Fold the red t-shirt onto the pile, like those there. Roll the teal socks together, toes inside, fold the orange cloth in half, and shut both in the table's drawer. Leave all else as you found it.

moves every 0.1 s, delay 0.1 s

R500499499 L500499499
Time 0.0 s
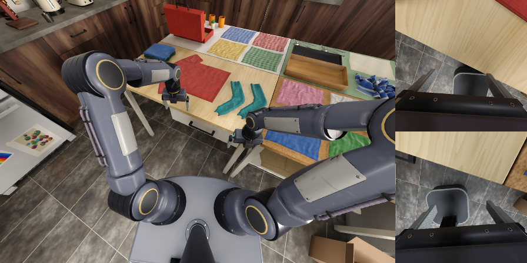C559 R552650317500600500600500491110e571532270 L469644375500600500600500491110e442547312

R500498499 L500497499
R500493499e500493501 L500493499e500494501
R500486499e499486502 L500486499e500486501
R500480499e499481501 L500480499e500481501
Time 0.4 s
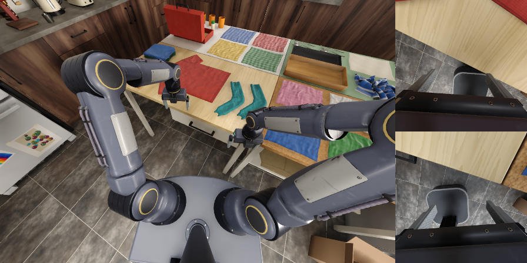C559 R552650317500600500600500491110e572533269 L469644375500600500600500491110e442548312

R499476499e501479498 L500476499e500479500
R499474499e501478497 L499473500e500478499
R500475499e501479498 L500475499e500479499
R500478499e500480500 L500479499e500481500
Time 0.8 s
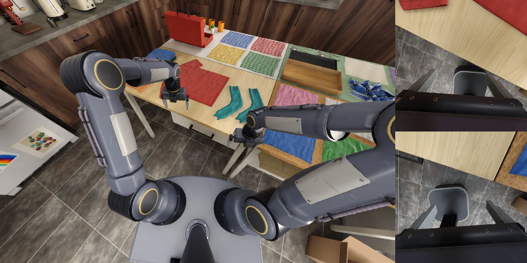C559 R551648317500600500600500491110e572533268 L469643375500600500600500491110e442547311

R500481500e499480502 L500481499e501481501
R500482499e499481503 L500481499e501481501
R500480499e500480501 L500480499e500481501
R500480499e500480501 L500479499e500481501
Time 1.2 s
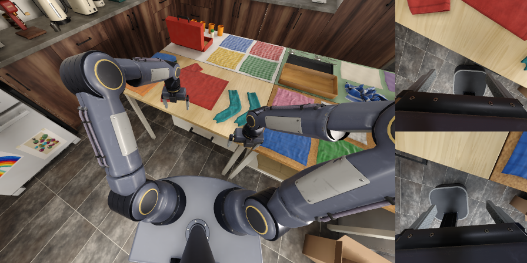C559 R552648317500600500600500491110e572533268 L469643375500600500600500491110e442548311

R500479499e500480501 L500479499e500481501
R500479499e500480501 L500480499e500480501
R500479499e500479502 L499480499e501480501
R500480499e499480502 L499480499e501480501
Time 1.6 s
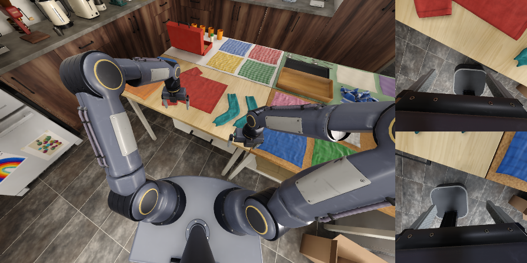C559 R552648317500600500600500491110e572533268 L469643375500600500600500491110e442548311

R500482499e498480504 L500481499e501481502
R500488499e498483507 L500487499e501485503
Re499491505
hold
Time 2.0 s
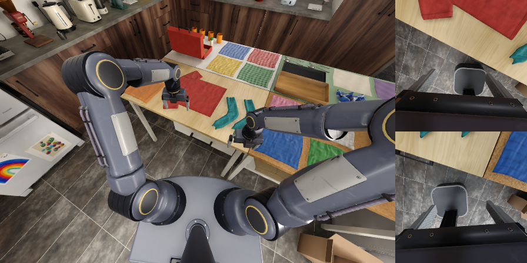C559 R552650317500600500600500491110e572533270 L469645375500600500600500491110e442547312

hold
R499498499
hold
hold
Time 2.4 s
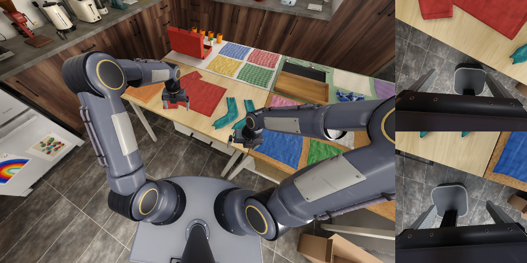C559 R551650317500600500600500491110e571532270 L469645375500600500600500491110e442547312

B502503498
B506508495
B512515492
B517522489
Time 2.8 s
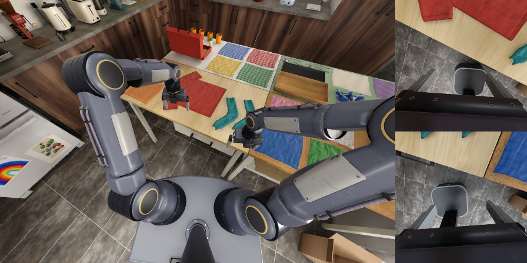C559 R551650318500600500600500491110e571532270 L469644375500600500600500491110e442547312

B521527486
B525532482
B529538479
B533542477
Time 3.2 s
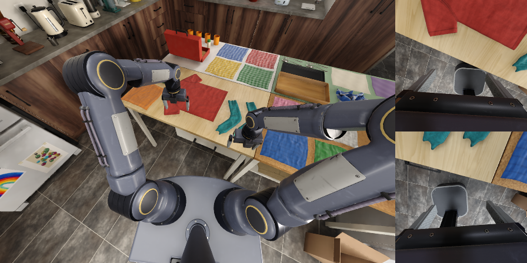C559 R551650318500600500600500491110e573532269 L469645375500600500600500491110e443547310

B536545475
B540549473
B541551472
B543554470
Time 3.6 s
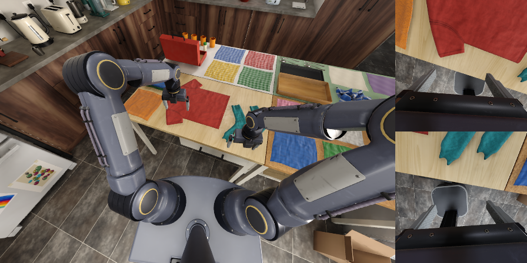C559 R551650318500600500600500491110e574532269 L469645375500600500600500491110e444547309

B543555470
B544556470
L500499499 B544555470
B542552471
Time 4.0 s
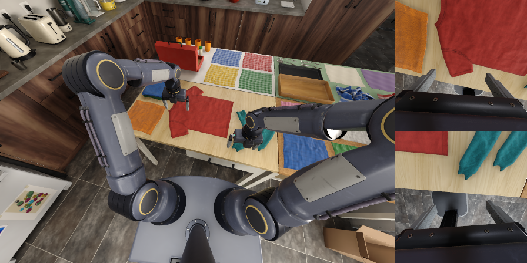C559 R552650317500600500600500491110e574532268 L469645375500600500600500491110e445547309

B541551472
B538548473
B535545475
B532541478
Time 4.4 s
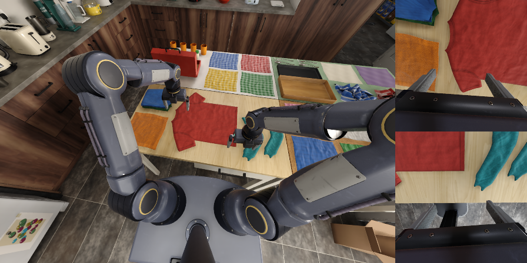C559 R552650317500600500600500491110e574532268 L469645374500600500600500491110e444547309

B528536481
B525531483
B521527485
B516521489
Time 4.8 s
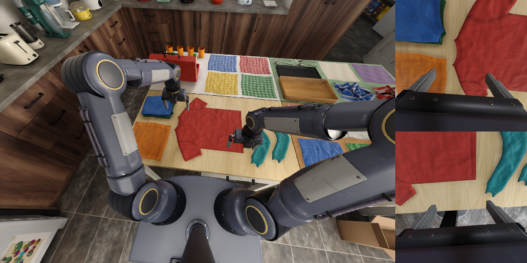C559 R552650317500600500600500491110e573532269 L469644374500600500600500491110e444547310

B511514492
B506507496
hold
hold
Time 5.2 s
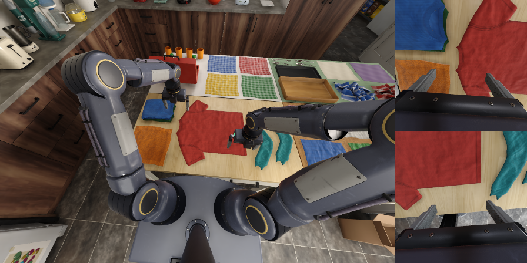C559 R552650317500600500600500491110e572532269 L469644374500600500600500491110e443547311

hold
hold
hold
hold
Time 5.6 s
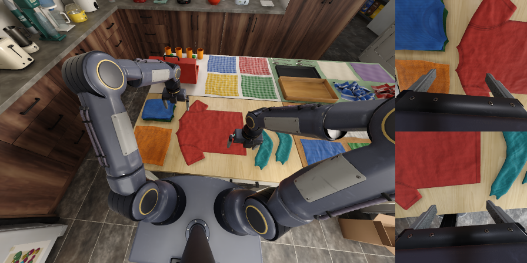C559 R551650317500600500600500491110e571532270 L469644375500600500600500491110e442547312

hold
R503501508500496500460 L503501505501501500460
R506502518500492500460 L507504512502502500460
R509504529500488500460 L512507520503503499460
R511506535500485500500 L515509524504504499500
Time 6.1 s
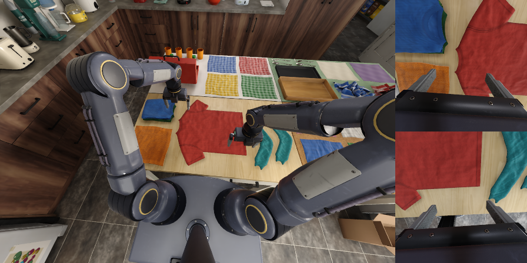C559 R553650321500600500600500497110e571533273 L471645377500600501599500489110e444548314

R512506537501483500500 L515510525504505499460
R512506537501483500460 L515509524504505499460
R511506536501483500460 L515508523505504499470
R511506535501483500470 L515509523505504498500
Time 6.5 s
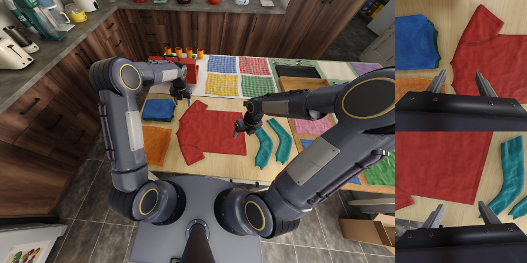C559 R558653338500600499598500521070e572538285 L477650388502600506598499483057e448555321

R511505533500483500500 L514509523504504498500
R510506533500483500500 L513509522504504499500
R510507531501483500500 L512509521505505499500
R509506529501483500500 L512508520505505499500
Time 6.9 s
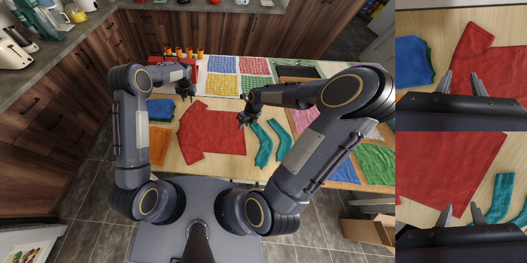C559 R562656353500600499589501546040e574545296 L483654399504599512597499477040e452562327

R508505527501483499500 L511508518505504499500
R508506526501483499500 L510509517504504499500
R507507525500484500500 L509509516504504499500
R507507523500483500500 L508508515505505499500
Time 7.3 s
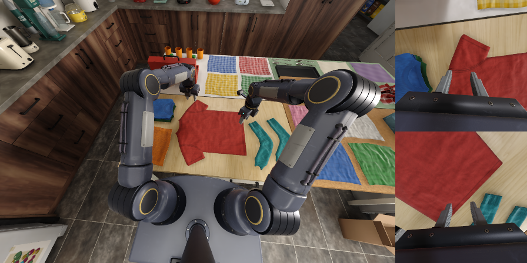C559 R566659366500600500574500568040e576553304 L488658408507598518595499470040e455569331

R506506520501483500500 L508508513505505499500
R505506518501483500500 L507508512504504499500
R505508518500483500500 L507510512504504498500
R505511521500484500500 L508512512504504498500
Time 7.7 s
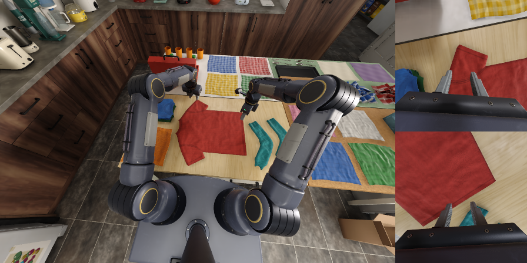C559 R569663376500600500554500584040e578561310 L492662414509597524593500463040e457575334

R507516527501484500500 L510518516504505498500
R508522533501483500500 L512524520504505498500
R508526531500483500500 L511527519504505498500
R506526525500484499500 L509525515504505498500
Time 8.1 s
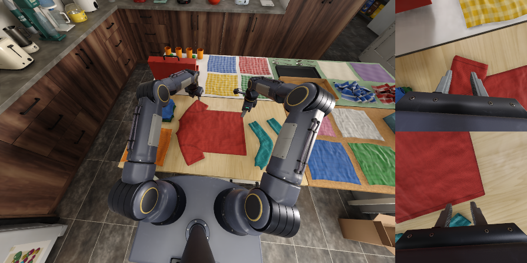C559 R572670388500600500531500595040e579574319 L496671422514595529590500457040e459586338

R503521515501487500500 L505520509504504499500
R501515506501490500500 L502513503503503499500
R501507501 L501505500
hold
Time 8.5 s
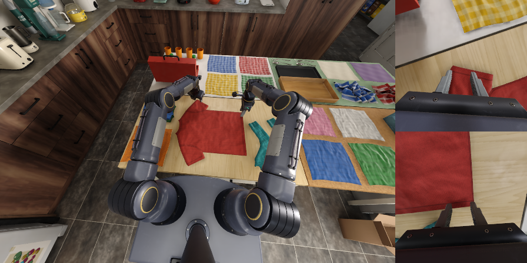C559 R574680395500600500511500599040e578587324 L499680427518593532587500451040e461596340

hold
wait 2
R499499498 L499499498
R498498498 L499498497
R499498498
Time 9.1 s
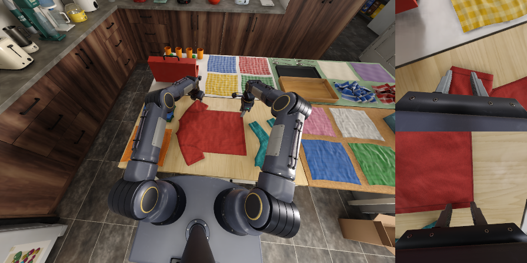C559 R574680395500600500510500600040e578587324 L499680427518593532587500451040e461596340

hold
hold
hold
R499500499 L499500498
R499502499 L499502498
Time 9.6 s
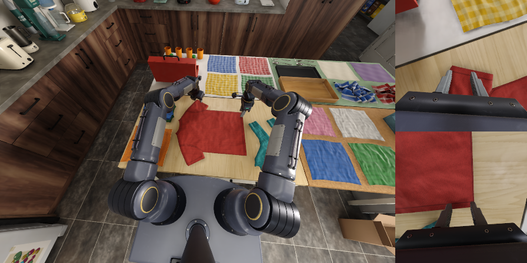C559 R574680395500600500510500600040e578587324 L499680426518593532587500451040e461595340

R499504499 L499503499
R499505499 L499504499
R499505499 L499504498
R499505499 L499504498
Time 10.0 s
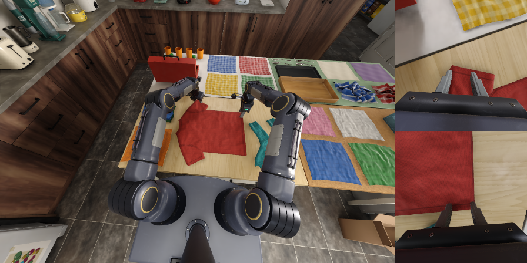C559 R573682395500600500510500600040e578588325 L499682426518593532587500451040e461596340

R499504500 L499504498
R499504500 L499503498
R499505499 L499503498
R499505499 L499504498501500499500
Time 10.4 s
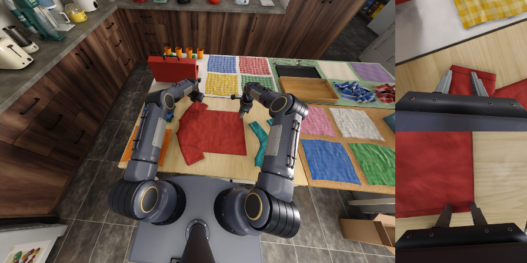C559 R573685396500600500510500600040e578590325 L499684426518593532587500451040e461597340

R499504499 L499503498
hold
L500500499
R500499499 L500499499
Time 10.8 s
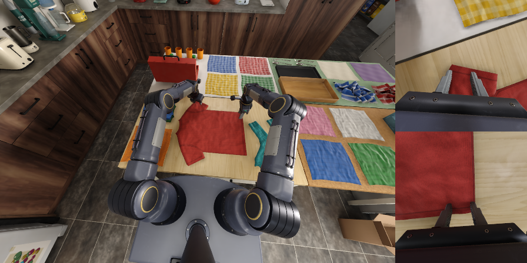C559 R573686396500600500510500600040e578591326 L499685426519592533587500451040e460597340

hold
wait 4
R499500499
R499501499 L500501499
L500502500
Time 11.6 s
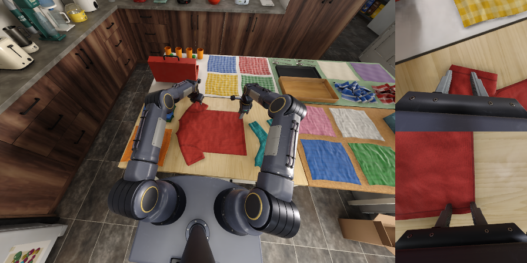C559 R573686396500600500510500600040e578591326 L499685426519592533587500451040e460598340

R500502499500499500500 L500502500
L500503499
hold
hold
R500503499
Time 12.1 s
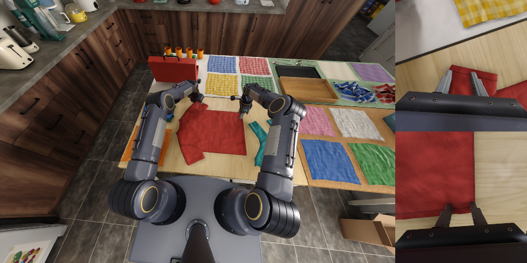C559 R573686396500600500509500600040e578591326 L499686427519592533587500451040e461599341

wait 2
R500503498500500500497 L500503499500500501497
R499503498500500500508
hold
R500502499 L499503498499500500496
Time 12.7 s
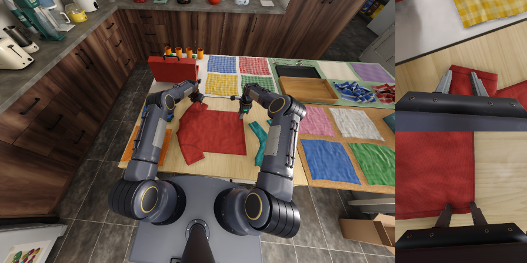C559 R573686396500600500509500600037e578591327 L499685427519592533587500451040e461599341

R500502499500500500497
L499503499500500500497
R500503498
R500503498500500500508 L499503498500500501497
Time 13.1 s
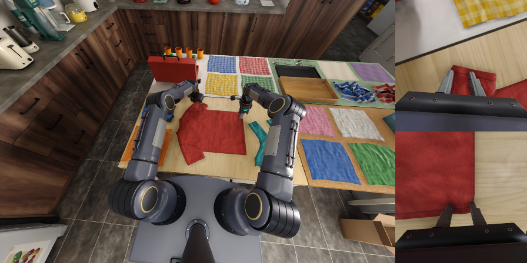C559 R573686396500600500509500600038e577591327 L499685427519592533587500451034e461599341

hold
R499502499500500500497 L499503498500500500497
hold
R500503498 L499503499500500500497
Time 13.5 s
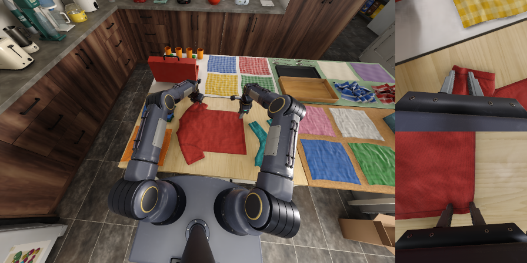C559 R573686396500600500509500600036e577591326 L499685427519592533587500451028e461599341

hold
R500503498500500500497 L499503498500500501497
hold
R500502499500500500497 L499504498499500500497
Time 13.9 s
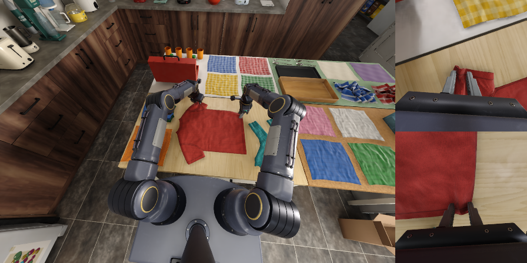C559 R573686396500600500509500600029e578591326 L499685427519592533587500451022e461599341

hold
R499503499500500500497 L499503498500500501497
L499503498500500501500
R500503498500500500497 L499504499500500500497
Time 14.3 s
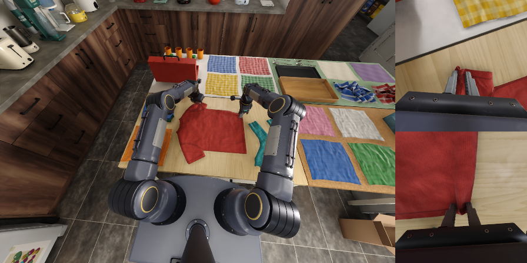C559 R573686396500600500509500600023e577591327 L499685427519592533587500451017e461599341

hold
R500503498500500500497 L499503498500500501497
hold
R500503499500500500497 L499503498499500500497
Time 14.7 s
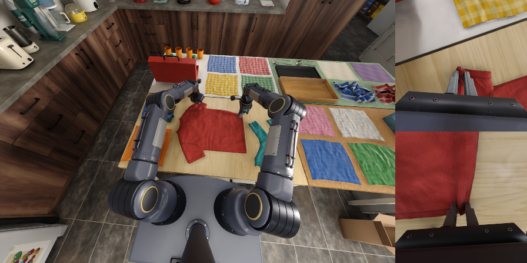C559 R573686396500600500509500600018e578591326 L499685427519592533587500451011e461599341

hold
R499502498500500500497 L499504499500500500497
hold
R500503499500500500497 L498503498
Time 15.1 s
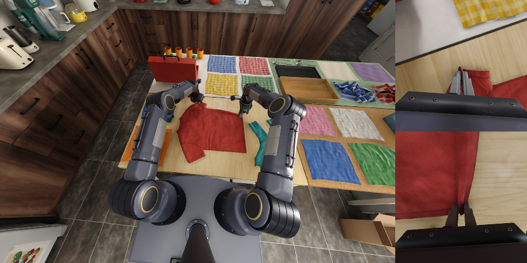C559 R573686396500600500509500600012e578591326 L499686427519592533587500451004e461599341

hold
R500503498500500500497
L499504498499500501508
hold
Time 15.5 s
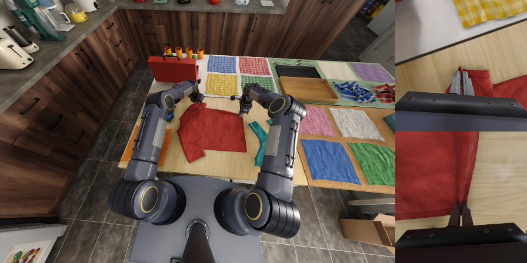C559 R573686396500600500509500600004e578591326 L499685427519592533587500451004e461599341

hold
hold
R500503498500501500496 L498503498500500500500
hold
hold
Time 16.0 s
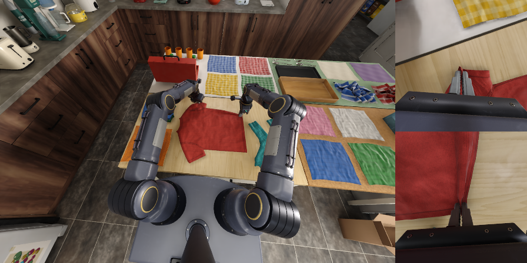C559 R573686396500600500509500600004e578591326 L499685427519592533587500451004e461599341

R500502499500500499508 L499504498
hold
R500503498
L499503498
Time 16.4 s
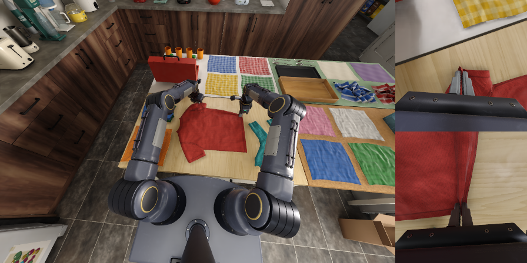C559 R573686396500600500510500600004e577591326 L499685427519592533587500451004e461599341

hold
hold
L499504498
R500503498499499500508
hold
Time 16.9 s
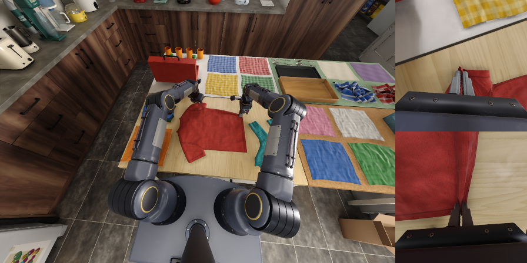C559 R573686396500600500510499600004e577591326 L499686427519592533587500451004e461599341

R500503498500500500500
hold
hold
hold
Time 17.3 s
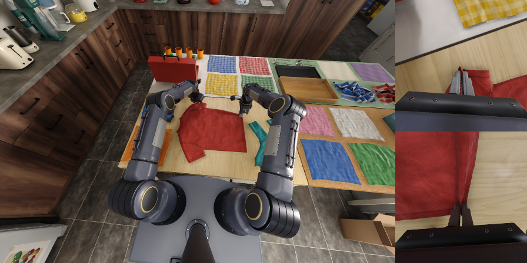C559 R573686396500600500509500600004e577591326 L499686427519592533587500451004e461599341

L499503498
R500502498500500500505 L499502498500500501505
R500501498501500500500 L498498497500499500500
R500500498503500500500 L498493494501498500500
R500498497505500499500 L498486492502497499500
R500496496505500499500 L499481491502497499500
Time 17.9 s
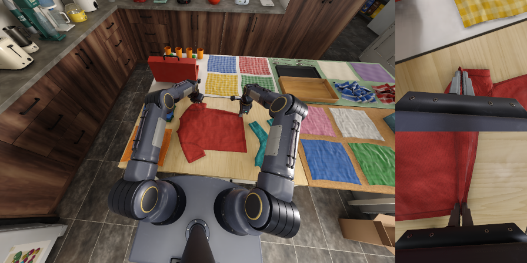C559 R573686396500600502509498600004e578589325 L499684425518592534588500452004e460596340

R500494496505500500500 L498481489502498499500
R500495497506501500500 L498483488502498499500
R499495497506501499500 L498484488502497499500
R499495496505500499500 L499483487503496499500
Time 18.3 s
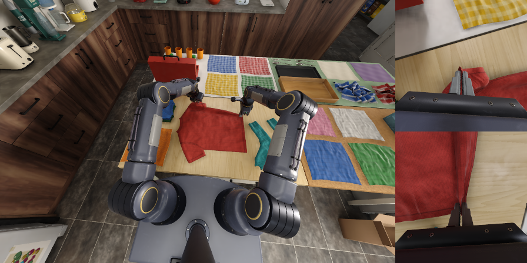C559 R573685395501599510510490599004e580583323 L498677421519591538589500455004e458584337

R499495496505500499500 L499484486503496499500
R500495496506500500500 L498484486503496499500
R499495496506500500500 L498485487503496499500
R499495496505500499500 L498485486502495499500
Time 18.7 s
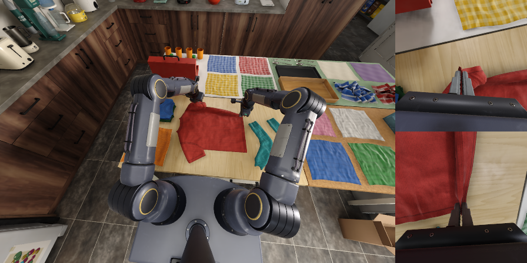C559 R573683393502598519510481598004e581578320 L498670416518589543592501461004e459573333

R499496496505500499500 L498486485502495499500
R499497496505500499500 L498487485503496499500
R499496496505500500500 L498488484503496499500
R499496495506500500500 L498490482503495499500
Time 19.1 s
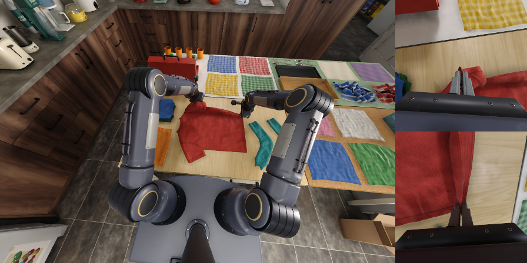C559 R573681392503596526510474596004e580573318 L497664410516587548594500467004e461564327

R500497495506500499500 L498493481503495499500
R499497495506500499500 L498495481503495500500
R499498495506500499500 L498497481504495500500
R499498495506500499500 L498498480504495499500
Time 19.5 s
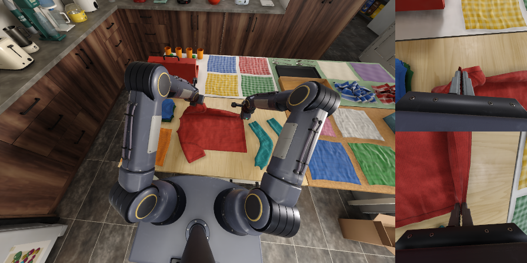C559 R573680390503594535509465593004e579569316 L497661402514584553597501474004e467556320

R499498495506500499500 L497499480503495499500
R499498495506500499500 L497499480503495500500
R499499495506500499500 L498499480503495500500
R499499494506500500500 L498499480503495499500
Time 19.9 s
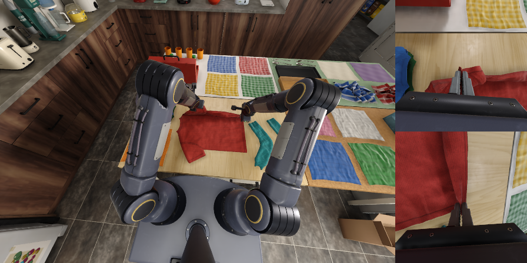C559 R573680389504590543509457590004e575565315 L496660394510581558598501482004e478552311

R499499494506500500500 L497499480504495499500
R499498495505500499500 L497499482504496500500
R499499496504500499500 L498500485502497500500
L498500491501497500500
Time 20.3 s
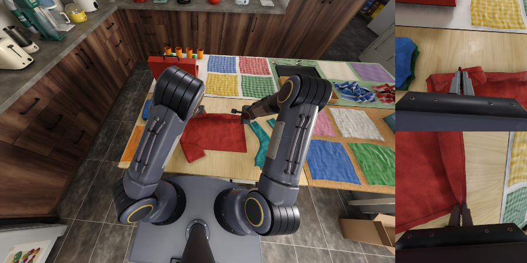C559 R572679387505586550509449586004e567562316 L495660386507578563599501488004e490551303

R499499499501500500500 L498499496
R499499499
hold
hold
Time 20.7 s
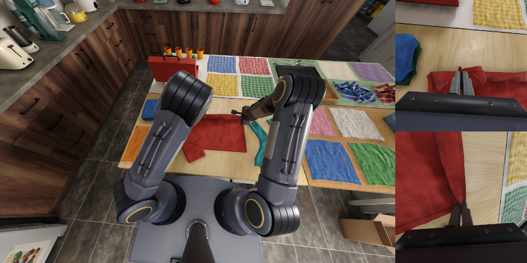C559 R572679386505585552509447585004e564562316 L495660384505577564600501491004e493551300

L500500499
hold
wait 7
Le494499504
L499499498
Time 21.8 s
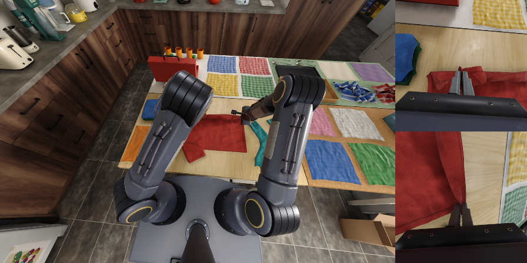C559 R572679386505585552509448585004e564562316 L495660384505577563600501491004e493551300

R499499498501500499500 L498500495
R499499497502500499500 L499502492501499499500
R499500496503500500500 L499504488502497499500
R499500496504500500500 L498505485502496500500
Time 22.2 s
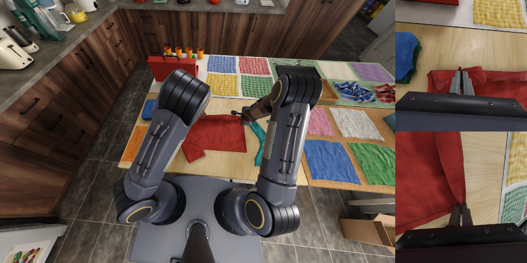C559 R572679386505584553508446584004e562562316 L495661382505577564600500491004e492551300

R500500496505500499500 L498506484502496500500
R499499496505500499500 L497508484502496500500
R499500495504500499500 L497509485502495500500
R499499496505500499500 L498509485502495500500
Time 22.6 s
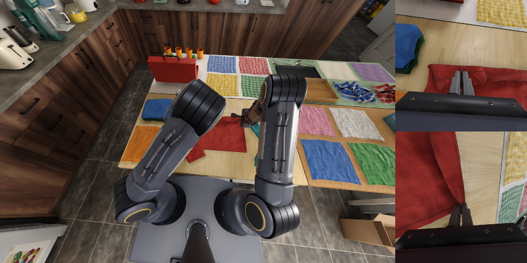C559 R572680384506581559508441580004e554562317 L494664376502575566600500497004e500554295

R499500495505500499500 L498510486502496500500
R499500495505500499500 L498511486502496499500
R499501496504500499500e484508504 L498512487501496499500
R499501496504500499500 L499513487501497500500
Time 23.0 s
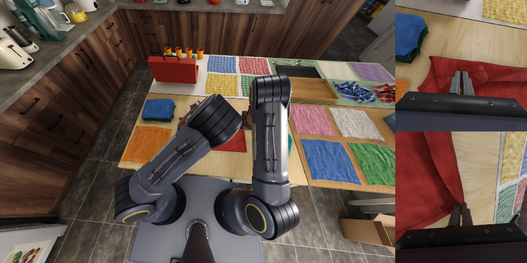C559 R572680383506576564507436576004e546564319 L493669370497573568600500504004e509559291

R499501495504500500500 L498514488
R499501495504500500500 L499514489500498500500
R499503496503500499500 L498515490500497500500
R499503496503500499500 L499515491501498500500
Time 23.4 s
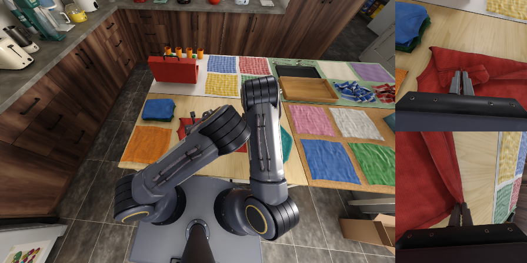C559 R572681381507573569507431572004e541567320 L493675365495572569600500508004e514565289

R499502496503500500500 L499512493501498500500
R500500497502500500500 L499508495
R500500498 L499505497
R499500499501500500500
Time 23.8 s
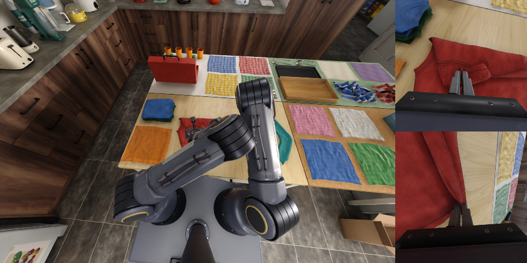C559 R572682380507570571506428570004e539570321 L493680362493572569599500511004e519571288

hold
R500499499
hold
hold
R499498500499500500500 L500496503498500500500
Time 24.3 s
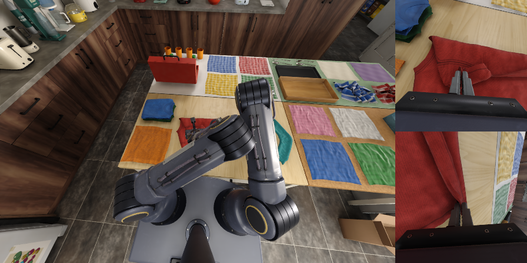C559 R572682380507569572506428569004e539570321 L493681362493572569599500511004e519571288

R500498501497500500500 L500491508496501500500
R500497502496500500500 L500487514495503500500
R499496503495501500500 L501484518494504499500
R499497504495500501500 L501483520493503499500
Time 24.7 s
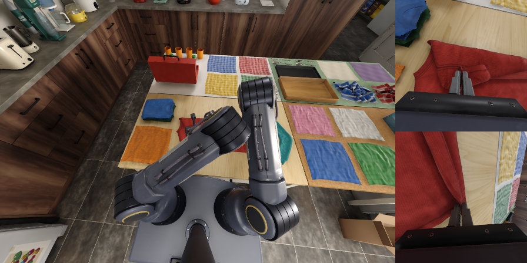C559 R572682380507572569506431572004e541568321 L493678366494575566600500508004e513566292

R499497504495500501500 L501484520493503500500
R500497503495500501500 L502485521494504500500
R500496504495500500500 L502485522494504499500
R500497504495500500500 L501486522494504500500
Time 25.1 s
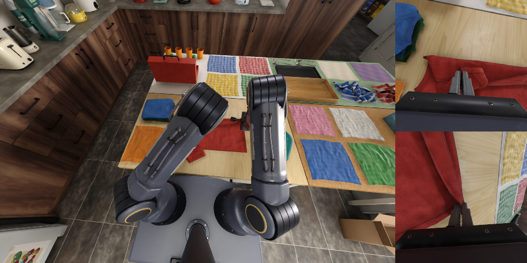C559 R572681382506577563507437577004e546564319 L494671375498581558600500503004e500557300

R500497505495500501500 L501486522495504500500
R500497505495500501500 L502487522495504500500
R500497504495500500500 L502488523495504500500
R500497505495500500500 L502488523495503500500
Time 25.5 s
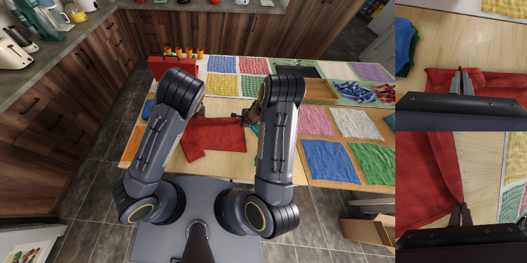C559 R572680385506582557508443582004e555562317 L495665385501586551600500497004e488553307

R500497505495500501500 L502489522496503500500
R501497504496500501500 L502491518497503500500
R500498502 L501494512498502500500
R500498501499500500500 L500496506499501500500
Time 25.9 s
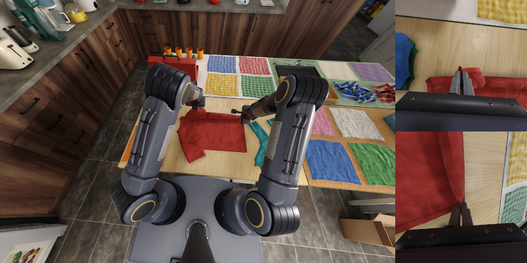C559 R572679387505586551508449586004e567562315 L496661395503589545600500492004e480554313

hold
hold
hold
hold
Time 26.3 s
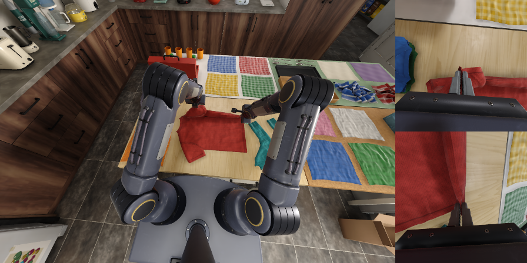C559 R573679388505587550508450586004e569562315 L496660397504590544600500491004e479555314

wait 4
R499499499
hold
hold
hold
R499500498501500500500 L499500495
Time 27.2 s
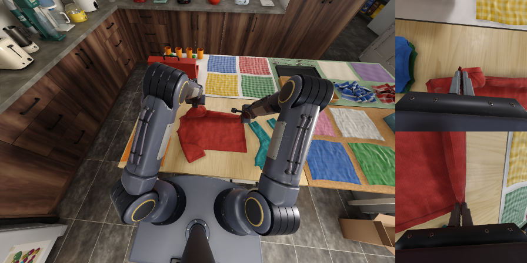C559 R572679388505587550508450586004e568562315 L496660397504590544600500491004e479555314

R499500497502500500500 L498501491501499500500
R498500496503500499500 L498503486502498500500
R498500496505500499500 L498505482502498499500
R499501496505500500500 L497506482502498499500
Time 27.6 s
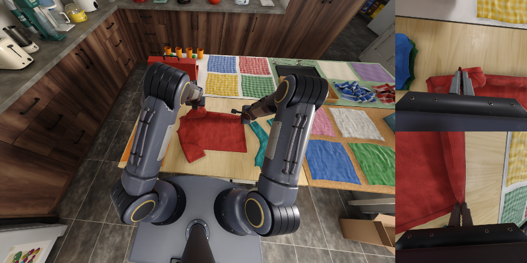C559 R572679387505585552508448585004e564562316 L496661393503589545600500492004e481554312

R499501495505500500500 L498507482502498500500
R499501495505500499500e471505506 L499509482502498500500
R499500496505500499500e472507506 L498510482503497500500
R499500496504500500500 L497510484
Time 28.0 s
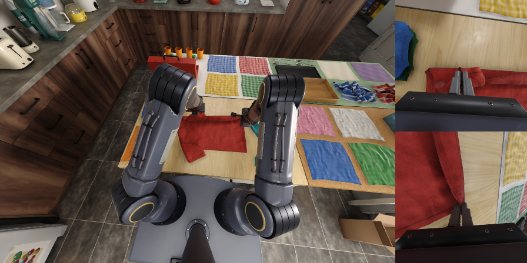C559 R572680385505581559508441580004e552563318 L495665385503588548600500496004e485553308

R499501496504500499500 L498511485502498500500
R499502496504500499500 L498512485501497500500
R499502496504500500500 L498514485501497500500
R499501496503500500500 L499515487501498500500
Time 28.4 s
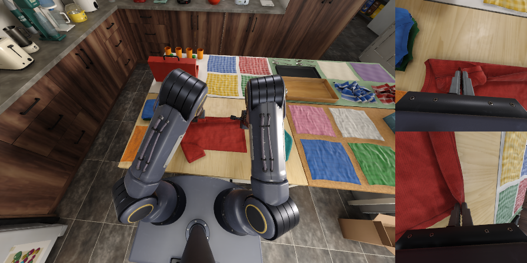C559 R572680384506577564507436577004e544566319 L494670379500586551600500499004e491554305

R500502496503500499500 L499515488501498500500
R499502497503500499500 L498515488501498500500
R499501497503500500500 L498515489501498500500
R500501497503500500500 L498512491501499500500
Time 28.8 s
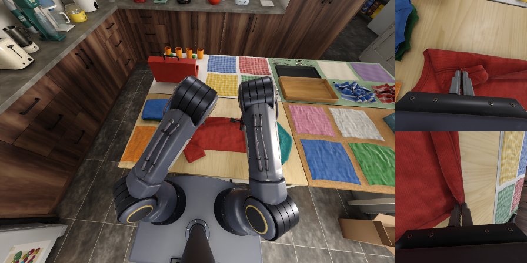C559 R571682383506574567507433574004e540568321 L494677374499586552600500503004e497558305

L499509494501499500500
R499500499 L499504497
L499501498
hold
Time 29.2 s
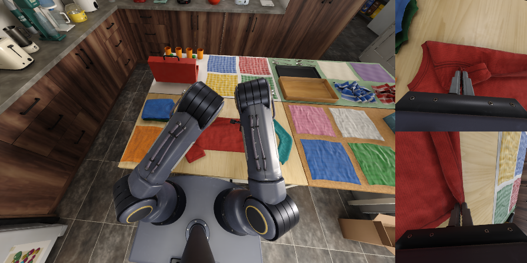C559 R572682382506572569507431572004e539570321 L494681371498585553600500504004e501562305

hold
R500499499501500500512 L500499499500500500516
hold
hold
R499499499
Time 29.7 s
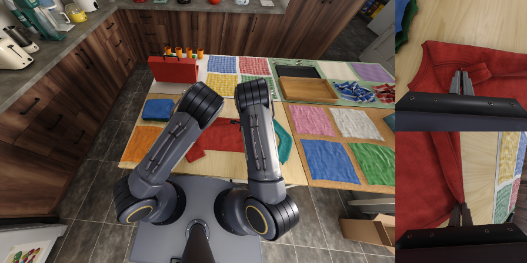C559 R572682382506572569507430571004e538570321 L494681371498585553600500504004e501562305

hold
hold
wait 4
L499500500
hold
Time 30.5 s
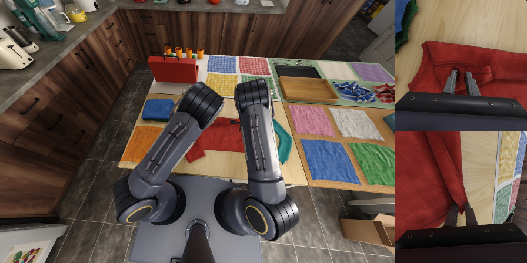C559 R572682382506572569507430571016e538570321 L494681371498585553600500504020e501562305

L500500499
hold
hold
R499499495 L499499495
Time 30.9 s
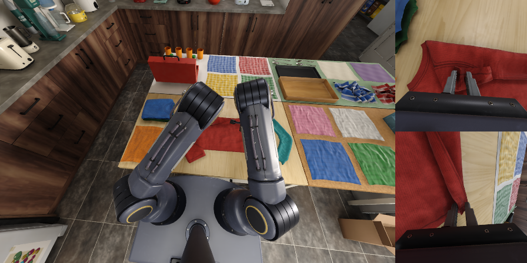C559 R572682382506572569507430571016e538570321 L494682371498585553600500504020e501562305

R499499491 L498499491499500500500
R498498486499500499500 L498498486
R498498483 L498498482498500500500
R498498482499500500500 L498498480497500500500
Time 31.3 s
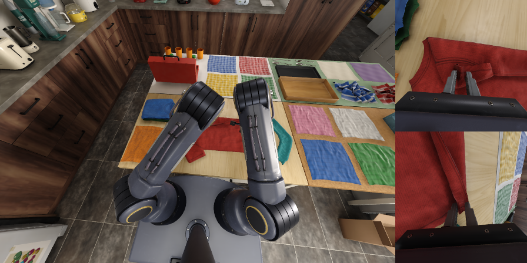C559 R571682379507572569507431572016e537569321 L493681368498585552600500504020e501561303

R498498482498500500500 L497497480496500500500
R497498482497500500500 L497495481495501499500
R497496483496500501500 L497494481494501499500
R498495484494500501500 L496492483494501500500
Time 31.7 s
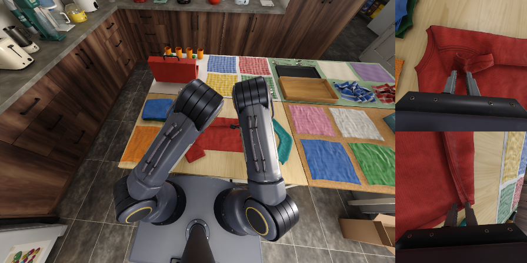C559 R570681371507574567507433574016e536567319 L492680360499588547600500504020e498556301

R498495485492500501500 L497491487494501500500
R498493487490500501500 L498491489493501500500
R499490488488500501500 L498491491492501500500
R498488489488500501500 L498489492492501500500
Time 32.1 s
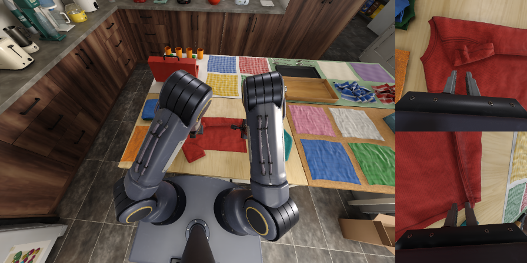C559 R570679365506581558508442581016e541559314 L491677354499592538600500502020e491550300

R498486489488500501500 L497487492492502500500
R498485488489500501500 L498487492492501500500
R499484489490500501500 L498487493493501500500
R500486492492500501500 L498489495495501500500
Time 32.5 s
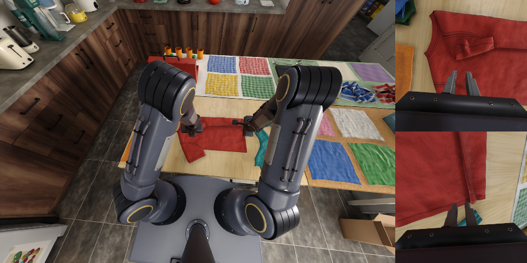C559 R569674360504590542508457590016e560549305 L491672351500596527600500500020e483545300

R500489494494500501500 L499492496496500500500
R498495496 L499496498498500500500
R499498498 L499498499
hold
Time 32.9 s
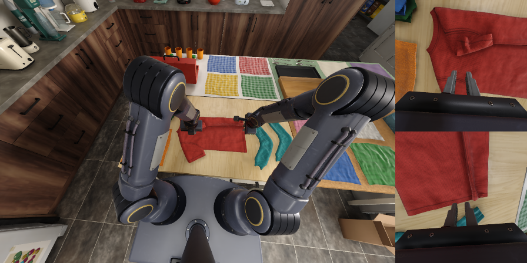C559 R569669358504594534509466594016e575547298 L490668349500598521600500499020e479543299

hold
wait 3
R499500499
hold
hold
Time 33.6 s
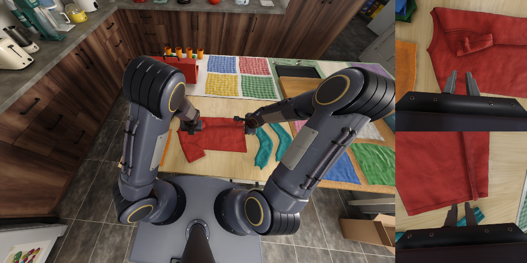C559 R569670358503594534509466594016e575547298 L490668349500598521600500499020e479543299

hold
R499499496499500500512 L499499495499504500508
R499499492497500500500 L499499490499507500500
R499499488496500500500 L499500486499511501500
R499500484495500500500 L500500483498514501500
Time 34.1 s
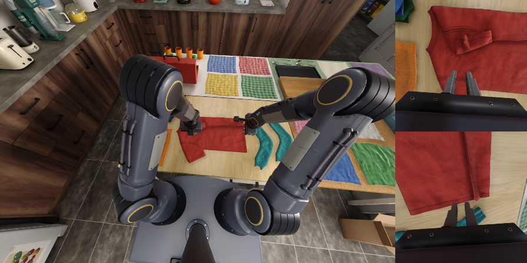C559 R569669356503595532509468594016e576547297 L490668347501598520600500494027e477542299

R499501483494500501500 L500500482497515501500
R499501484495500501500 L499500482497516501500
R499501485495500500500 L499500482497516501500
R498501486494500500500 L499501483497516501500
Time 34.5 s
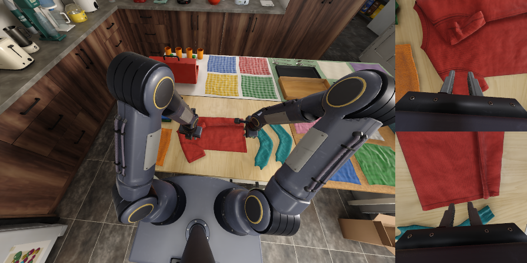C559 R569670350502597525509475596028e579547295 L490668340504599516596501471028e473541299

R498501486494500501500 L500501484497515501500
R499502486495501501500 L500501484497515501500
R499502487495500500500 L500501485498516501500
R499502488494500500500 L500501486498515501500
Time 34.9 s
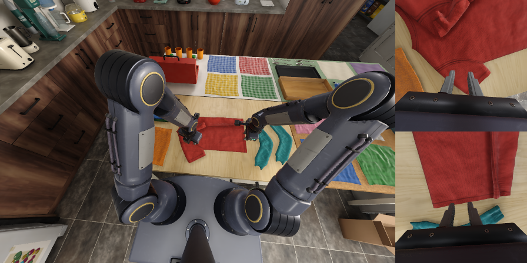C559 R569671344502599516510484598028e581547294 L491669333505599510586501449028e468540299

R499504486495500501500 L501502484497515501500
R499505484495500501500 L501505482497516502500
R499507483496500500500 L501509481498516503500
R499509483496500500500 L502512481498515503500
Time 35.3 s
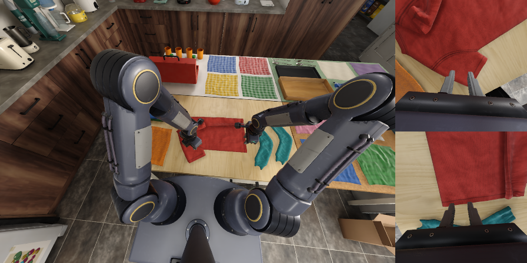C559 R569673338501600508510492599028e583548294 L491670326505600505572500430028e467540300

R499511484496500501500 L502515481498515503500
R499512486496500501500 L502517483498515502500
R500510489496500500500 L502514487498512502500
R499507492 L501511491498509502500
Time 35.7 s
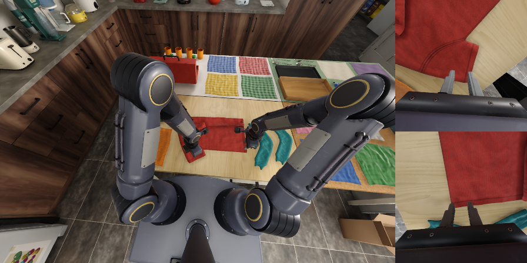C559 R568678332500600502510498600028e583550297 L492677319501600501554500416028e473543303

R499503496 L500506496
L499501499500501500500
hold
hold
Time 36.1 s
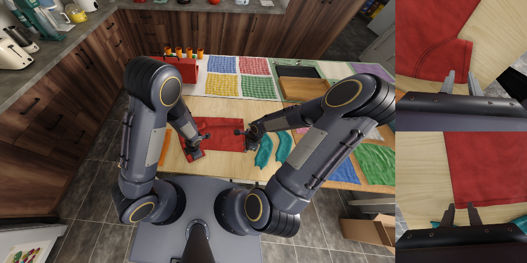C559 R568680330500600500510500600028e583551298 L493680317500600500546500411028e476546305

R499503500 L500503499
R500506500 L500506499
R500510501 L499510500501500499500
R500512501 L499511500
R499510501500500500500 L499510500
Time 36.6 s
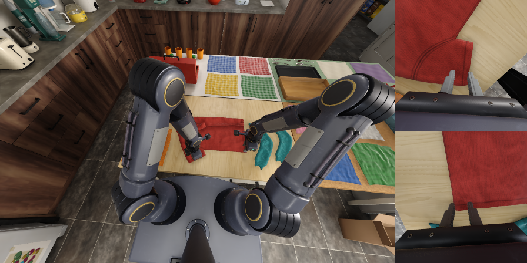C559 R569682330500600500510500600028e583553301 L493682317500600500546500411028e478548306

R499507500 L500507500
L499504499
hold
R500499499
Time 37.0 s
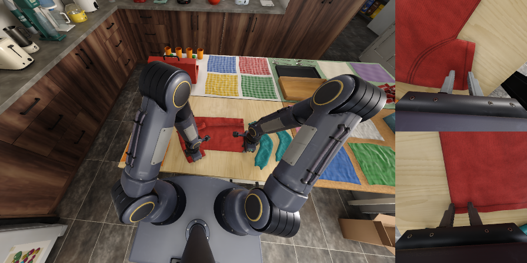C559 R568686331500600500510500600028e582555304 L493686317500600500546500411028e481550308

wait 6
R499500499
R499501499 L499501499
R499502499 L499502499
R499502499 L500502499
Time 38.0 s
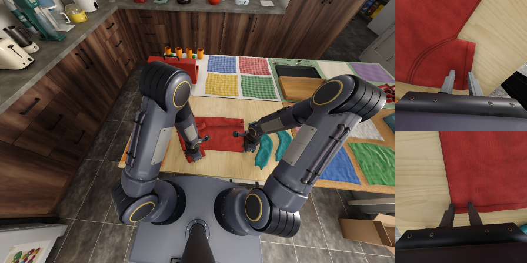C559 R569686331500600500510500600028e582555304 L493686317501600500546500411028e481550308

L499502499
hold
hold
R500502499499500500497 L499502499500500500497
hold
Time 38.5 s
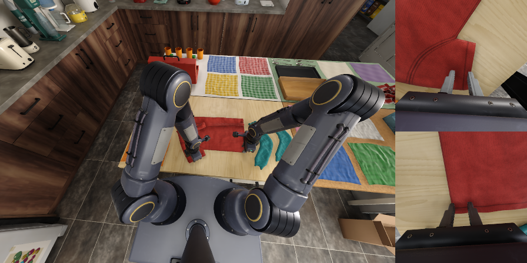C559 R569686331500600500510500600028e582555304 L493686317501600500546500411028e481551309

hold
R499501499500500500497 L499501499500500500508
hold
R499502498500500500497 L499502499500500501497
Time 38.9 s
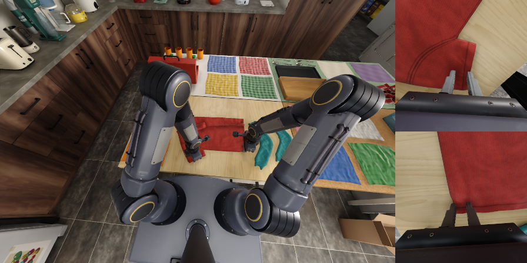C559 R569686331500600500510500600022e582555304 L493686317501600500546500411025e480551309

hold
R499502498499500500497
L499502499500500500508
R500501498499500501497 L499501499500500500497
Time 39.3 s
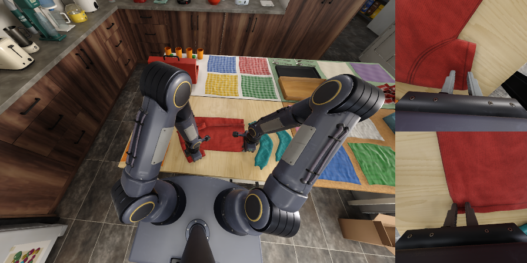C559 R569686331501600500510500600017e582555304 L493686317500600500546500411022e481551309

hold
R500502498500500500497 L500502499
hold
R499502498500500500497 L499502500501500500497
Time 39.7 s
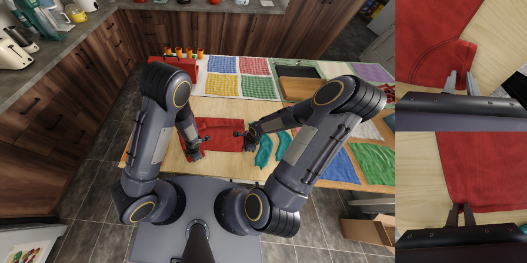C559 R569686331500600500510500600011e583555304 L493686317500600500546500411019e481551309

hold
R499501498499500500497 L499501499500500500497
L499502499
R499502499 L499502499500500500497
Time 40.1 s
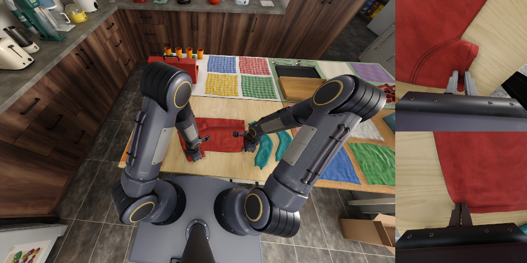C559 R569686331500600500510500600002e583555304 L493686317500600500546500411013e481551309

hold
L499502499500500500497
hold
L499502500500500500497
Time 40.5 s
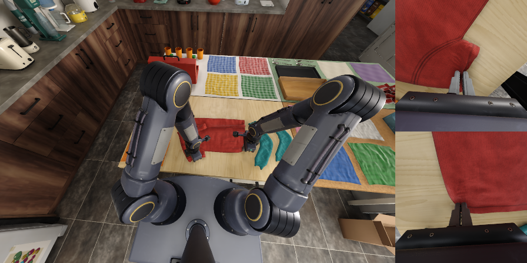C559 R569686331500600500510500600002e583556304 L493686317500600500546500411006e481551309

hold
hold
L499501499
hold
R499501499 L499502499501500500508
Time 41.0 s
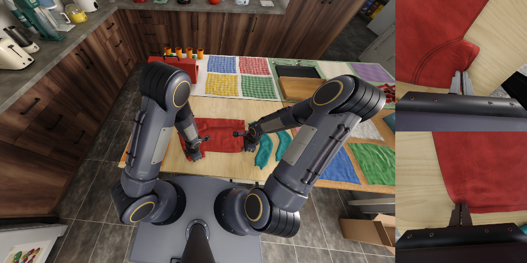C559 R569686331500600500510500600002e583556304 L493686317500600500546500411004e481551309

hold
hold
L499502499500500500508
R499502499
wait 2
R499500499499500500500 L499498500499501500505
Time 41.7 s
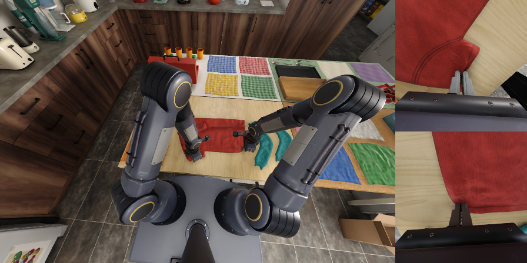C559 R569686331500600499510501600002e583556304 L493686317501600501546500411005e481551308

R499498499497500500500 L500493502498502500500
R500496500496500500500 L500488505497503501500
R500494502495500501500 L501483507497503501500
R500493502495500501500 L501483508496503500500
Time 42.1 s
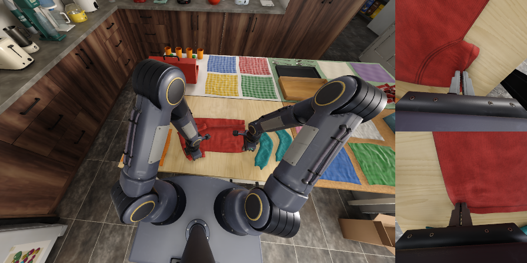C559 R569685331500600496510504599002e584556303 L493683318500600498544498410004e476549309

R500493503495500500500 L501484508496504500500
R500493503495500500500 L501484510496504500500
R500493503495500501500 L501484511496504500500
R501493504494500501500 L501485511496505500500
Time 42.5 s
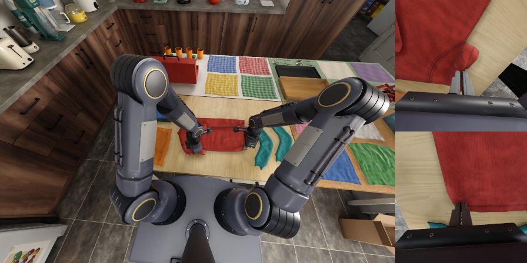C559 R569683332499599488510512599002e586557303 L494676323499600492539493408004e467546309

R500494504494500500500 L501485511496506500500
R500494504494500500500 L501486512496506499500
R500494504495500501500 L502486513496506499500
R500494505495500501500 L502487513496506499500
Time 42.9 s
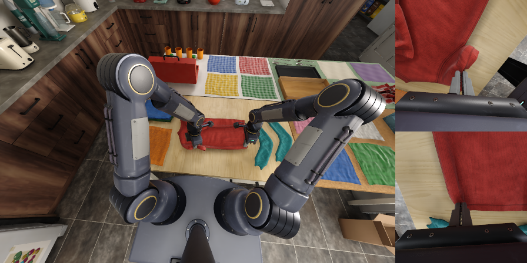C559 R569680335499598479510521597002e587559304 L494670328499599486531487406004e460546311

R501495505495500500500 L502488513496506500500
R500495506494500500500 L501490515496506500500
R500496506494500501500 L501492516495507499500
R501498506494500501500 L501495516495507498500
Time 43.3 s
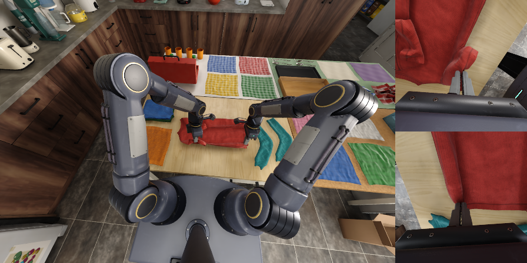C559 R570678337498596471509529595002e587561307 L495664335498598480522481404004e457548313

R501499506493500501500 L502498516495508498500
R500499507493500500500 L502500517495508498500
R500500507493500500500 L501501517495508498500
R501500507493500501500 L501501517495509498500
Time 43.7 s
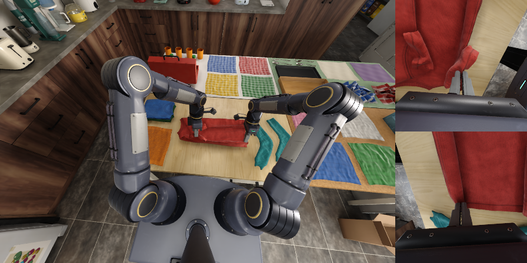C559 R570677340496592461509539592002e587566311 L496663342498596472511472404004e455553319

R501499507493500501500 L501502517495508498500
R501499507493500501500 L502502516495508498500
R500500507493500500500 L501502515494508498500
R500501506494500500500 L501504515495508497500
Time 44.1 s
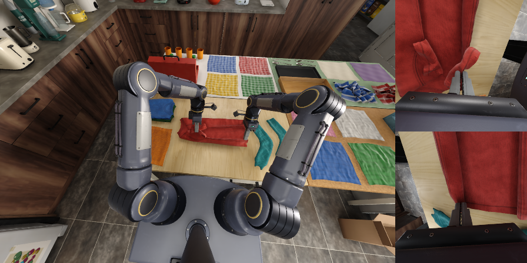C559 R571677344495587451508549587002e585573316 L497664350497593465497465407004e456561325

R500501506494500501500 L501505516496508497500
R501502506494500501500 L501507515496507498500
R501503506494500500500 L502509514496506498500
R500503505495500500500 L501512514496506497500
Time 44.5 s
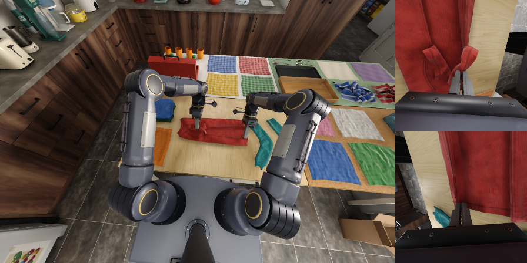C559 R571678347494582443508557582002e584580320 L497666357496591458485458410004e458570331

R499504504495500500500 L500513512497506497500
R500503503496500500500 L500511508498505498500
R500502501497500500500 L501507505498504498500
L500503502
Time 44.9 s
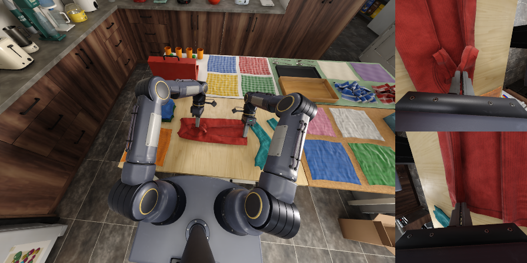C559 R571680349494578437508563577002e581587323 L498672363495589454476454414004e460579335

hold
hold
hold
R500500501499500501500 L500501502
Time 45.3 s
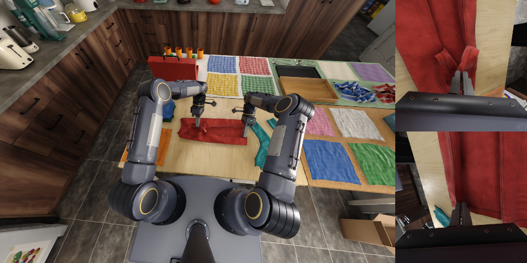C559 R571680349494577436508564576002e581588324 L498673363495588453474454415004e461581336

R500500504 L500502504499500500500
R500501505498500500500 L500504506498501500500
R500501507498500500500 L500505508498502500500
R500501507497499500500 L501506508498502499500
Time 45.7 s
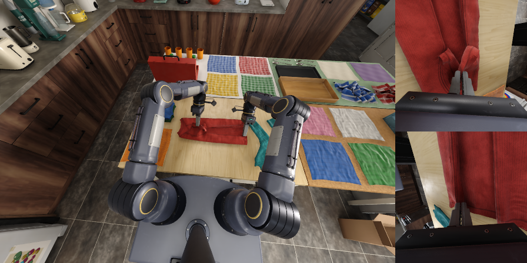C559 R571681352493575434507566575002e580591325 L498674366495587451473452417004e462584337

R500501508497499500500 L501506508497502499500
R500502508497500501500 L500506508498502499500
R500503508497500501500 L500506507499502499500
R499502506498500500500 L500505505499502499500
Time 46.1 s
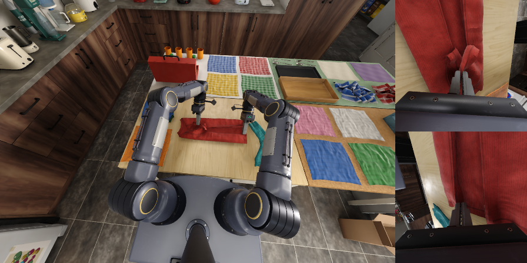C559 R572682356493572431506569572002e577598328 L499677370495586448470449419004e465593339

R499501504498500500500 L500503503
R499500502 L499501501
hold
hold
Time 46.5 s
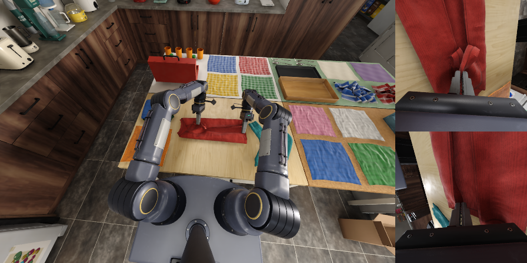C559 R571682358493570429506571570002e575605329 L499678372495585448469449420004e466597339

L500499499
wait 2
R500499498500500500514 L499499499499500499514
hold
L499500499500500500500
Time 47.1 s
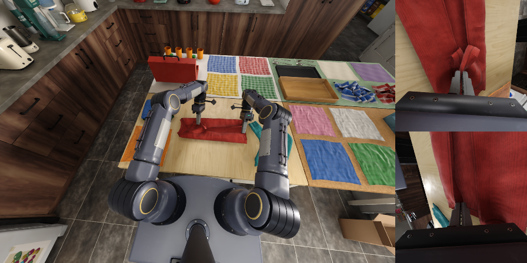C559 R571682358493570429506571570002e575605329 L499678372495585447469448420004e466597339

hold
hold
hold
hold
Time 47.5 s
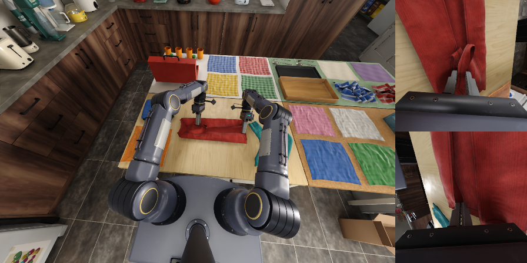C559 R572682358493570429506571570007e575605329 L499679372495585447469448420018e467598339

hold
hold
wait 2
R500499504503500499500 L500499504503500500500
R500499509507500499500 L501499510507501499500
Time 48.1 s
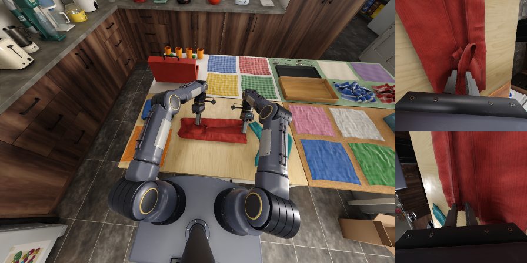C559 R572682358493570429506571570016e575605329 L499679372495585447469448420018e467598339

R501498513511500498500 L502498516510501499500
R501496515513501498500 L502498519512500498500
R501494514513502498500 L501497518512499499500
R500493513513503497500 L499495515512497500500
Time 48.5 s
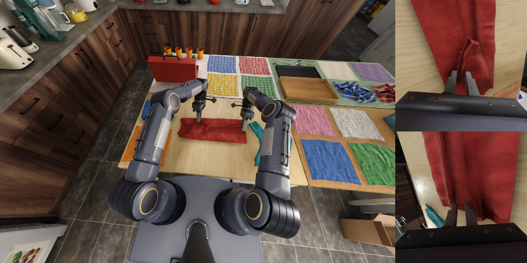C559 R572682363494580440508560579016e576599328 L500678379496591459467460414018e467595339

R499490512513504496500 L499491512511496500500
R499487509512504496500 L498488510510497499500
R498485506512505496500 L496486507509497500500
R496485502511507496500 L494486502508497500500
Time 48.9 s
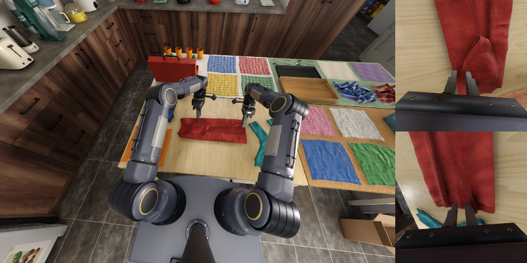C559 R572678369496590457515544589016e578588325 L499675385498597474471475408018e464587337

R494484499509509496500 L490483499507497500500
R492484498508511497500 L485481497506497500500
R490484498508511497500 L481480496505497499500
R488484497507510496500 L478480495504497499500
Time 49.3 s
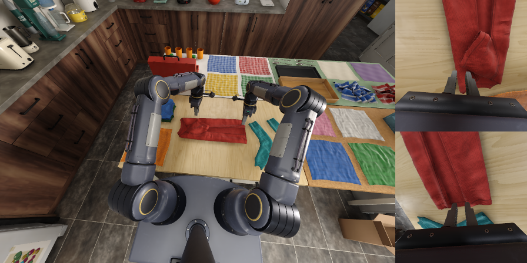C559 R570672369496596471529529591016e579575319 L495668385498599485476485404018e459575334

R486485497506509497500 L476480495504497500500
R486486497506509497500 L476482494504498500500
R486488497506510497500 L475484494504498500500
R485490497506511497500 L474486494504498500500
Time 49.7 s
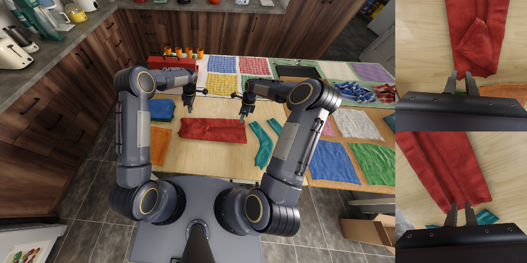C559 R564665369498598481544518588016e577565314 L485660383499600491480492402018e451564328

R484492498505512498500 L474489495503497500500
R482494498504512498500 L474491495502497500500
R481495498504513499500 L473492494501498500500
R479495498503513499500 L472493494501498500500
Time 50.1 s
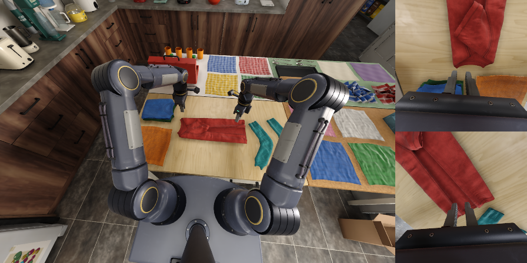C559 R557662368499599489559509580016e573559311 L474655381500600496484496401018e443557322

R477495498503512499500 L471493494501498500500
R477496499503512499500 L471494494501498500500
R477497499503512499500 L471494494501498500500
R476497498503511499500 L471495494501498500500
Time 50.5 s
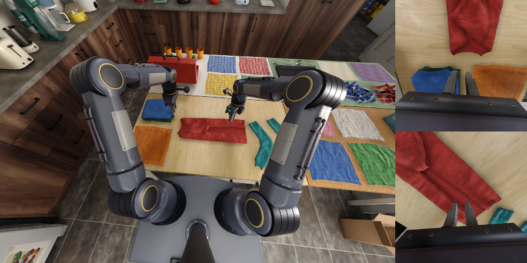C559 R548660368499600494574505567016e567556310 L462652379500600498487498401018e436553317

R475498498503511499500 L469496493501498500500
R477498499503510499500 L471497494
R482499499502508499500 L477498495501499500500
R487499498502506500500 L484498496
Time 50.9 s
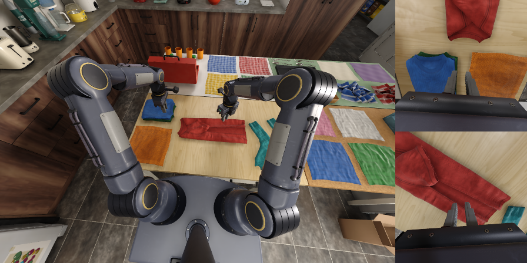C559 R537660368500600499584501554016e560553310 L449651377500600499489499401018e430551313

R493499498501503500500 L492498498
R498499499
L501500499
hold
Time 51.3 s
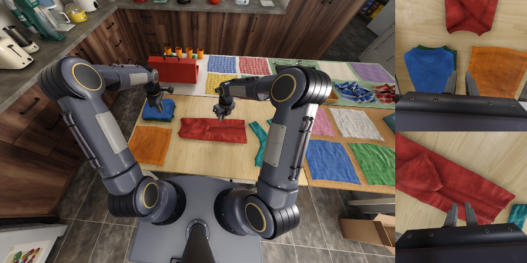C559 R533659367501600500587499549016e557553309 L444650376500600500490500401018e428550311

hold
hold
hold
R502499499 L501499498
hold
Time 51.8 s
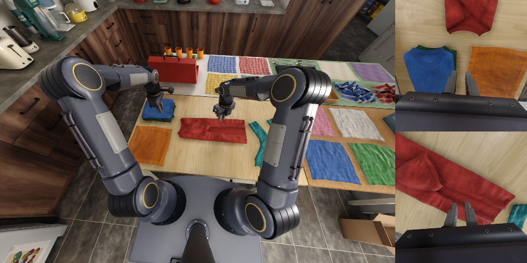C559 R534660367501600500587499549016e557553309 L444651376500600500490500401018e428550311

L501498499
hold
hold
R491500499500502500510
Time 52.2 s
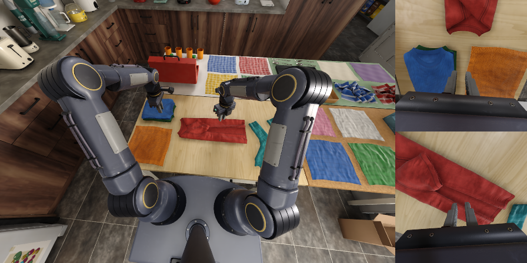C559 R534659367501600500587499549016e557553309 L444650376500600500490500401018e428550311

R480501500500505500500
R469502501500509500500 L500500499
R462502501500511500500
R458504501500512500500
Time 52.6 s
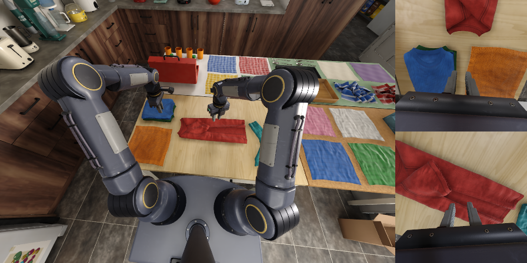C559 R524660368501600500591499540026e552554311 L444650376500600500490500401018e428550311

R457505501501513500500
R458506501501514499500
R459507501500515500500
R461508501500516500500
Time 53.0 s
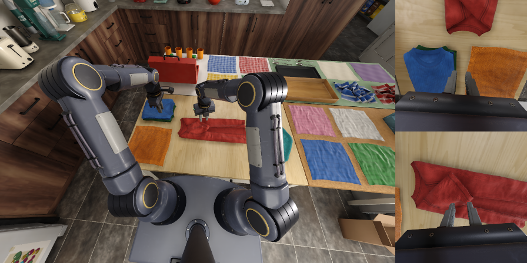C559 R505663369502600500598498521026e538558313 L444650376500600500490500401018e428550311

R463509501500515500500
R464512501501511500500
R464515500501508499500
R464520500500507499500
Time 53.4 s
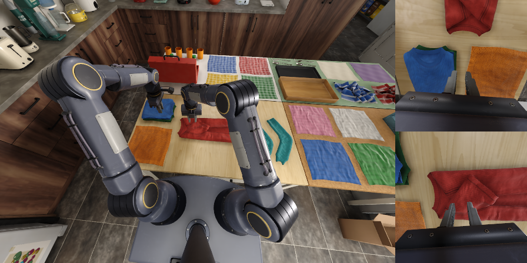C559 R488668369502600500600498501026e525565314 L444650376500600500490500401018e428550311

R468522500500506500500
R476521499501505500500
R484516499501504500500
R493509499500503500500
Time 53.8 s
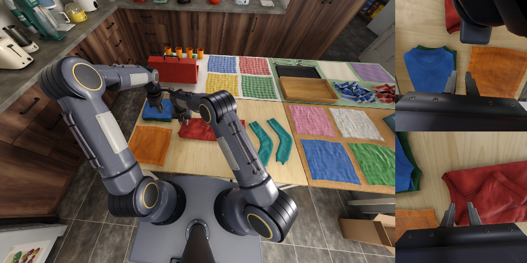C559 R476677369504600500600496492026e514576315 L445651376500600500490500401018e428550311

hold
hold
hold
hold
hold
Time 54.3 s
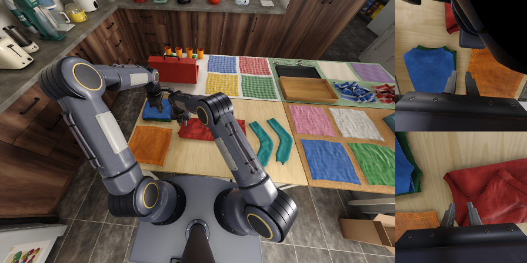C559 R474679369504600499599496490026e512579316 L444650376500600500490500401018e428550311

R501503499
R501507498
R500511498
R500513497
R501511498
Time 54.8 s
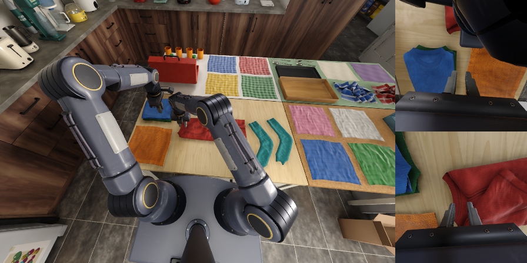C559 R474682369504600499599496491026e511581316 L444650376500600500490500401018e428550311

R501508498
R501504499
hold
hold
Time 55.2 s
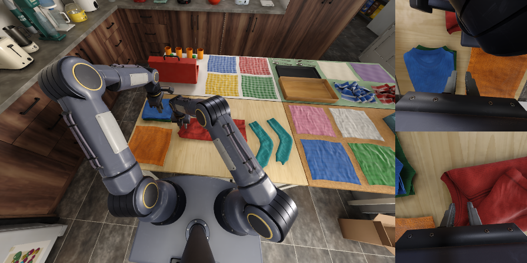C559 R474686369504600499599496491026e511583317 L444650376500600500490500401018e428550311

hold
hold
R501501498
R501502498
R501503499
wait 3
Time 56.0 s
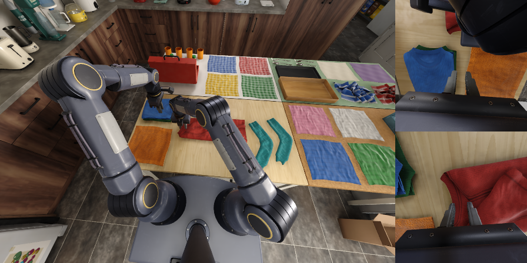C559 R474686369504600500599496491026e511583317 L444651376500600500490500401018e428550311

hold
R501503499500500500497
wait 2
R501502498500500500497
hold
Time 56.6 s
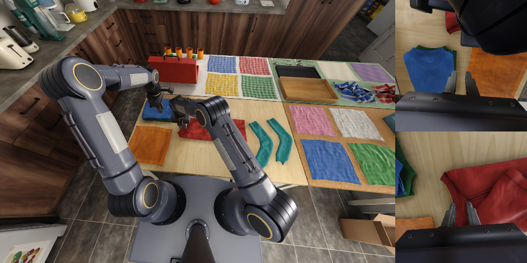C559 R474686369504600500599496491020e511583317 L444651376500600500490500401018e428550311

R501503498500500500497
hold
R501502498500500500497
hold
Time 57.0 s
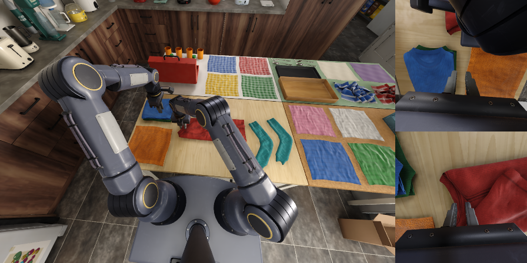C559 R474686369504600500599496490015e511583317 L444650376500600500490500401018e428550311

R501503498500500500497
hold
R502502498500500500497
hold
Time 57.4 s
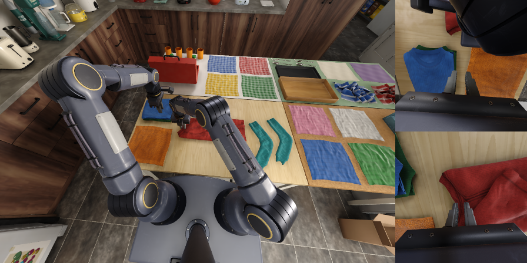C559 R474686369504600500599496490009e510583317 L444650376500600500490500401018e428550311

R501503499500500500497
hold
R502502498
hold
R502503499500500500497
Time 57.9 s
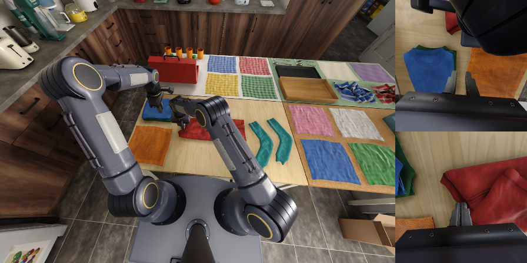C559 R474686369504600500599497490001e511583317 L444650376500600500490500401018e428550311

hold
hold
R502502498
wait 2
R502503499
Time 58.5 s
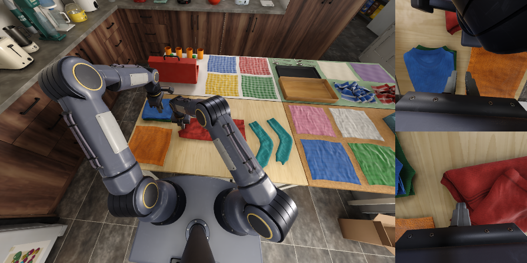C559 R474686369503600500599497490000e511583317 L445650376500600500490500401018e428550311

hold
hold
hold
hold
R501499499500500500500
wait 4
R501500499500500500528
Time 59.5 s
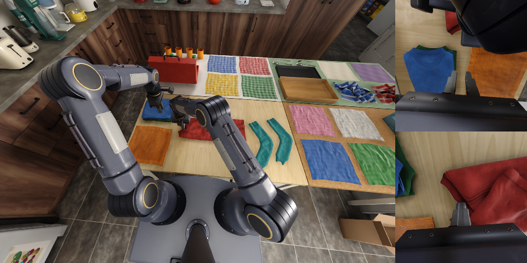C559 R474686369503600500599497490000e511583317 L444650376500600500490500401018e428550311

hold
hold
hold
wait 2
L501499499
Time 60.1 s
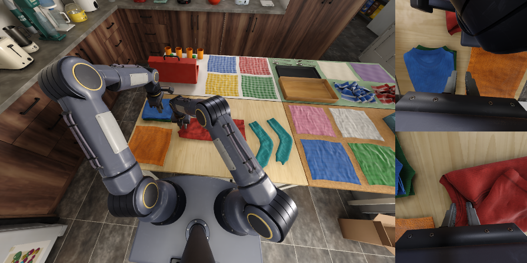C559 R474686369503600500599497490028e511583317 L444650376500600500490500401018e428550311

R500500499
hold
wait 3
R502502499500500502500
R503503498500500503500
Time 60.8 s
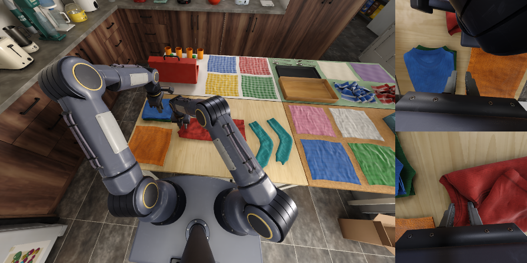C559 R474686369503600500599497490028e511583317 L445650376500600500490500401018e428550311

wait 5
R502504498
hold
hold
hold
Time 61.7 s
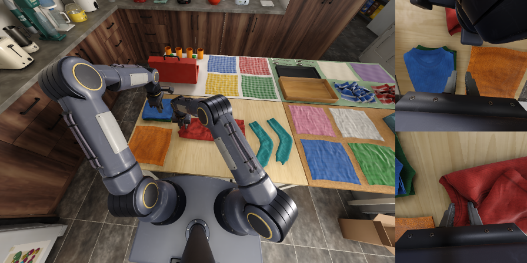C559 R474686369501600500600499490028e512582317 L445650376500600500490500401018e428550311

hold
hold
R502503498500500500497
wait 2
R502504498500500500508
hold
R501504498500500500497
hold
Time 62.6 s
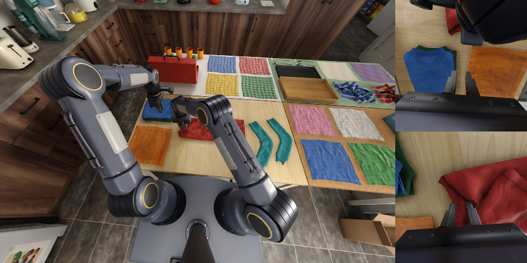C559 R474686369501600500600499490025e512582317 L445650376500600500490500401018e428550311

R501503498
R501503498500500501497
hold
R501504499500500501497
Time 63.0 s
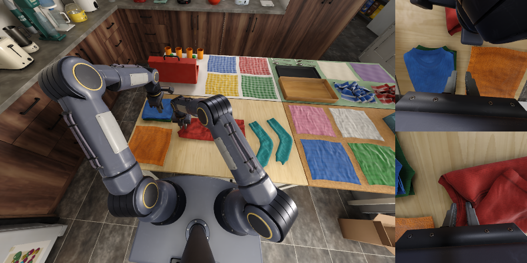C559 R474686369501600500600499490019e512582317 L444650376500600500490500401018e428550311

hold
R501503498500500500497
hold
R500504498500500500497
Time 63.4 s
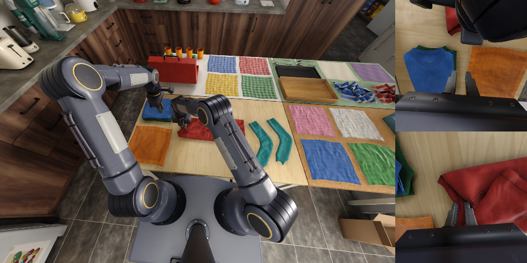C559 R475686369501600500600499490014e512582317 L444650376500600500490500401018e428550311

hold
R500503498500500501497
hold
R501503498500500500497
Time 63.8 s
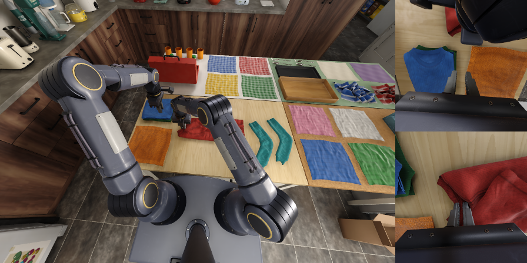C559 R474686369501600500600499490007e512582317 L444650376500600500490500401018e428550311

hold
hold
R500504498
hold
hold
R500503498
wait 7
R501504498
hold
hold
R500503498
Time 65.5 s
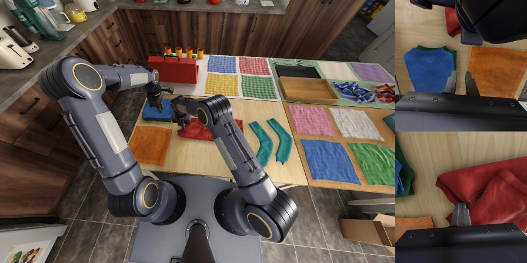C559 R474686369501600500600499490000e512582317 L444650376500600500490500401018e428550311

hold
hold
hold
hold
R501504498
hold
hold
R500503498
hold
hold
hold
hold
R501504498
hold
hold
R501503498
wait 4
R500504498
hold
hold
R501503498500500501528
R501502498
hold
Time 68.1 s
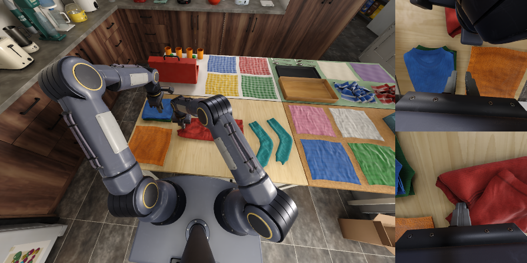C559 R474686369501600500600499490000e512582317 L444650376500600500490500401018e428550311

R500501498
hold
hold
hold
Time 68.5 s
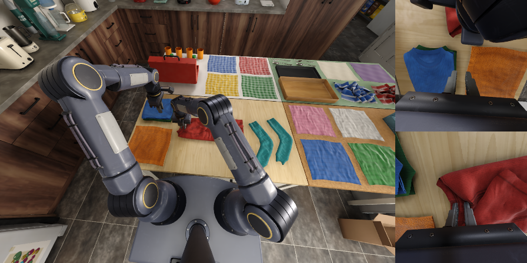C559 R474686369500600500600500490019e512582317 L445650376500600500490500401018e428550311

R502501499
hold
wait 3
R502491499 L501499499500498500518
R503479499 L502499498500496501500
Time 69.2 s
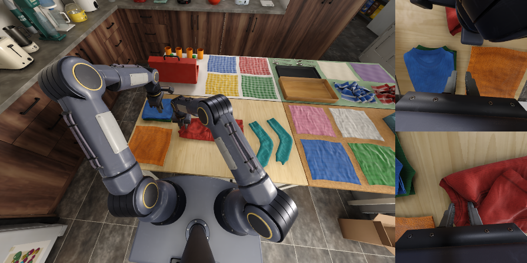C559 R474686369500600500600500490028e512582317 L445650376500600500490500401018e428550311

R507467498501499500500 L505499497501493501500
R514461496501498500500 L508498497501490500500
R526463493500498500500 L513497496500489500500
R536468490500498500500 L519498495500489500500
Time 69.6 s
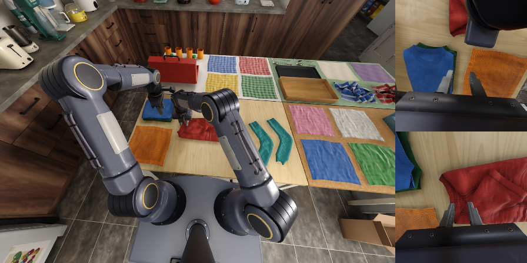C559 R477674368500600501600500492028e516572314 L446650375500600501500501400036e430549311

R542474488500498500500 L522498494500490500500
R543477487499498500500 L522498494500490500500
R543482488499498500500 L522498494500490500500
R541486489500498500500 L522499494500489500500
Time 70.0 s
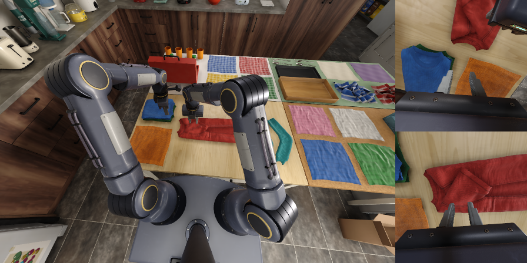C559 R494662364500600500600500495028e529557309 L455650374500600500516500401036e434548311

R538490489500497499500 L521499494500486500500
R535492489500496499500 L520499493500483500500
R537493489500495500500 L521500492500482500500
R541493488500495500500 L524500491500482500500
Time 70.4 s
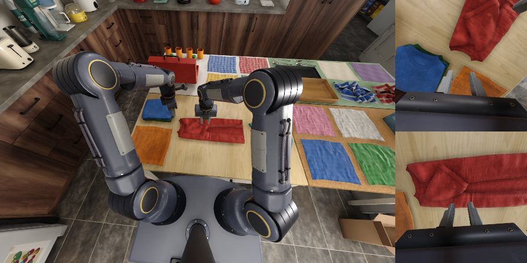C559 R511657359501600500600499500028e540550305 L464649371500600500537500407036e439547311

R545494487500496500500 L528499490500483500500
R546494487500496500500 L530499489501483500500
R547495486500496500500 L530500488501484500500
R548495485499496499500 L531500487500485500500
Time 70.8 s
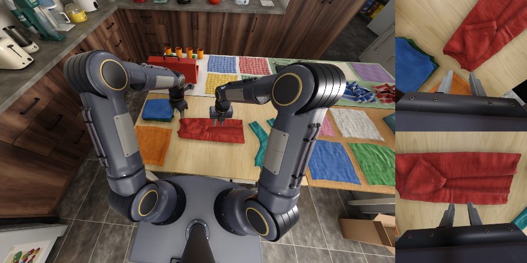C559 R530655355500600501600500506028e553544300 L475650368499600500560501420036e446545310

R549495486499496499500 L530500487500485500500
R548495486500496500500 L530500488500486500500
R547496486500497500500 L530500488500487499500
R547496486500497500500 L531500487500487499500
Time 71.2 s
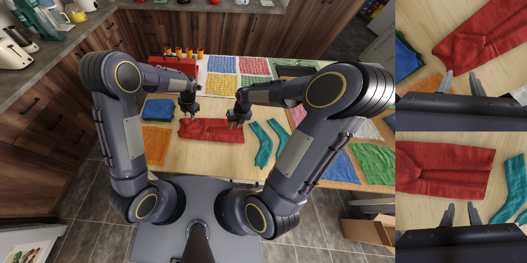C559 R551653349500600500599500513028e565541293 L488650363499600500576501435036e455544309

R547496486500497500500 L530501487500487500500
R548497485500497499500 L531500487500487500500
R548497485500497499500 L531500488500488500500
R548497486500497500500 L530500488500488500500
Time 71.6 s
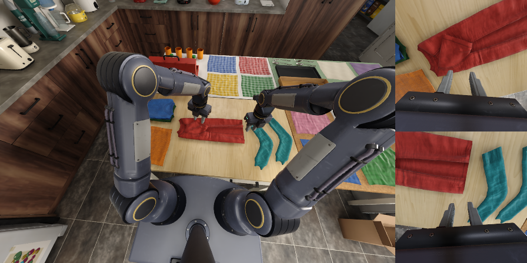C559 R572651343500600500598500517028e575539285 L502650358499600500588501452036e464544308

R548497486500497500500 L530500488500488499500
R548497486500497499500 L531500487500489499500
R548497486500497499500 L531500487501489500500
R545497486500498500500 L529501487500489500500
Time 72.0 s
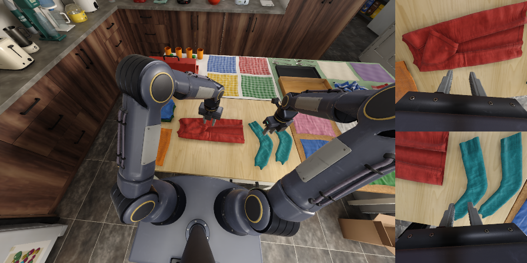C559 R593650338500600500598500522028e582539280 L516651353500600500595500468036e473545306

R536497488500498500500 L523500490500491500500
R526498491 L516500493500494499500
R512498496500499499500 L507500496500497499500
R503499499 L501499498
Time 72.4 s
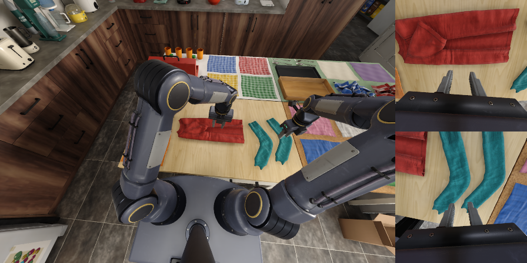C559 R610650333500600500597500525028e587540277 L526651349499600500598501482036e481547304

R499499500
hold
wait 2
R498499499 L498499500
R497499500 L497499500
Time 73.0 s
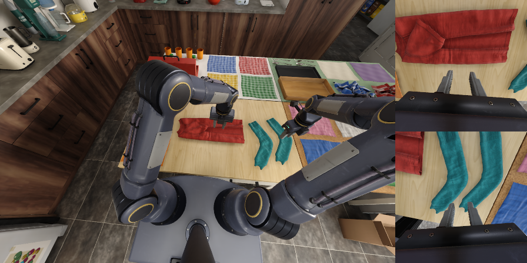C559 R611650333500600500597499525028e587540277 L527651348500600500598500482036e481547303

hold
hold
hold
B504502500
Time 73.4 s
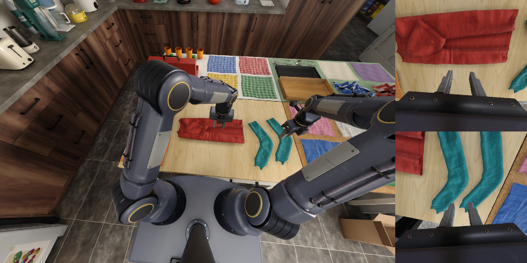C559 R610650333500600500597499525028e587540277 L526651349500600500598500482036e481547303

B515507500
B529514499
B538518499
L498501502 B540519499
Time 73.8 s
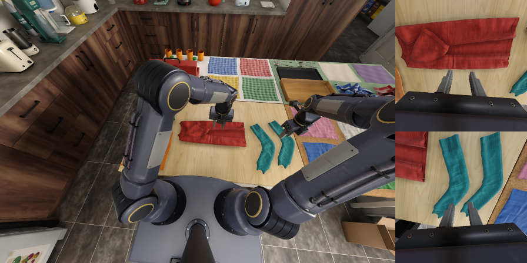C558 R610650334500600501597499525028e587541276 L526651349500600500598500482036e481547302

B530514499
R501498495 B516508499
hold
hold
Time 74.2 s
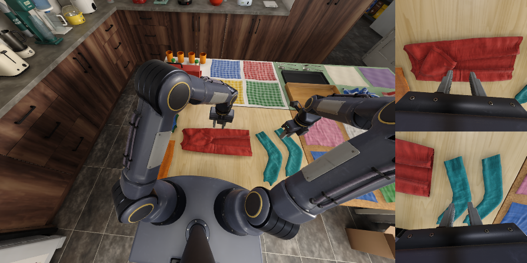C559 R611650332501600500597499525028e587540275 L527651347500600500598500482036e481547302

hold
hold
hold
hold
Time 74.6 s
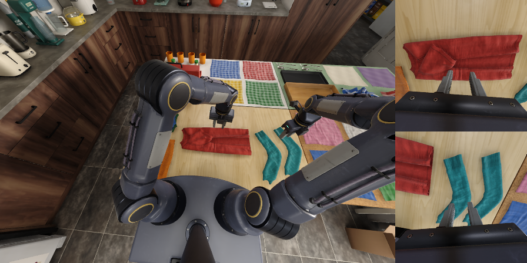C559 R610650333500600500597500525028e587540277 L526651349500600500598500482036e481547303

hold
hold
hold
L508502498
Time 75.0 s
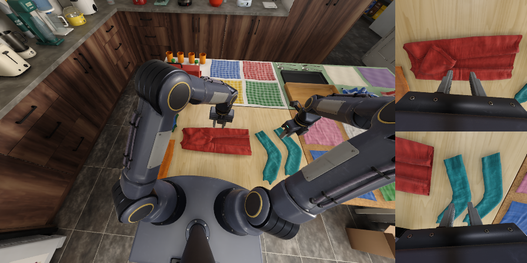C559 R610650333500600500597499525028e587540277 L527651349500600500598500482036e481547303

L518504497500499500500
L529507496
L537510495500499500500
L540512494500498499500
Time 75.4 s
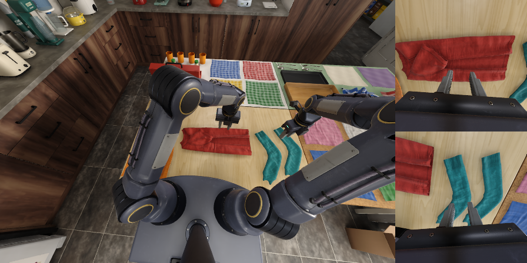C559 R610650333500600500597499525028e587540277 L536654348499600500599501483036e486550304

L540513494
L538515495500498500500
L538517495500498500500
L536520495501498499500
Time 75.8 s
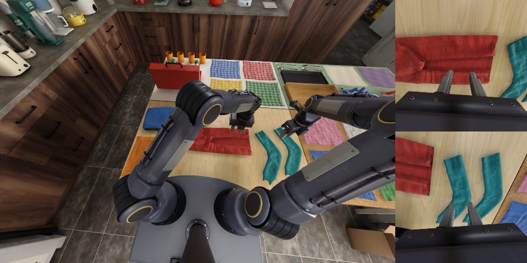C559 R610650333500600500597499525028e587540277 L554660346499600500599501486036e499560305

L534524495501498499500
L531527496
L527529497500498499500
L518525497
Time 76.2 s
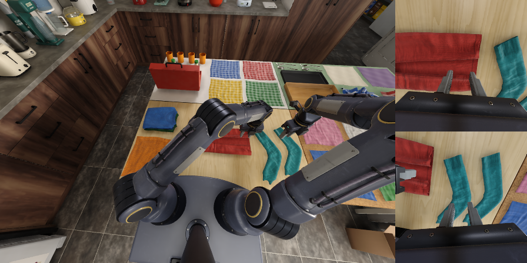C559 R610650333500600500597499525028e587540277 L569672344500600500599500489036e510575305

L510520498
L504510499500499500500
L500503499
L499499499
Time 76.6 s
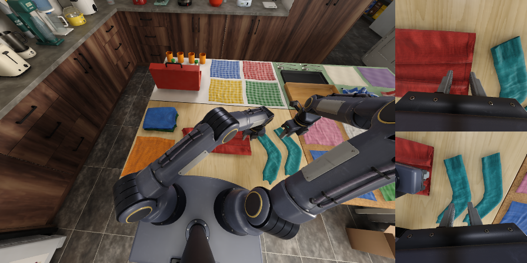C559 R610650333500600500597499525028e587540277 L574679344500600500600500491036e515585305

hold
L499499499501500499504
L499502499
L498506499
L498511500
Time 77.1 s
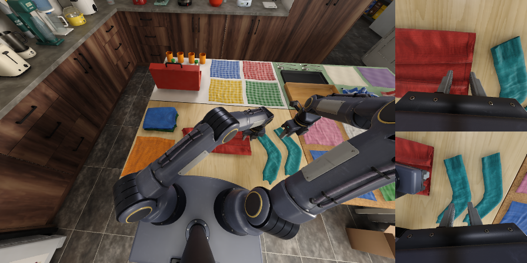C559 R610650333500600500597499525028e587540277 L574679344500600500600500491039e515584305

L498513500
L498511499500501500500
L498508499
hold
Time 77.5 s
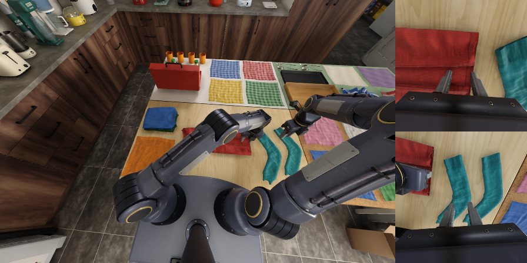C559 R610650333500600500597499525028e587540277 L573685344500600500600500490040e516587306

hold
hold
L499500499
L499501499
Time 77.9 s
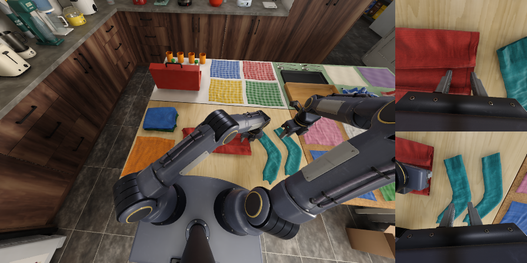C559 R610650333500600500597499525028e587540277 L573686344500600500600500490040e516588306

L499503499
L499503499
L498503499
hold
hold
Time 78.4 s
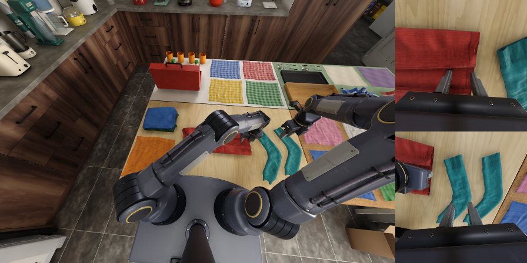C559 R610650333500600500597499525028e587540277 L573686344501600500600500490040e516588306

hold
L499503499500500500497
L499503499500500500508
L498502499
hold
L498503499500500500497
hold
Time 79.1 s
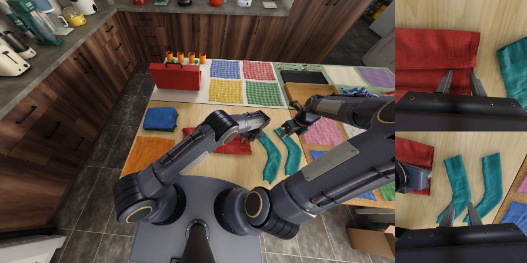C559 R610650333500600500597499525028e587540277 L573686344501600500600499490038e516588306

L498502499
L498502499500500500508
L498502498500500500497
L498503498
hold
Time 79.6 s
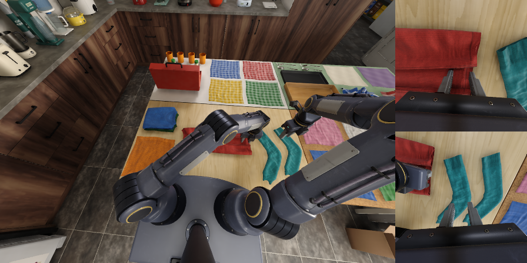C559 R610650333500600500597499525028e587540277 L573686344501600500600499490034e516588306

L498502499500500500508
L498502499500500500508
L498503498500500500497
hold
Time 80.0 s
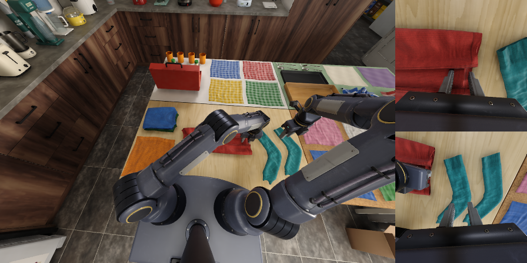C559 R610650333500600500597499525028e587540277 L573686344501600501600499490032e516588306

hold
L498502499
L498502499500500501497
hold
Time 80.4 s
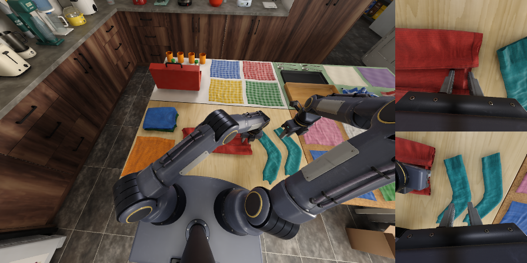C559 R610650333500600500597499525028e587540277 L573686344501600501600499490029e516588306

L499503498500500500497
hold
L498502498500500500497
hold
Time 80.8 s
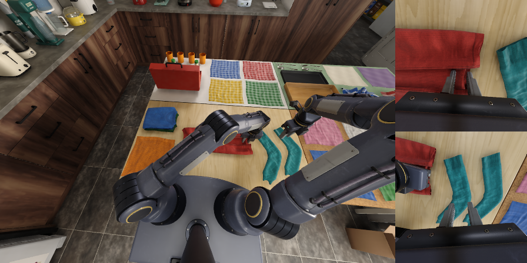C559 R610650333500600500597499525028e587540277 L573686344501600501600499490023e516588306

L498503499499500500497
hold
L498502499500500500497
hold
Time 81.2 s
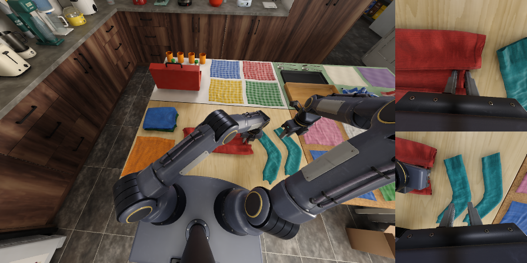C559 R610650333500600500597499525028e587540277 L573686344501600500600499490017e516588306

L498503498500500501497
hold
L498503498500500500497
hold
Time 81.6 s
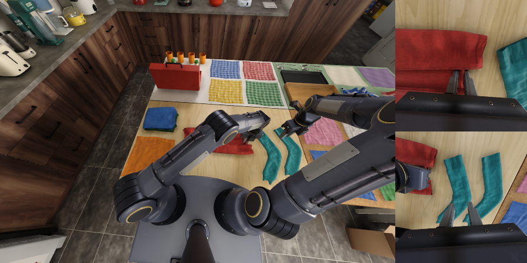C559 R610650333500600500597499525028e587540277 L573686344500600500600500490012e516589306

L498502498500500500497
hold
L498503499
hold
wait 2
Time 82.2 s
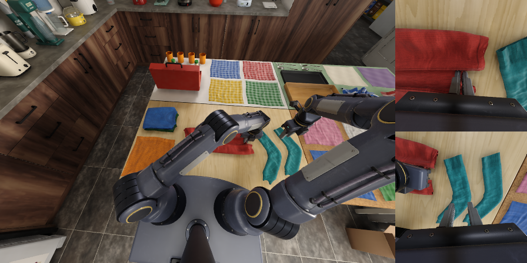C559 R610650333500600500597499525028e587540277 L573686344501600501600499490004e516588306

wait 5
L497495499500500500497
L494490499
L490484499499500499500
L487478499499500498505
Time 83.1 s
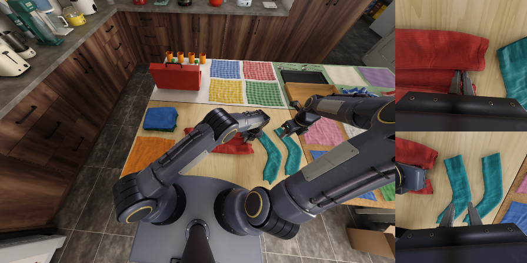C559 R610650333500600500597500525028e587540277 L572684344501600500600499490004e515586306

L486476500
L486476500500499498500
L484477500499499498500
L484477500499500497500
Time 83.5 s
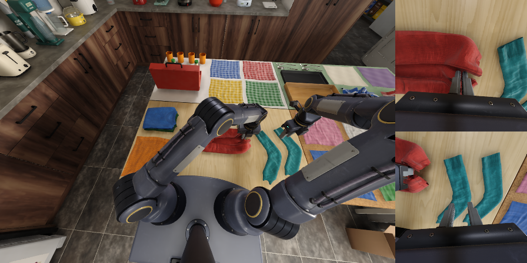C559 R610650333500600500597500525028e587540277 L566674344504600499600496491003e509575306

L483478501500500497500
L482479501500500497500
L482480501500500498500
L481481501500500498500
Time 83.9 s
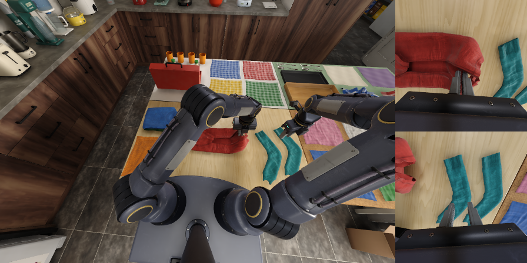C559 R610650333500600500597500525028e587540277 L559665345509600499599491491003e501564306

L480481501500500497500
L479482500499500496500
L479483500499500496500
L479483501499500496500
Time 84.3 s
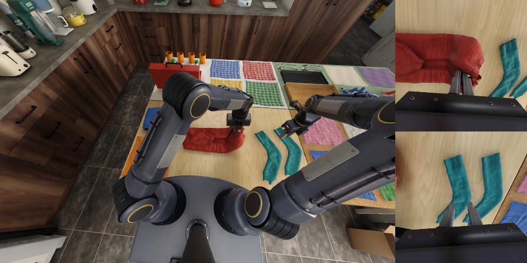C559 R610650333500600500597500525028e587540277 L550657346514599498599486491004e492556306

L478484501500500496500
L477486500500500496500
L476489501499500496500
L475491501499500496500
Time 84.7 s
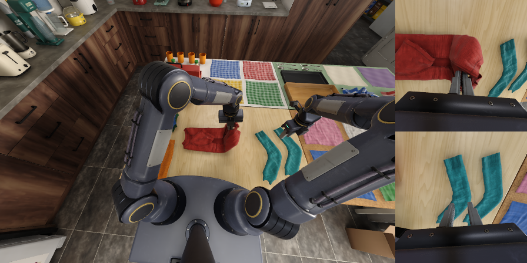C559 R610650333500600500597500525028e587540277 L541650346520598498598480491004e481549306

L474494501499500495500
L474495500499500494500
L473496501500500494500
L475497501500500494500
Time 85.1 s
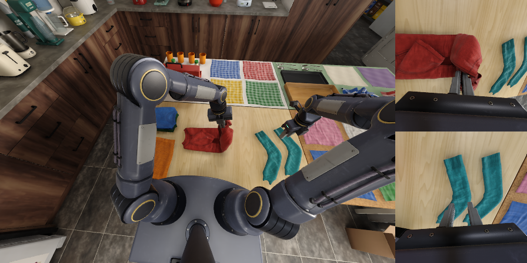C559 R610650333500600500597500525028e587540277 L530648347528596497596472492003e469545306

L479498500499500495500
L485499500499500497500
L492500500
hold
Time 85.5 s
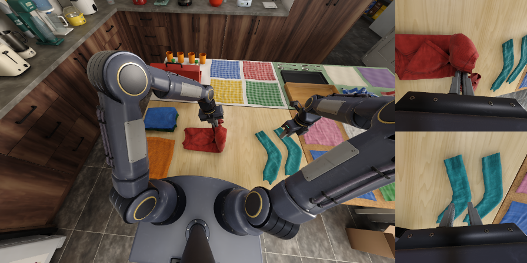C559 R611650333500600500597499525028e587540277 L523648347533594496594466492003e459543307

L499499499
hold
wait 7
L495501499500500498500
L490503500500500496500
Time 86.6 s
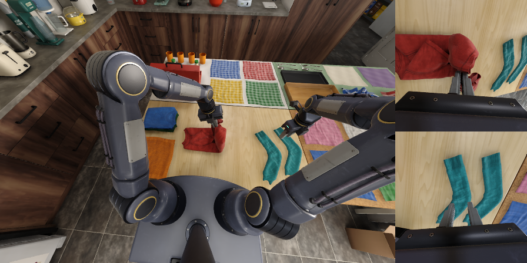C559 R611650333500600500597499525028e587540277 L522648347533594496594467492003e458543307

L485505501500500495500
L482507500500500494500
L481509500500500493500
L481510501499500493500
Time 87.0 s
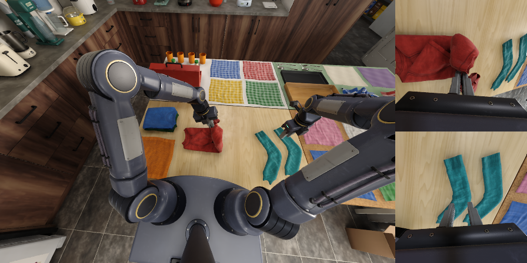C559 R611650333500600500597500525028e587540277 L517650348540592496591460492003e451544309

L481510501499500493500
L482511500500501492500
L483512500500500492500
L483512500499500493500
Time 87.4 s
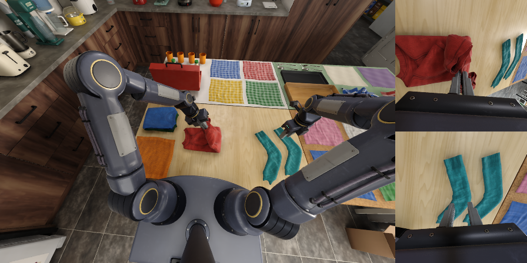C559 R611650333500600500597500525028e587540277 L509655348550587496586450492003e440548313

L483513500499500494500
L484514500499500494500
L485515500500500494500
L486515500500500494500
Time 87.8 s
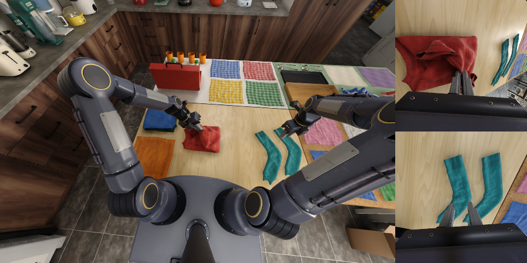C559 R611650333500600500597499525028e587540277 L502661349558581495581442493003e429555317

L487516500499500494500
L488516500499500495500
L490513500500500496500
L493508499500500497500
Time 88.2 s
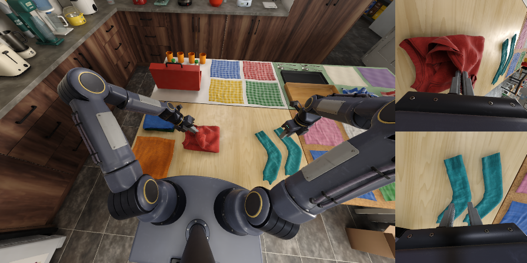C559 R611649333500600500597499525028e587540277 L497668349565576494576435493003e419564320

L496505499500500498500
L499501499
hold
hold
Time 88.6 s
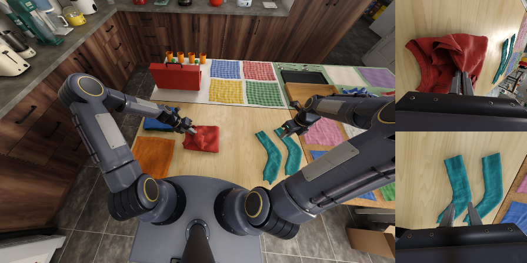C559 R611649333501600500597499525028e587540277 L495671349567574494574433493003e415568321

hold
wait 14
L498500499501501498500
L496501499501502496500
L494502499501502493500
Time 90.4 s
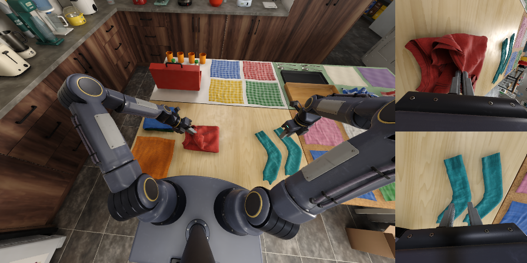C559 R611650333500600500597499525028e587540277 L494671349568573494572431492003e415568321

L492503499502503491500
L492503500503503490500
L492504499503503490500
L492507499502503492500
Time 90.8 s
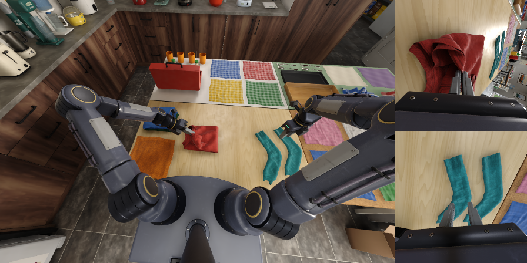C559 R611649333500600500597499525028e587540277 L491672349577563493562423487003e405577320

L492509499502503494500
L493508499502502495500
L495505499502501497500
L497502499
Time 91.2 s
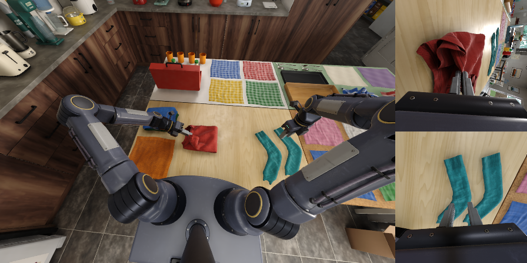C559 R611649333501600500597499525028e587540277 L488676349582556492555418482003e398586319

hold
L500500499
hold
L500499499500501499500
L500499499
L500499499500500500515
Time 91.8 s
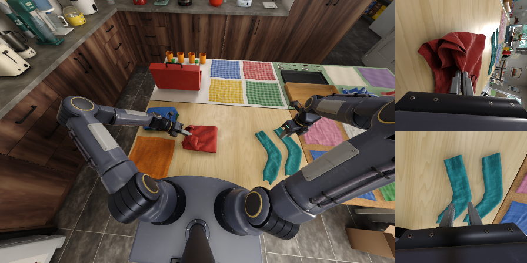C559 R611649333501600500597499525028e587540277 L488676349582556492554418481003e397587319

hold
hold
hold
hold
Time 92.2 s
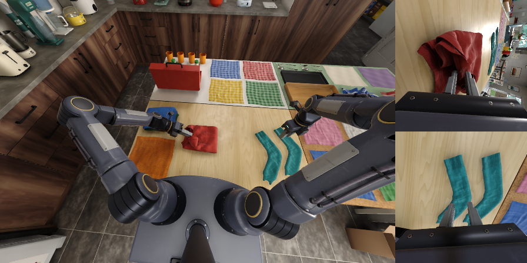C559 R611649333501600500597499525028e587540277 L488676349582556492554418481018e397587319

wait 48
L500500499
L501500499
hold
hold
hold
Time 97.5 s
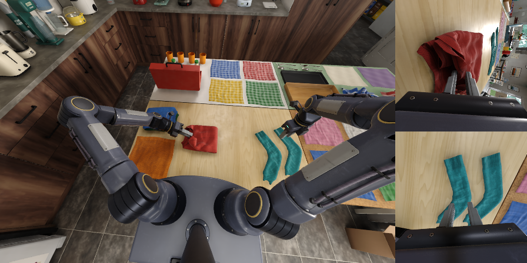C559 R611649333501600500597499525028e587540277 L488676349582556492554418481018e398587319

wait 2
L495499500
L489498500501500501500
L483496501501500502500
L481494501500500503500
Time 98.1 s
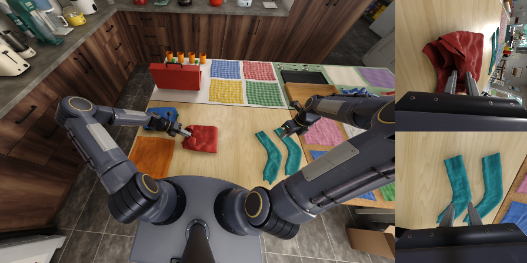C559 R611649333501600500597499525028e587540277 L485676349582557492555419481018e397586318

L486490501500499505500
L492487499500498508500
L496484497499498511500
L498483497499498511500
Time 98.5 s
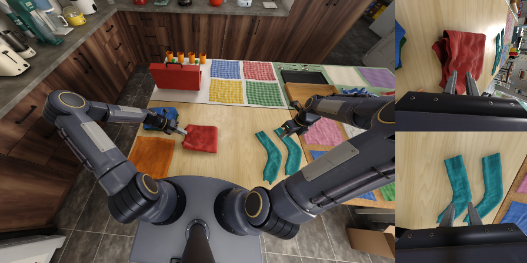C559 R611649333501600500597499525028e588540277 L480672349576564494563424482018e398578315

L499482496499498512500
L500483495499498512500
L501485495499497512500
L503489495500497512500
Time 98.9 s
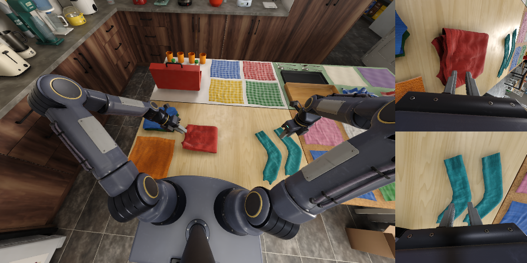C559 R611649333501600500597499525028e587540277 L479664348564577495576436486018e408562311

L507491495500498512500
L510491495500498512500
L512491494500498512500
L513492493500498511500
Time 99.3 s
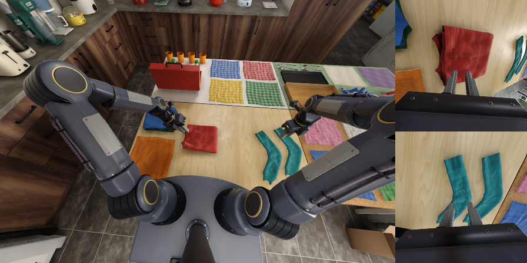C559 R611649333501600500597499525028e587540277 L483660346549587497587451489018e420551308

L512494494500498509500
L509496495500499507500
L504497497
hold
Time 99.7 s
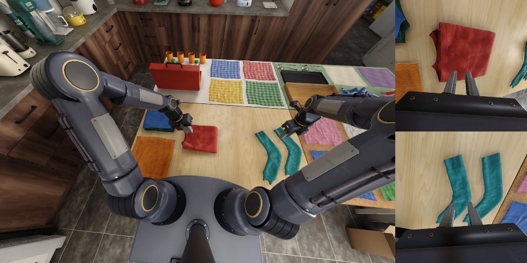C559 R611650333501600500597499525028e587540277 L487658344537593497592463491018e432545306

hold
hold
L506500499500500502537
L513501499500500503500
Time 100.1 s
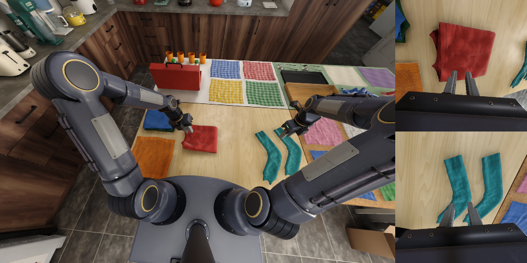C559 R611649333501600500597499525028e587540277 L488658344537593497592463491018e432544306

L520502499500500505500
L524503500501500507500
L527503500501500508500
L527504500501500508500
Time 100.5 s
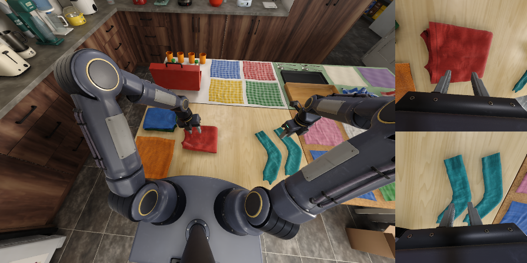C559 R611650333501600500597499525028e587540277 L497659344529596498595471491051e443544308

L526505500501500509500
L525505501501500509500
L526507501501500510500
L525509500501500510500
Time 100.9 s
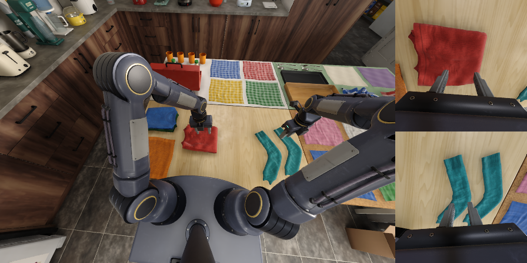C559 R611650333501600500597499525028e587540277 L509662345515599498598485491055e460545309

L523511500501500509500
L522514501501500507500
L520517501501500506500
L518518500501500506500
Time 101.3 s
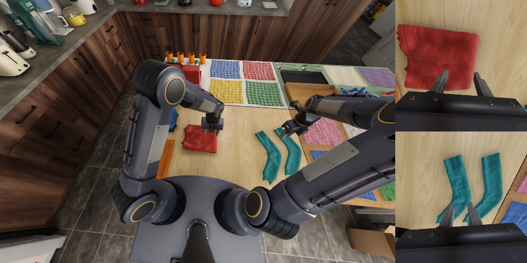C559 R610650333500600500597499525028e587540277 L519668346502600499600498491055e477550310

L512517500501500505500
L507513500501500504500
L502506499
L500501499500500500500
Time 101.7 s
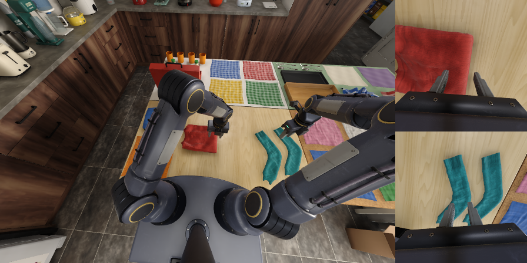C559 R610650333500600500597499525028e587540277 L524674346495600500599505491055e488557310

hold
hold
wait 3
L498499499
hold
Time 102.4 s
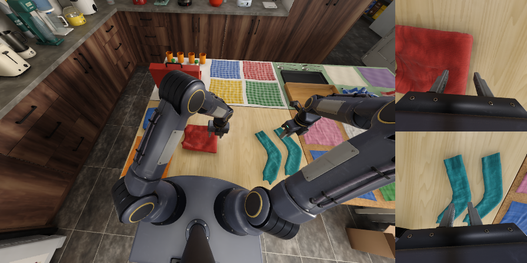C559 R610650333500600500597499525028e587540277 L524675346495600500599505491055e489557311

hold
hold
L499503500
L499506500
L498510500
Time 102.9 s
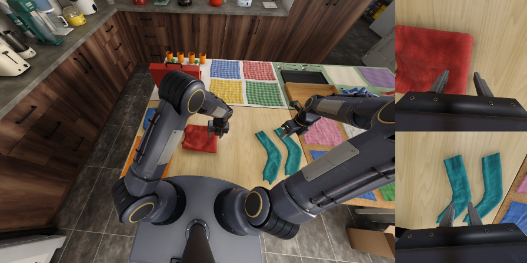C559 R610650333500600500597499525028e587540277 L524675346495600500599505491055e489558311

L498513500
L498514500
L498513499
L498511499
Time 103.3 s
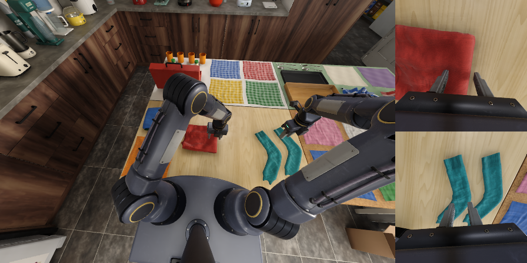C559 R610650333500600500597499525028e587540277 L524681347495600500599505491055e491561313

L498508499
hold
hold
hold
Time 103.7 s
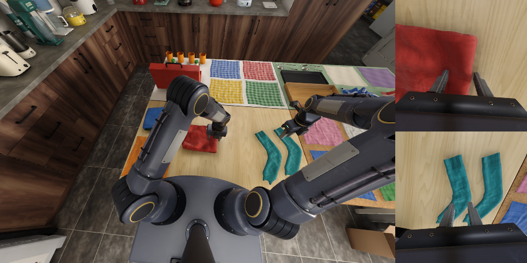C559 R610650333500600500597499525028e587540277 L523684347495600500599505491055e492563314

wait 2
L499500500
L499501500
hold
L499501499
L499502499
hold
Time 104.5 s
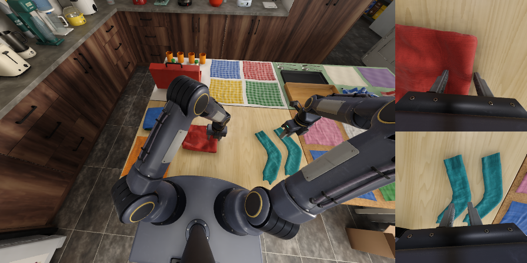C559 R610650333500600500597499525028e587540277 L523685347495600500599505491055e492563314

hold
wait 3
L498502499500500499497
hold
hold
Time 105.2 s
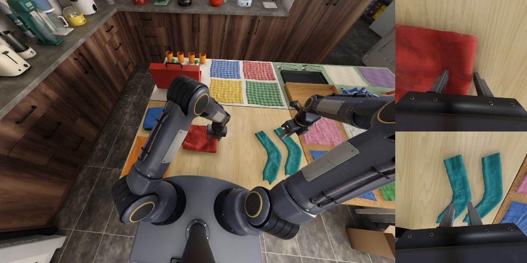C559 R610650333500600500597499525028e587540277 L523685347495600500599505491055e492564314

L499501499500500500496
hold
L500502499500500499497
hold
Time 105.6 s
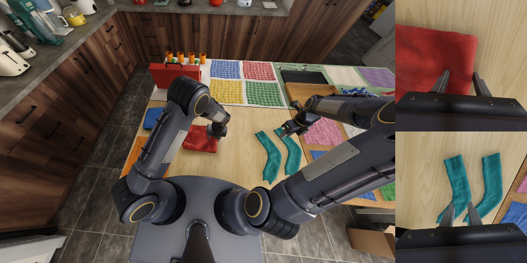C559 R610650333500600500597499525028e587540277 L523685347494600500599506491049e492563314

L500501499500500499497
L500502499
L500502499500500499497
hold
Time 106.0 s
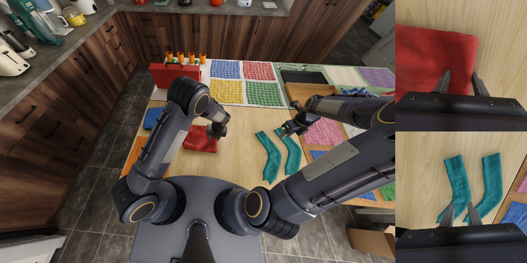C559 R610650333500600500597499525028e587540277 L523685347494600500599506491043e492564314

L500502499500500499497
hold
L500502499500500499497
hold
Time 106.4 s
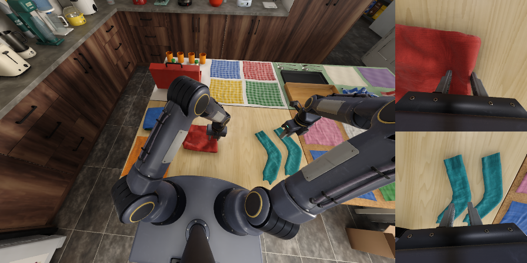C559 R610650333500600500597499525028e587540277 L523685347494600500599506491038e492564314

L500502499500500499497
hold
L500502498500501499497
hold
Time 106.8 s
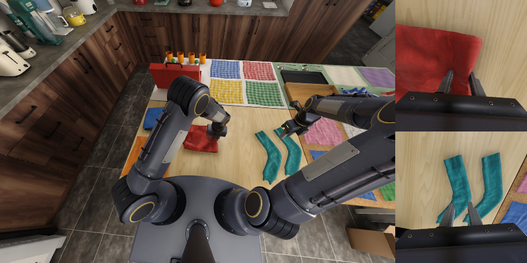C559 R610650333500600500597499525028e587540277 L523685347494600501599506491033e492563314

L500502499500500499497
hold
L500502499500500499497
hold
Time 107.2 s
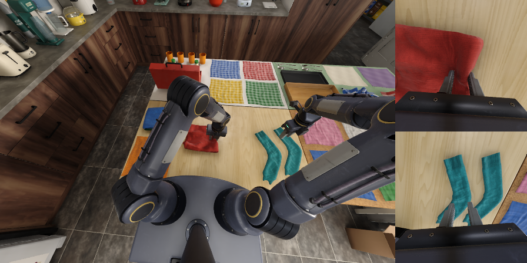C559 R610650333500600500597499525028e587540277 L523685347494600501599506491027e492563314

L500501498500500499497
L500502498
L500502499500500500497
hold
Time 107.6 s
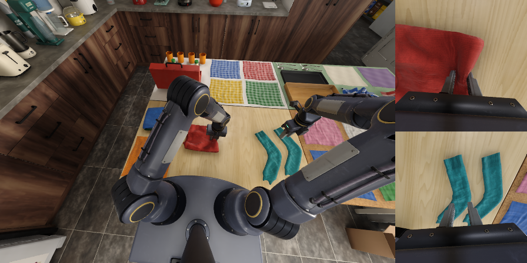C559 R610650333500600500597499525028e587540277 L523685347494600501599506491022e492563314

L500502499499500499497
hold
L500502499500500499497
hold
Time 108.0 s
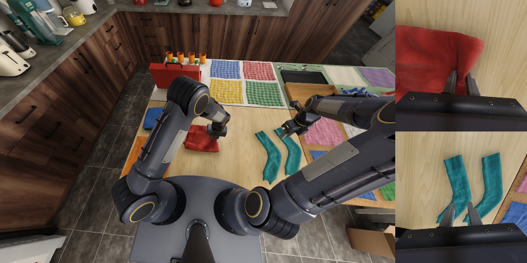C559 R610650333500600500597499525028e587540277 L523685347494600500599506491018e492564314

L500502498500500499497
hold
L499502499500500500497
hold
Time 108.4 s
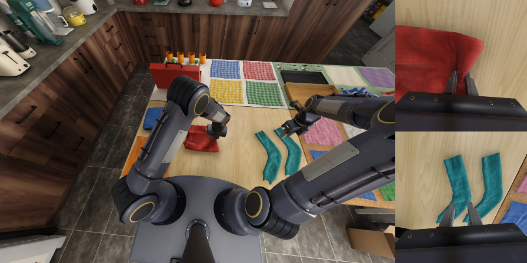C559 R610650333500600500597499525028e587540277 L523685347495600501599505491014e492563314

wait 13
L499502499500500499496
L499502499500500499505
hold
hold
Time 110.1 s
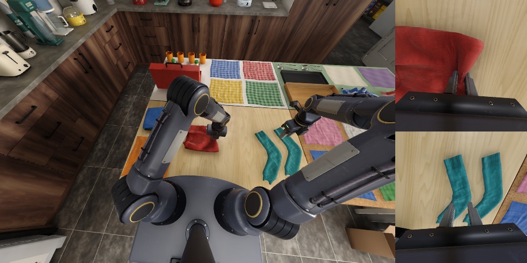C559 R610650333500600500597499525028e587540277 L523685347495600501599505491014e492563314

hold
L500502499500500500505
hold
L499502499500500500505
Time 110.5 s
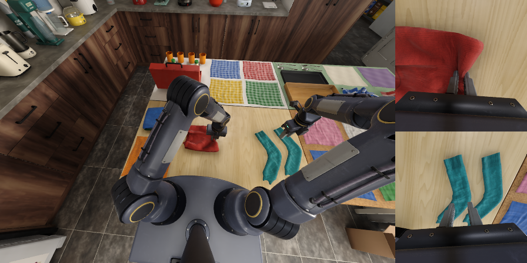C559 R610650333500600500597499525028e587540277 L523685347495600501599506491011e492563314

hold
hold
L498495499
L496490499
L493484499500500499500
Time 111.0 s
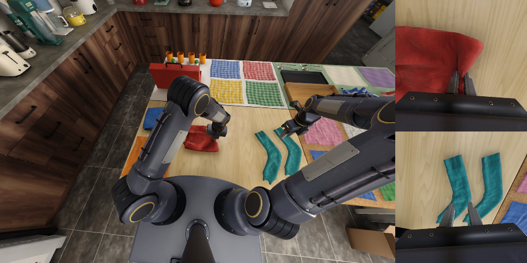C559 R610650333500600500597500525028e587540277 L523684347494600501599506491010e492563313

L489479500
L488476501
L487477500
L487478501499500499500
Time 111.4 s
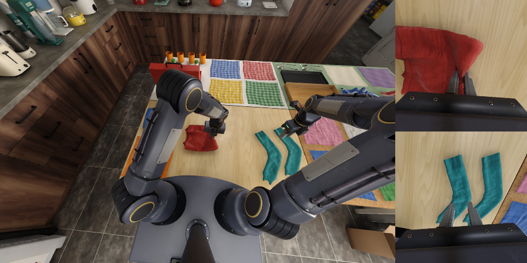C559 R610649333500600500597499525028e587540277 L519676347495600501599505491010e486556311

L485479501
L485479501500500498500
L484479501
L483479502500500499500
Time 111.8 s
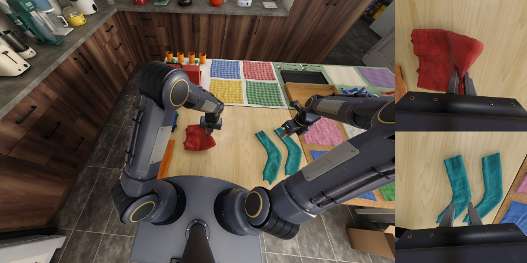C559 R610650333500600500597500525028e587540277 L513666348497600500600503491010e478550309

L483480502500500499500
L484480502500501498500
L484479502
L483480502500500499500
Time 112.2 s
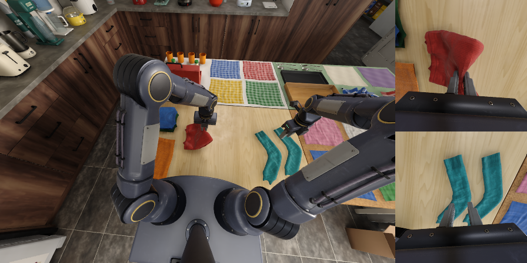C559 R610650333500600500597500525028e587540277 L507657349499600500600501490010e469544306

L483479502499499498500
L485479502499500498500
L485479503500500498500
L485479503500500498500
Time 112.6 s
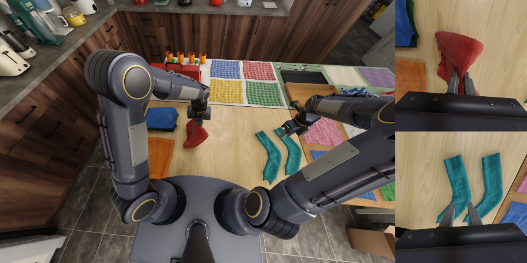C559 R611650333500600500597500525028e587540277 L500649350502600499600498491010e461540302

L485479503500500498500
L485479504500500498500
L485480505500500498500
L485481507500500498505
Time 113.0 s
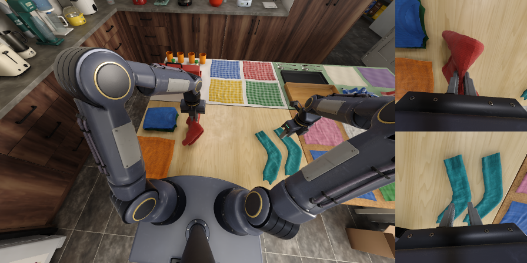C559 R611650333500600500597499525028e587540277 L494639352505600499599495491010e453537298

L485482508500500497500
L485484511499500497500
L486485514499500497500
L488488518500500497500
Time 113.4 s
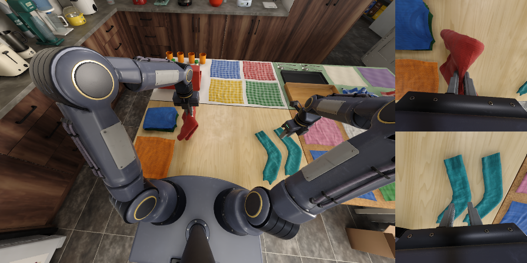C559 R611649333500600500597499525028e587540277 L487632356509600499599491491010e447536297

L491491519500500497500
L493495517500500498500
L495497513500500498500
hold
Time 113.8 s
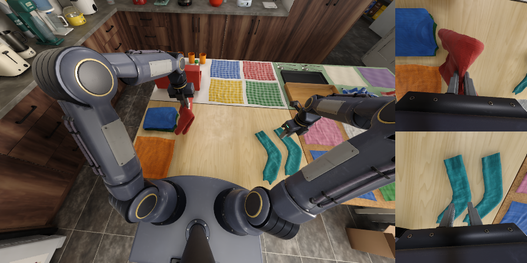C559 R611650333500600500597499525028e587540277 L483628364513599498599487491010e445538300

L499499500
hold
hold
hold
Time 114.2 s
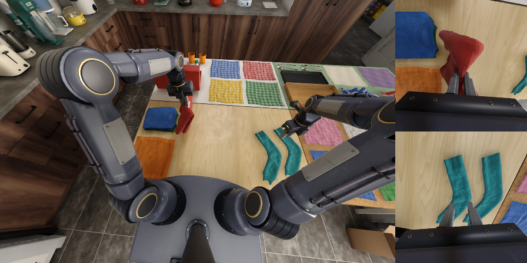C559 R611649333500600500597499525028e587540277 L483628366514599498599486491010e445539301

hold
hold
hold
hold
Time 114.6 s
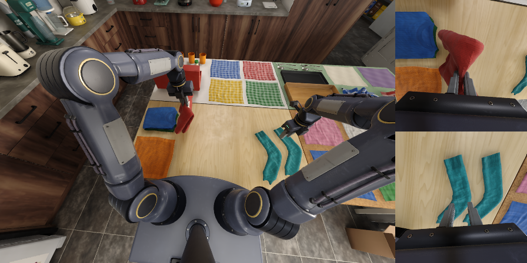C559 R611650333500600500597499525028e587540277 L483628366514599498599486491010e445539301

hold
hold
hold
hold
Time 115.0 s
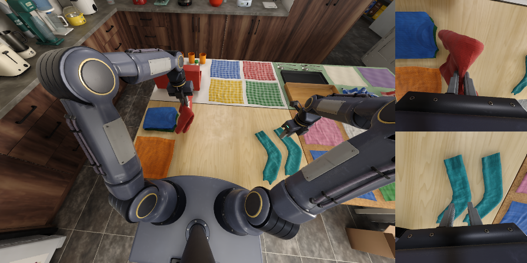C559 R611650333500600500597499525028e587540277 L483628366514599498599486491010e445539300

hold
hold
hold
hold
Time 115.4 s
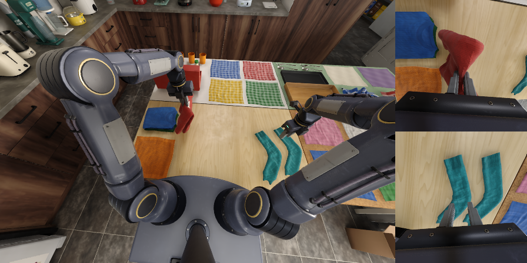C559 R611650333500600500597499525028e587540277 L483628366514599498599486491010e445539300

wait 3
L498499501500500497500
L497498503500500495500
L495497506499500492500
L495497507499500489500
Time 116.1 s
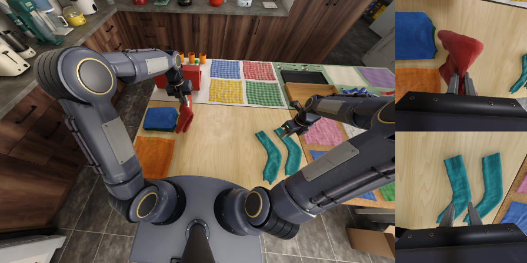C559 R611650333500600500597499525028e587540277 L482627367519598498598481491010e444539301

L494497507499500488500
L493497507499500488500
L493497507499500489500
L493497507499500489500
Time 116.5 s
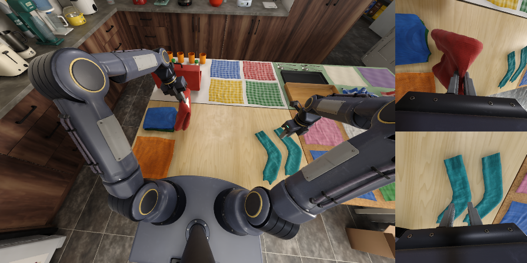C559 R611650333500600500597499525028e587540277 L480626371536593496593464491010e438541303

L493498506499500489500
L492498507499500488500
L492498507499500488500
L492499507499500489505
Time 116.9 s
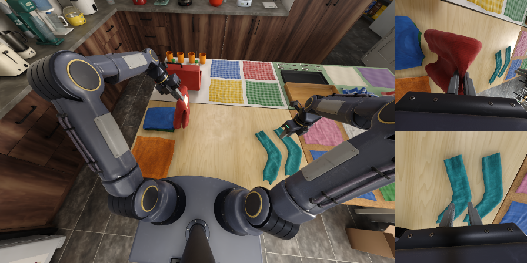C559 R611649333500600500597499525028e587540277 L476626374551586495585448492009e432544306

L491499507499500488500
L490500507499500488500
L489499507499500489500
L489499507499500489500
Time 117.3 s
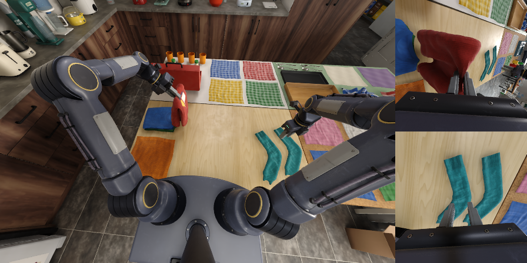C559 R611649333501600500597499525028e587540277 L473626378565575494575434493009e427549309

L489499507499500488500
L488500507499500488500
L487499507499500489500
L488499507499500489500
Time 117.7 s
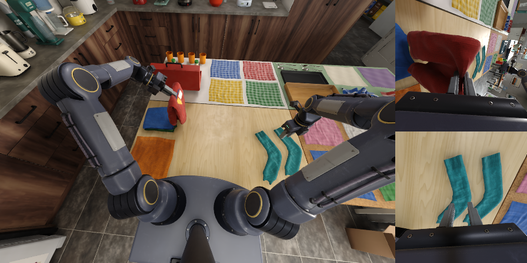C559 R611649333501600500597499525028e587540277 L468626381577563492563422494009e421555313

L490500505499500491500
L492500503500500493500
L496499501
hold
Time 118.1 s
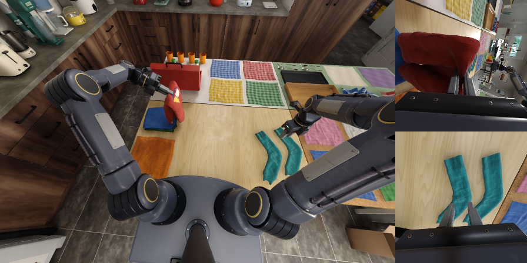C559 R611649333501600500597499525028e588540277 L463626384584553492553415494009e416562317

hold
hold
L500499499
hold
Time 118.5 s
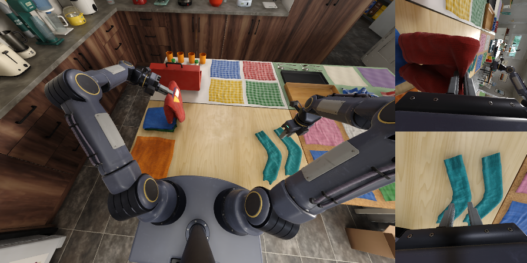C559 R611649333501600500597499525028e587540277 L463626384584553492553415494009e416562317

L501499499
hold
L501499499
hold
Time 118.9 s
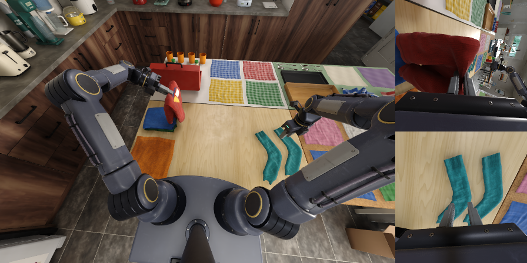C559 R611649333501600500597499525028e587540277 L464626384584553492553415494009e416562317

hold
hold
hold
hold
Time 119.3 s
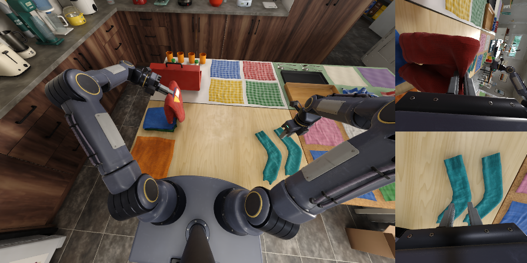C559 R611649333501600500597499525028e587540277 L464626384584553492553415494009e416562317

hold
hold
L498503498
L495507498499499499500
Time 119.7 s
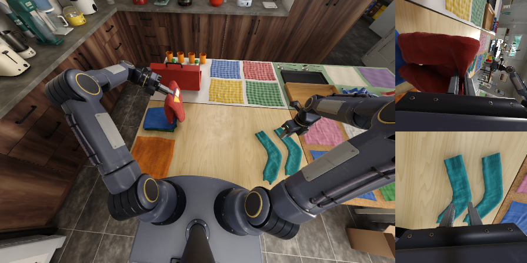C559 R611649333501600500597499525028e587540277 L464626384584553492553415494009e416562317

L490510499
L486511500
L483510500
L481508500
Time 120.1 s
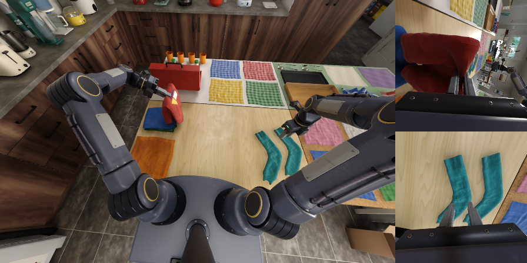C559 R611649333501600500597499525028e587540277 L459631384585553492552415496009e414564318

L481506500
L481505500
L481506501
L481507500
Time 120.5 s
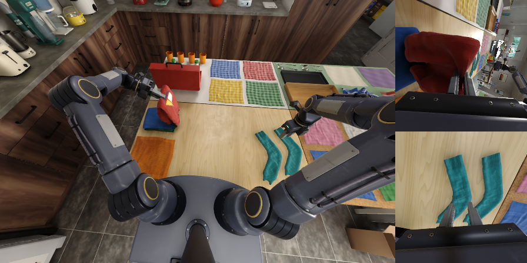C559 R611649333501600500597499525028e588540277 L451634384585552492552415496009e412568319

L482508500
L482509500
L483510500
L483511500
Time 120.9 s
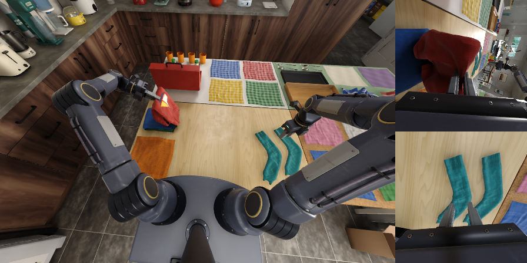C559 R611649333501600500597499525028e588540277 L442638385585553492552415495009e409573320

L484511499
L483511499
L484511499
L485512499
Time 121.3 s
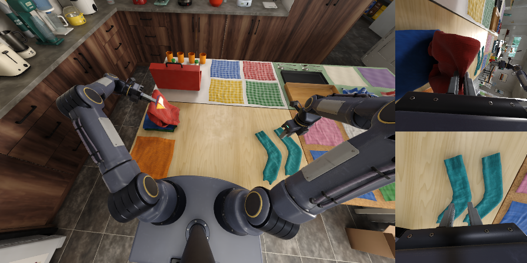C559 R611649333501600500597499525028e588540277 L435643385585552492552415495009e406578321

L487510499
L491506499
L496502499
hold
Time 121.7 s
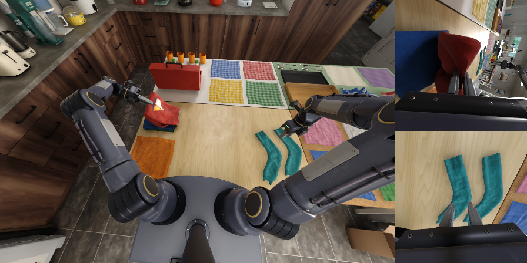C559 R611649333501600500597499525028e588540277 L430647385585552492552415496009e404583322

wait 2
L498502499
L495505499
L491509499
L489512499
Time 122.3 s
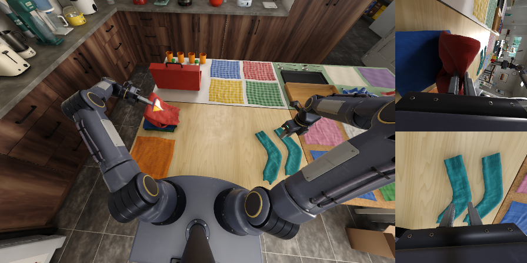C559 R611649333501600500597499525028e588540277 L429648385585553492552415495009e404585323

L489513499
L489514499
L490514499
L491514499500501501500
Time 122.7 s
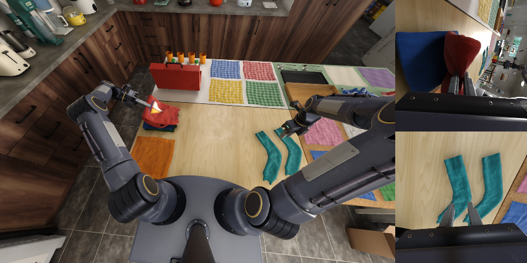C559 R611649333501600500597499525028e588540277 L424654385585552492552415496009e402591324

L491515499
L492515499
L493515498
L494515498
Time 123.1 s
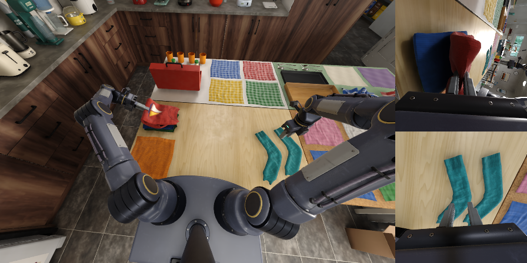C559 R611649333501600500597499525028e588540277 L420661385584553491553415495009e401599325

L495516498
L495516498
L497513499
L498509499
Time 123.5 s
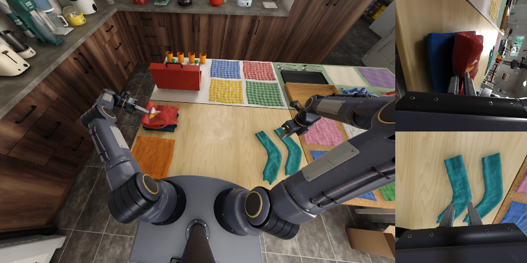C559 R611649333501600500597499525028e588540277 L417669385584553491553415495009e401606326

hold
L500500498
hold
hold
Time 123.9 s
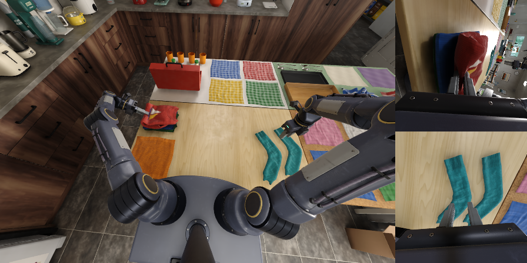C559 R611649333501600500597499525028e588540277 L417671385584553492553415495009e401609326

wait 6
L501499499500500500515
hold
hold
hold
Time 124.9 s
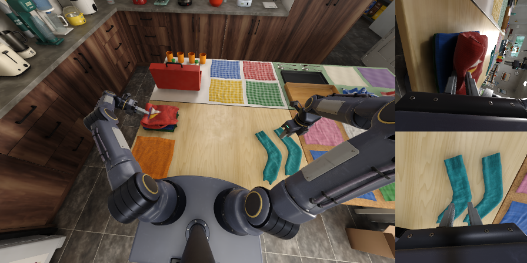C559 R611649333501600500597499525028e588540277 L417671385584553492553415495023e401609326

hold
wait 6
L495499499501500502500
L489497499501499505500
L483494500501499509500
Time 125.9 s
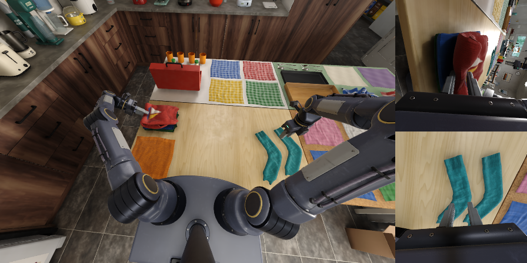C559 R611649333501600500597499525028e588540277 L415671385583555492555417495024e401609326

L480492500502500511500
L479490500502500512500
L480488499501500512500
L485485499502500513500
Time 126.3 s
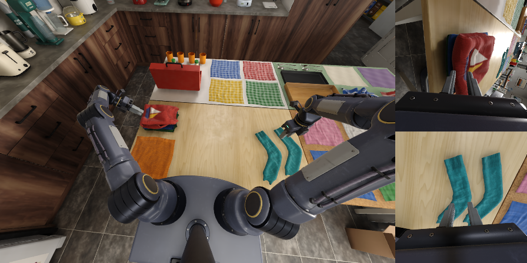C559 R611649333501600500597499525028e588540277 L406668385573568494568427494024e401602325

L490482498502500513500
L496480496501500512500
L501480494501500512500
L505479493501500512500
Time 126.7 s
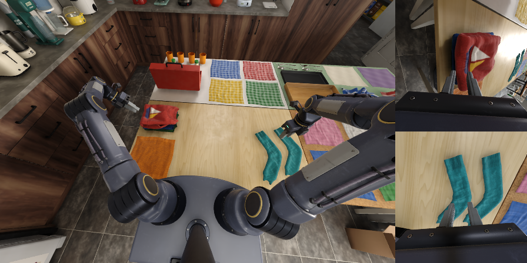C559 R611649333501600500597499525028e588540277 L403660384559581495580441493024e403588323

L506479491501500511500
L507481490501500511500
L507483489501500511500
L510484488501500511500e520467488
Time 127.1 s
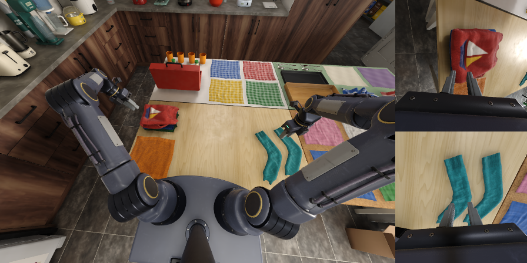C559 R611649333501600500597499525028e588540277 L405652381544590497589456492024e409570318

L512486486501500511500
L514489485501500510500
L514491485501500509500
L515492485501500509500
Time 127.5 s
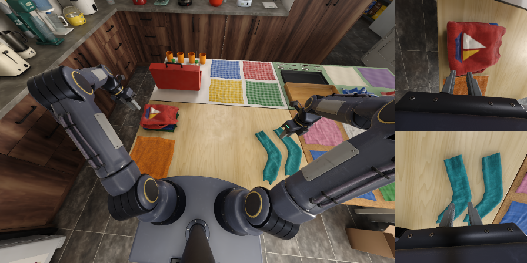C559 R611650333501600500597499525028e587540277 L411647375529596498595471491024e416556312

L514494485500500508500
L512496488500500506500
L509497491500500505500
hold
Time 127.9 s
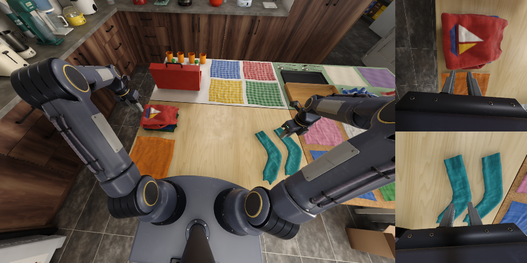C559 R611650333501600500597499525028e587540277 L416645370519598499598481491024e422548305

L501499497
hold
L500499499
L502499499500500500540
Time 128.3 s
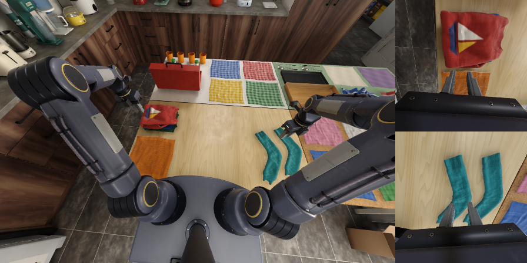C559 R611650333501600500597499525028e588540277 L417645369517598499598483491024e423546304

L508499499501497501540
L514499499501493502540
L523500498501488504540
L530500498502485506540
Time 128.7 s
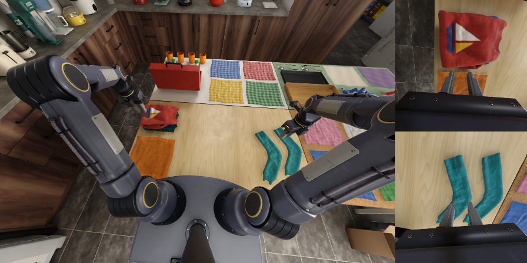C559 R611650333501600500597499525028e588540277 L422645369515599501599485499034e425545304

L533499498502484506540
L532500498502484505540
L532501499502484505540
L531501500502484506500
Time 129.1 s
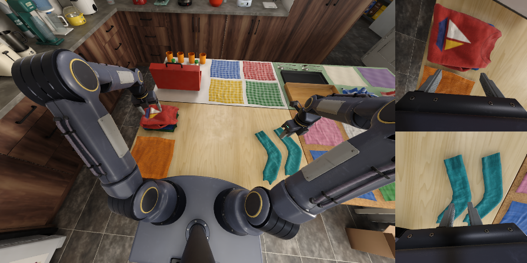C559 R611650333501600500597499525028e587540277 L436645369505600506597493522091e434541301

L531501500502484506500
L529501500503485506500
L526503500505485506500
L526505501507485506500
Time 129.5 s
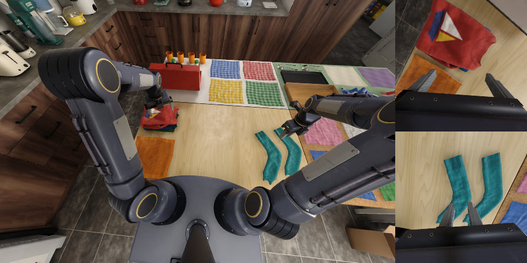C559 R611650333501600500597499525028e587540277 L449646369494599510590501544110e446539302

L525507501508486506500
L525509502508486507500
L525511502508486507500
L524512502508487506500
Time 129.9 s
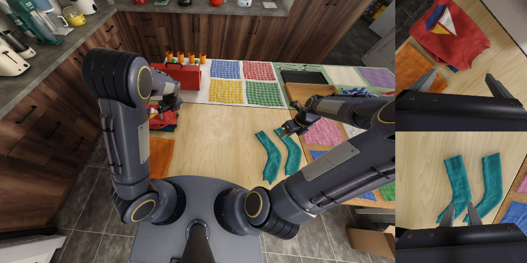C559 R611650333501600500597499525028e587540277 L460650371481596519577503563110e463540302

L522513502508487506500
L521513503508486506500
L520513502508486507500
L518513502508486507500
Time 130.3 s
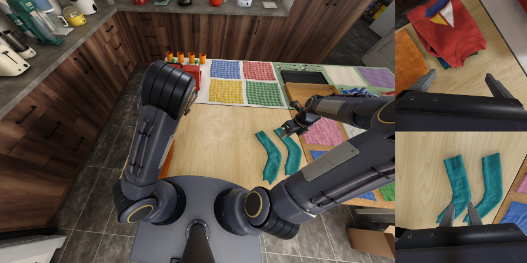C559 R610650333501600500597499525028e587540277 L470655372467591524563502578110e484547301

L518515502507487508500
L517516502506488509500
L517518501506488510500
L517519501506489511500
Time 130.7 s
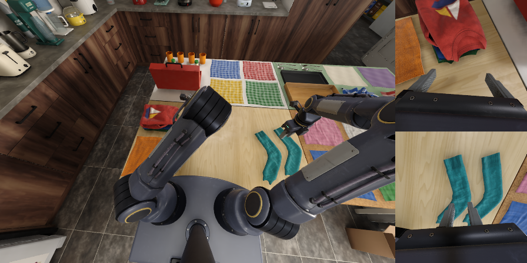C559 R610650333501600500597499525028e587540277 L479663373450583525545501589110e504560299

L515520501505490512500
L512520501505490512500
L506516501504492509500
L502511500503494506500
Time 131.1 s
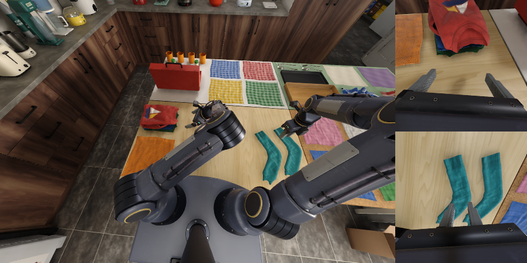C559 R610650333500600500597499525028e587540277 L485671374432570521530501595110e517580299

L500506499502497503500
hold
hold
hold
hold
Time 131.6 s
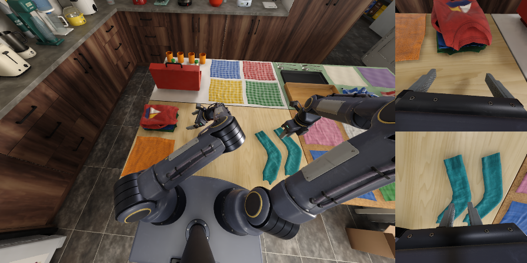C559 R610650333500600500597499525028e587540277 L485674374429567520527500596110e520587300

hold
L498499500
hold
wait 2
R501500502500496500522 L500498498500500500495
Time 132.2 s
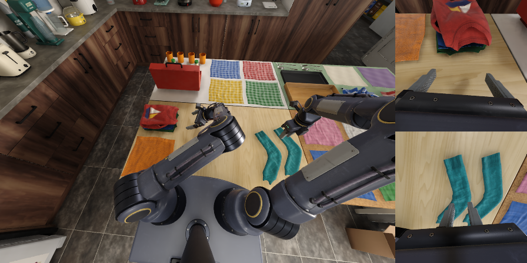C559 R610650333500600500597499525028e587540277 L485674374429567520527500596110e520587300

R503501505500492500500 L501495497499501499500
R506503507500487500500 L503492496499502498500
R508504509500483500500 L504490495499503498495
R509505511500482500500 L505490494499503498500
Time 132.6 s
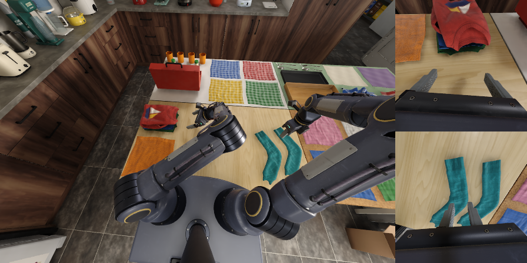C559 R613651336500600500592500540028e588542279 L486671373430569521529500596100e520585299

R509505511500482500500 L505490494499503498495
R508505510500482500500 L505489493499503498500
R508505509500482499500 L505489493499503498495
R507506509501482499500 L506489493500503497500
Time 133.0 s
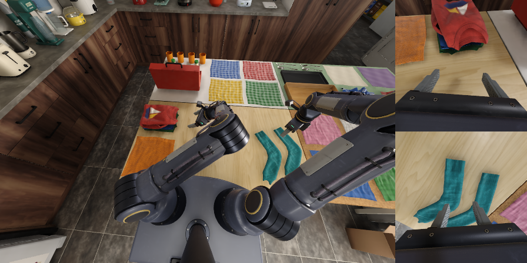C559 R617654341500600500577500564050e592546283 L489667371433571523534501594090e519579295

R507506510501482500500 L506490493499503497495
R507505509500482500500 L506489493499502498500
R507506509500482500500 L506489493499502498495
R507506508500483500500 L506489492499503498500
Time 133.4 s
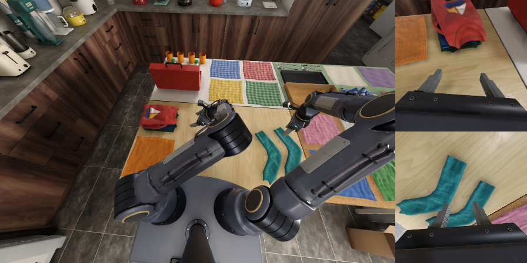C559 R620657345500600500556500583050e595550287 L492662368437574525537500593080e518573291

R507506508500482500500 L507489492499503498495
R507506508500482500500 L508489492499503498500
R506508508500482500500 L508489491499504497495
R507510509501482499500 L510487489498508496500
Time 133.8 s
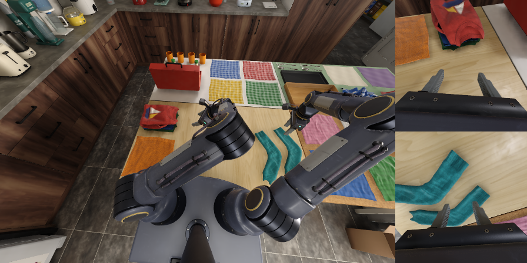C559 R624660350499600500532501595050e599555290 L496658365441576527542501591070e517568287

R508512510501482499500 L512484486496512495495
R509513510500482500500 L515482485495514494500
R510514511500482500500 L516481484495515494495
R509515510500482500500 L517482483495515494500
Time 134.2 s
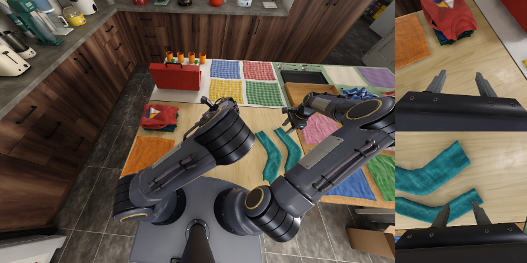C559 R628666354500600500504500600050e603562294 L502651360453582532558502581060e511558281

R508516509501482500500 L518482482495515494500
R508517509501482499500 L519482481495515495500
R507516508500483499500 L518483481495514495500
R505514506500486500500 L515485484496512495500
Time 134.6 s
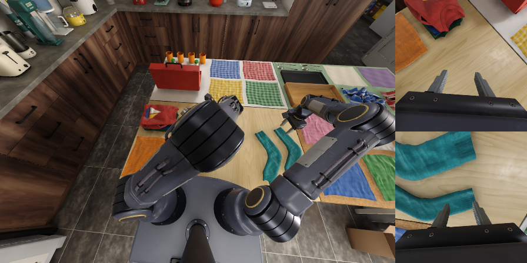C559 R632674359500600500477500597050e607571297 L511643352468588535576501565060e502547275

R503509503501490500500 L510490488497508496500
R501504501 L505494493498504498500
R500500499500499500500 L501498497
hold
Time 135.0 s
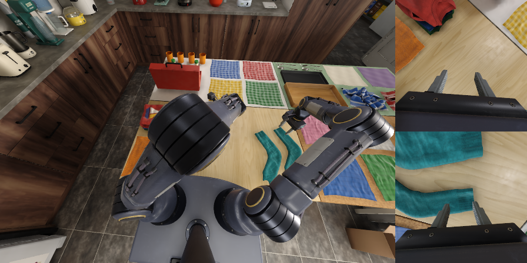C559 R634677360500600500465500594050e609576299 L515639348476591535582500557060e495541272

hold
hold
L498501499
L499504498498500499500
L500508496496500497500
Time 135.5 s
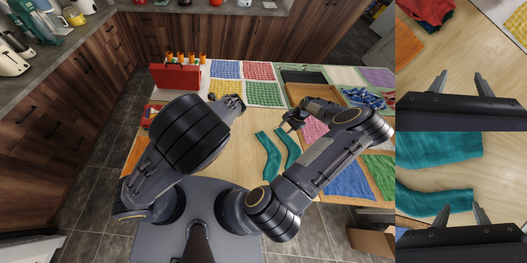C559 R634677360500600500465500594050e609576299 L515640348476591534582500557060e495541273

L501513494494500496500
L502517491492500495500e498503514
L504520489490499493500e496503518
L505522488488499491500e493503523
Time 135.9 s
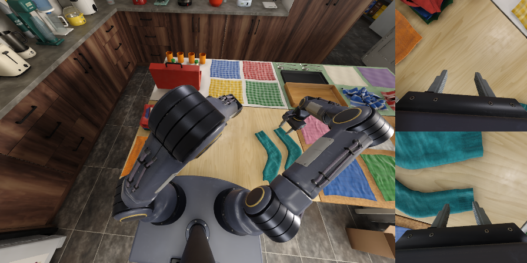C559 R634677360500600500465500594050e609576299 L516647345482595524582501557060e494542277

L507522487487499489500e490503526
L509521485487498487500e487503528
L512520484487497485500e484504531
L514517485486496483500e481505533
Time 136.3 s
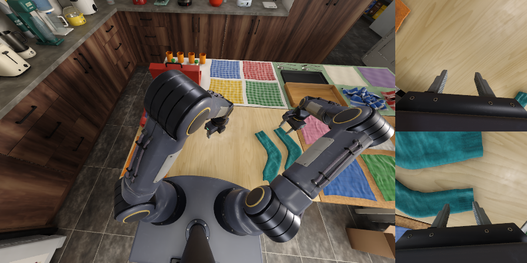C559 R634677360500600500465500594050e609576299 L520657339499600505580498560060e490543288

L516513487486495482500e478507534
L519508489487494480500e474508534
L520503491488492479500e470509533
L520499495488488478500e468511533
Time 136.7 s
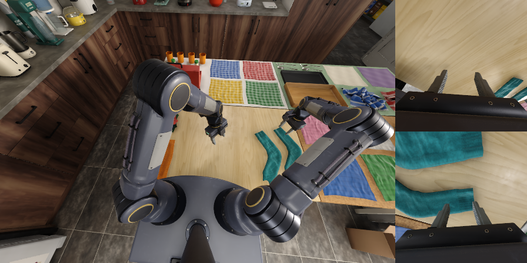C559 R634678360500600500465500594050e609576299 L529662334527595486573489567060e481546302

L520496499487482479500e466514532
L520495501483476480500
L520495503477468482500
L518496504470461486500e466527531
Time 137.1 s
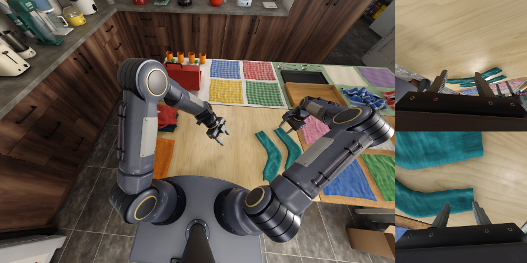C559 R634677360500600500465500594050e609576299 L538661334560577480544488589060e466552316

L516498503461455489500e464532531
L512500504453451491500e463537530
L508501505448452493500e463539526
L504500505443454494500e462542522
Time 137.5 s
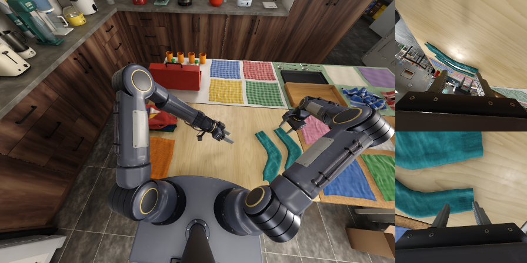C559 R634677360500600500465500594050e609576299 L545660336582556489481545587060e451564328

L501499505442457494500e463540516
L498497504444461494500e464539511
L495495503445465494500e465538507
L494493502445469493500e465538504
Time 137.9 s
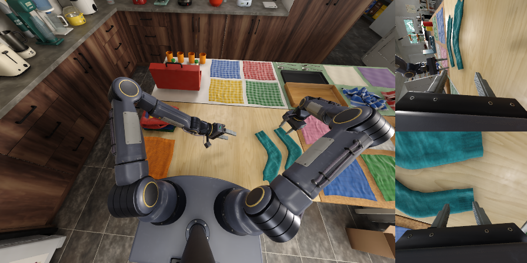C559 R634677360500600500465500594050e609576299 L545660339590544501456590500060e435581335

L493491502448473493500e467536500
L492489501453477493500e468532496
L492487500457481493500
L492486500460484492500
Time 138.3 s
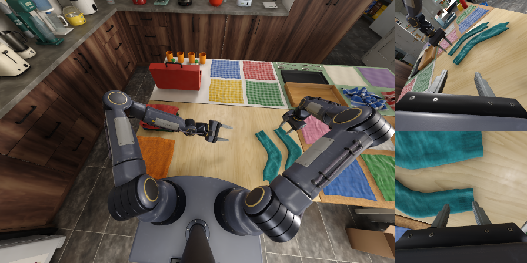C559 R634677360500600500465500594050e609575299 L542655340593537506481562424060e420595335

L492486499466487492500
L493486499471489493500
L494487500477492494500
L495490500482495495500
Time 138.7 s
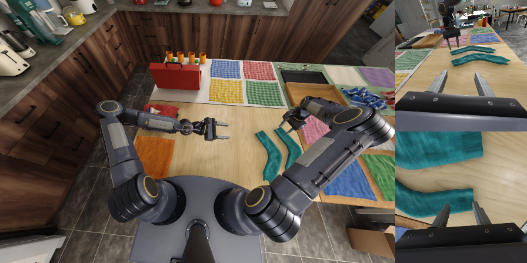C559 R634677360500600500465500594050e609575299 L539649340595529508503518402060e410605332

L495493500487496496500
L497495499492498498500
L499497499497499499500
hold
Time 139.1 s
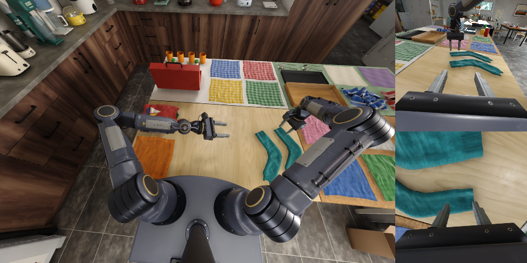C559 R634677360500600500465500594050e609576299 L538646340596526508508500400060e406610330

hold
R499503500
R499507500
R500511500
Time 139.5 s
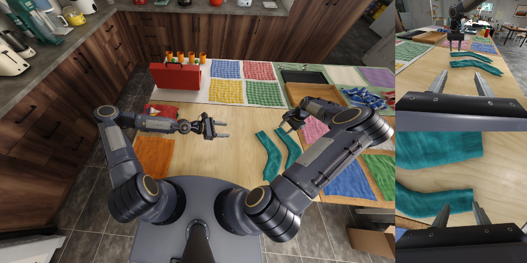C559 R634678360500600500465500594050e609576299 L538646341596526508509500400060e406610330

R500514500
R500512500
R500508500
R499504499
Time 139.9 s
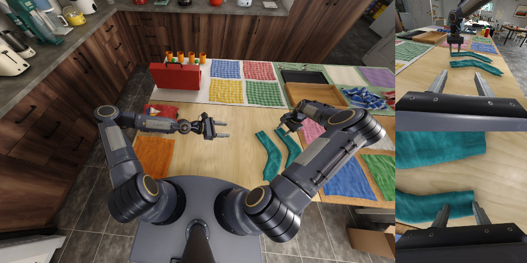C559 R634683361500600500465500594050e610580301 L538646341596526508509500400060e406610330

R499501499500500499500
hold
hold
R499498499
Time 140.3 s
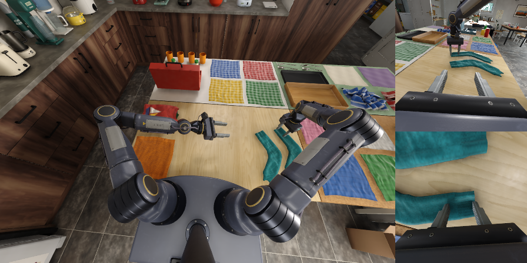C559 R634684361500600500465500594050e610580301 L538646341596526508509500400060e406610330

hold
R499500499
R499502499
R500503499
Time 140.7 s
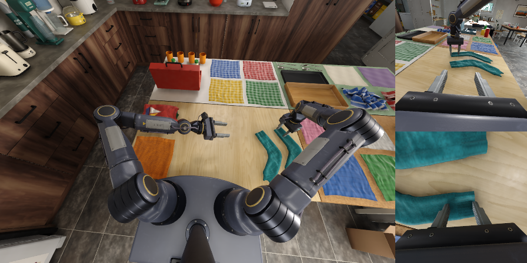C559 R634685361500600500465500594050e610580301 L538646341596526508509500400060e406610330

R500502499
R499502499
R499503499
R499503499
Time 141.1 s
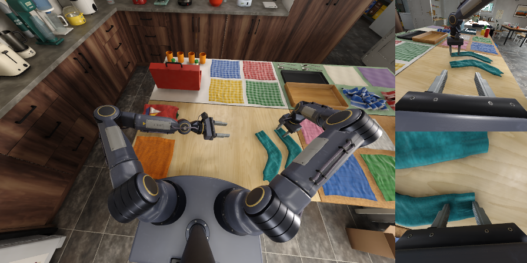C559 R634686361500600500465500594050e610581301 L538646341596526508509500400060e406610330

R499503499
hold
hold
R499503499500500500497
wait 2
R499503498500500500497
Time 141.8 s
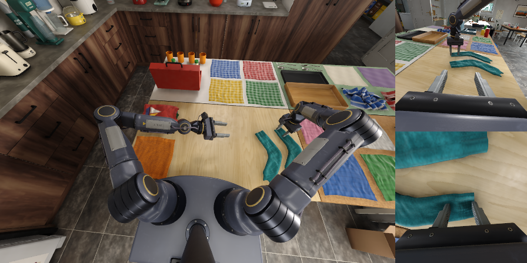C559 R634686361500600501465500594047e610581302 L538646341596526508509500400060e406610330

R499502498
R499502498499500500497
hold
R499503498500500500497
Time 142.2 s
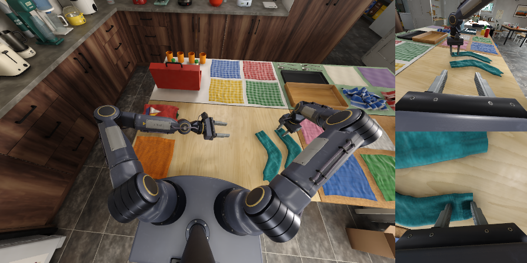C559 R634686361501600500465500594041e610581301 L538646341596526508509500400060e406610330

hold
R499502498499500500497
hold
R499503498500500500497
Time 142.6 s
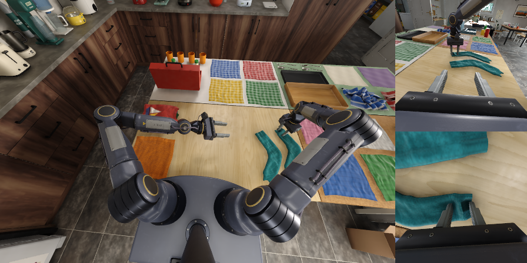C559 R634686361501600500465500594036e610581302 L538646341596526508509500400060e406610330

hold
R499503498499500501497
hold
R499503498500500500497
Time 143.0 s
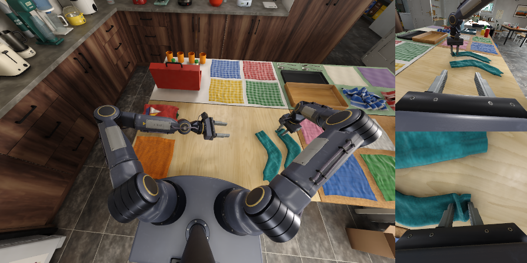C559 R634686361500600500465500594030e610581302 L538646341596526508509500400060e406610330

hold
R499502497499500500497
hold
R499503498500500500497
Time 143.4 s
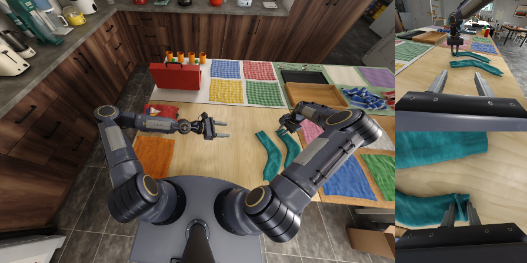C559 R634686361500600500465500594024e610581301 L538646341596526508509500400060e406610330

hold
R499503498499500500497
hold
R499503498500500500497
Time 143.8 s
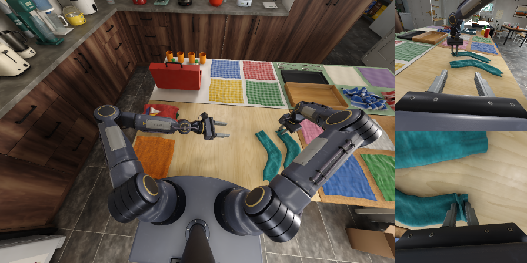C559 R634686361500600500465500594019e610581302 L538646341596526508509500400060e406610330

hold
R499503498500500500497
hold
R499502498499500500497
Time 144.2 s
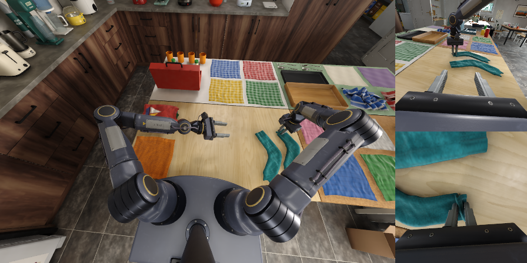C559 R634686361501600501465499594013e610581301 L538646341596526508509500400060e406610330

hold
R499503498499500500497
hold
R499503497500500500497
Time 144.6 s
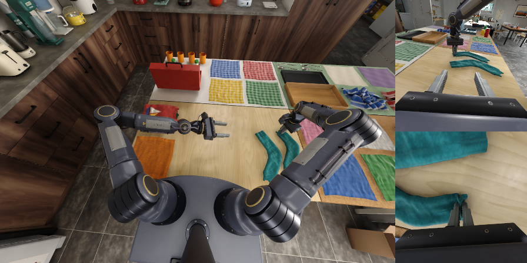C559 R634686361501600500465500594006e610581302 L538646341596526508509500400060e406610330

hold
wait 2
R499502498
R499502498499500501508
R499503498
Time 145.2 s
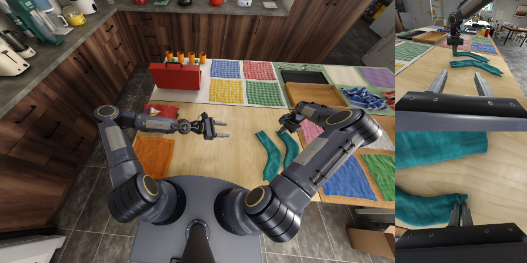C559 R634686361501600501465500594004e610581301 L538646341596526508509500400060e406610330

hold
R499503498500500500508
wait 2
R499495498500500500505
R498490497
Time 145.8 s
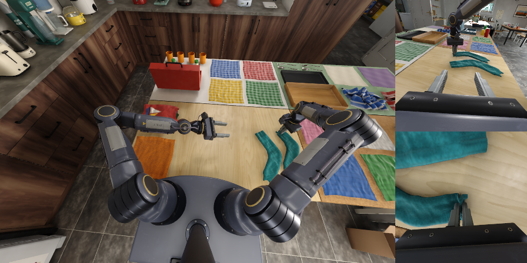C559 R634686361500600501465499594005e610581301 L538646341596526508509500400060e406610330

R496482496
R493476495499499500500
R490474493
R487476491
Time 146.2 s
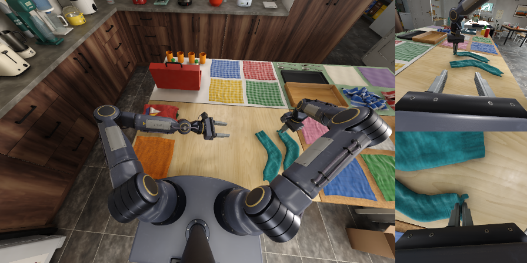C559 R633679360500600500464500593004e609576299 L538646341596526508509500400060e406610330

R484480489
R481484487
R479487486
R477490486
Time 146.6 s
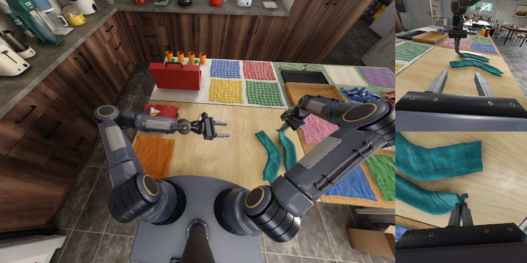C559 R626670355500600500464500593004e606566294 L538646341596526508509500400060e406610330

R476492486
R476493486
R477495486
R477499487
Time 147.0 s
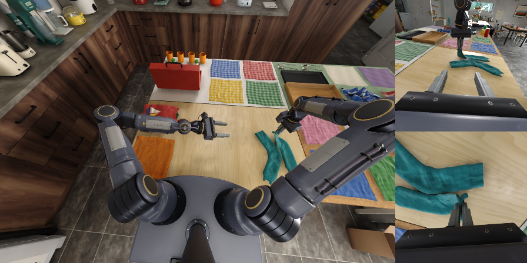C559 R616667349500600500464500593004e602558290 L538646341596526508509500400060e406610330

R479508489
R482517490
R487522492
R490523495
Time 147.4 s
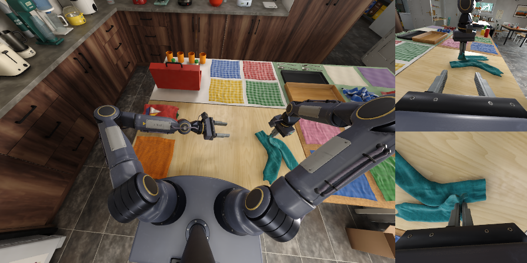C559 R607670345500600500464500593004e600556290 L538646341596526508509500400060e406610330

R492524500
R494524504
R497519506
R499512506
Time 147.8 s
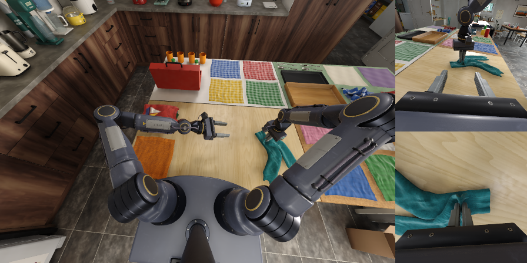C559 R604681345500600499464501593004e601561296 L538646341596526508509500400060e406610330

R500506504
hold
hold
hold
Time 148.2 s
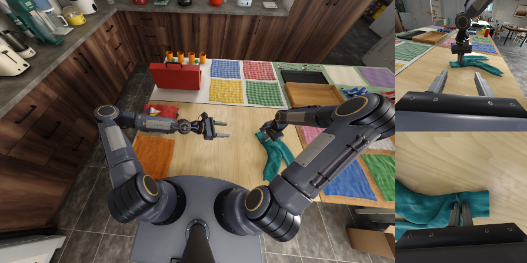C559 R604685347500600500464501593004e601564298 L538646341596526508509500400060e406610330

R500493499
R501485497
R503476494
R504470491500501500500
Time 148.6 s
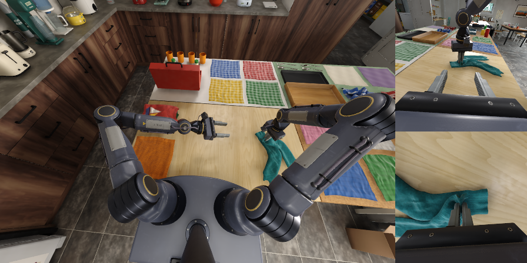C559 R604681346500600500464500593004e601562296 L538646341596526508509500400060e406610330

R504467490
R504468489
R505469488500501500500
R505469488
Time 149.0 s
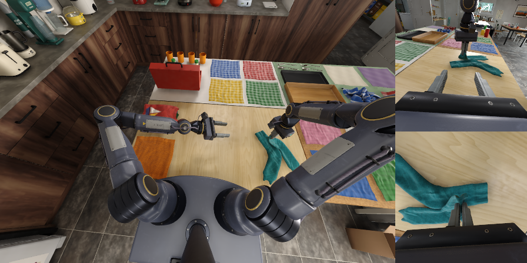C559 R606667342500600500465500594004e599554287 L538646341596526508509500400060e406610330

R505469487500502500500
R506469485500502500500
R506470484500502500500
R505471484500502500500
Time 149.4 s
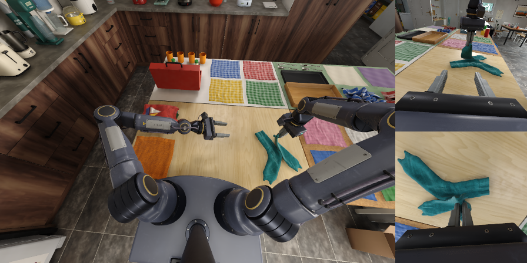C559 R609653336500600500468500595004e597546277 L538646341596526508509500400060e406610330

R504470484500502500500
R503471483
R502472481500502500500
R500473480
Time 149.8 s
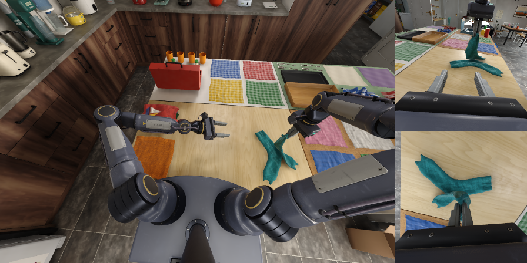C559 R611641329500600501470500595004e593540267 L538646341596526508509500400060e406610330

R498473480499502500500
R497473479
R496475478500502500500
R496476476500502500500
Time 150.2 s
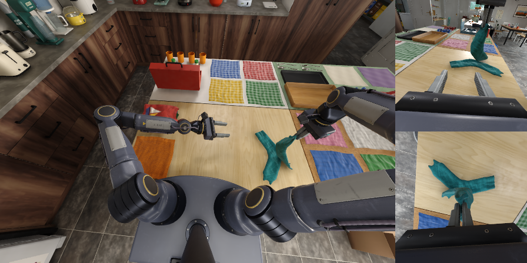C559 R610629320501600500473500596004e587535256 L538646341596526508509500400060e406610330

R495477475500502501500
R495477474500502501500
R494479475500502500500
R493480475499502500500
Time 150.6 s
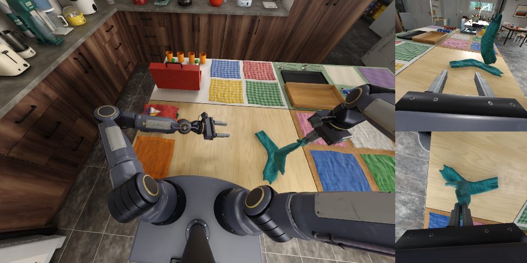C559 R609619310500600501476499597004e579532244 L538646341596526508509500400060e406610330

R493484479499502500500
R495488485
R497494492
hold
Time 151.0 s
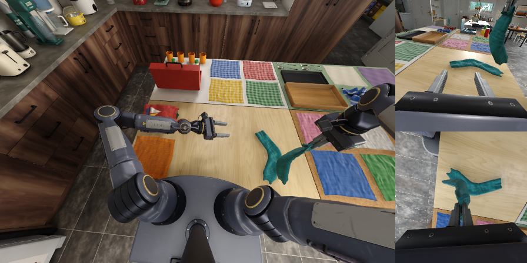C559 R606613302500600500478500598004e572531236 L538646341596526508509500400060e407610330

hold
hold
hold
R501499498
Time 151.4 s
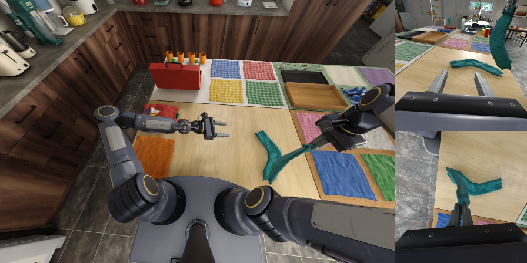C559 R606613302500600500478500598004e572531235 L538646341596526508509500400060e406610330

hold
hold
hold
hold
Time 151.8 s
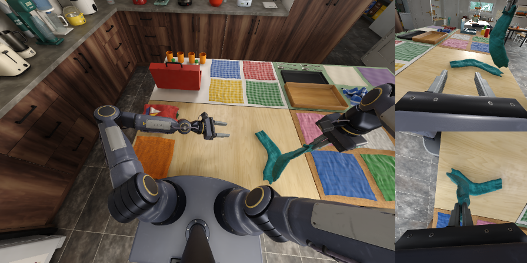C559 R607613302500600500478500598004e572531235 L538646341596526508509500400060e406610330

hold
hold
hold
hold
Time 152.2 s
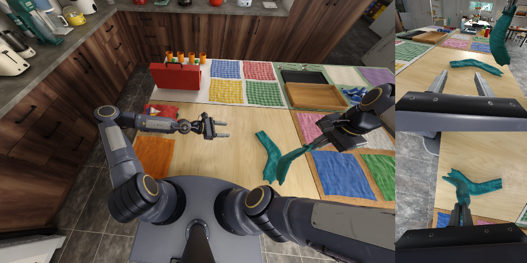C559 R607613302500600500478500598004e572531235 L538646341596526508509500400060e406610330

hold
hold
hold
hold
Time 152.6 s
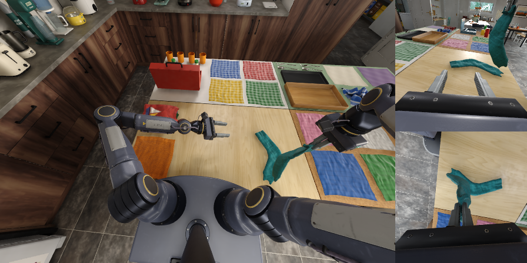C559 R607613302500600500478500598004e572531235 L538646341596526508509500400060e406610330

hold
hold
hold
hold
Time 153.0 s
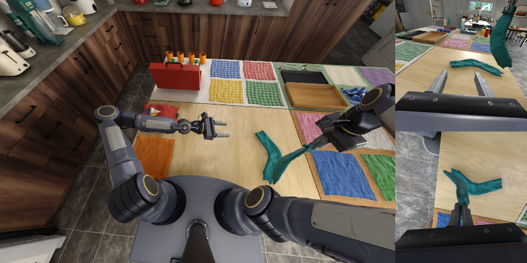C559 R607613302500600500478500598004e572531235 L538646341596526508509500400060e406610330

hold
hold
hold
hold
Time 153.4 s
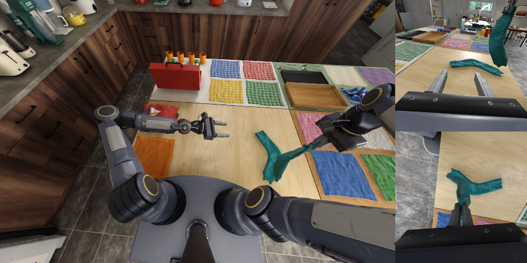C559 R607613302500600500478500598004e572531235 L538646341596526508509500400060e406610330

hold
hold
hold
hold
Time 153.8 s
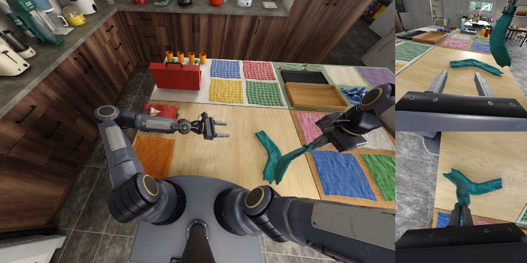C559 R607613302500600500478500598004e572531235 L538646341596526508509500400060e406610330

hold
hold
hold
hold
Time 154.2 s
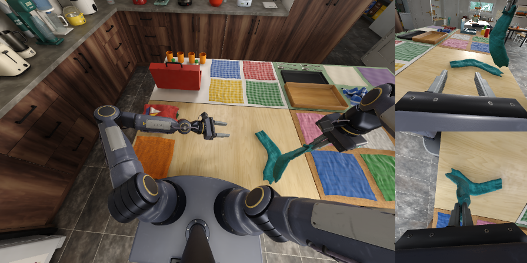C559 R607613302500600500478500598004e572531235 L538646341596526508509500400060e406610330

hold
hold
hold
hold
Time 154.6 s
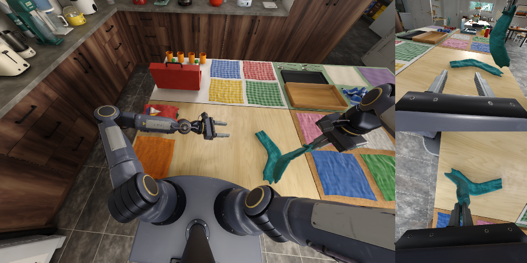C559 R607613302500600500478500598004e572531235 L538646341596526508509500400060e406610330

hold
R499500498
R496503496
R493506493
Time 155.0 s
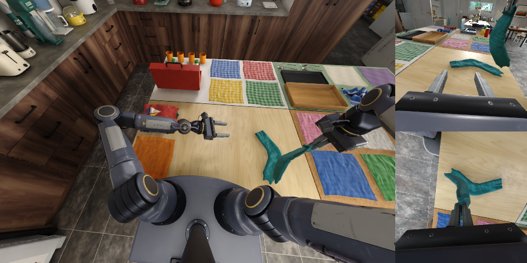C559 R606613301500600500478500598004e572531235 L538646341596526508509500400060e406610330

R491513493
R492520495
R498523501
R504522508
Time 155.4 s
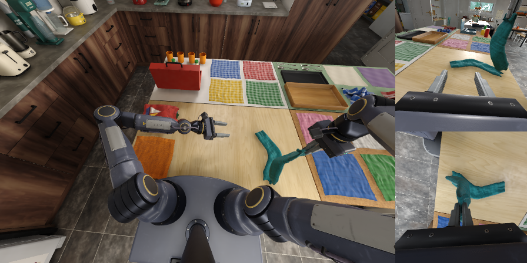C559 R603620300500600500478500598004e571531235 L538646341596526508509500400060e407610330

R507518515
R508515518
R509513519501500500500
R509513520
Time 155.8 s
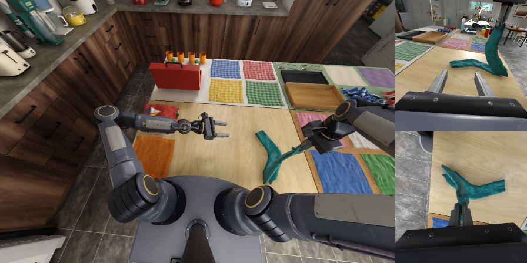C559 R606628307500600500478500598004e577531243 L538646341596526508509500400060e406610330

R508514520
R508514520
R507515519
R506516519
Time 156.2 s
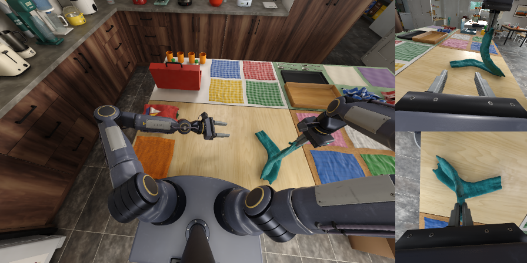C559 R610635316500600500478500598004e585534253 L538646341596526508509500400060e406610330

R504517518
R504518517500498499500
R504519517
R503519516501498500500
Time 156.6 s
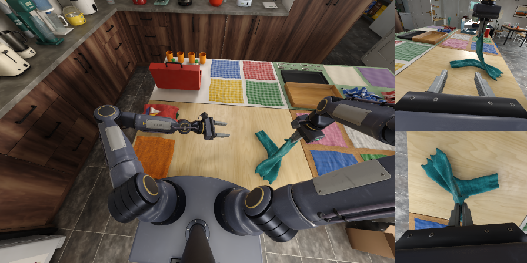C559 R612643324500600500476500597004e591538263 L538646341596526508509500400060e406610330

R503519516501498500500
R502520516500498500500
R502520515500498500500
R502520514501498500500
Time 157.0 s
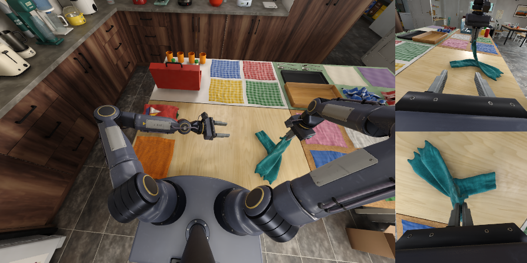C559 R614652332500600500473500596004e595543272 L538646341596526508509500400060e406610330

R500521514501497500500
R499522513500497500500
R495522513500497499500
R492521512501498499500
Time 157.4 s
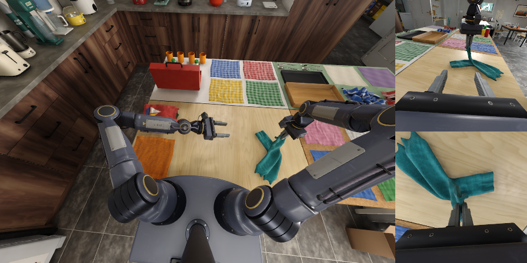C559 R614662338500600500470500595004e599550281 L538646341596526508509500400060e406610330

R490520511501498500500
R488519509500497500500
R488515507
R491510504500499500500
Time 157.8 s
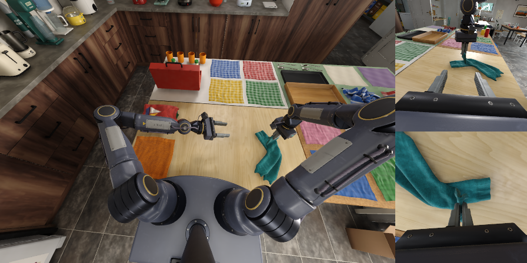C559 R609671343500600500466500594004e600555288 L538646341596526508509500400060e406610330

R495504501
R498501500501499500500
hold
R500499499500500500500
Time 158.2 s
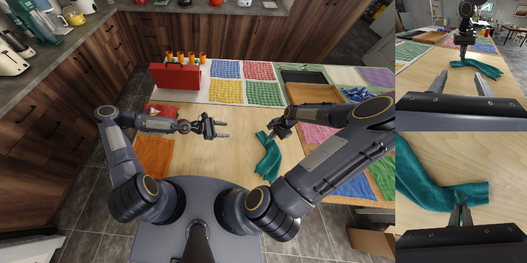C559 R607674344500600501465499594004e600557291 L538646341596526508509500400060e406610330

hold
hold
R496502500
R493505500
R491509501
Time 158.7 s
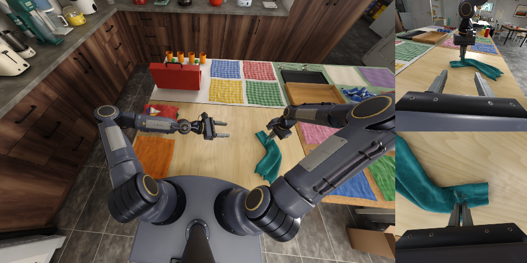C559 R607674344500600500465500594004e600557291 L538646341596526508509500400060e406610330

R490513502
R492516503
R496517503
R498515502
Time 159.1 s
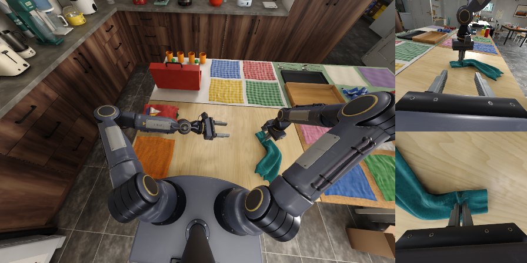C559 R603681345500600500465500594004e600560295 L538646341596526508509500400060e406610330

R499510501500500500500
R500504500
hold
hold
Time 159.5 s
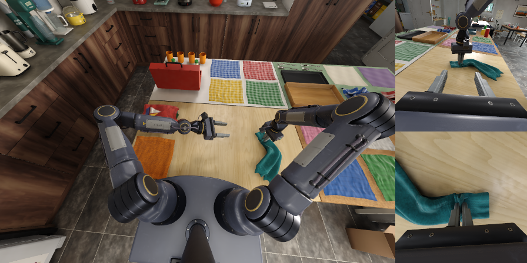C559 R603684346500600500465500594004e600563298 L538646341596526508509500400060e406610330

R498500505500500500540
R496500511500500500540
R495500513500500500540
R496500511500500500540
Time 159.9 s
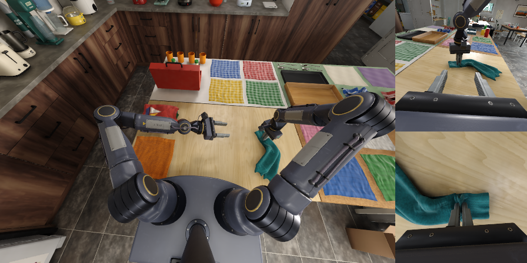C559 R602684349500600500465500594004e600564300 L538646341596526508509500400060e406610330

R497500506500500500540
R498500502500500500531
hold
R500500499
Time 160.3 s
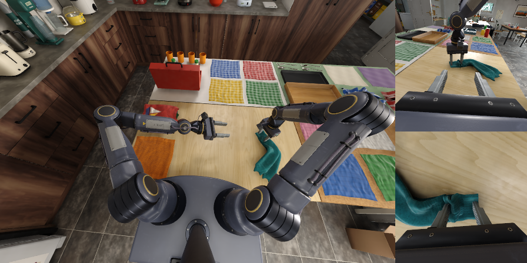C559 R601685352500600499465500594052e599566302 L538646341596526508509500400060e406610330

hold
hold
R500501499498500499500
R500501499495500497500
hold
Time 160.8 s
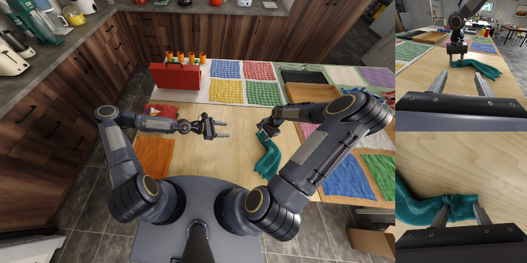C559 R601685352501600497465503594052e598566302 L538646341596526508509500400060e406610330

hold
R500500499500500500500
R500500499
hold
R500501499
R500502499
hold
R500502499
hold
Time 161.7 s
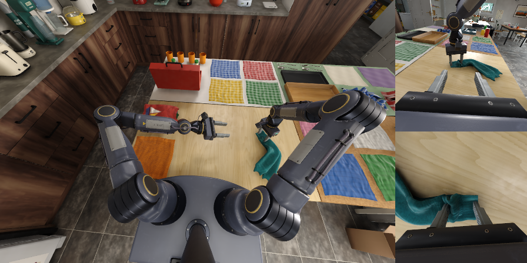C559 R601685352502600495465506593052e597567304 L538646341596526508509500400060e407610330

hold
hold
R500502499500500500497
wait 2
R500502499500500500496
hold
R500502498500500500497
hold
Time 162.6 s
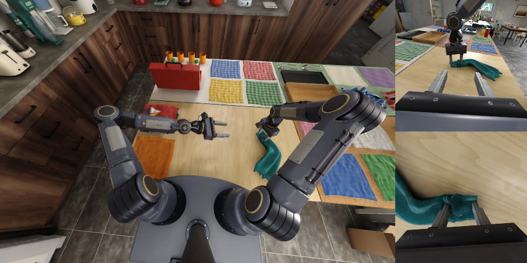C559 R601685352502600495465506593049e597567304 L538646341596526508509500400060e407610330

R500502499500500500497
hold
R499502499500500500497
hold
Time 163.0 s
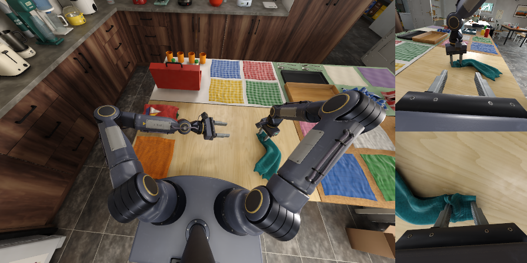C559 R602685352502600494465506593043e597567304 L538646341596526508509500400060e407610330

R500502499500500500497
hold
R499502499501500500497
hold
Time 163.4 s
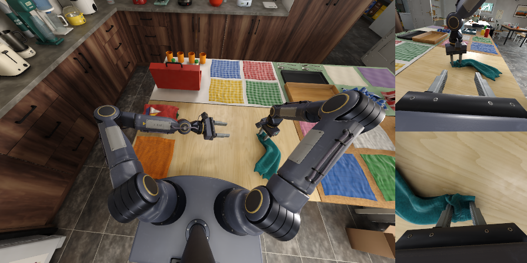C559 R602685352503600494465507593037e597567304 L538646341596526508509500400060e407610330

R500502499500500500497
hold
R499502499500500500497
hold
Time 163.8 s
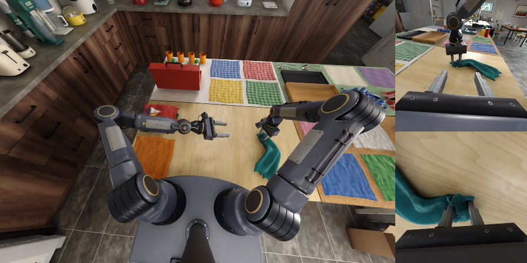C559 R602685352503600494465507593032e597567304 L538646341596526508509500400060e407610330

R499502499501500501497
hold
R500503499501500500497
hold
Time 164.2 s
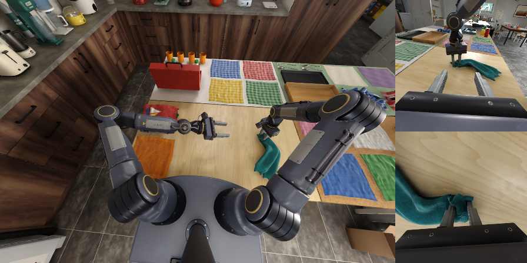C559 R602685352502600494465506593026e597567304 L538646341596526508509500400060e406610330

R499502500500500500497
hold
R499503500501500500497
hold
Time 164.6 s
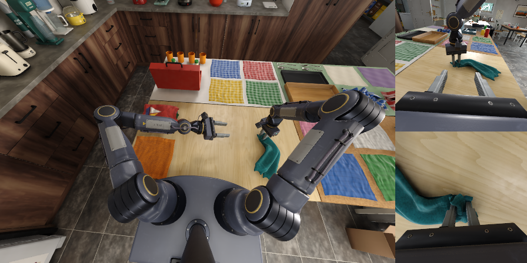C559 R602685352503600494465507593021e597567304 L538646341596526508509500400060e407610330

R499502499501500501497
hold
R500503499500500500497
hold
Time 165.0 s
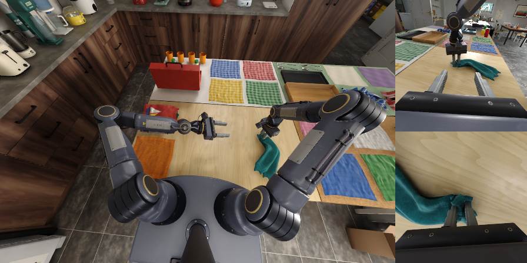C559 R602685352502600494465506593016e597567304 L538646341596526508509500400060e406610330

R499502500501500500497
hold
R499503500500500501497
hold
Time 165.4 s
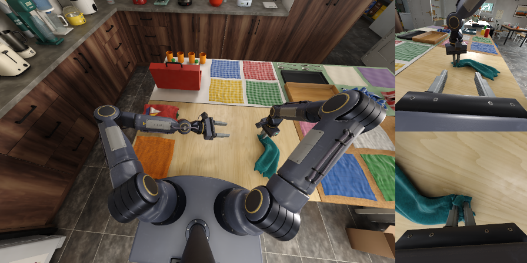C559 R602685352503600494465506593011e597567304 L538646341596526508509500400060e407610330

hold
R499502499501500500500
hold
hold
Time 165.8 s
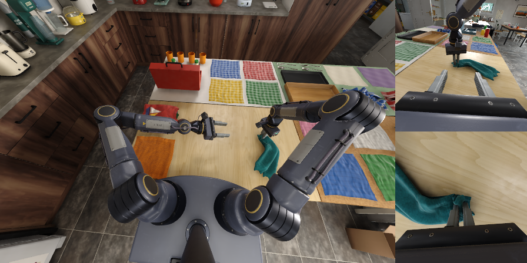C559 R602685352502600494465506593008e597567304 L538646341596526508509500400060e407610330

hold
R500503499
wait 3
R501494498501500501497
R501487497503499501505
R501478494504499501500
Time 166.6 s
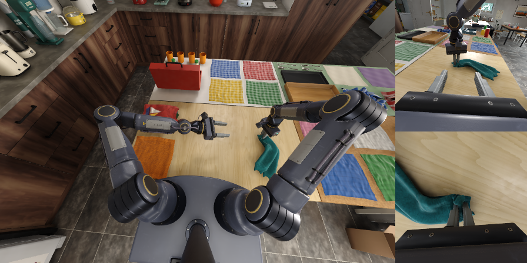C559 R602684352502600495465506593008e598566303 L538646341596526508509500400060e406610330

R500470492503500501500
R499467491502501501505
R499467491502502501500
R499468489501503501500
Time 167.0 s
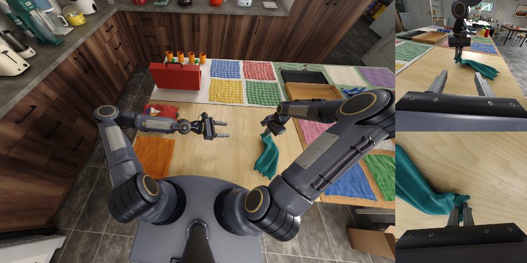C559 R602673349501600499465501594007e597558295 L538646341596526508509500400060e406610330

R498469487500504501500
R498468486500505500500
R497469486500505500500
R497470486500504500500
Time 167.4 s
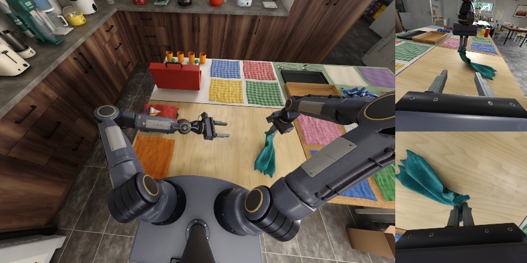C559 R602659344500600501470499596007e595549284 L538646341596526508509500400060e406610330

R498469486500504500500
R497469487500504500500
R497469488499504500500
R497469489499504500500
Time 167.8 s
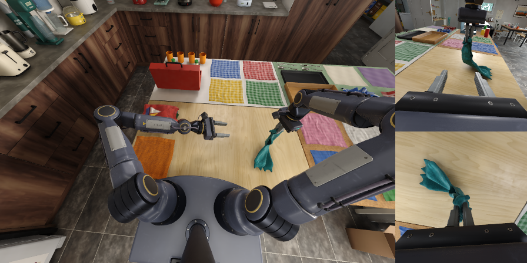C559 R601645338500600501476499597007e591542274 L538646341596526508509500400060e406610330

R497467491500505500500
R497467494500506500500
R497466496500508500500
R495467497500509501500
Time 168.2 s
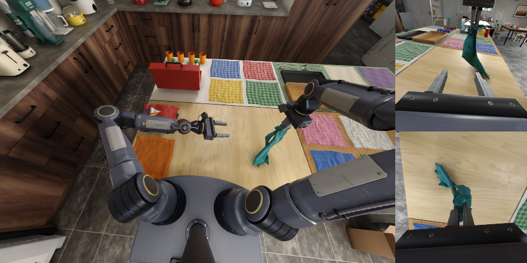C559 R600631335500600500484500599007e588537265 L538646341596526508509500400060e406610330

R494467498500509501500
R494467498500509500500
R492467499500509500500
R491468499500510500500
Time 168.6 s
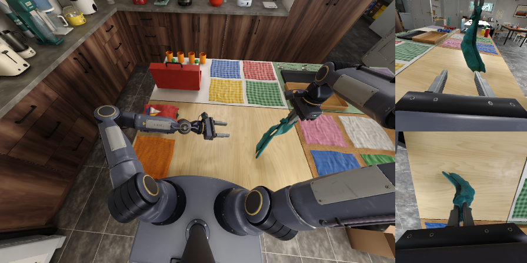C559 R597617334500600500497500600007e585535260 L538646341596526508509500400060e406610330

R491468499500510500500
R490468499500511500500
R488469500500512500500
R486469502500512500500
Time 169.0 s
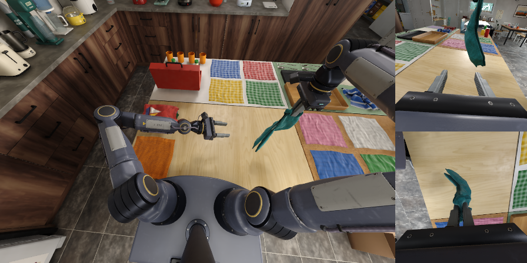C559 R593603334500600501513500599007e583534257 L538646341596526508509500400060e406610330

R485471504500512500500
R483474507500512500500
R481476510500512500500
R484482510500510500500
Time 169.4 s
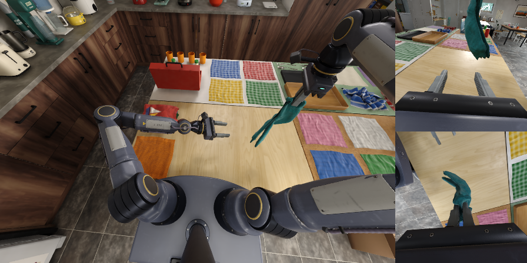C559 R587590336500600501531499595007e582533258 L538646341596526508509500400060e406610330

R488489508500508500500
R493495504
hold
hold
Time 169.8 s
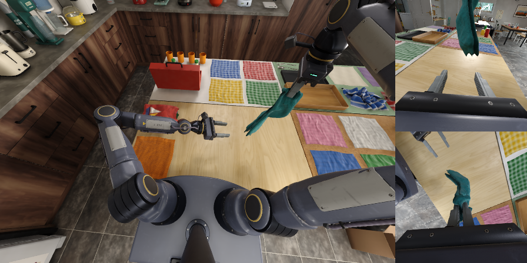C559 R582585340500600500542500591007e582534262 L538646341596526508509500400060e407610330

hold
R499499499
hold
hold
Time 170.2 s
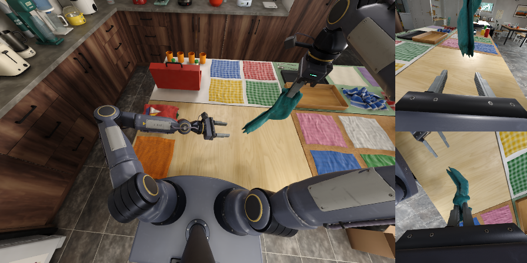C559 R581585340500600500542500591007e582534262 L538646341596526508509500400060e406610330

hold
R500499499500501500500
hold
hold
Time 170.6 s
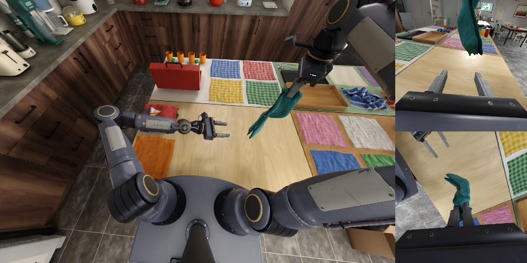C559 R581585340500600500542500591007e582534262 L538646341596526508509500400060e406610330

hold
hold
hold
hold
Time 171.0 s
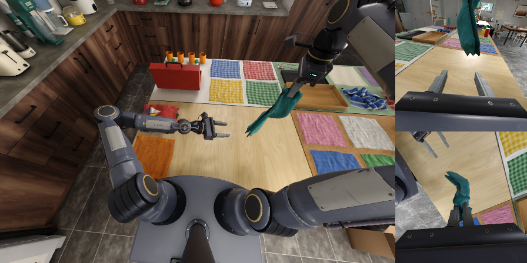C559 R581585340500600500543500591007e582534262 L538646341596526508509500400060e406610330

hold
hold
hold
hold
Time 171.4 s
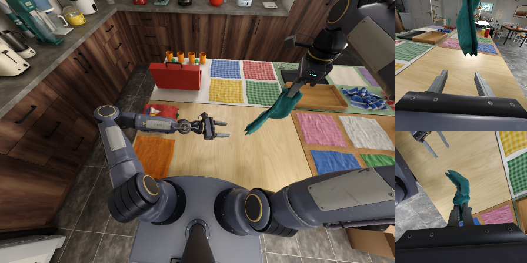C559 R581585340500600500543500591007e582534262 L538646341596526508509500400060e406610330

hold
hold
hold
hold
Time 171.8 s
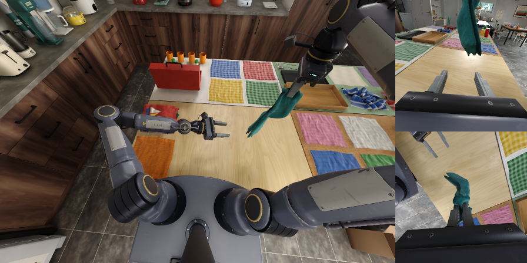C559 R581585340500600500543500591007e582534262 L538646341596526508509500400060e406610330

hold
hold
hold
hold
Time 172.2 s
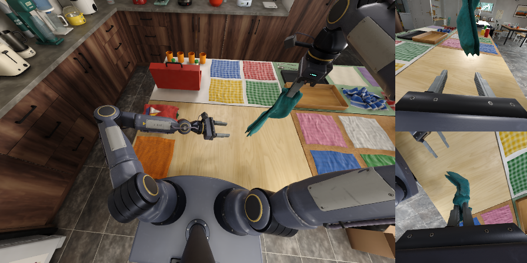C559 R581585340500600500543500591007e582534262 L538646341596526508509500400060e406610330

hold
hold
R497498498500501500500 L500499499500500500520
R494496497500503500500
R491493497500505500500
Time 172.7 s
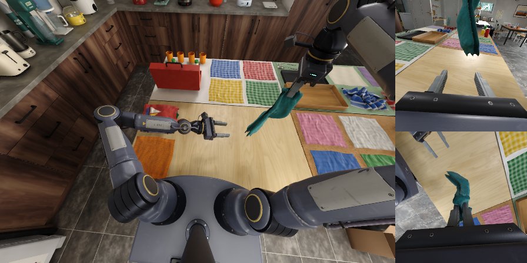C559 R581584340500600500543500590007e582534262 L538646341596526508509500400060e406610330

R488492497500506500500
R486492497500506500500
R486493497500507501500
R486494498500507501500
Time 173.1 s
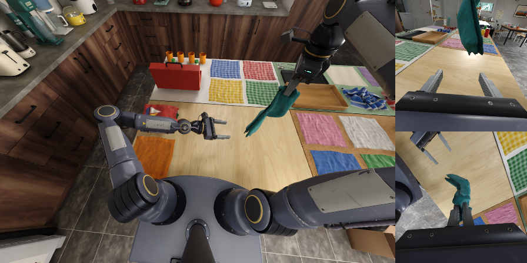C559 R576581339500600500550500587007e581533261 L538646341596526508509500400080e407610330

R485495498500507500500
R485496498500507500500
R485497497500507500500
R485498497500506500500
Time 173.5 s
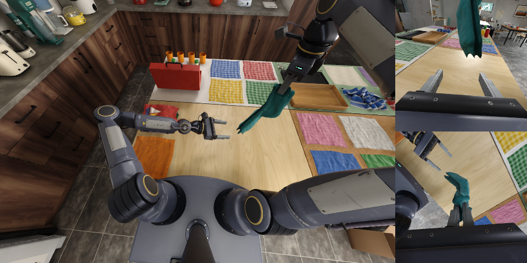C559 R570580339500600500559500581007e580533262 L538646341596526508509500400080e407610330

R485499498500504500500
R485500499500504500500
R484500499500504500500
R484500498500503501500
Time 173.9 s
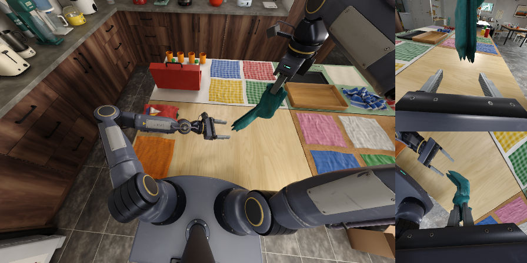C559 R563579338500600500565500576007e580533262 L538646341596526508509500400080e407610330

R485501498500503501500
R485501499500504500500
R485501499500504500500
R485501498500504500500
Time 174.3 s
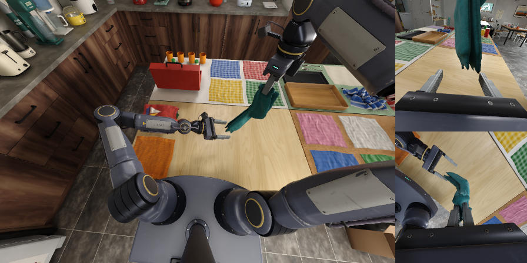C559 R557580338500600500569500572007e579533264 L538646341596526508509500400080e407610330

R486502498500505500500
R487505499500504500500
R489508499
R492511499
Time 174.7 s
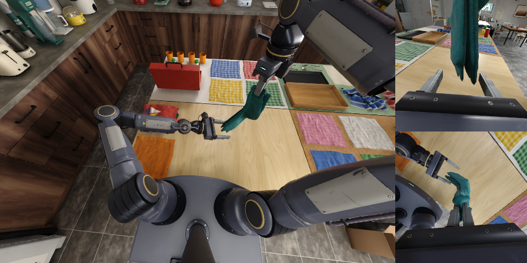C559 R550581338500600500573500568006e578533265 L538646341596526508509500400080e407610330

R495513499
R497511499
R499508499
hold
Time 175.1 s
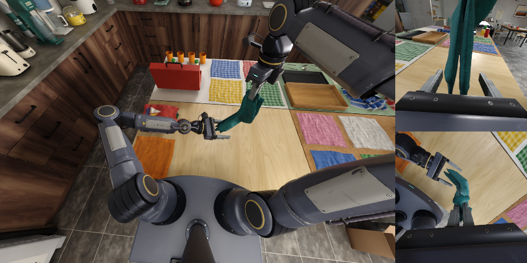C559 R548587338500600500573500568006e578533266 L538646341596526508509500400080e407610330

hold
hold
hold
hold
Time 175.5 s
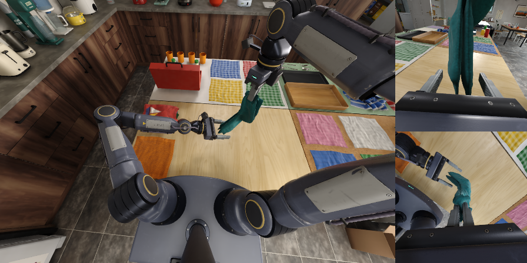C559 R548588338500600500573500568006e578533266 L538646341596526508509500400080e407610330

L500500498
hold
R500500498
L501499499
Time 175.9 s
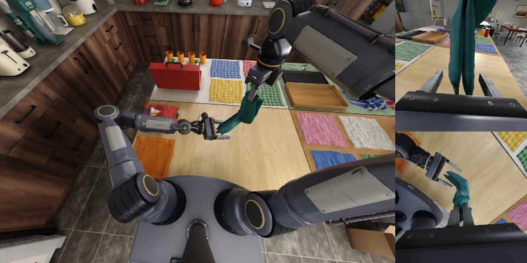C559 R548588338500600500573500568006e578533266 L538646341596526508509500400080e407610330

hold
R500499499
hold
hold
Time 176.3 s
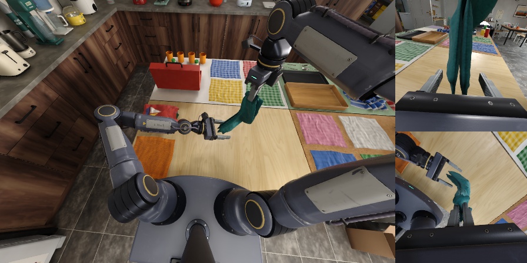C559 R548588338500600500573500568006e578533265 L538646341596526508509500400080e407610330

hold
hold
hold
hold
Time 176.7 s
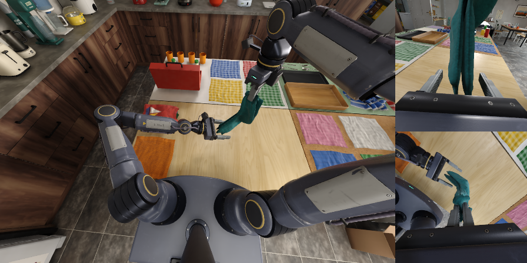C559 R548588338500600500573500568006e578533265 L538646341596526508509500400080e407610330

hold
hold
hold
hold
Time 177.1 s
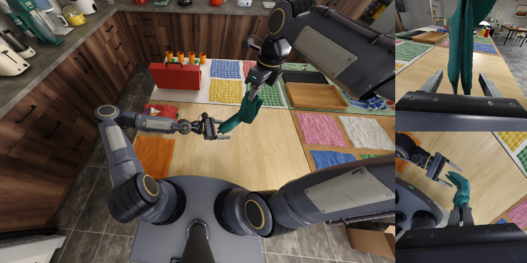C559 R548588338500600500573500568006e578533265 L538646341596526508509500400080e407610330

hold
hold
hold
L500500499500500500497
hold
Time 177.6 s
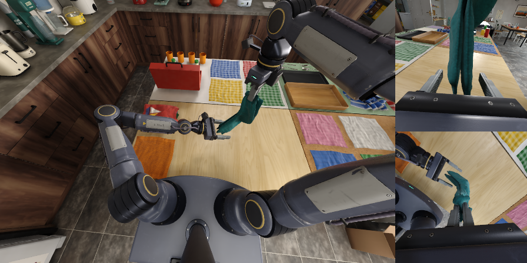C559 R548588338500600500573500568006e578533265 L538646341596526508509500400080e407610330

hold
hold
L500499499500500500497
hold
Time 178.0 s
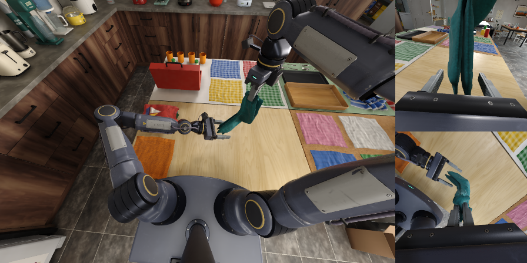C559 R548588338500600500573500568006e578533265 L538646341596526508509500400077e407610330

L500499499500500500497
hold
L500499499501500500497
hold
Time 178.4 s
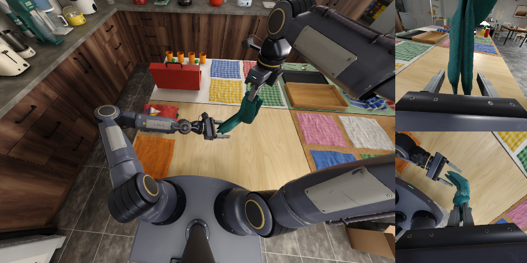C559 R548588338500600500573500568006e578533265 L538646341596526508509499400071e407610330

L500500499500500500497
hold
L500499499500500500497
hold
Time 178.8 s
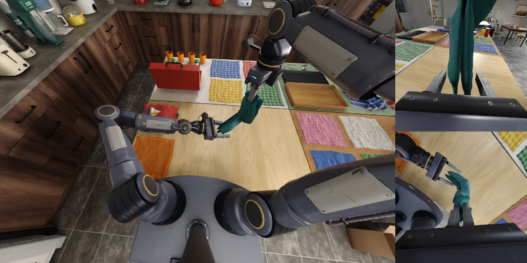C559 R548588338500600500573500568006e578533265 L538646341596526508509500400065e407610330

L500499499500500500497
hold
L500499499500500500497
hold
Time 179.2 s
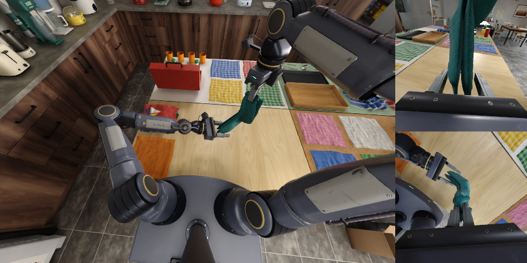C559 R548588338500600500573500568006e578533265 L538646341596526508509500400059e407610330

L500500499500500500497
hold
L500499499500500500497
hold
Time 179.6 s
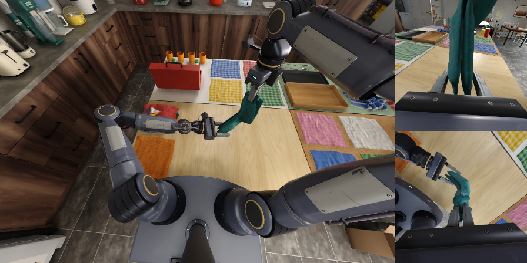C559 R548588338500600500573500568006e578533265 L538646341596526508509500400053e407610330

L500499498500500500497
hold
L500500499500500500497
hold
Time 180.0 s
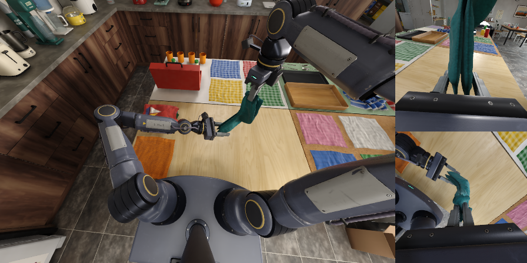C559 R548588338500600500573500568006e578533265 L538646341596526508509500400047e407609330

L500499499501500500497
hold
L500499499500500500497
hold
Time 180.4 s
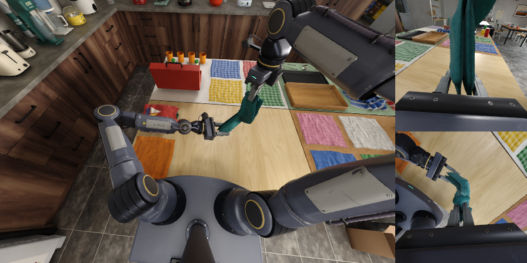C559 R548588338500600500573500568006e578533265 L538646341596526508509500400041e407609330

L500500499500500500497
hold
L500499499500500500497
hold
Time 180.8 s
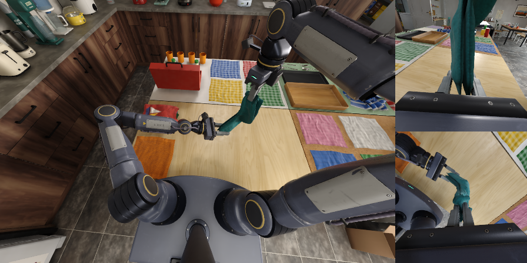C559 R548588338500600500573500568006e578533265 L538646341596526508508500400035e407610330

L500499499500500500497
hold
L500500499500500500497
hold
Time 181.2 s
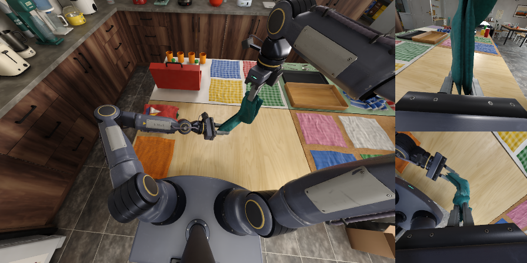C559 R548588338500600500573500568006e578533265 L538646341596526508509500400029e407610330

L499500499500500500497
hold
L500499499500500500497
hold
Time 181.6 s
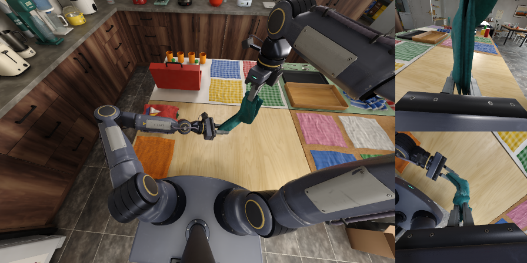C559 R548588338500600500573500568006e578533265 L538646341596526508509500400023e407610330

L500499499501500500497
hold
L500499499500500500497
hold
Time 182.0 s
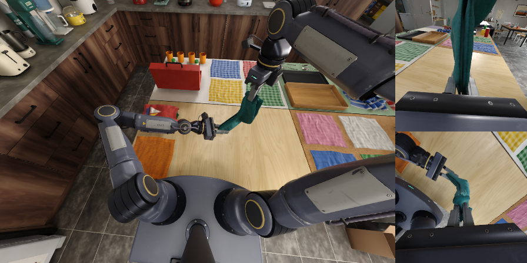C559 R548588338500600500573500568006e578533265 L538646341596526508508500400017e407610330

L500499499500500500497
hold
L500500498500500500497
hold
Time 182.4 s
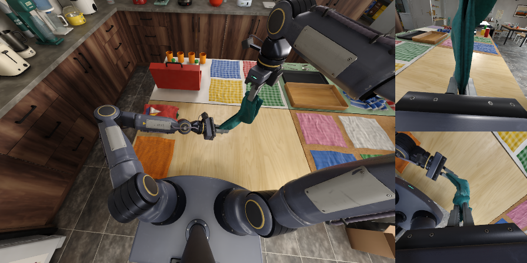C559 R548588338500600500573500568006e578533265 L538646341596526508509500400011e407610330

L500499499500500500497
hold
hold
hold
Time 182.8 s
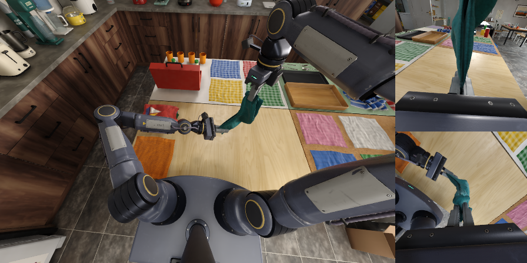C559 R548588338500600500573500568006e578533265 L538646341596526508509500400004e407610330

hold
L500500499500500500506
hold
R499499499501497501500
R498499499501494502500
R497499500501492502500
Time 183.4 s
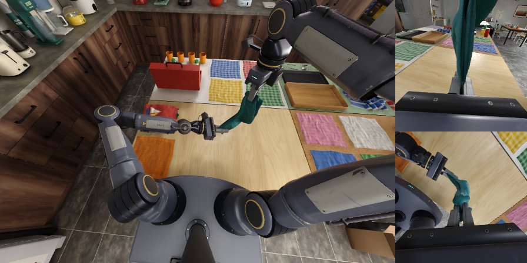C559 R547588338499600500571501570006e578533265 L538646341596526508508500400004e407610330

R497498500501490503500
R497498500502489503500
R496498500502488503500
R496499499501488503500
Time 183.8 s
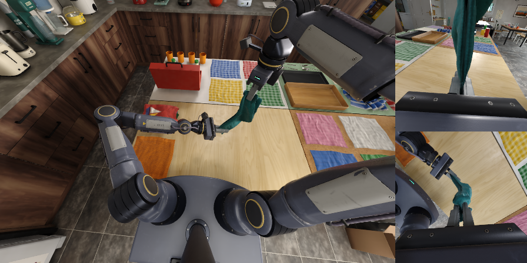C559 R546587339494600502560502580006e578533265 L538646341596526508508500400004e407610330

R497499500501489504500
R497499500502489504500
R497498500502489503500
R497498499502489503500
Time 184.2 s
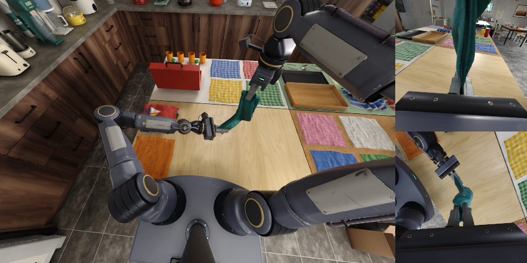C559 R545587339489599502544503590006e579533264 L538646341596526508508500400004e407610330

R496499500501488503500
R496499500501488503500
R497499500502489503500
R497498499502489504500
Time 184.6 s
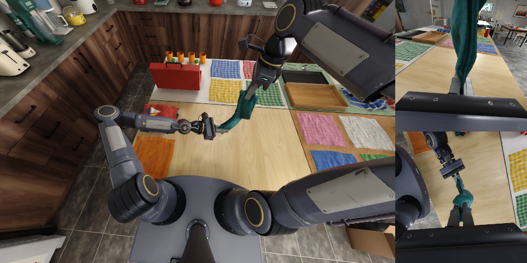C559 R543587340484599502528503596006e579533265 L538646341596526508508500400004e407610330

R497498499501489504500
R496499500501489503500
R496499500502489503500
R497498500502488503500
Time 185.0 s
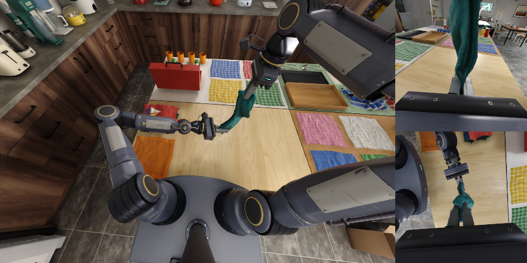C559 R542586340478598501511502599006e580534265 L538646341596526508508500400004e407610330

R497498500501489503500
R497499500501492502500
R498499499501495502500
R499499498501497501500
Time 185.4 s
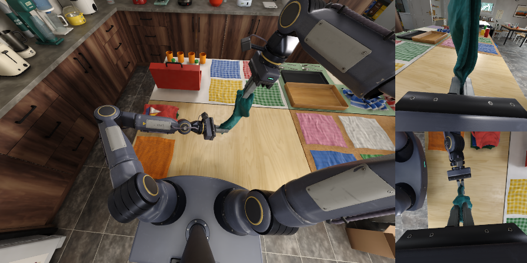C559 R540586340475597499497500600006e580534266 L538646341596526508508500400004e407610330

hold
hold
hold
hold
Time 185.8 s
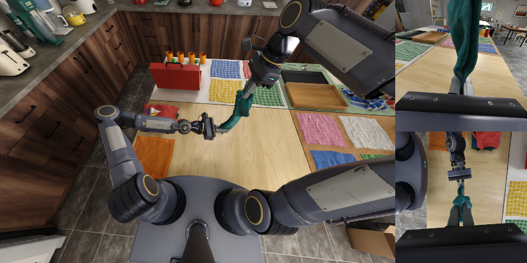C559 R540586340474597499496500600006e580534266 L538646341596526508508500400004e407610330

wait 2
L500499499514504501500
R499499498 L500499499528508502500
L500500499534509503500
R498500498 L500500499533509502500
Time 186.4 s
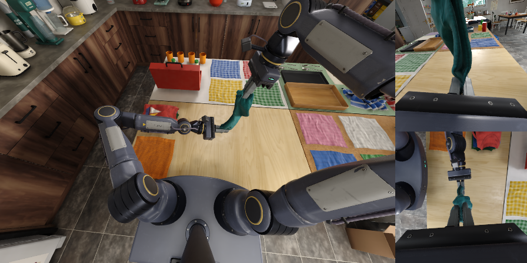C559 R540586340474597499496500600006e580534266 L538646341596526508501526404004e407610330

L500499499533509502500
R498501498 L500499499533508503500
R498501497 L500499498533509503500
R499501497 L500500499533509502500
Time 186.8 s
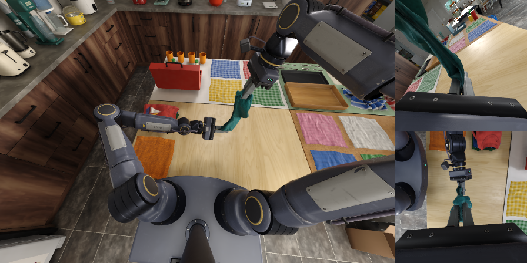C559 R539587340474597499496500600006e580534266 L538646340596526508487570430004e407608330

R498501498 L500500500532508502500
R498502498 L501500499533509503500e509476504
R498502497 L500500498533509503500e511468503
R498502497 L500499498533509502500e511472502
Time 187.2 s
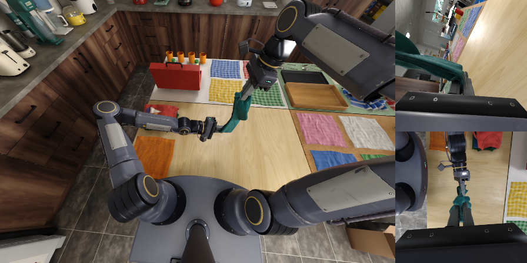C559 R539588339474597499496500600006e580534266 L538646341596526508477594474004e409604331

R498502498 L500499499533509502500
R498502498 L500500499532508503500
R497503498 L500500499533508503500
R497504498 L500499499534509502500
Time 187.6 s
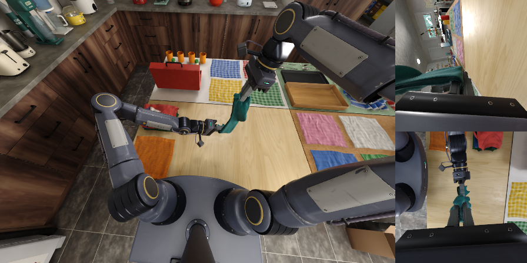C559 R538589339474597499496500600006e580534265 L538646341596526508473593525004e412595331

R497504498 L500499499534510502500
R497504498 L500500499533509503500
R497505498 L500500499533509503500
R497506497 L500500498533509502500
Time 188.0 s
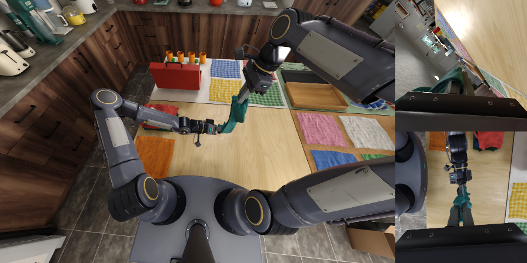C559 R537591338474597499496500600006e580534266 L538646341596526508476567571004e415590331

R498505497 L500500499533508502500
R497504498 L500499499533508503500
R497505498 L500499499533509503500
R497505498 L500500498531509502500
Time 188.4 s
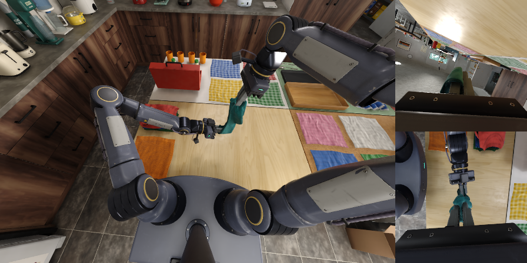C559 R535594338474597499496500600006e580534265 L538646341596526508485524596004e417587331

L500500499520505501500
hold
L500499499
hold
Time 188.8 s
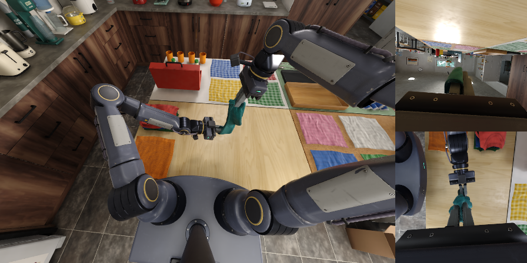C559 R535595338474597499496500600006e580534266 L538646341596526508491500600004e419585331

hold
hold
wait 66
R499502498 L500500499515504501500
R498505498 L500500499529508502500
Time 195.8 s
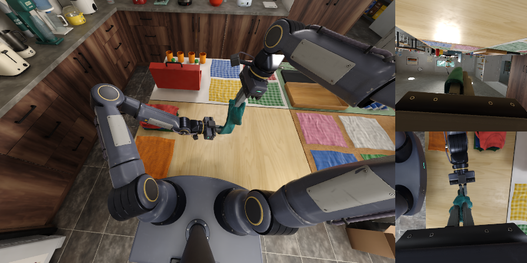C559 R535595338474597499496500600006e580534266 L538646341596526508492498600004e419585331

R497506498 L500499499533509503500
R497506498 L500499498533509503500e504494500
R497506498 L500499498533509503500
R497506498 L500500499534509502500
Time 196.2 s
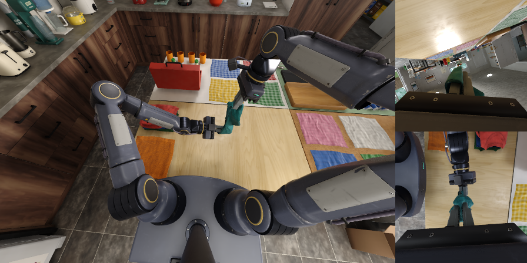C559 R534598337474597499496500600006e580534266 L538646341596526508506450587004e421582331

R497506497 L500500499533509502500
R496505498 L500500499534509503500
R497505498 L500500499534509503500
R497505498 L500499499533509502500
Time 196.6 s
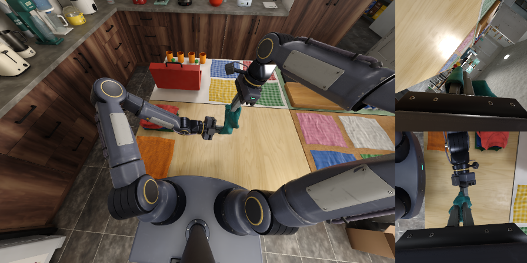C559 R532601337474597499496500600006e580534267 L538646341596526508519415550004e423579331

R497504498 L500499499533509502500e503497500
R497504498 L500499499534509503500
R498504498 L500500499533509503500
R498504497 L500500499534509503500
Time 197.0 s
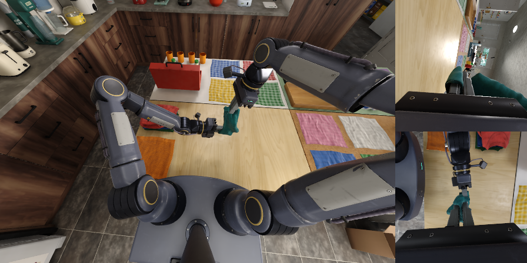C559 R531604336474597499496500600006e580534267 L538646341596526508526403500004e426577331

R497504498 L500500499533509502500
R497504498 L500499498533509502500
R497505498 L500499499534509502500
R497505498 L500500499533509503500
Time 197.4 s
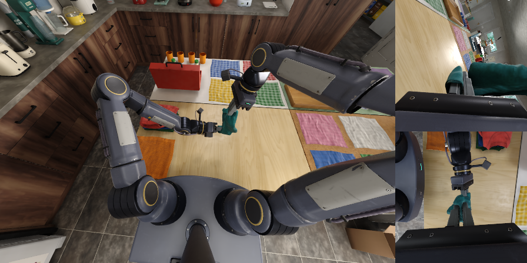C559 R530606336474597499496500600006e580534267 L538646341596526508526417450004e428574330

R497506498 L500499499533509503500
R497506498 L499499499534509502500
R497507498 L500500499534509502500
R496507498 L500500499532508502500e503499500
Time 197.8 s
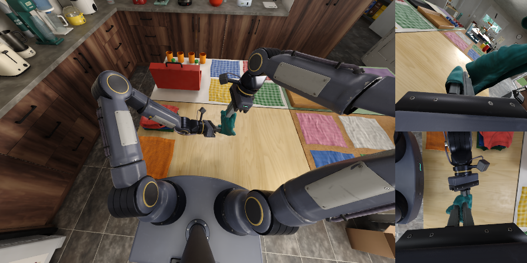C559 R529609336474597499496500600006e580534268 L538646341596526507519453414004e431572330

R497504498 L500499499523506502500
R498502498 L500499499515504501500
R499501498 L500500499512503501500
R499501499 L500500499511503501500e512492498
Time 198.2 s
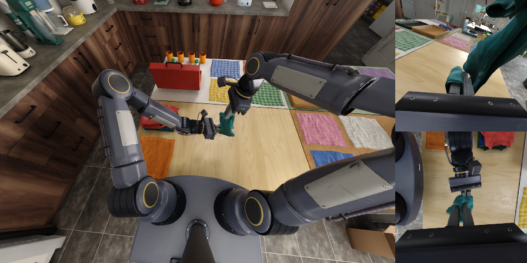C559 R528611335474597499496500600006e580534269 L538646341596526508512483402004e432570330

R499501499 L500501497511503501500e534479494
R499502498 L500500498510503501500e556469487
R500501498 L500498500507502500500e546476487
L500497501503500500500
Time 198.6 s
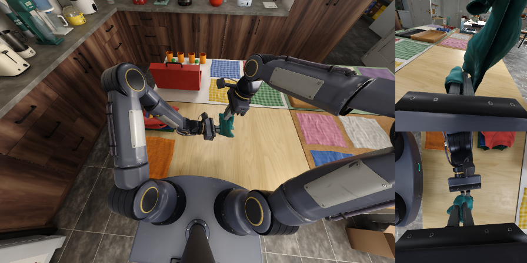C559 R527613335474597499496500600006e579535270 L538647340596526507508498400004e446562327

hold
hold
hold
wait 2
L500500499
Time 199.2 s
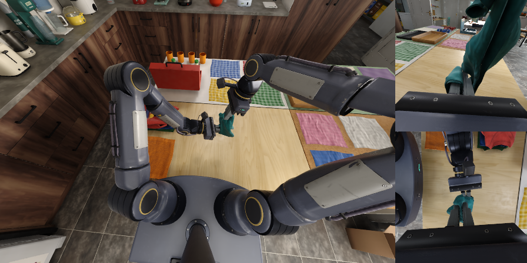C559 R528612335474597499496500600006e580535269 L538646341596526508508499400004e451560325

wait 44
R500497499 L500499499487496499500
R501494499 L500499499473492498500
R501492499 L499500499468491497500
R501493499 L500500499469492497500
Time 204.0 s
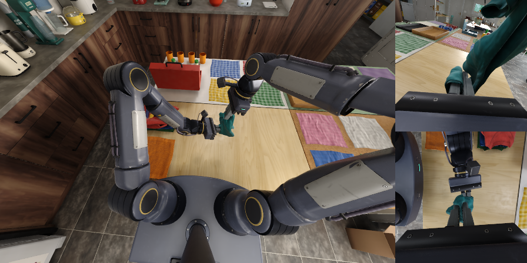C559 R528611335474597499496500600006e580534269 L538646341596526508514480403004e450560325

L500500499482496499500
R500498499 L499499499494499500500
hold
L500499499
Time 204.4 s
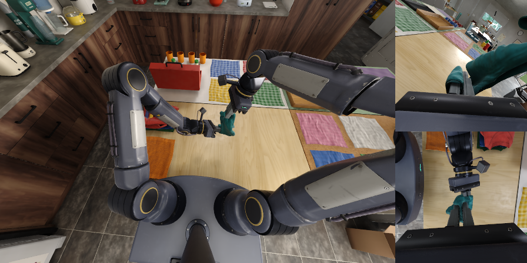C559 R528609335474597499496500600006e580534268 L538646341596526508520452415004e448561326

hold
L500500499e485509506
Le469518510
L499500499e463523510
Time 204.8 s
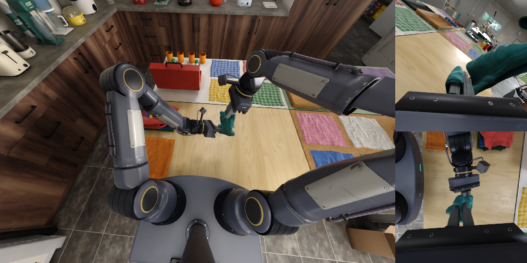C559 R528610335474597499496500600006e579534269 L538647341596526508520452415004e445563327

Le463526508
Le463530508
Le465532506
Le467536505
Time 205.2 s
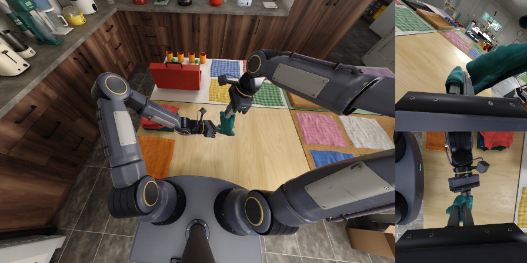C559 R528610335474597499496500600006e580534268 L538646341596526508520452415004e429574330

Le469539503
Le472543502
Le473547500
Le478547498
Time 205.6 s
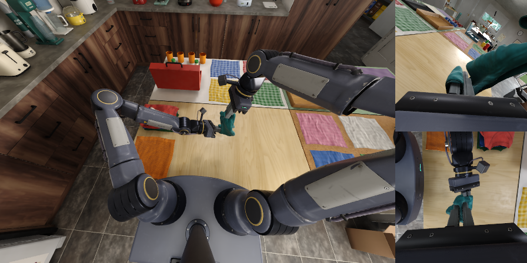C559 R528610335474597499496500600006e580535268 L538647341596526508520452415004e415591332

Le483544497
Le489530497
R500499499
Le499506501
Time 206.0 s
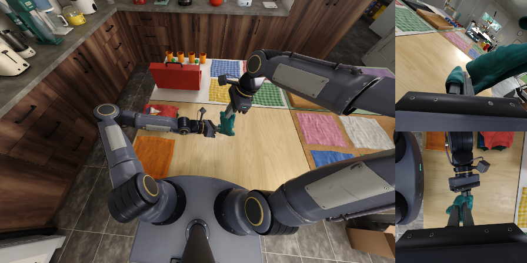C559 R528609335474597499496500600006e580534268 L538646341596526508520452415004e407608330

hold
hold
hold
Le504488501
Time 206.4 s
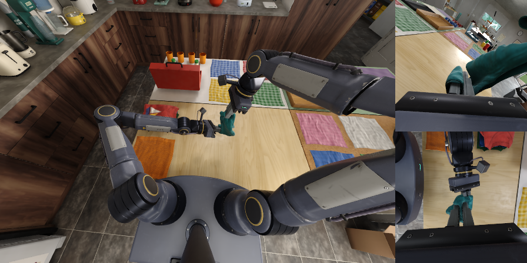C559 R528610335474597499496500600006e580534269 L538646341596526508520452415004e407610330

hold
hold
L500500498
hold
L500500497
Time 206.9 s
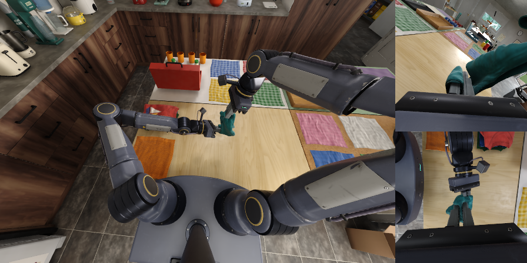C559 R528610335474597499496500600006e580534269 L538647341596526508520452415004e408607330

hold
L500501497500501500500
Le499504499
L500501497e498506499
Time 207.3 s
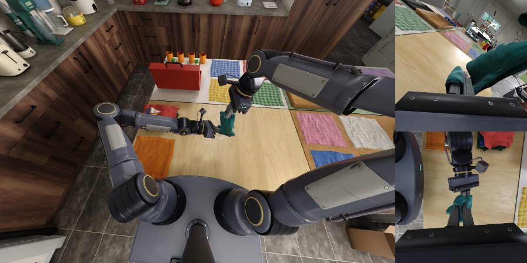C559 R528610335474597499496500600006e580534269 L538647340596526507519452414004e408607330

L500502497500501500500e498505499
L500502498e500503500
L500502498e499503500
L499502498e498506499
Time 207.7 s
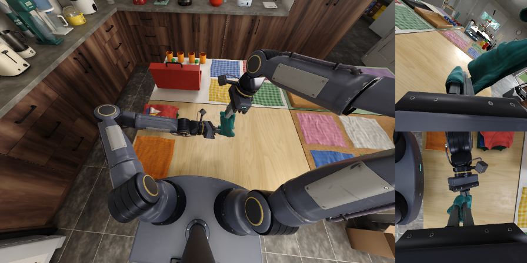C559 R528610335474597499496500600006e580534269 L538648340596526506518452414004e407609330

L499502498e497506499
L499503499e499505500
L499503500e499504500
Re500502500 L499503501e499506499
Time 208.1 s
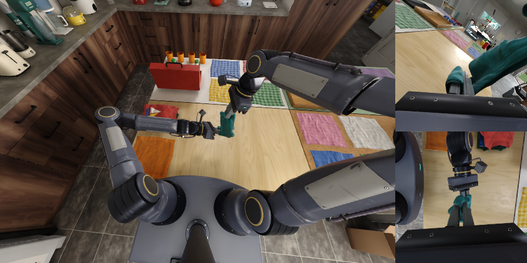C559 R528610335474597499496500600006e580534269 L537649339596526506518452414004e406611330

L499502501
L499502501500499500500
L500502501500498500500
L500501502
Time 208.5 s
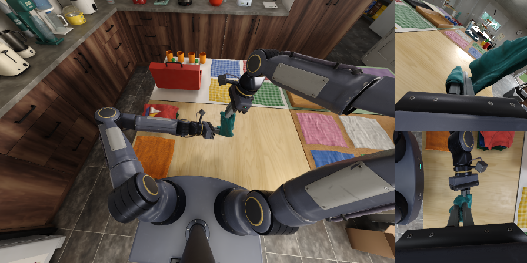C559 R528609335474597499496500600006e580534268 L537649340596526507519451415004e406612329

L500501502501499500500
L500500502501498500500
L500499502
L500499502500499500500e501501500
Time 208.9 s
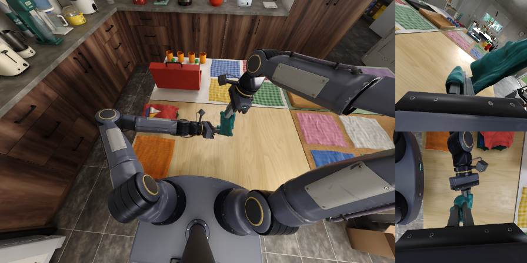C559 R528609335475597499496500600006e580534268 L537650342596526509521452415004e405614329

L500498502500499500500e501500500
L501498501e500501500
Re500501501 L501498500500499500500e503491502
Re500502501 L501497500e504488503
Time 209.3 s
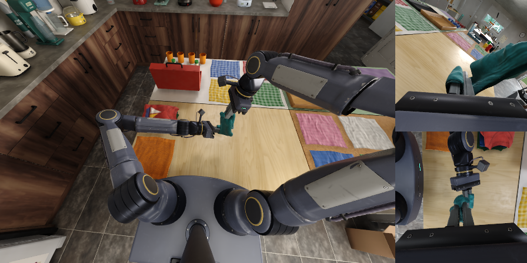C559 R528610335474597499496500600006e580534269 L537650343596526510522452415004e405615329

L501496499e503488503
L502494498e504485503
L502493498e505483503
L502493496500501499500e503487502
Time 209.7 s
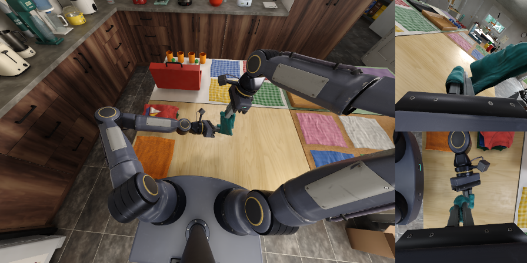C559 R528610335474597499496500600006e580534268 L537649343596527511523452415004e406612330

L502494496500502499500e504488502
L502495496e504491502
Re500501502 L501498496500501500500e502495501
L500499497500501500500e502496500
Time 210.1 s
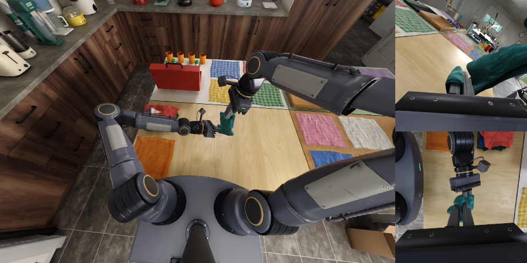C559 R528611335474597499496500600006e580535269 L538648342596526510521452415004e408608330

L501498497500501500500e500496500
L501497497500501500500e501496500
L501498497e502496501
L501499497500501500500e501497500
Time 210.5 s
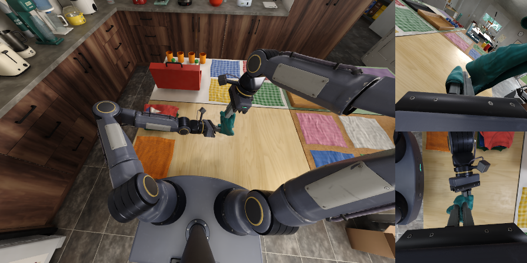C559 R528609335474597499496500600006e580535268 L538646341596526508520452415004e408605331

hold
L500499498
hold
hold
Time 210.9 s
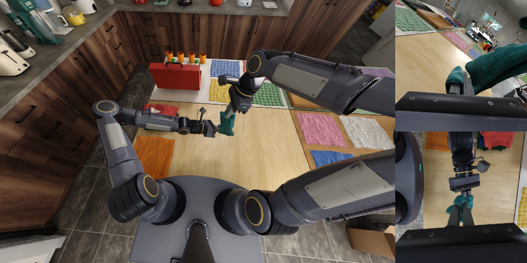C559 R528610335474597499496500600006e580534269 L538646341596526508520452415004e409604331

R500502499 L500500498514504501500e508483502
R501506499 L500500499528508502500e516468503
R502507499 L501499499533509502500e513475502
R501507499 L501499499533509502500
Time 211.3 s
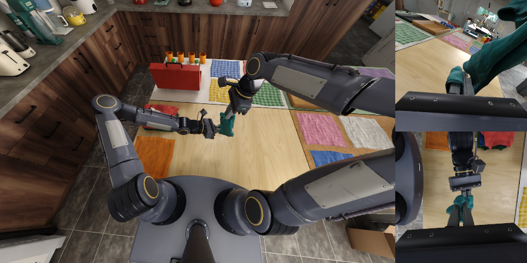C559 R529612335474597499496500600006e580534269 L538647341596526507513477404004e412597331

R500506499 L500500499533509503500
R501506499 L500499499533508502500
R501506500 L500499499533509502500
R501507500 L499500499533509503500e505492500
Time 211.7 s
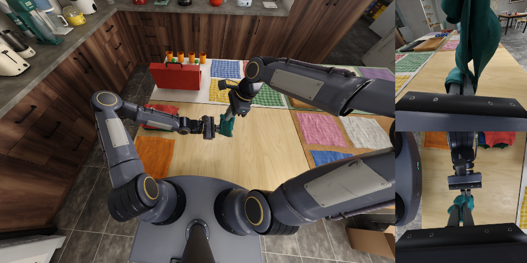C559 R529614335474597499496500600006e580535270 L538646341596526508500527404004e414593332

R501507499 L500500499533509502500
R501507499 L500499498534509502500
R501506499 L500499498533509502500
R501506499 L500499499533509502500
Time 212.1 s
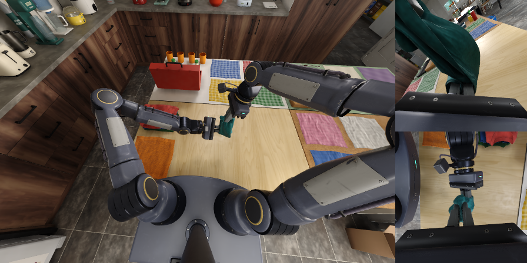C559 R529618336474597499496500600006e580535271 L538646341596526507487569429004e415590332

R501506499 L500499499534509502500
R501506500 L500500499534509503500
R502506500 L500500499533508503500
R502505499 L500499499531508502500
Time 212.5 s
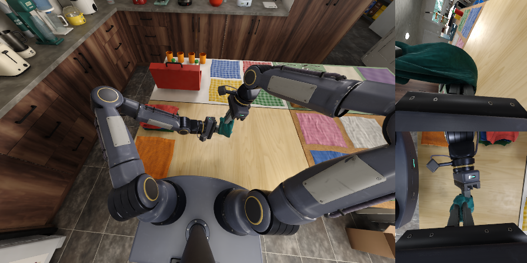C559 R530621336474597499496500600006e580536272 L538646341596526507476594474004e417588332

L500499498519505501500
L500500499507502500500
hold
hold
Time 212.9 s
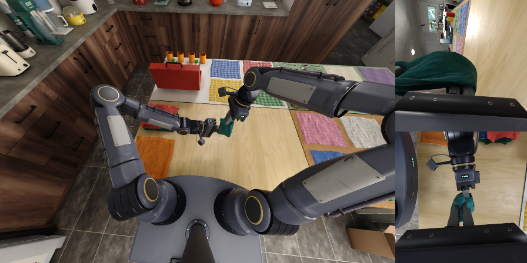C559 R530622336474597499496500600006e580536273 L538646341596526508474597498004e418586332

hold
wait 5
R500500502498500500500
R500501506496500500500
R500504510494499501500
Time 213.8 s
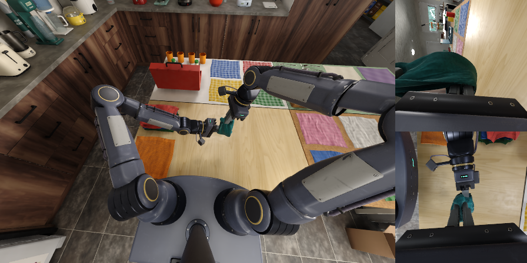C559 R530622337474597497496502600006e580536274 L538646341596526508474597498004e418586332

R501505512493499501500
R501506513492500501500
R501507513492500501500
R501509513491500501500
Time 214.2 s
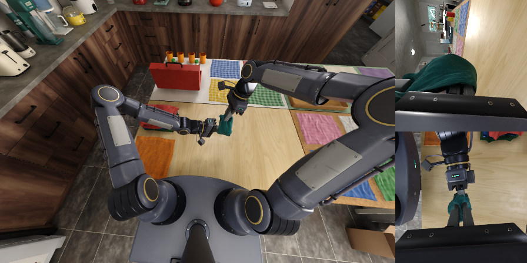C559 R530624343473595486495513599006e580540284 L538647341596526508474597498004e418586332

R501510513491500501500
R501511512491500501500
R501512509491500501500
R500513507491500501500
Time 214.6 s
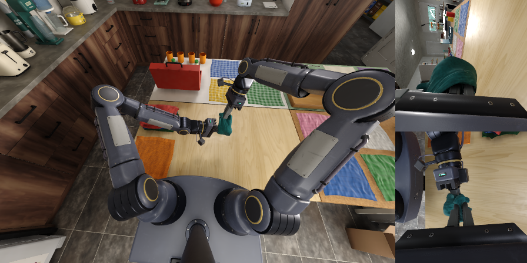C559 R531629348472592473495527596006e579547296 L538647341596526508474597498004e418586331

R500513506491500501500
R500513505491500500500
R499513503490500501500
R498513501490500501500
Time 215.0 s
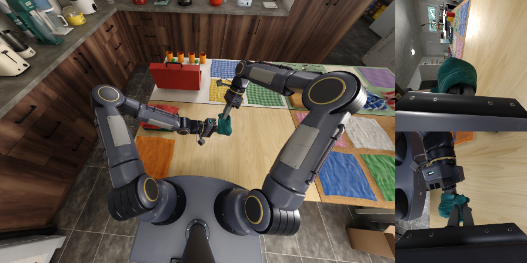C559 R531635351471587460494540592006e577555306 L538646341596526508474597498004e418586331

R499513500491500501500
R499510499493500501500
R499507499494500500500
R499503499
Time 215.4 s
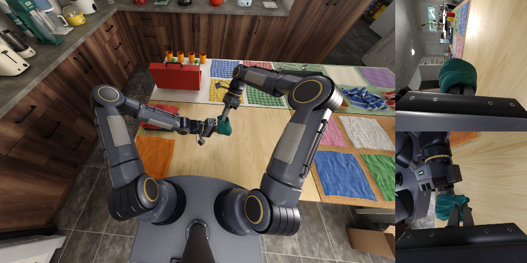C559 R530640352470581449494551586006e575562313 L538647341596526508474597498004e418586331

hold
R500500499
hold
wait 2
R500501499498500501500
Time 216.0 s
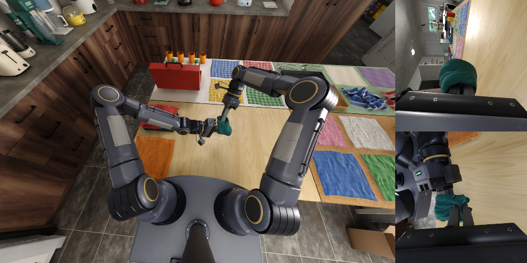C559 R530641352470580448494553585006e575564315 L538647341596526508474597498004e418586331

R500502498497500501500
R500504498495501501500
R500505497493501501500
R500507497492500501500
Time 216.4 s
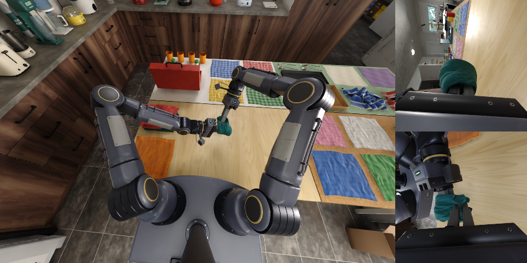C559 R530642352469577445494557582006e575566316 L538647341596526508474597498004e418586331

R500506497493500501500
R500505497494500500500
R500503498496500500500
R499502499
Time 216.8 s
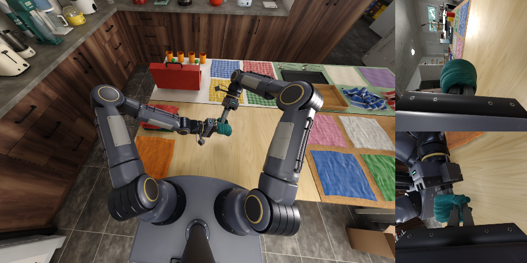C559 R530645351468570436493565576006e573572320 L538647341596526508474597498004e418586331

R500501499
hold
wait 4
R500500499500500500522
hold
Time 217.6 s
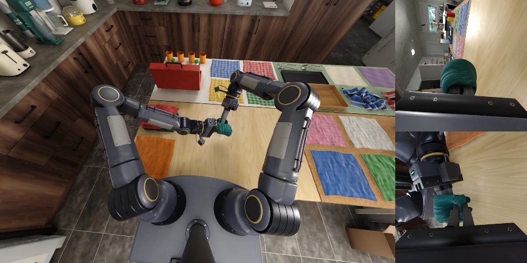C559 R530646351468569435493566575006e573573321 L538647341596526507474597498004e418586331

hold
hold
hold
hold
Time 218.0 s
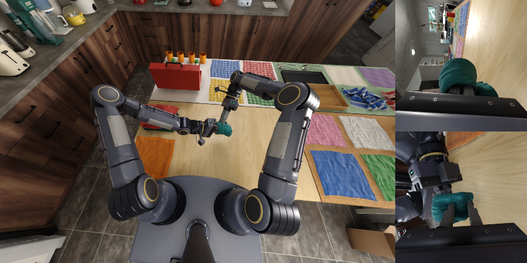C559 R530646351468569435493566574028e573573321 L538646341596526507474597498004e418586331

hold
hold
hold
hold
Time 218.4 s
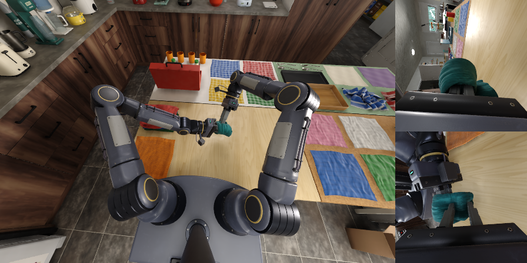C559 R530646351468569435493566574028e573573321 L538646341596526507474597498004e418586331

hold
hold
hold
hold
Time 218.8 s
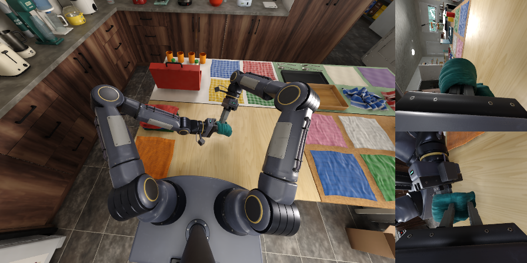C559 R530646351468569435493566574028e573573321 L538646341596526508474597498004e418586331

hold
hold
hold
hold
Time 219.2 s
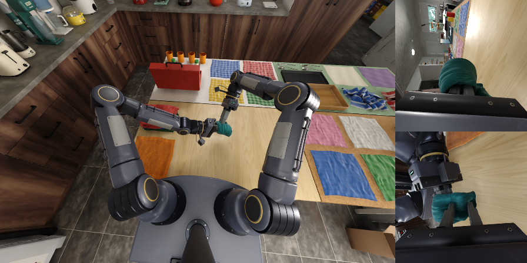C559 R530646351468569435493566574028e573573321 L538646341596526508474597498004e418586331

hold
hold
hold
hold
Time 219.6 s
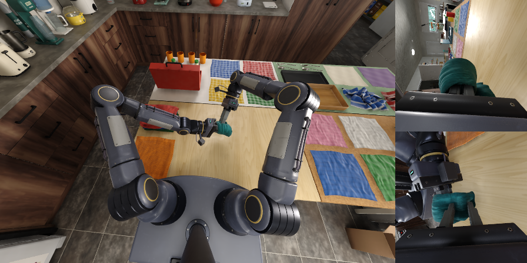C559 R530646351468569435493566574028e573573321 L538646341596526508474597498004e418586331

hold
hold
hold
hold
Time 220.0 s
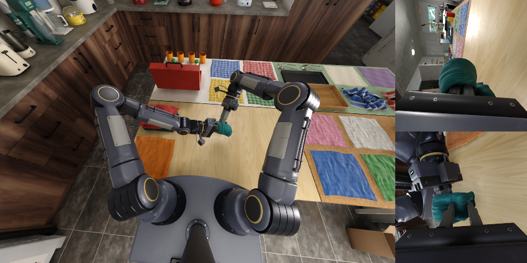C559 R530646351468569435493566574028e573573321 L538646341596526508474597498004e418586331

hold
hold
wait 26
R499499502
R499499506
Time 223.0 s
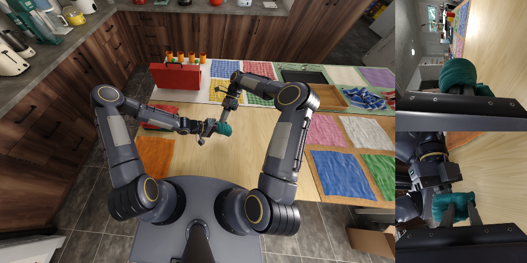C559 R530646351468569435493566574028e573573321 L538646341596526508474597498004e418586331

R500500510
R501499513501500499500
R503497513503500499500
R504495512504500500500
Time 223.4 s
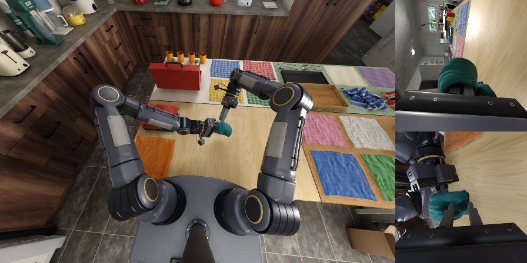C559 R530646355468570436493566575028e571576323 L538647341596526508474597498004e418586331

R506494512504500500500
R506493511503500499500
R506494509502500499500
R504495506502500500500
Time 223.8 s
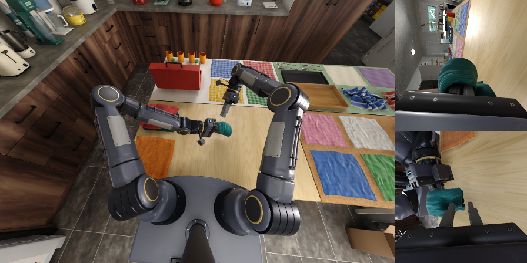C559 R532643361469573439494562578028e570577324 L538646341596526508474597498004e418586331

R502497502
hold
hold
hold
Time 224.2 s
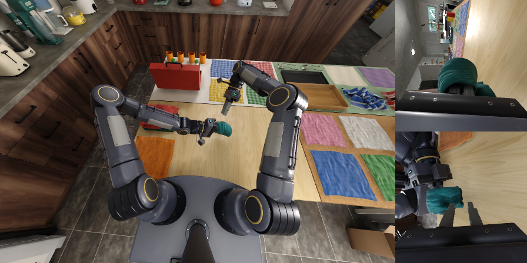C559 R534642363469574441494561579028e570578324 L538646341596526508474597498004e418586331

hold
hold
hold
hold
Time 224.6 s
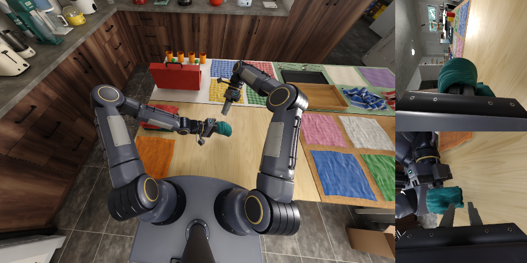C559 R534642363469574441494561579028e570578324 L538646341596526508474597498004e418586331

hold
hold
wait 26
R501498497502499500540
R502496494504497499540
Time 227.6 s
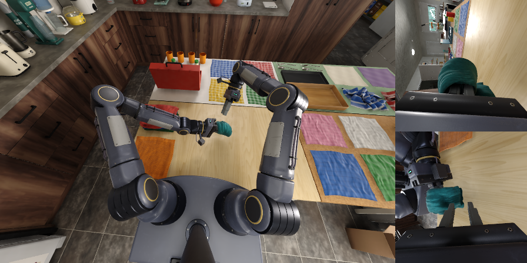C559 R534642363469574441494561579028e570578324 L538646341596526508474597498004e418586331

R503494490506496499540
R504493488508495499540
R504493488509494499540
R504494489509494498540
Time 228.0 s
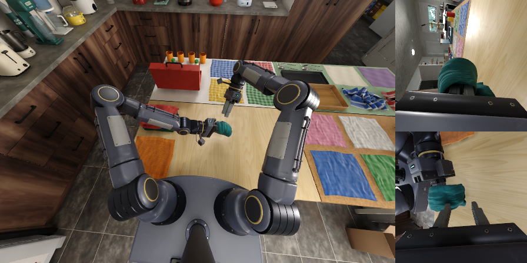C559 R535640360473579445489554584053e572570319 L538646341596526508474597498004e418586331

R503494488509494498533
R503495488509494499500
R503495486509497500500
R504495485509501500500
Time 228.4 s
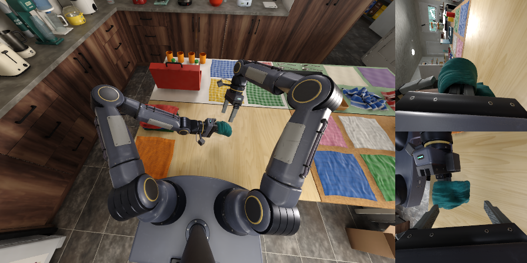C559 R536638355479587455482542589100e575561312 L538646341596526508474597498004e418586331

R504495484510502500500
R503496485510502501500
R502496486511503501500
R501498487510503501500
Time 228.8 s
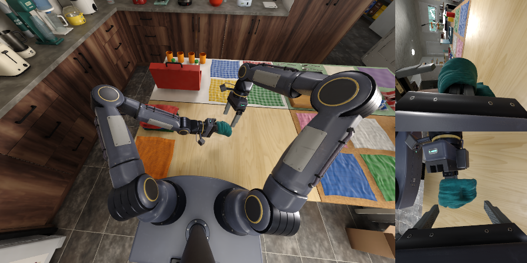C559 R538636349478592469484528595100e580551301 L538646341596526508474597498004e418586331

R500501487510503501500
R499505488510503501500
R499509490510503500500
R499512491509502500500
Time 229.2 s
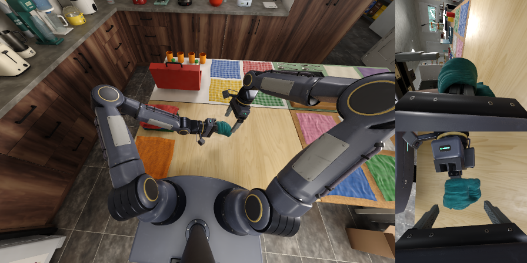C559 R538637344475596485488513598100e582544290 L538646341596526508474597498004e418586331

R497514494507501501500
R496517497505501501500
R496515498503501500500
R496510498
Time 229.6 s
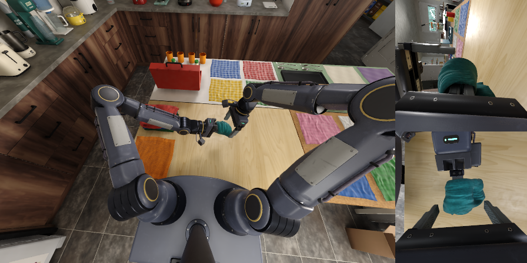C559 R537644341474597496491502600100e583543287 L538646341596526508474597498004e418586332

R498505499
R499501499
hold
hold
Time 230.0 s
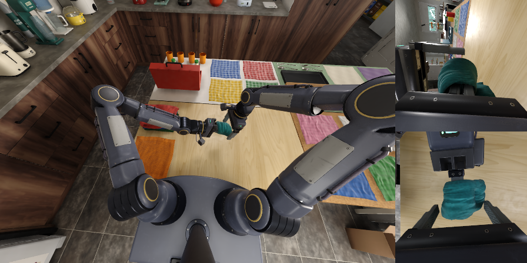C559 R536647341474597497491501600100e583544288 L538647341596526508474597498004e418586331

R500499499501500500497
R500500499501500500496
R499500498
R498500498
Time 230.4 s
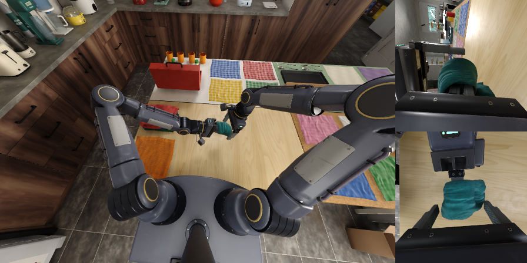C559 R536647341474597498491500600100e583543288 L538646341596526508474597498004e418586331

R498500498500501500500
R499500498500501500497
R499500499
R499499499500500500497
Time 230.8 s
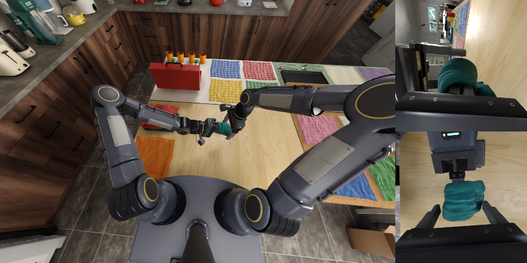C559 R535647341474597498492500600093e582543288 L538647341596526508474597498004e418586331

hold
R500499499500500500497
hold
R500500499500500500497
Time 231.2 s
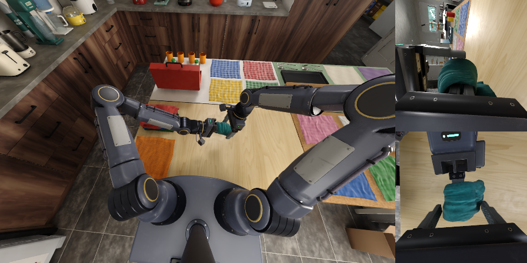C559 R535647341474597498492500600087e582543288 L538647341596526508474597498004e418586331

hold
R500500499501500500497
hold
R500499499500500500497
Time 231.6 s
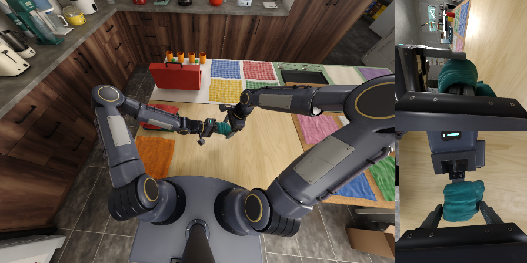C559 R535647341474597498492500600081e582543288 L538647341596526508474597498004e418586331

hold
R499499499500500500497
hold
R500499499500500500497
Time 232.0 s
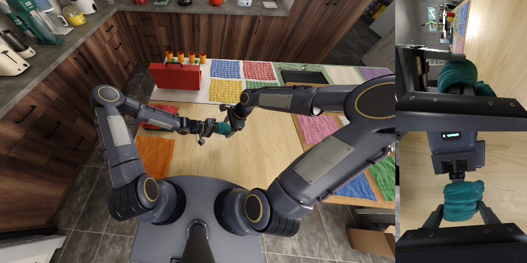C559 R535647341474597498492500600075e582543288 L538647341596526508474597498004e418586331

hold
R500500499500500500497
hold
R500499499500500500497
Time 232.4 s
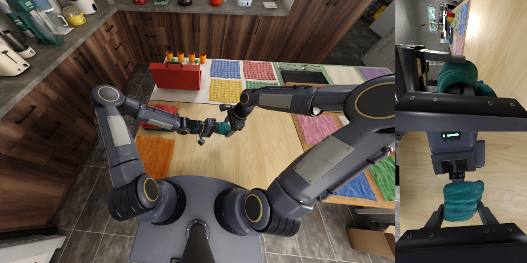C559 R535647341474597498492500600069e582543288 L538647341596526508474597498004e418586331

R500499499
R500499499500500500497
hold
R499500499500500500497
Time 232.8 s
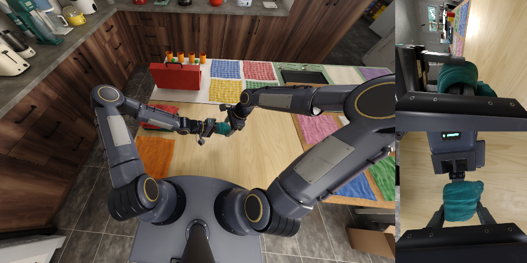C559 R535647341474597498492500600063e582543288 L538647341596526508474597498004e418586331

hold
R500499499501500500497
hold
R500499499500500500497
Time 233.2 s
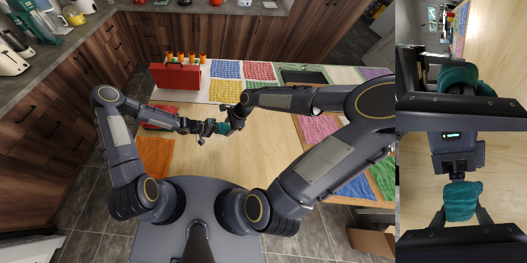C559 R535647341474597498492500600057e582543288 L538647341596526508474597498004e418586331

hold
R500500499500500500497
hold
R500499498500500500497
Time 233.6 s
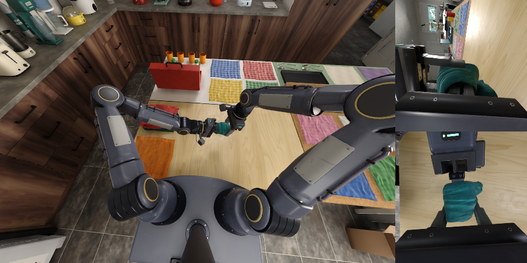C559 R535647341474597498492500600051e582543288 L538647341596526508474597498004e418586331

hold
R499499499500500500497
hold
R500500499500500500497
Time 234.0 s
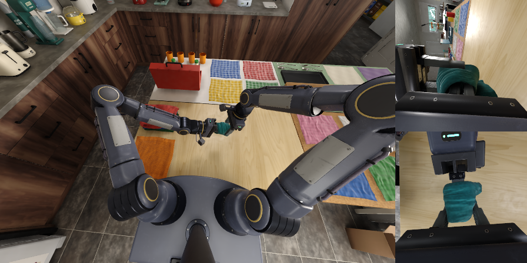C559 R535647341474597498492500600046e582543288 L538646341596526508474597498004e418586331

hold
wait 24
L500499499501500500510
L500499499501500500506
hold
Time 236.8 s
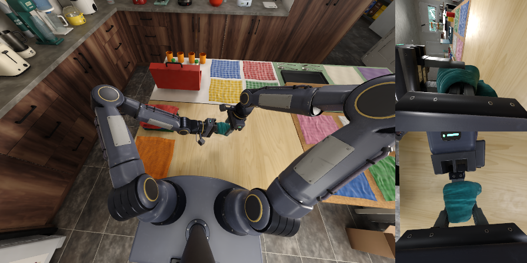C559 R535647341474597498492500600043e582543288 L538646341596526508474597498004e418586331

hold
R500499499500500500497
R500499499500500500496
R500499499500500500509 L498499498
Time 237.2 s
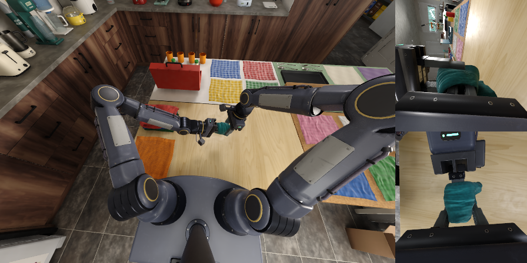C559 R535647341474597498492500600043e582543288 L538646341596526508474597498010e418586331

R500499499500500500497 L496498498
L495498499
R500500499 L494498499
L494498498
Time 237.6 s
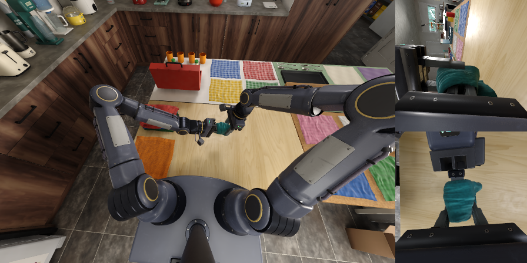C559 R535647341474597498492500600041e582543288 L537646341596526508474597498010e417585331

L494498498
L493498498500500500500
R502500499500500500500 L493498498
L493497498
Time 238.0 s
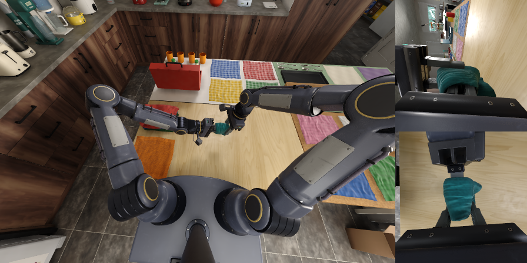C559 R535647341474597498492500600037e582543288 L535646340596526508474597498010e415584330

hold
hold
L499499499
R500500499500500500497
R500499499500500500496
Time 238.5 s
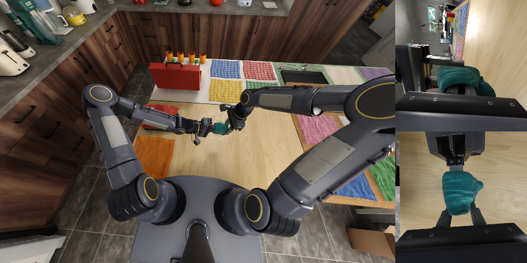C559 R535647341474597498492500600037e583543288 L533645340596526508474597498010e414583328

R500499499500500500509
hold
hold
hold
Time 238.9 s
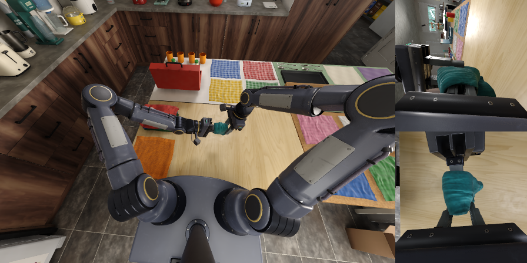C559 R535647341474596498492500600034e583543288 L533645340596526508474597498010e414583328

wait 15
L500500499500500500504
hold
hold
L499499499
hold
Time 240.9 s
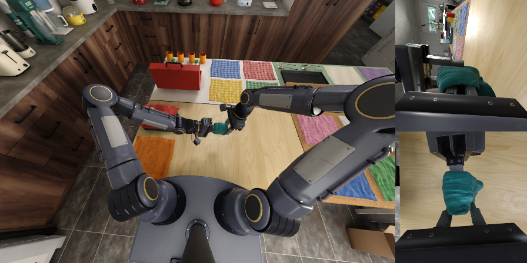C559 R535647341474596498492500600036e583543288 L533645340596526508474597498012e414583329

hold
hold
L500499499500500500497
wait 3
L499499499500500500497
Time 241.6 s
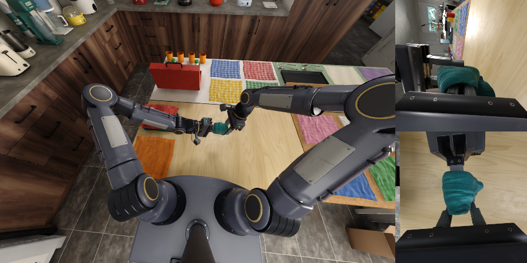C559 R535647341474596498492500600036e583543288 L533645340596526507474597498009e414583328

hold
L500500498500500500505
hold
hold
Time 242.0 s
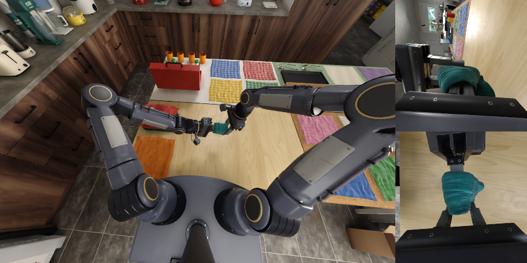C559 R535647341474596498492500600036e583543288 L533645340596526507474597498004e414583328

L500499499
hold
hold
hold
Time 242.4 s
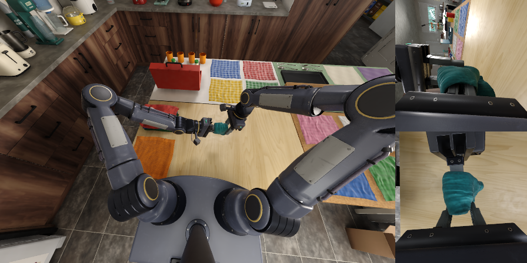C559 R535647341474596498492500600036e583543288 L533645340596526507474597498008e414583328

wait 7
R500500499500500500497
R500500499500500500508 L499499499
L498499499
L497499499
R500500499500500499497 L497498498
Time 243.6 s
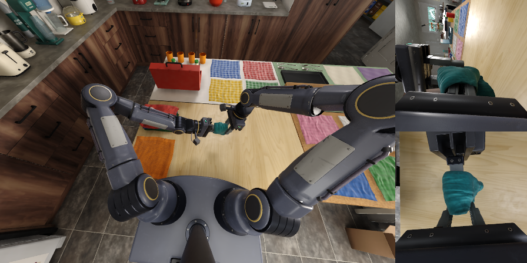C559 R535647341474596498492500600035e583543288 L532645340596526507474597498008e414582328

L497498498
hold
R501499499501500500497 L499499499
hold
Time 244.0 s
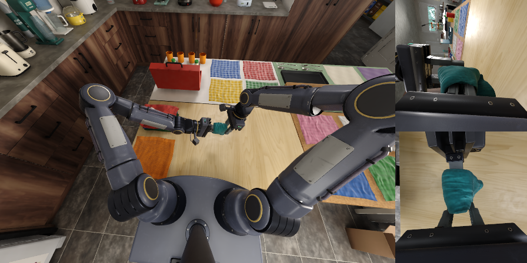C559 R535647341474597498492500600030e582543288 L532645340596526507474597498008e414582328

R500499499500500500497
hold
R499500499500500500497
hold
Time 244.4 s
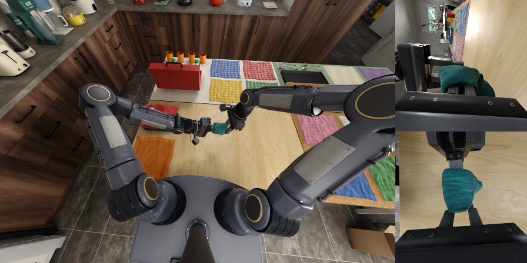C559 R535647341474597498492500600026e583543288 L531645340596526507474597498008e413582328

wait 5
L500499499
L499499499
L499499499
R500499498500500500497 L499499499
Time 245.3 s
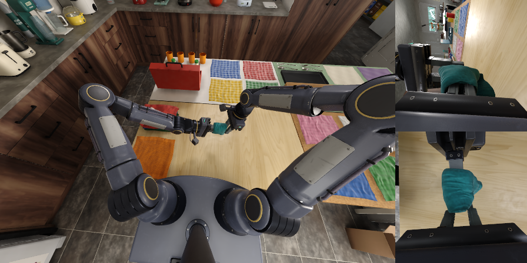C559 R535647341474597498492500600026e582543288 L531645340596526507474597498008e413581327

R500499498500500500496 L499499499
R500500499500500500508 L499499499
L498499499
R500499499500500500497
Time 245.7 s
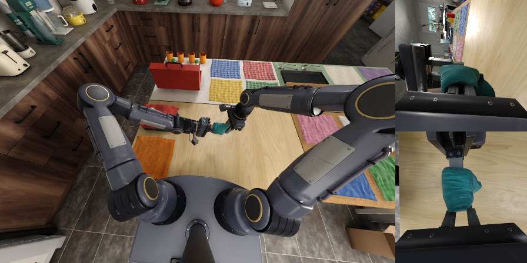C559 R535647341474597498492499600022e582543288 L531644340596526507474597498008e413581327

L499499499
L499499498
hold
R500500499500500500497 L499499499
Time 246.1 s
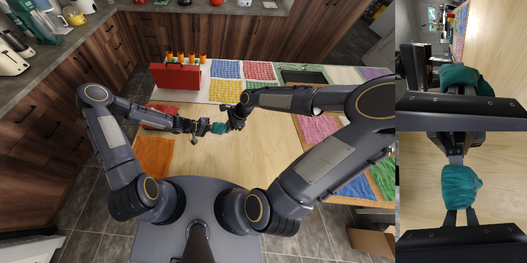C559 R535647341474597498492500600019e582543288 L530644340596526507474597498008e413581327

L498499499
R500499499500500500497
R500499499
R500499499500500500497 L499499499
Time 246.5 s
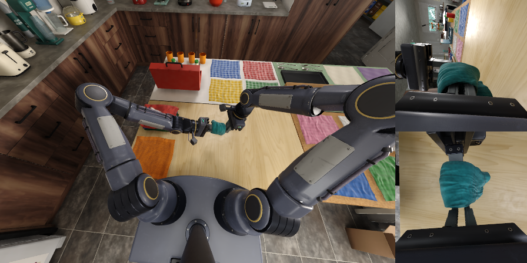C559 R535647341474597498492500600013e582543288 L529644340596526507474597498008e412580326

hold
R500500499500500500497
hold
R500499499500500500497
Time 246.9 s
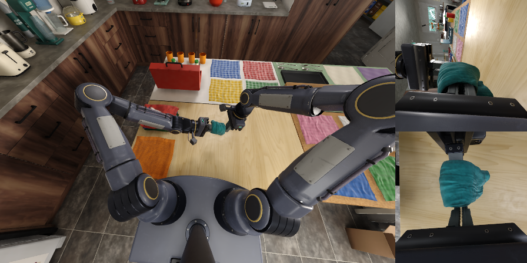C559 R535647341474597498492500600004e582543288 L529644340596526507474597498008e412580326

hold
hold
hold
hold
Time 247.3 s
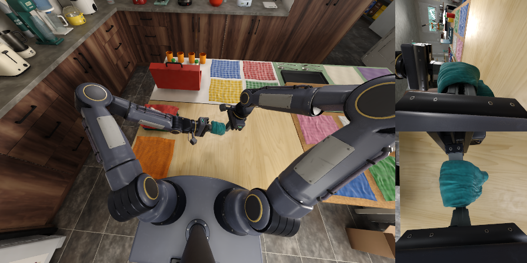C559 R535647341474597498492500600000e582543288 L529644340596526507474597498008e412580326

hold
hold
hold
hold
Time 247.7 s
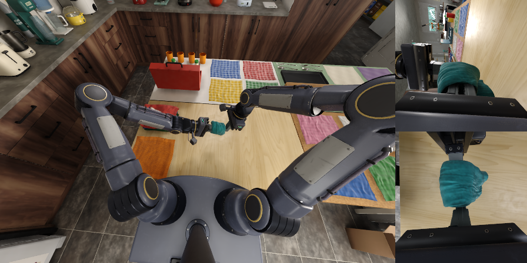C559 R535647341474597498492500600000e582543288 L529644340596526507474597498008e412580326

hold
R502495499500500500540 L501500498
R504490500500500500540 L502500496500500501500
R506485500500500500540 L503503494500500502500
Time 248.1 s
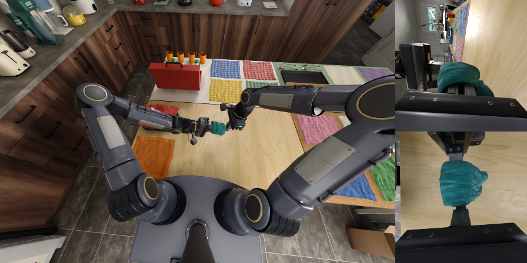C559 R536646341474597498492500600000e583543287 L529644340596526507474597498008e412580326

R509483500500500500540 L505506493500500502500
R511484500500500500540 L509509491500500503500
R513488499500500500540 L511513489500500503500
R513494497500500502540 L511515489500500503500
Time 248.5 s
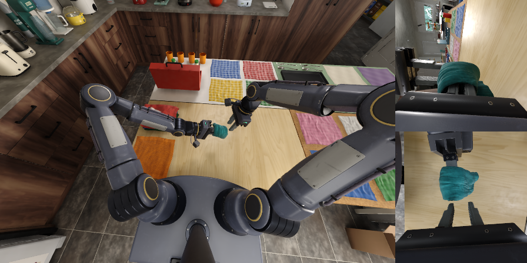C559 R540639341474597498492500600038e584541283 L532647337595530507470595497008e414582328

R511499496500500505531 L512517491500499504500
R510502496500500505500 L512517492500499504500
R509502496500500505500 L512517492500500503500
R508502495500500504500 L510517493500500503500
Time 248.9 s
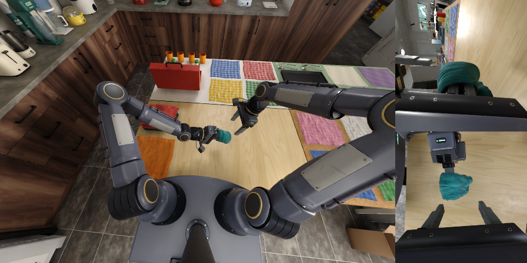C559 R545639340468595498492500600076e587541280 L538655333593535508465594497008e422583332

R507503495499500504500 L509517493500500503500
R507504496499500505500 L509518494500500503500
R505505497500500505500 L509519495500500503500
R502509501500500503500 L506519498
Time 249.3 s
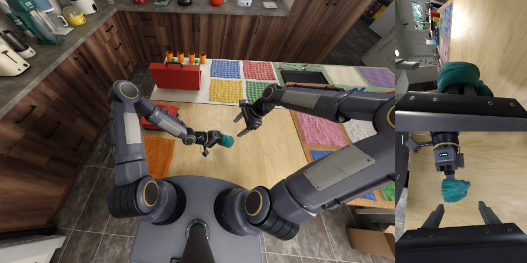C559 R548641339462592497492500600076e590542278 L542663331592539508461592497008e433585336

R498513505 L503517502500500501500
R495515510500500501500 L501514506500500501500
R493515511 L501510508
R493515511 L501508508
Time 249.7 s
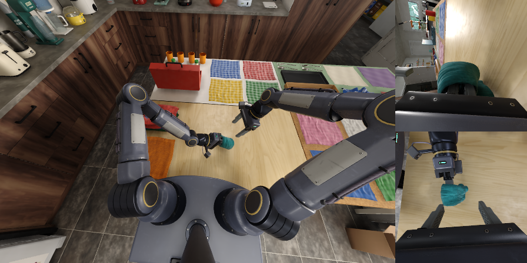C559 R547647342459591496492500600076e591546283 L544670333591541507460591497008e437590338

R493515512 L501507509e494514502
R493516511 L501507510e492515502
R491515510 L501508511
R489514506 L501509513
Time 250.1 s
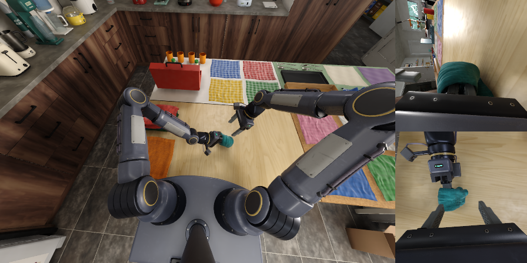C559 R544654347459591497492500600076e591551291 L544674337591541507459591497008e435595339

R488514502 L501510515
R486512500 L501510516
R486510499 L501510516
R489506497 L501507514
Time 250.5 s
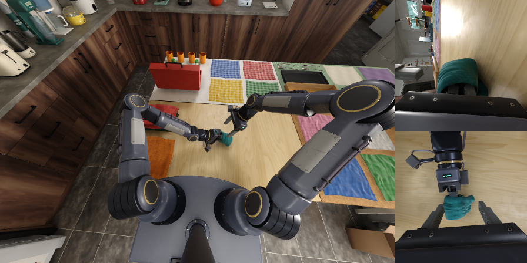C559 R538660348459591497492500600076e590554297 L545679344591541507459591497008e432603340

R492502496 L500504510e499508500
R495500497 L500502504e499505500
Le500502500
hold
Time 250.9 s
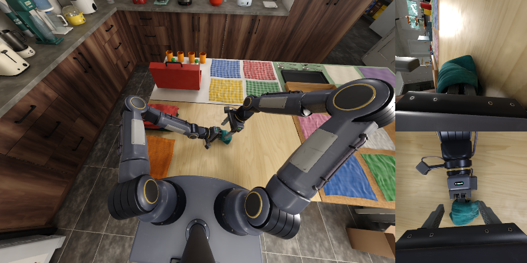C559 R535661348459591497492500600076e588555299 L545680349591541507459591497008e431607340

hold
hold
R498503499500500500496 L500499499
R496507499
R494511499500499500496
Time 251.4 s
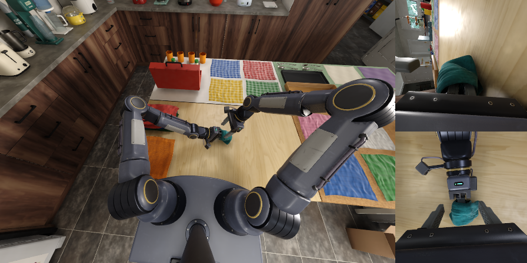C559 R535661348459591497492500600076e588555299 L545680349591541507459591497008e431607340

R492513498500499500496
R491514499
R492515498500500499496
R492515499
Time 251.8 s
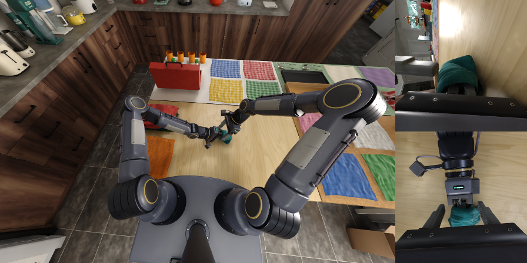C559 R532667348459591496491500600072e587558303 L545680349591541507459591497008e431607340

R492515498501500500496
R493515499
R493515499500500500496
R494512499
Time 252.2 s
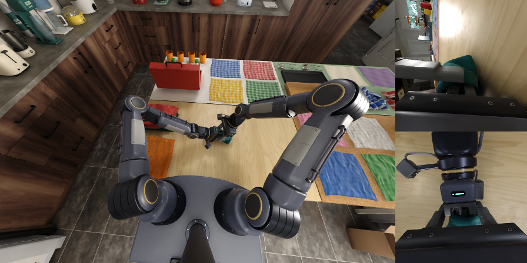C559 R529674347460591497491500600064e585562308 L545680349591541507459591497008e431607340

R496508499500500500496
R498504498
hold
hold
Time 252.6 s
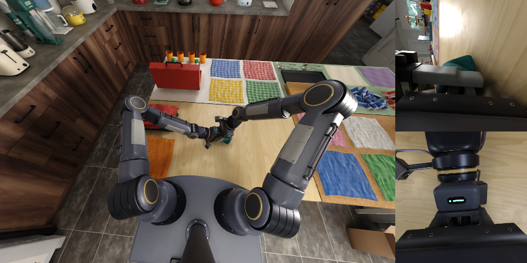C559 R527678347460591496491500600056e584564311 L545680349591541507459591497008e431607340

hold
R500499499500500500496
hold
R500499500500500500496
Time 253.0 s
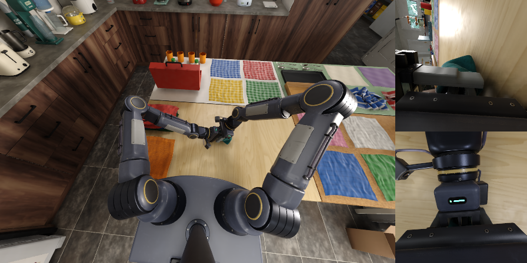C559 R527678347460591496491500600052e584564311 L545680349591541507459591497008e431607340

hold
R500499499501500500496
hold
R500500499500500500496
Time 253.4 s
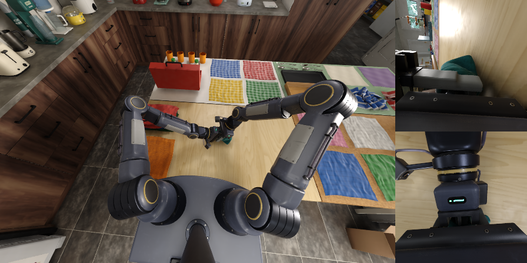C559 R527678347459591497491500600044e584564311 L545680349591541507459591497008e431607340

hold
R500499499500500500496
hold
R499499499500500500496
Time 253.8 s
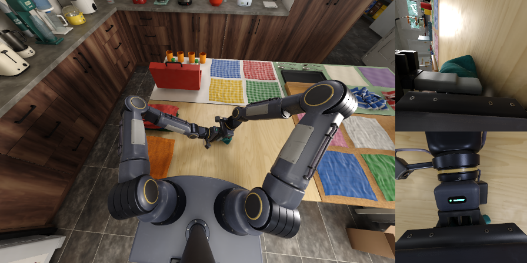C559 R527678347459591496491500600036e584564311 L545680349591541507459591497008e431607340

hold
R500500499500500500496
hold
R500499499500500500497
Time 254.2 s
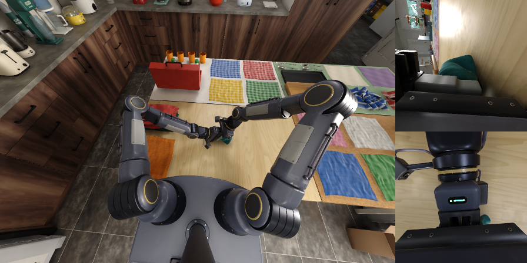C559 R527678347459591496491500600028e584564311 L545680349591541507459591497008e431607340

hold
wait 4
L499499498
L498498498
L497497498
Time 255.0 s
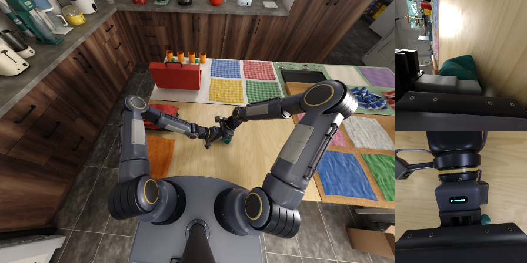C559 R527678347459591496491500600026e584564311 L545680349591541507459591497008e431606340

L495497498
L494497498
L493497498
R501500500 L493496499
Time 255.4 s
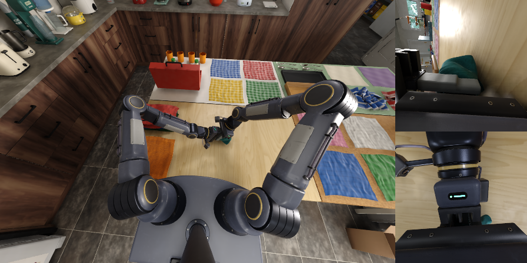C559 R527678347459591496491500600026e584564311 L544679348591541507459591496008e430605340

L494496498
L493497498
L493497498
L493496498
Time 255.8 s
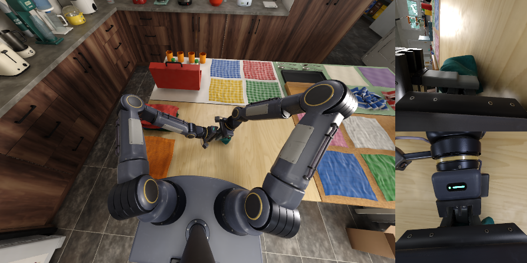C559 R527678347459591496491500600026e584564311 L541678348591541507459591497008e429604339

L493496498
L492496498
L493497498
L495498498500500500497
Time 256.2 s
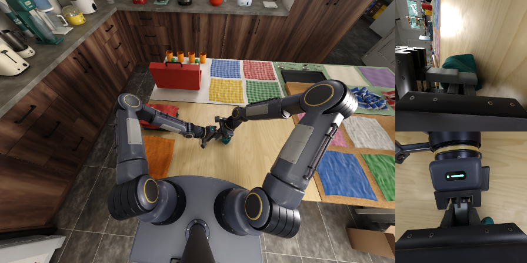C559 R527678347459591496491500600026e584564311 L539677348591541507459591497009e427602338

hold
hold
L499498499500500500509
hold
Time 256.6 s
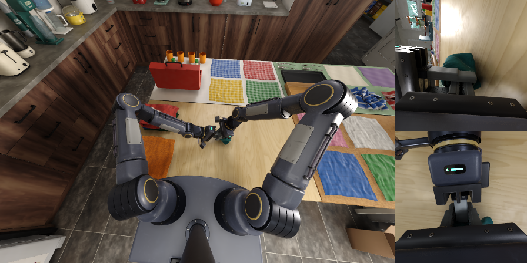C559 R527678347459591496491500600026e584564311 L538677348591541507459591496004e426601338

hold
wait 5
L500499499
hold
hold
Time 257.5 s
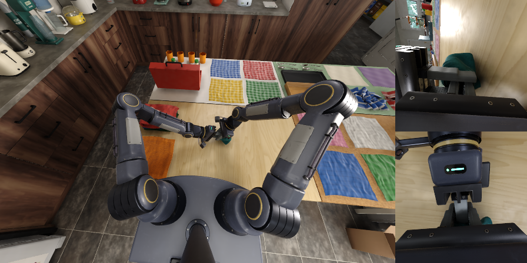C559 R527678347459591496491500600026e584564311 L538677348591541507459591496008e427601338

hold
L499499498500500500510
hold
hold
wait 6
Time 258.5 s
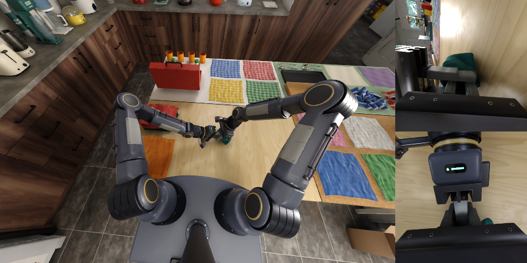C559 R527678347459591496491500600026e584564311 L538677348591541507459591496017e427601338

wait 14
L499498499
L497497498501500499500
L496497498
L495497498
L494496498
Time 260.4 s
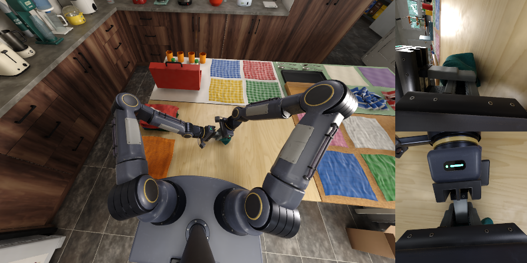C559 R527678347459591496491500600026e584564311 L538677348591541508460591496017e426601338

L494496498
L494497498
L494497498
L494497498
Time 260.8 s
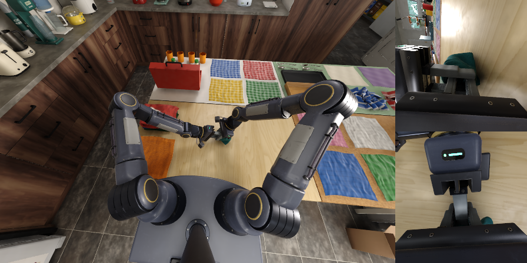C559 R527678347459591496491500600025e584564311 L536676348591540508460591497017e425599337

L495497498
L495497498
L495497498
L495498498
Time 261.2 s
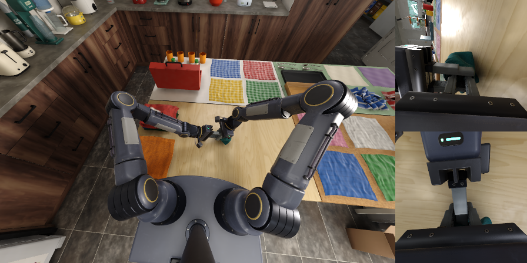C559 R527678347459591496491500600025e584564311 L534675348591540508460591497018e423598336

L495498498
L495497498
L495497498
L496497499
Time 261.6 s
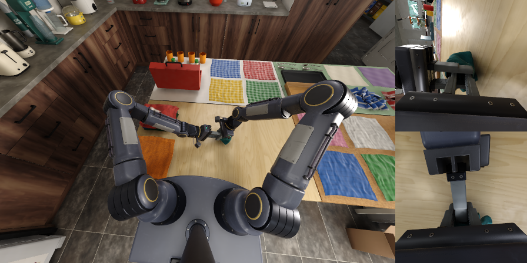C559 R527678347459591496491500600025e584564311 L531674347591540508460591497018e422596336

L496498499
R500499499500500500503
L499499499
hold
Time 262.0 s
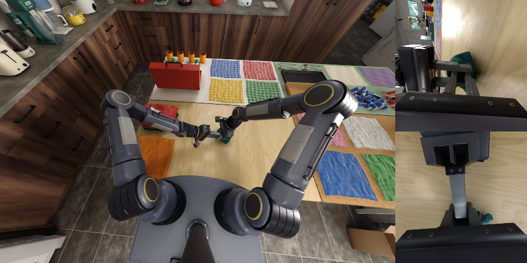C559 R527678347459591496491500600025e584564311 L530673347591540508460591497018e421594335

hold
hold
hold
hold
R498500499 L496497499
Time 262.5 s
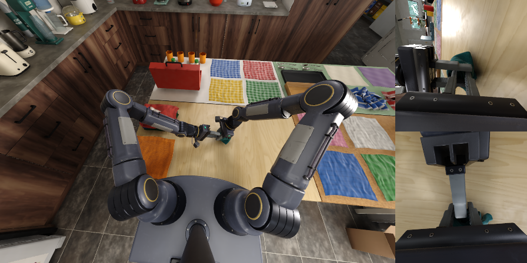C559 R527678347459591496491500600028e584564311 L530673347591540507460591497018e421594335

R497499499 L491495498
R496498499 L486492498
R495496499 L482490497
R496494499 L481489497
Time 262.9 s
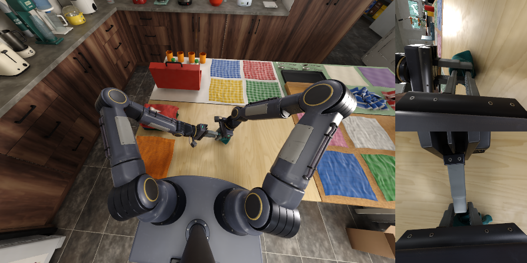C559 R526678347459591496491500600028e583564311 L525671347591540508460591497018e419591333

R497492498501501499500 L482489497500501501500
R499487498501502495500 L485489498502503502500
R500482498500503492500 L488490498503505503500
R499478498500503492500 L490492498503506503500
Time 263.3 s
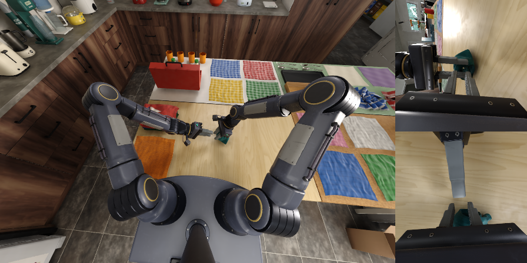C559 R525673347464593498493500600028e580560309 L518666346591542506458591499018e417582329

R500478498500503494500 L493493499503505503500
R501479498501502495500 L495495499503504502500
R502479498500502495500 L496496499502503502500
R501482499500502496500 L497496499502503502500
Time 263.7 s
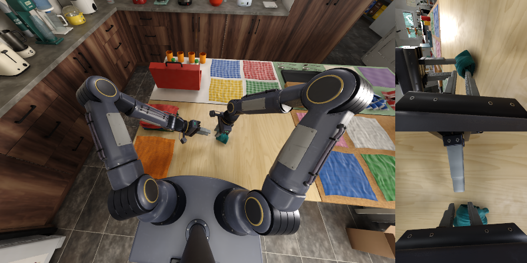C559 R525664346472596500497500600028e574551304 L515664346589546501454589506018e420574327

R500488499500501497500 L498497499
R500494498
L500499499
R501499499
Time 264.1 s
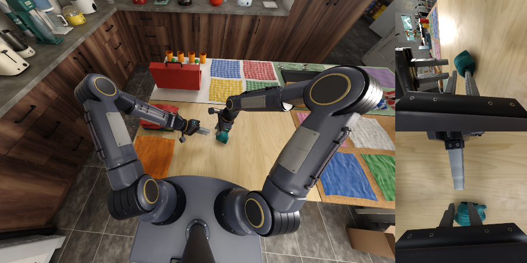C559 R525660346476597500499500600028e571548300 L514663346588547500453588508018e421572326

hold
hold
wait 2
R502496499501500499522 L497496500502503502532
R505493498502501498500 L494493500504507504500
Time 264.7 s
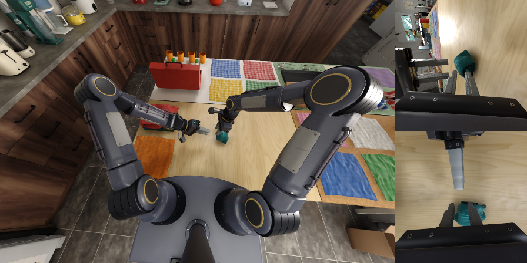C559 R525659346476597500499500600028e572547300 L514663346588547500453588508018e421572326

R508489496503501498500 L490489501506510506500
R511488495503501497500 L487486502508512507500
R514488493503502497500 L485485502509514508500
R515489491503502497500 L483485503509514509500
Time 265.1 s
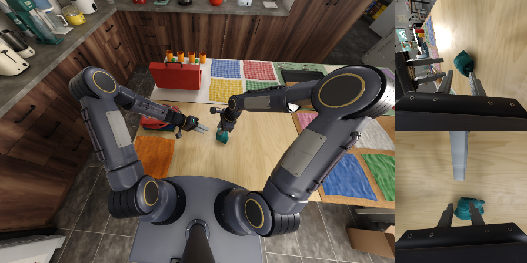C559 R529656345479598504500496600041e572544295 L510659347584554492449583522043e426563322

R516491491504501497500 L482486503508514509500
R517492490504501496500 L481487503508514508500
R519493488503502496500 L481489503508514508500
R520494487503502497500 L480490503508514508500
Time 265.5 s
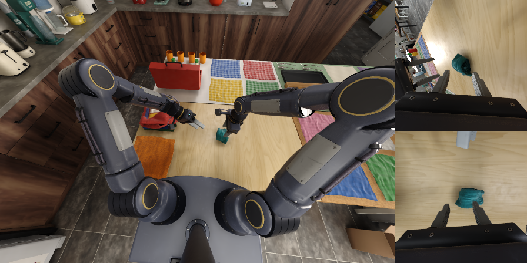C559 R536652342484598509502491600050e573539287 L502653348573566483446572544050e431554316

R520496486503501497500 L479492504508514508500e513488491
R521497486503501497500 L479493504508514508500e516489492
R522498486503502497500 L479494504508514508500e515490492
R523499484504502496500 L478496504509513508500e514491493
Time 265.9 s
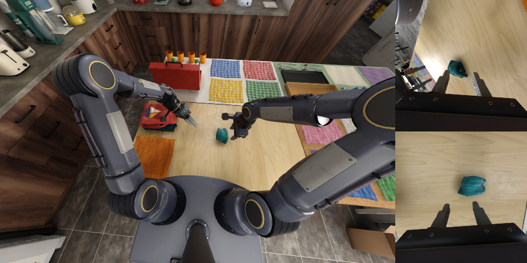C559 R545650336489598514504486599050e576536278 L493649350560577478449558563050e436548312

R524499483505501497500 L476498504509514509500e514492494
R525500483505501498500 L476499503508514509500e513494495
R528503481506502497500 L475499505508514508500e512495495
R528505479507501497500 L474499505508513508500e511495495
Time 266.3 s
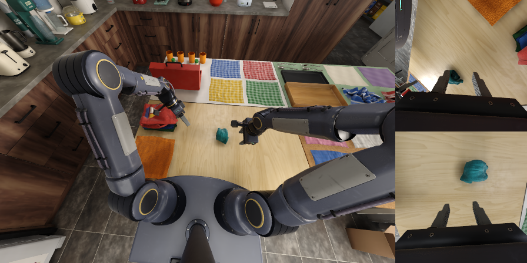C559 R556650329493597521506479598050e578534268 L482648353545587477458543580050e442545309

R530506477507501498500 L472500505508513508500e515495495
R532508475506501498500 L472500505509514508500e520495495
R533510473506501498500 L472500506509514508500e521496495
R533510472506502498500 L471500506508513508500e519497495
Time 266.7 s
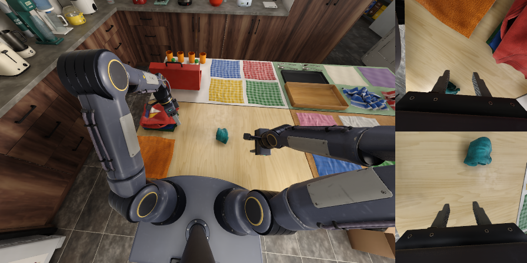C559 R569653320497595531507469595050e580533258 L470648355530594481472528592050e448542307

R523507480504501498500 L479499504505509506500e513499497
R513504489502500499500 L488499501503504503500e507499499
R510503492501501499500 L491500501502503502500e505499499
R509503492502501499500 L492500501502503502500e504500499
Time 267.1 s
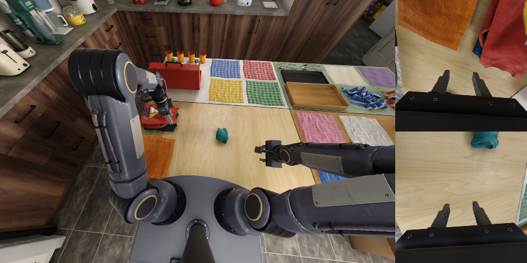C559 R579656312499593538507462592050e581533253 L461648357519597486483518597050e454541305

R508503492502500499500 L493499501502503502500e504500499
R509502491501500499500 L492499500502503502500e504500499
R509502492501500499500 L492500500502503502500e504500500
R510503491502501500500e507503496 L491500501502503502500e504500500
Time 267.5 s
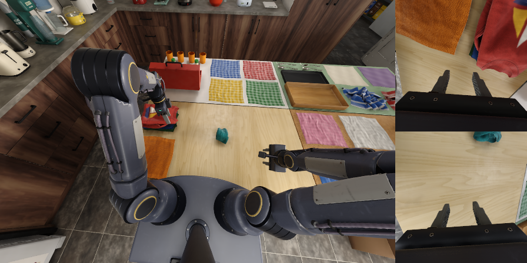C559 R583658308501592540507460591050e582533252 L458648358515598488487514598050e456541305

R511504490502500500500e508503496 L491499501502504502500e504500500
R514505488502501499500e508503496 L489499501503504503500e504500499
R513505487502501499500e506503498 L489499501503504503500e504500499
R513505487502500499500 L488499502503505503500e504500500
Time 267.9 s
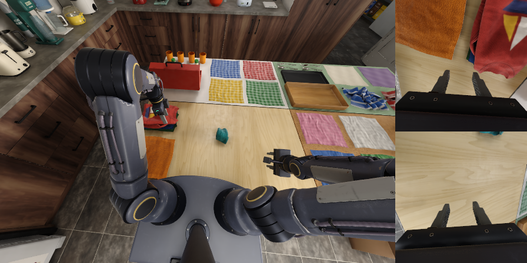C559 R588660305502591542508458590050e585534251 L453648359511599490492511599050e457541304

R515506486503500500500 L487500503503505503500e504501500
R523509481504501499500 L481500503504507504500e505501499
R528513475504501498500 L476499504506509505500e505500499
R525511477504501499500 L478499504505508505500e504499499
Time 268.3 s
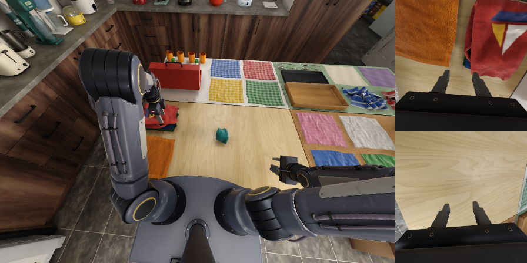C559 R596663298503588547508453588050e589536250 L447648360506600495501505600050e459541304

R518508483503501499500 L484499503504506504500e502500500
R509504491 L491500501
hold
hold
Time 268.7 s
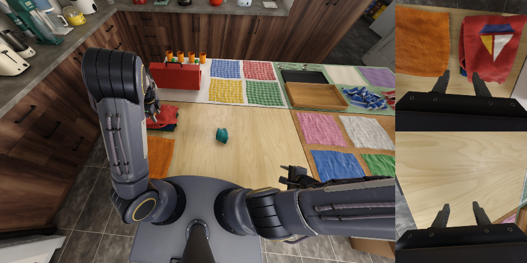C559 R604667291504586550508450586050e595539251 L440648362500600500509500600050e460541304

hold
hold
hold
B496502500
B487506500
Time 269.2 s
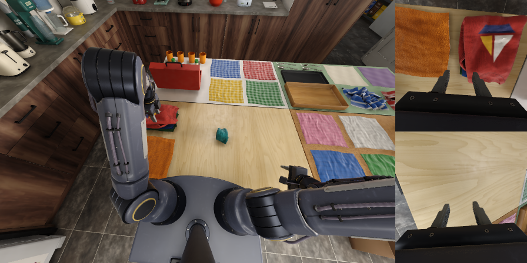C559 R604667291505586550508450586050e595539251 L440648362500600500509500600050e460541304

B475512500
B463517501
B455521501
B449524500
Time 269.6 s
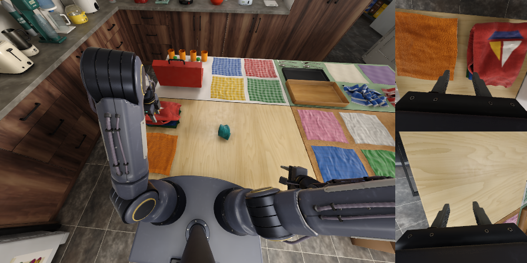C559 R604667291504586550508450586050e594539250 L440648361500600500509500600050e459540302

B447526500
B446526501
B449524501
B457520500
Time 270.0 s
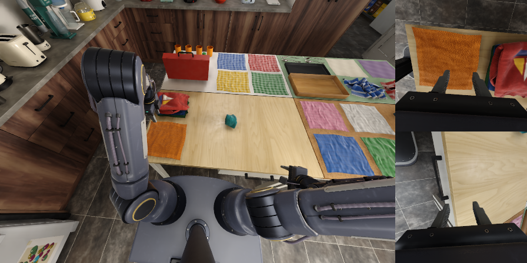C559 R604667291504586550508450586050e595539251 L440648362500600500509500600050e460541303

B465516500
B478510500
B489505500
hold
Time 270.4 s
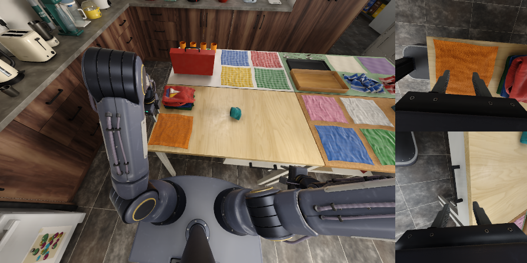C558 R604667292505586550508449586050e596539252 L440648362500600500509500600050e460541305

hold
hold
hold
hold
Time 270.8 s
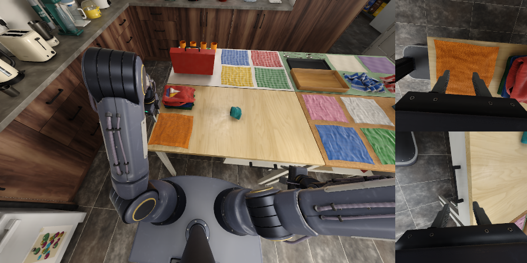C559 R604667291504586550508450586050e595539251 L440648362500600500509500600050e460541303

hold
hold
R498506500501500500482
R497513500503500500500
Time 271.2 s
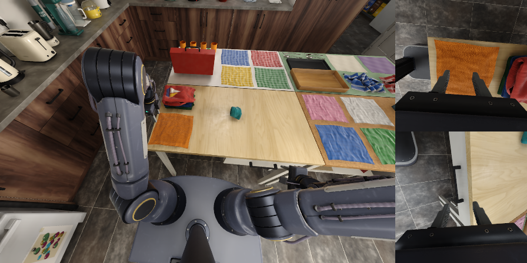C559 R604667291505586550508450586050e595539251 L440648362500600500509500600050e460541304

R497521501505500500500
R497527502506500499500
R497530502506501499500
R496530503506501499500
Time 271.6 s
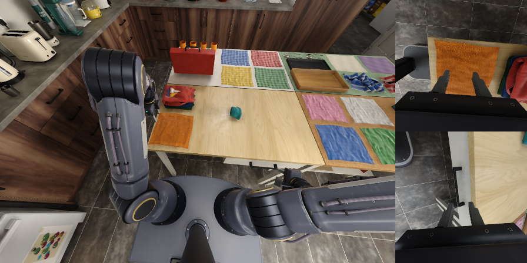C559 R603676292505583556508444583032e609550255 L440648362500600500509500600050e460541304

R497530505507500498500
R498530507507500499500
R500529509506500499500
R501526511505500499500
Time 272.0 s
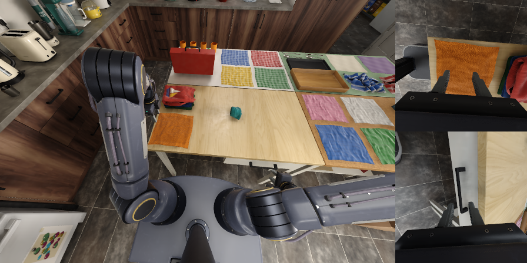C559 R602690295506577563508436577032e625571260 L440648362500600500509500600050e460541304

R500525515504500500500
R501523518504500500500
R501518517504500499500e507527506
R501511511
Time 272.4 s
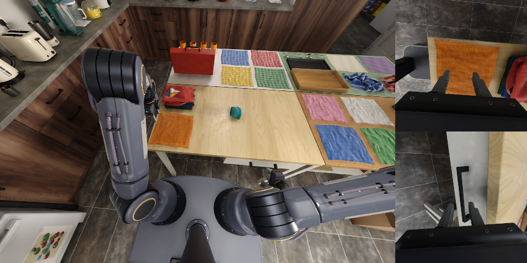C559 R603702302506572569507431572032e631588264 L440648362500600500509500600050e460541304

R500504505501501500500
hold
hold
R499501502500500500494
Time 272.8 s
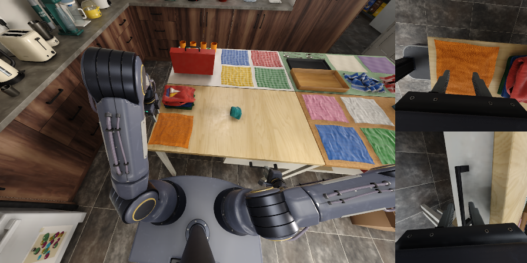C559 R603705305507571570507429571032e632592265 L440648362500600500509500600050e460541303

R500504505
R500507508
R501508509
R501509510501499499500
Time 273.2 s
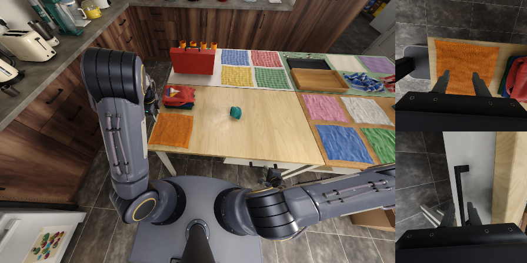C559 R603707307507571570507430571026e632594267 L440648362500600500509500600050e460541303

R501509510
R500507508500500500500
R500505506
hold
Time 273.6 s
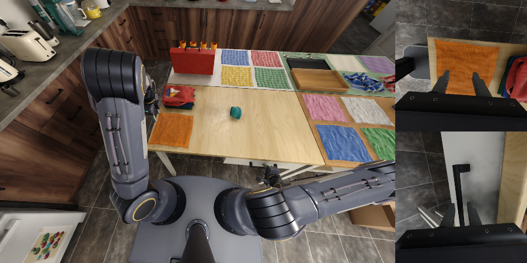C559 R604711312507570571506429570026e632598270 L440648362500600500509500600050e460541303

R500500500
hold
hold
R499499499500500500474
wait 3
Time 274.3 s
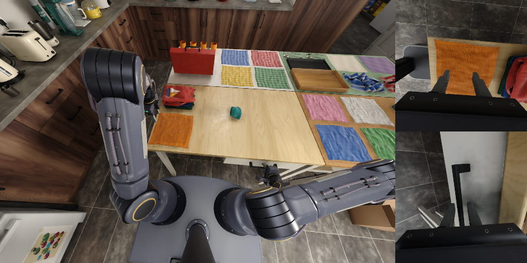C559 R604712312507571570507429570026e632599271 L440648362500600500509500600050e460541303

hold
hold
hold
hold
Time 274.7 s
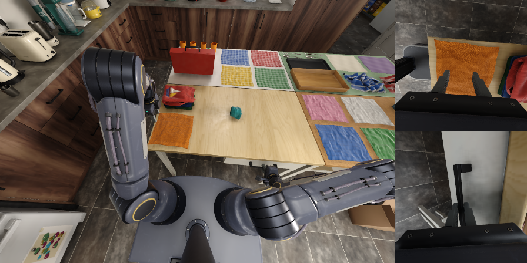C559 R604712312507571570506430571012e632599271 L440648362500600500509500600050e460541303

R499498499
R499498495
R498498489
R497498482
R496498475
R495499469
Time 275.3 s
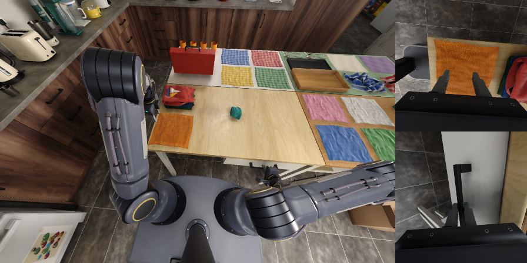C559 R604712310507570571506428570013e632600269 L440648361500600500509500600050e459540302

R495499469
R496499476
R497499480
R497499481
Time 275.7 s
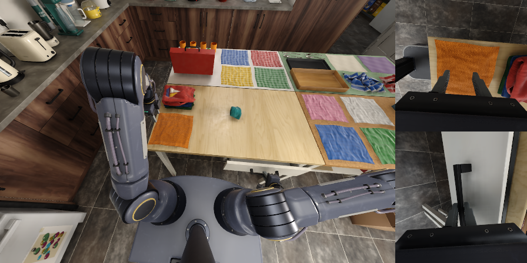C559 R603712300507570571506429570012e633601264 L440648362500600500509500600050e460540303

R496499480
R496499479
R496499479
R496499480
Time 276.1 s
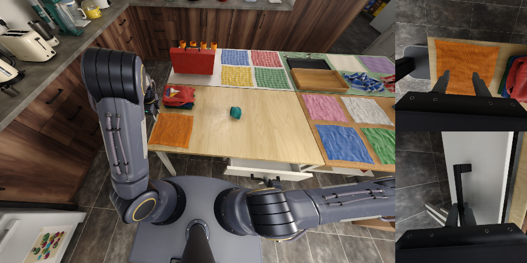C559 R602712292507571571506429570012e634602258 L440648362500600500509500600050e460541303

R496499480
R496499480
R495499480
R495499480
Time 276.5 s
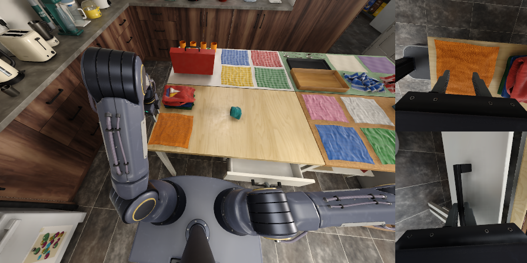C559 R601712284507571571506429570012e635603253 L440648362500600500509500600050e460541303

R495499480501501501500
R495499479
R495499479
R495499480
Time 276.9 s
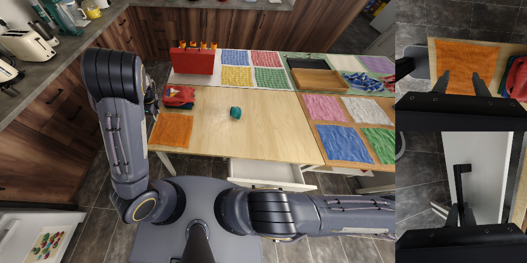C559 R600712275507570571506429570012e635604247 L440648362500600500509500600050e459541303

R495499480
R494499480
R495499482
R495499486
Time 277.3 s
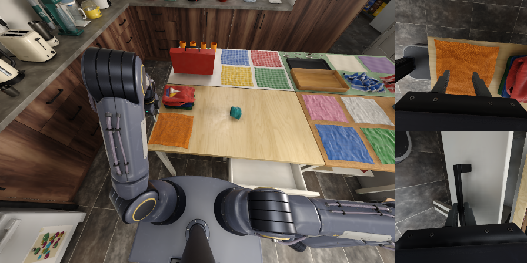C559 R600712267507570571506429570012e635605242 L440648362500600500509500600050e459541304

R495499491
hold
hold
R496499499
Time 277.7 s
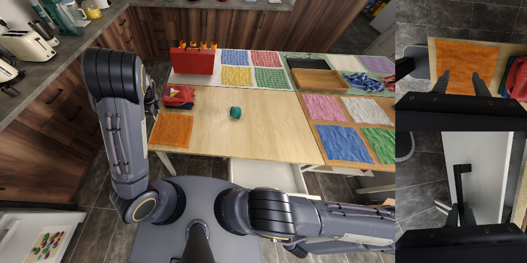C559 R599712263507570571506429570012e635606240 L440648362500600500509500600050e459541304

hold
R496499497
R496499495
R496499493500500501500
R496499493
R496499493500499501500
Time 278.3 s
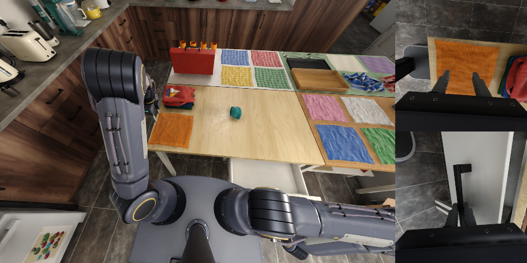C559 R599712262507570571506429570012e634606239 L440648362500600500509500600050e459541304

R496499493
R497499493500498501500
R497499493
R497499493
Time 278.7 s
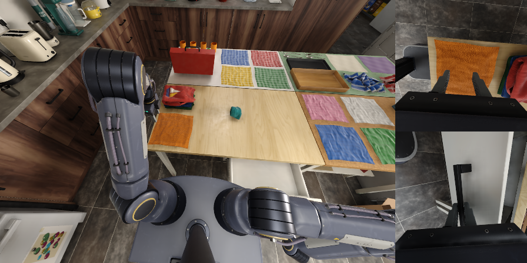C559 R599712260507570571506429570012e634606238 L440648362500600500509500600050e459541304

R497499493
R497499492
R497499492
R497499493
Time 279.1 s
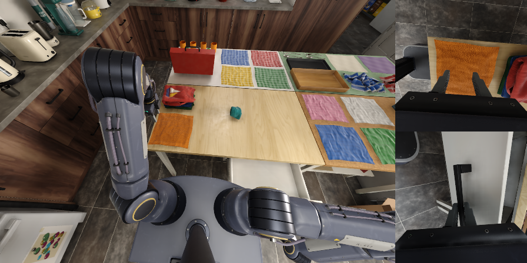C559 R599712257506570571506429570012e634606236 L440648362500600500509500600050e460541304

R497499494
R497499493
R497499493
R497499493
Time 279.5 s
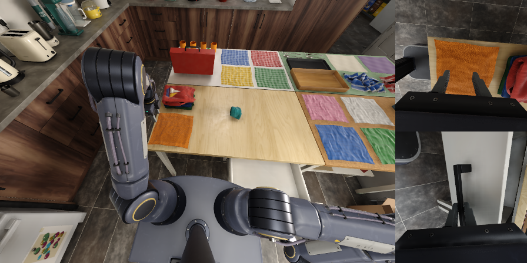C559 R599712255506570571506429570012e634607235 L440648362500600500509500600050e460541304

R497499493
R497499492
R498500492
R498500493
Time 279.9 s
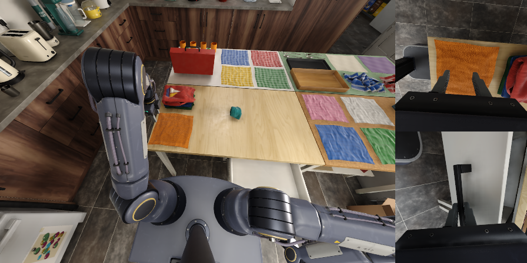C559 R598712252506570571506429570012e634607233 L440648362500600500509500600050e460541304

R498500493
R498500492
R498500492
R498500493
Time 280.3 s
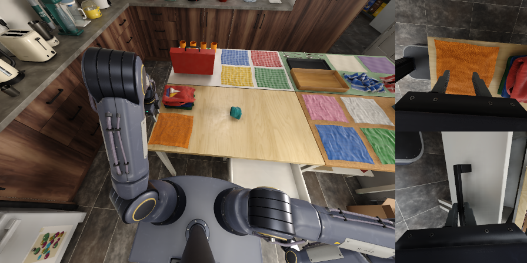C559 R598712250506570571506429570012e634607232 L440648362500600500509500600050e460541304

R498500493
R498500493
R498500492
R498500492
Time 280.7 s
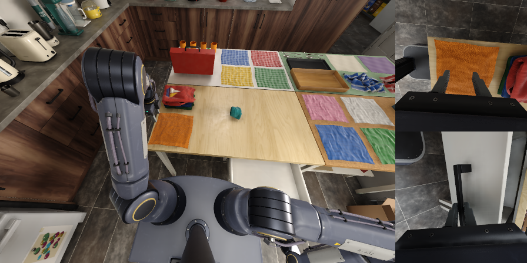C559 R598712247506570571506429570012e633608231 L440648362500600500509500600050e460541304

R498500492
R498500493
R498500493
R498500493
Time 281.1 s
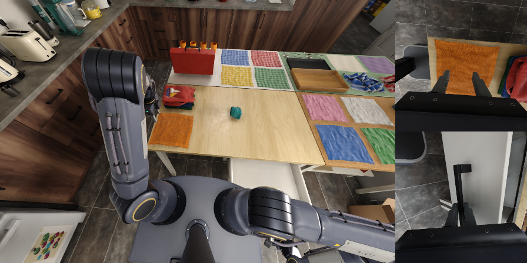C559 R598712245506570571506429570012e633608229 L440648362500600500509500600050e460541304

R498500492
R498500492
R499500492
R499500493
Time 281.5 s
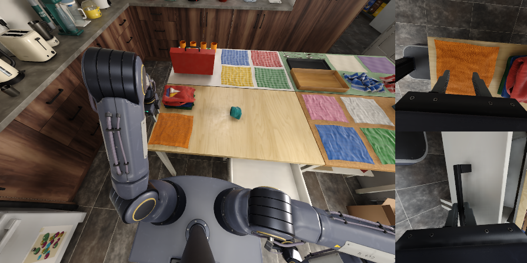C559 R598712242506570571506429570012e633608228 L440648362500600500509500600050e460541304

R499500493
R499500492
R499500492
R499500492
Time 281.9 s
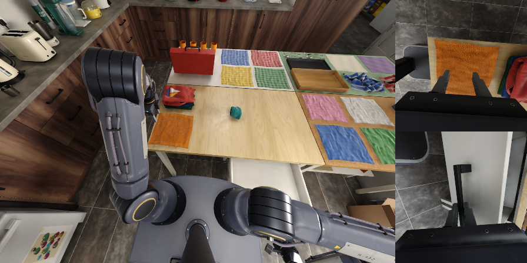C559 R598712240506570571506429570012e632609226 L440648362500600500509500600050e460541304

R499500492
R499500492
R499500493
R499500494
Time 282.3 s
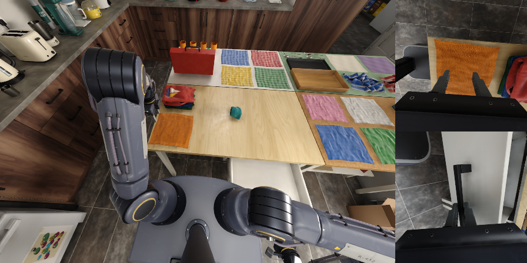C559 R597712237505570571506429570012e632609225 L440648362500600500509500600050e460541304

hold
hold
hold
R500500498500500500515
hold
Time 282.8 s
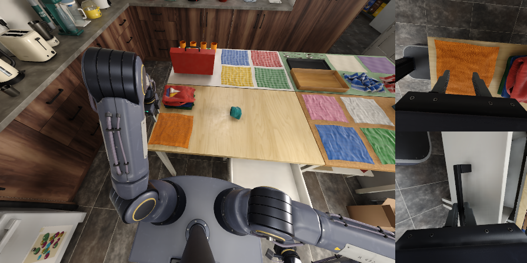C559 R597712236505570571506429570013e632609224 L440648362500600500509500600050e460541304

hold
hold
hold
hold
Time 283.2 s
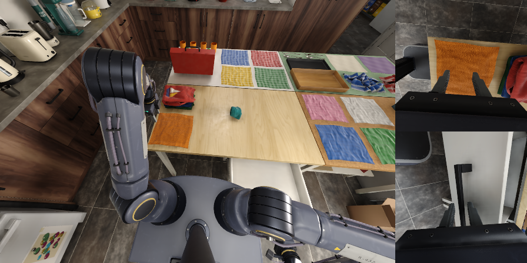C559 R597712236505570571506429570027e632609224 L440648362500600500509500600050e460541304

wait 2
R499499500
R499498499
R498495492
R497489485
R498476485498500499500
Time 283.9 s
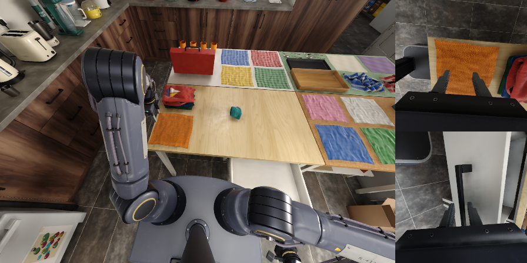C559 R597710234505570571506429570027e631609224 L440648362500600500509500600050e460541304

R499465489496500499500
R499459493495500500500
R500457496494501501500
R501458498493501501500
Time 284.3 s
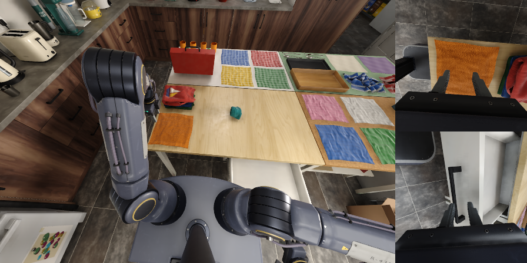C559 R597695229506575566506434574027e630595225 L440648362500600500509500600050e460541304

R502459501493501501500
R503465512491500501500
R504471524490500501500
R505477532490500501500
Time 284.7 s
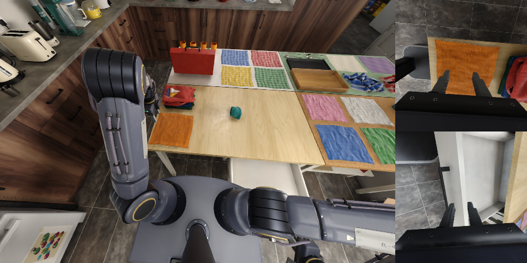C559 R598679233506583556508444583027e625573237 L440648362500600500509500600050e460541304

R505482535491500501500
R504486537492500501500
R504488538492500501500
R504490539492500501500
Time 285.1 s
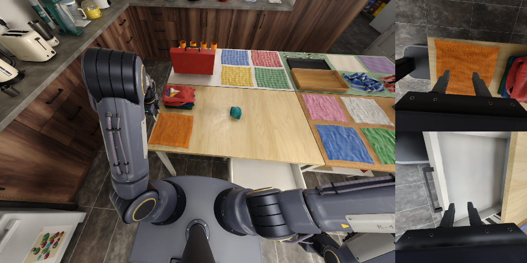C559 R600671249505590543509456590027e609551254 L440648362500600500509500600050e460541304

R503492539493500501500
R503493540493500500500
R502494539493500500500
R502495537494500501500
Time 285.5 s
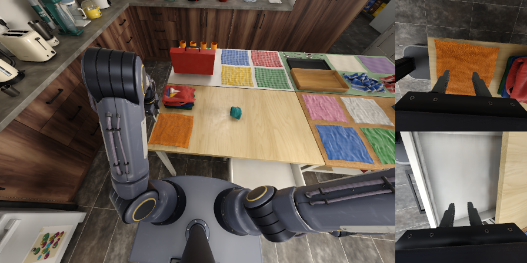C559 R602668266504594533509467594027e590537255 L440648362500600500509500600050e460541304

R502496536494500501500
R502497530495500500500
R501498523497501500500
R500498514499501500500
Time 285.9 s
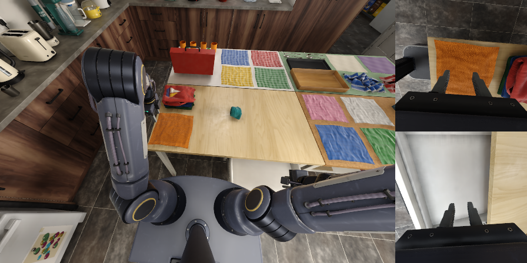C559 R603667281503597524508475597027e585534256 L440648362500600500509500600050e460541303

hold
hold
R496498507500500500540
R492496518500500500540
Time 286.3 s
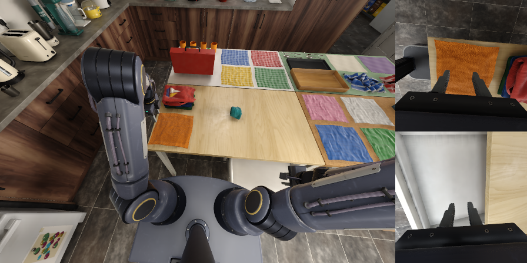C559 R602667284503597524509476597027e584534258 L440648362500600500509500600050e460541304

R489493527499500500540
R486492534499500501540
R484492538500500501540
R484492540500501500540
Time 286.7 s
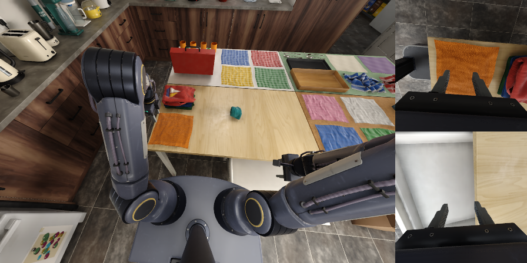C559 R597664297502597522509477597065e579533264 L440648362500600500509500600050e460541303

R484492541500500500536
R484492541500500500500
R484493540
R483494542500500501500
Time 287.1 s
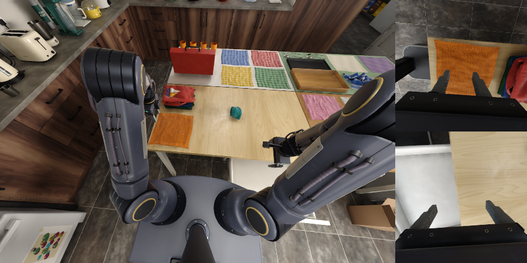C559 R590661315503598522510478597108e566533277 L440648362500600500509500600050e460541303

R484496541
R485497542
R485497541500500500500
R485498542499500500500
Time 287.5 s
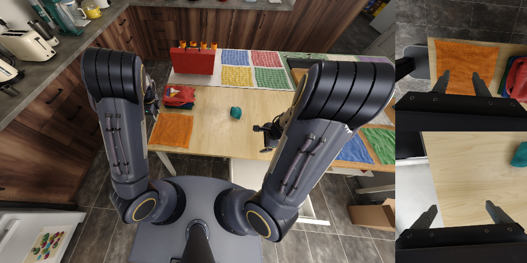C559 R584660334502598521510479597108e553537288 L440648362500600500509500600050e460541303

R486499542
R486500542
R486500542500500501500e485518522
R486501542e487520522
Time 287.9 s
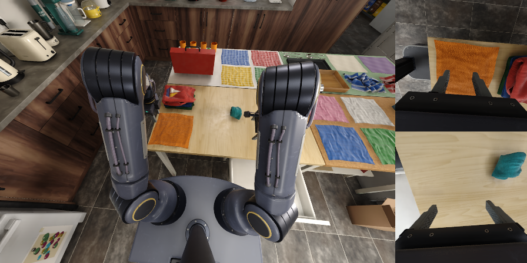C559 R577660353502598520510480598108e541544299 L440648362500600500509500600050e460541303

R488502541500500500500e488522522
R487503541500500500500
R487503541500500500500
R488504541500500500500
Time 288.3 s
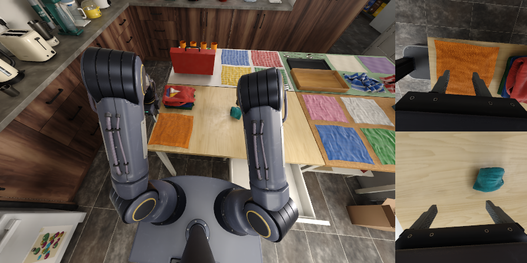C559 R571661372502598518510481598108e535554309 L440648362500600500509500600050e460541303

R488505542
R488505542499500500500
R490505534
R493504525
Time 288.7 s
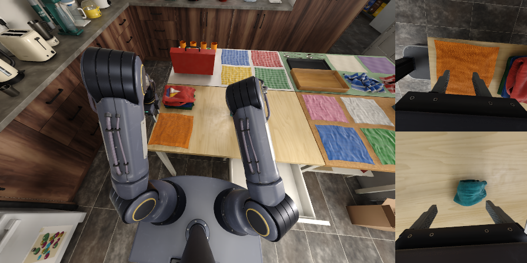C559 R566664390502599517510483598108e532567318 L440648361500600500509500600050e460541303

R496501514
hold
hold
hold
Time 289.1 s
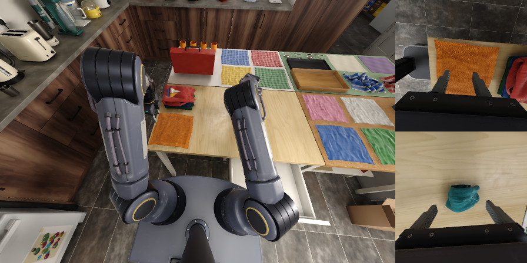C559 R564664395502599517510483598108e532573321 L440648361500600500509500600050e460540303

hold
R501499499
hold
R501499499
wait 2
R501502502499500501500
R502506505497500501500
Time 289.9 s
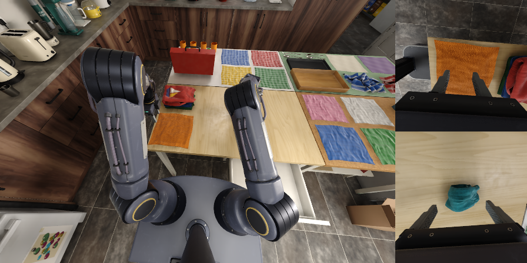C559 R564664395502599517510483598108e532572321 L440648361500600500509500600050e460541303

R503511507495500500500
R502514508494500500500
R502517506494500501500
R502518504495500501500
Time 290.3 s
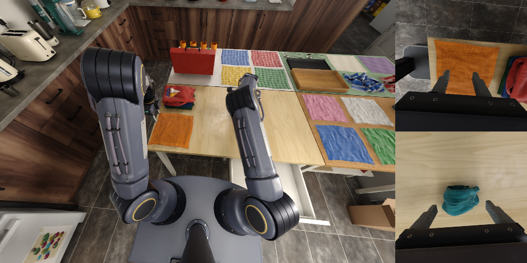C559 R565670399501600509510491599108e536581326 L440648361500600500509500600050e460541303

R501519503496499501500
R501519502497500501500
R501519501497500500500
R500518500498500500500
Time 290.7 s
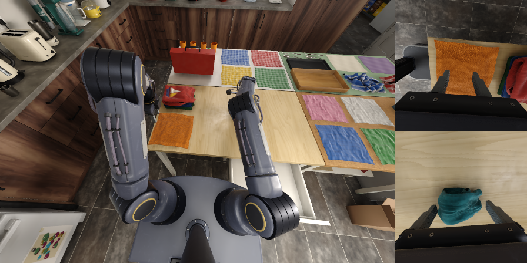C559 R566679400500600503510497599108e540591330 L440648361500600500509500600050e460540303

R500515499499500500500
R500510499499500500500
R500505499
hold
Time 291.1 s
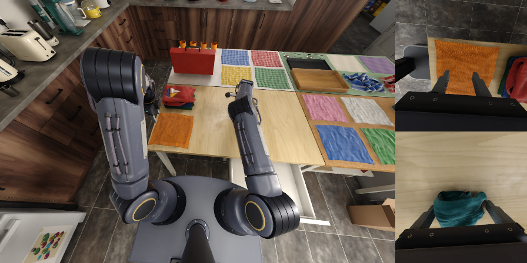C559 R566685401500600500510500600108e541597331 L440648361500600500509500600050e460540303

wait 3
R501499498500500500497
hold
R500499497500500500496
hold
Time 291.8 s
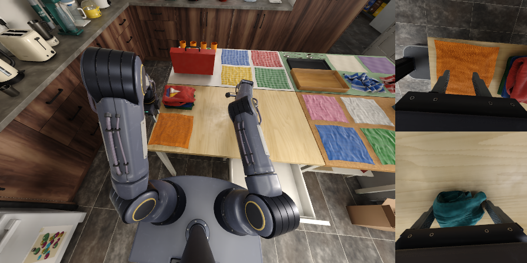C559 R566685400500600500510500600105e542597331 L440648361500600500509500600050e460540303

R499499497501500500497
hold
R500499497500500500497
hold
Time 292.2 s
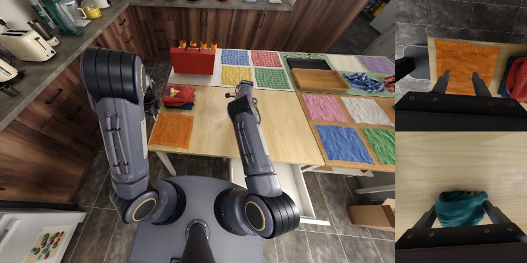C559 R566685400500600500510500600101e541596331 L440648361500600500509500600050e460540303

R500499497500500500497
hold
R500499498500500500497
R500499497
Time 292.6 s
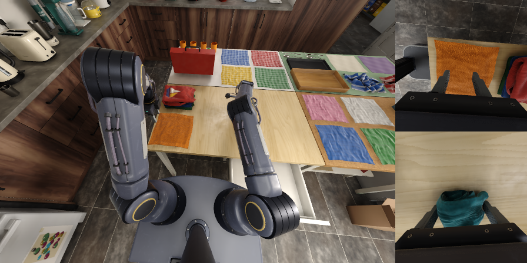C559 R566685399500600500510500600095e540596331 L440648361500600500509500600050e460540303

R500499497500500500497
R499499497
R500500498501500500497
hold
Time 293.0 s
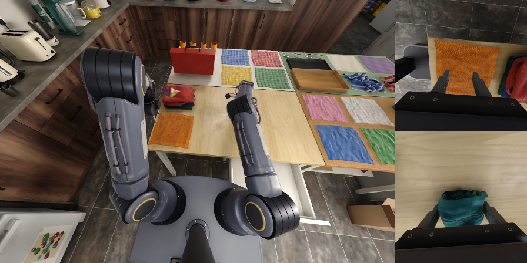C559 R565685398500600500510500600089e540595331 L440648361500600500509500600050e460540303

R500499499500500500497
hold
R500500498500500500497
hold
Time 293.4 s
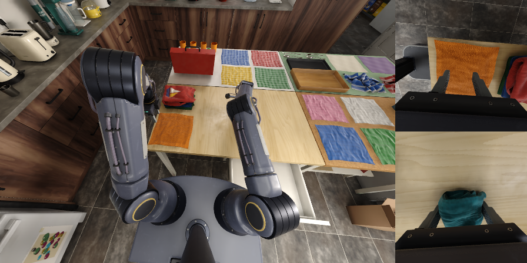C559 R565685398500600500510500600083e540595331 L440648361500600500509500600050e460540303

R500499499500500500497
hold
R501499499500500500497
hold
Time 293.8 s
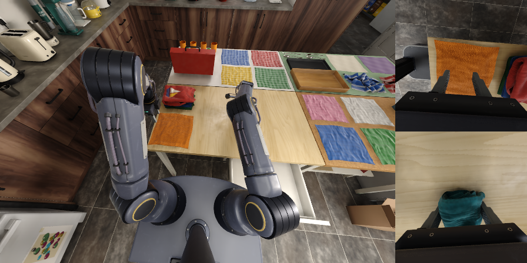C559 R565685398500600500510500600077e539595331 L440648361500600500509500600050e460540303

R500499499500500500497
hold
R500500499500500500497
hold
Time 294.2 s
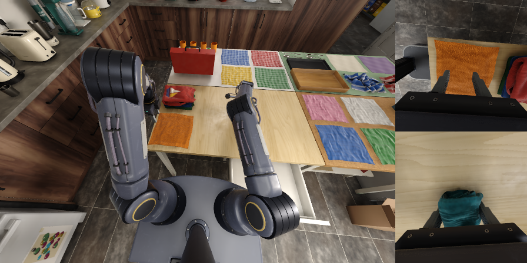C559 R566685398500600500510500600071e540595331 L440648361500600500509500600050e460540303

R500499499500500500497
hold
R500499499500500500497
hold
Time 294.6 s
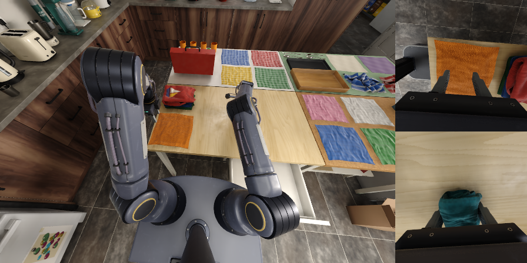C559 R566685398500600500510500600065e540595331 L440648361500600500509500600050e460540303

R500499499501500500497
hold
R500499499500500500497
hold
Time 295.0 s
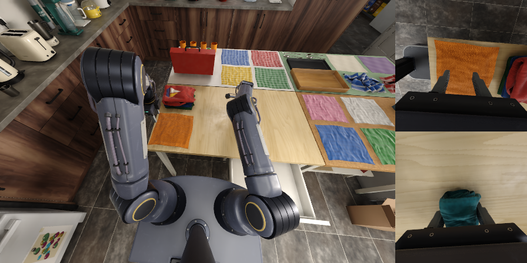C559 R565685398500600501510499600059e539595331 L440648361500600500509500600050e460540303

R500500498500500500497
hold
R500499499500500500497
hold
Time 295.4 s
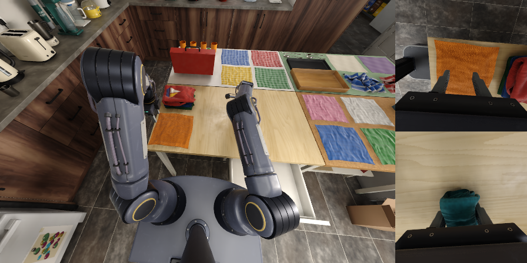C559 R565685398500600500510500600053e539595331 L440648361500600500509500600050e460540303

R501499499500500500497
R500499499
R500499499500500500497
hold
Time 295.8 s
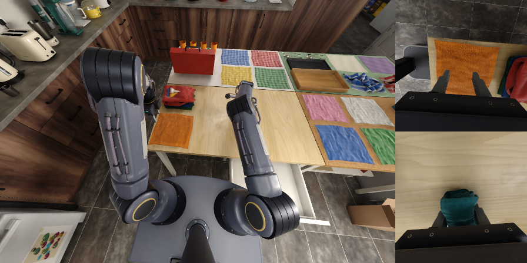C559 R566685398500600500510500600048e540595331 L440648361500600500509500600050e460540303

R500499499500500500497
hold
R500499499501500500497
hold
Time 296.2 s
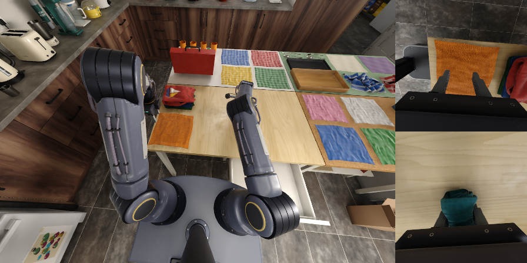C559 R565685398500600500510500600042e540595331 L440648361500600500509500600050e460540303

R500499499500500500497
hold
R501500498500500500497
hold
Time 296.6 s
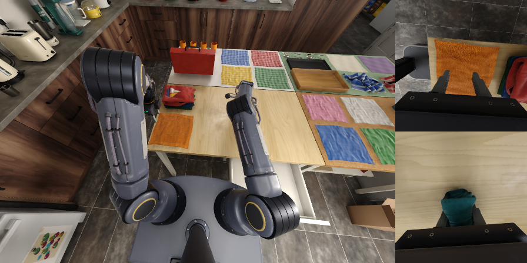C559 R565685398500600500510500600036e540595331 L440648361500600500509500600050e460540303

R500499499500500501497
hold
R500500499500500500497
hold
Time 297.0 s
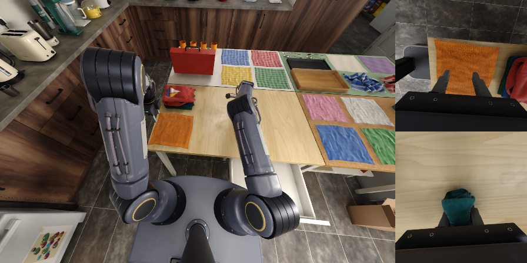C559 R566685398499600500510500599031e540595331 L440648361500600500509500600050e460540303

hold
hold
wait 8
R500495498
R500491498
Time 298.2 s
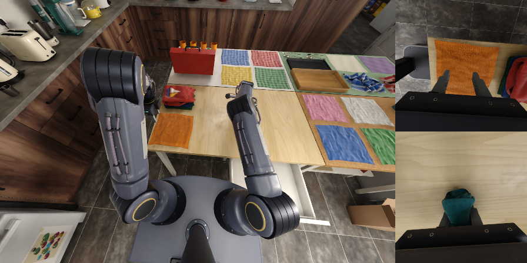C559 R565685398500600500510500600028e540595331 L440648361500600500509500600050e460540303

R500486497e502490498
R501481496
R502479496
R503480494
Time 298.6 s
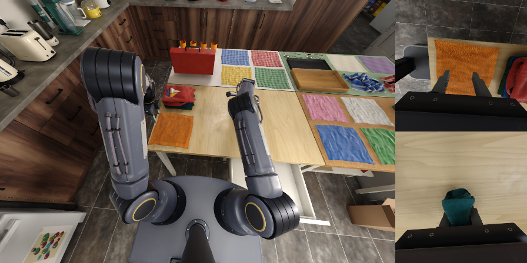C559 R565679397500600500510500600028e540590329 L440648361500600500509500600050e460540303

R503482492500499499500
R504482490
R504484488500500500500
R506484488
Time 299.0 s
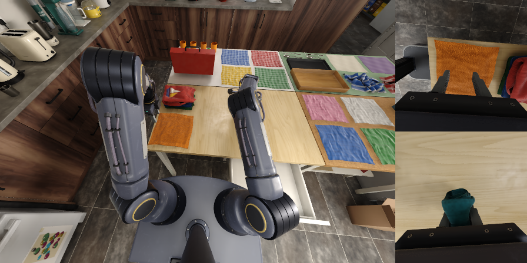C559 R567671395500600500509500600028e538583327 L440648361500600500509500600050e460540303

R505488489
R503492492
R502495496
hold
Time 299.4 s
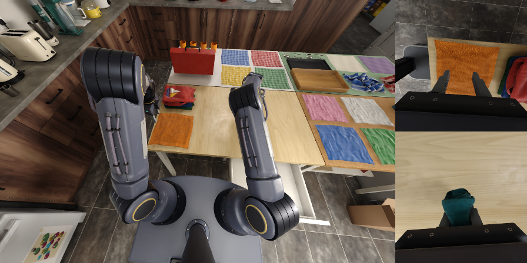C559 R569666391500600500509500600028e537577325 L440648361500600500509500600050e460540303

hold
hold
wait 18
R503497492
R507496484
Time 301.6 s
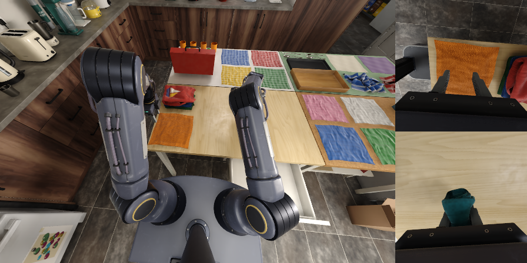C559 R569666390500600500509500600028e537577325 L440648361500600500509500600050e460540303

R511494476
R514494470
R516494467
R516495467
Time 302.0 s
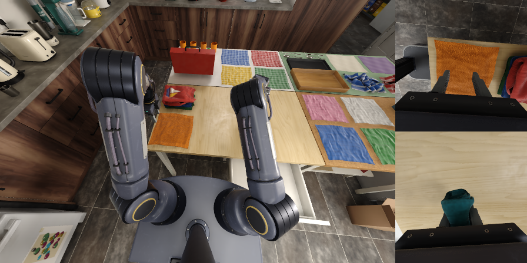C559 R574664381500600500509500600028e537570321 L440648361500600500509500600050e460540303

R516496467
R516497466e509482489
R517497466
R517498467
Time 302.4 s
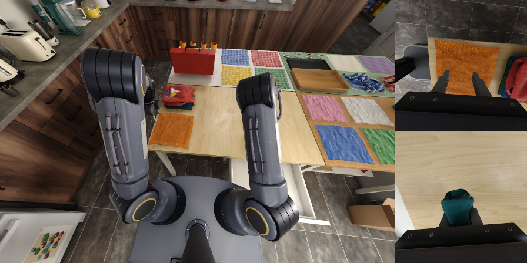C559 R581663367500600501510499600028e539561315 L440648361500600500509500600050e460541303

R517498467
R517499467
R517499467
R517499467
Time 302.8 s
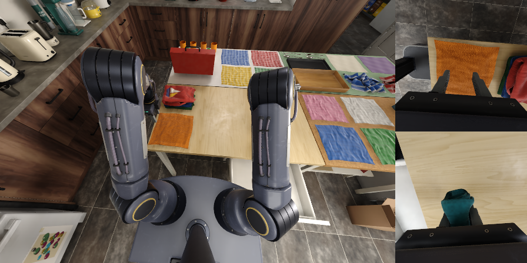C559 R588662353500600501509499600028e543554311 L440648361500600500509500600050e460541303

R517499467499501500500
R517500466498501500500
R517501467497500501500
R517502467
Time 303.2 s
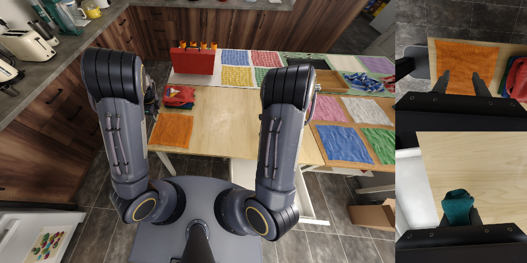C559 R596662339500600499510501599028e549550307 L440648362500600500509500600050e460541303

R517503468498500500500e508500500
R517503468498500500500
R517503468498500500500
R518504467498500500500
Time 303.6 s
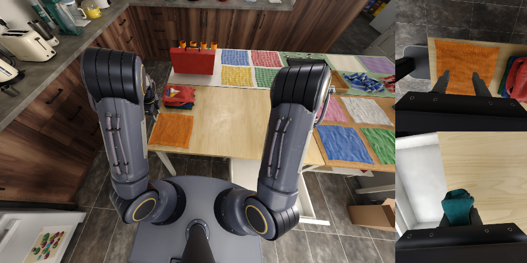C559 R604664325499600496510504599028e554549305 L440648362500600500509500600050e460541303

R518505468498500500500
R518505468498500500500
R517505468497500500500
R517505468e516505502
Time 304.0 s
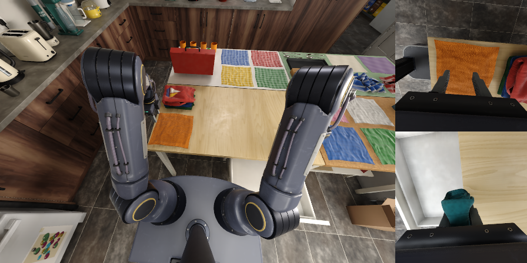C559 R612666311499600493510507599028e562548304 L440648362500600500509500600050e460541303

R517506467498500500500e515508504
R517507468498500500500
R517508468497500500500
R516509468497500500500
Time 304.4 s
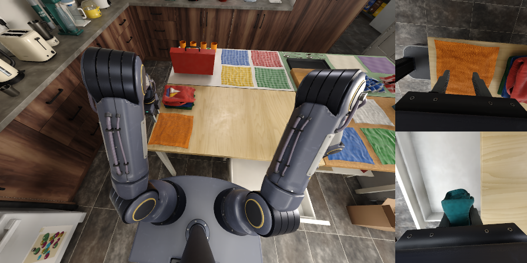C559 R620669297499599490510510599028e570550304 L440648362500600500509500600050e460541303

R514511468496500500500
R514513468494500500500
R513515470493500501500
R513518471493500501500
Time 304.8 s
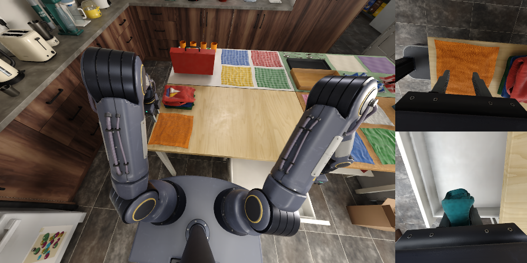C559 R626674283498599483510517598028e580555305 L440648362500600500509500600050e460541303

R512521472493500500500
R511523473493500500500
R509525476492500501500
R507528479491500501500
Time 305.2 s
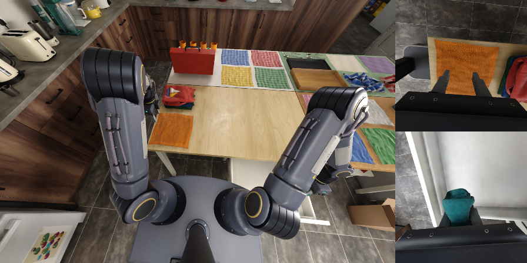C559 R632683271497596473510528596028e590566309 L440648362500600500509500600050e460541303

R504530484490500500500
R502532488490500500500
R502533492490500501503
R501532493491500501500e500545514
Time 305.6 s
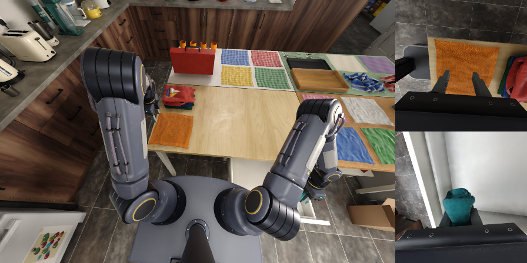C559 R634697264496591459509542590028e594585317 L440648362500600500509500600050e460541303

R500526496493499501500e498536510
R499518498495500500500e498526506
R499509499497500500497
hold
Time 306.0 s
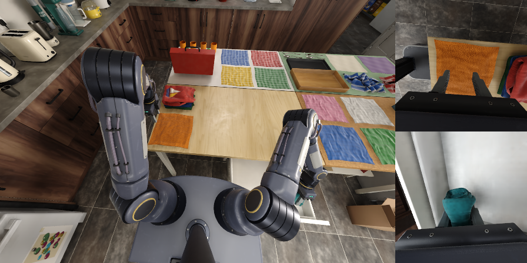C559 R635709262494585448508552585031e594602321 L440648362500600500509500600050e460541303

R500499499
R500499499500500499508
hold
R499499500500500500500
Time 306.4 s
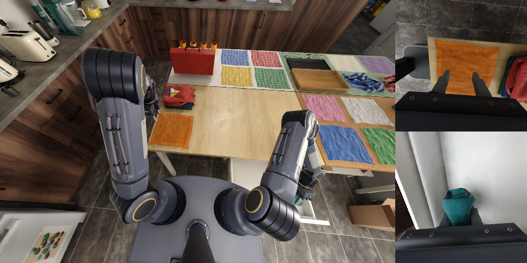C559 R635710262495585447508553584029e593603321 L440648362500600500509500600050e460541303

hold
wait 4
R500500499
R500501500499500500500
R499503500
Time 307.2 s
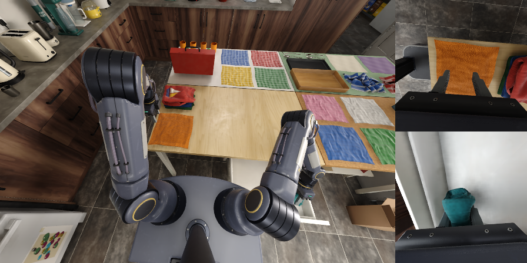C559 R635710262495585447508553584030e593603321 L440648362500600500509500600050e460541303

R499503500498500500500
R500503501
R500503502499500500500
R499503501499500500500
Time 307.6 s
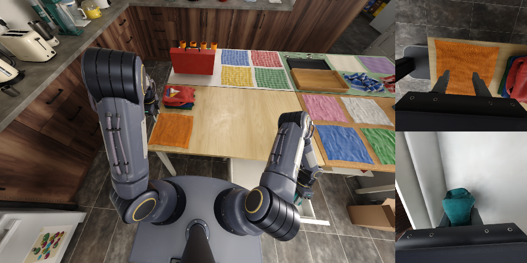C559 R635712263495583445508555583030e592606322 L440648362500600500509500600050e460541303

R499503500499500500500
R500503501499500500500
R500503501
R499503501499500500500
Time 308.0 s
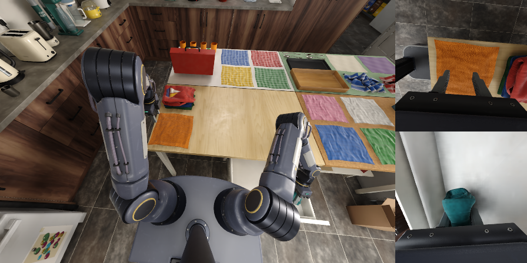C559 R635714264494582444508557582030e591608323 L440648362500600500509500600050e460541303

R499503501
R500503501
R500503501
R500503502
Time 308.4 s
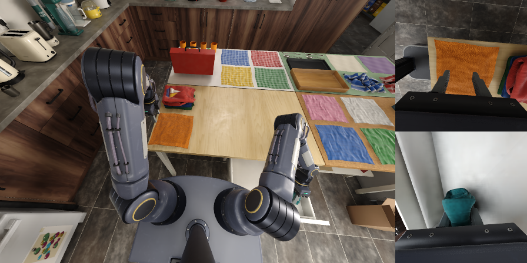C559 R635715264494582443508557581030e591611323 L440648362500600500509500600050e460541303

R499503502
R499503501
R500503501
R499499499
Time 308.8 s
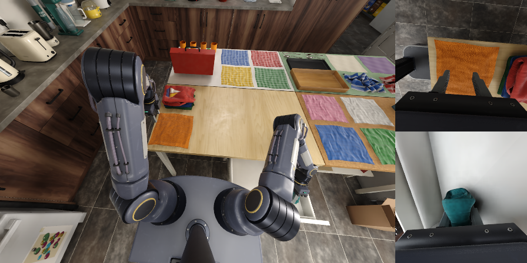C559 R635717265494582443508558581029e591612324 L440648362500600500509500600050e460541303

R500499499
hold
hold
hold
hold
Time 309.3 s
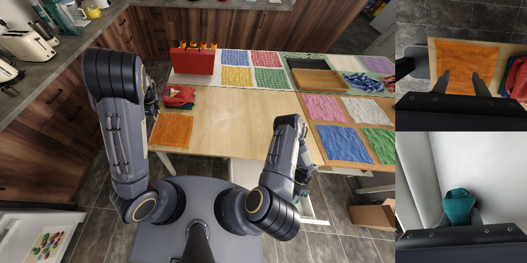C559 R635717265494582443508557582030e591612323 L440648362500600500509500600050e460541303

R499499499500500500540
R499498499
hold
R500497500
hold
R500501503
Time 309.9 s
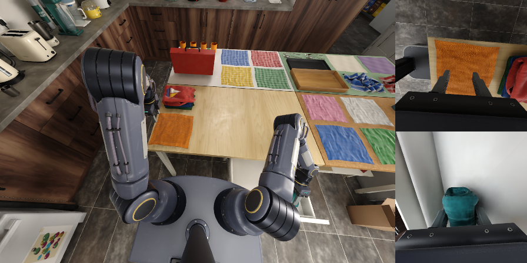C559 R636715265494582443508558581057e591611324 L440648362500600500509500600050e460541304

hold
R500505499
R500504499
hold
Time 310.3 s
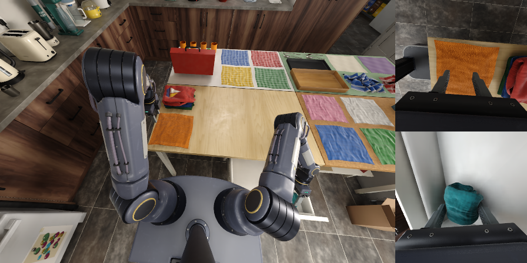C559 R636714265494582443508557582069e591610324 L440648362500600500509500600050e460541304

R500503500
R500502500
hold
R500501500
R500500500
hold
R500499500
hold
R500498500
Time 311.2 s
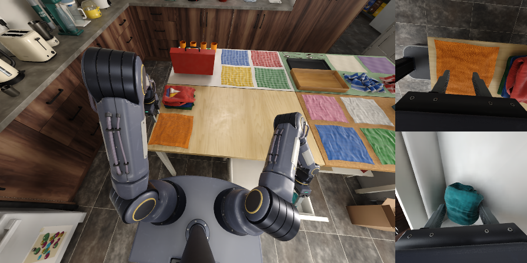C559 R635714265494582443508557581070e590610324 L440648362500600500509500600050e460541303

hold
R499498499
hold
hold
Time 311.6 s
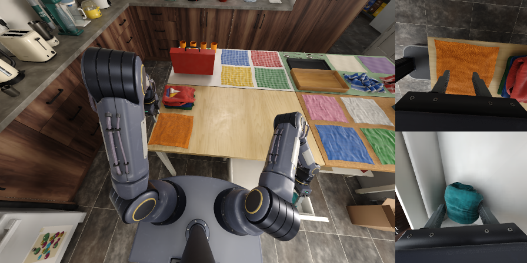C559 R635713265494582443508557581070e590609324 L440648362500600500509500600050e460541303

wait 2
R500497504
R500494508
R501490512
R501486514
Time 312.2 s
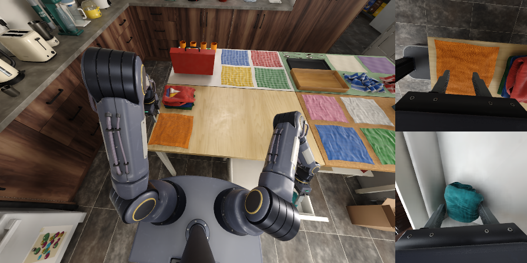C559 R635712267494582443508557581070e589608324 L440648362500600500509500600050e460541303

R500482513503500500500
R499480511506500499500
R498480507508500499500
R497479506508499499500
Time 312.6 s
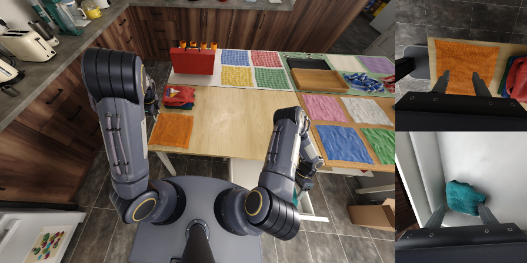C559 R636705273495584447509554584070e586601325 L440648362500600500509500600050e460541303

R496479505508500499500
R495478505509500499500
R493479505510500499500
R491480506510500499500
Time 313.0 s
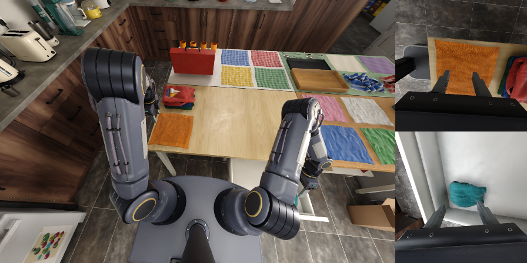C559 R634696276496591458509542590070e586586321 L440648362500600500509500600050e460541303

R490480506510500499500
R489481505509500499500
R487482505509500499500
R487483505508500500500e497469479
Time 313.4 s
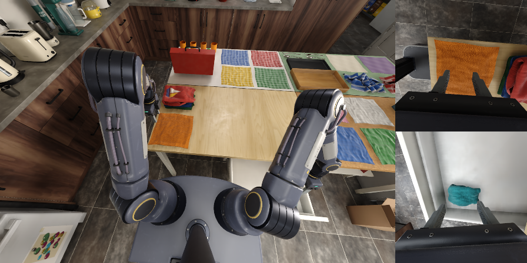C559 R630687279498596472509528596070e586571314 L440648362500600500509500600050e460541303

R489486504507500500500e498476482
R492490503505500500500e497484489
R496494501
hold
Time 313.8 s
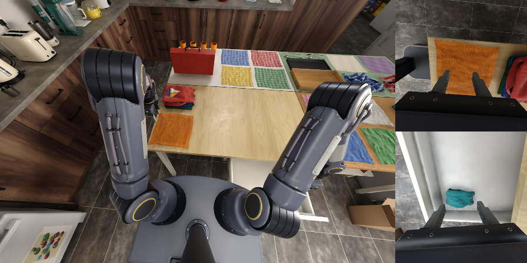C559 R626681281498598482509518598070e584560307 L440648362500600500509500600050e460541303

hold
R501504498499500500540
R503508498498500500500
R506514497496500500500
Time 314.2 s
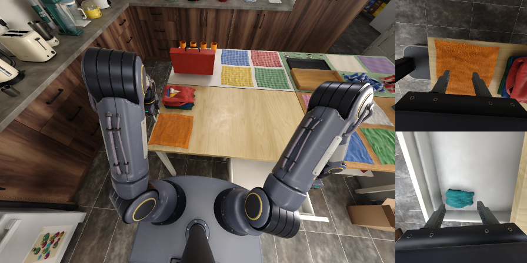C559 R626682281498598482509518598070e585560307 L440648362500600500509500600050e460541303

R508517496495500500500
R508519496494500500500
R508519496494500500500
R507519496494500501500
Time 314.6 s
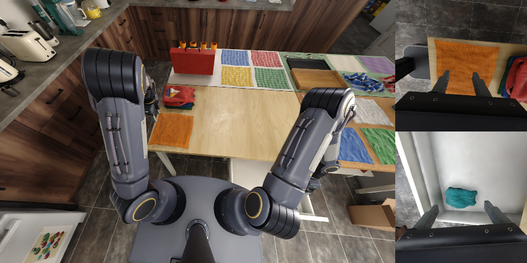C559 R629689280498597475509526596108e587570313 L440648362500600500509500600050e460541303

R507519496494501501500
R506520496494500500500
R505520496494500500500
R504520497496500500500
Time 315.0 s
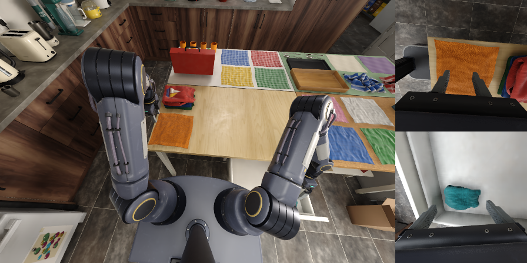C559 R632698278497594465509535593110e588583319 L440648362500600500509500600050e460541303

R504519496498500500500
R503520496499500500500
R502520496499500500500
R501516497
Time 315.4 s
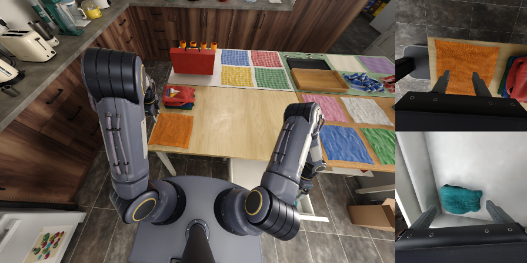C559 R634707277496592461509539592110e591593321 L440648362500600500509500600050e460541303

R500511498499500500500
R500505498
hold
hold
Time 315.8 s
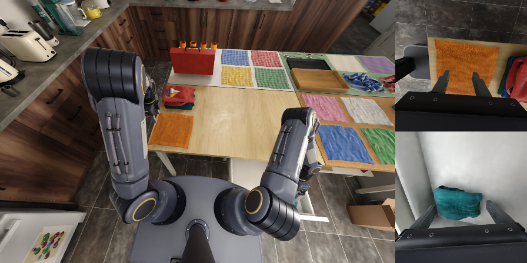C559 R634713276496591459509541591110e592599322 L440648362500600500509500600050e460541303

hold
hold
hold
R499499500
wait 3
R499499498501500499500
R499500496502500499500
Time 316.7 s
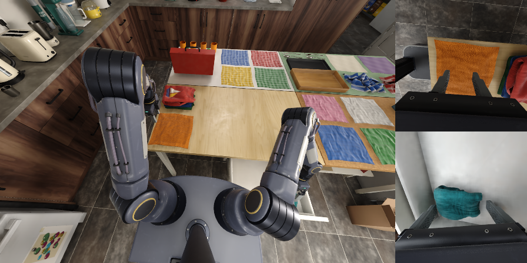C559 R634713276496591460509541591110e592599322 L440648362500600500509500600050e460541303

R498500493503500500500
R498501491503500500500
R499502491504500499500
R498502492505500499500
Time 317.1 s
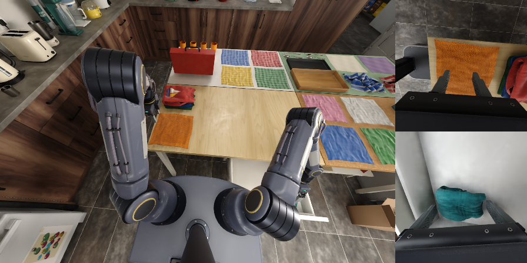C559 R634713274497593463509537592110e595597320 L440648362500600500509500600050e460541303

R499502493505500500500
R499503494506500500500
R499503495507500499500e521487479
R499502496507500499500e520487478
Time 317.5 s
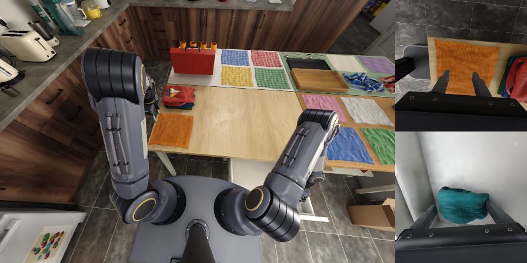C559 R634715271497596471509530595110e602593313 L440648362500600500509500600050e460541303

R499502497507500499500e519489477
R499503497507500499500
R499503497507500499500
R499503498507500499500
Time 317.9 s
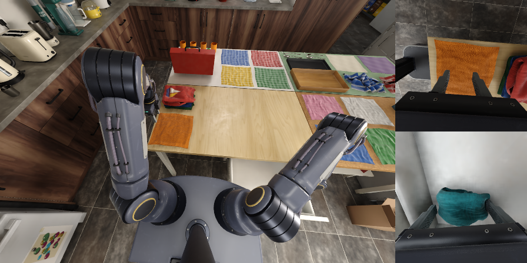C559 R634716270498598481510519598110e611587303 L440648362500600500509500600050e460541303

R499503498507500499500
R499503498507500500500
R499504498507500500500
R499504498507500499500
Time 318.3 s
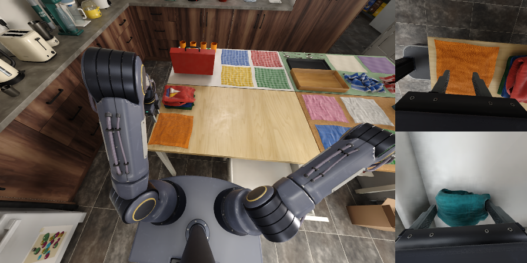C559 R633718269499600491510509599110e620584289 L440648362500600500509500600050e460541303

R500503499506500499500
R500501499504500499500
hold
R499499500501500500500
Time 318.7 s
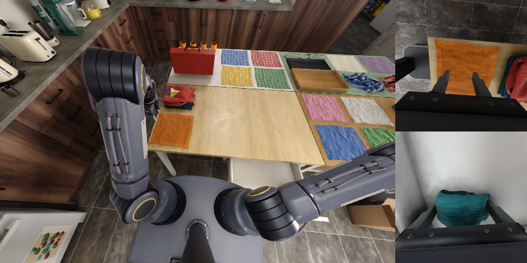C559 R634719269500600499510501600110e626583275 L440648362500600500509500600050e460541304

R499499500
hold
R499499499500500500497
R499499499500500500508
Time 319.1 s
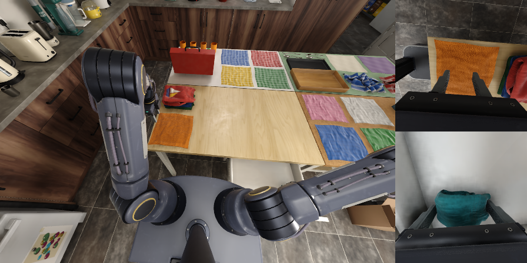C559 R634719269500600500510500600110e626583274 L440648362500600500509500600050e460541304

hold
R499500498
R499500498500500500497
R499499498
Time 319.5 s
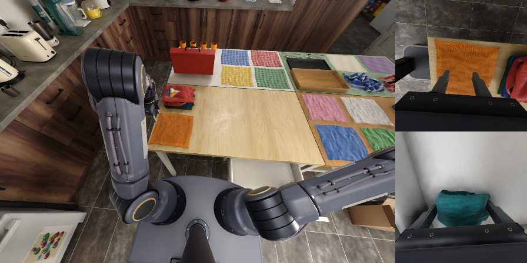C559 R634719268500600500510500600108e627583274 L440648362500600500509500600050e460541304

hold
R499499498500500500497
hold
R499499498500500500497
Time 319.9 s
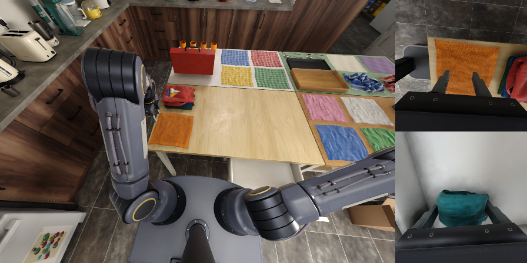C559 R634719268500600500510500600101e627583274 L440648362500600500509500600050e460541304

R499499498
R499499498501500500497
R499499498
R499499498500500499497
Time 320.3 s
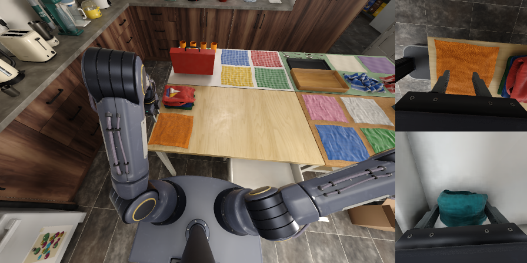C559 R633719267500600501510499600095e627583272 L440648362500600500509500600050e460541303

R499499498
R499499498500500500497
hold
R499500499500500500497
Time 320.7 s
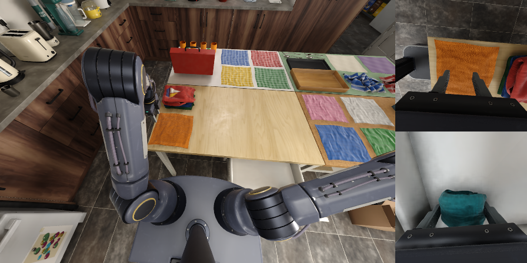C559 R633719267500600500510500600089e627583271 L440648362500600500509500600050e460541304

hold
R500499499500500500497
hold
R499499499500500500497
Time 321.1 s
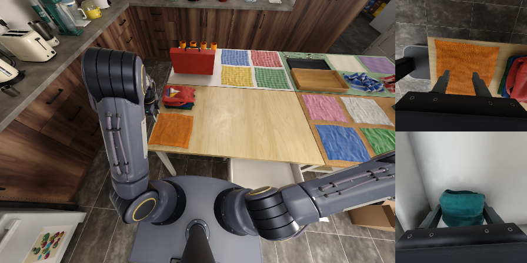C559 R634719267500600500510500600083e627583271 L440648362500600500509500600050e460541304

hold
R499499499500500500497
hold
R499500500500500500497
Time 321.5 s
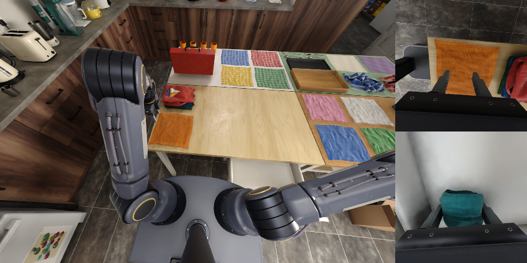C559 R633719267500600500510500600077e627583272 L440648362500600500509500600050e460541304

hold
R499499499500500499497
hold
R499499499500500500497
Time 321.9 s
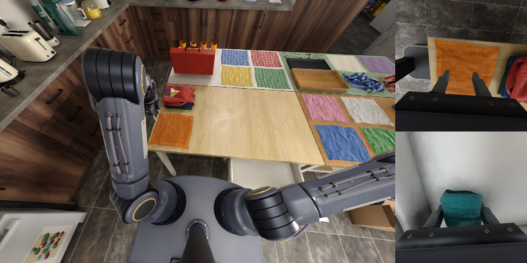C559 R633719267501600500510500600071e627583271 L440648362500600500509500600050e460541303

hold
R499499500500500500497
hold
R500499499500500500497
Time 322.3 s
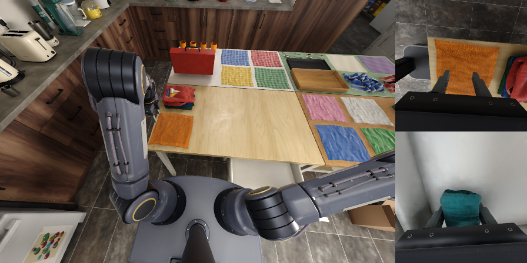C559 R633719267500600500510500600065e627583272 L440648362500600500509500600050e460541304

hold
R499500500500500500497
hold
R499499499
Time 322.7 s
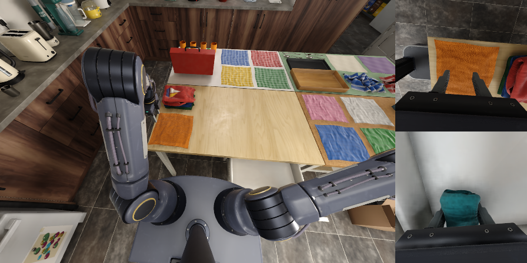C559 R633719267500600500510500600059e627583272 L440648362500600500509500600050e460541304

hold
hold
R499499499501500500497
hold
R499499499500500500497
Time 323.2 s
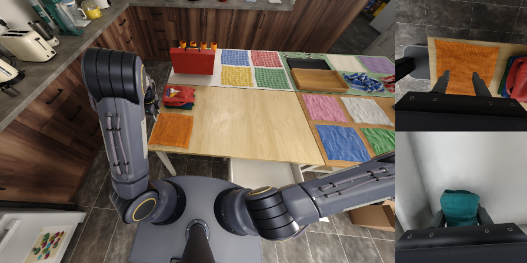C559 R633719267500600500510500600056e627583271 L440648362500600500509500600050e460541303

hold
R499500500500500500497
hold
R500499499500500499497
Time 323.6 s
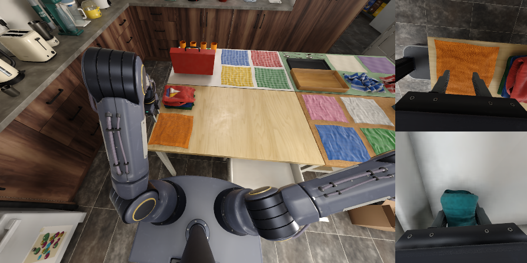C559 R633719267500600500510500600050e627583272 L440648362500600500509500600050e460541304

hold
R499499499500500500497
hold
R499500500500500500497
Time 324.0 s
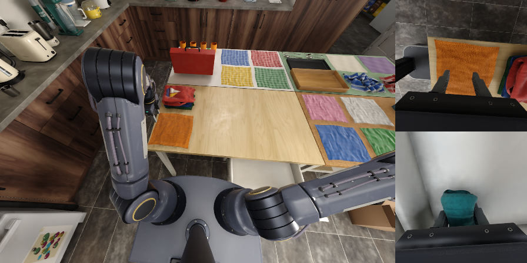C559 R633719267500600500510500600044e627583271 L440648362500600500509500600050e460541304

hold
R499499499500500500497
hold
R499499500500500500497
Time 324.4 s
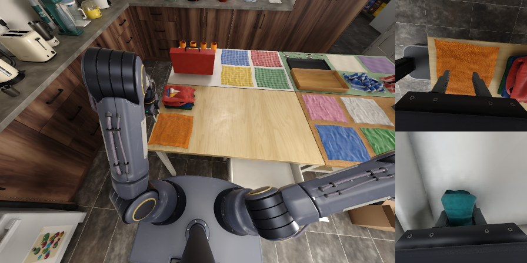C559 R633719267500600500510500600039e627583272 L440648362500600500509500600050e460541304

hold
R500499499500500500497
hold
R499500499500500500497
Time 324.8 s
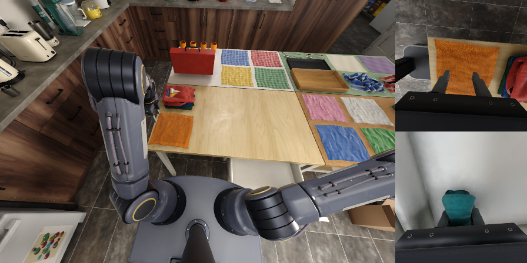C559 R634719267500600500510500600033e627583272 L440648362500600500509500600050e460541304

hold
hold
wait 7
R499497499501504500500
R500495499501508500500
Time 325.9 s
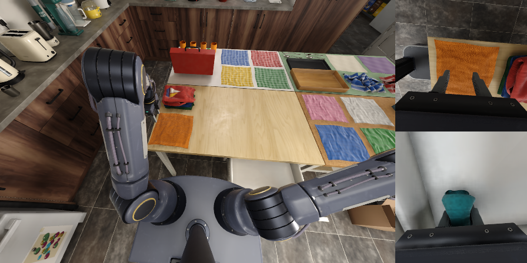C559 R633719267500600500510500600031e627583272 L440648362500600500509500600050e460541304

R500493499500512500500
R500493499500516500500
R500495499500518499500
R500497499500517500500e499498502
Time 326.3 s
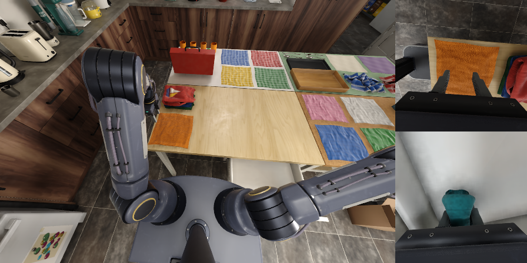C559 R634717266500600500527500596031e626581274 L440648362500600500509500600050e460541303

R501498499500517500500
R501498499500517500500
R501498499500518500500
R501498499500517500500
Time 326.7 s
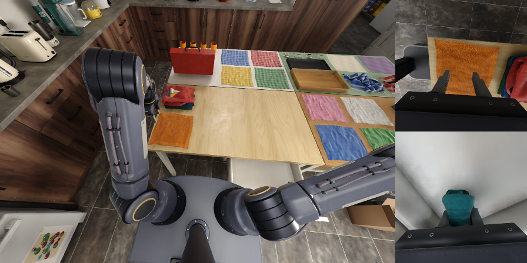C559 R634717266500600500552500586031e625581275 L440648362500600500509500600050e460541304

R501498499501517500500
R501499499500517500500
R501499499500517500500
R501499499500518500500
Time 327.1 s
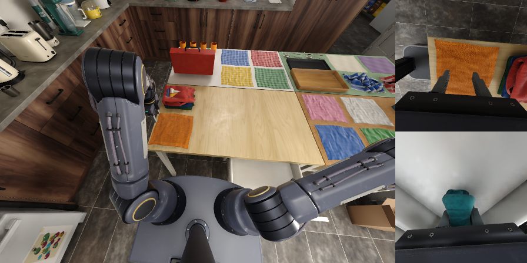C559 R635716266500600501573500569031e624581279 L440648362500600500509500600050e460541304

R501499498500518500500
R501500498500517500500
R501500498500517500500
R500500499500517500500
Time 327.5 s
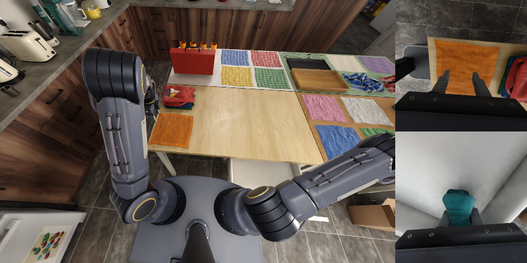C559 R636716266500600500588500547031e623582282 L440648362500600500509500600050e460541304

R500500499500517500500
R501500499500518500500
R501501498500517500500
R501501499500517500500
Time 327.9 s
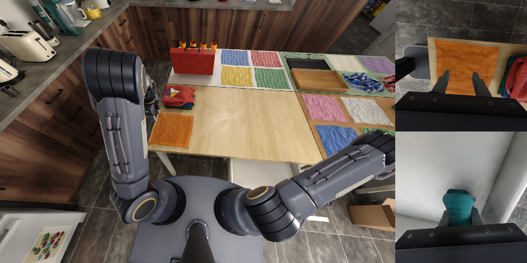C559 R637717266500600500598500522031e622584285 L440648362500600500509500600050e460541304

R501502499500517500500
R501504499500515499500
R501505499500511499500
R500504499501507500500
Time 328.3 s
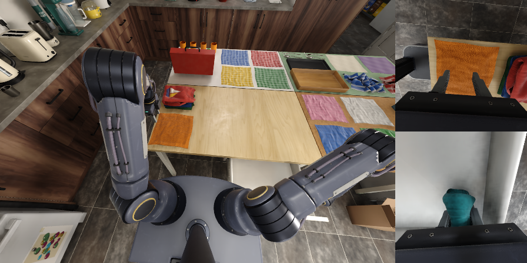C559 R637718265500600500600500497031e622586287 L440648362500600500509500600050e460541304

R499502499
hold
hold
R498500500499500500515
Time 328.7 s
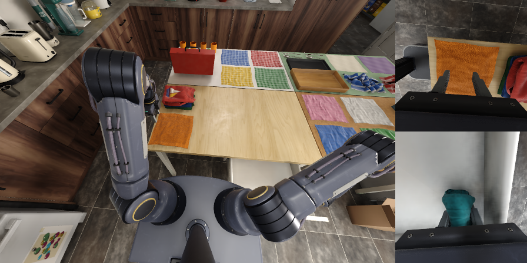C559 R638719265500600501600500490031e622587287 L440648362500600500509500600050e460541304

R496500500
hold
hold
hold
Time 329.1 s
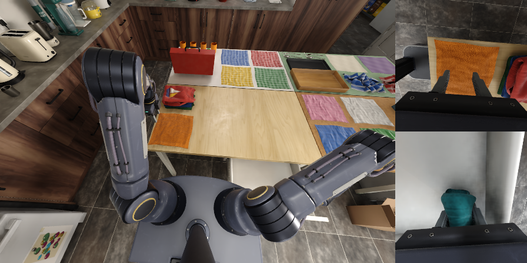C559 R637720265500600500600500490045e622587288 L440648362500600500509500600050e460541304

R499499499500500500497
hold
hold
R499500499500500500509
R499500499500500500530
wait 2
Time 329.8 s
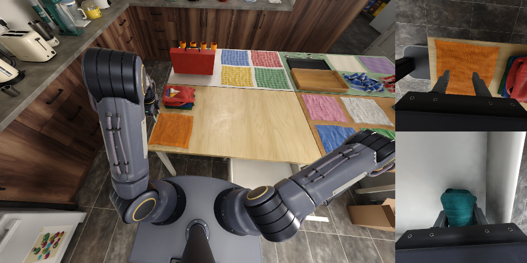C559 R637720265500600500600500490045e622587288 L440648362500600500509500600050e460541304

hold
hold
hold
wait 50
R499495500
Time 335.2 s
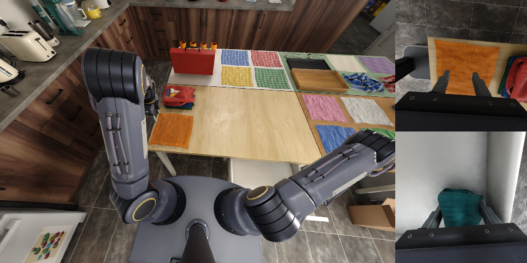C559 R637720265500600500600500490076e622587288 L440648362500600500509500600050e460541304

R499489500
R499484499
R499481499
R499479500
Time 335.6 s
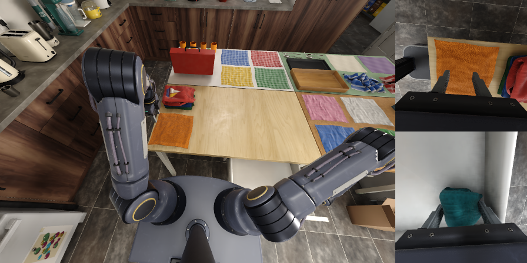C559 R637716265500600500600500490076e621584288 L440648362500600500509500600050e460541304

R498480500
R498480500
R498479501
R498479501
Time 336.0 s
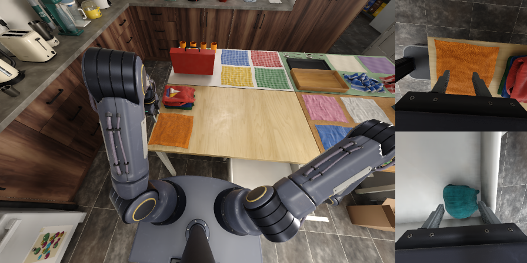C559 R636707266500600500600500490076e616577290 L440648362500600500509500600050e460541304

R497480501
R496480502500497501500
R495480503500494501500
R493481504500492500500
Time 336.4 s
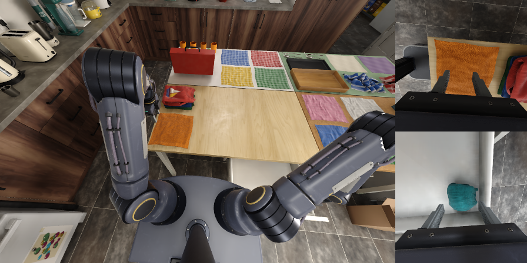C559 R635698267500600500600500492076e611569291 L440648362500600500509500600050e460541304

R492482506500492500500
R490483507500492500500e487483497
R490484507500492500500e487483496
R490485507501493500500e486485499
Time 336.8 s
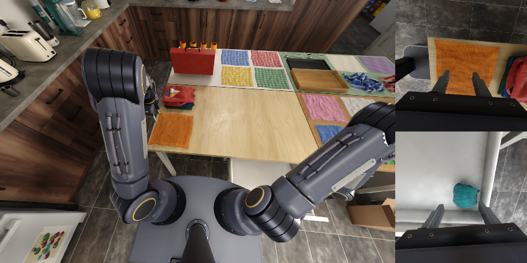C559 R632690269500600500600501504076e605561291 L440648362500600500509500600050e460541303

R489485508500493500500
R491488506500494500500
R493492504500496500500
R496496502
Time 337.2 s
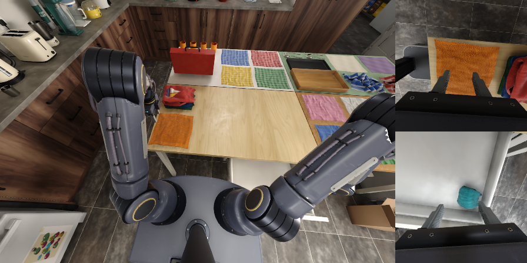C559 R628684273500600500599500515076e599555290 L440648362500600500509500600050e460541303

hold
hold
R492494503500497500480 L499500499500500500506
R484489508500493500500 Le505502502
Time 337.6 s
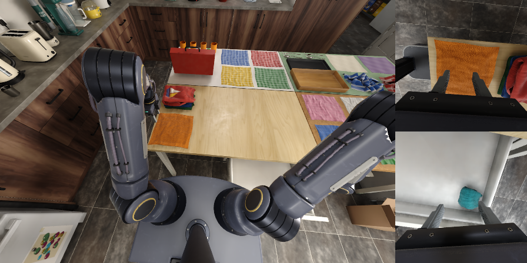C559 R627683273500600500599500516076e597555291 L440648362500600500509500600050e460541304

R475484514501489500500
R469481518500486500500 Le507503502
R465480520500485500500 L499500499
R463481521500486500500 L498501500e508503503
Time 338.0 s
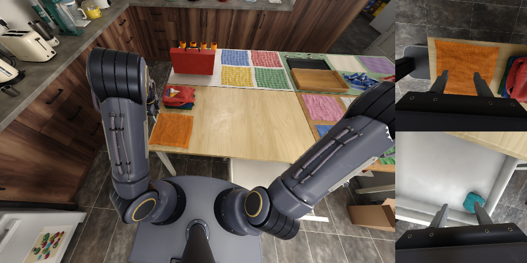C559 R617677279500600500595500531056e587547290 L440648362500600500509500600056e462541304

R464483521500486500500 L498501500e508504504
R464484522500486500500 L499501500e507504503
R464486522500486500500 L499501500e506504503
R462487523500486500500 L498501500e506503504
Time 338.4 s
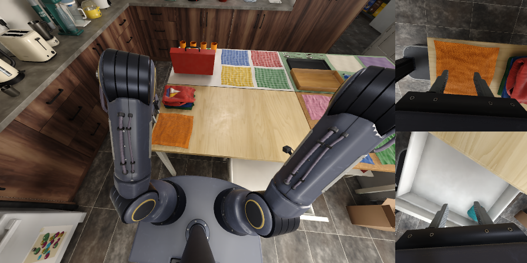C559 R602669289500600500586500551056e570539288 L440649362500600500509500600056e465543305

R462489524501487500500 L498501500e506504504
R462491523501487500500 L499502500e506504504
R462492524500487500500 L499502499e506504504
R463494524500487501500 L499501499e506504504
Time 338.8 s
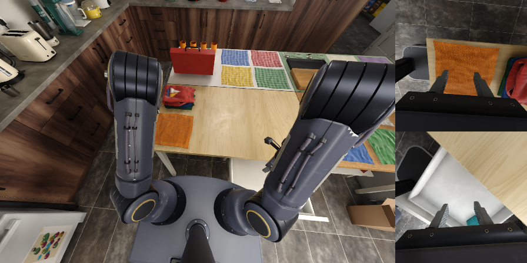C559 R585665299501600500574499567056e553536287 L439650362500600500509500600056e468544306

R463496524500489501500 L499502500e506505504
R464497524501491500500 L499501500e506505504
R463497525501492500500 L498502500e506506504
R463497525500492501500 L499502500e506506505
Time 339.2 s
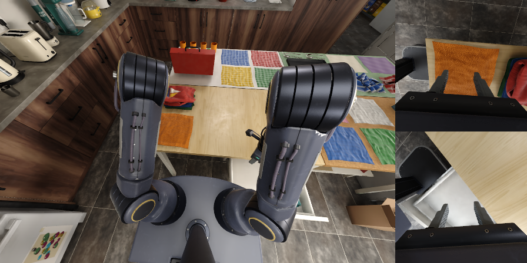C559 R569663310501600500561499579056e537537286 L439651363500600500509500600056e470546308

R463497526500492501500 L499502501e506506505
R465498525501493500500 L498502501e505506505
R464498526501494500500 L498503501e503505505
R463498526500494501500 L498503501
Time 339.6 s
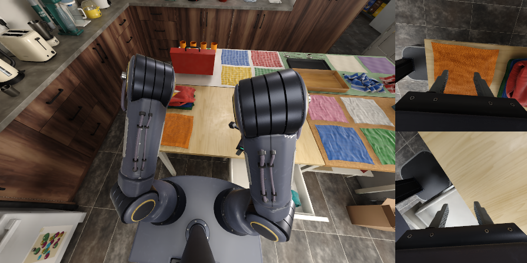C559 R553662321501600500552499586056e524540285 L438652363500600500509500600056e473548309

R463498526500493501500 L499503501
R466498525500493500500 L499503501
R465498525500493500500e484511504 L499503500
R465499525501493501500 L498504501
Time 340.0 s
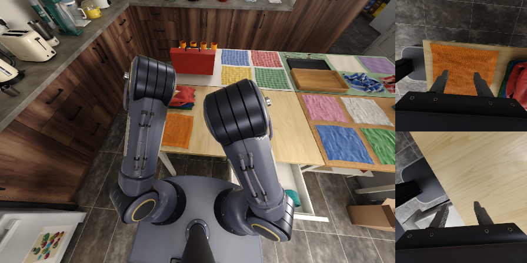C559 R537661333501600500543500590056e514545285 L438654364500600500509500600056e473549311

R464499526501493501500 L499504501
R463498525500493500500 L499504501
R463498524500492500500 L498504501
R462499524501491501500 L498505501
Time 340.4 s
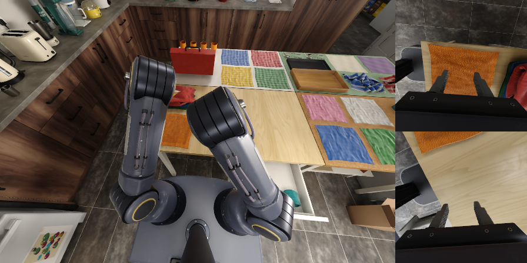C559 R521661344501600500533500594056e507551287 L437656365500600500509500600056e472551313

R462499522501490501500 L499506501
R461499519500490500500 L499507501
R461501516500493500500 L498508502
R460503515500496501500e489518508 L498509502
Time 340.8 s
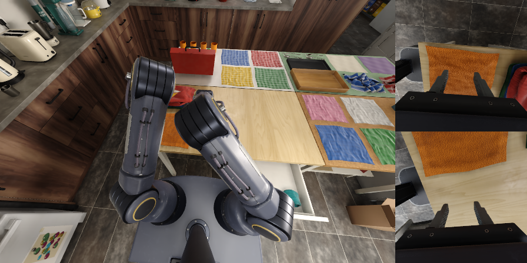C559 R503661354501600500519500598056e500558289 L436659366500600500509500600056e472552315

R458506514500497501500e489520509 L499511502
R462509512501497500500e488522509 L499512502
R471511508501496500500 L499512501500501500500
R481512505500496501500 L499511501
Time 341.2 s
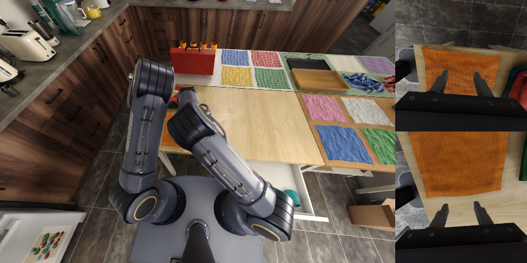C559 R485664361501600500513500599056e495567292 L435664367500600500509500600056e471555318

R492507503500498501500 L501506500
R499502500
hold
hold
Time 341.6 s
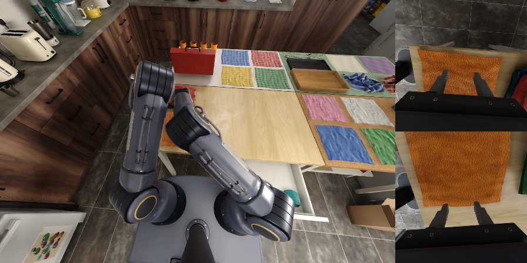C559 R480667362500600500510500600056e493571294 L435668368500600500510500600056e470557320

hold
hold
R502499499
L501498499
R502499499
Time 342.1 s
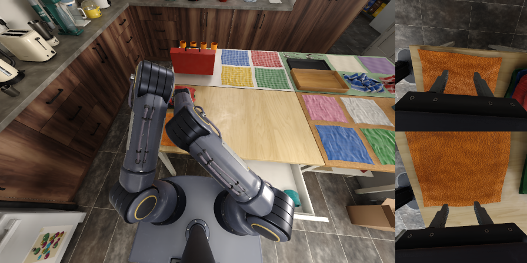C559 R480667362500600500510500600056e493571294 L435667368500600500510500600056e470557320

hold
hold
hold
R501504499 L501504499
R501509499 L501509499
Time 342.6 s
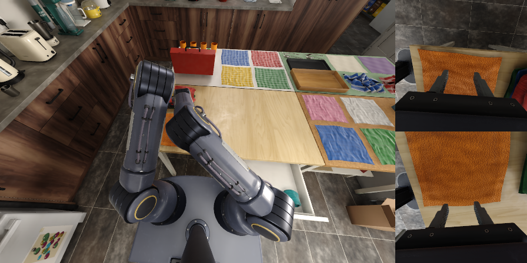C559 R481667362500600500510500600056e493571294 L435667368500600500510500600056e470557320

R502514500 L500514499
R502517500 L500517499
R502520500 L500519499
R502520499 L499520498
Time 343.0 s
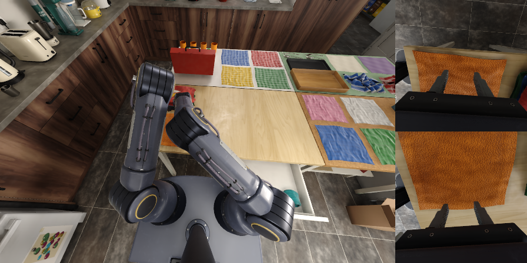C559 R481674363500600500510500600056e492574296 L435674368500600500510500600056e470560323

R502520499 L500520498
R502519499 L500519498
R502515500 L501514499
R502510500 L500510499
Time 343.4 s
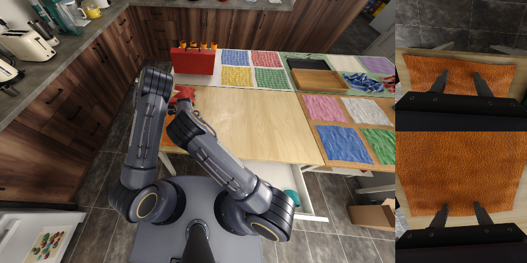C559 R482683363500600500510500600056e491579298 L434683367500600500510500600056e468565327

R501505499
hold
hold
hold
R501501499 L501500499
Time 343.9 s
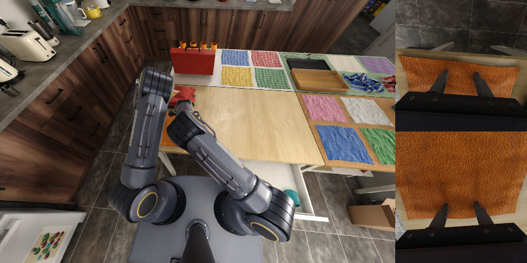C559 R482685363500600500510500600056e491581299 L434685368500600500510500600056e467567328

L501501499
R501502499
hold
L500501499
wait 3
R501502499500500500497 L501501499501500500497
hold
L500501499500500500500
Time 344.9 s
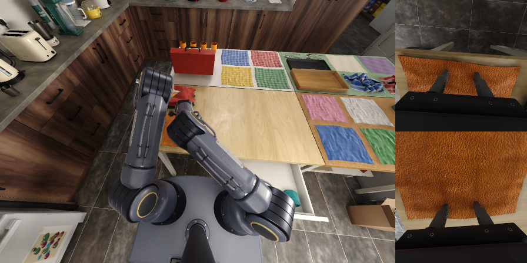C559 R482685363500600500510500600056e491581300 L434685368500600500510500600056e467567328

R501502499500500500496 L500502499500500500497
hold
R501502498500500500497 L501501499500500500497
hold
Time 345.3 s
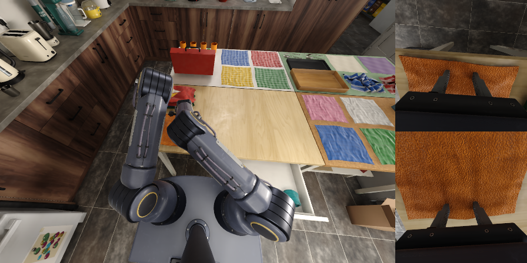C559 R481685363500600500510500600052e491581300 L434685368500600501510499600050e467567328

R501502498500500500497 L501501499500500500497
hold
R501502499500500500497 L501501499500500500497
hold
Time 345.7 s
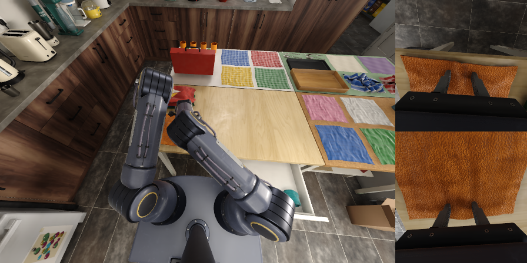C559 R482685363500600500510500600046e491581299 L434685368500600500510500600044e467567328

R501502498500500500497 L501501499500500500497
hold
R501502499500500500497 L501502499500500500497
hold
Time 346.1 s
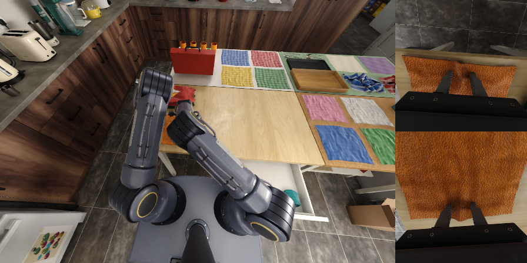C559 R481685363500600500509500600040e491581299 L434685368500600500510500600039e467567328

R502502499500500500497 L500501499500500500497
hold
R501502498500500500497 L501501499500500500497
hold
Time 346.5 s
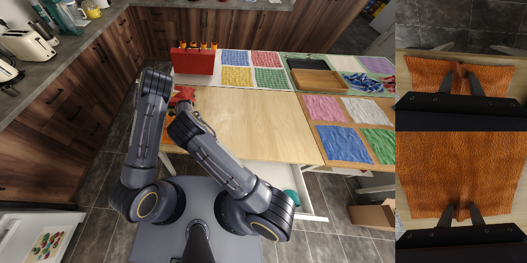C559 R481685363500600500509500600035e491581300 L434685368500600500510500600033e467567328

R501502498500500500497 L501501498500500500497
hold
R502503499500500500497 L500502499500500500497
R502502499
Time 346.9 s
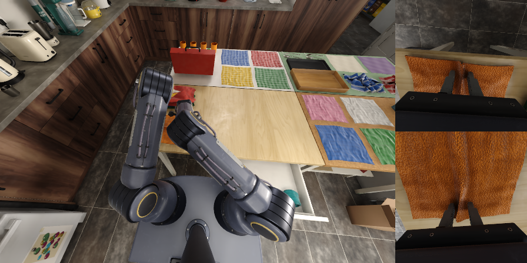C559 R481685363500600500509500600029e491581299 L434685368500600500510500600027e467567328

R502502499500501500497 L501501498500500500497
hold
R501502498500500499497 L501502499500500500497
hold
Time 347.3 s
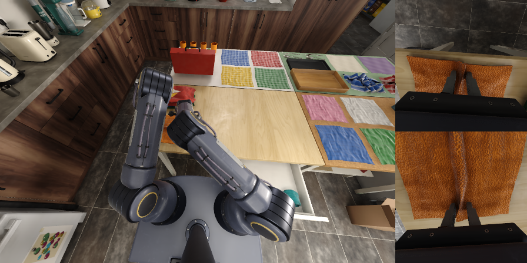C559 R481685363499600500510500600024e491581300 L434685368500600500510500599022e467567328

R501503499500500500497 L500501499500500500497
hold
R502502499500500500497 L501501499500500500497
hold
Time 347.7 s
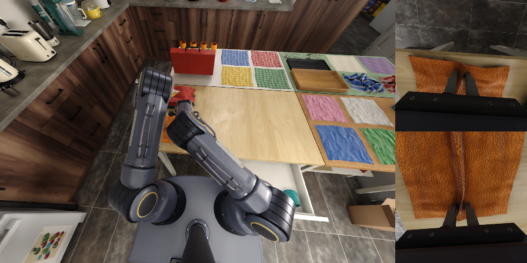C559 R481685363500600500510500600019e491581300 L434685368500600500510500599017e467567328

R502502498500500500497 L501502498500500500497
hold
L500501498500500500497
hold
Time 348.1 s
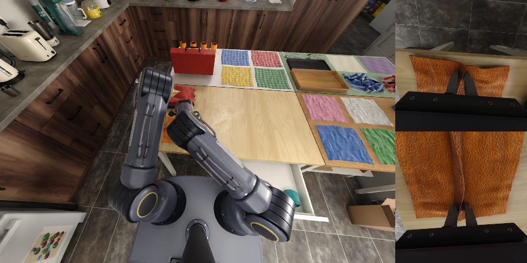C559 R481685363499600501510499600015e491581299 L434685368500600500510499599013e467567328

L501502499500500500497
hold
R501503499 L501501498
hold
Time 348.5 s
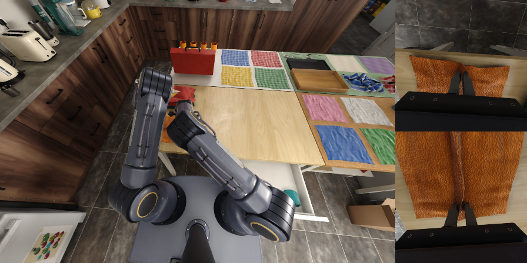C559 R481685363499600501510499600015e491581299 L434685368500600501510499599006e467567328

hold
R502502498
hold
R502503498500500500497 L501502498
R502502498500500500508
hold
R501503499
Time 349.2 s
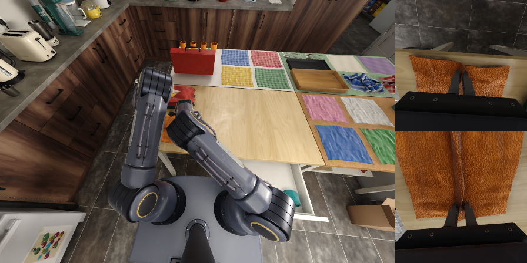C559 R481685363499600501510499600014e491581299 L434685368500600501510499599006e467567328

R501503499499500499508
hold
hold
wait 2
R502503498
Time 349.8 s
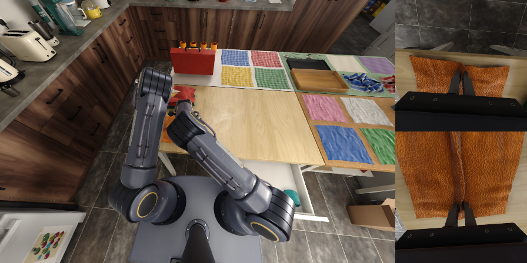C559 R481685363500600500510500600013e491582300 L434685368500600501510499599006e467567328

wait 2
R502503498500500500504 L501501498500500500497
hold
R502503498500500500504
hold
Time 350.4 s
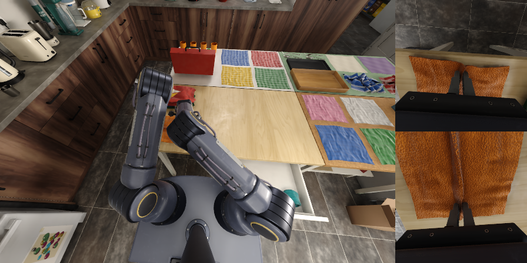C559 R481685363500600500509500600008e491581299 L434685368500600501510499599006e467567328

R502503498500500500504
hold
hold
hold
L500502499499499500504
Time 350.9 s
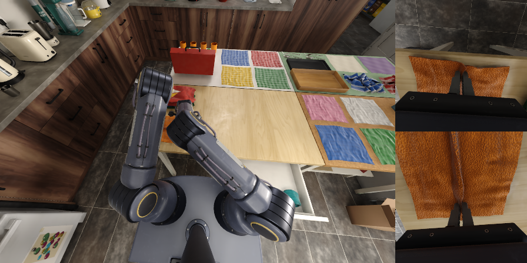C559 R481685363499600501509499600005e491581299 L434685368500600501510499599004e467567328

hold
L500501499500500500500
hold
hold
R502499498499500499500 L500498498
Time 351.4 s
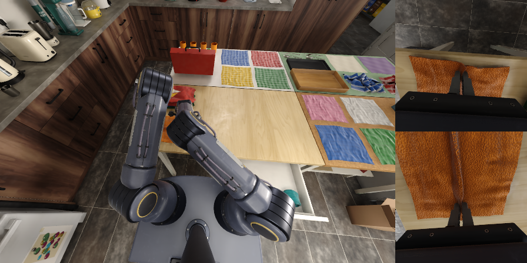C559 R481685363499600501509499600005e491581299 L434685368501600500510500600005e467567328

R502495498 L500493498
R503489499500500499504 L500488498
R502484498 L501483498500500501500
R501482498 L501482498
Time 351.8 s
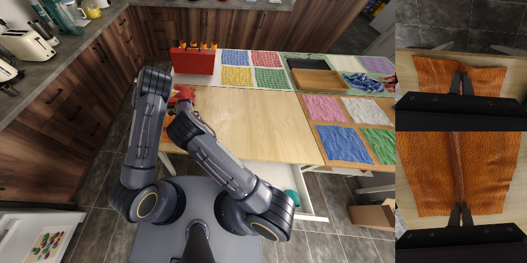C559 R482683363500600500509500600005e491580298 L434683367501600500510500600004e467565327

R501481499499500500500 L500482499
R501483499 L500482499
R501482500 L501481499
R501482499 L501482499
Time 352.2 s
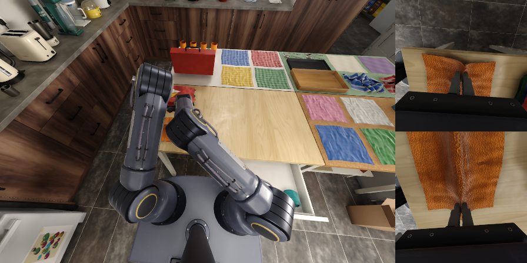C559 R482675363500600499510501600005e492576296 L434675367500600500510500600004e469561323

R501482499 L501482499
R501482499 L501482499
R501483499 L501483499
R501483499 L500483499
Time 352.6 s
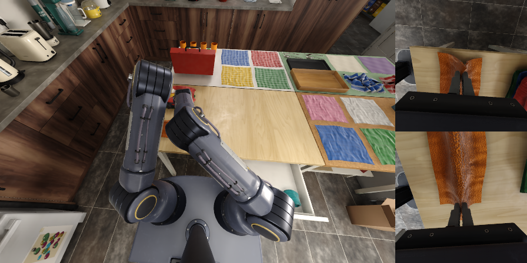C559 R482668363500600499510501600005e493572294 L434667367500600500510500600004e469557319

R500482499 L501482499
R500482499 L501482499
R501483499 L501483499
R501486499 L501486499
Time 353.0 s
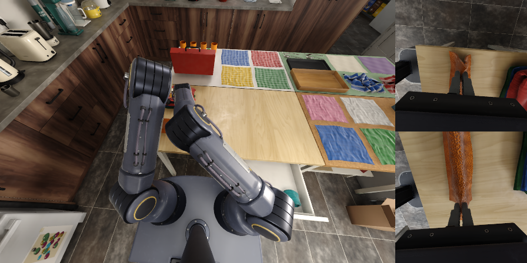C559 R482660363500600499510501600005e494569293 L434660367500600500510500600004e470553316

R501490499 L501489499
R501495499
hold
L501499499
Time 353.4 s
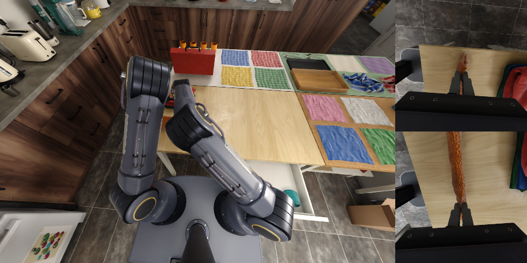C559 R482656363501600499510501600005e494567292 L434655367500600500510500600004e470551314

hold
hold
hold
hold
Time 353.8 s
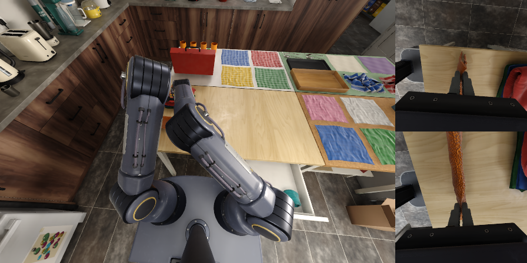C559 R482656363501600499510501600005e494567292 L434655367500600500510500600004e470551314

hold
hold
hold
hold
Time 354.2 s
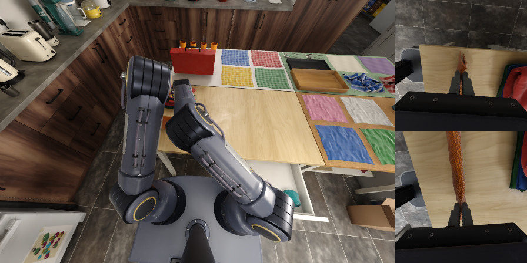C559 R482656363501600499510501600005e494567292 L434655367500600500510500600004e470551314

hold
hold
hold
hold
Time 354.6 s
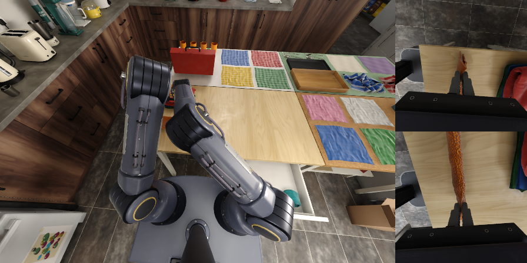C559 R482656363501600499510501600005e494567292 L434655367500600500510500600004e470551314

hold
hold
hold
hold
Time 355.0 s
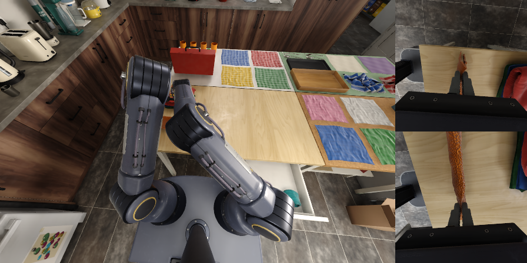C559 R482656363501600499510501600005e494567292 L434655367500600500510500600004e470551314

hold
hold
hold
R508499500 L507499501
R516498502 L515498503
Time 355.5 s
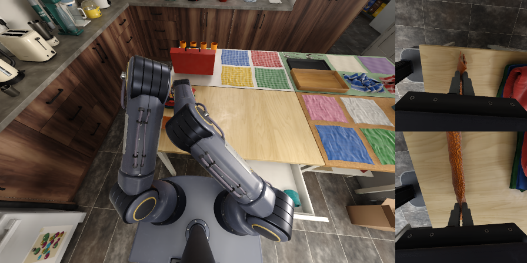C559 R482656363501600499510501600005e494567292 L434655367500600500510500600004e470551314

R524498504e512494507 L524498504
R530498505e514493509 L530498505
R533498506e514493509 L533498506e511501496
R532498506 L532498506e503497496
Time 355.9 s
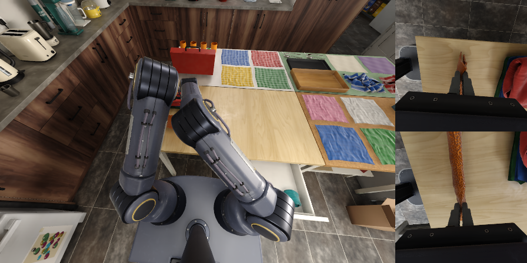C559 R491655365500600499510501600005e499564294 L444655369500600500510500600004e475552313

R532498505 L532498506e501498497
R532497505 L532497506e504500498
R533497506500501500500e507500507 L533497506e506501499
R534498506e505503508 L533498506e508503500
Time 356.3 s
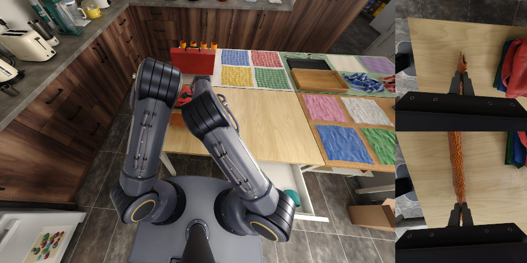C559 R505654368500600499510501600005e504561297 L457654373500600500510500600004e477551311

R532499505 L532498506
R532498506501500500500 L532498507e511506500
R533497506 L533498506e511507501
R532497506 L532498506
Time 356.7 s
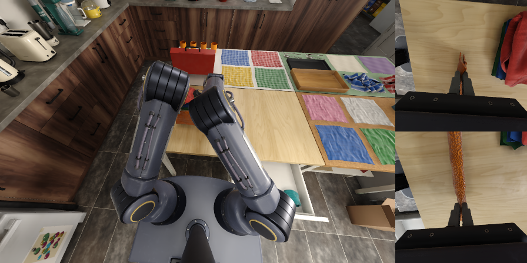C559 R519654371500600500510500599005e508561301 L471654376499600500510500600004e481553310

R532497506 L532498506
R531498505 L531498506e509507502
R525498504 L525498505
R518498503 L517498503
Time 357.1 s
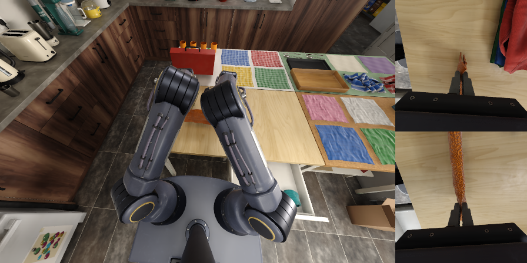C559 R533653374500600500510500599005e515560305 L485653379499600500510500600004e486556311

R509499501 L508499501
L503499500
hold
hold
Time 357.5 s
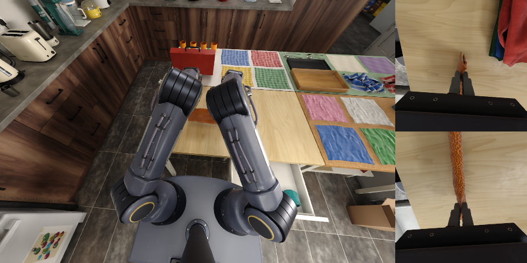C559 R538653375500600500510500599005e517561307 L490653380500600500510500600004e488557311

hold
hold
R499500498 L499499498
hold
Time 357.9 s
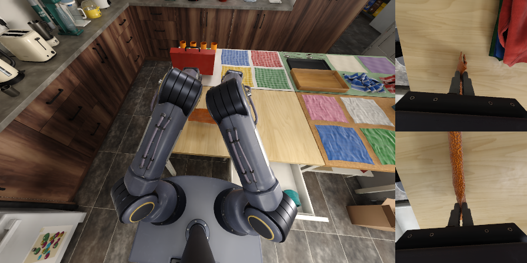C559 R538653375500600500510500599005e517561307 L490653380500600500510500600004e488557311

R499499498 L499499499
hold
hold
hold
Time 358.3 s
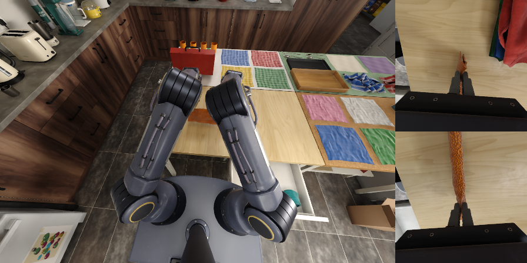C559 R537653375500600500510500599005e517560307 L490653380500600500510500600004e488557311

hold
hold
hold
Le493499503
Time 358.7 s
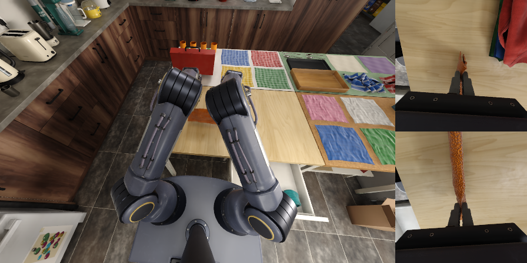C559 R537653375500600500510500599005e517560307 L490653380500600500510500600004e488557311

hold
hold
hold
hold
B498498500
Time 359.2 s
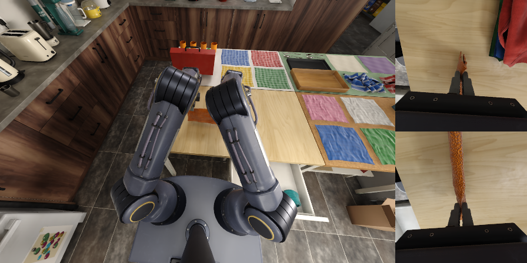C559 R537653375500600500510500599005e517560307 L490653380500600500510500600004e486556311

B494492500
B488484500
R502499498 B482476500
B477469500
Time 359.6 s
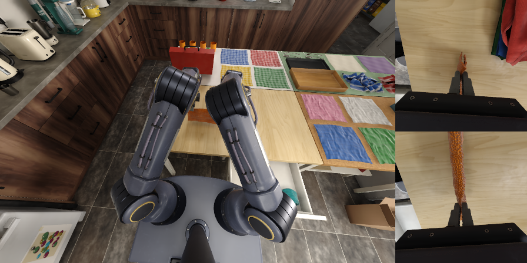C559 R538653374501600500510500599005e518560306 L490653380500600500510500600004e487556310

B473464499
B468458499
L500500499 B464454500
B462450500
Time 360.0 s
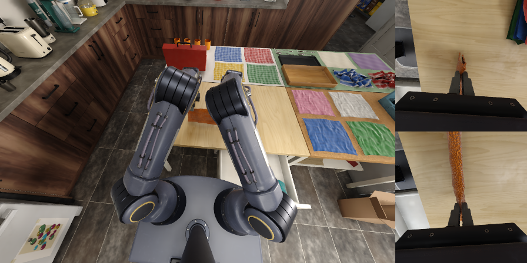C559 R538653375500600500510500599005e518560306 L490653380500600500510500600004e486556311

L501499498501500500500 B461448499
B460447499
B459446500
B460447500
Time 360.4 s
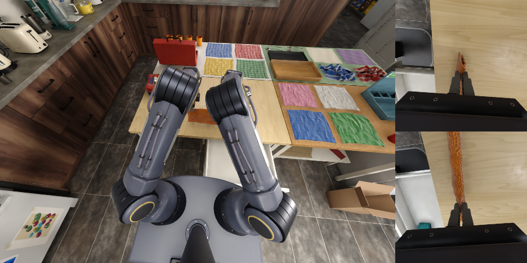C559 R537653375500600500510500599005e517560306 L490653380500600500510500600004e486556311

B460448499
B463452499
B467456500
B470461500
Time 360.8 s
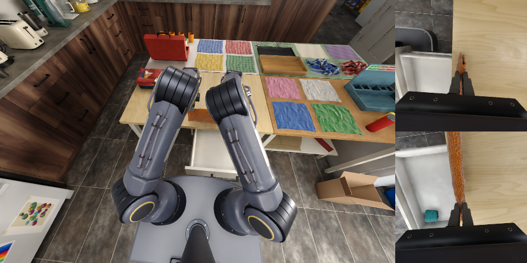C559 R537653375500600500510500599005e517560307 L489653380500600501510500600004e485556312

B473465500
B478471499
B484479500
B490486500
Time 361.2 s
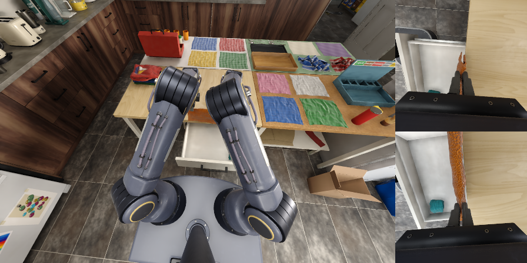C559 R537653375500600500510500599005e517561308 L489653381500600501510500600004e485556312

B496494500
hold
hold
hold
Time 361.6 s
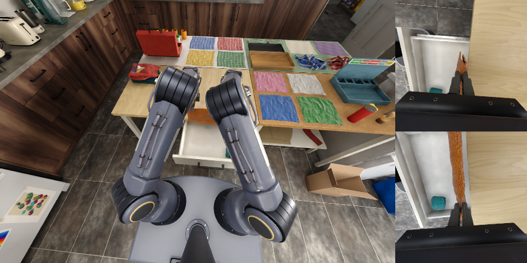C559 R537653375500600500510500599005e517561307 L489653381500600500510500600004e486556312

L501498498
hold
hold
hold
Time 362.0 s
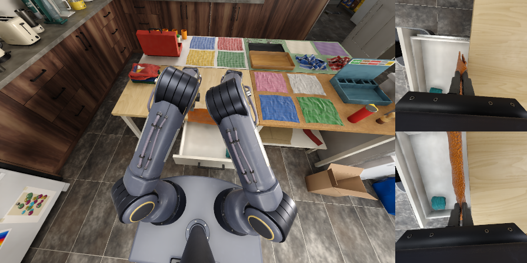C559 R537653375500600500510500599005e517560307 L490653380500600500510500600004e486556311

hold
hold
hold
hold
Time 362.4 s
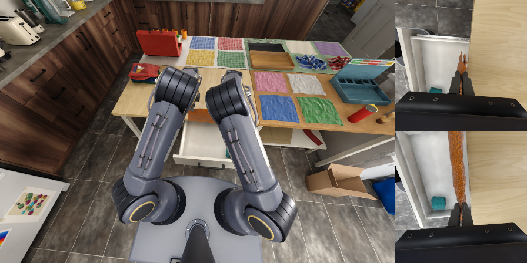C559 R537653375500600500510500599005e517560307 L490653380500600500510500600004e486556311

hold
hold
hold
hold
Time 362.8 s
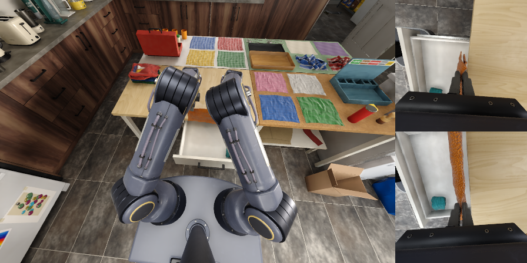C559 R537653375500600500510500599005e517560307 L490653380500600500510500600004e486556311

hold
hold
hold
hold
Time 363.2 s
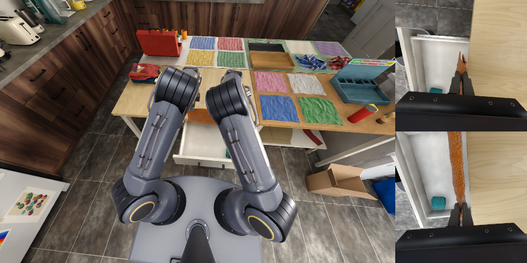C559 R537653375500600500510500599005e517560307 L490653380500600500510500600004e486556311

hold
hold
hold
hold
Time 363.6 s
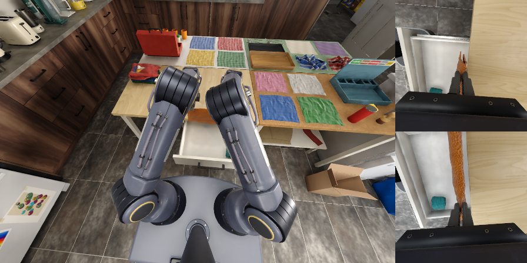C559 R537653375500600500510500599005e517560307 L490653380500600500510500600004e486556311

hold
hold
hold
hold
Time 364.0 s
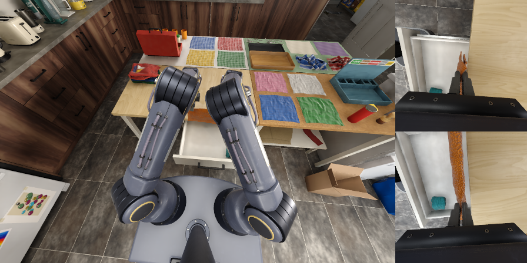C559 R537653375500600500510500599005e517560307 L490653380500600500510500600004e486556311

hold
hold
hold
hold
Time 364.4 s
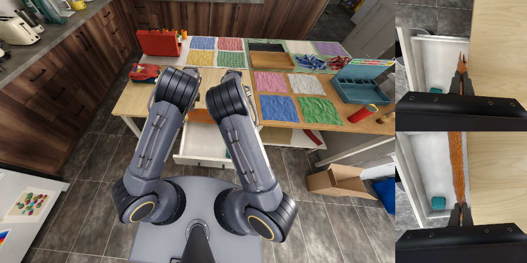C559 R537653375500600500510500599005e517560307 L490653380500600500510500600004e486556311

hold
hold
hold
hold
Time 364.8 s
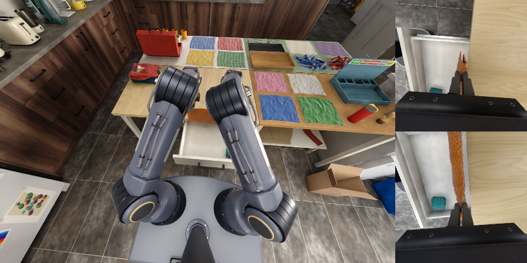C559 R537653375500600500510500599005e517560307 L490653380500600500510500600004e486556311

hold
hold
hold
hold
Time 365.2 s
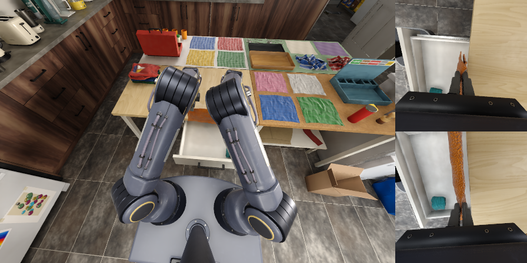C559 R537653375500600500510500599005e517560307 L490653380500600500510500600004e486556311

hold
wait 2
R500503499 L500503499
R500508499501500500500 L500508499501500500500e505505502
R501513499 L500513499502500500500e503506504
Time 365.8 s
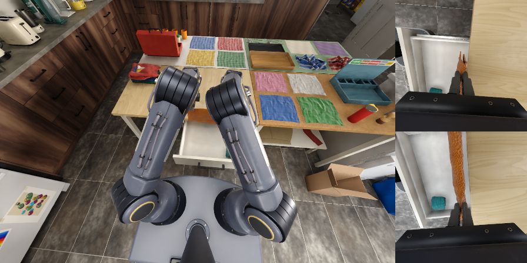C559 R537654375500600500510500599005e517561307 L490654380500600500510500600004e486556311

R501516500502500500500 L501516499
R500518499502500500500 L500518499502500499500
R500518499502500500500 L500518499502500499500e498505507
R501518500502500499500 L500518498502500500500e498505507
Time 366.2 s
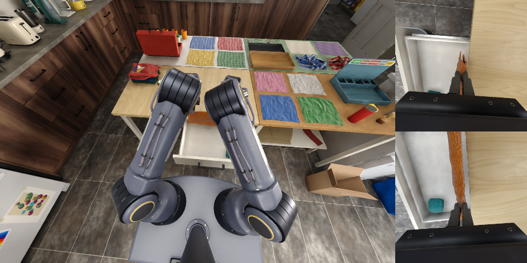C559 R537661375500600502510498599005e516563308 L490661380500600503510497599004e487558313

R501518500503500499500 L500518499503500500500
R501517499 L501517499
R500517499502499500500 L500517499502500500500e499508507
R500518499503499500500 L500518499503500500500e498507507
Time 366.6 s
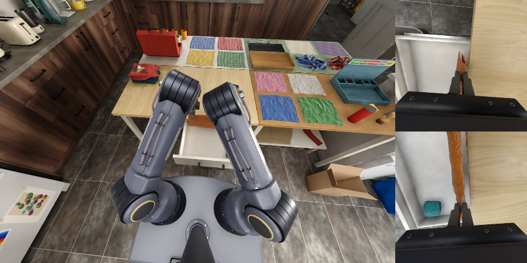C559 R538669375501600505510495599005e516567311 L490669380500600506510494599004e487561315

R500518499503500500500 L500517499503500499500e500508506
R500517499503500500500 L500517499503500499500e502509506
R500517499504500500500 L500517499504500500500e501508506
R500518499505500499500 L500518499505499500500e498507507
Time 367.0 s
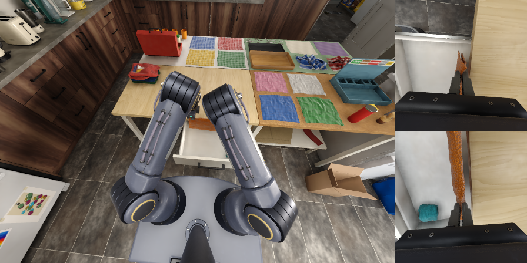C559 R538677375501600509509491599005e516569313 L490677380501600509510491599004e487564318

R500518498505500499500 L500518499505500499500e498508507
R500517498505500499500 L499517498505500499500e500508506
R500517498505500500500 L500517498505500499500
R500516497506500500500 L500517496506500500500
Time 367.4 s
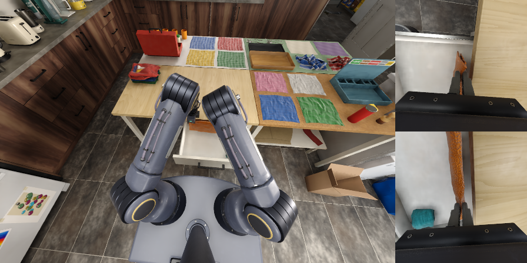C559 R538685375502599516509484598005e515572314 L490685380502599516510484598004e487567320

R500516494506500499500 L500515494507500500500e507507501
R499512490506500499500 L499512490506500499500e507504499
R498510486506500500500 L498510486506500499500e503502499
R499509486505500500500 L499510486505500499500e500501500
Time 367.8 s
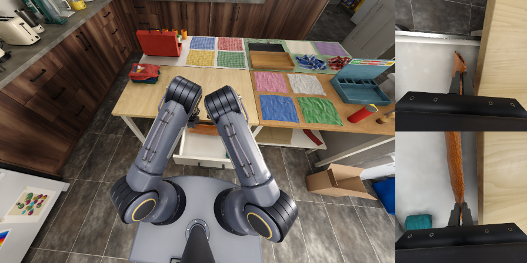C559 R537693373503597524509476597005e517573315 L490693378502597524509476597004e489569321

R499510486505500499500 L499510487504500500500
R498512486504500499500 L498511486504500500500
R499512486504500500500 L498511485504500499500
R499511486503500500500 L498512486504500499500
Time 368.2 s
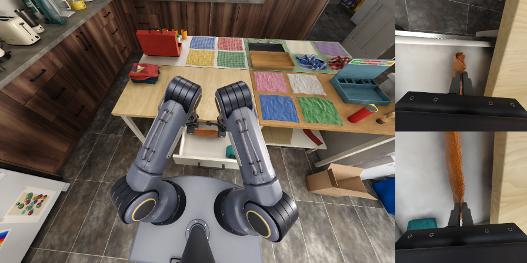C559 R537697367503595531509469595005e525570318 L489697372503595531509469595004e487570322

R499511486503500500500 L499512486503500500500
R498512486503500500500 L498512486503500500500
R499511487504500500500 L499512486503500500500
R498511487e522513508 L499512487503500499500e485510512
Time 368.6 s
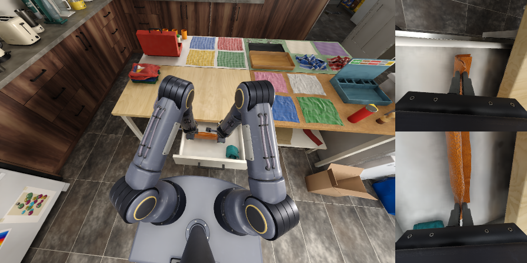C559 R536703361504594535509465593005e542572323 L489703366503593535509464593004e481572326

R498512486503500500500e515515508 L499512486e485512512
R498512486e514516508 L498512486502500500500e488513511
R499512487502500500500 L499512486503500500500e492514510
R499512486503500500500 L498512487
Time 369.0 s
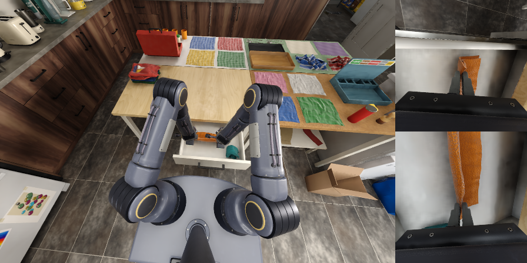C559 R536708355504592538509462592005e551578326 L488708360504592538509461592004e476577331

R498512486 L498511487502500499500
R498512486502500500500 L498512486
R499511486 L499511486502500500500
R499508489501500500500 L499509488
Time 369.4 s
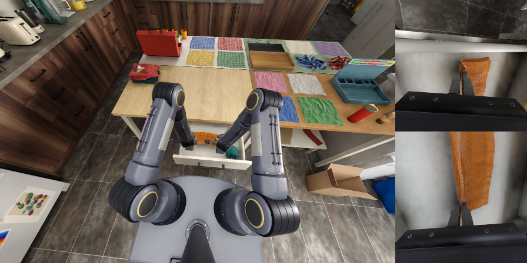C559 R535714350504591541509459591005e556586329 L488714354504591541509459591004e473583334

R499506492 L499506492501500500500
R499503495 L499503496
hold
L500500499
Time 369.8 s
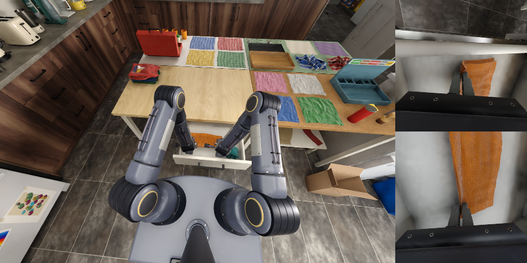C559 R535717346504591542509458590005e557590330 L487717351504590542509457590004e473587336

hold
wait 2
R500500500501500499517 L500499499500500500518
hold
R500499499500500500500
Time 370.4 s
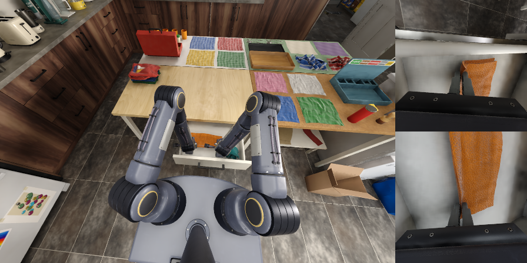C559 R535717346504591542509458590005e556590330 L487717351504591542509458590004e473587336

R500499499
hold
hold
hold
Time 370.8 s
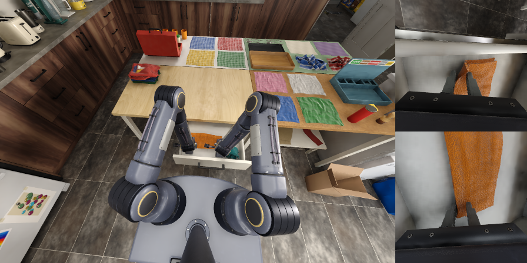C559 R535717346504591542509458590022e556590330 L487717351504591542509458590022e473587336

hold
R500496497 L499497497
R500493494 L498493495
R499488492 L499488492
R498485492e497486496 L499485490
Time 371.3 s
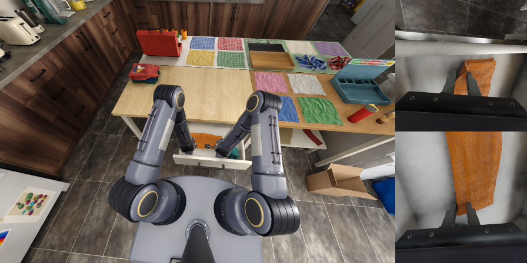C559 R535715345504591542509458590022e557589330 L487715350504591542509458590022e473586335

R499484491499500500500e496483495 L499484490499500500500
R499484490498500500500e497482494 L498483491498500500500
R499483491498500500500e498482493 L499483491498500500500
R499483491e498481493 L499483491498500500500
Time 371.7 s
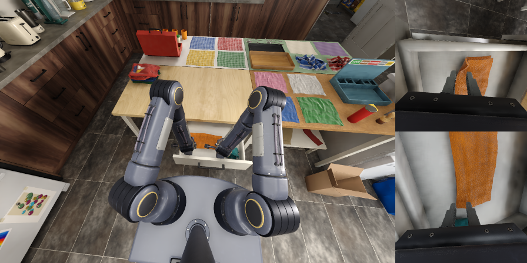C559 R534708341504591540509459591022e556582328 L486708346504591540509459591022e472579333

R499483491498500500500 L499483492498500501500
R499483492 L499483492
R499483493498500500500 L499483492498500500500
R499482493498500500500 L499483493497500500500
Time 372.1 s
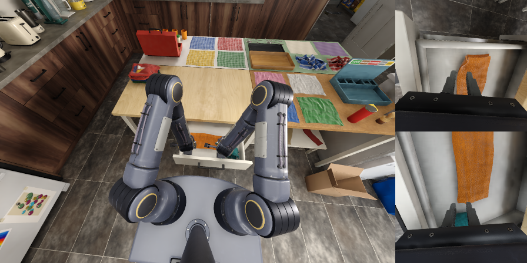C559 R534701338504592538509462592022e555573324 L486701342504592538509462592022e473571329

R499482494497500501500 L499483494497500500500
R500483494496500501500 L500482495497500500500
R500482495496500500500 L500482495496500501500
R500482495496500500500e484476481 L499482495496500501500
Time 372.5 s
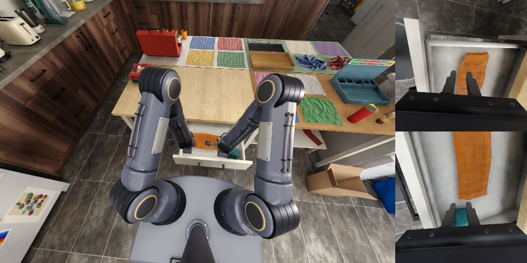C559 R534693335503594533509466594022e554564319 L486693340504594533509466594022e473562323

R500482495496500500500e481476480 L499481496496500501500
R499483496496500500500 L499483496496500500500
R500486497496500500500 L500486497497500500500
R499490499 L499490498497499501500
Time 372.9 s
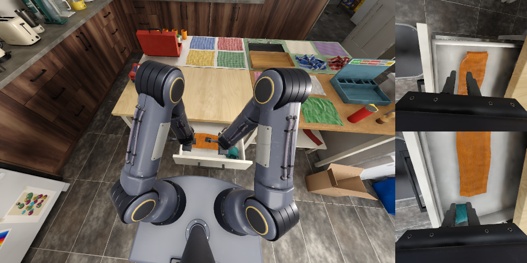C559 R534685334503596528509472596022e547553310 L486685339503596528509472596022e477552313

R499494499499500500500 L500494499
L501498499500500500500
hold
hold
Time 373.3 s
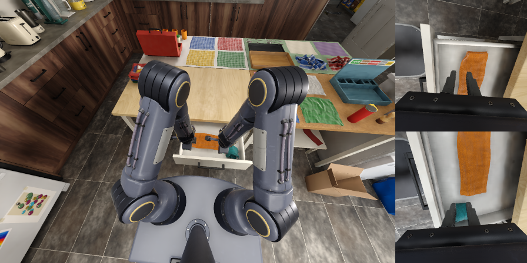C559 R534683334503597526509474596022e541550306 L486684338502597526509474596022e481550308

R500499497500500500485 L499503502500500500478
R499499494499500500500 L499507506499500500500
R497500490498500500500 L499511511498500500500
R496500488498500501500 L499513513498501500500
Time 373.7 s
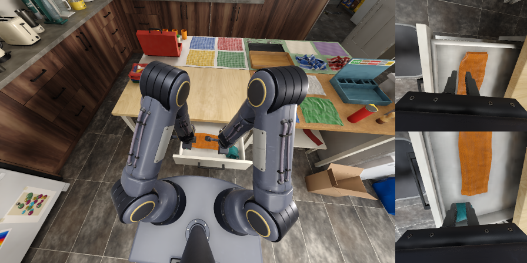C559 R533683332503597525509475596012e541550306 L486686340502597524509475597011e480552310

R496500487498500501500 L499515514498501500500
R496500486498500500500 L500515514498500500500
R495500485497500500500 L499515514497500501500
R495500485497500501500 L499515514497500501500
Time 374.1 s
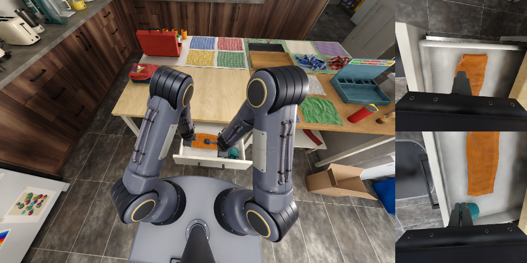C559 R531683327502598521509478597004e540549305 L485693347502598521509479597000e482558316

R495500485497500501500 L499516514498500500500
R494500485497500500500 L499516514499500500500
R492500484 L499515514499500500500
R491501482499500500500 L499515514
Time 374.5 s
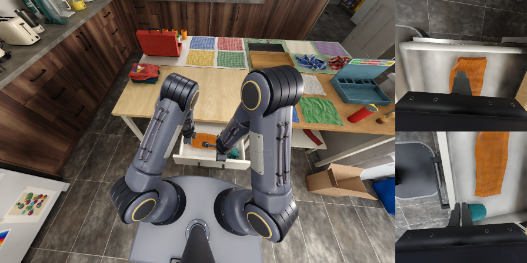C559 R529684320502599517509483598004e536548303 L485700354502598518510482598000e486566320

R491503482e502504505 L499516514
R490505482498500500500e498506506 L499516513
R490507483e498508508 L498518510
R490509486499500500500e498511511 L498519506
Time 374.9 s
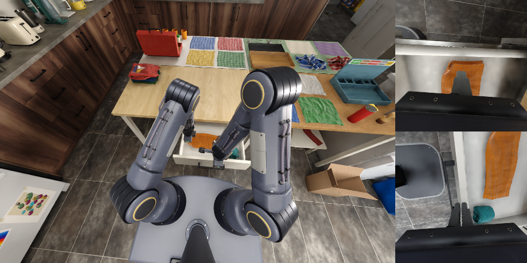C559 R525685313502599515509485598004e537550305 L484707360502599517510483598000e487574325

R490513489e499517517 L499519501
R492516493e501520520 L499517498
R495515496500500501500e501520518 L499514496
R497511498e502515513 L499509495
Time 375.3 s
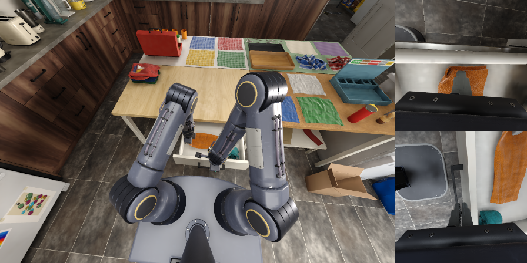C559 R521691309502599514509486599004e537556311 L484716360502599517510483598000e485581329

R498506498
hold
L500499499
hold
hold
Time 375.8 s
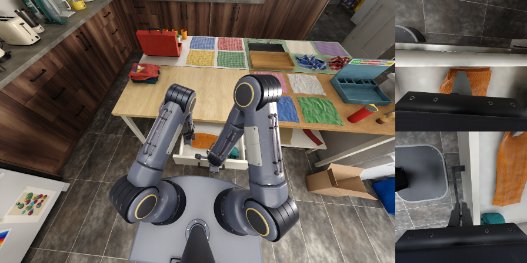C559 R520694309501599514509486599004e537561315 L484717359502598517510483598000e484583331

hold
R501499500
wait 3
R500500499 L500500497
L499500493
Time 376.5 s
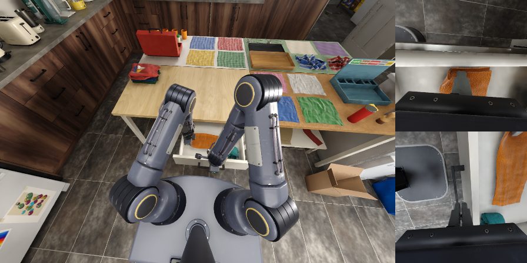C559 R521694309501599514509486599004e537561315 L484717359502598517510483598000e484583331

L499500489
L499501487
L498501486
L498500486
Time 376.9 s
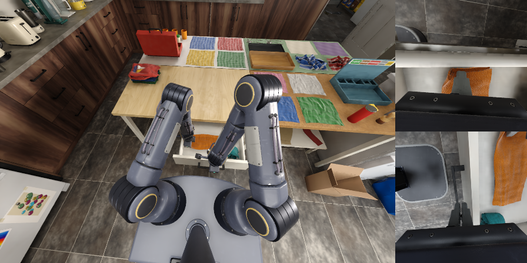C559 R521694309501599514509486599004e537561315 L483718355502598517510483598000e481583332

L498499485
L499499485
L499500486
L498499486
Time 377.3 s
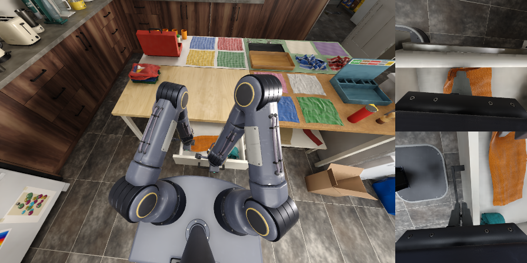C559 R521694309501599514509486599004e537561315 L483718349502598517510483598000e477582333

L499495488
L499491491
L500488494
L500486497
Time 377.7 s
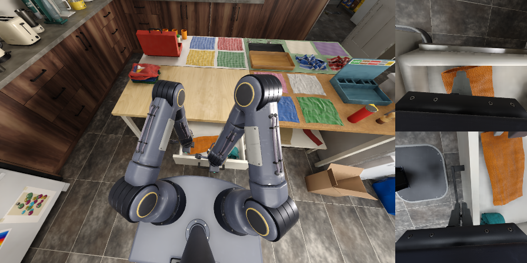C559 R521694309501599514509486599004e537561315 L482715344502598517510483598000e474580333

L499486498
L499486499
L498486499
L499486500
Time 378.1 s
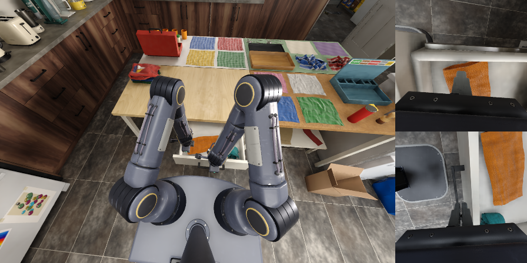C559 R521694309501599514509486599004e537561315 L482709344502598517510483598000e475574330

L499486500
L498486500
L498486499
L498486500
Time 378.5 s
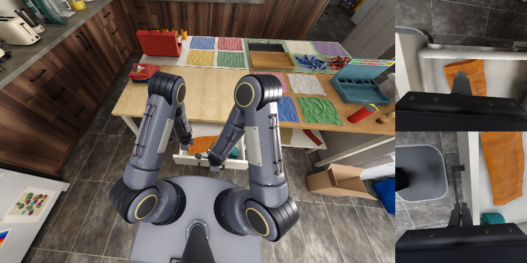C559 R521694309501599514509486599004e537561315 L481703344502598517510483598000e476568326

L498486500
L497487500
L498489500
L499492500
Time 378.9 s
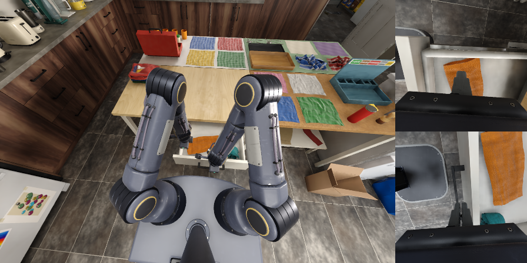C559 R521694309501599514509486599004e537561315 L480697344502598517510483598000e477563322

L500496500
hold
hold
hold
R500503499 L499492499500500500540
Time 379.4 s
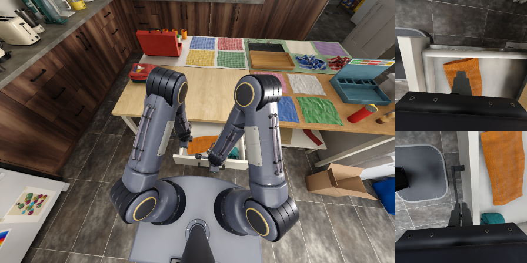C559 R521694309501599514509486599004e537561315 L480696345502598517510483598000e478561320

R500507499 L498484500500500500540
R499511499 L496475502500500500540
R499512499 L493470504500500500540
R500510499499500500500 L491467505500500500540
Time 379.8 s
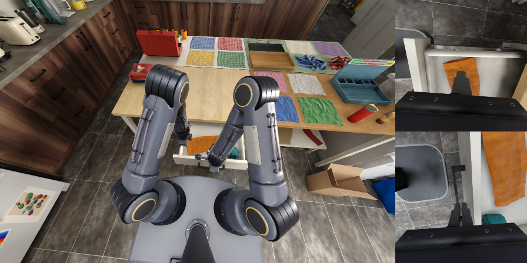C559 R521697309501599514509486599004e538565318 L479690345502598517510483598000e480556315

R500506500 L489467507500500500540
L488471508499504501540
R500500500 L486472510498509502536
R500500501 L483474512498511502500
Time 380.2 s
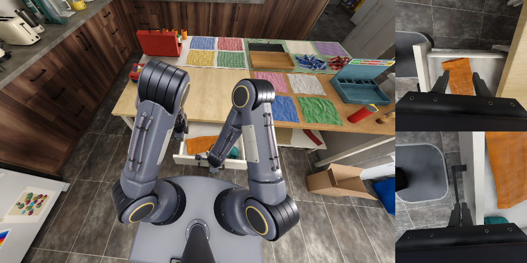C559 R521700309501599513509487599004e538568320 L475676349502599517512483598058e481548305

R500500501 L480476514498511502500e498495494
R500500501 L479478514498511502500e501499497
R501499502 L479479515498510502500e501500500
R501499502 L477479516498509502500e496500503
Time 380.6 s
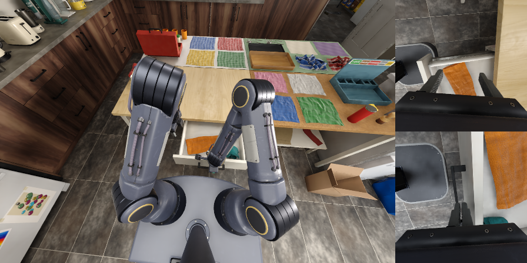C559 R521700310501599513509487599004e538568320 L466665355502599513529487595080e480545301

R500499502 L478481515498509502500
R500500501 L482485512498507501500
L487489508499504501500
L493494504
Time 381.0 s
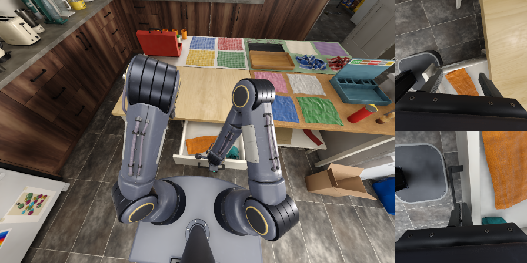C559 R521700311501599513509487599004e538567320 L457657361501600509541491591080e476544303

L499498500
L500499499500500500500
hold
R500499500
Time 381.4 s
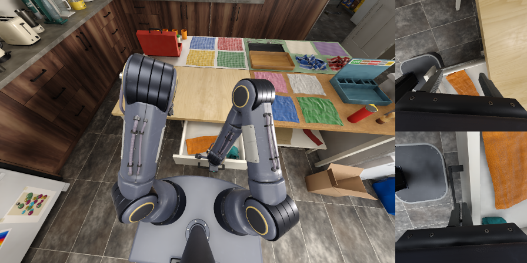C559 R521700311501599513509487599004e538568320 L455656362501600509543491590080e475544303

R500499502501500499500 L501500499
R501500503
R501500504502500500500
R501500505
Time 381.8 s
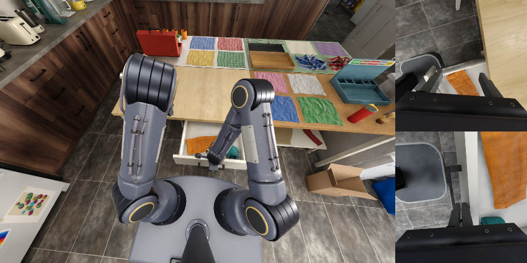C559 R521700312502599514509486599004e537567319 L456656362501600509543491590080e475544303

R501499507502500500500
R501499510503501499500
R501499512504501499500
R501499512504500500500
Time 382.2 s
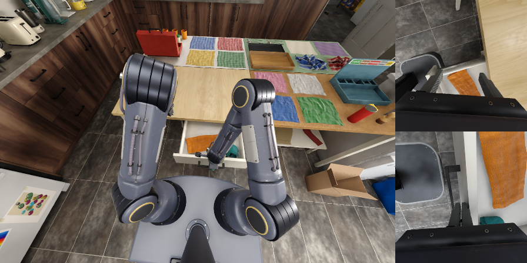C559 R521700315502598517510483598003e538568320 L456656363501600509543491590080e475544303

R501499515505500500500
R502499519506500499500e500502501
R502499522507500499500e500502501
R502499522507500500500e502503501
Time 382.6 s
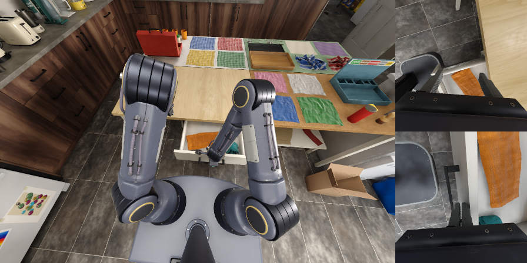C559 R522700322503597524509476597003e539568321 L456656363501600509543491590080e475544303

R502499522507500500500e503503502
R502499522507500499500e503504503
R502499521507501499500e503504503
R502499521507501499500e502504502
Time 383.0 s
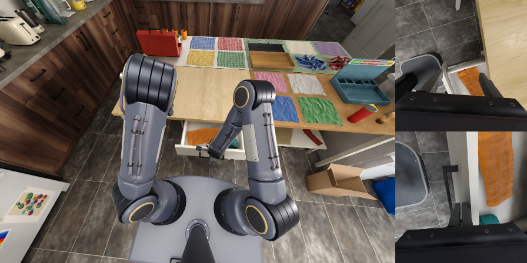C559 R522701331504594533509467594003e540570321 L456656363501600509543491590080e475544303

R502499521507500499500e502504503
R502499520507500499500e503505504
R502499520507500500500e503505503
R502499520506500500500e501505502
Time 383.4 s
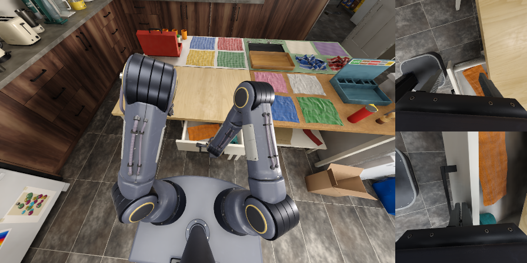C559 R523701340505591541509458590003e540572323 L456656363501600509543491590080e475544303

R502499521507500499500e503506504
R502499521507500499500e502507504
R502499520507500499500
R502499520507500499500
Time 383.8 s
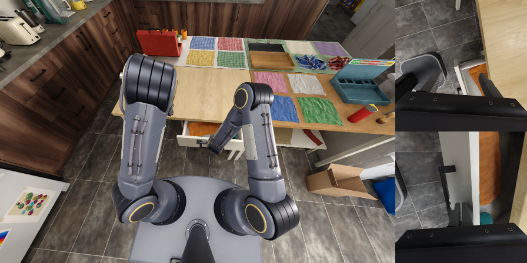C559 R524701349505587549508450586003e541574324 L455656362501600509543491590080e475544303

R502499520507500500500
R502499519507500500500 L500499499
R502499520507500499500
R502499520507500499500
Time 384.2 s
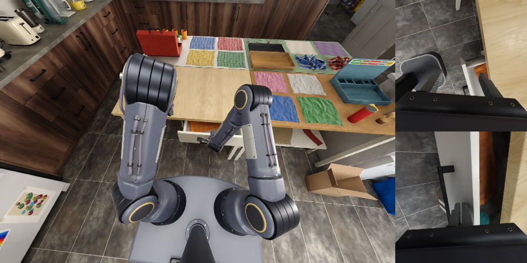C559 R525701358506581558508442581003e542578326 L455656362501600509543491590080e475544303

R502499520506500500500
R502499519504500500500e497504501
R502499518503501499500e496503501
R502499518504501499500e500505502
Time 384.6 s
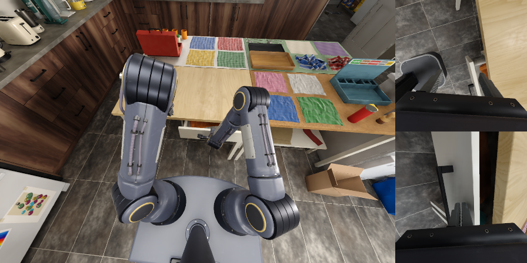C559 R525701366506577563507436577003e542580327 L455656362501600509543491590080e475544303

R502499519504500500500e501505502
R502499519504500500500
R502499519504500500500
R502499518504500500500
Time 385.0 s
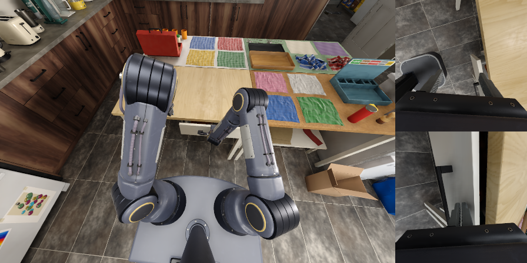C559 R526701375507574567507432573003e542582328 L455656362501600509543491590080e475544303

R502499515503500500500
R502499510503500499500
R501499505
hold
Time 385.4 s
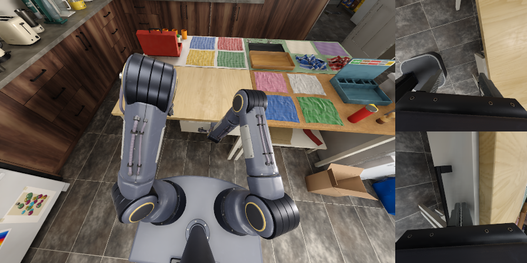C559 R527701381507571570506429570003e543585328 L455656362501600509543491590080e475544303

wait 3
R500499500
R500499502
R501499504
R501499504
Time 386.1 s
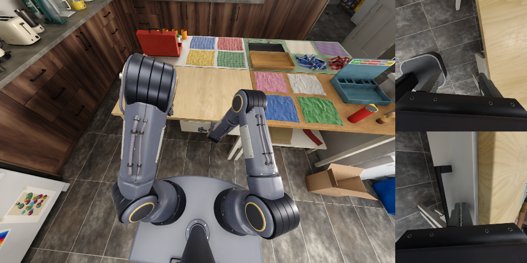C559 R527701381508570571506429570003e543585329 L455656362501600509543491590080e475544303

R500500503
R500500502
R500499503500500501500
R500499503
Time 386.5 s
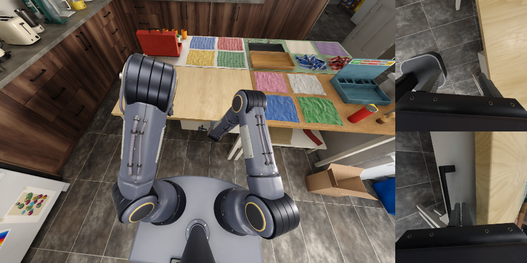C559 R527701383508570571506429570004e543585329 L455656362501600509543491590080e475544303

R500499503
R501500503
R501500503
R500499503
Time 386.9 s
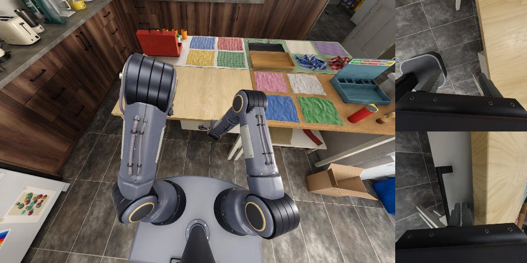C559 R527701385507570571507429570004e543586329 L455656362501600509543491590080e475544303

R500499504
R500499506500500500500
R500500500
R500499499
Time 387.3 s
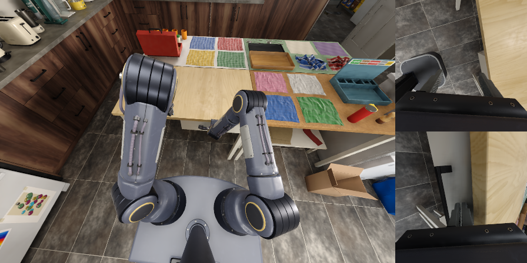C559 R527701386507571570507430571003e543586329 L455656363501600509543491590080e475544303

hold
R500499500
hold
hold
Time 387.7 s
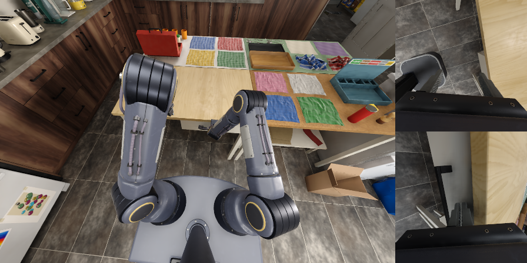C559 R527701386507571570507429570003e543586329 L455656362501600509543491590080e475544303

R499498499
R499494495
R499489490
R499484483
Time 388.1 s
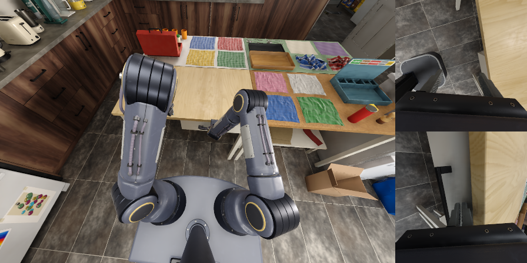C559 R527700384507571570507429570004e543585328 L455656362501600509543491590080e475544303

R498480480
R498482482
R498487487
R499493493
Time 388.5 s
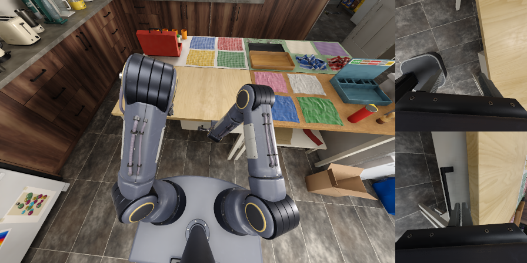C559 R526692377507571570507429570004e544577326 L455656362501600509543491590080e475544303

hold
hold
R505494495497501501540
R511489491495503502540
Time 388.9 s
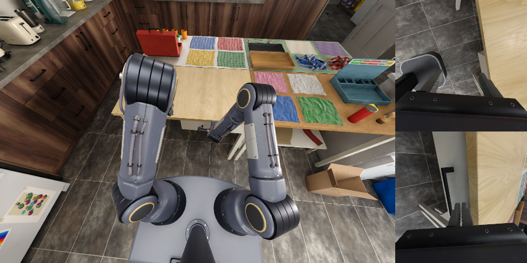C559 R526691376507571570507430571004e544576325 L455656362501600509543491590080e475544303

R517483486492505504540
R520479483489506505540e510467480
R523476481488507505540e505463475
R522478481488507504540e500467475
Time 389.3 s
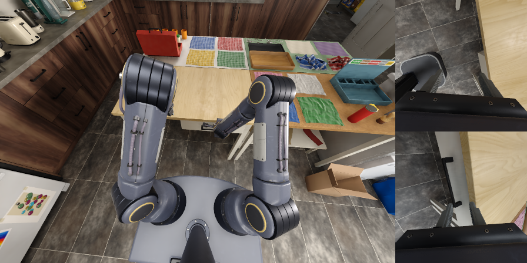C559 R534683370507580559517441579044e549564319 L455656362501600509543491590080e475544303

R519480484489506504529e493472476
R515484486491504503500e479478479
R514486486491504503500e454484478
R512490488493504503500e428496479
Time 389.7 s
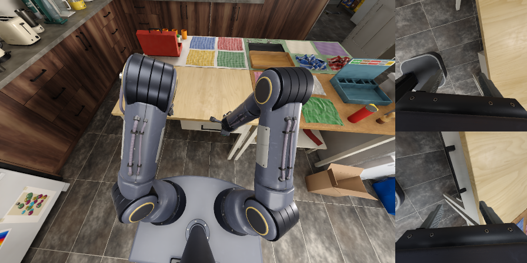C559 R542676363507589544527455585080e546552308 L455656362501600509543492590080e475544303

R508488494497503502500e426508482
R508487494496503501500
R510489493495503502500
R512490491495503502500
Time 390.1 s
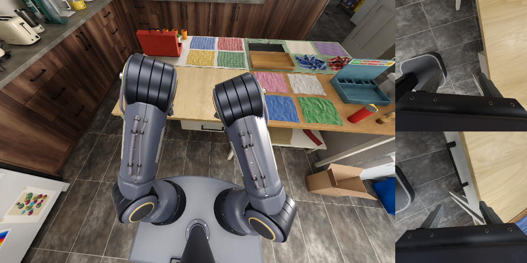C559 R546670360506592538532463587080e520552300 L456656362501600509543491590080e476544303

R515486488493504503500
R519481484490506504500
R519481485490506503500
R514485488492504502500
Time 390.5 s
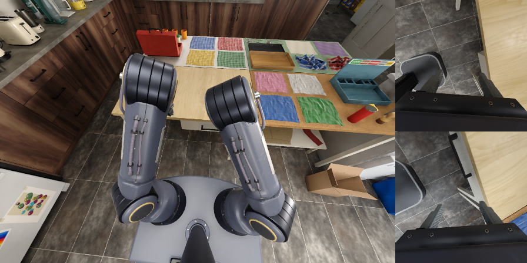C559 R553664355503597526540475588080e516552297 L455656362501600509543491590080e475544303

R507493493496502502500
hold
R501499499500500500500
hold
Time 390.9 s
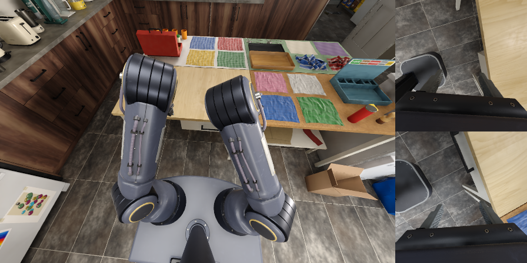C559 R555661353502598521543481588080e516551296 L455656362501600509543491590080e475544303

hold
R500500499
hold
hold
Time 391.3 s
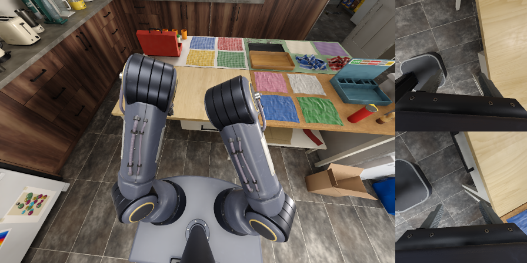C559 R555661353502598521543480588080e516551296 L455656362501600509543491590080e475544303

hold
hold
hold
hold
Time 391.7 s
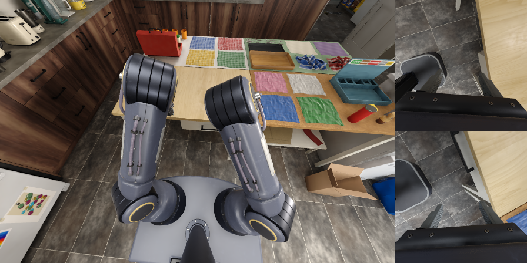C559 R555661353502598521543480588080e516551296 L455656362501600509543491590080e475544303

done
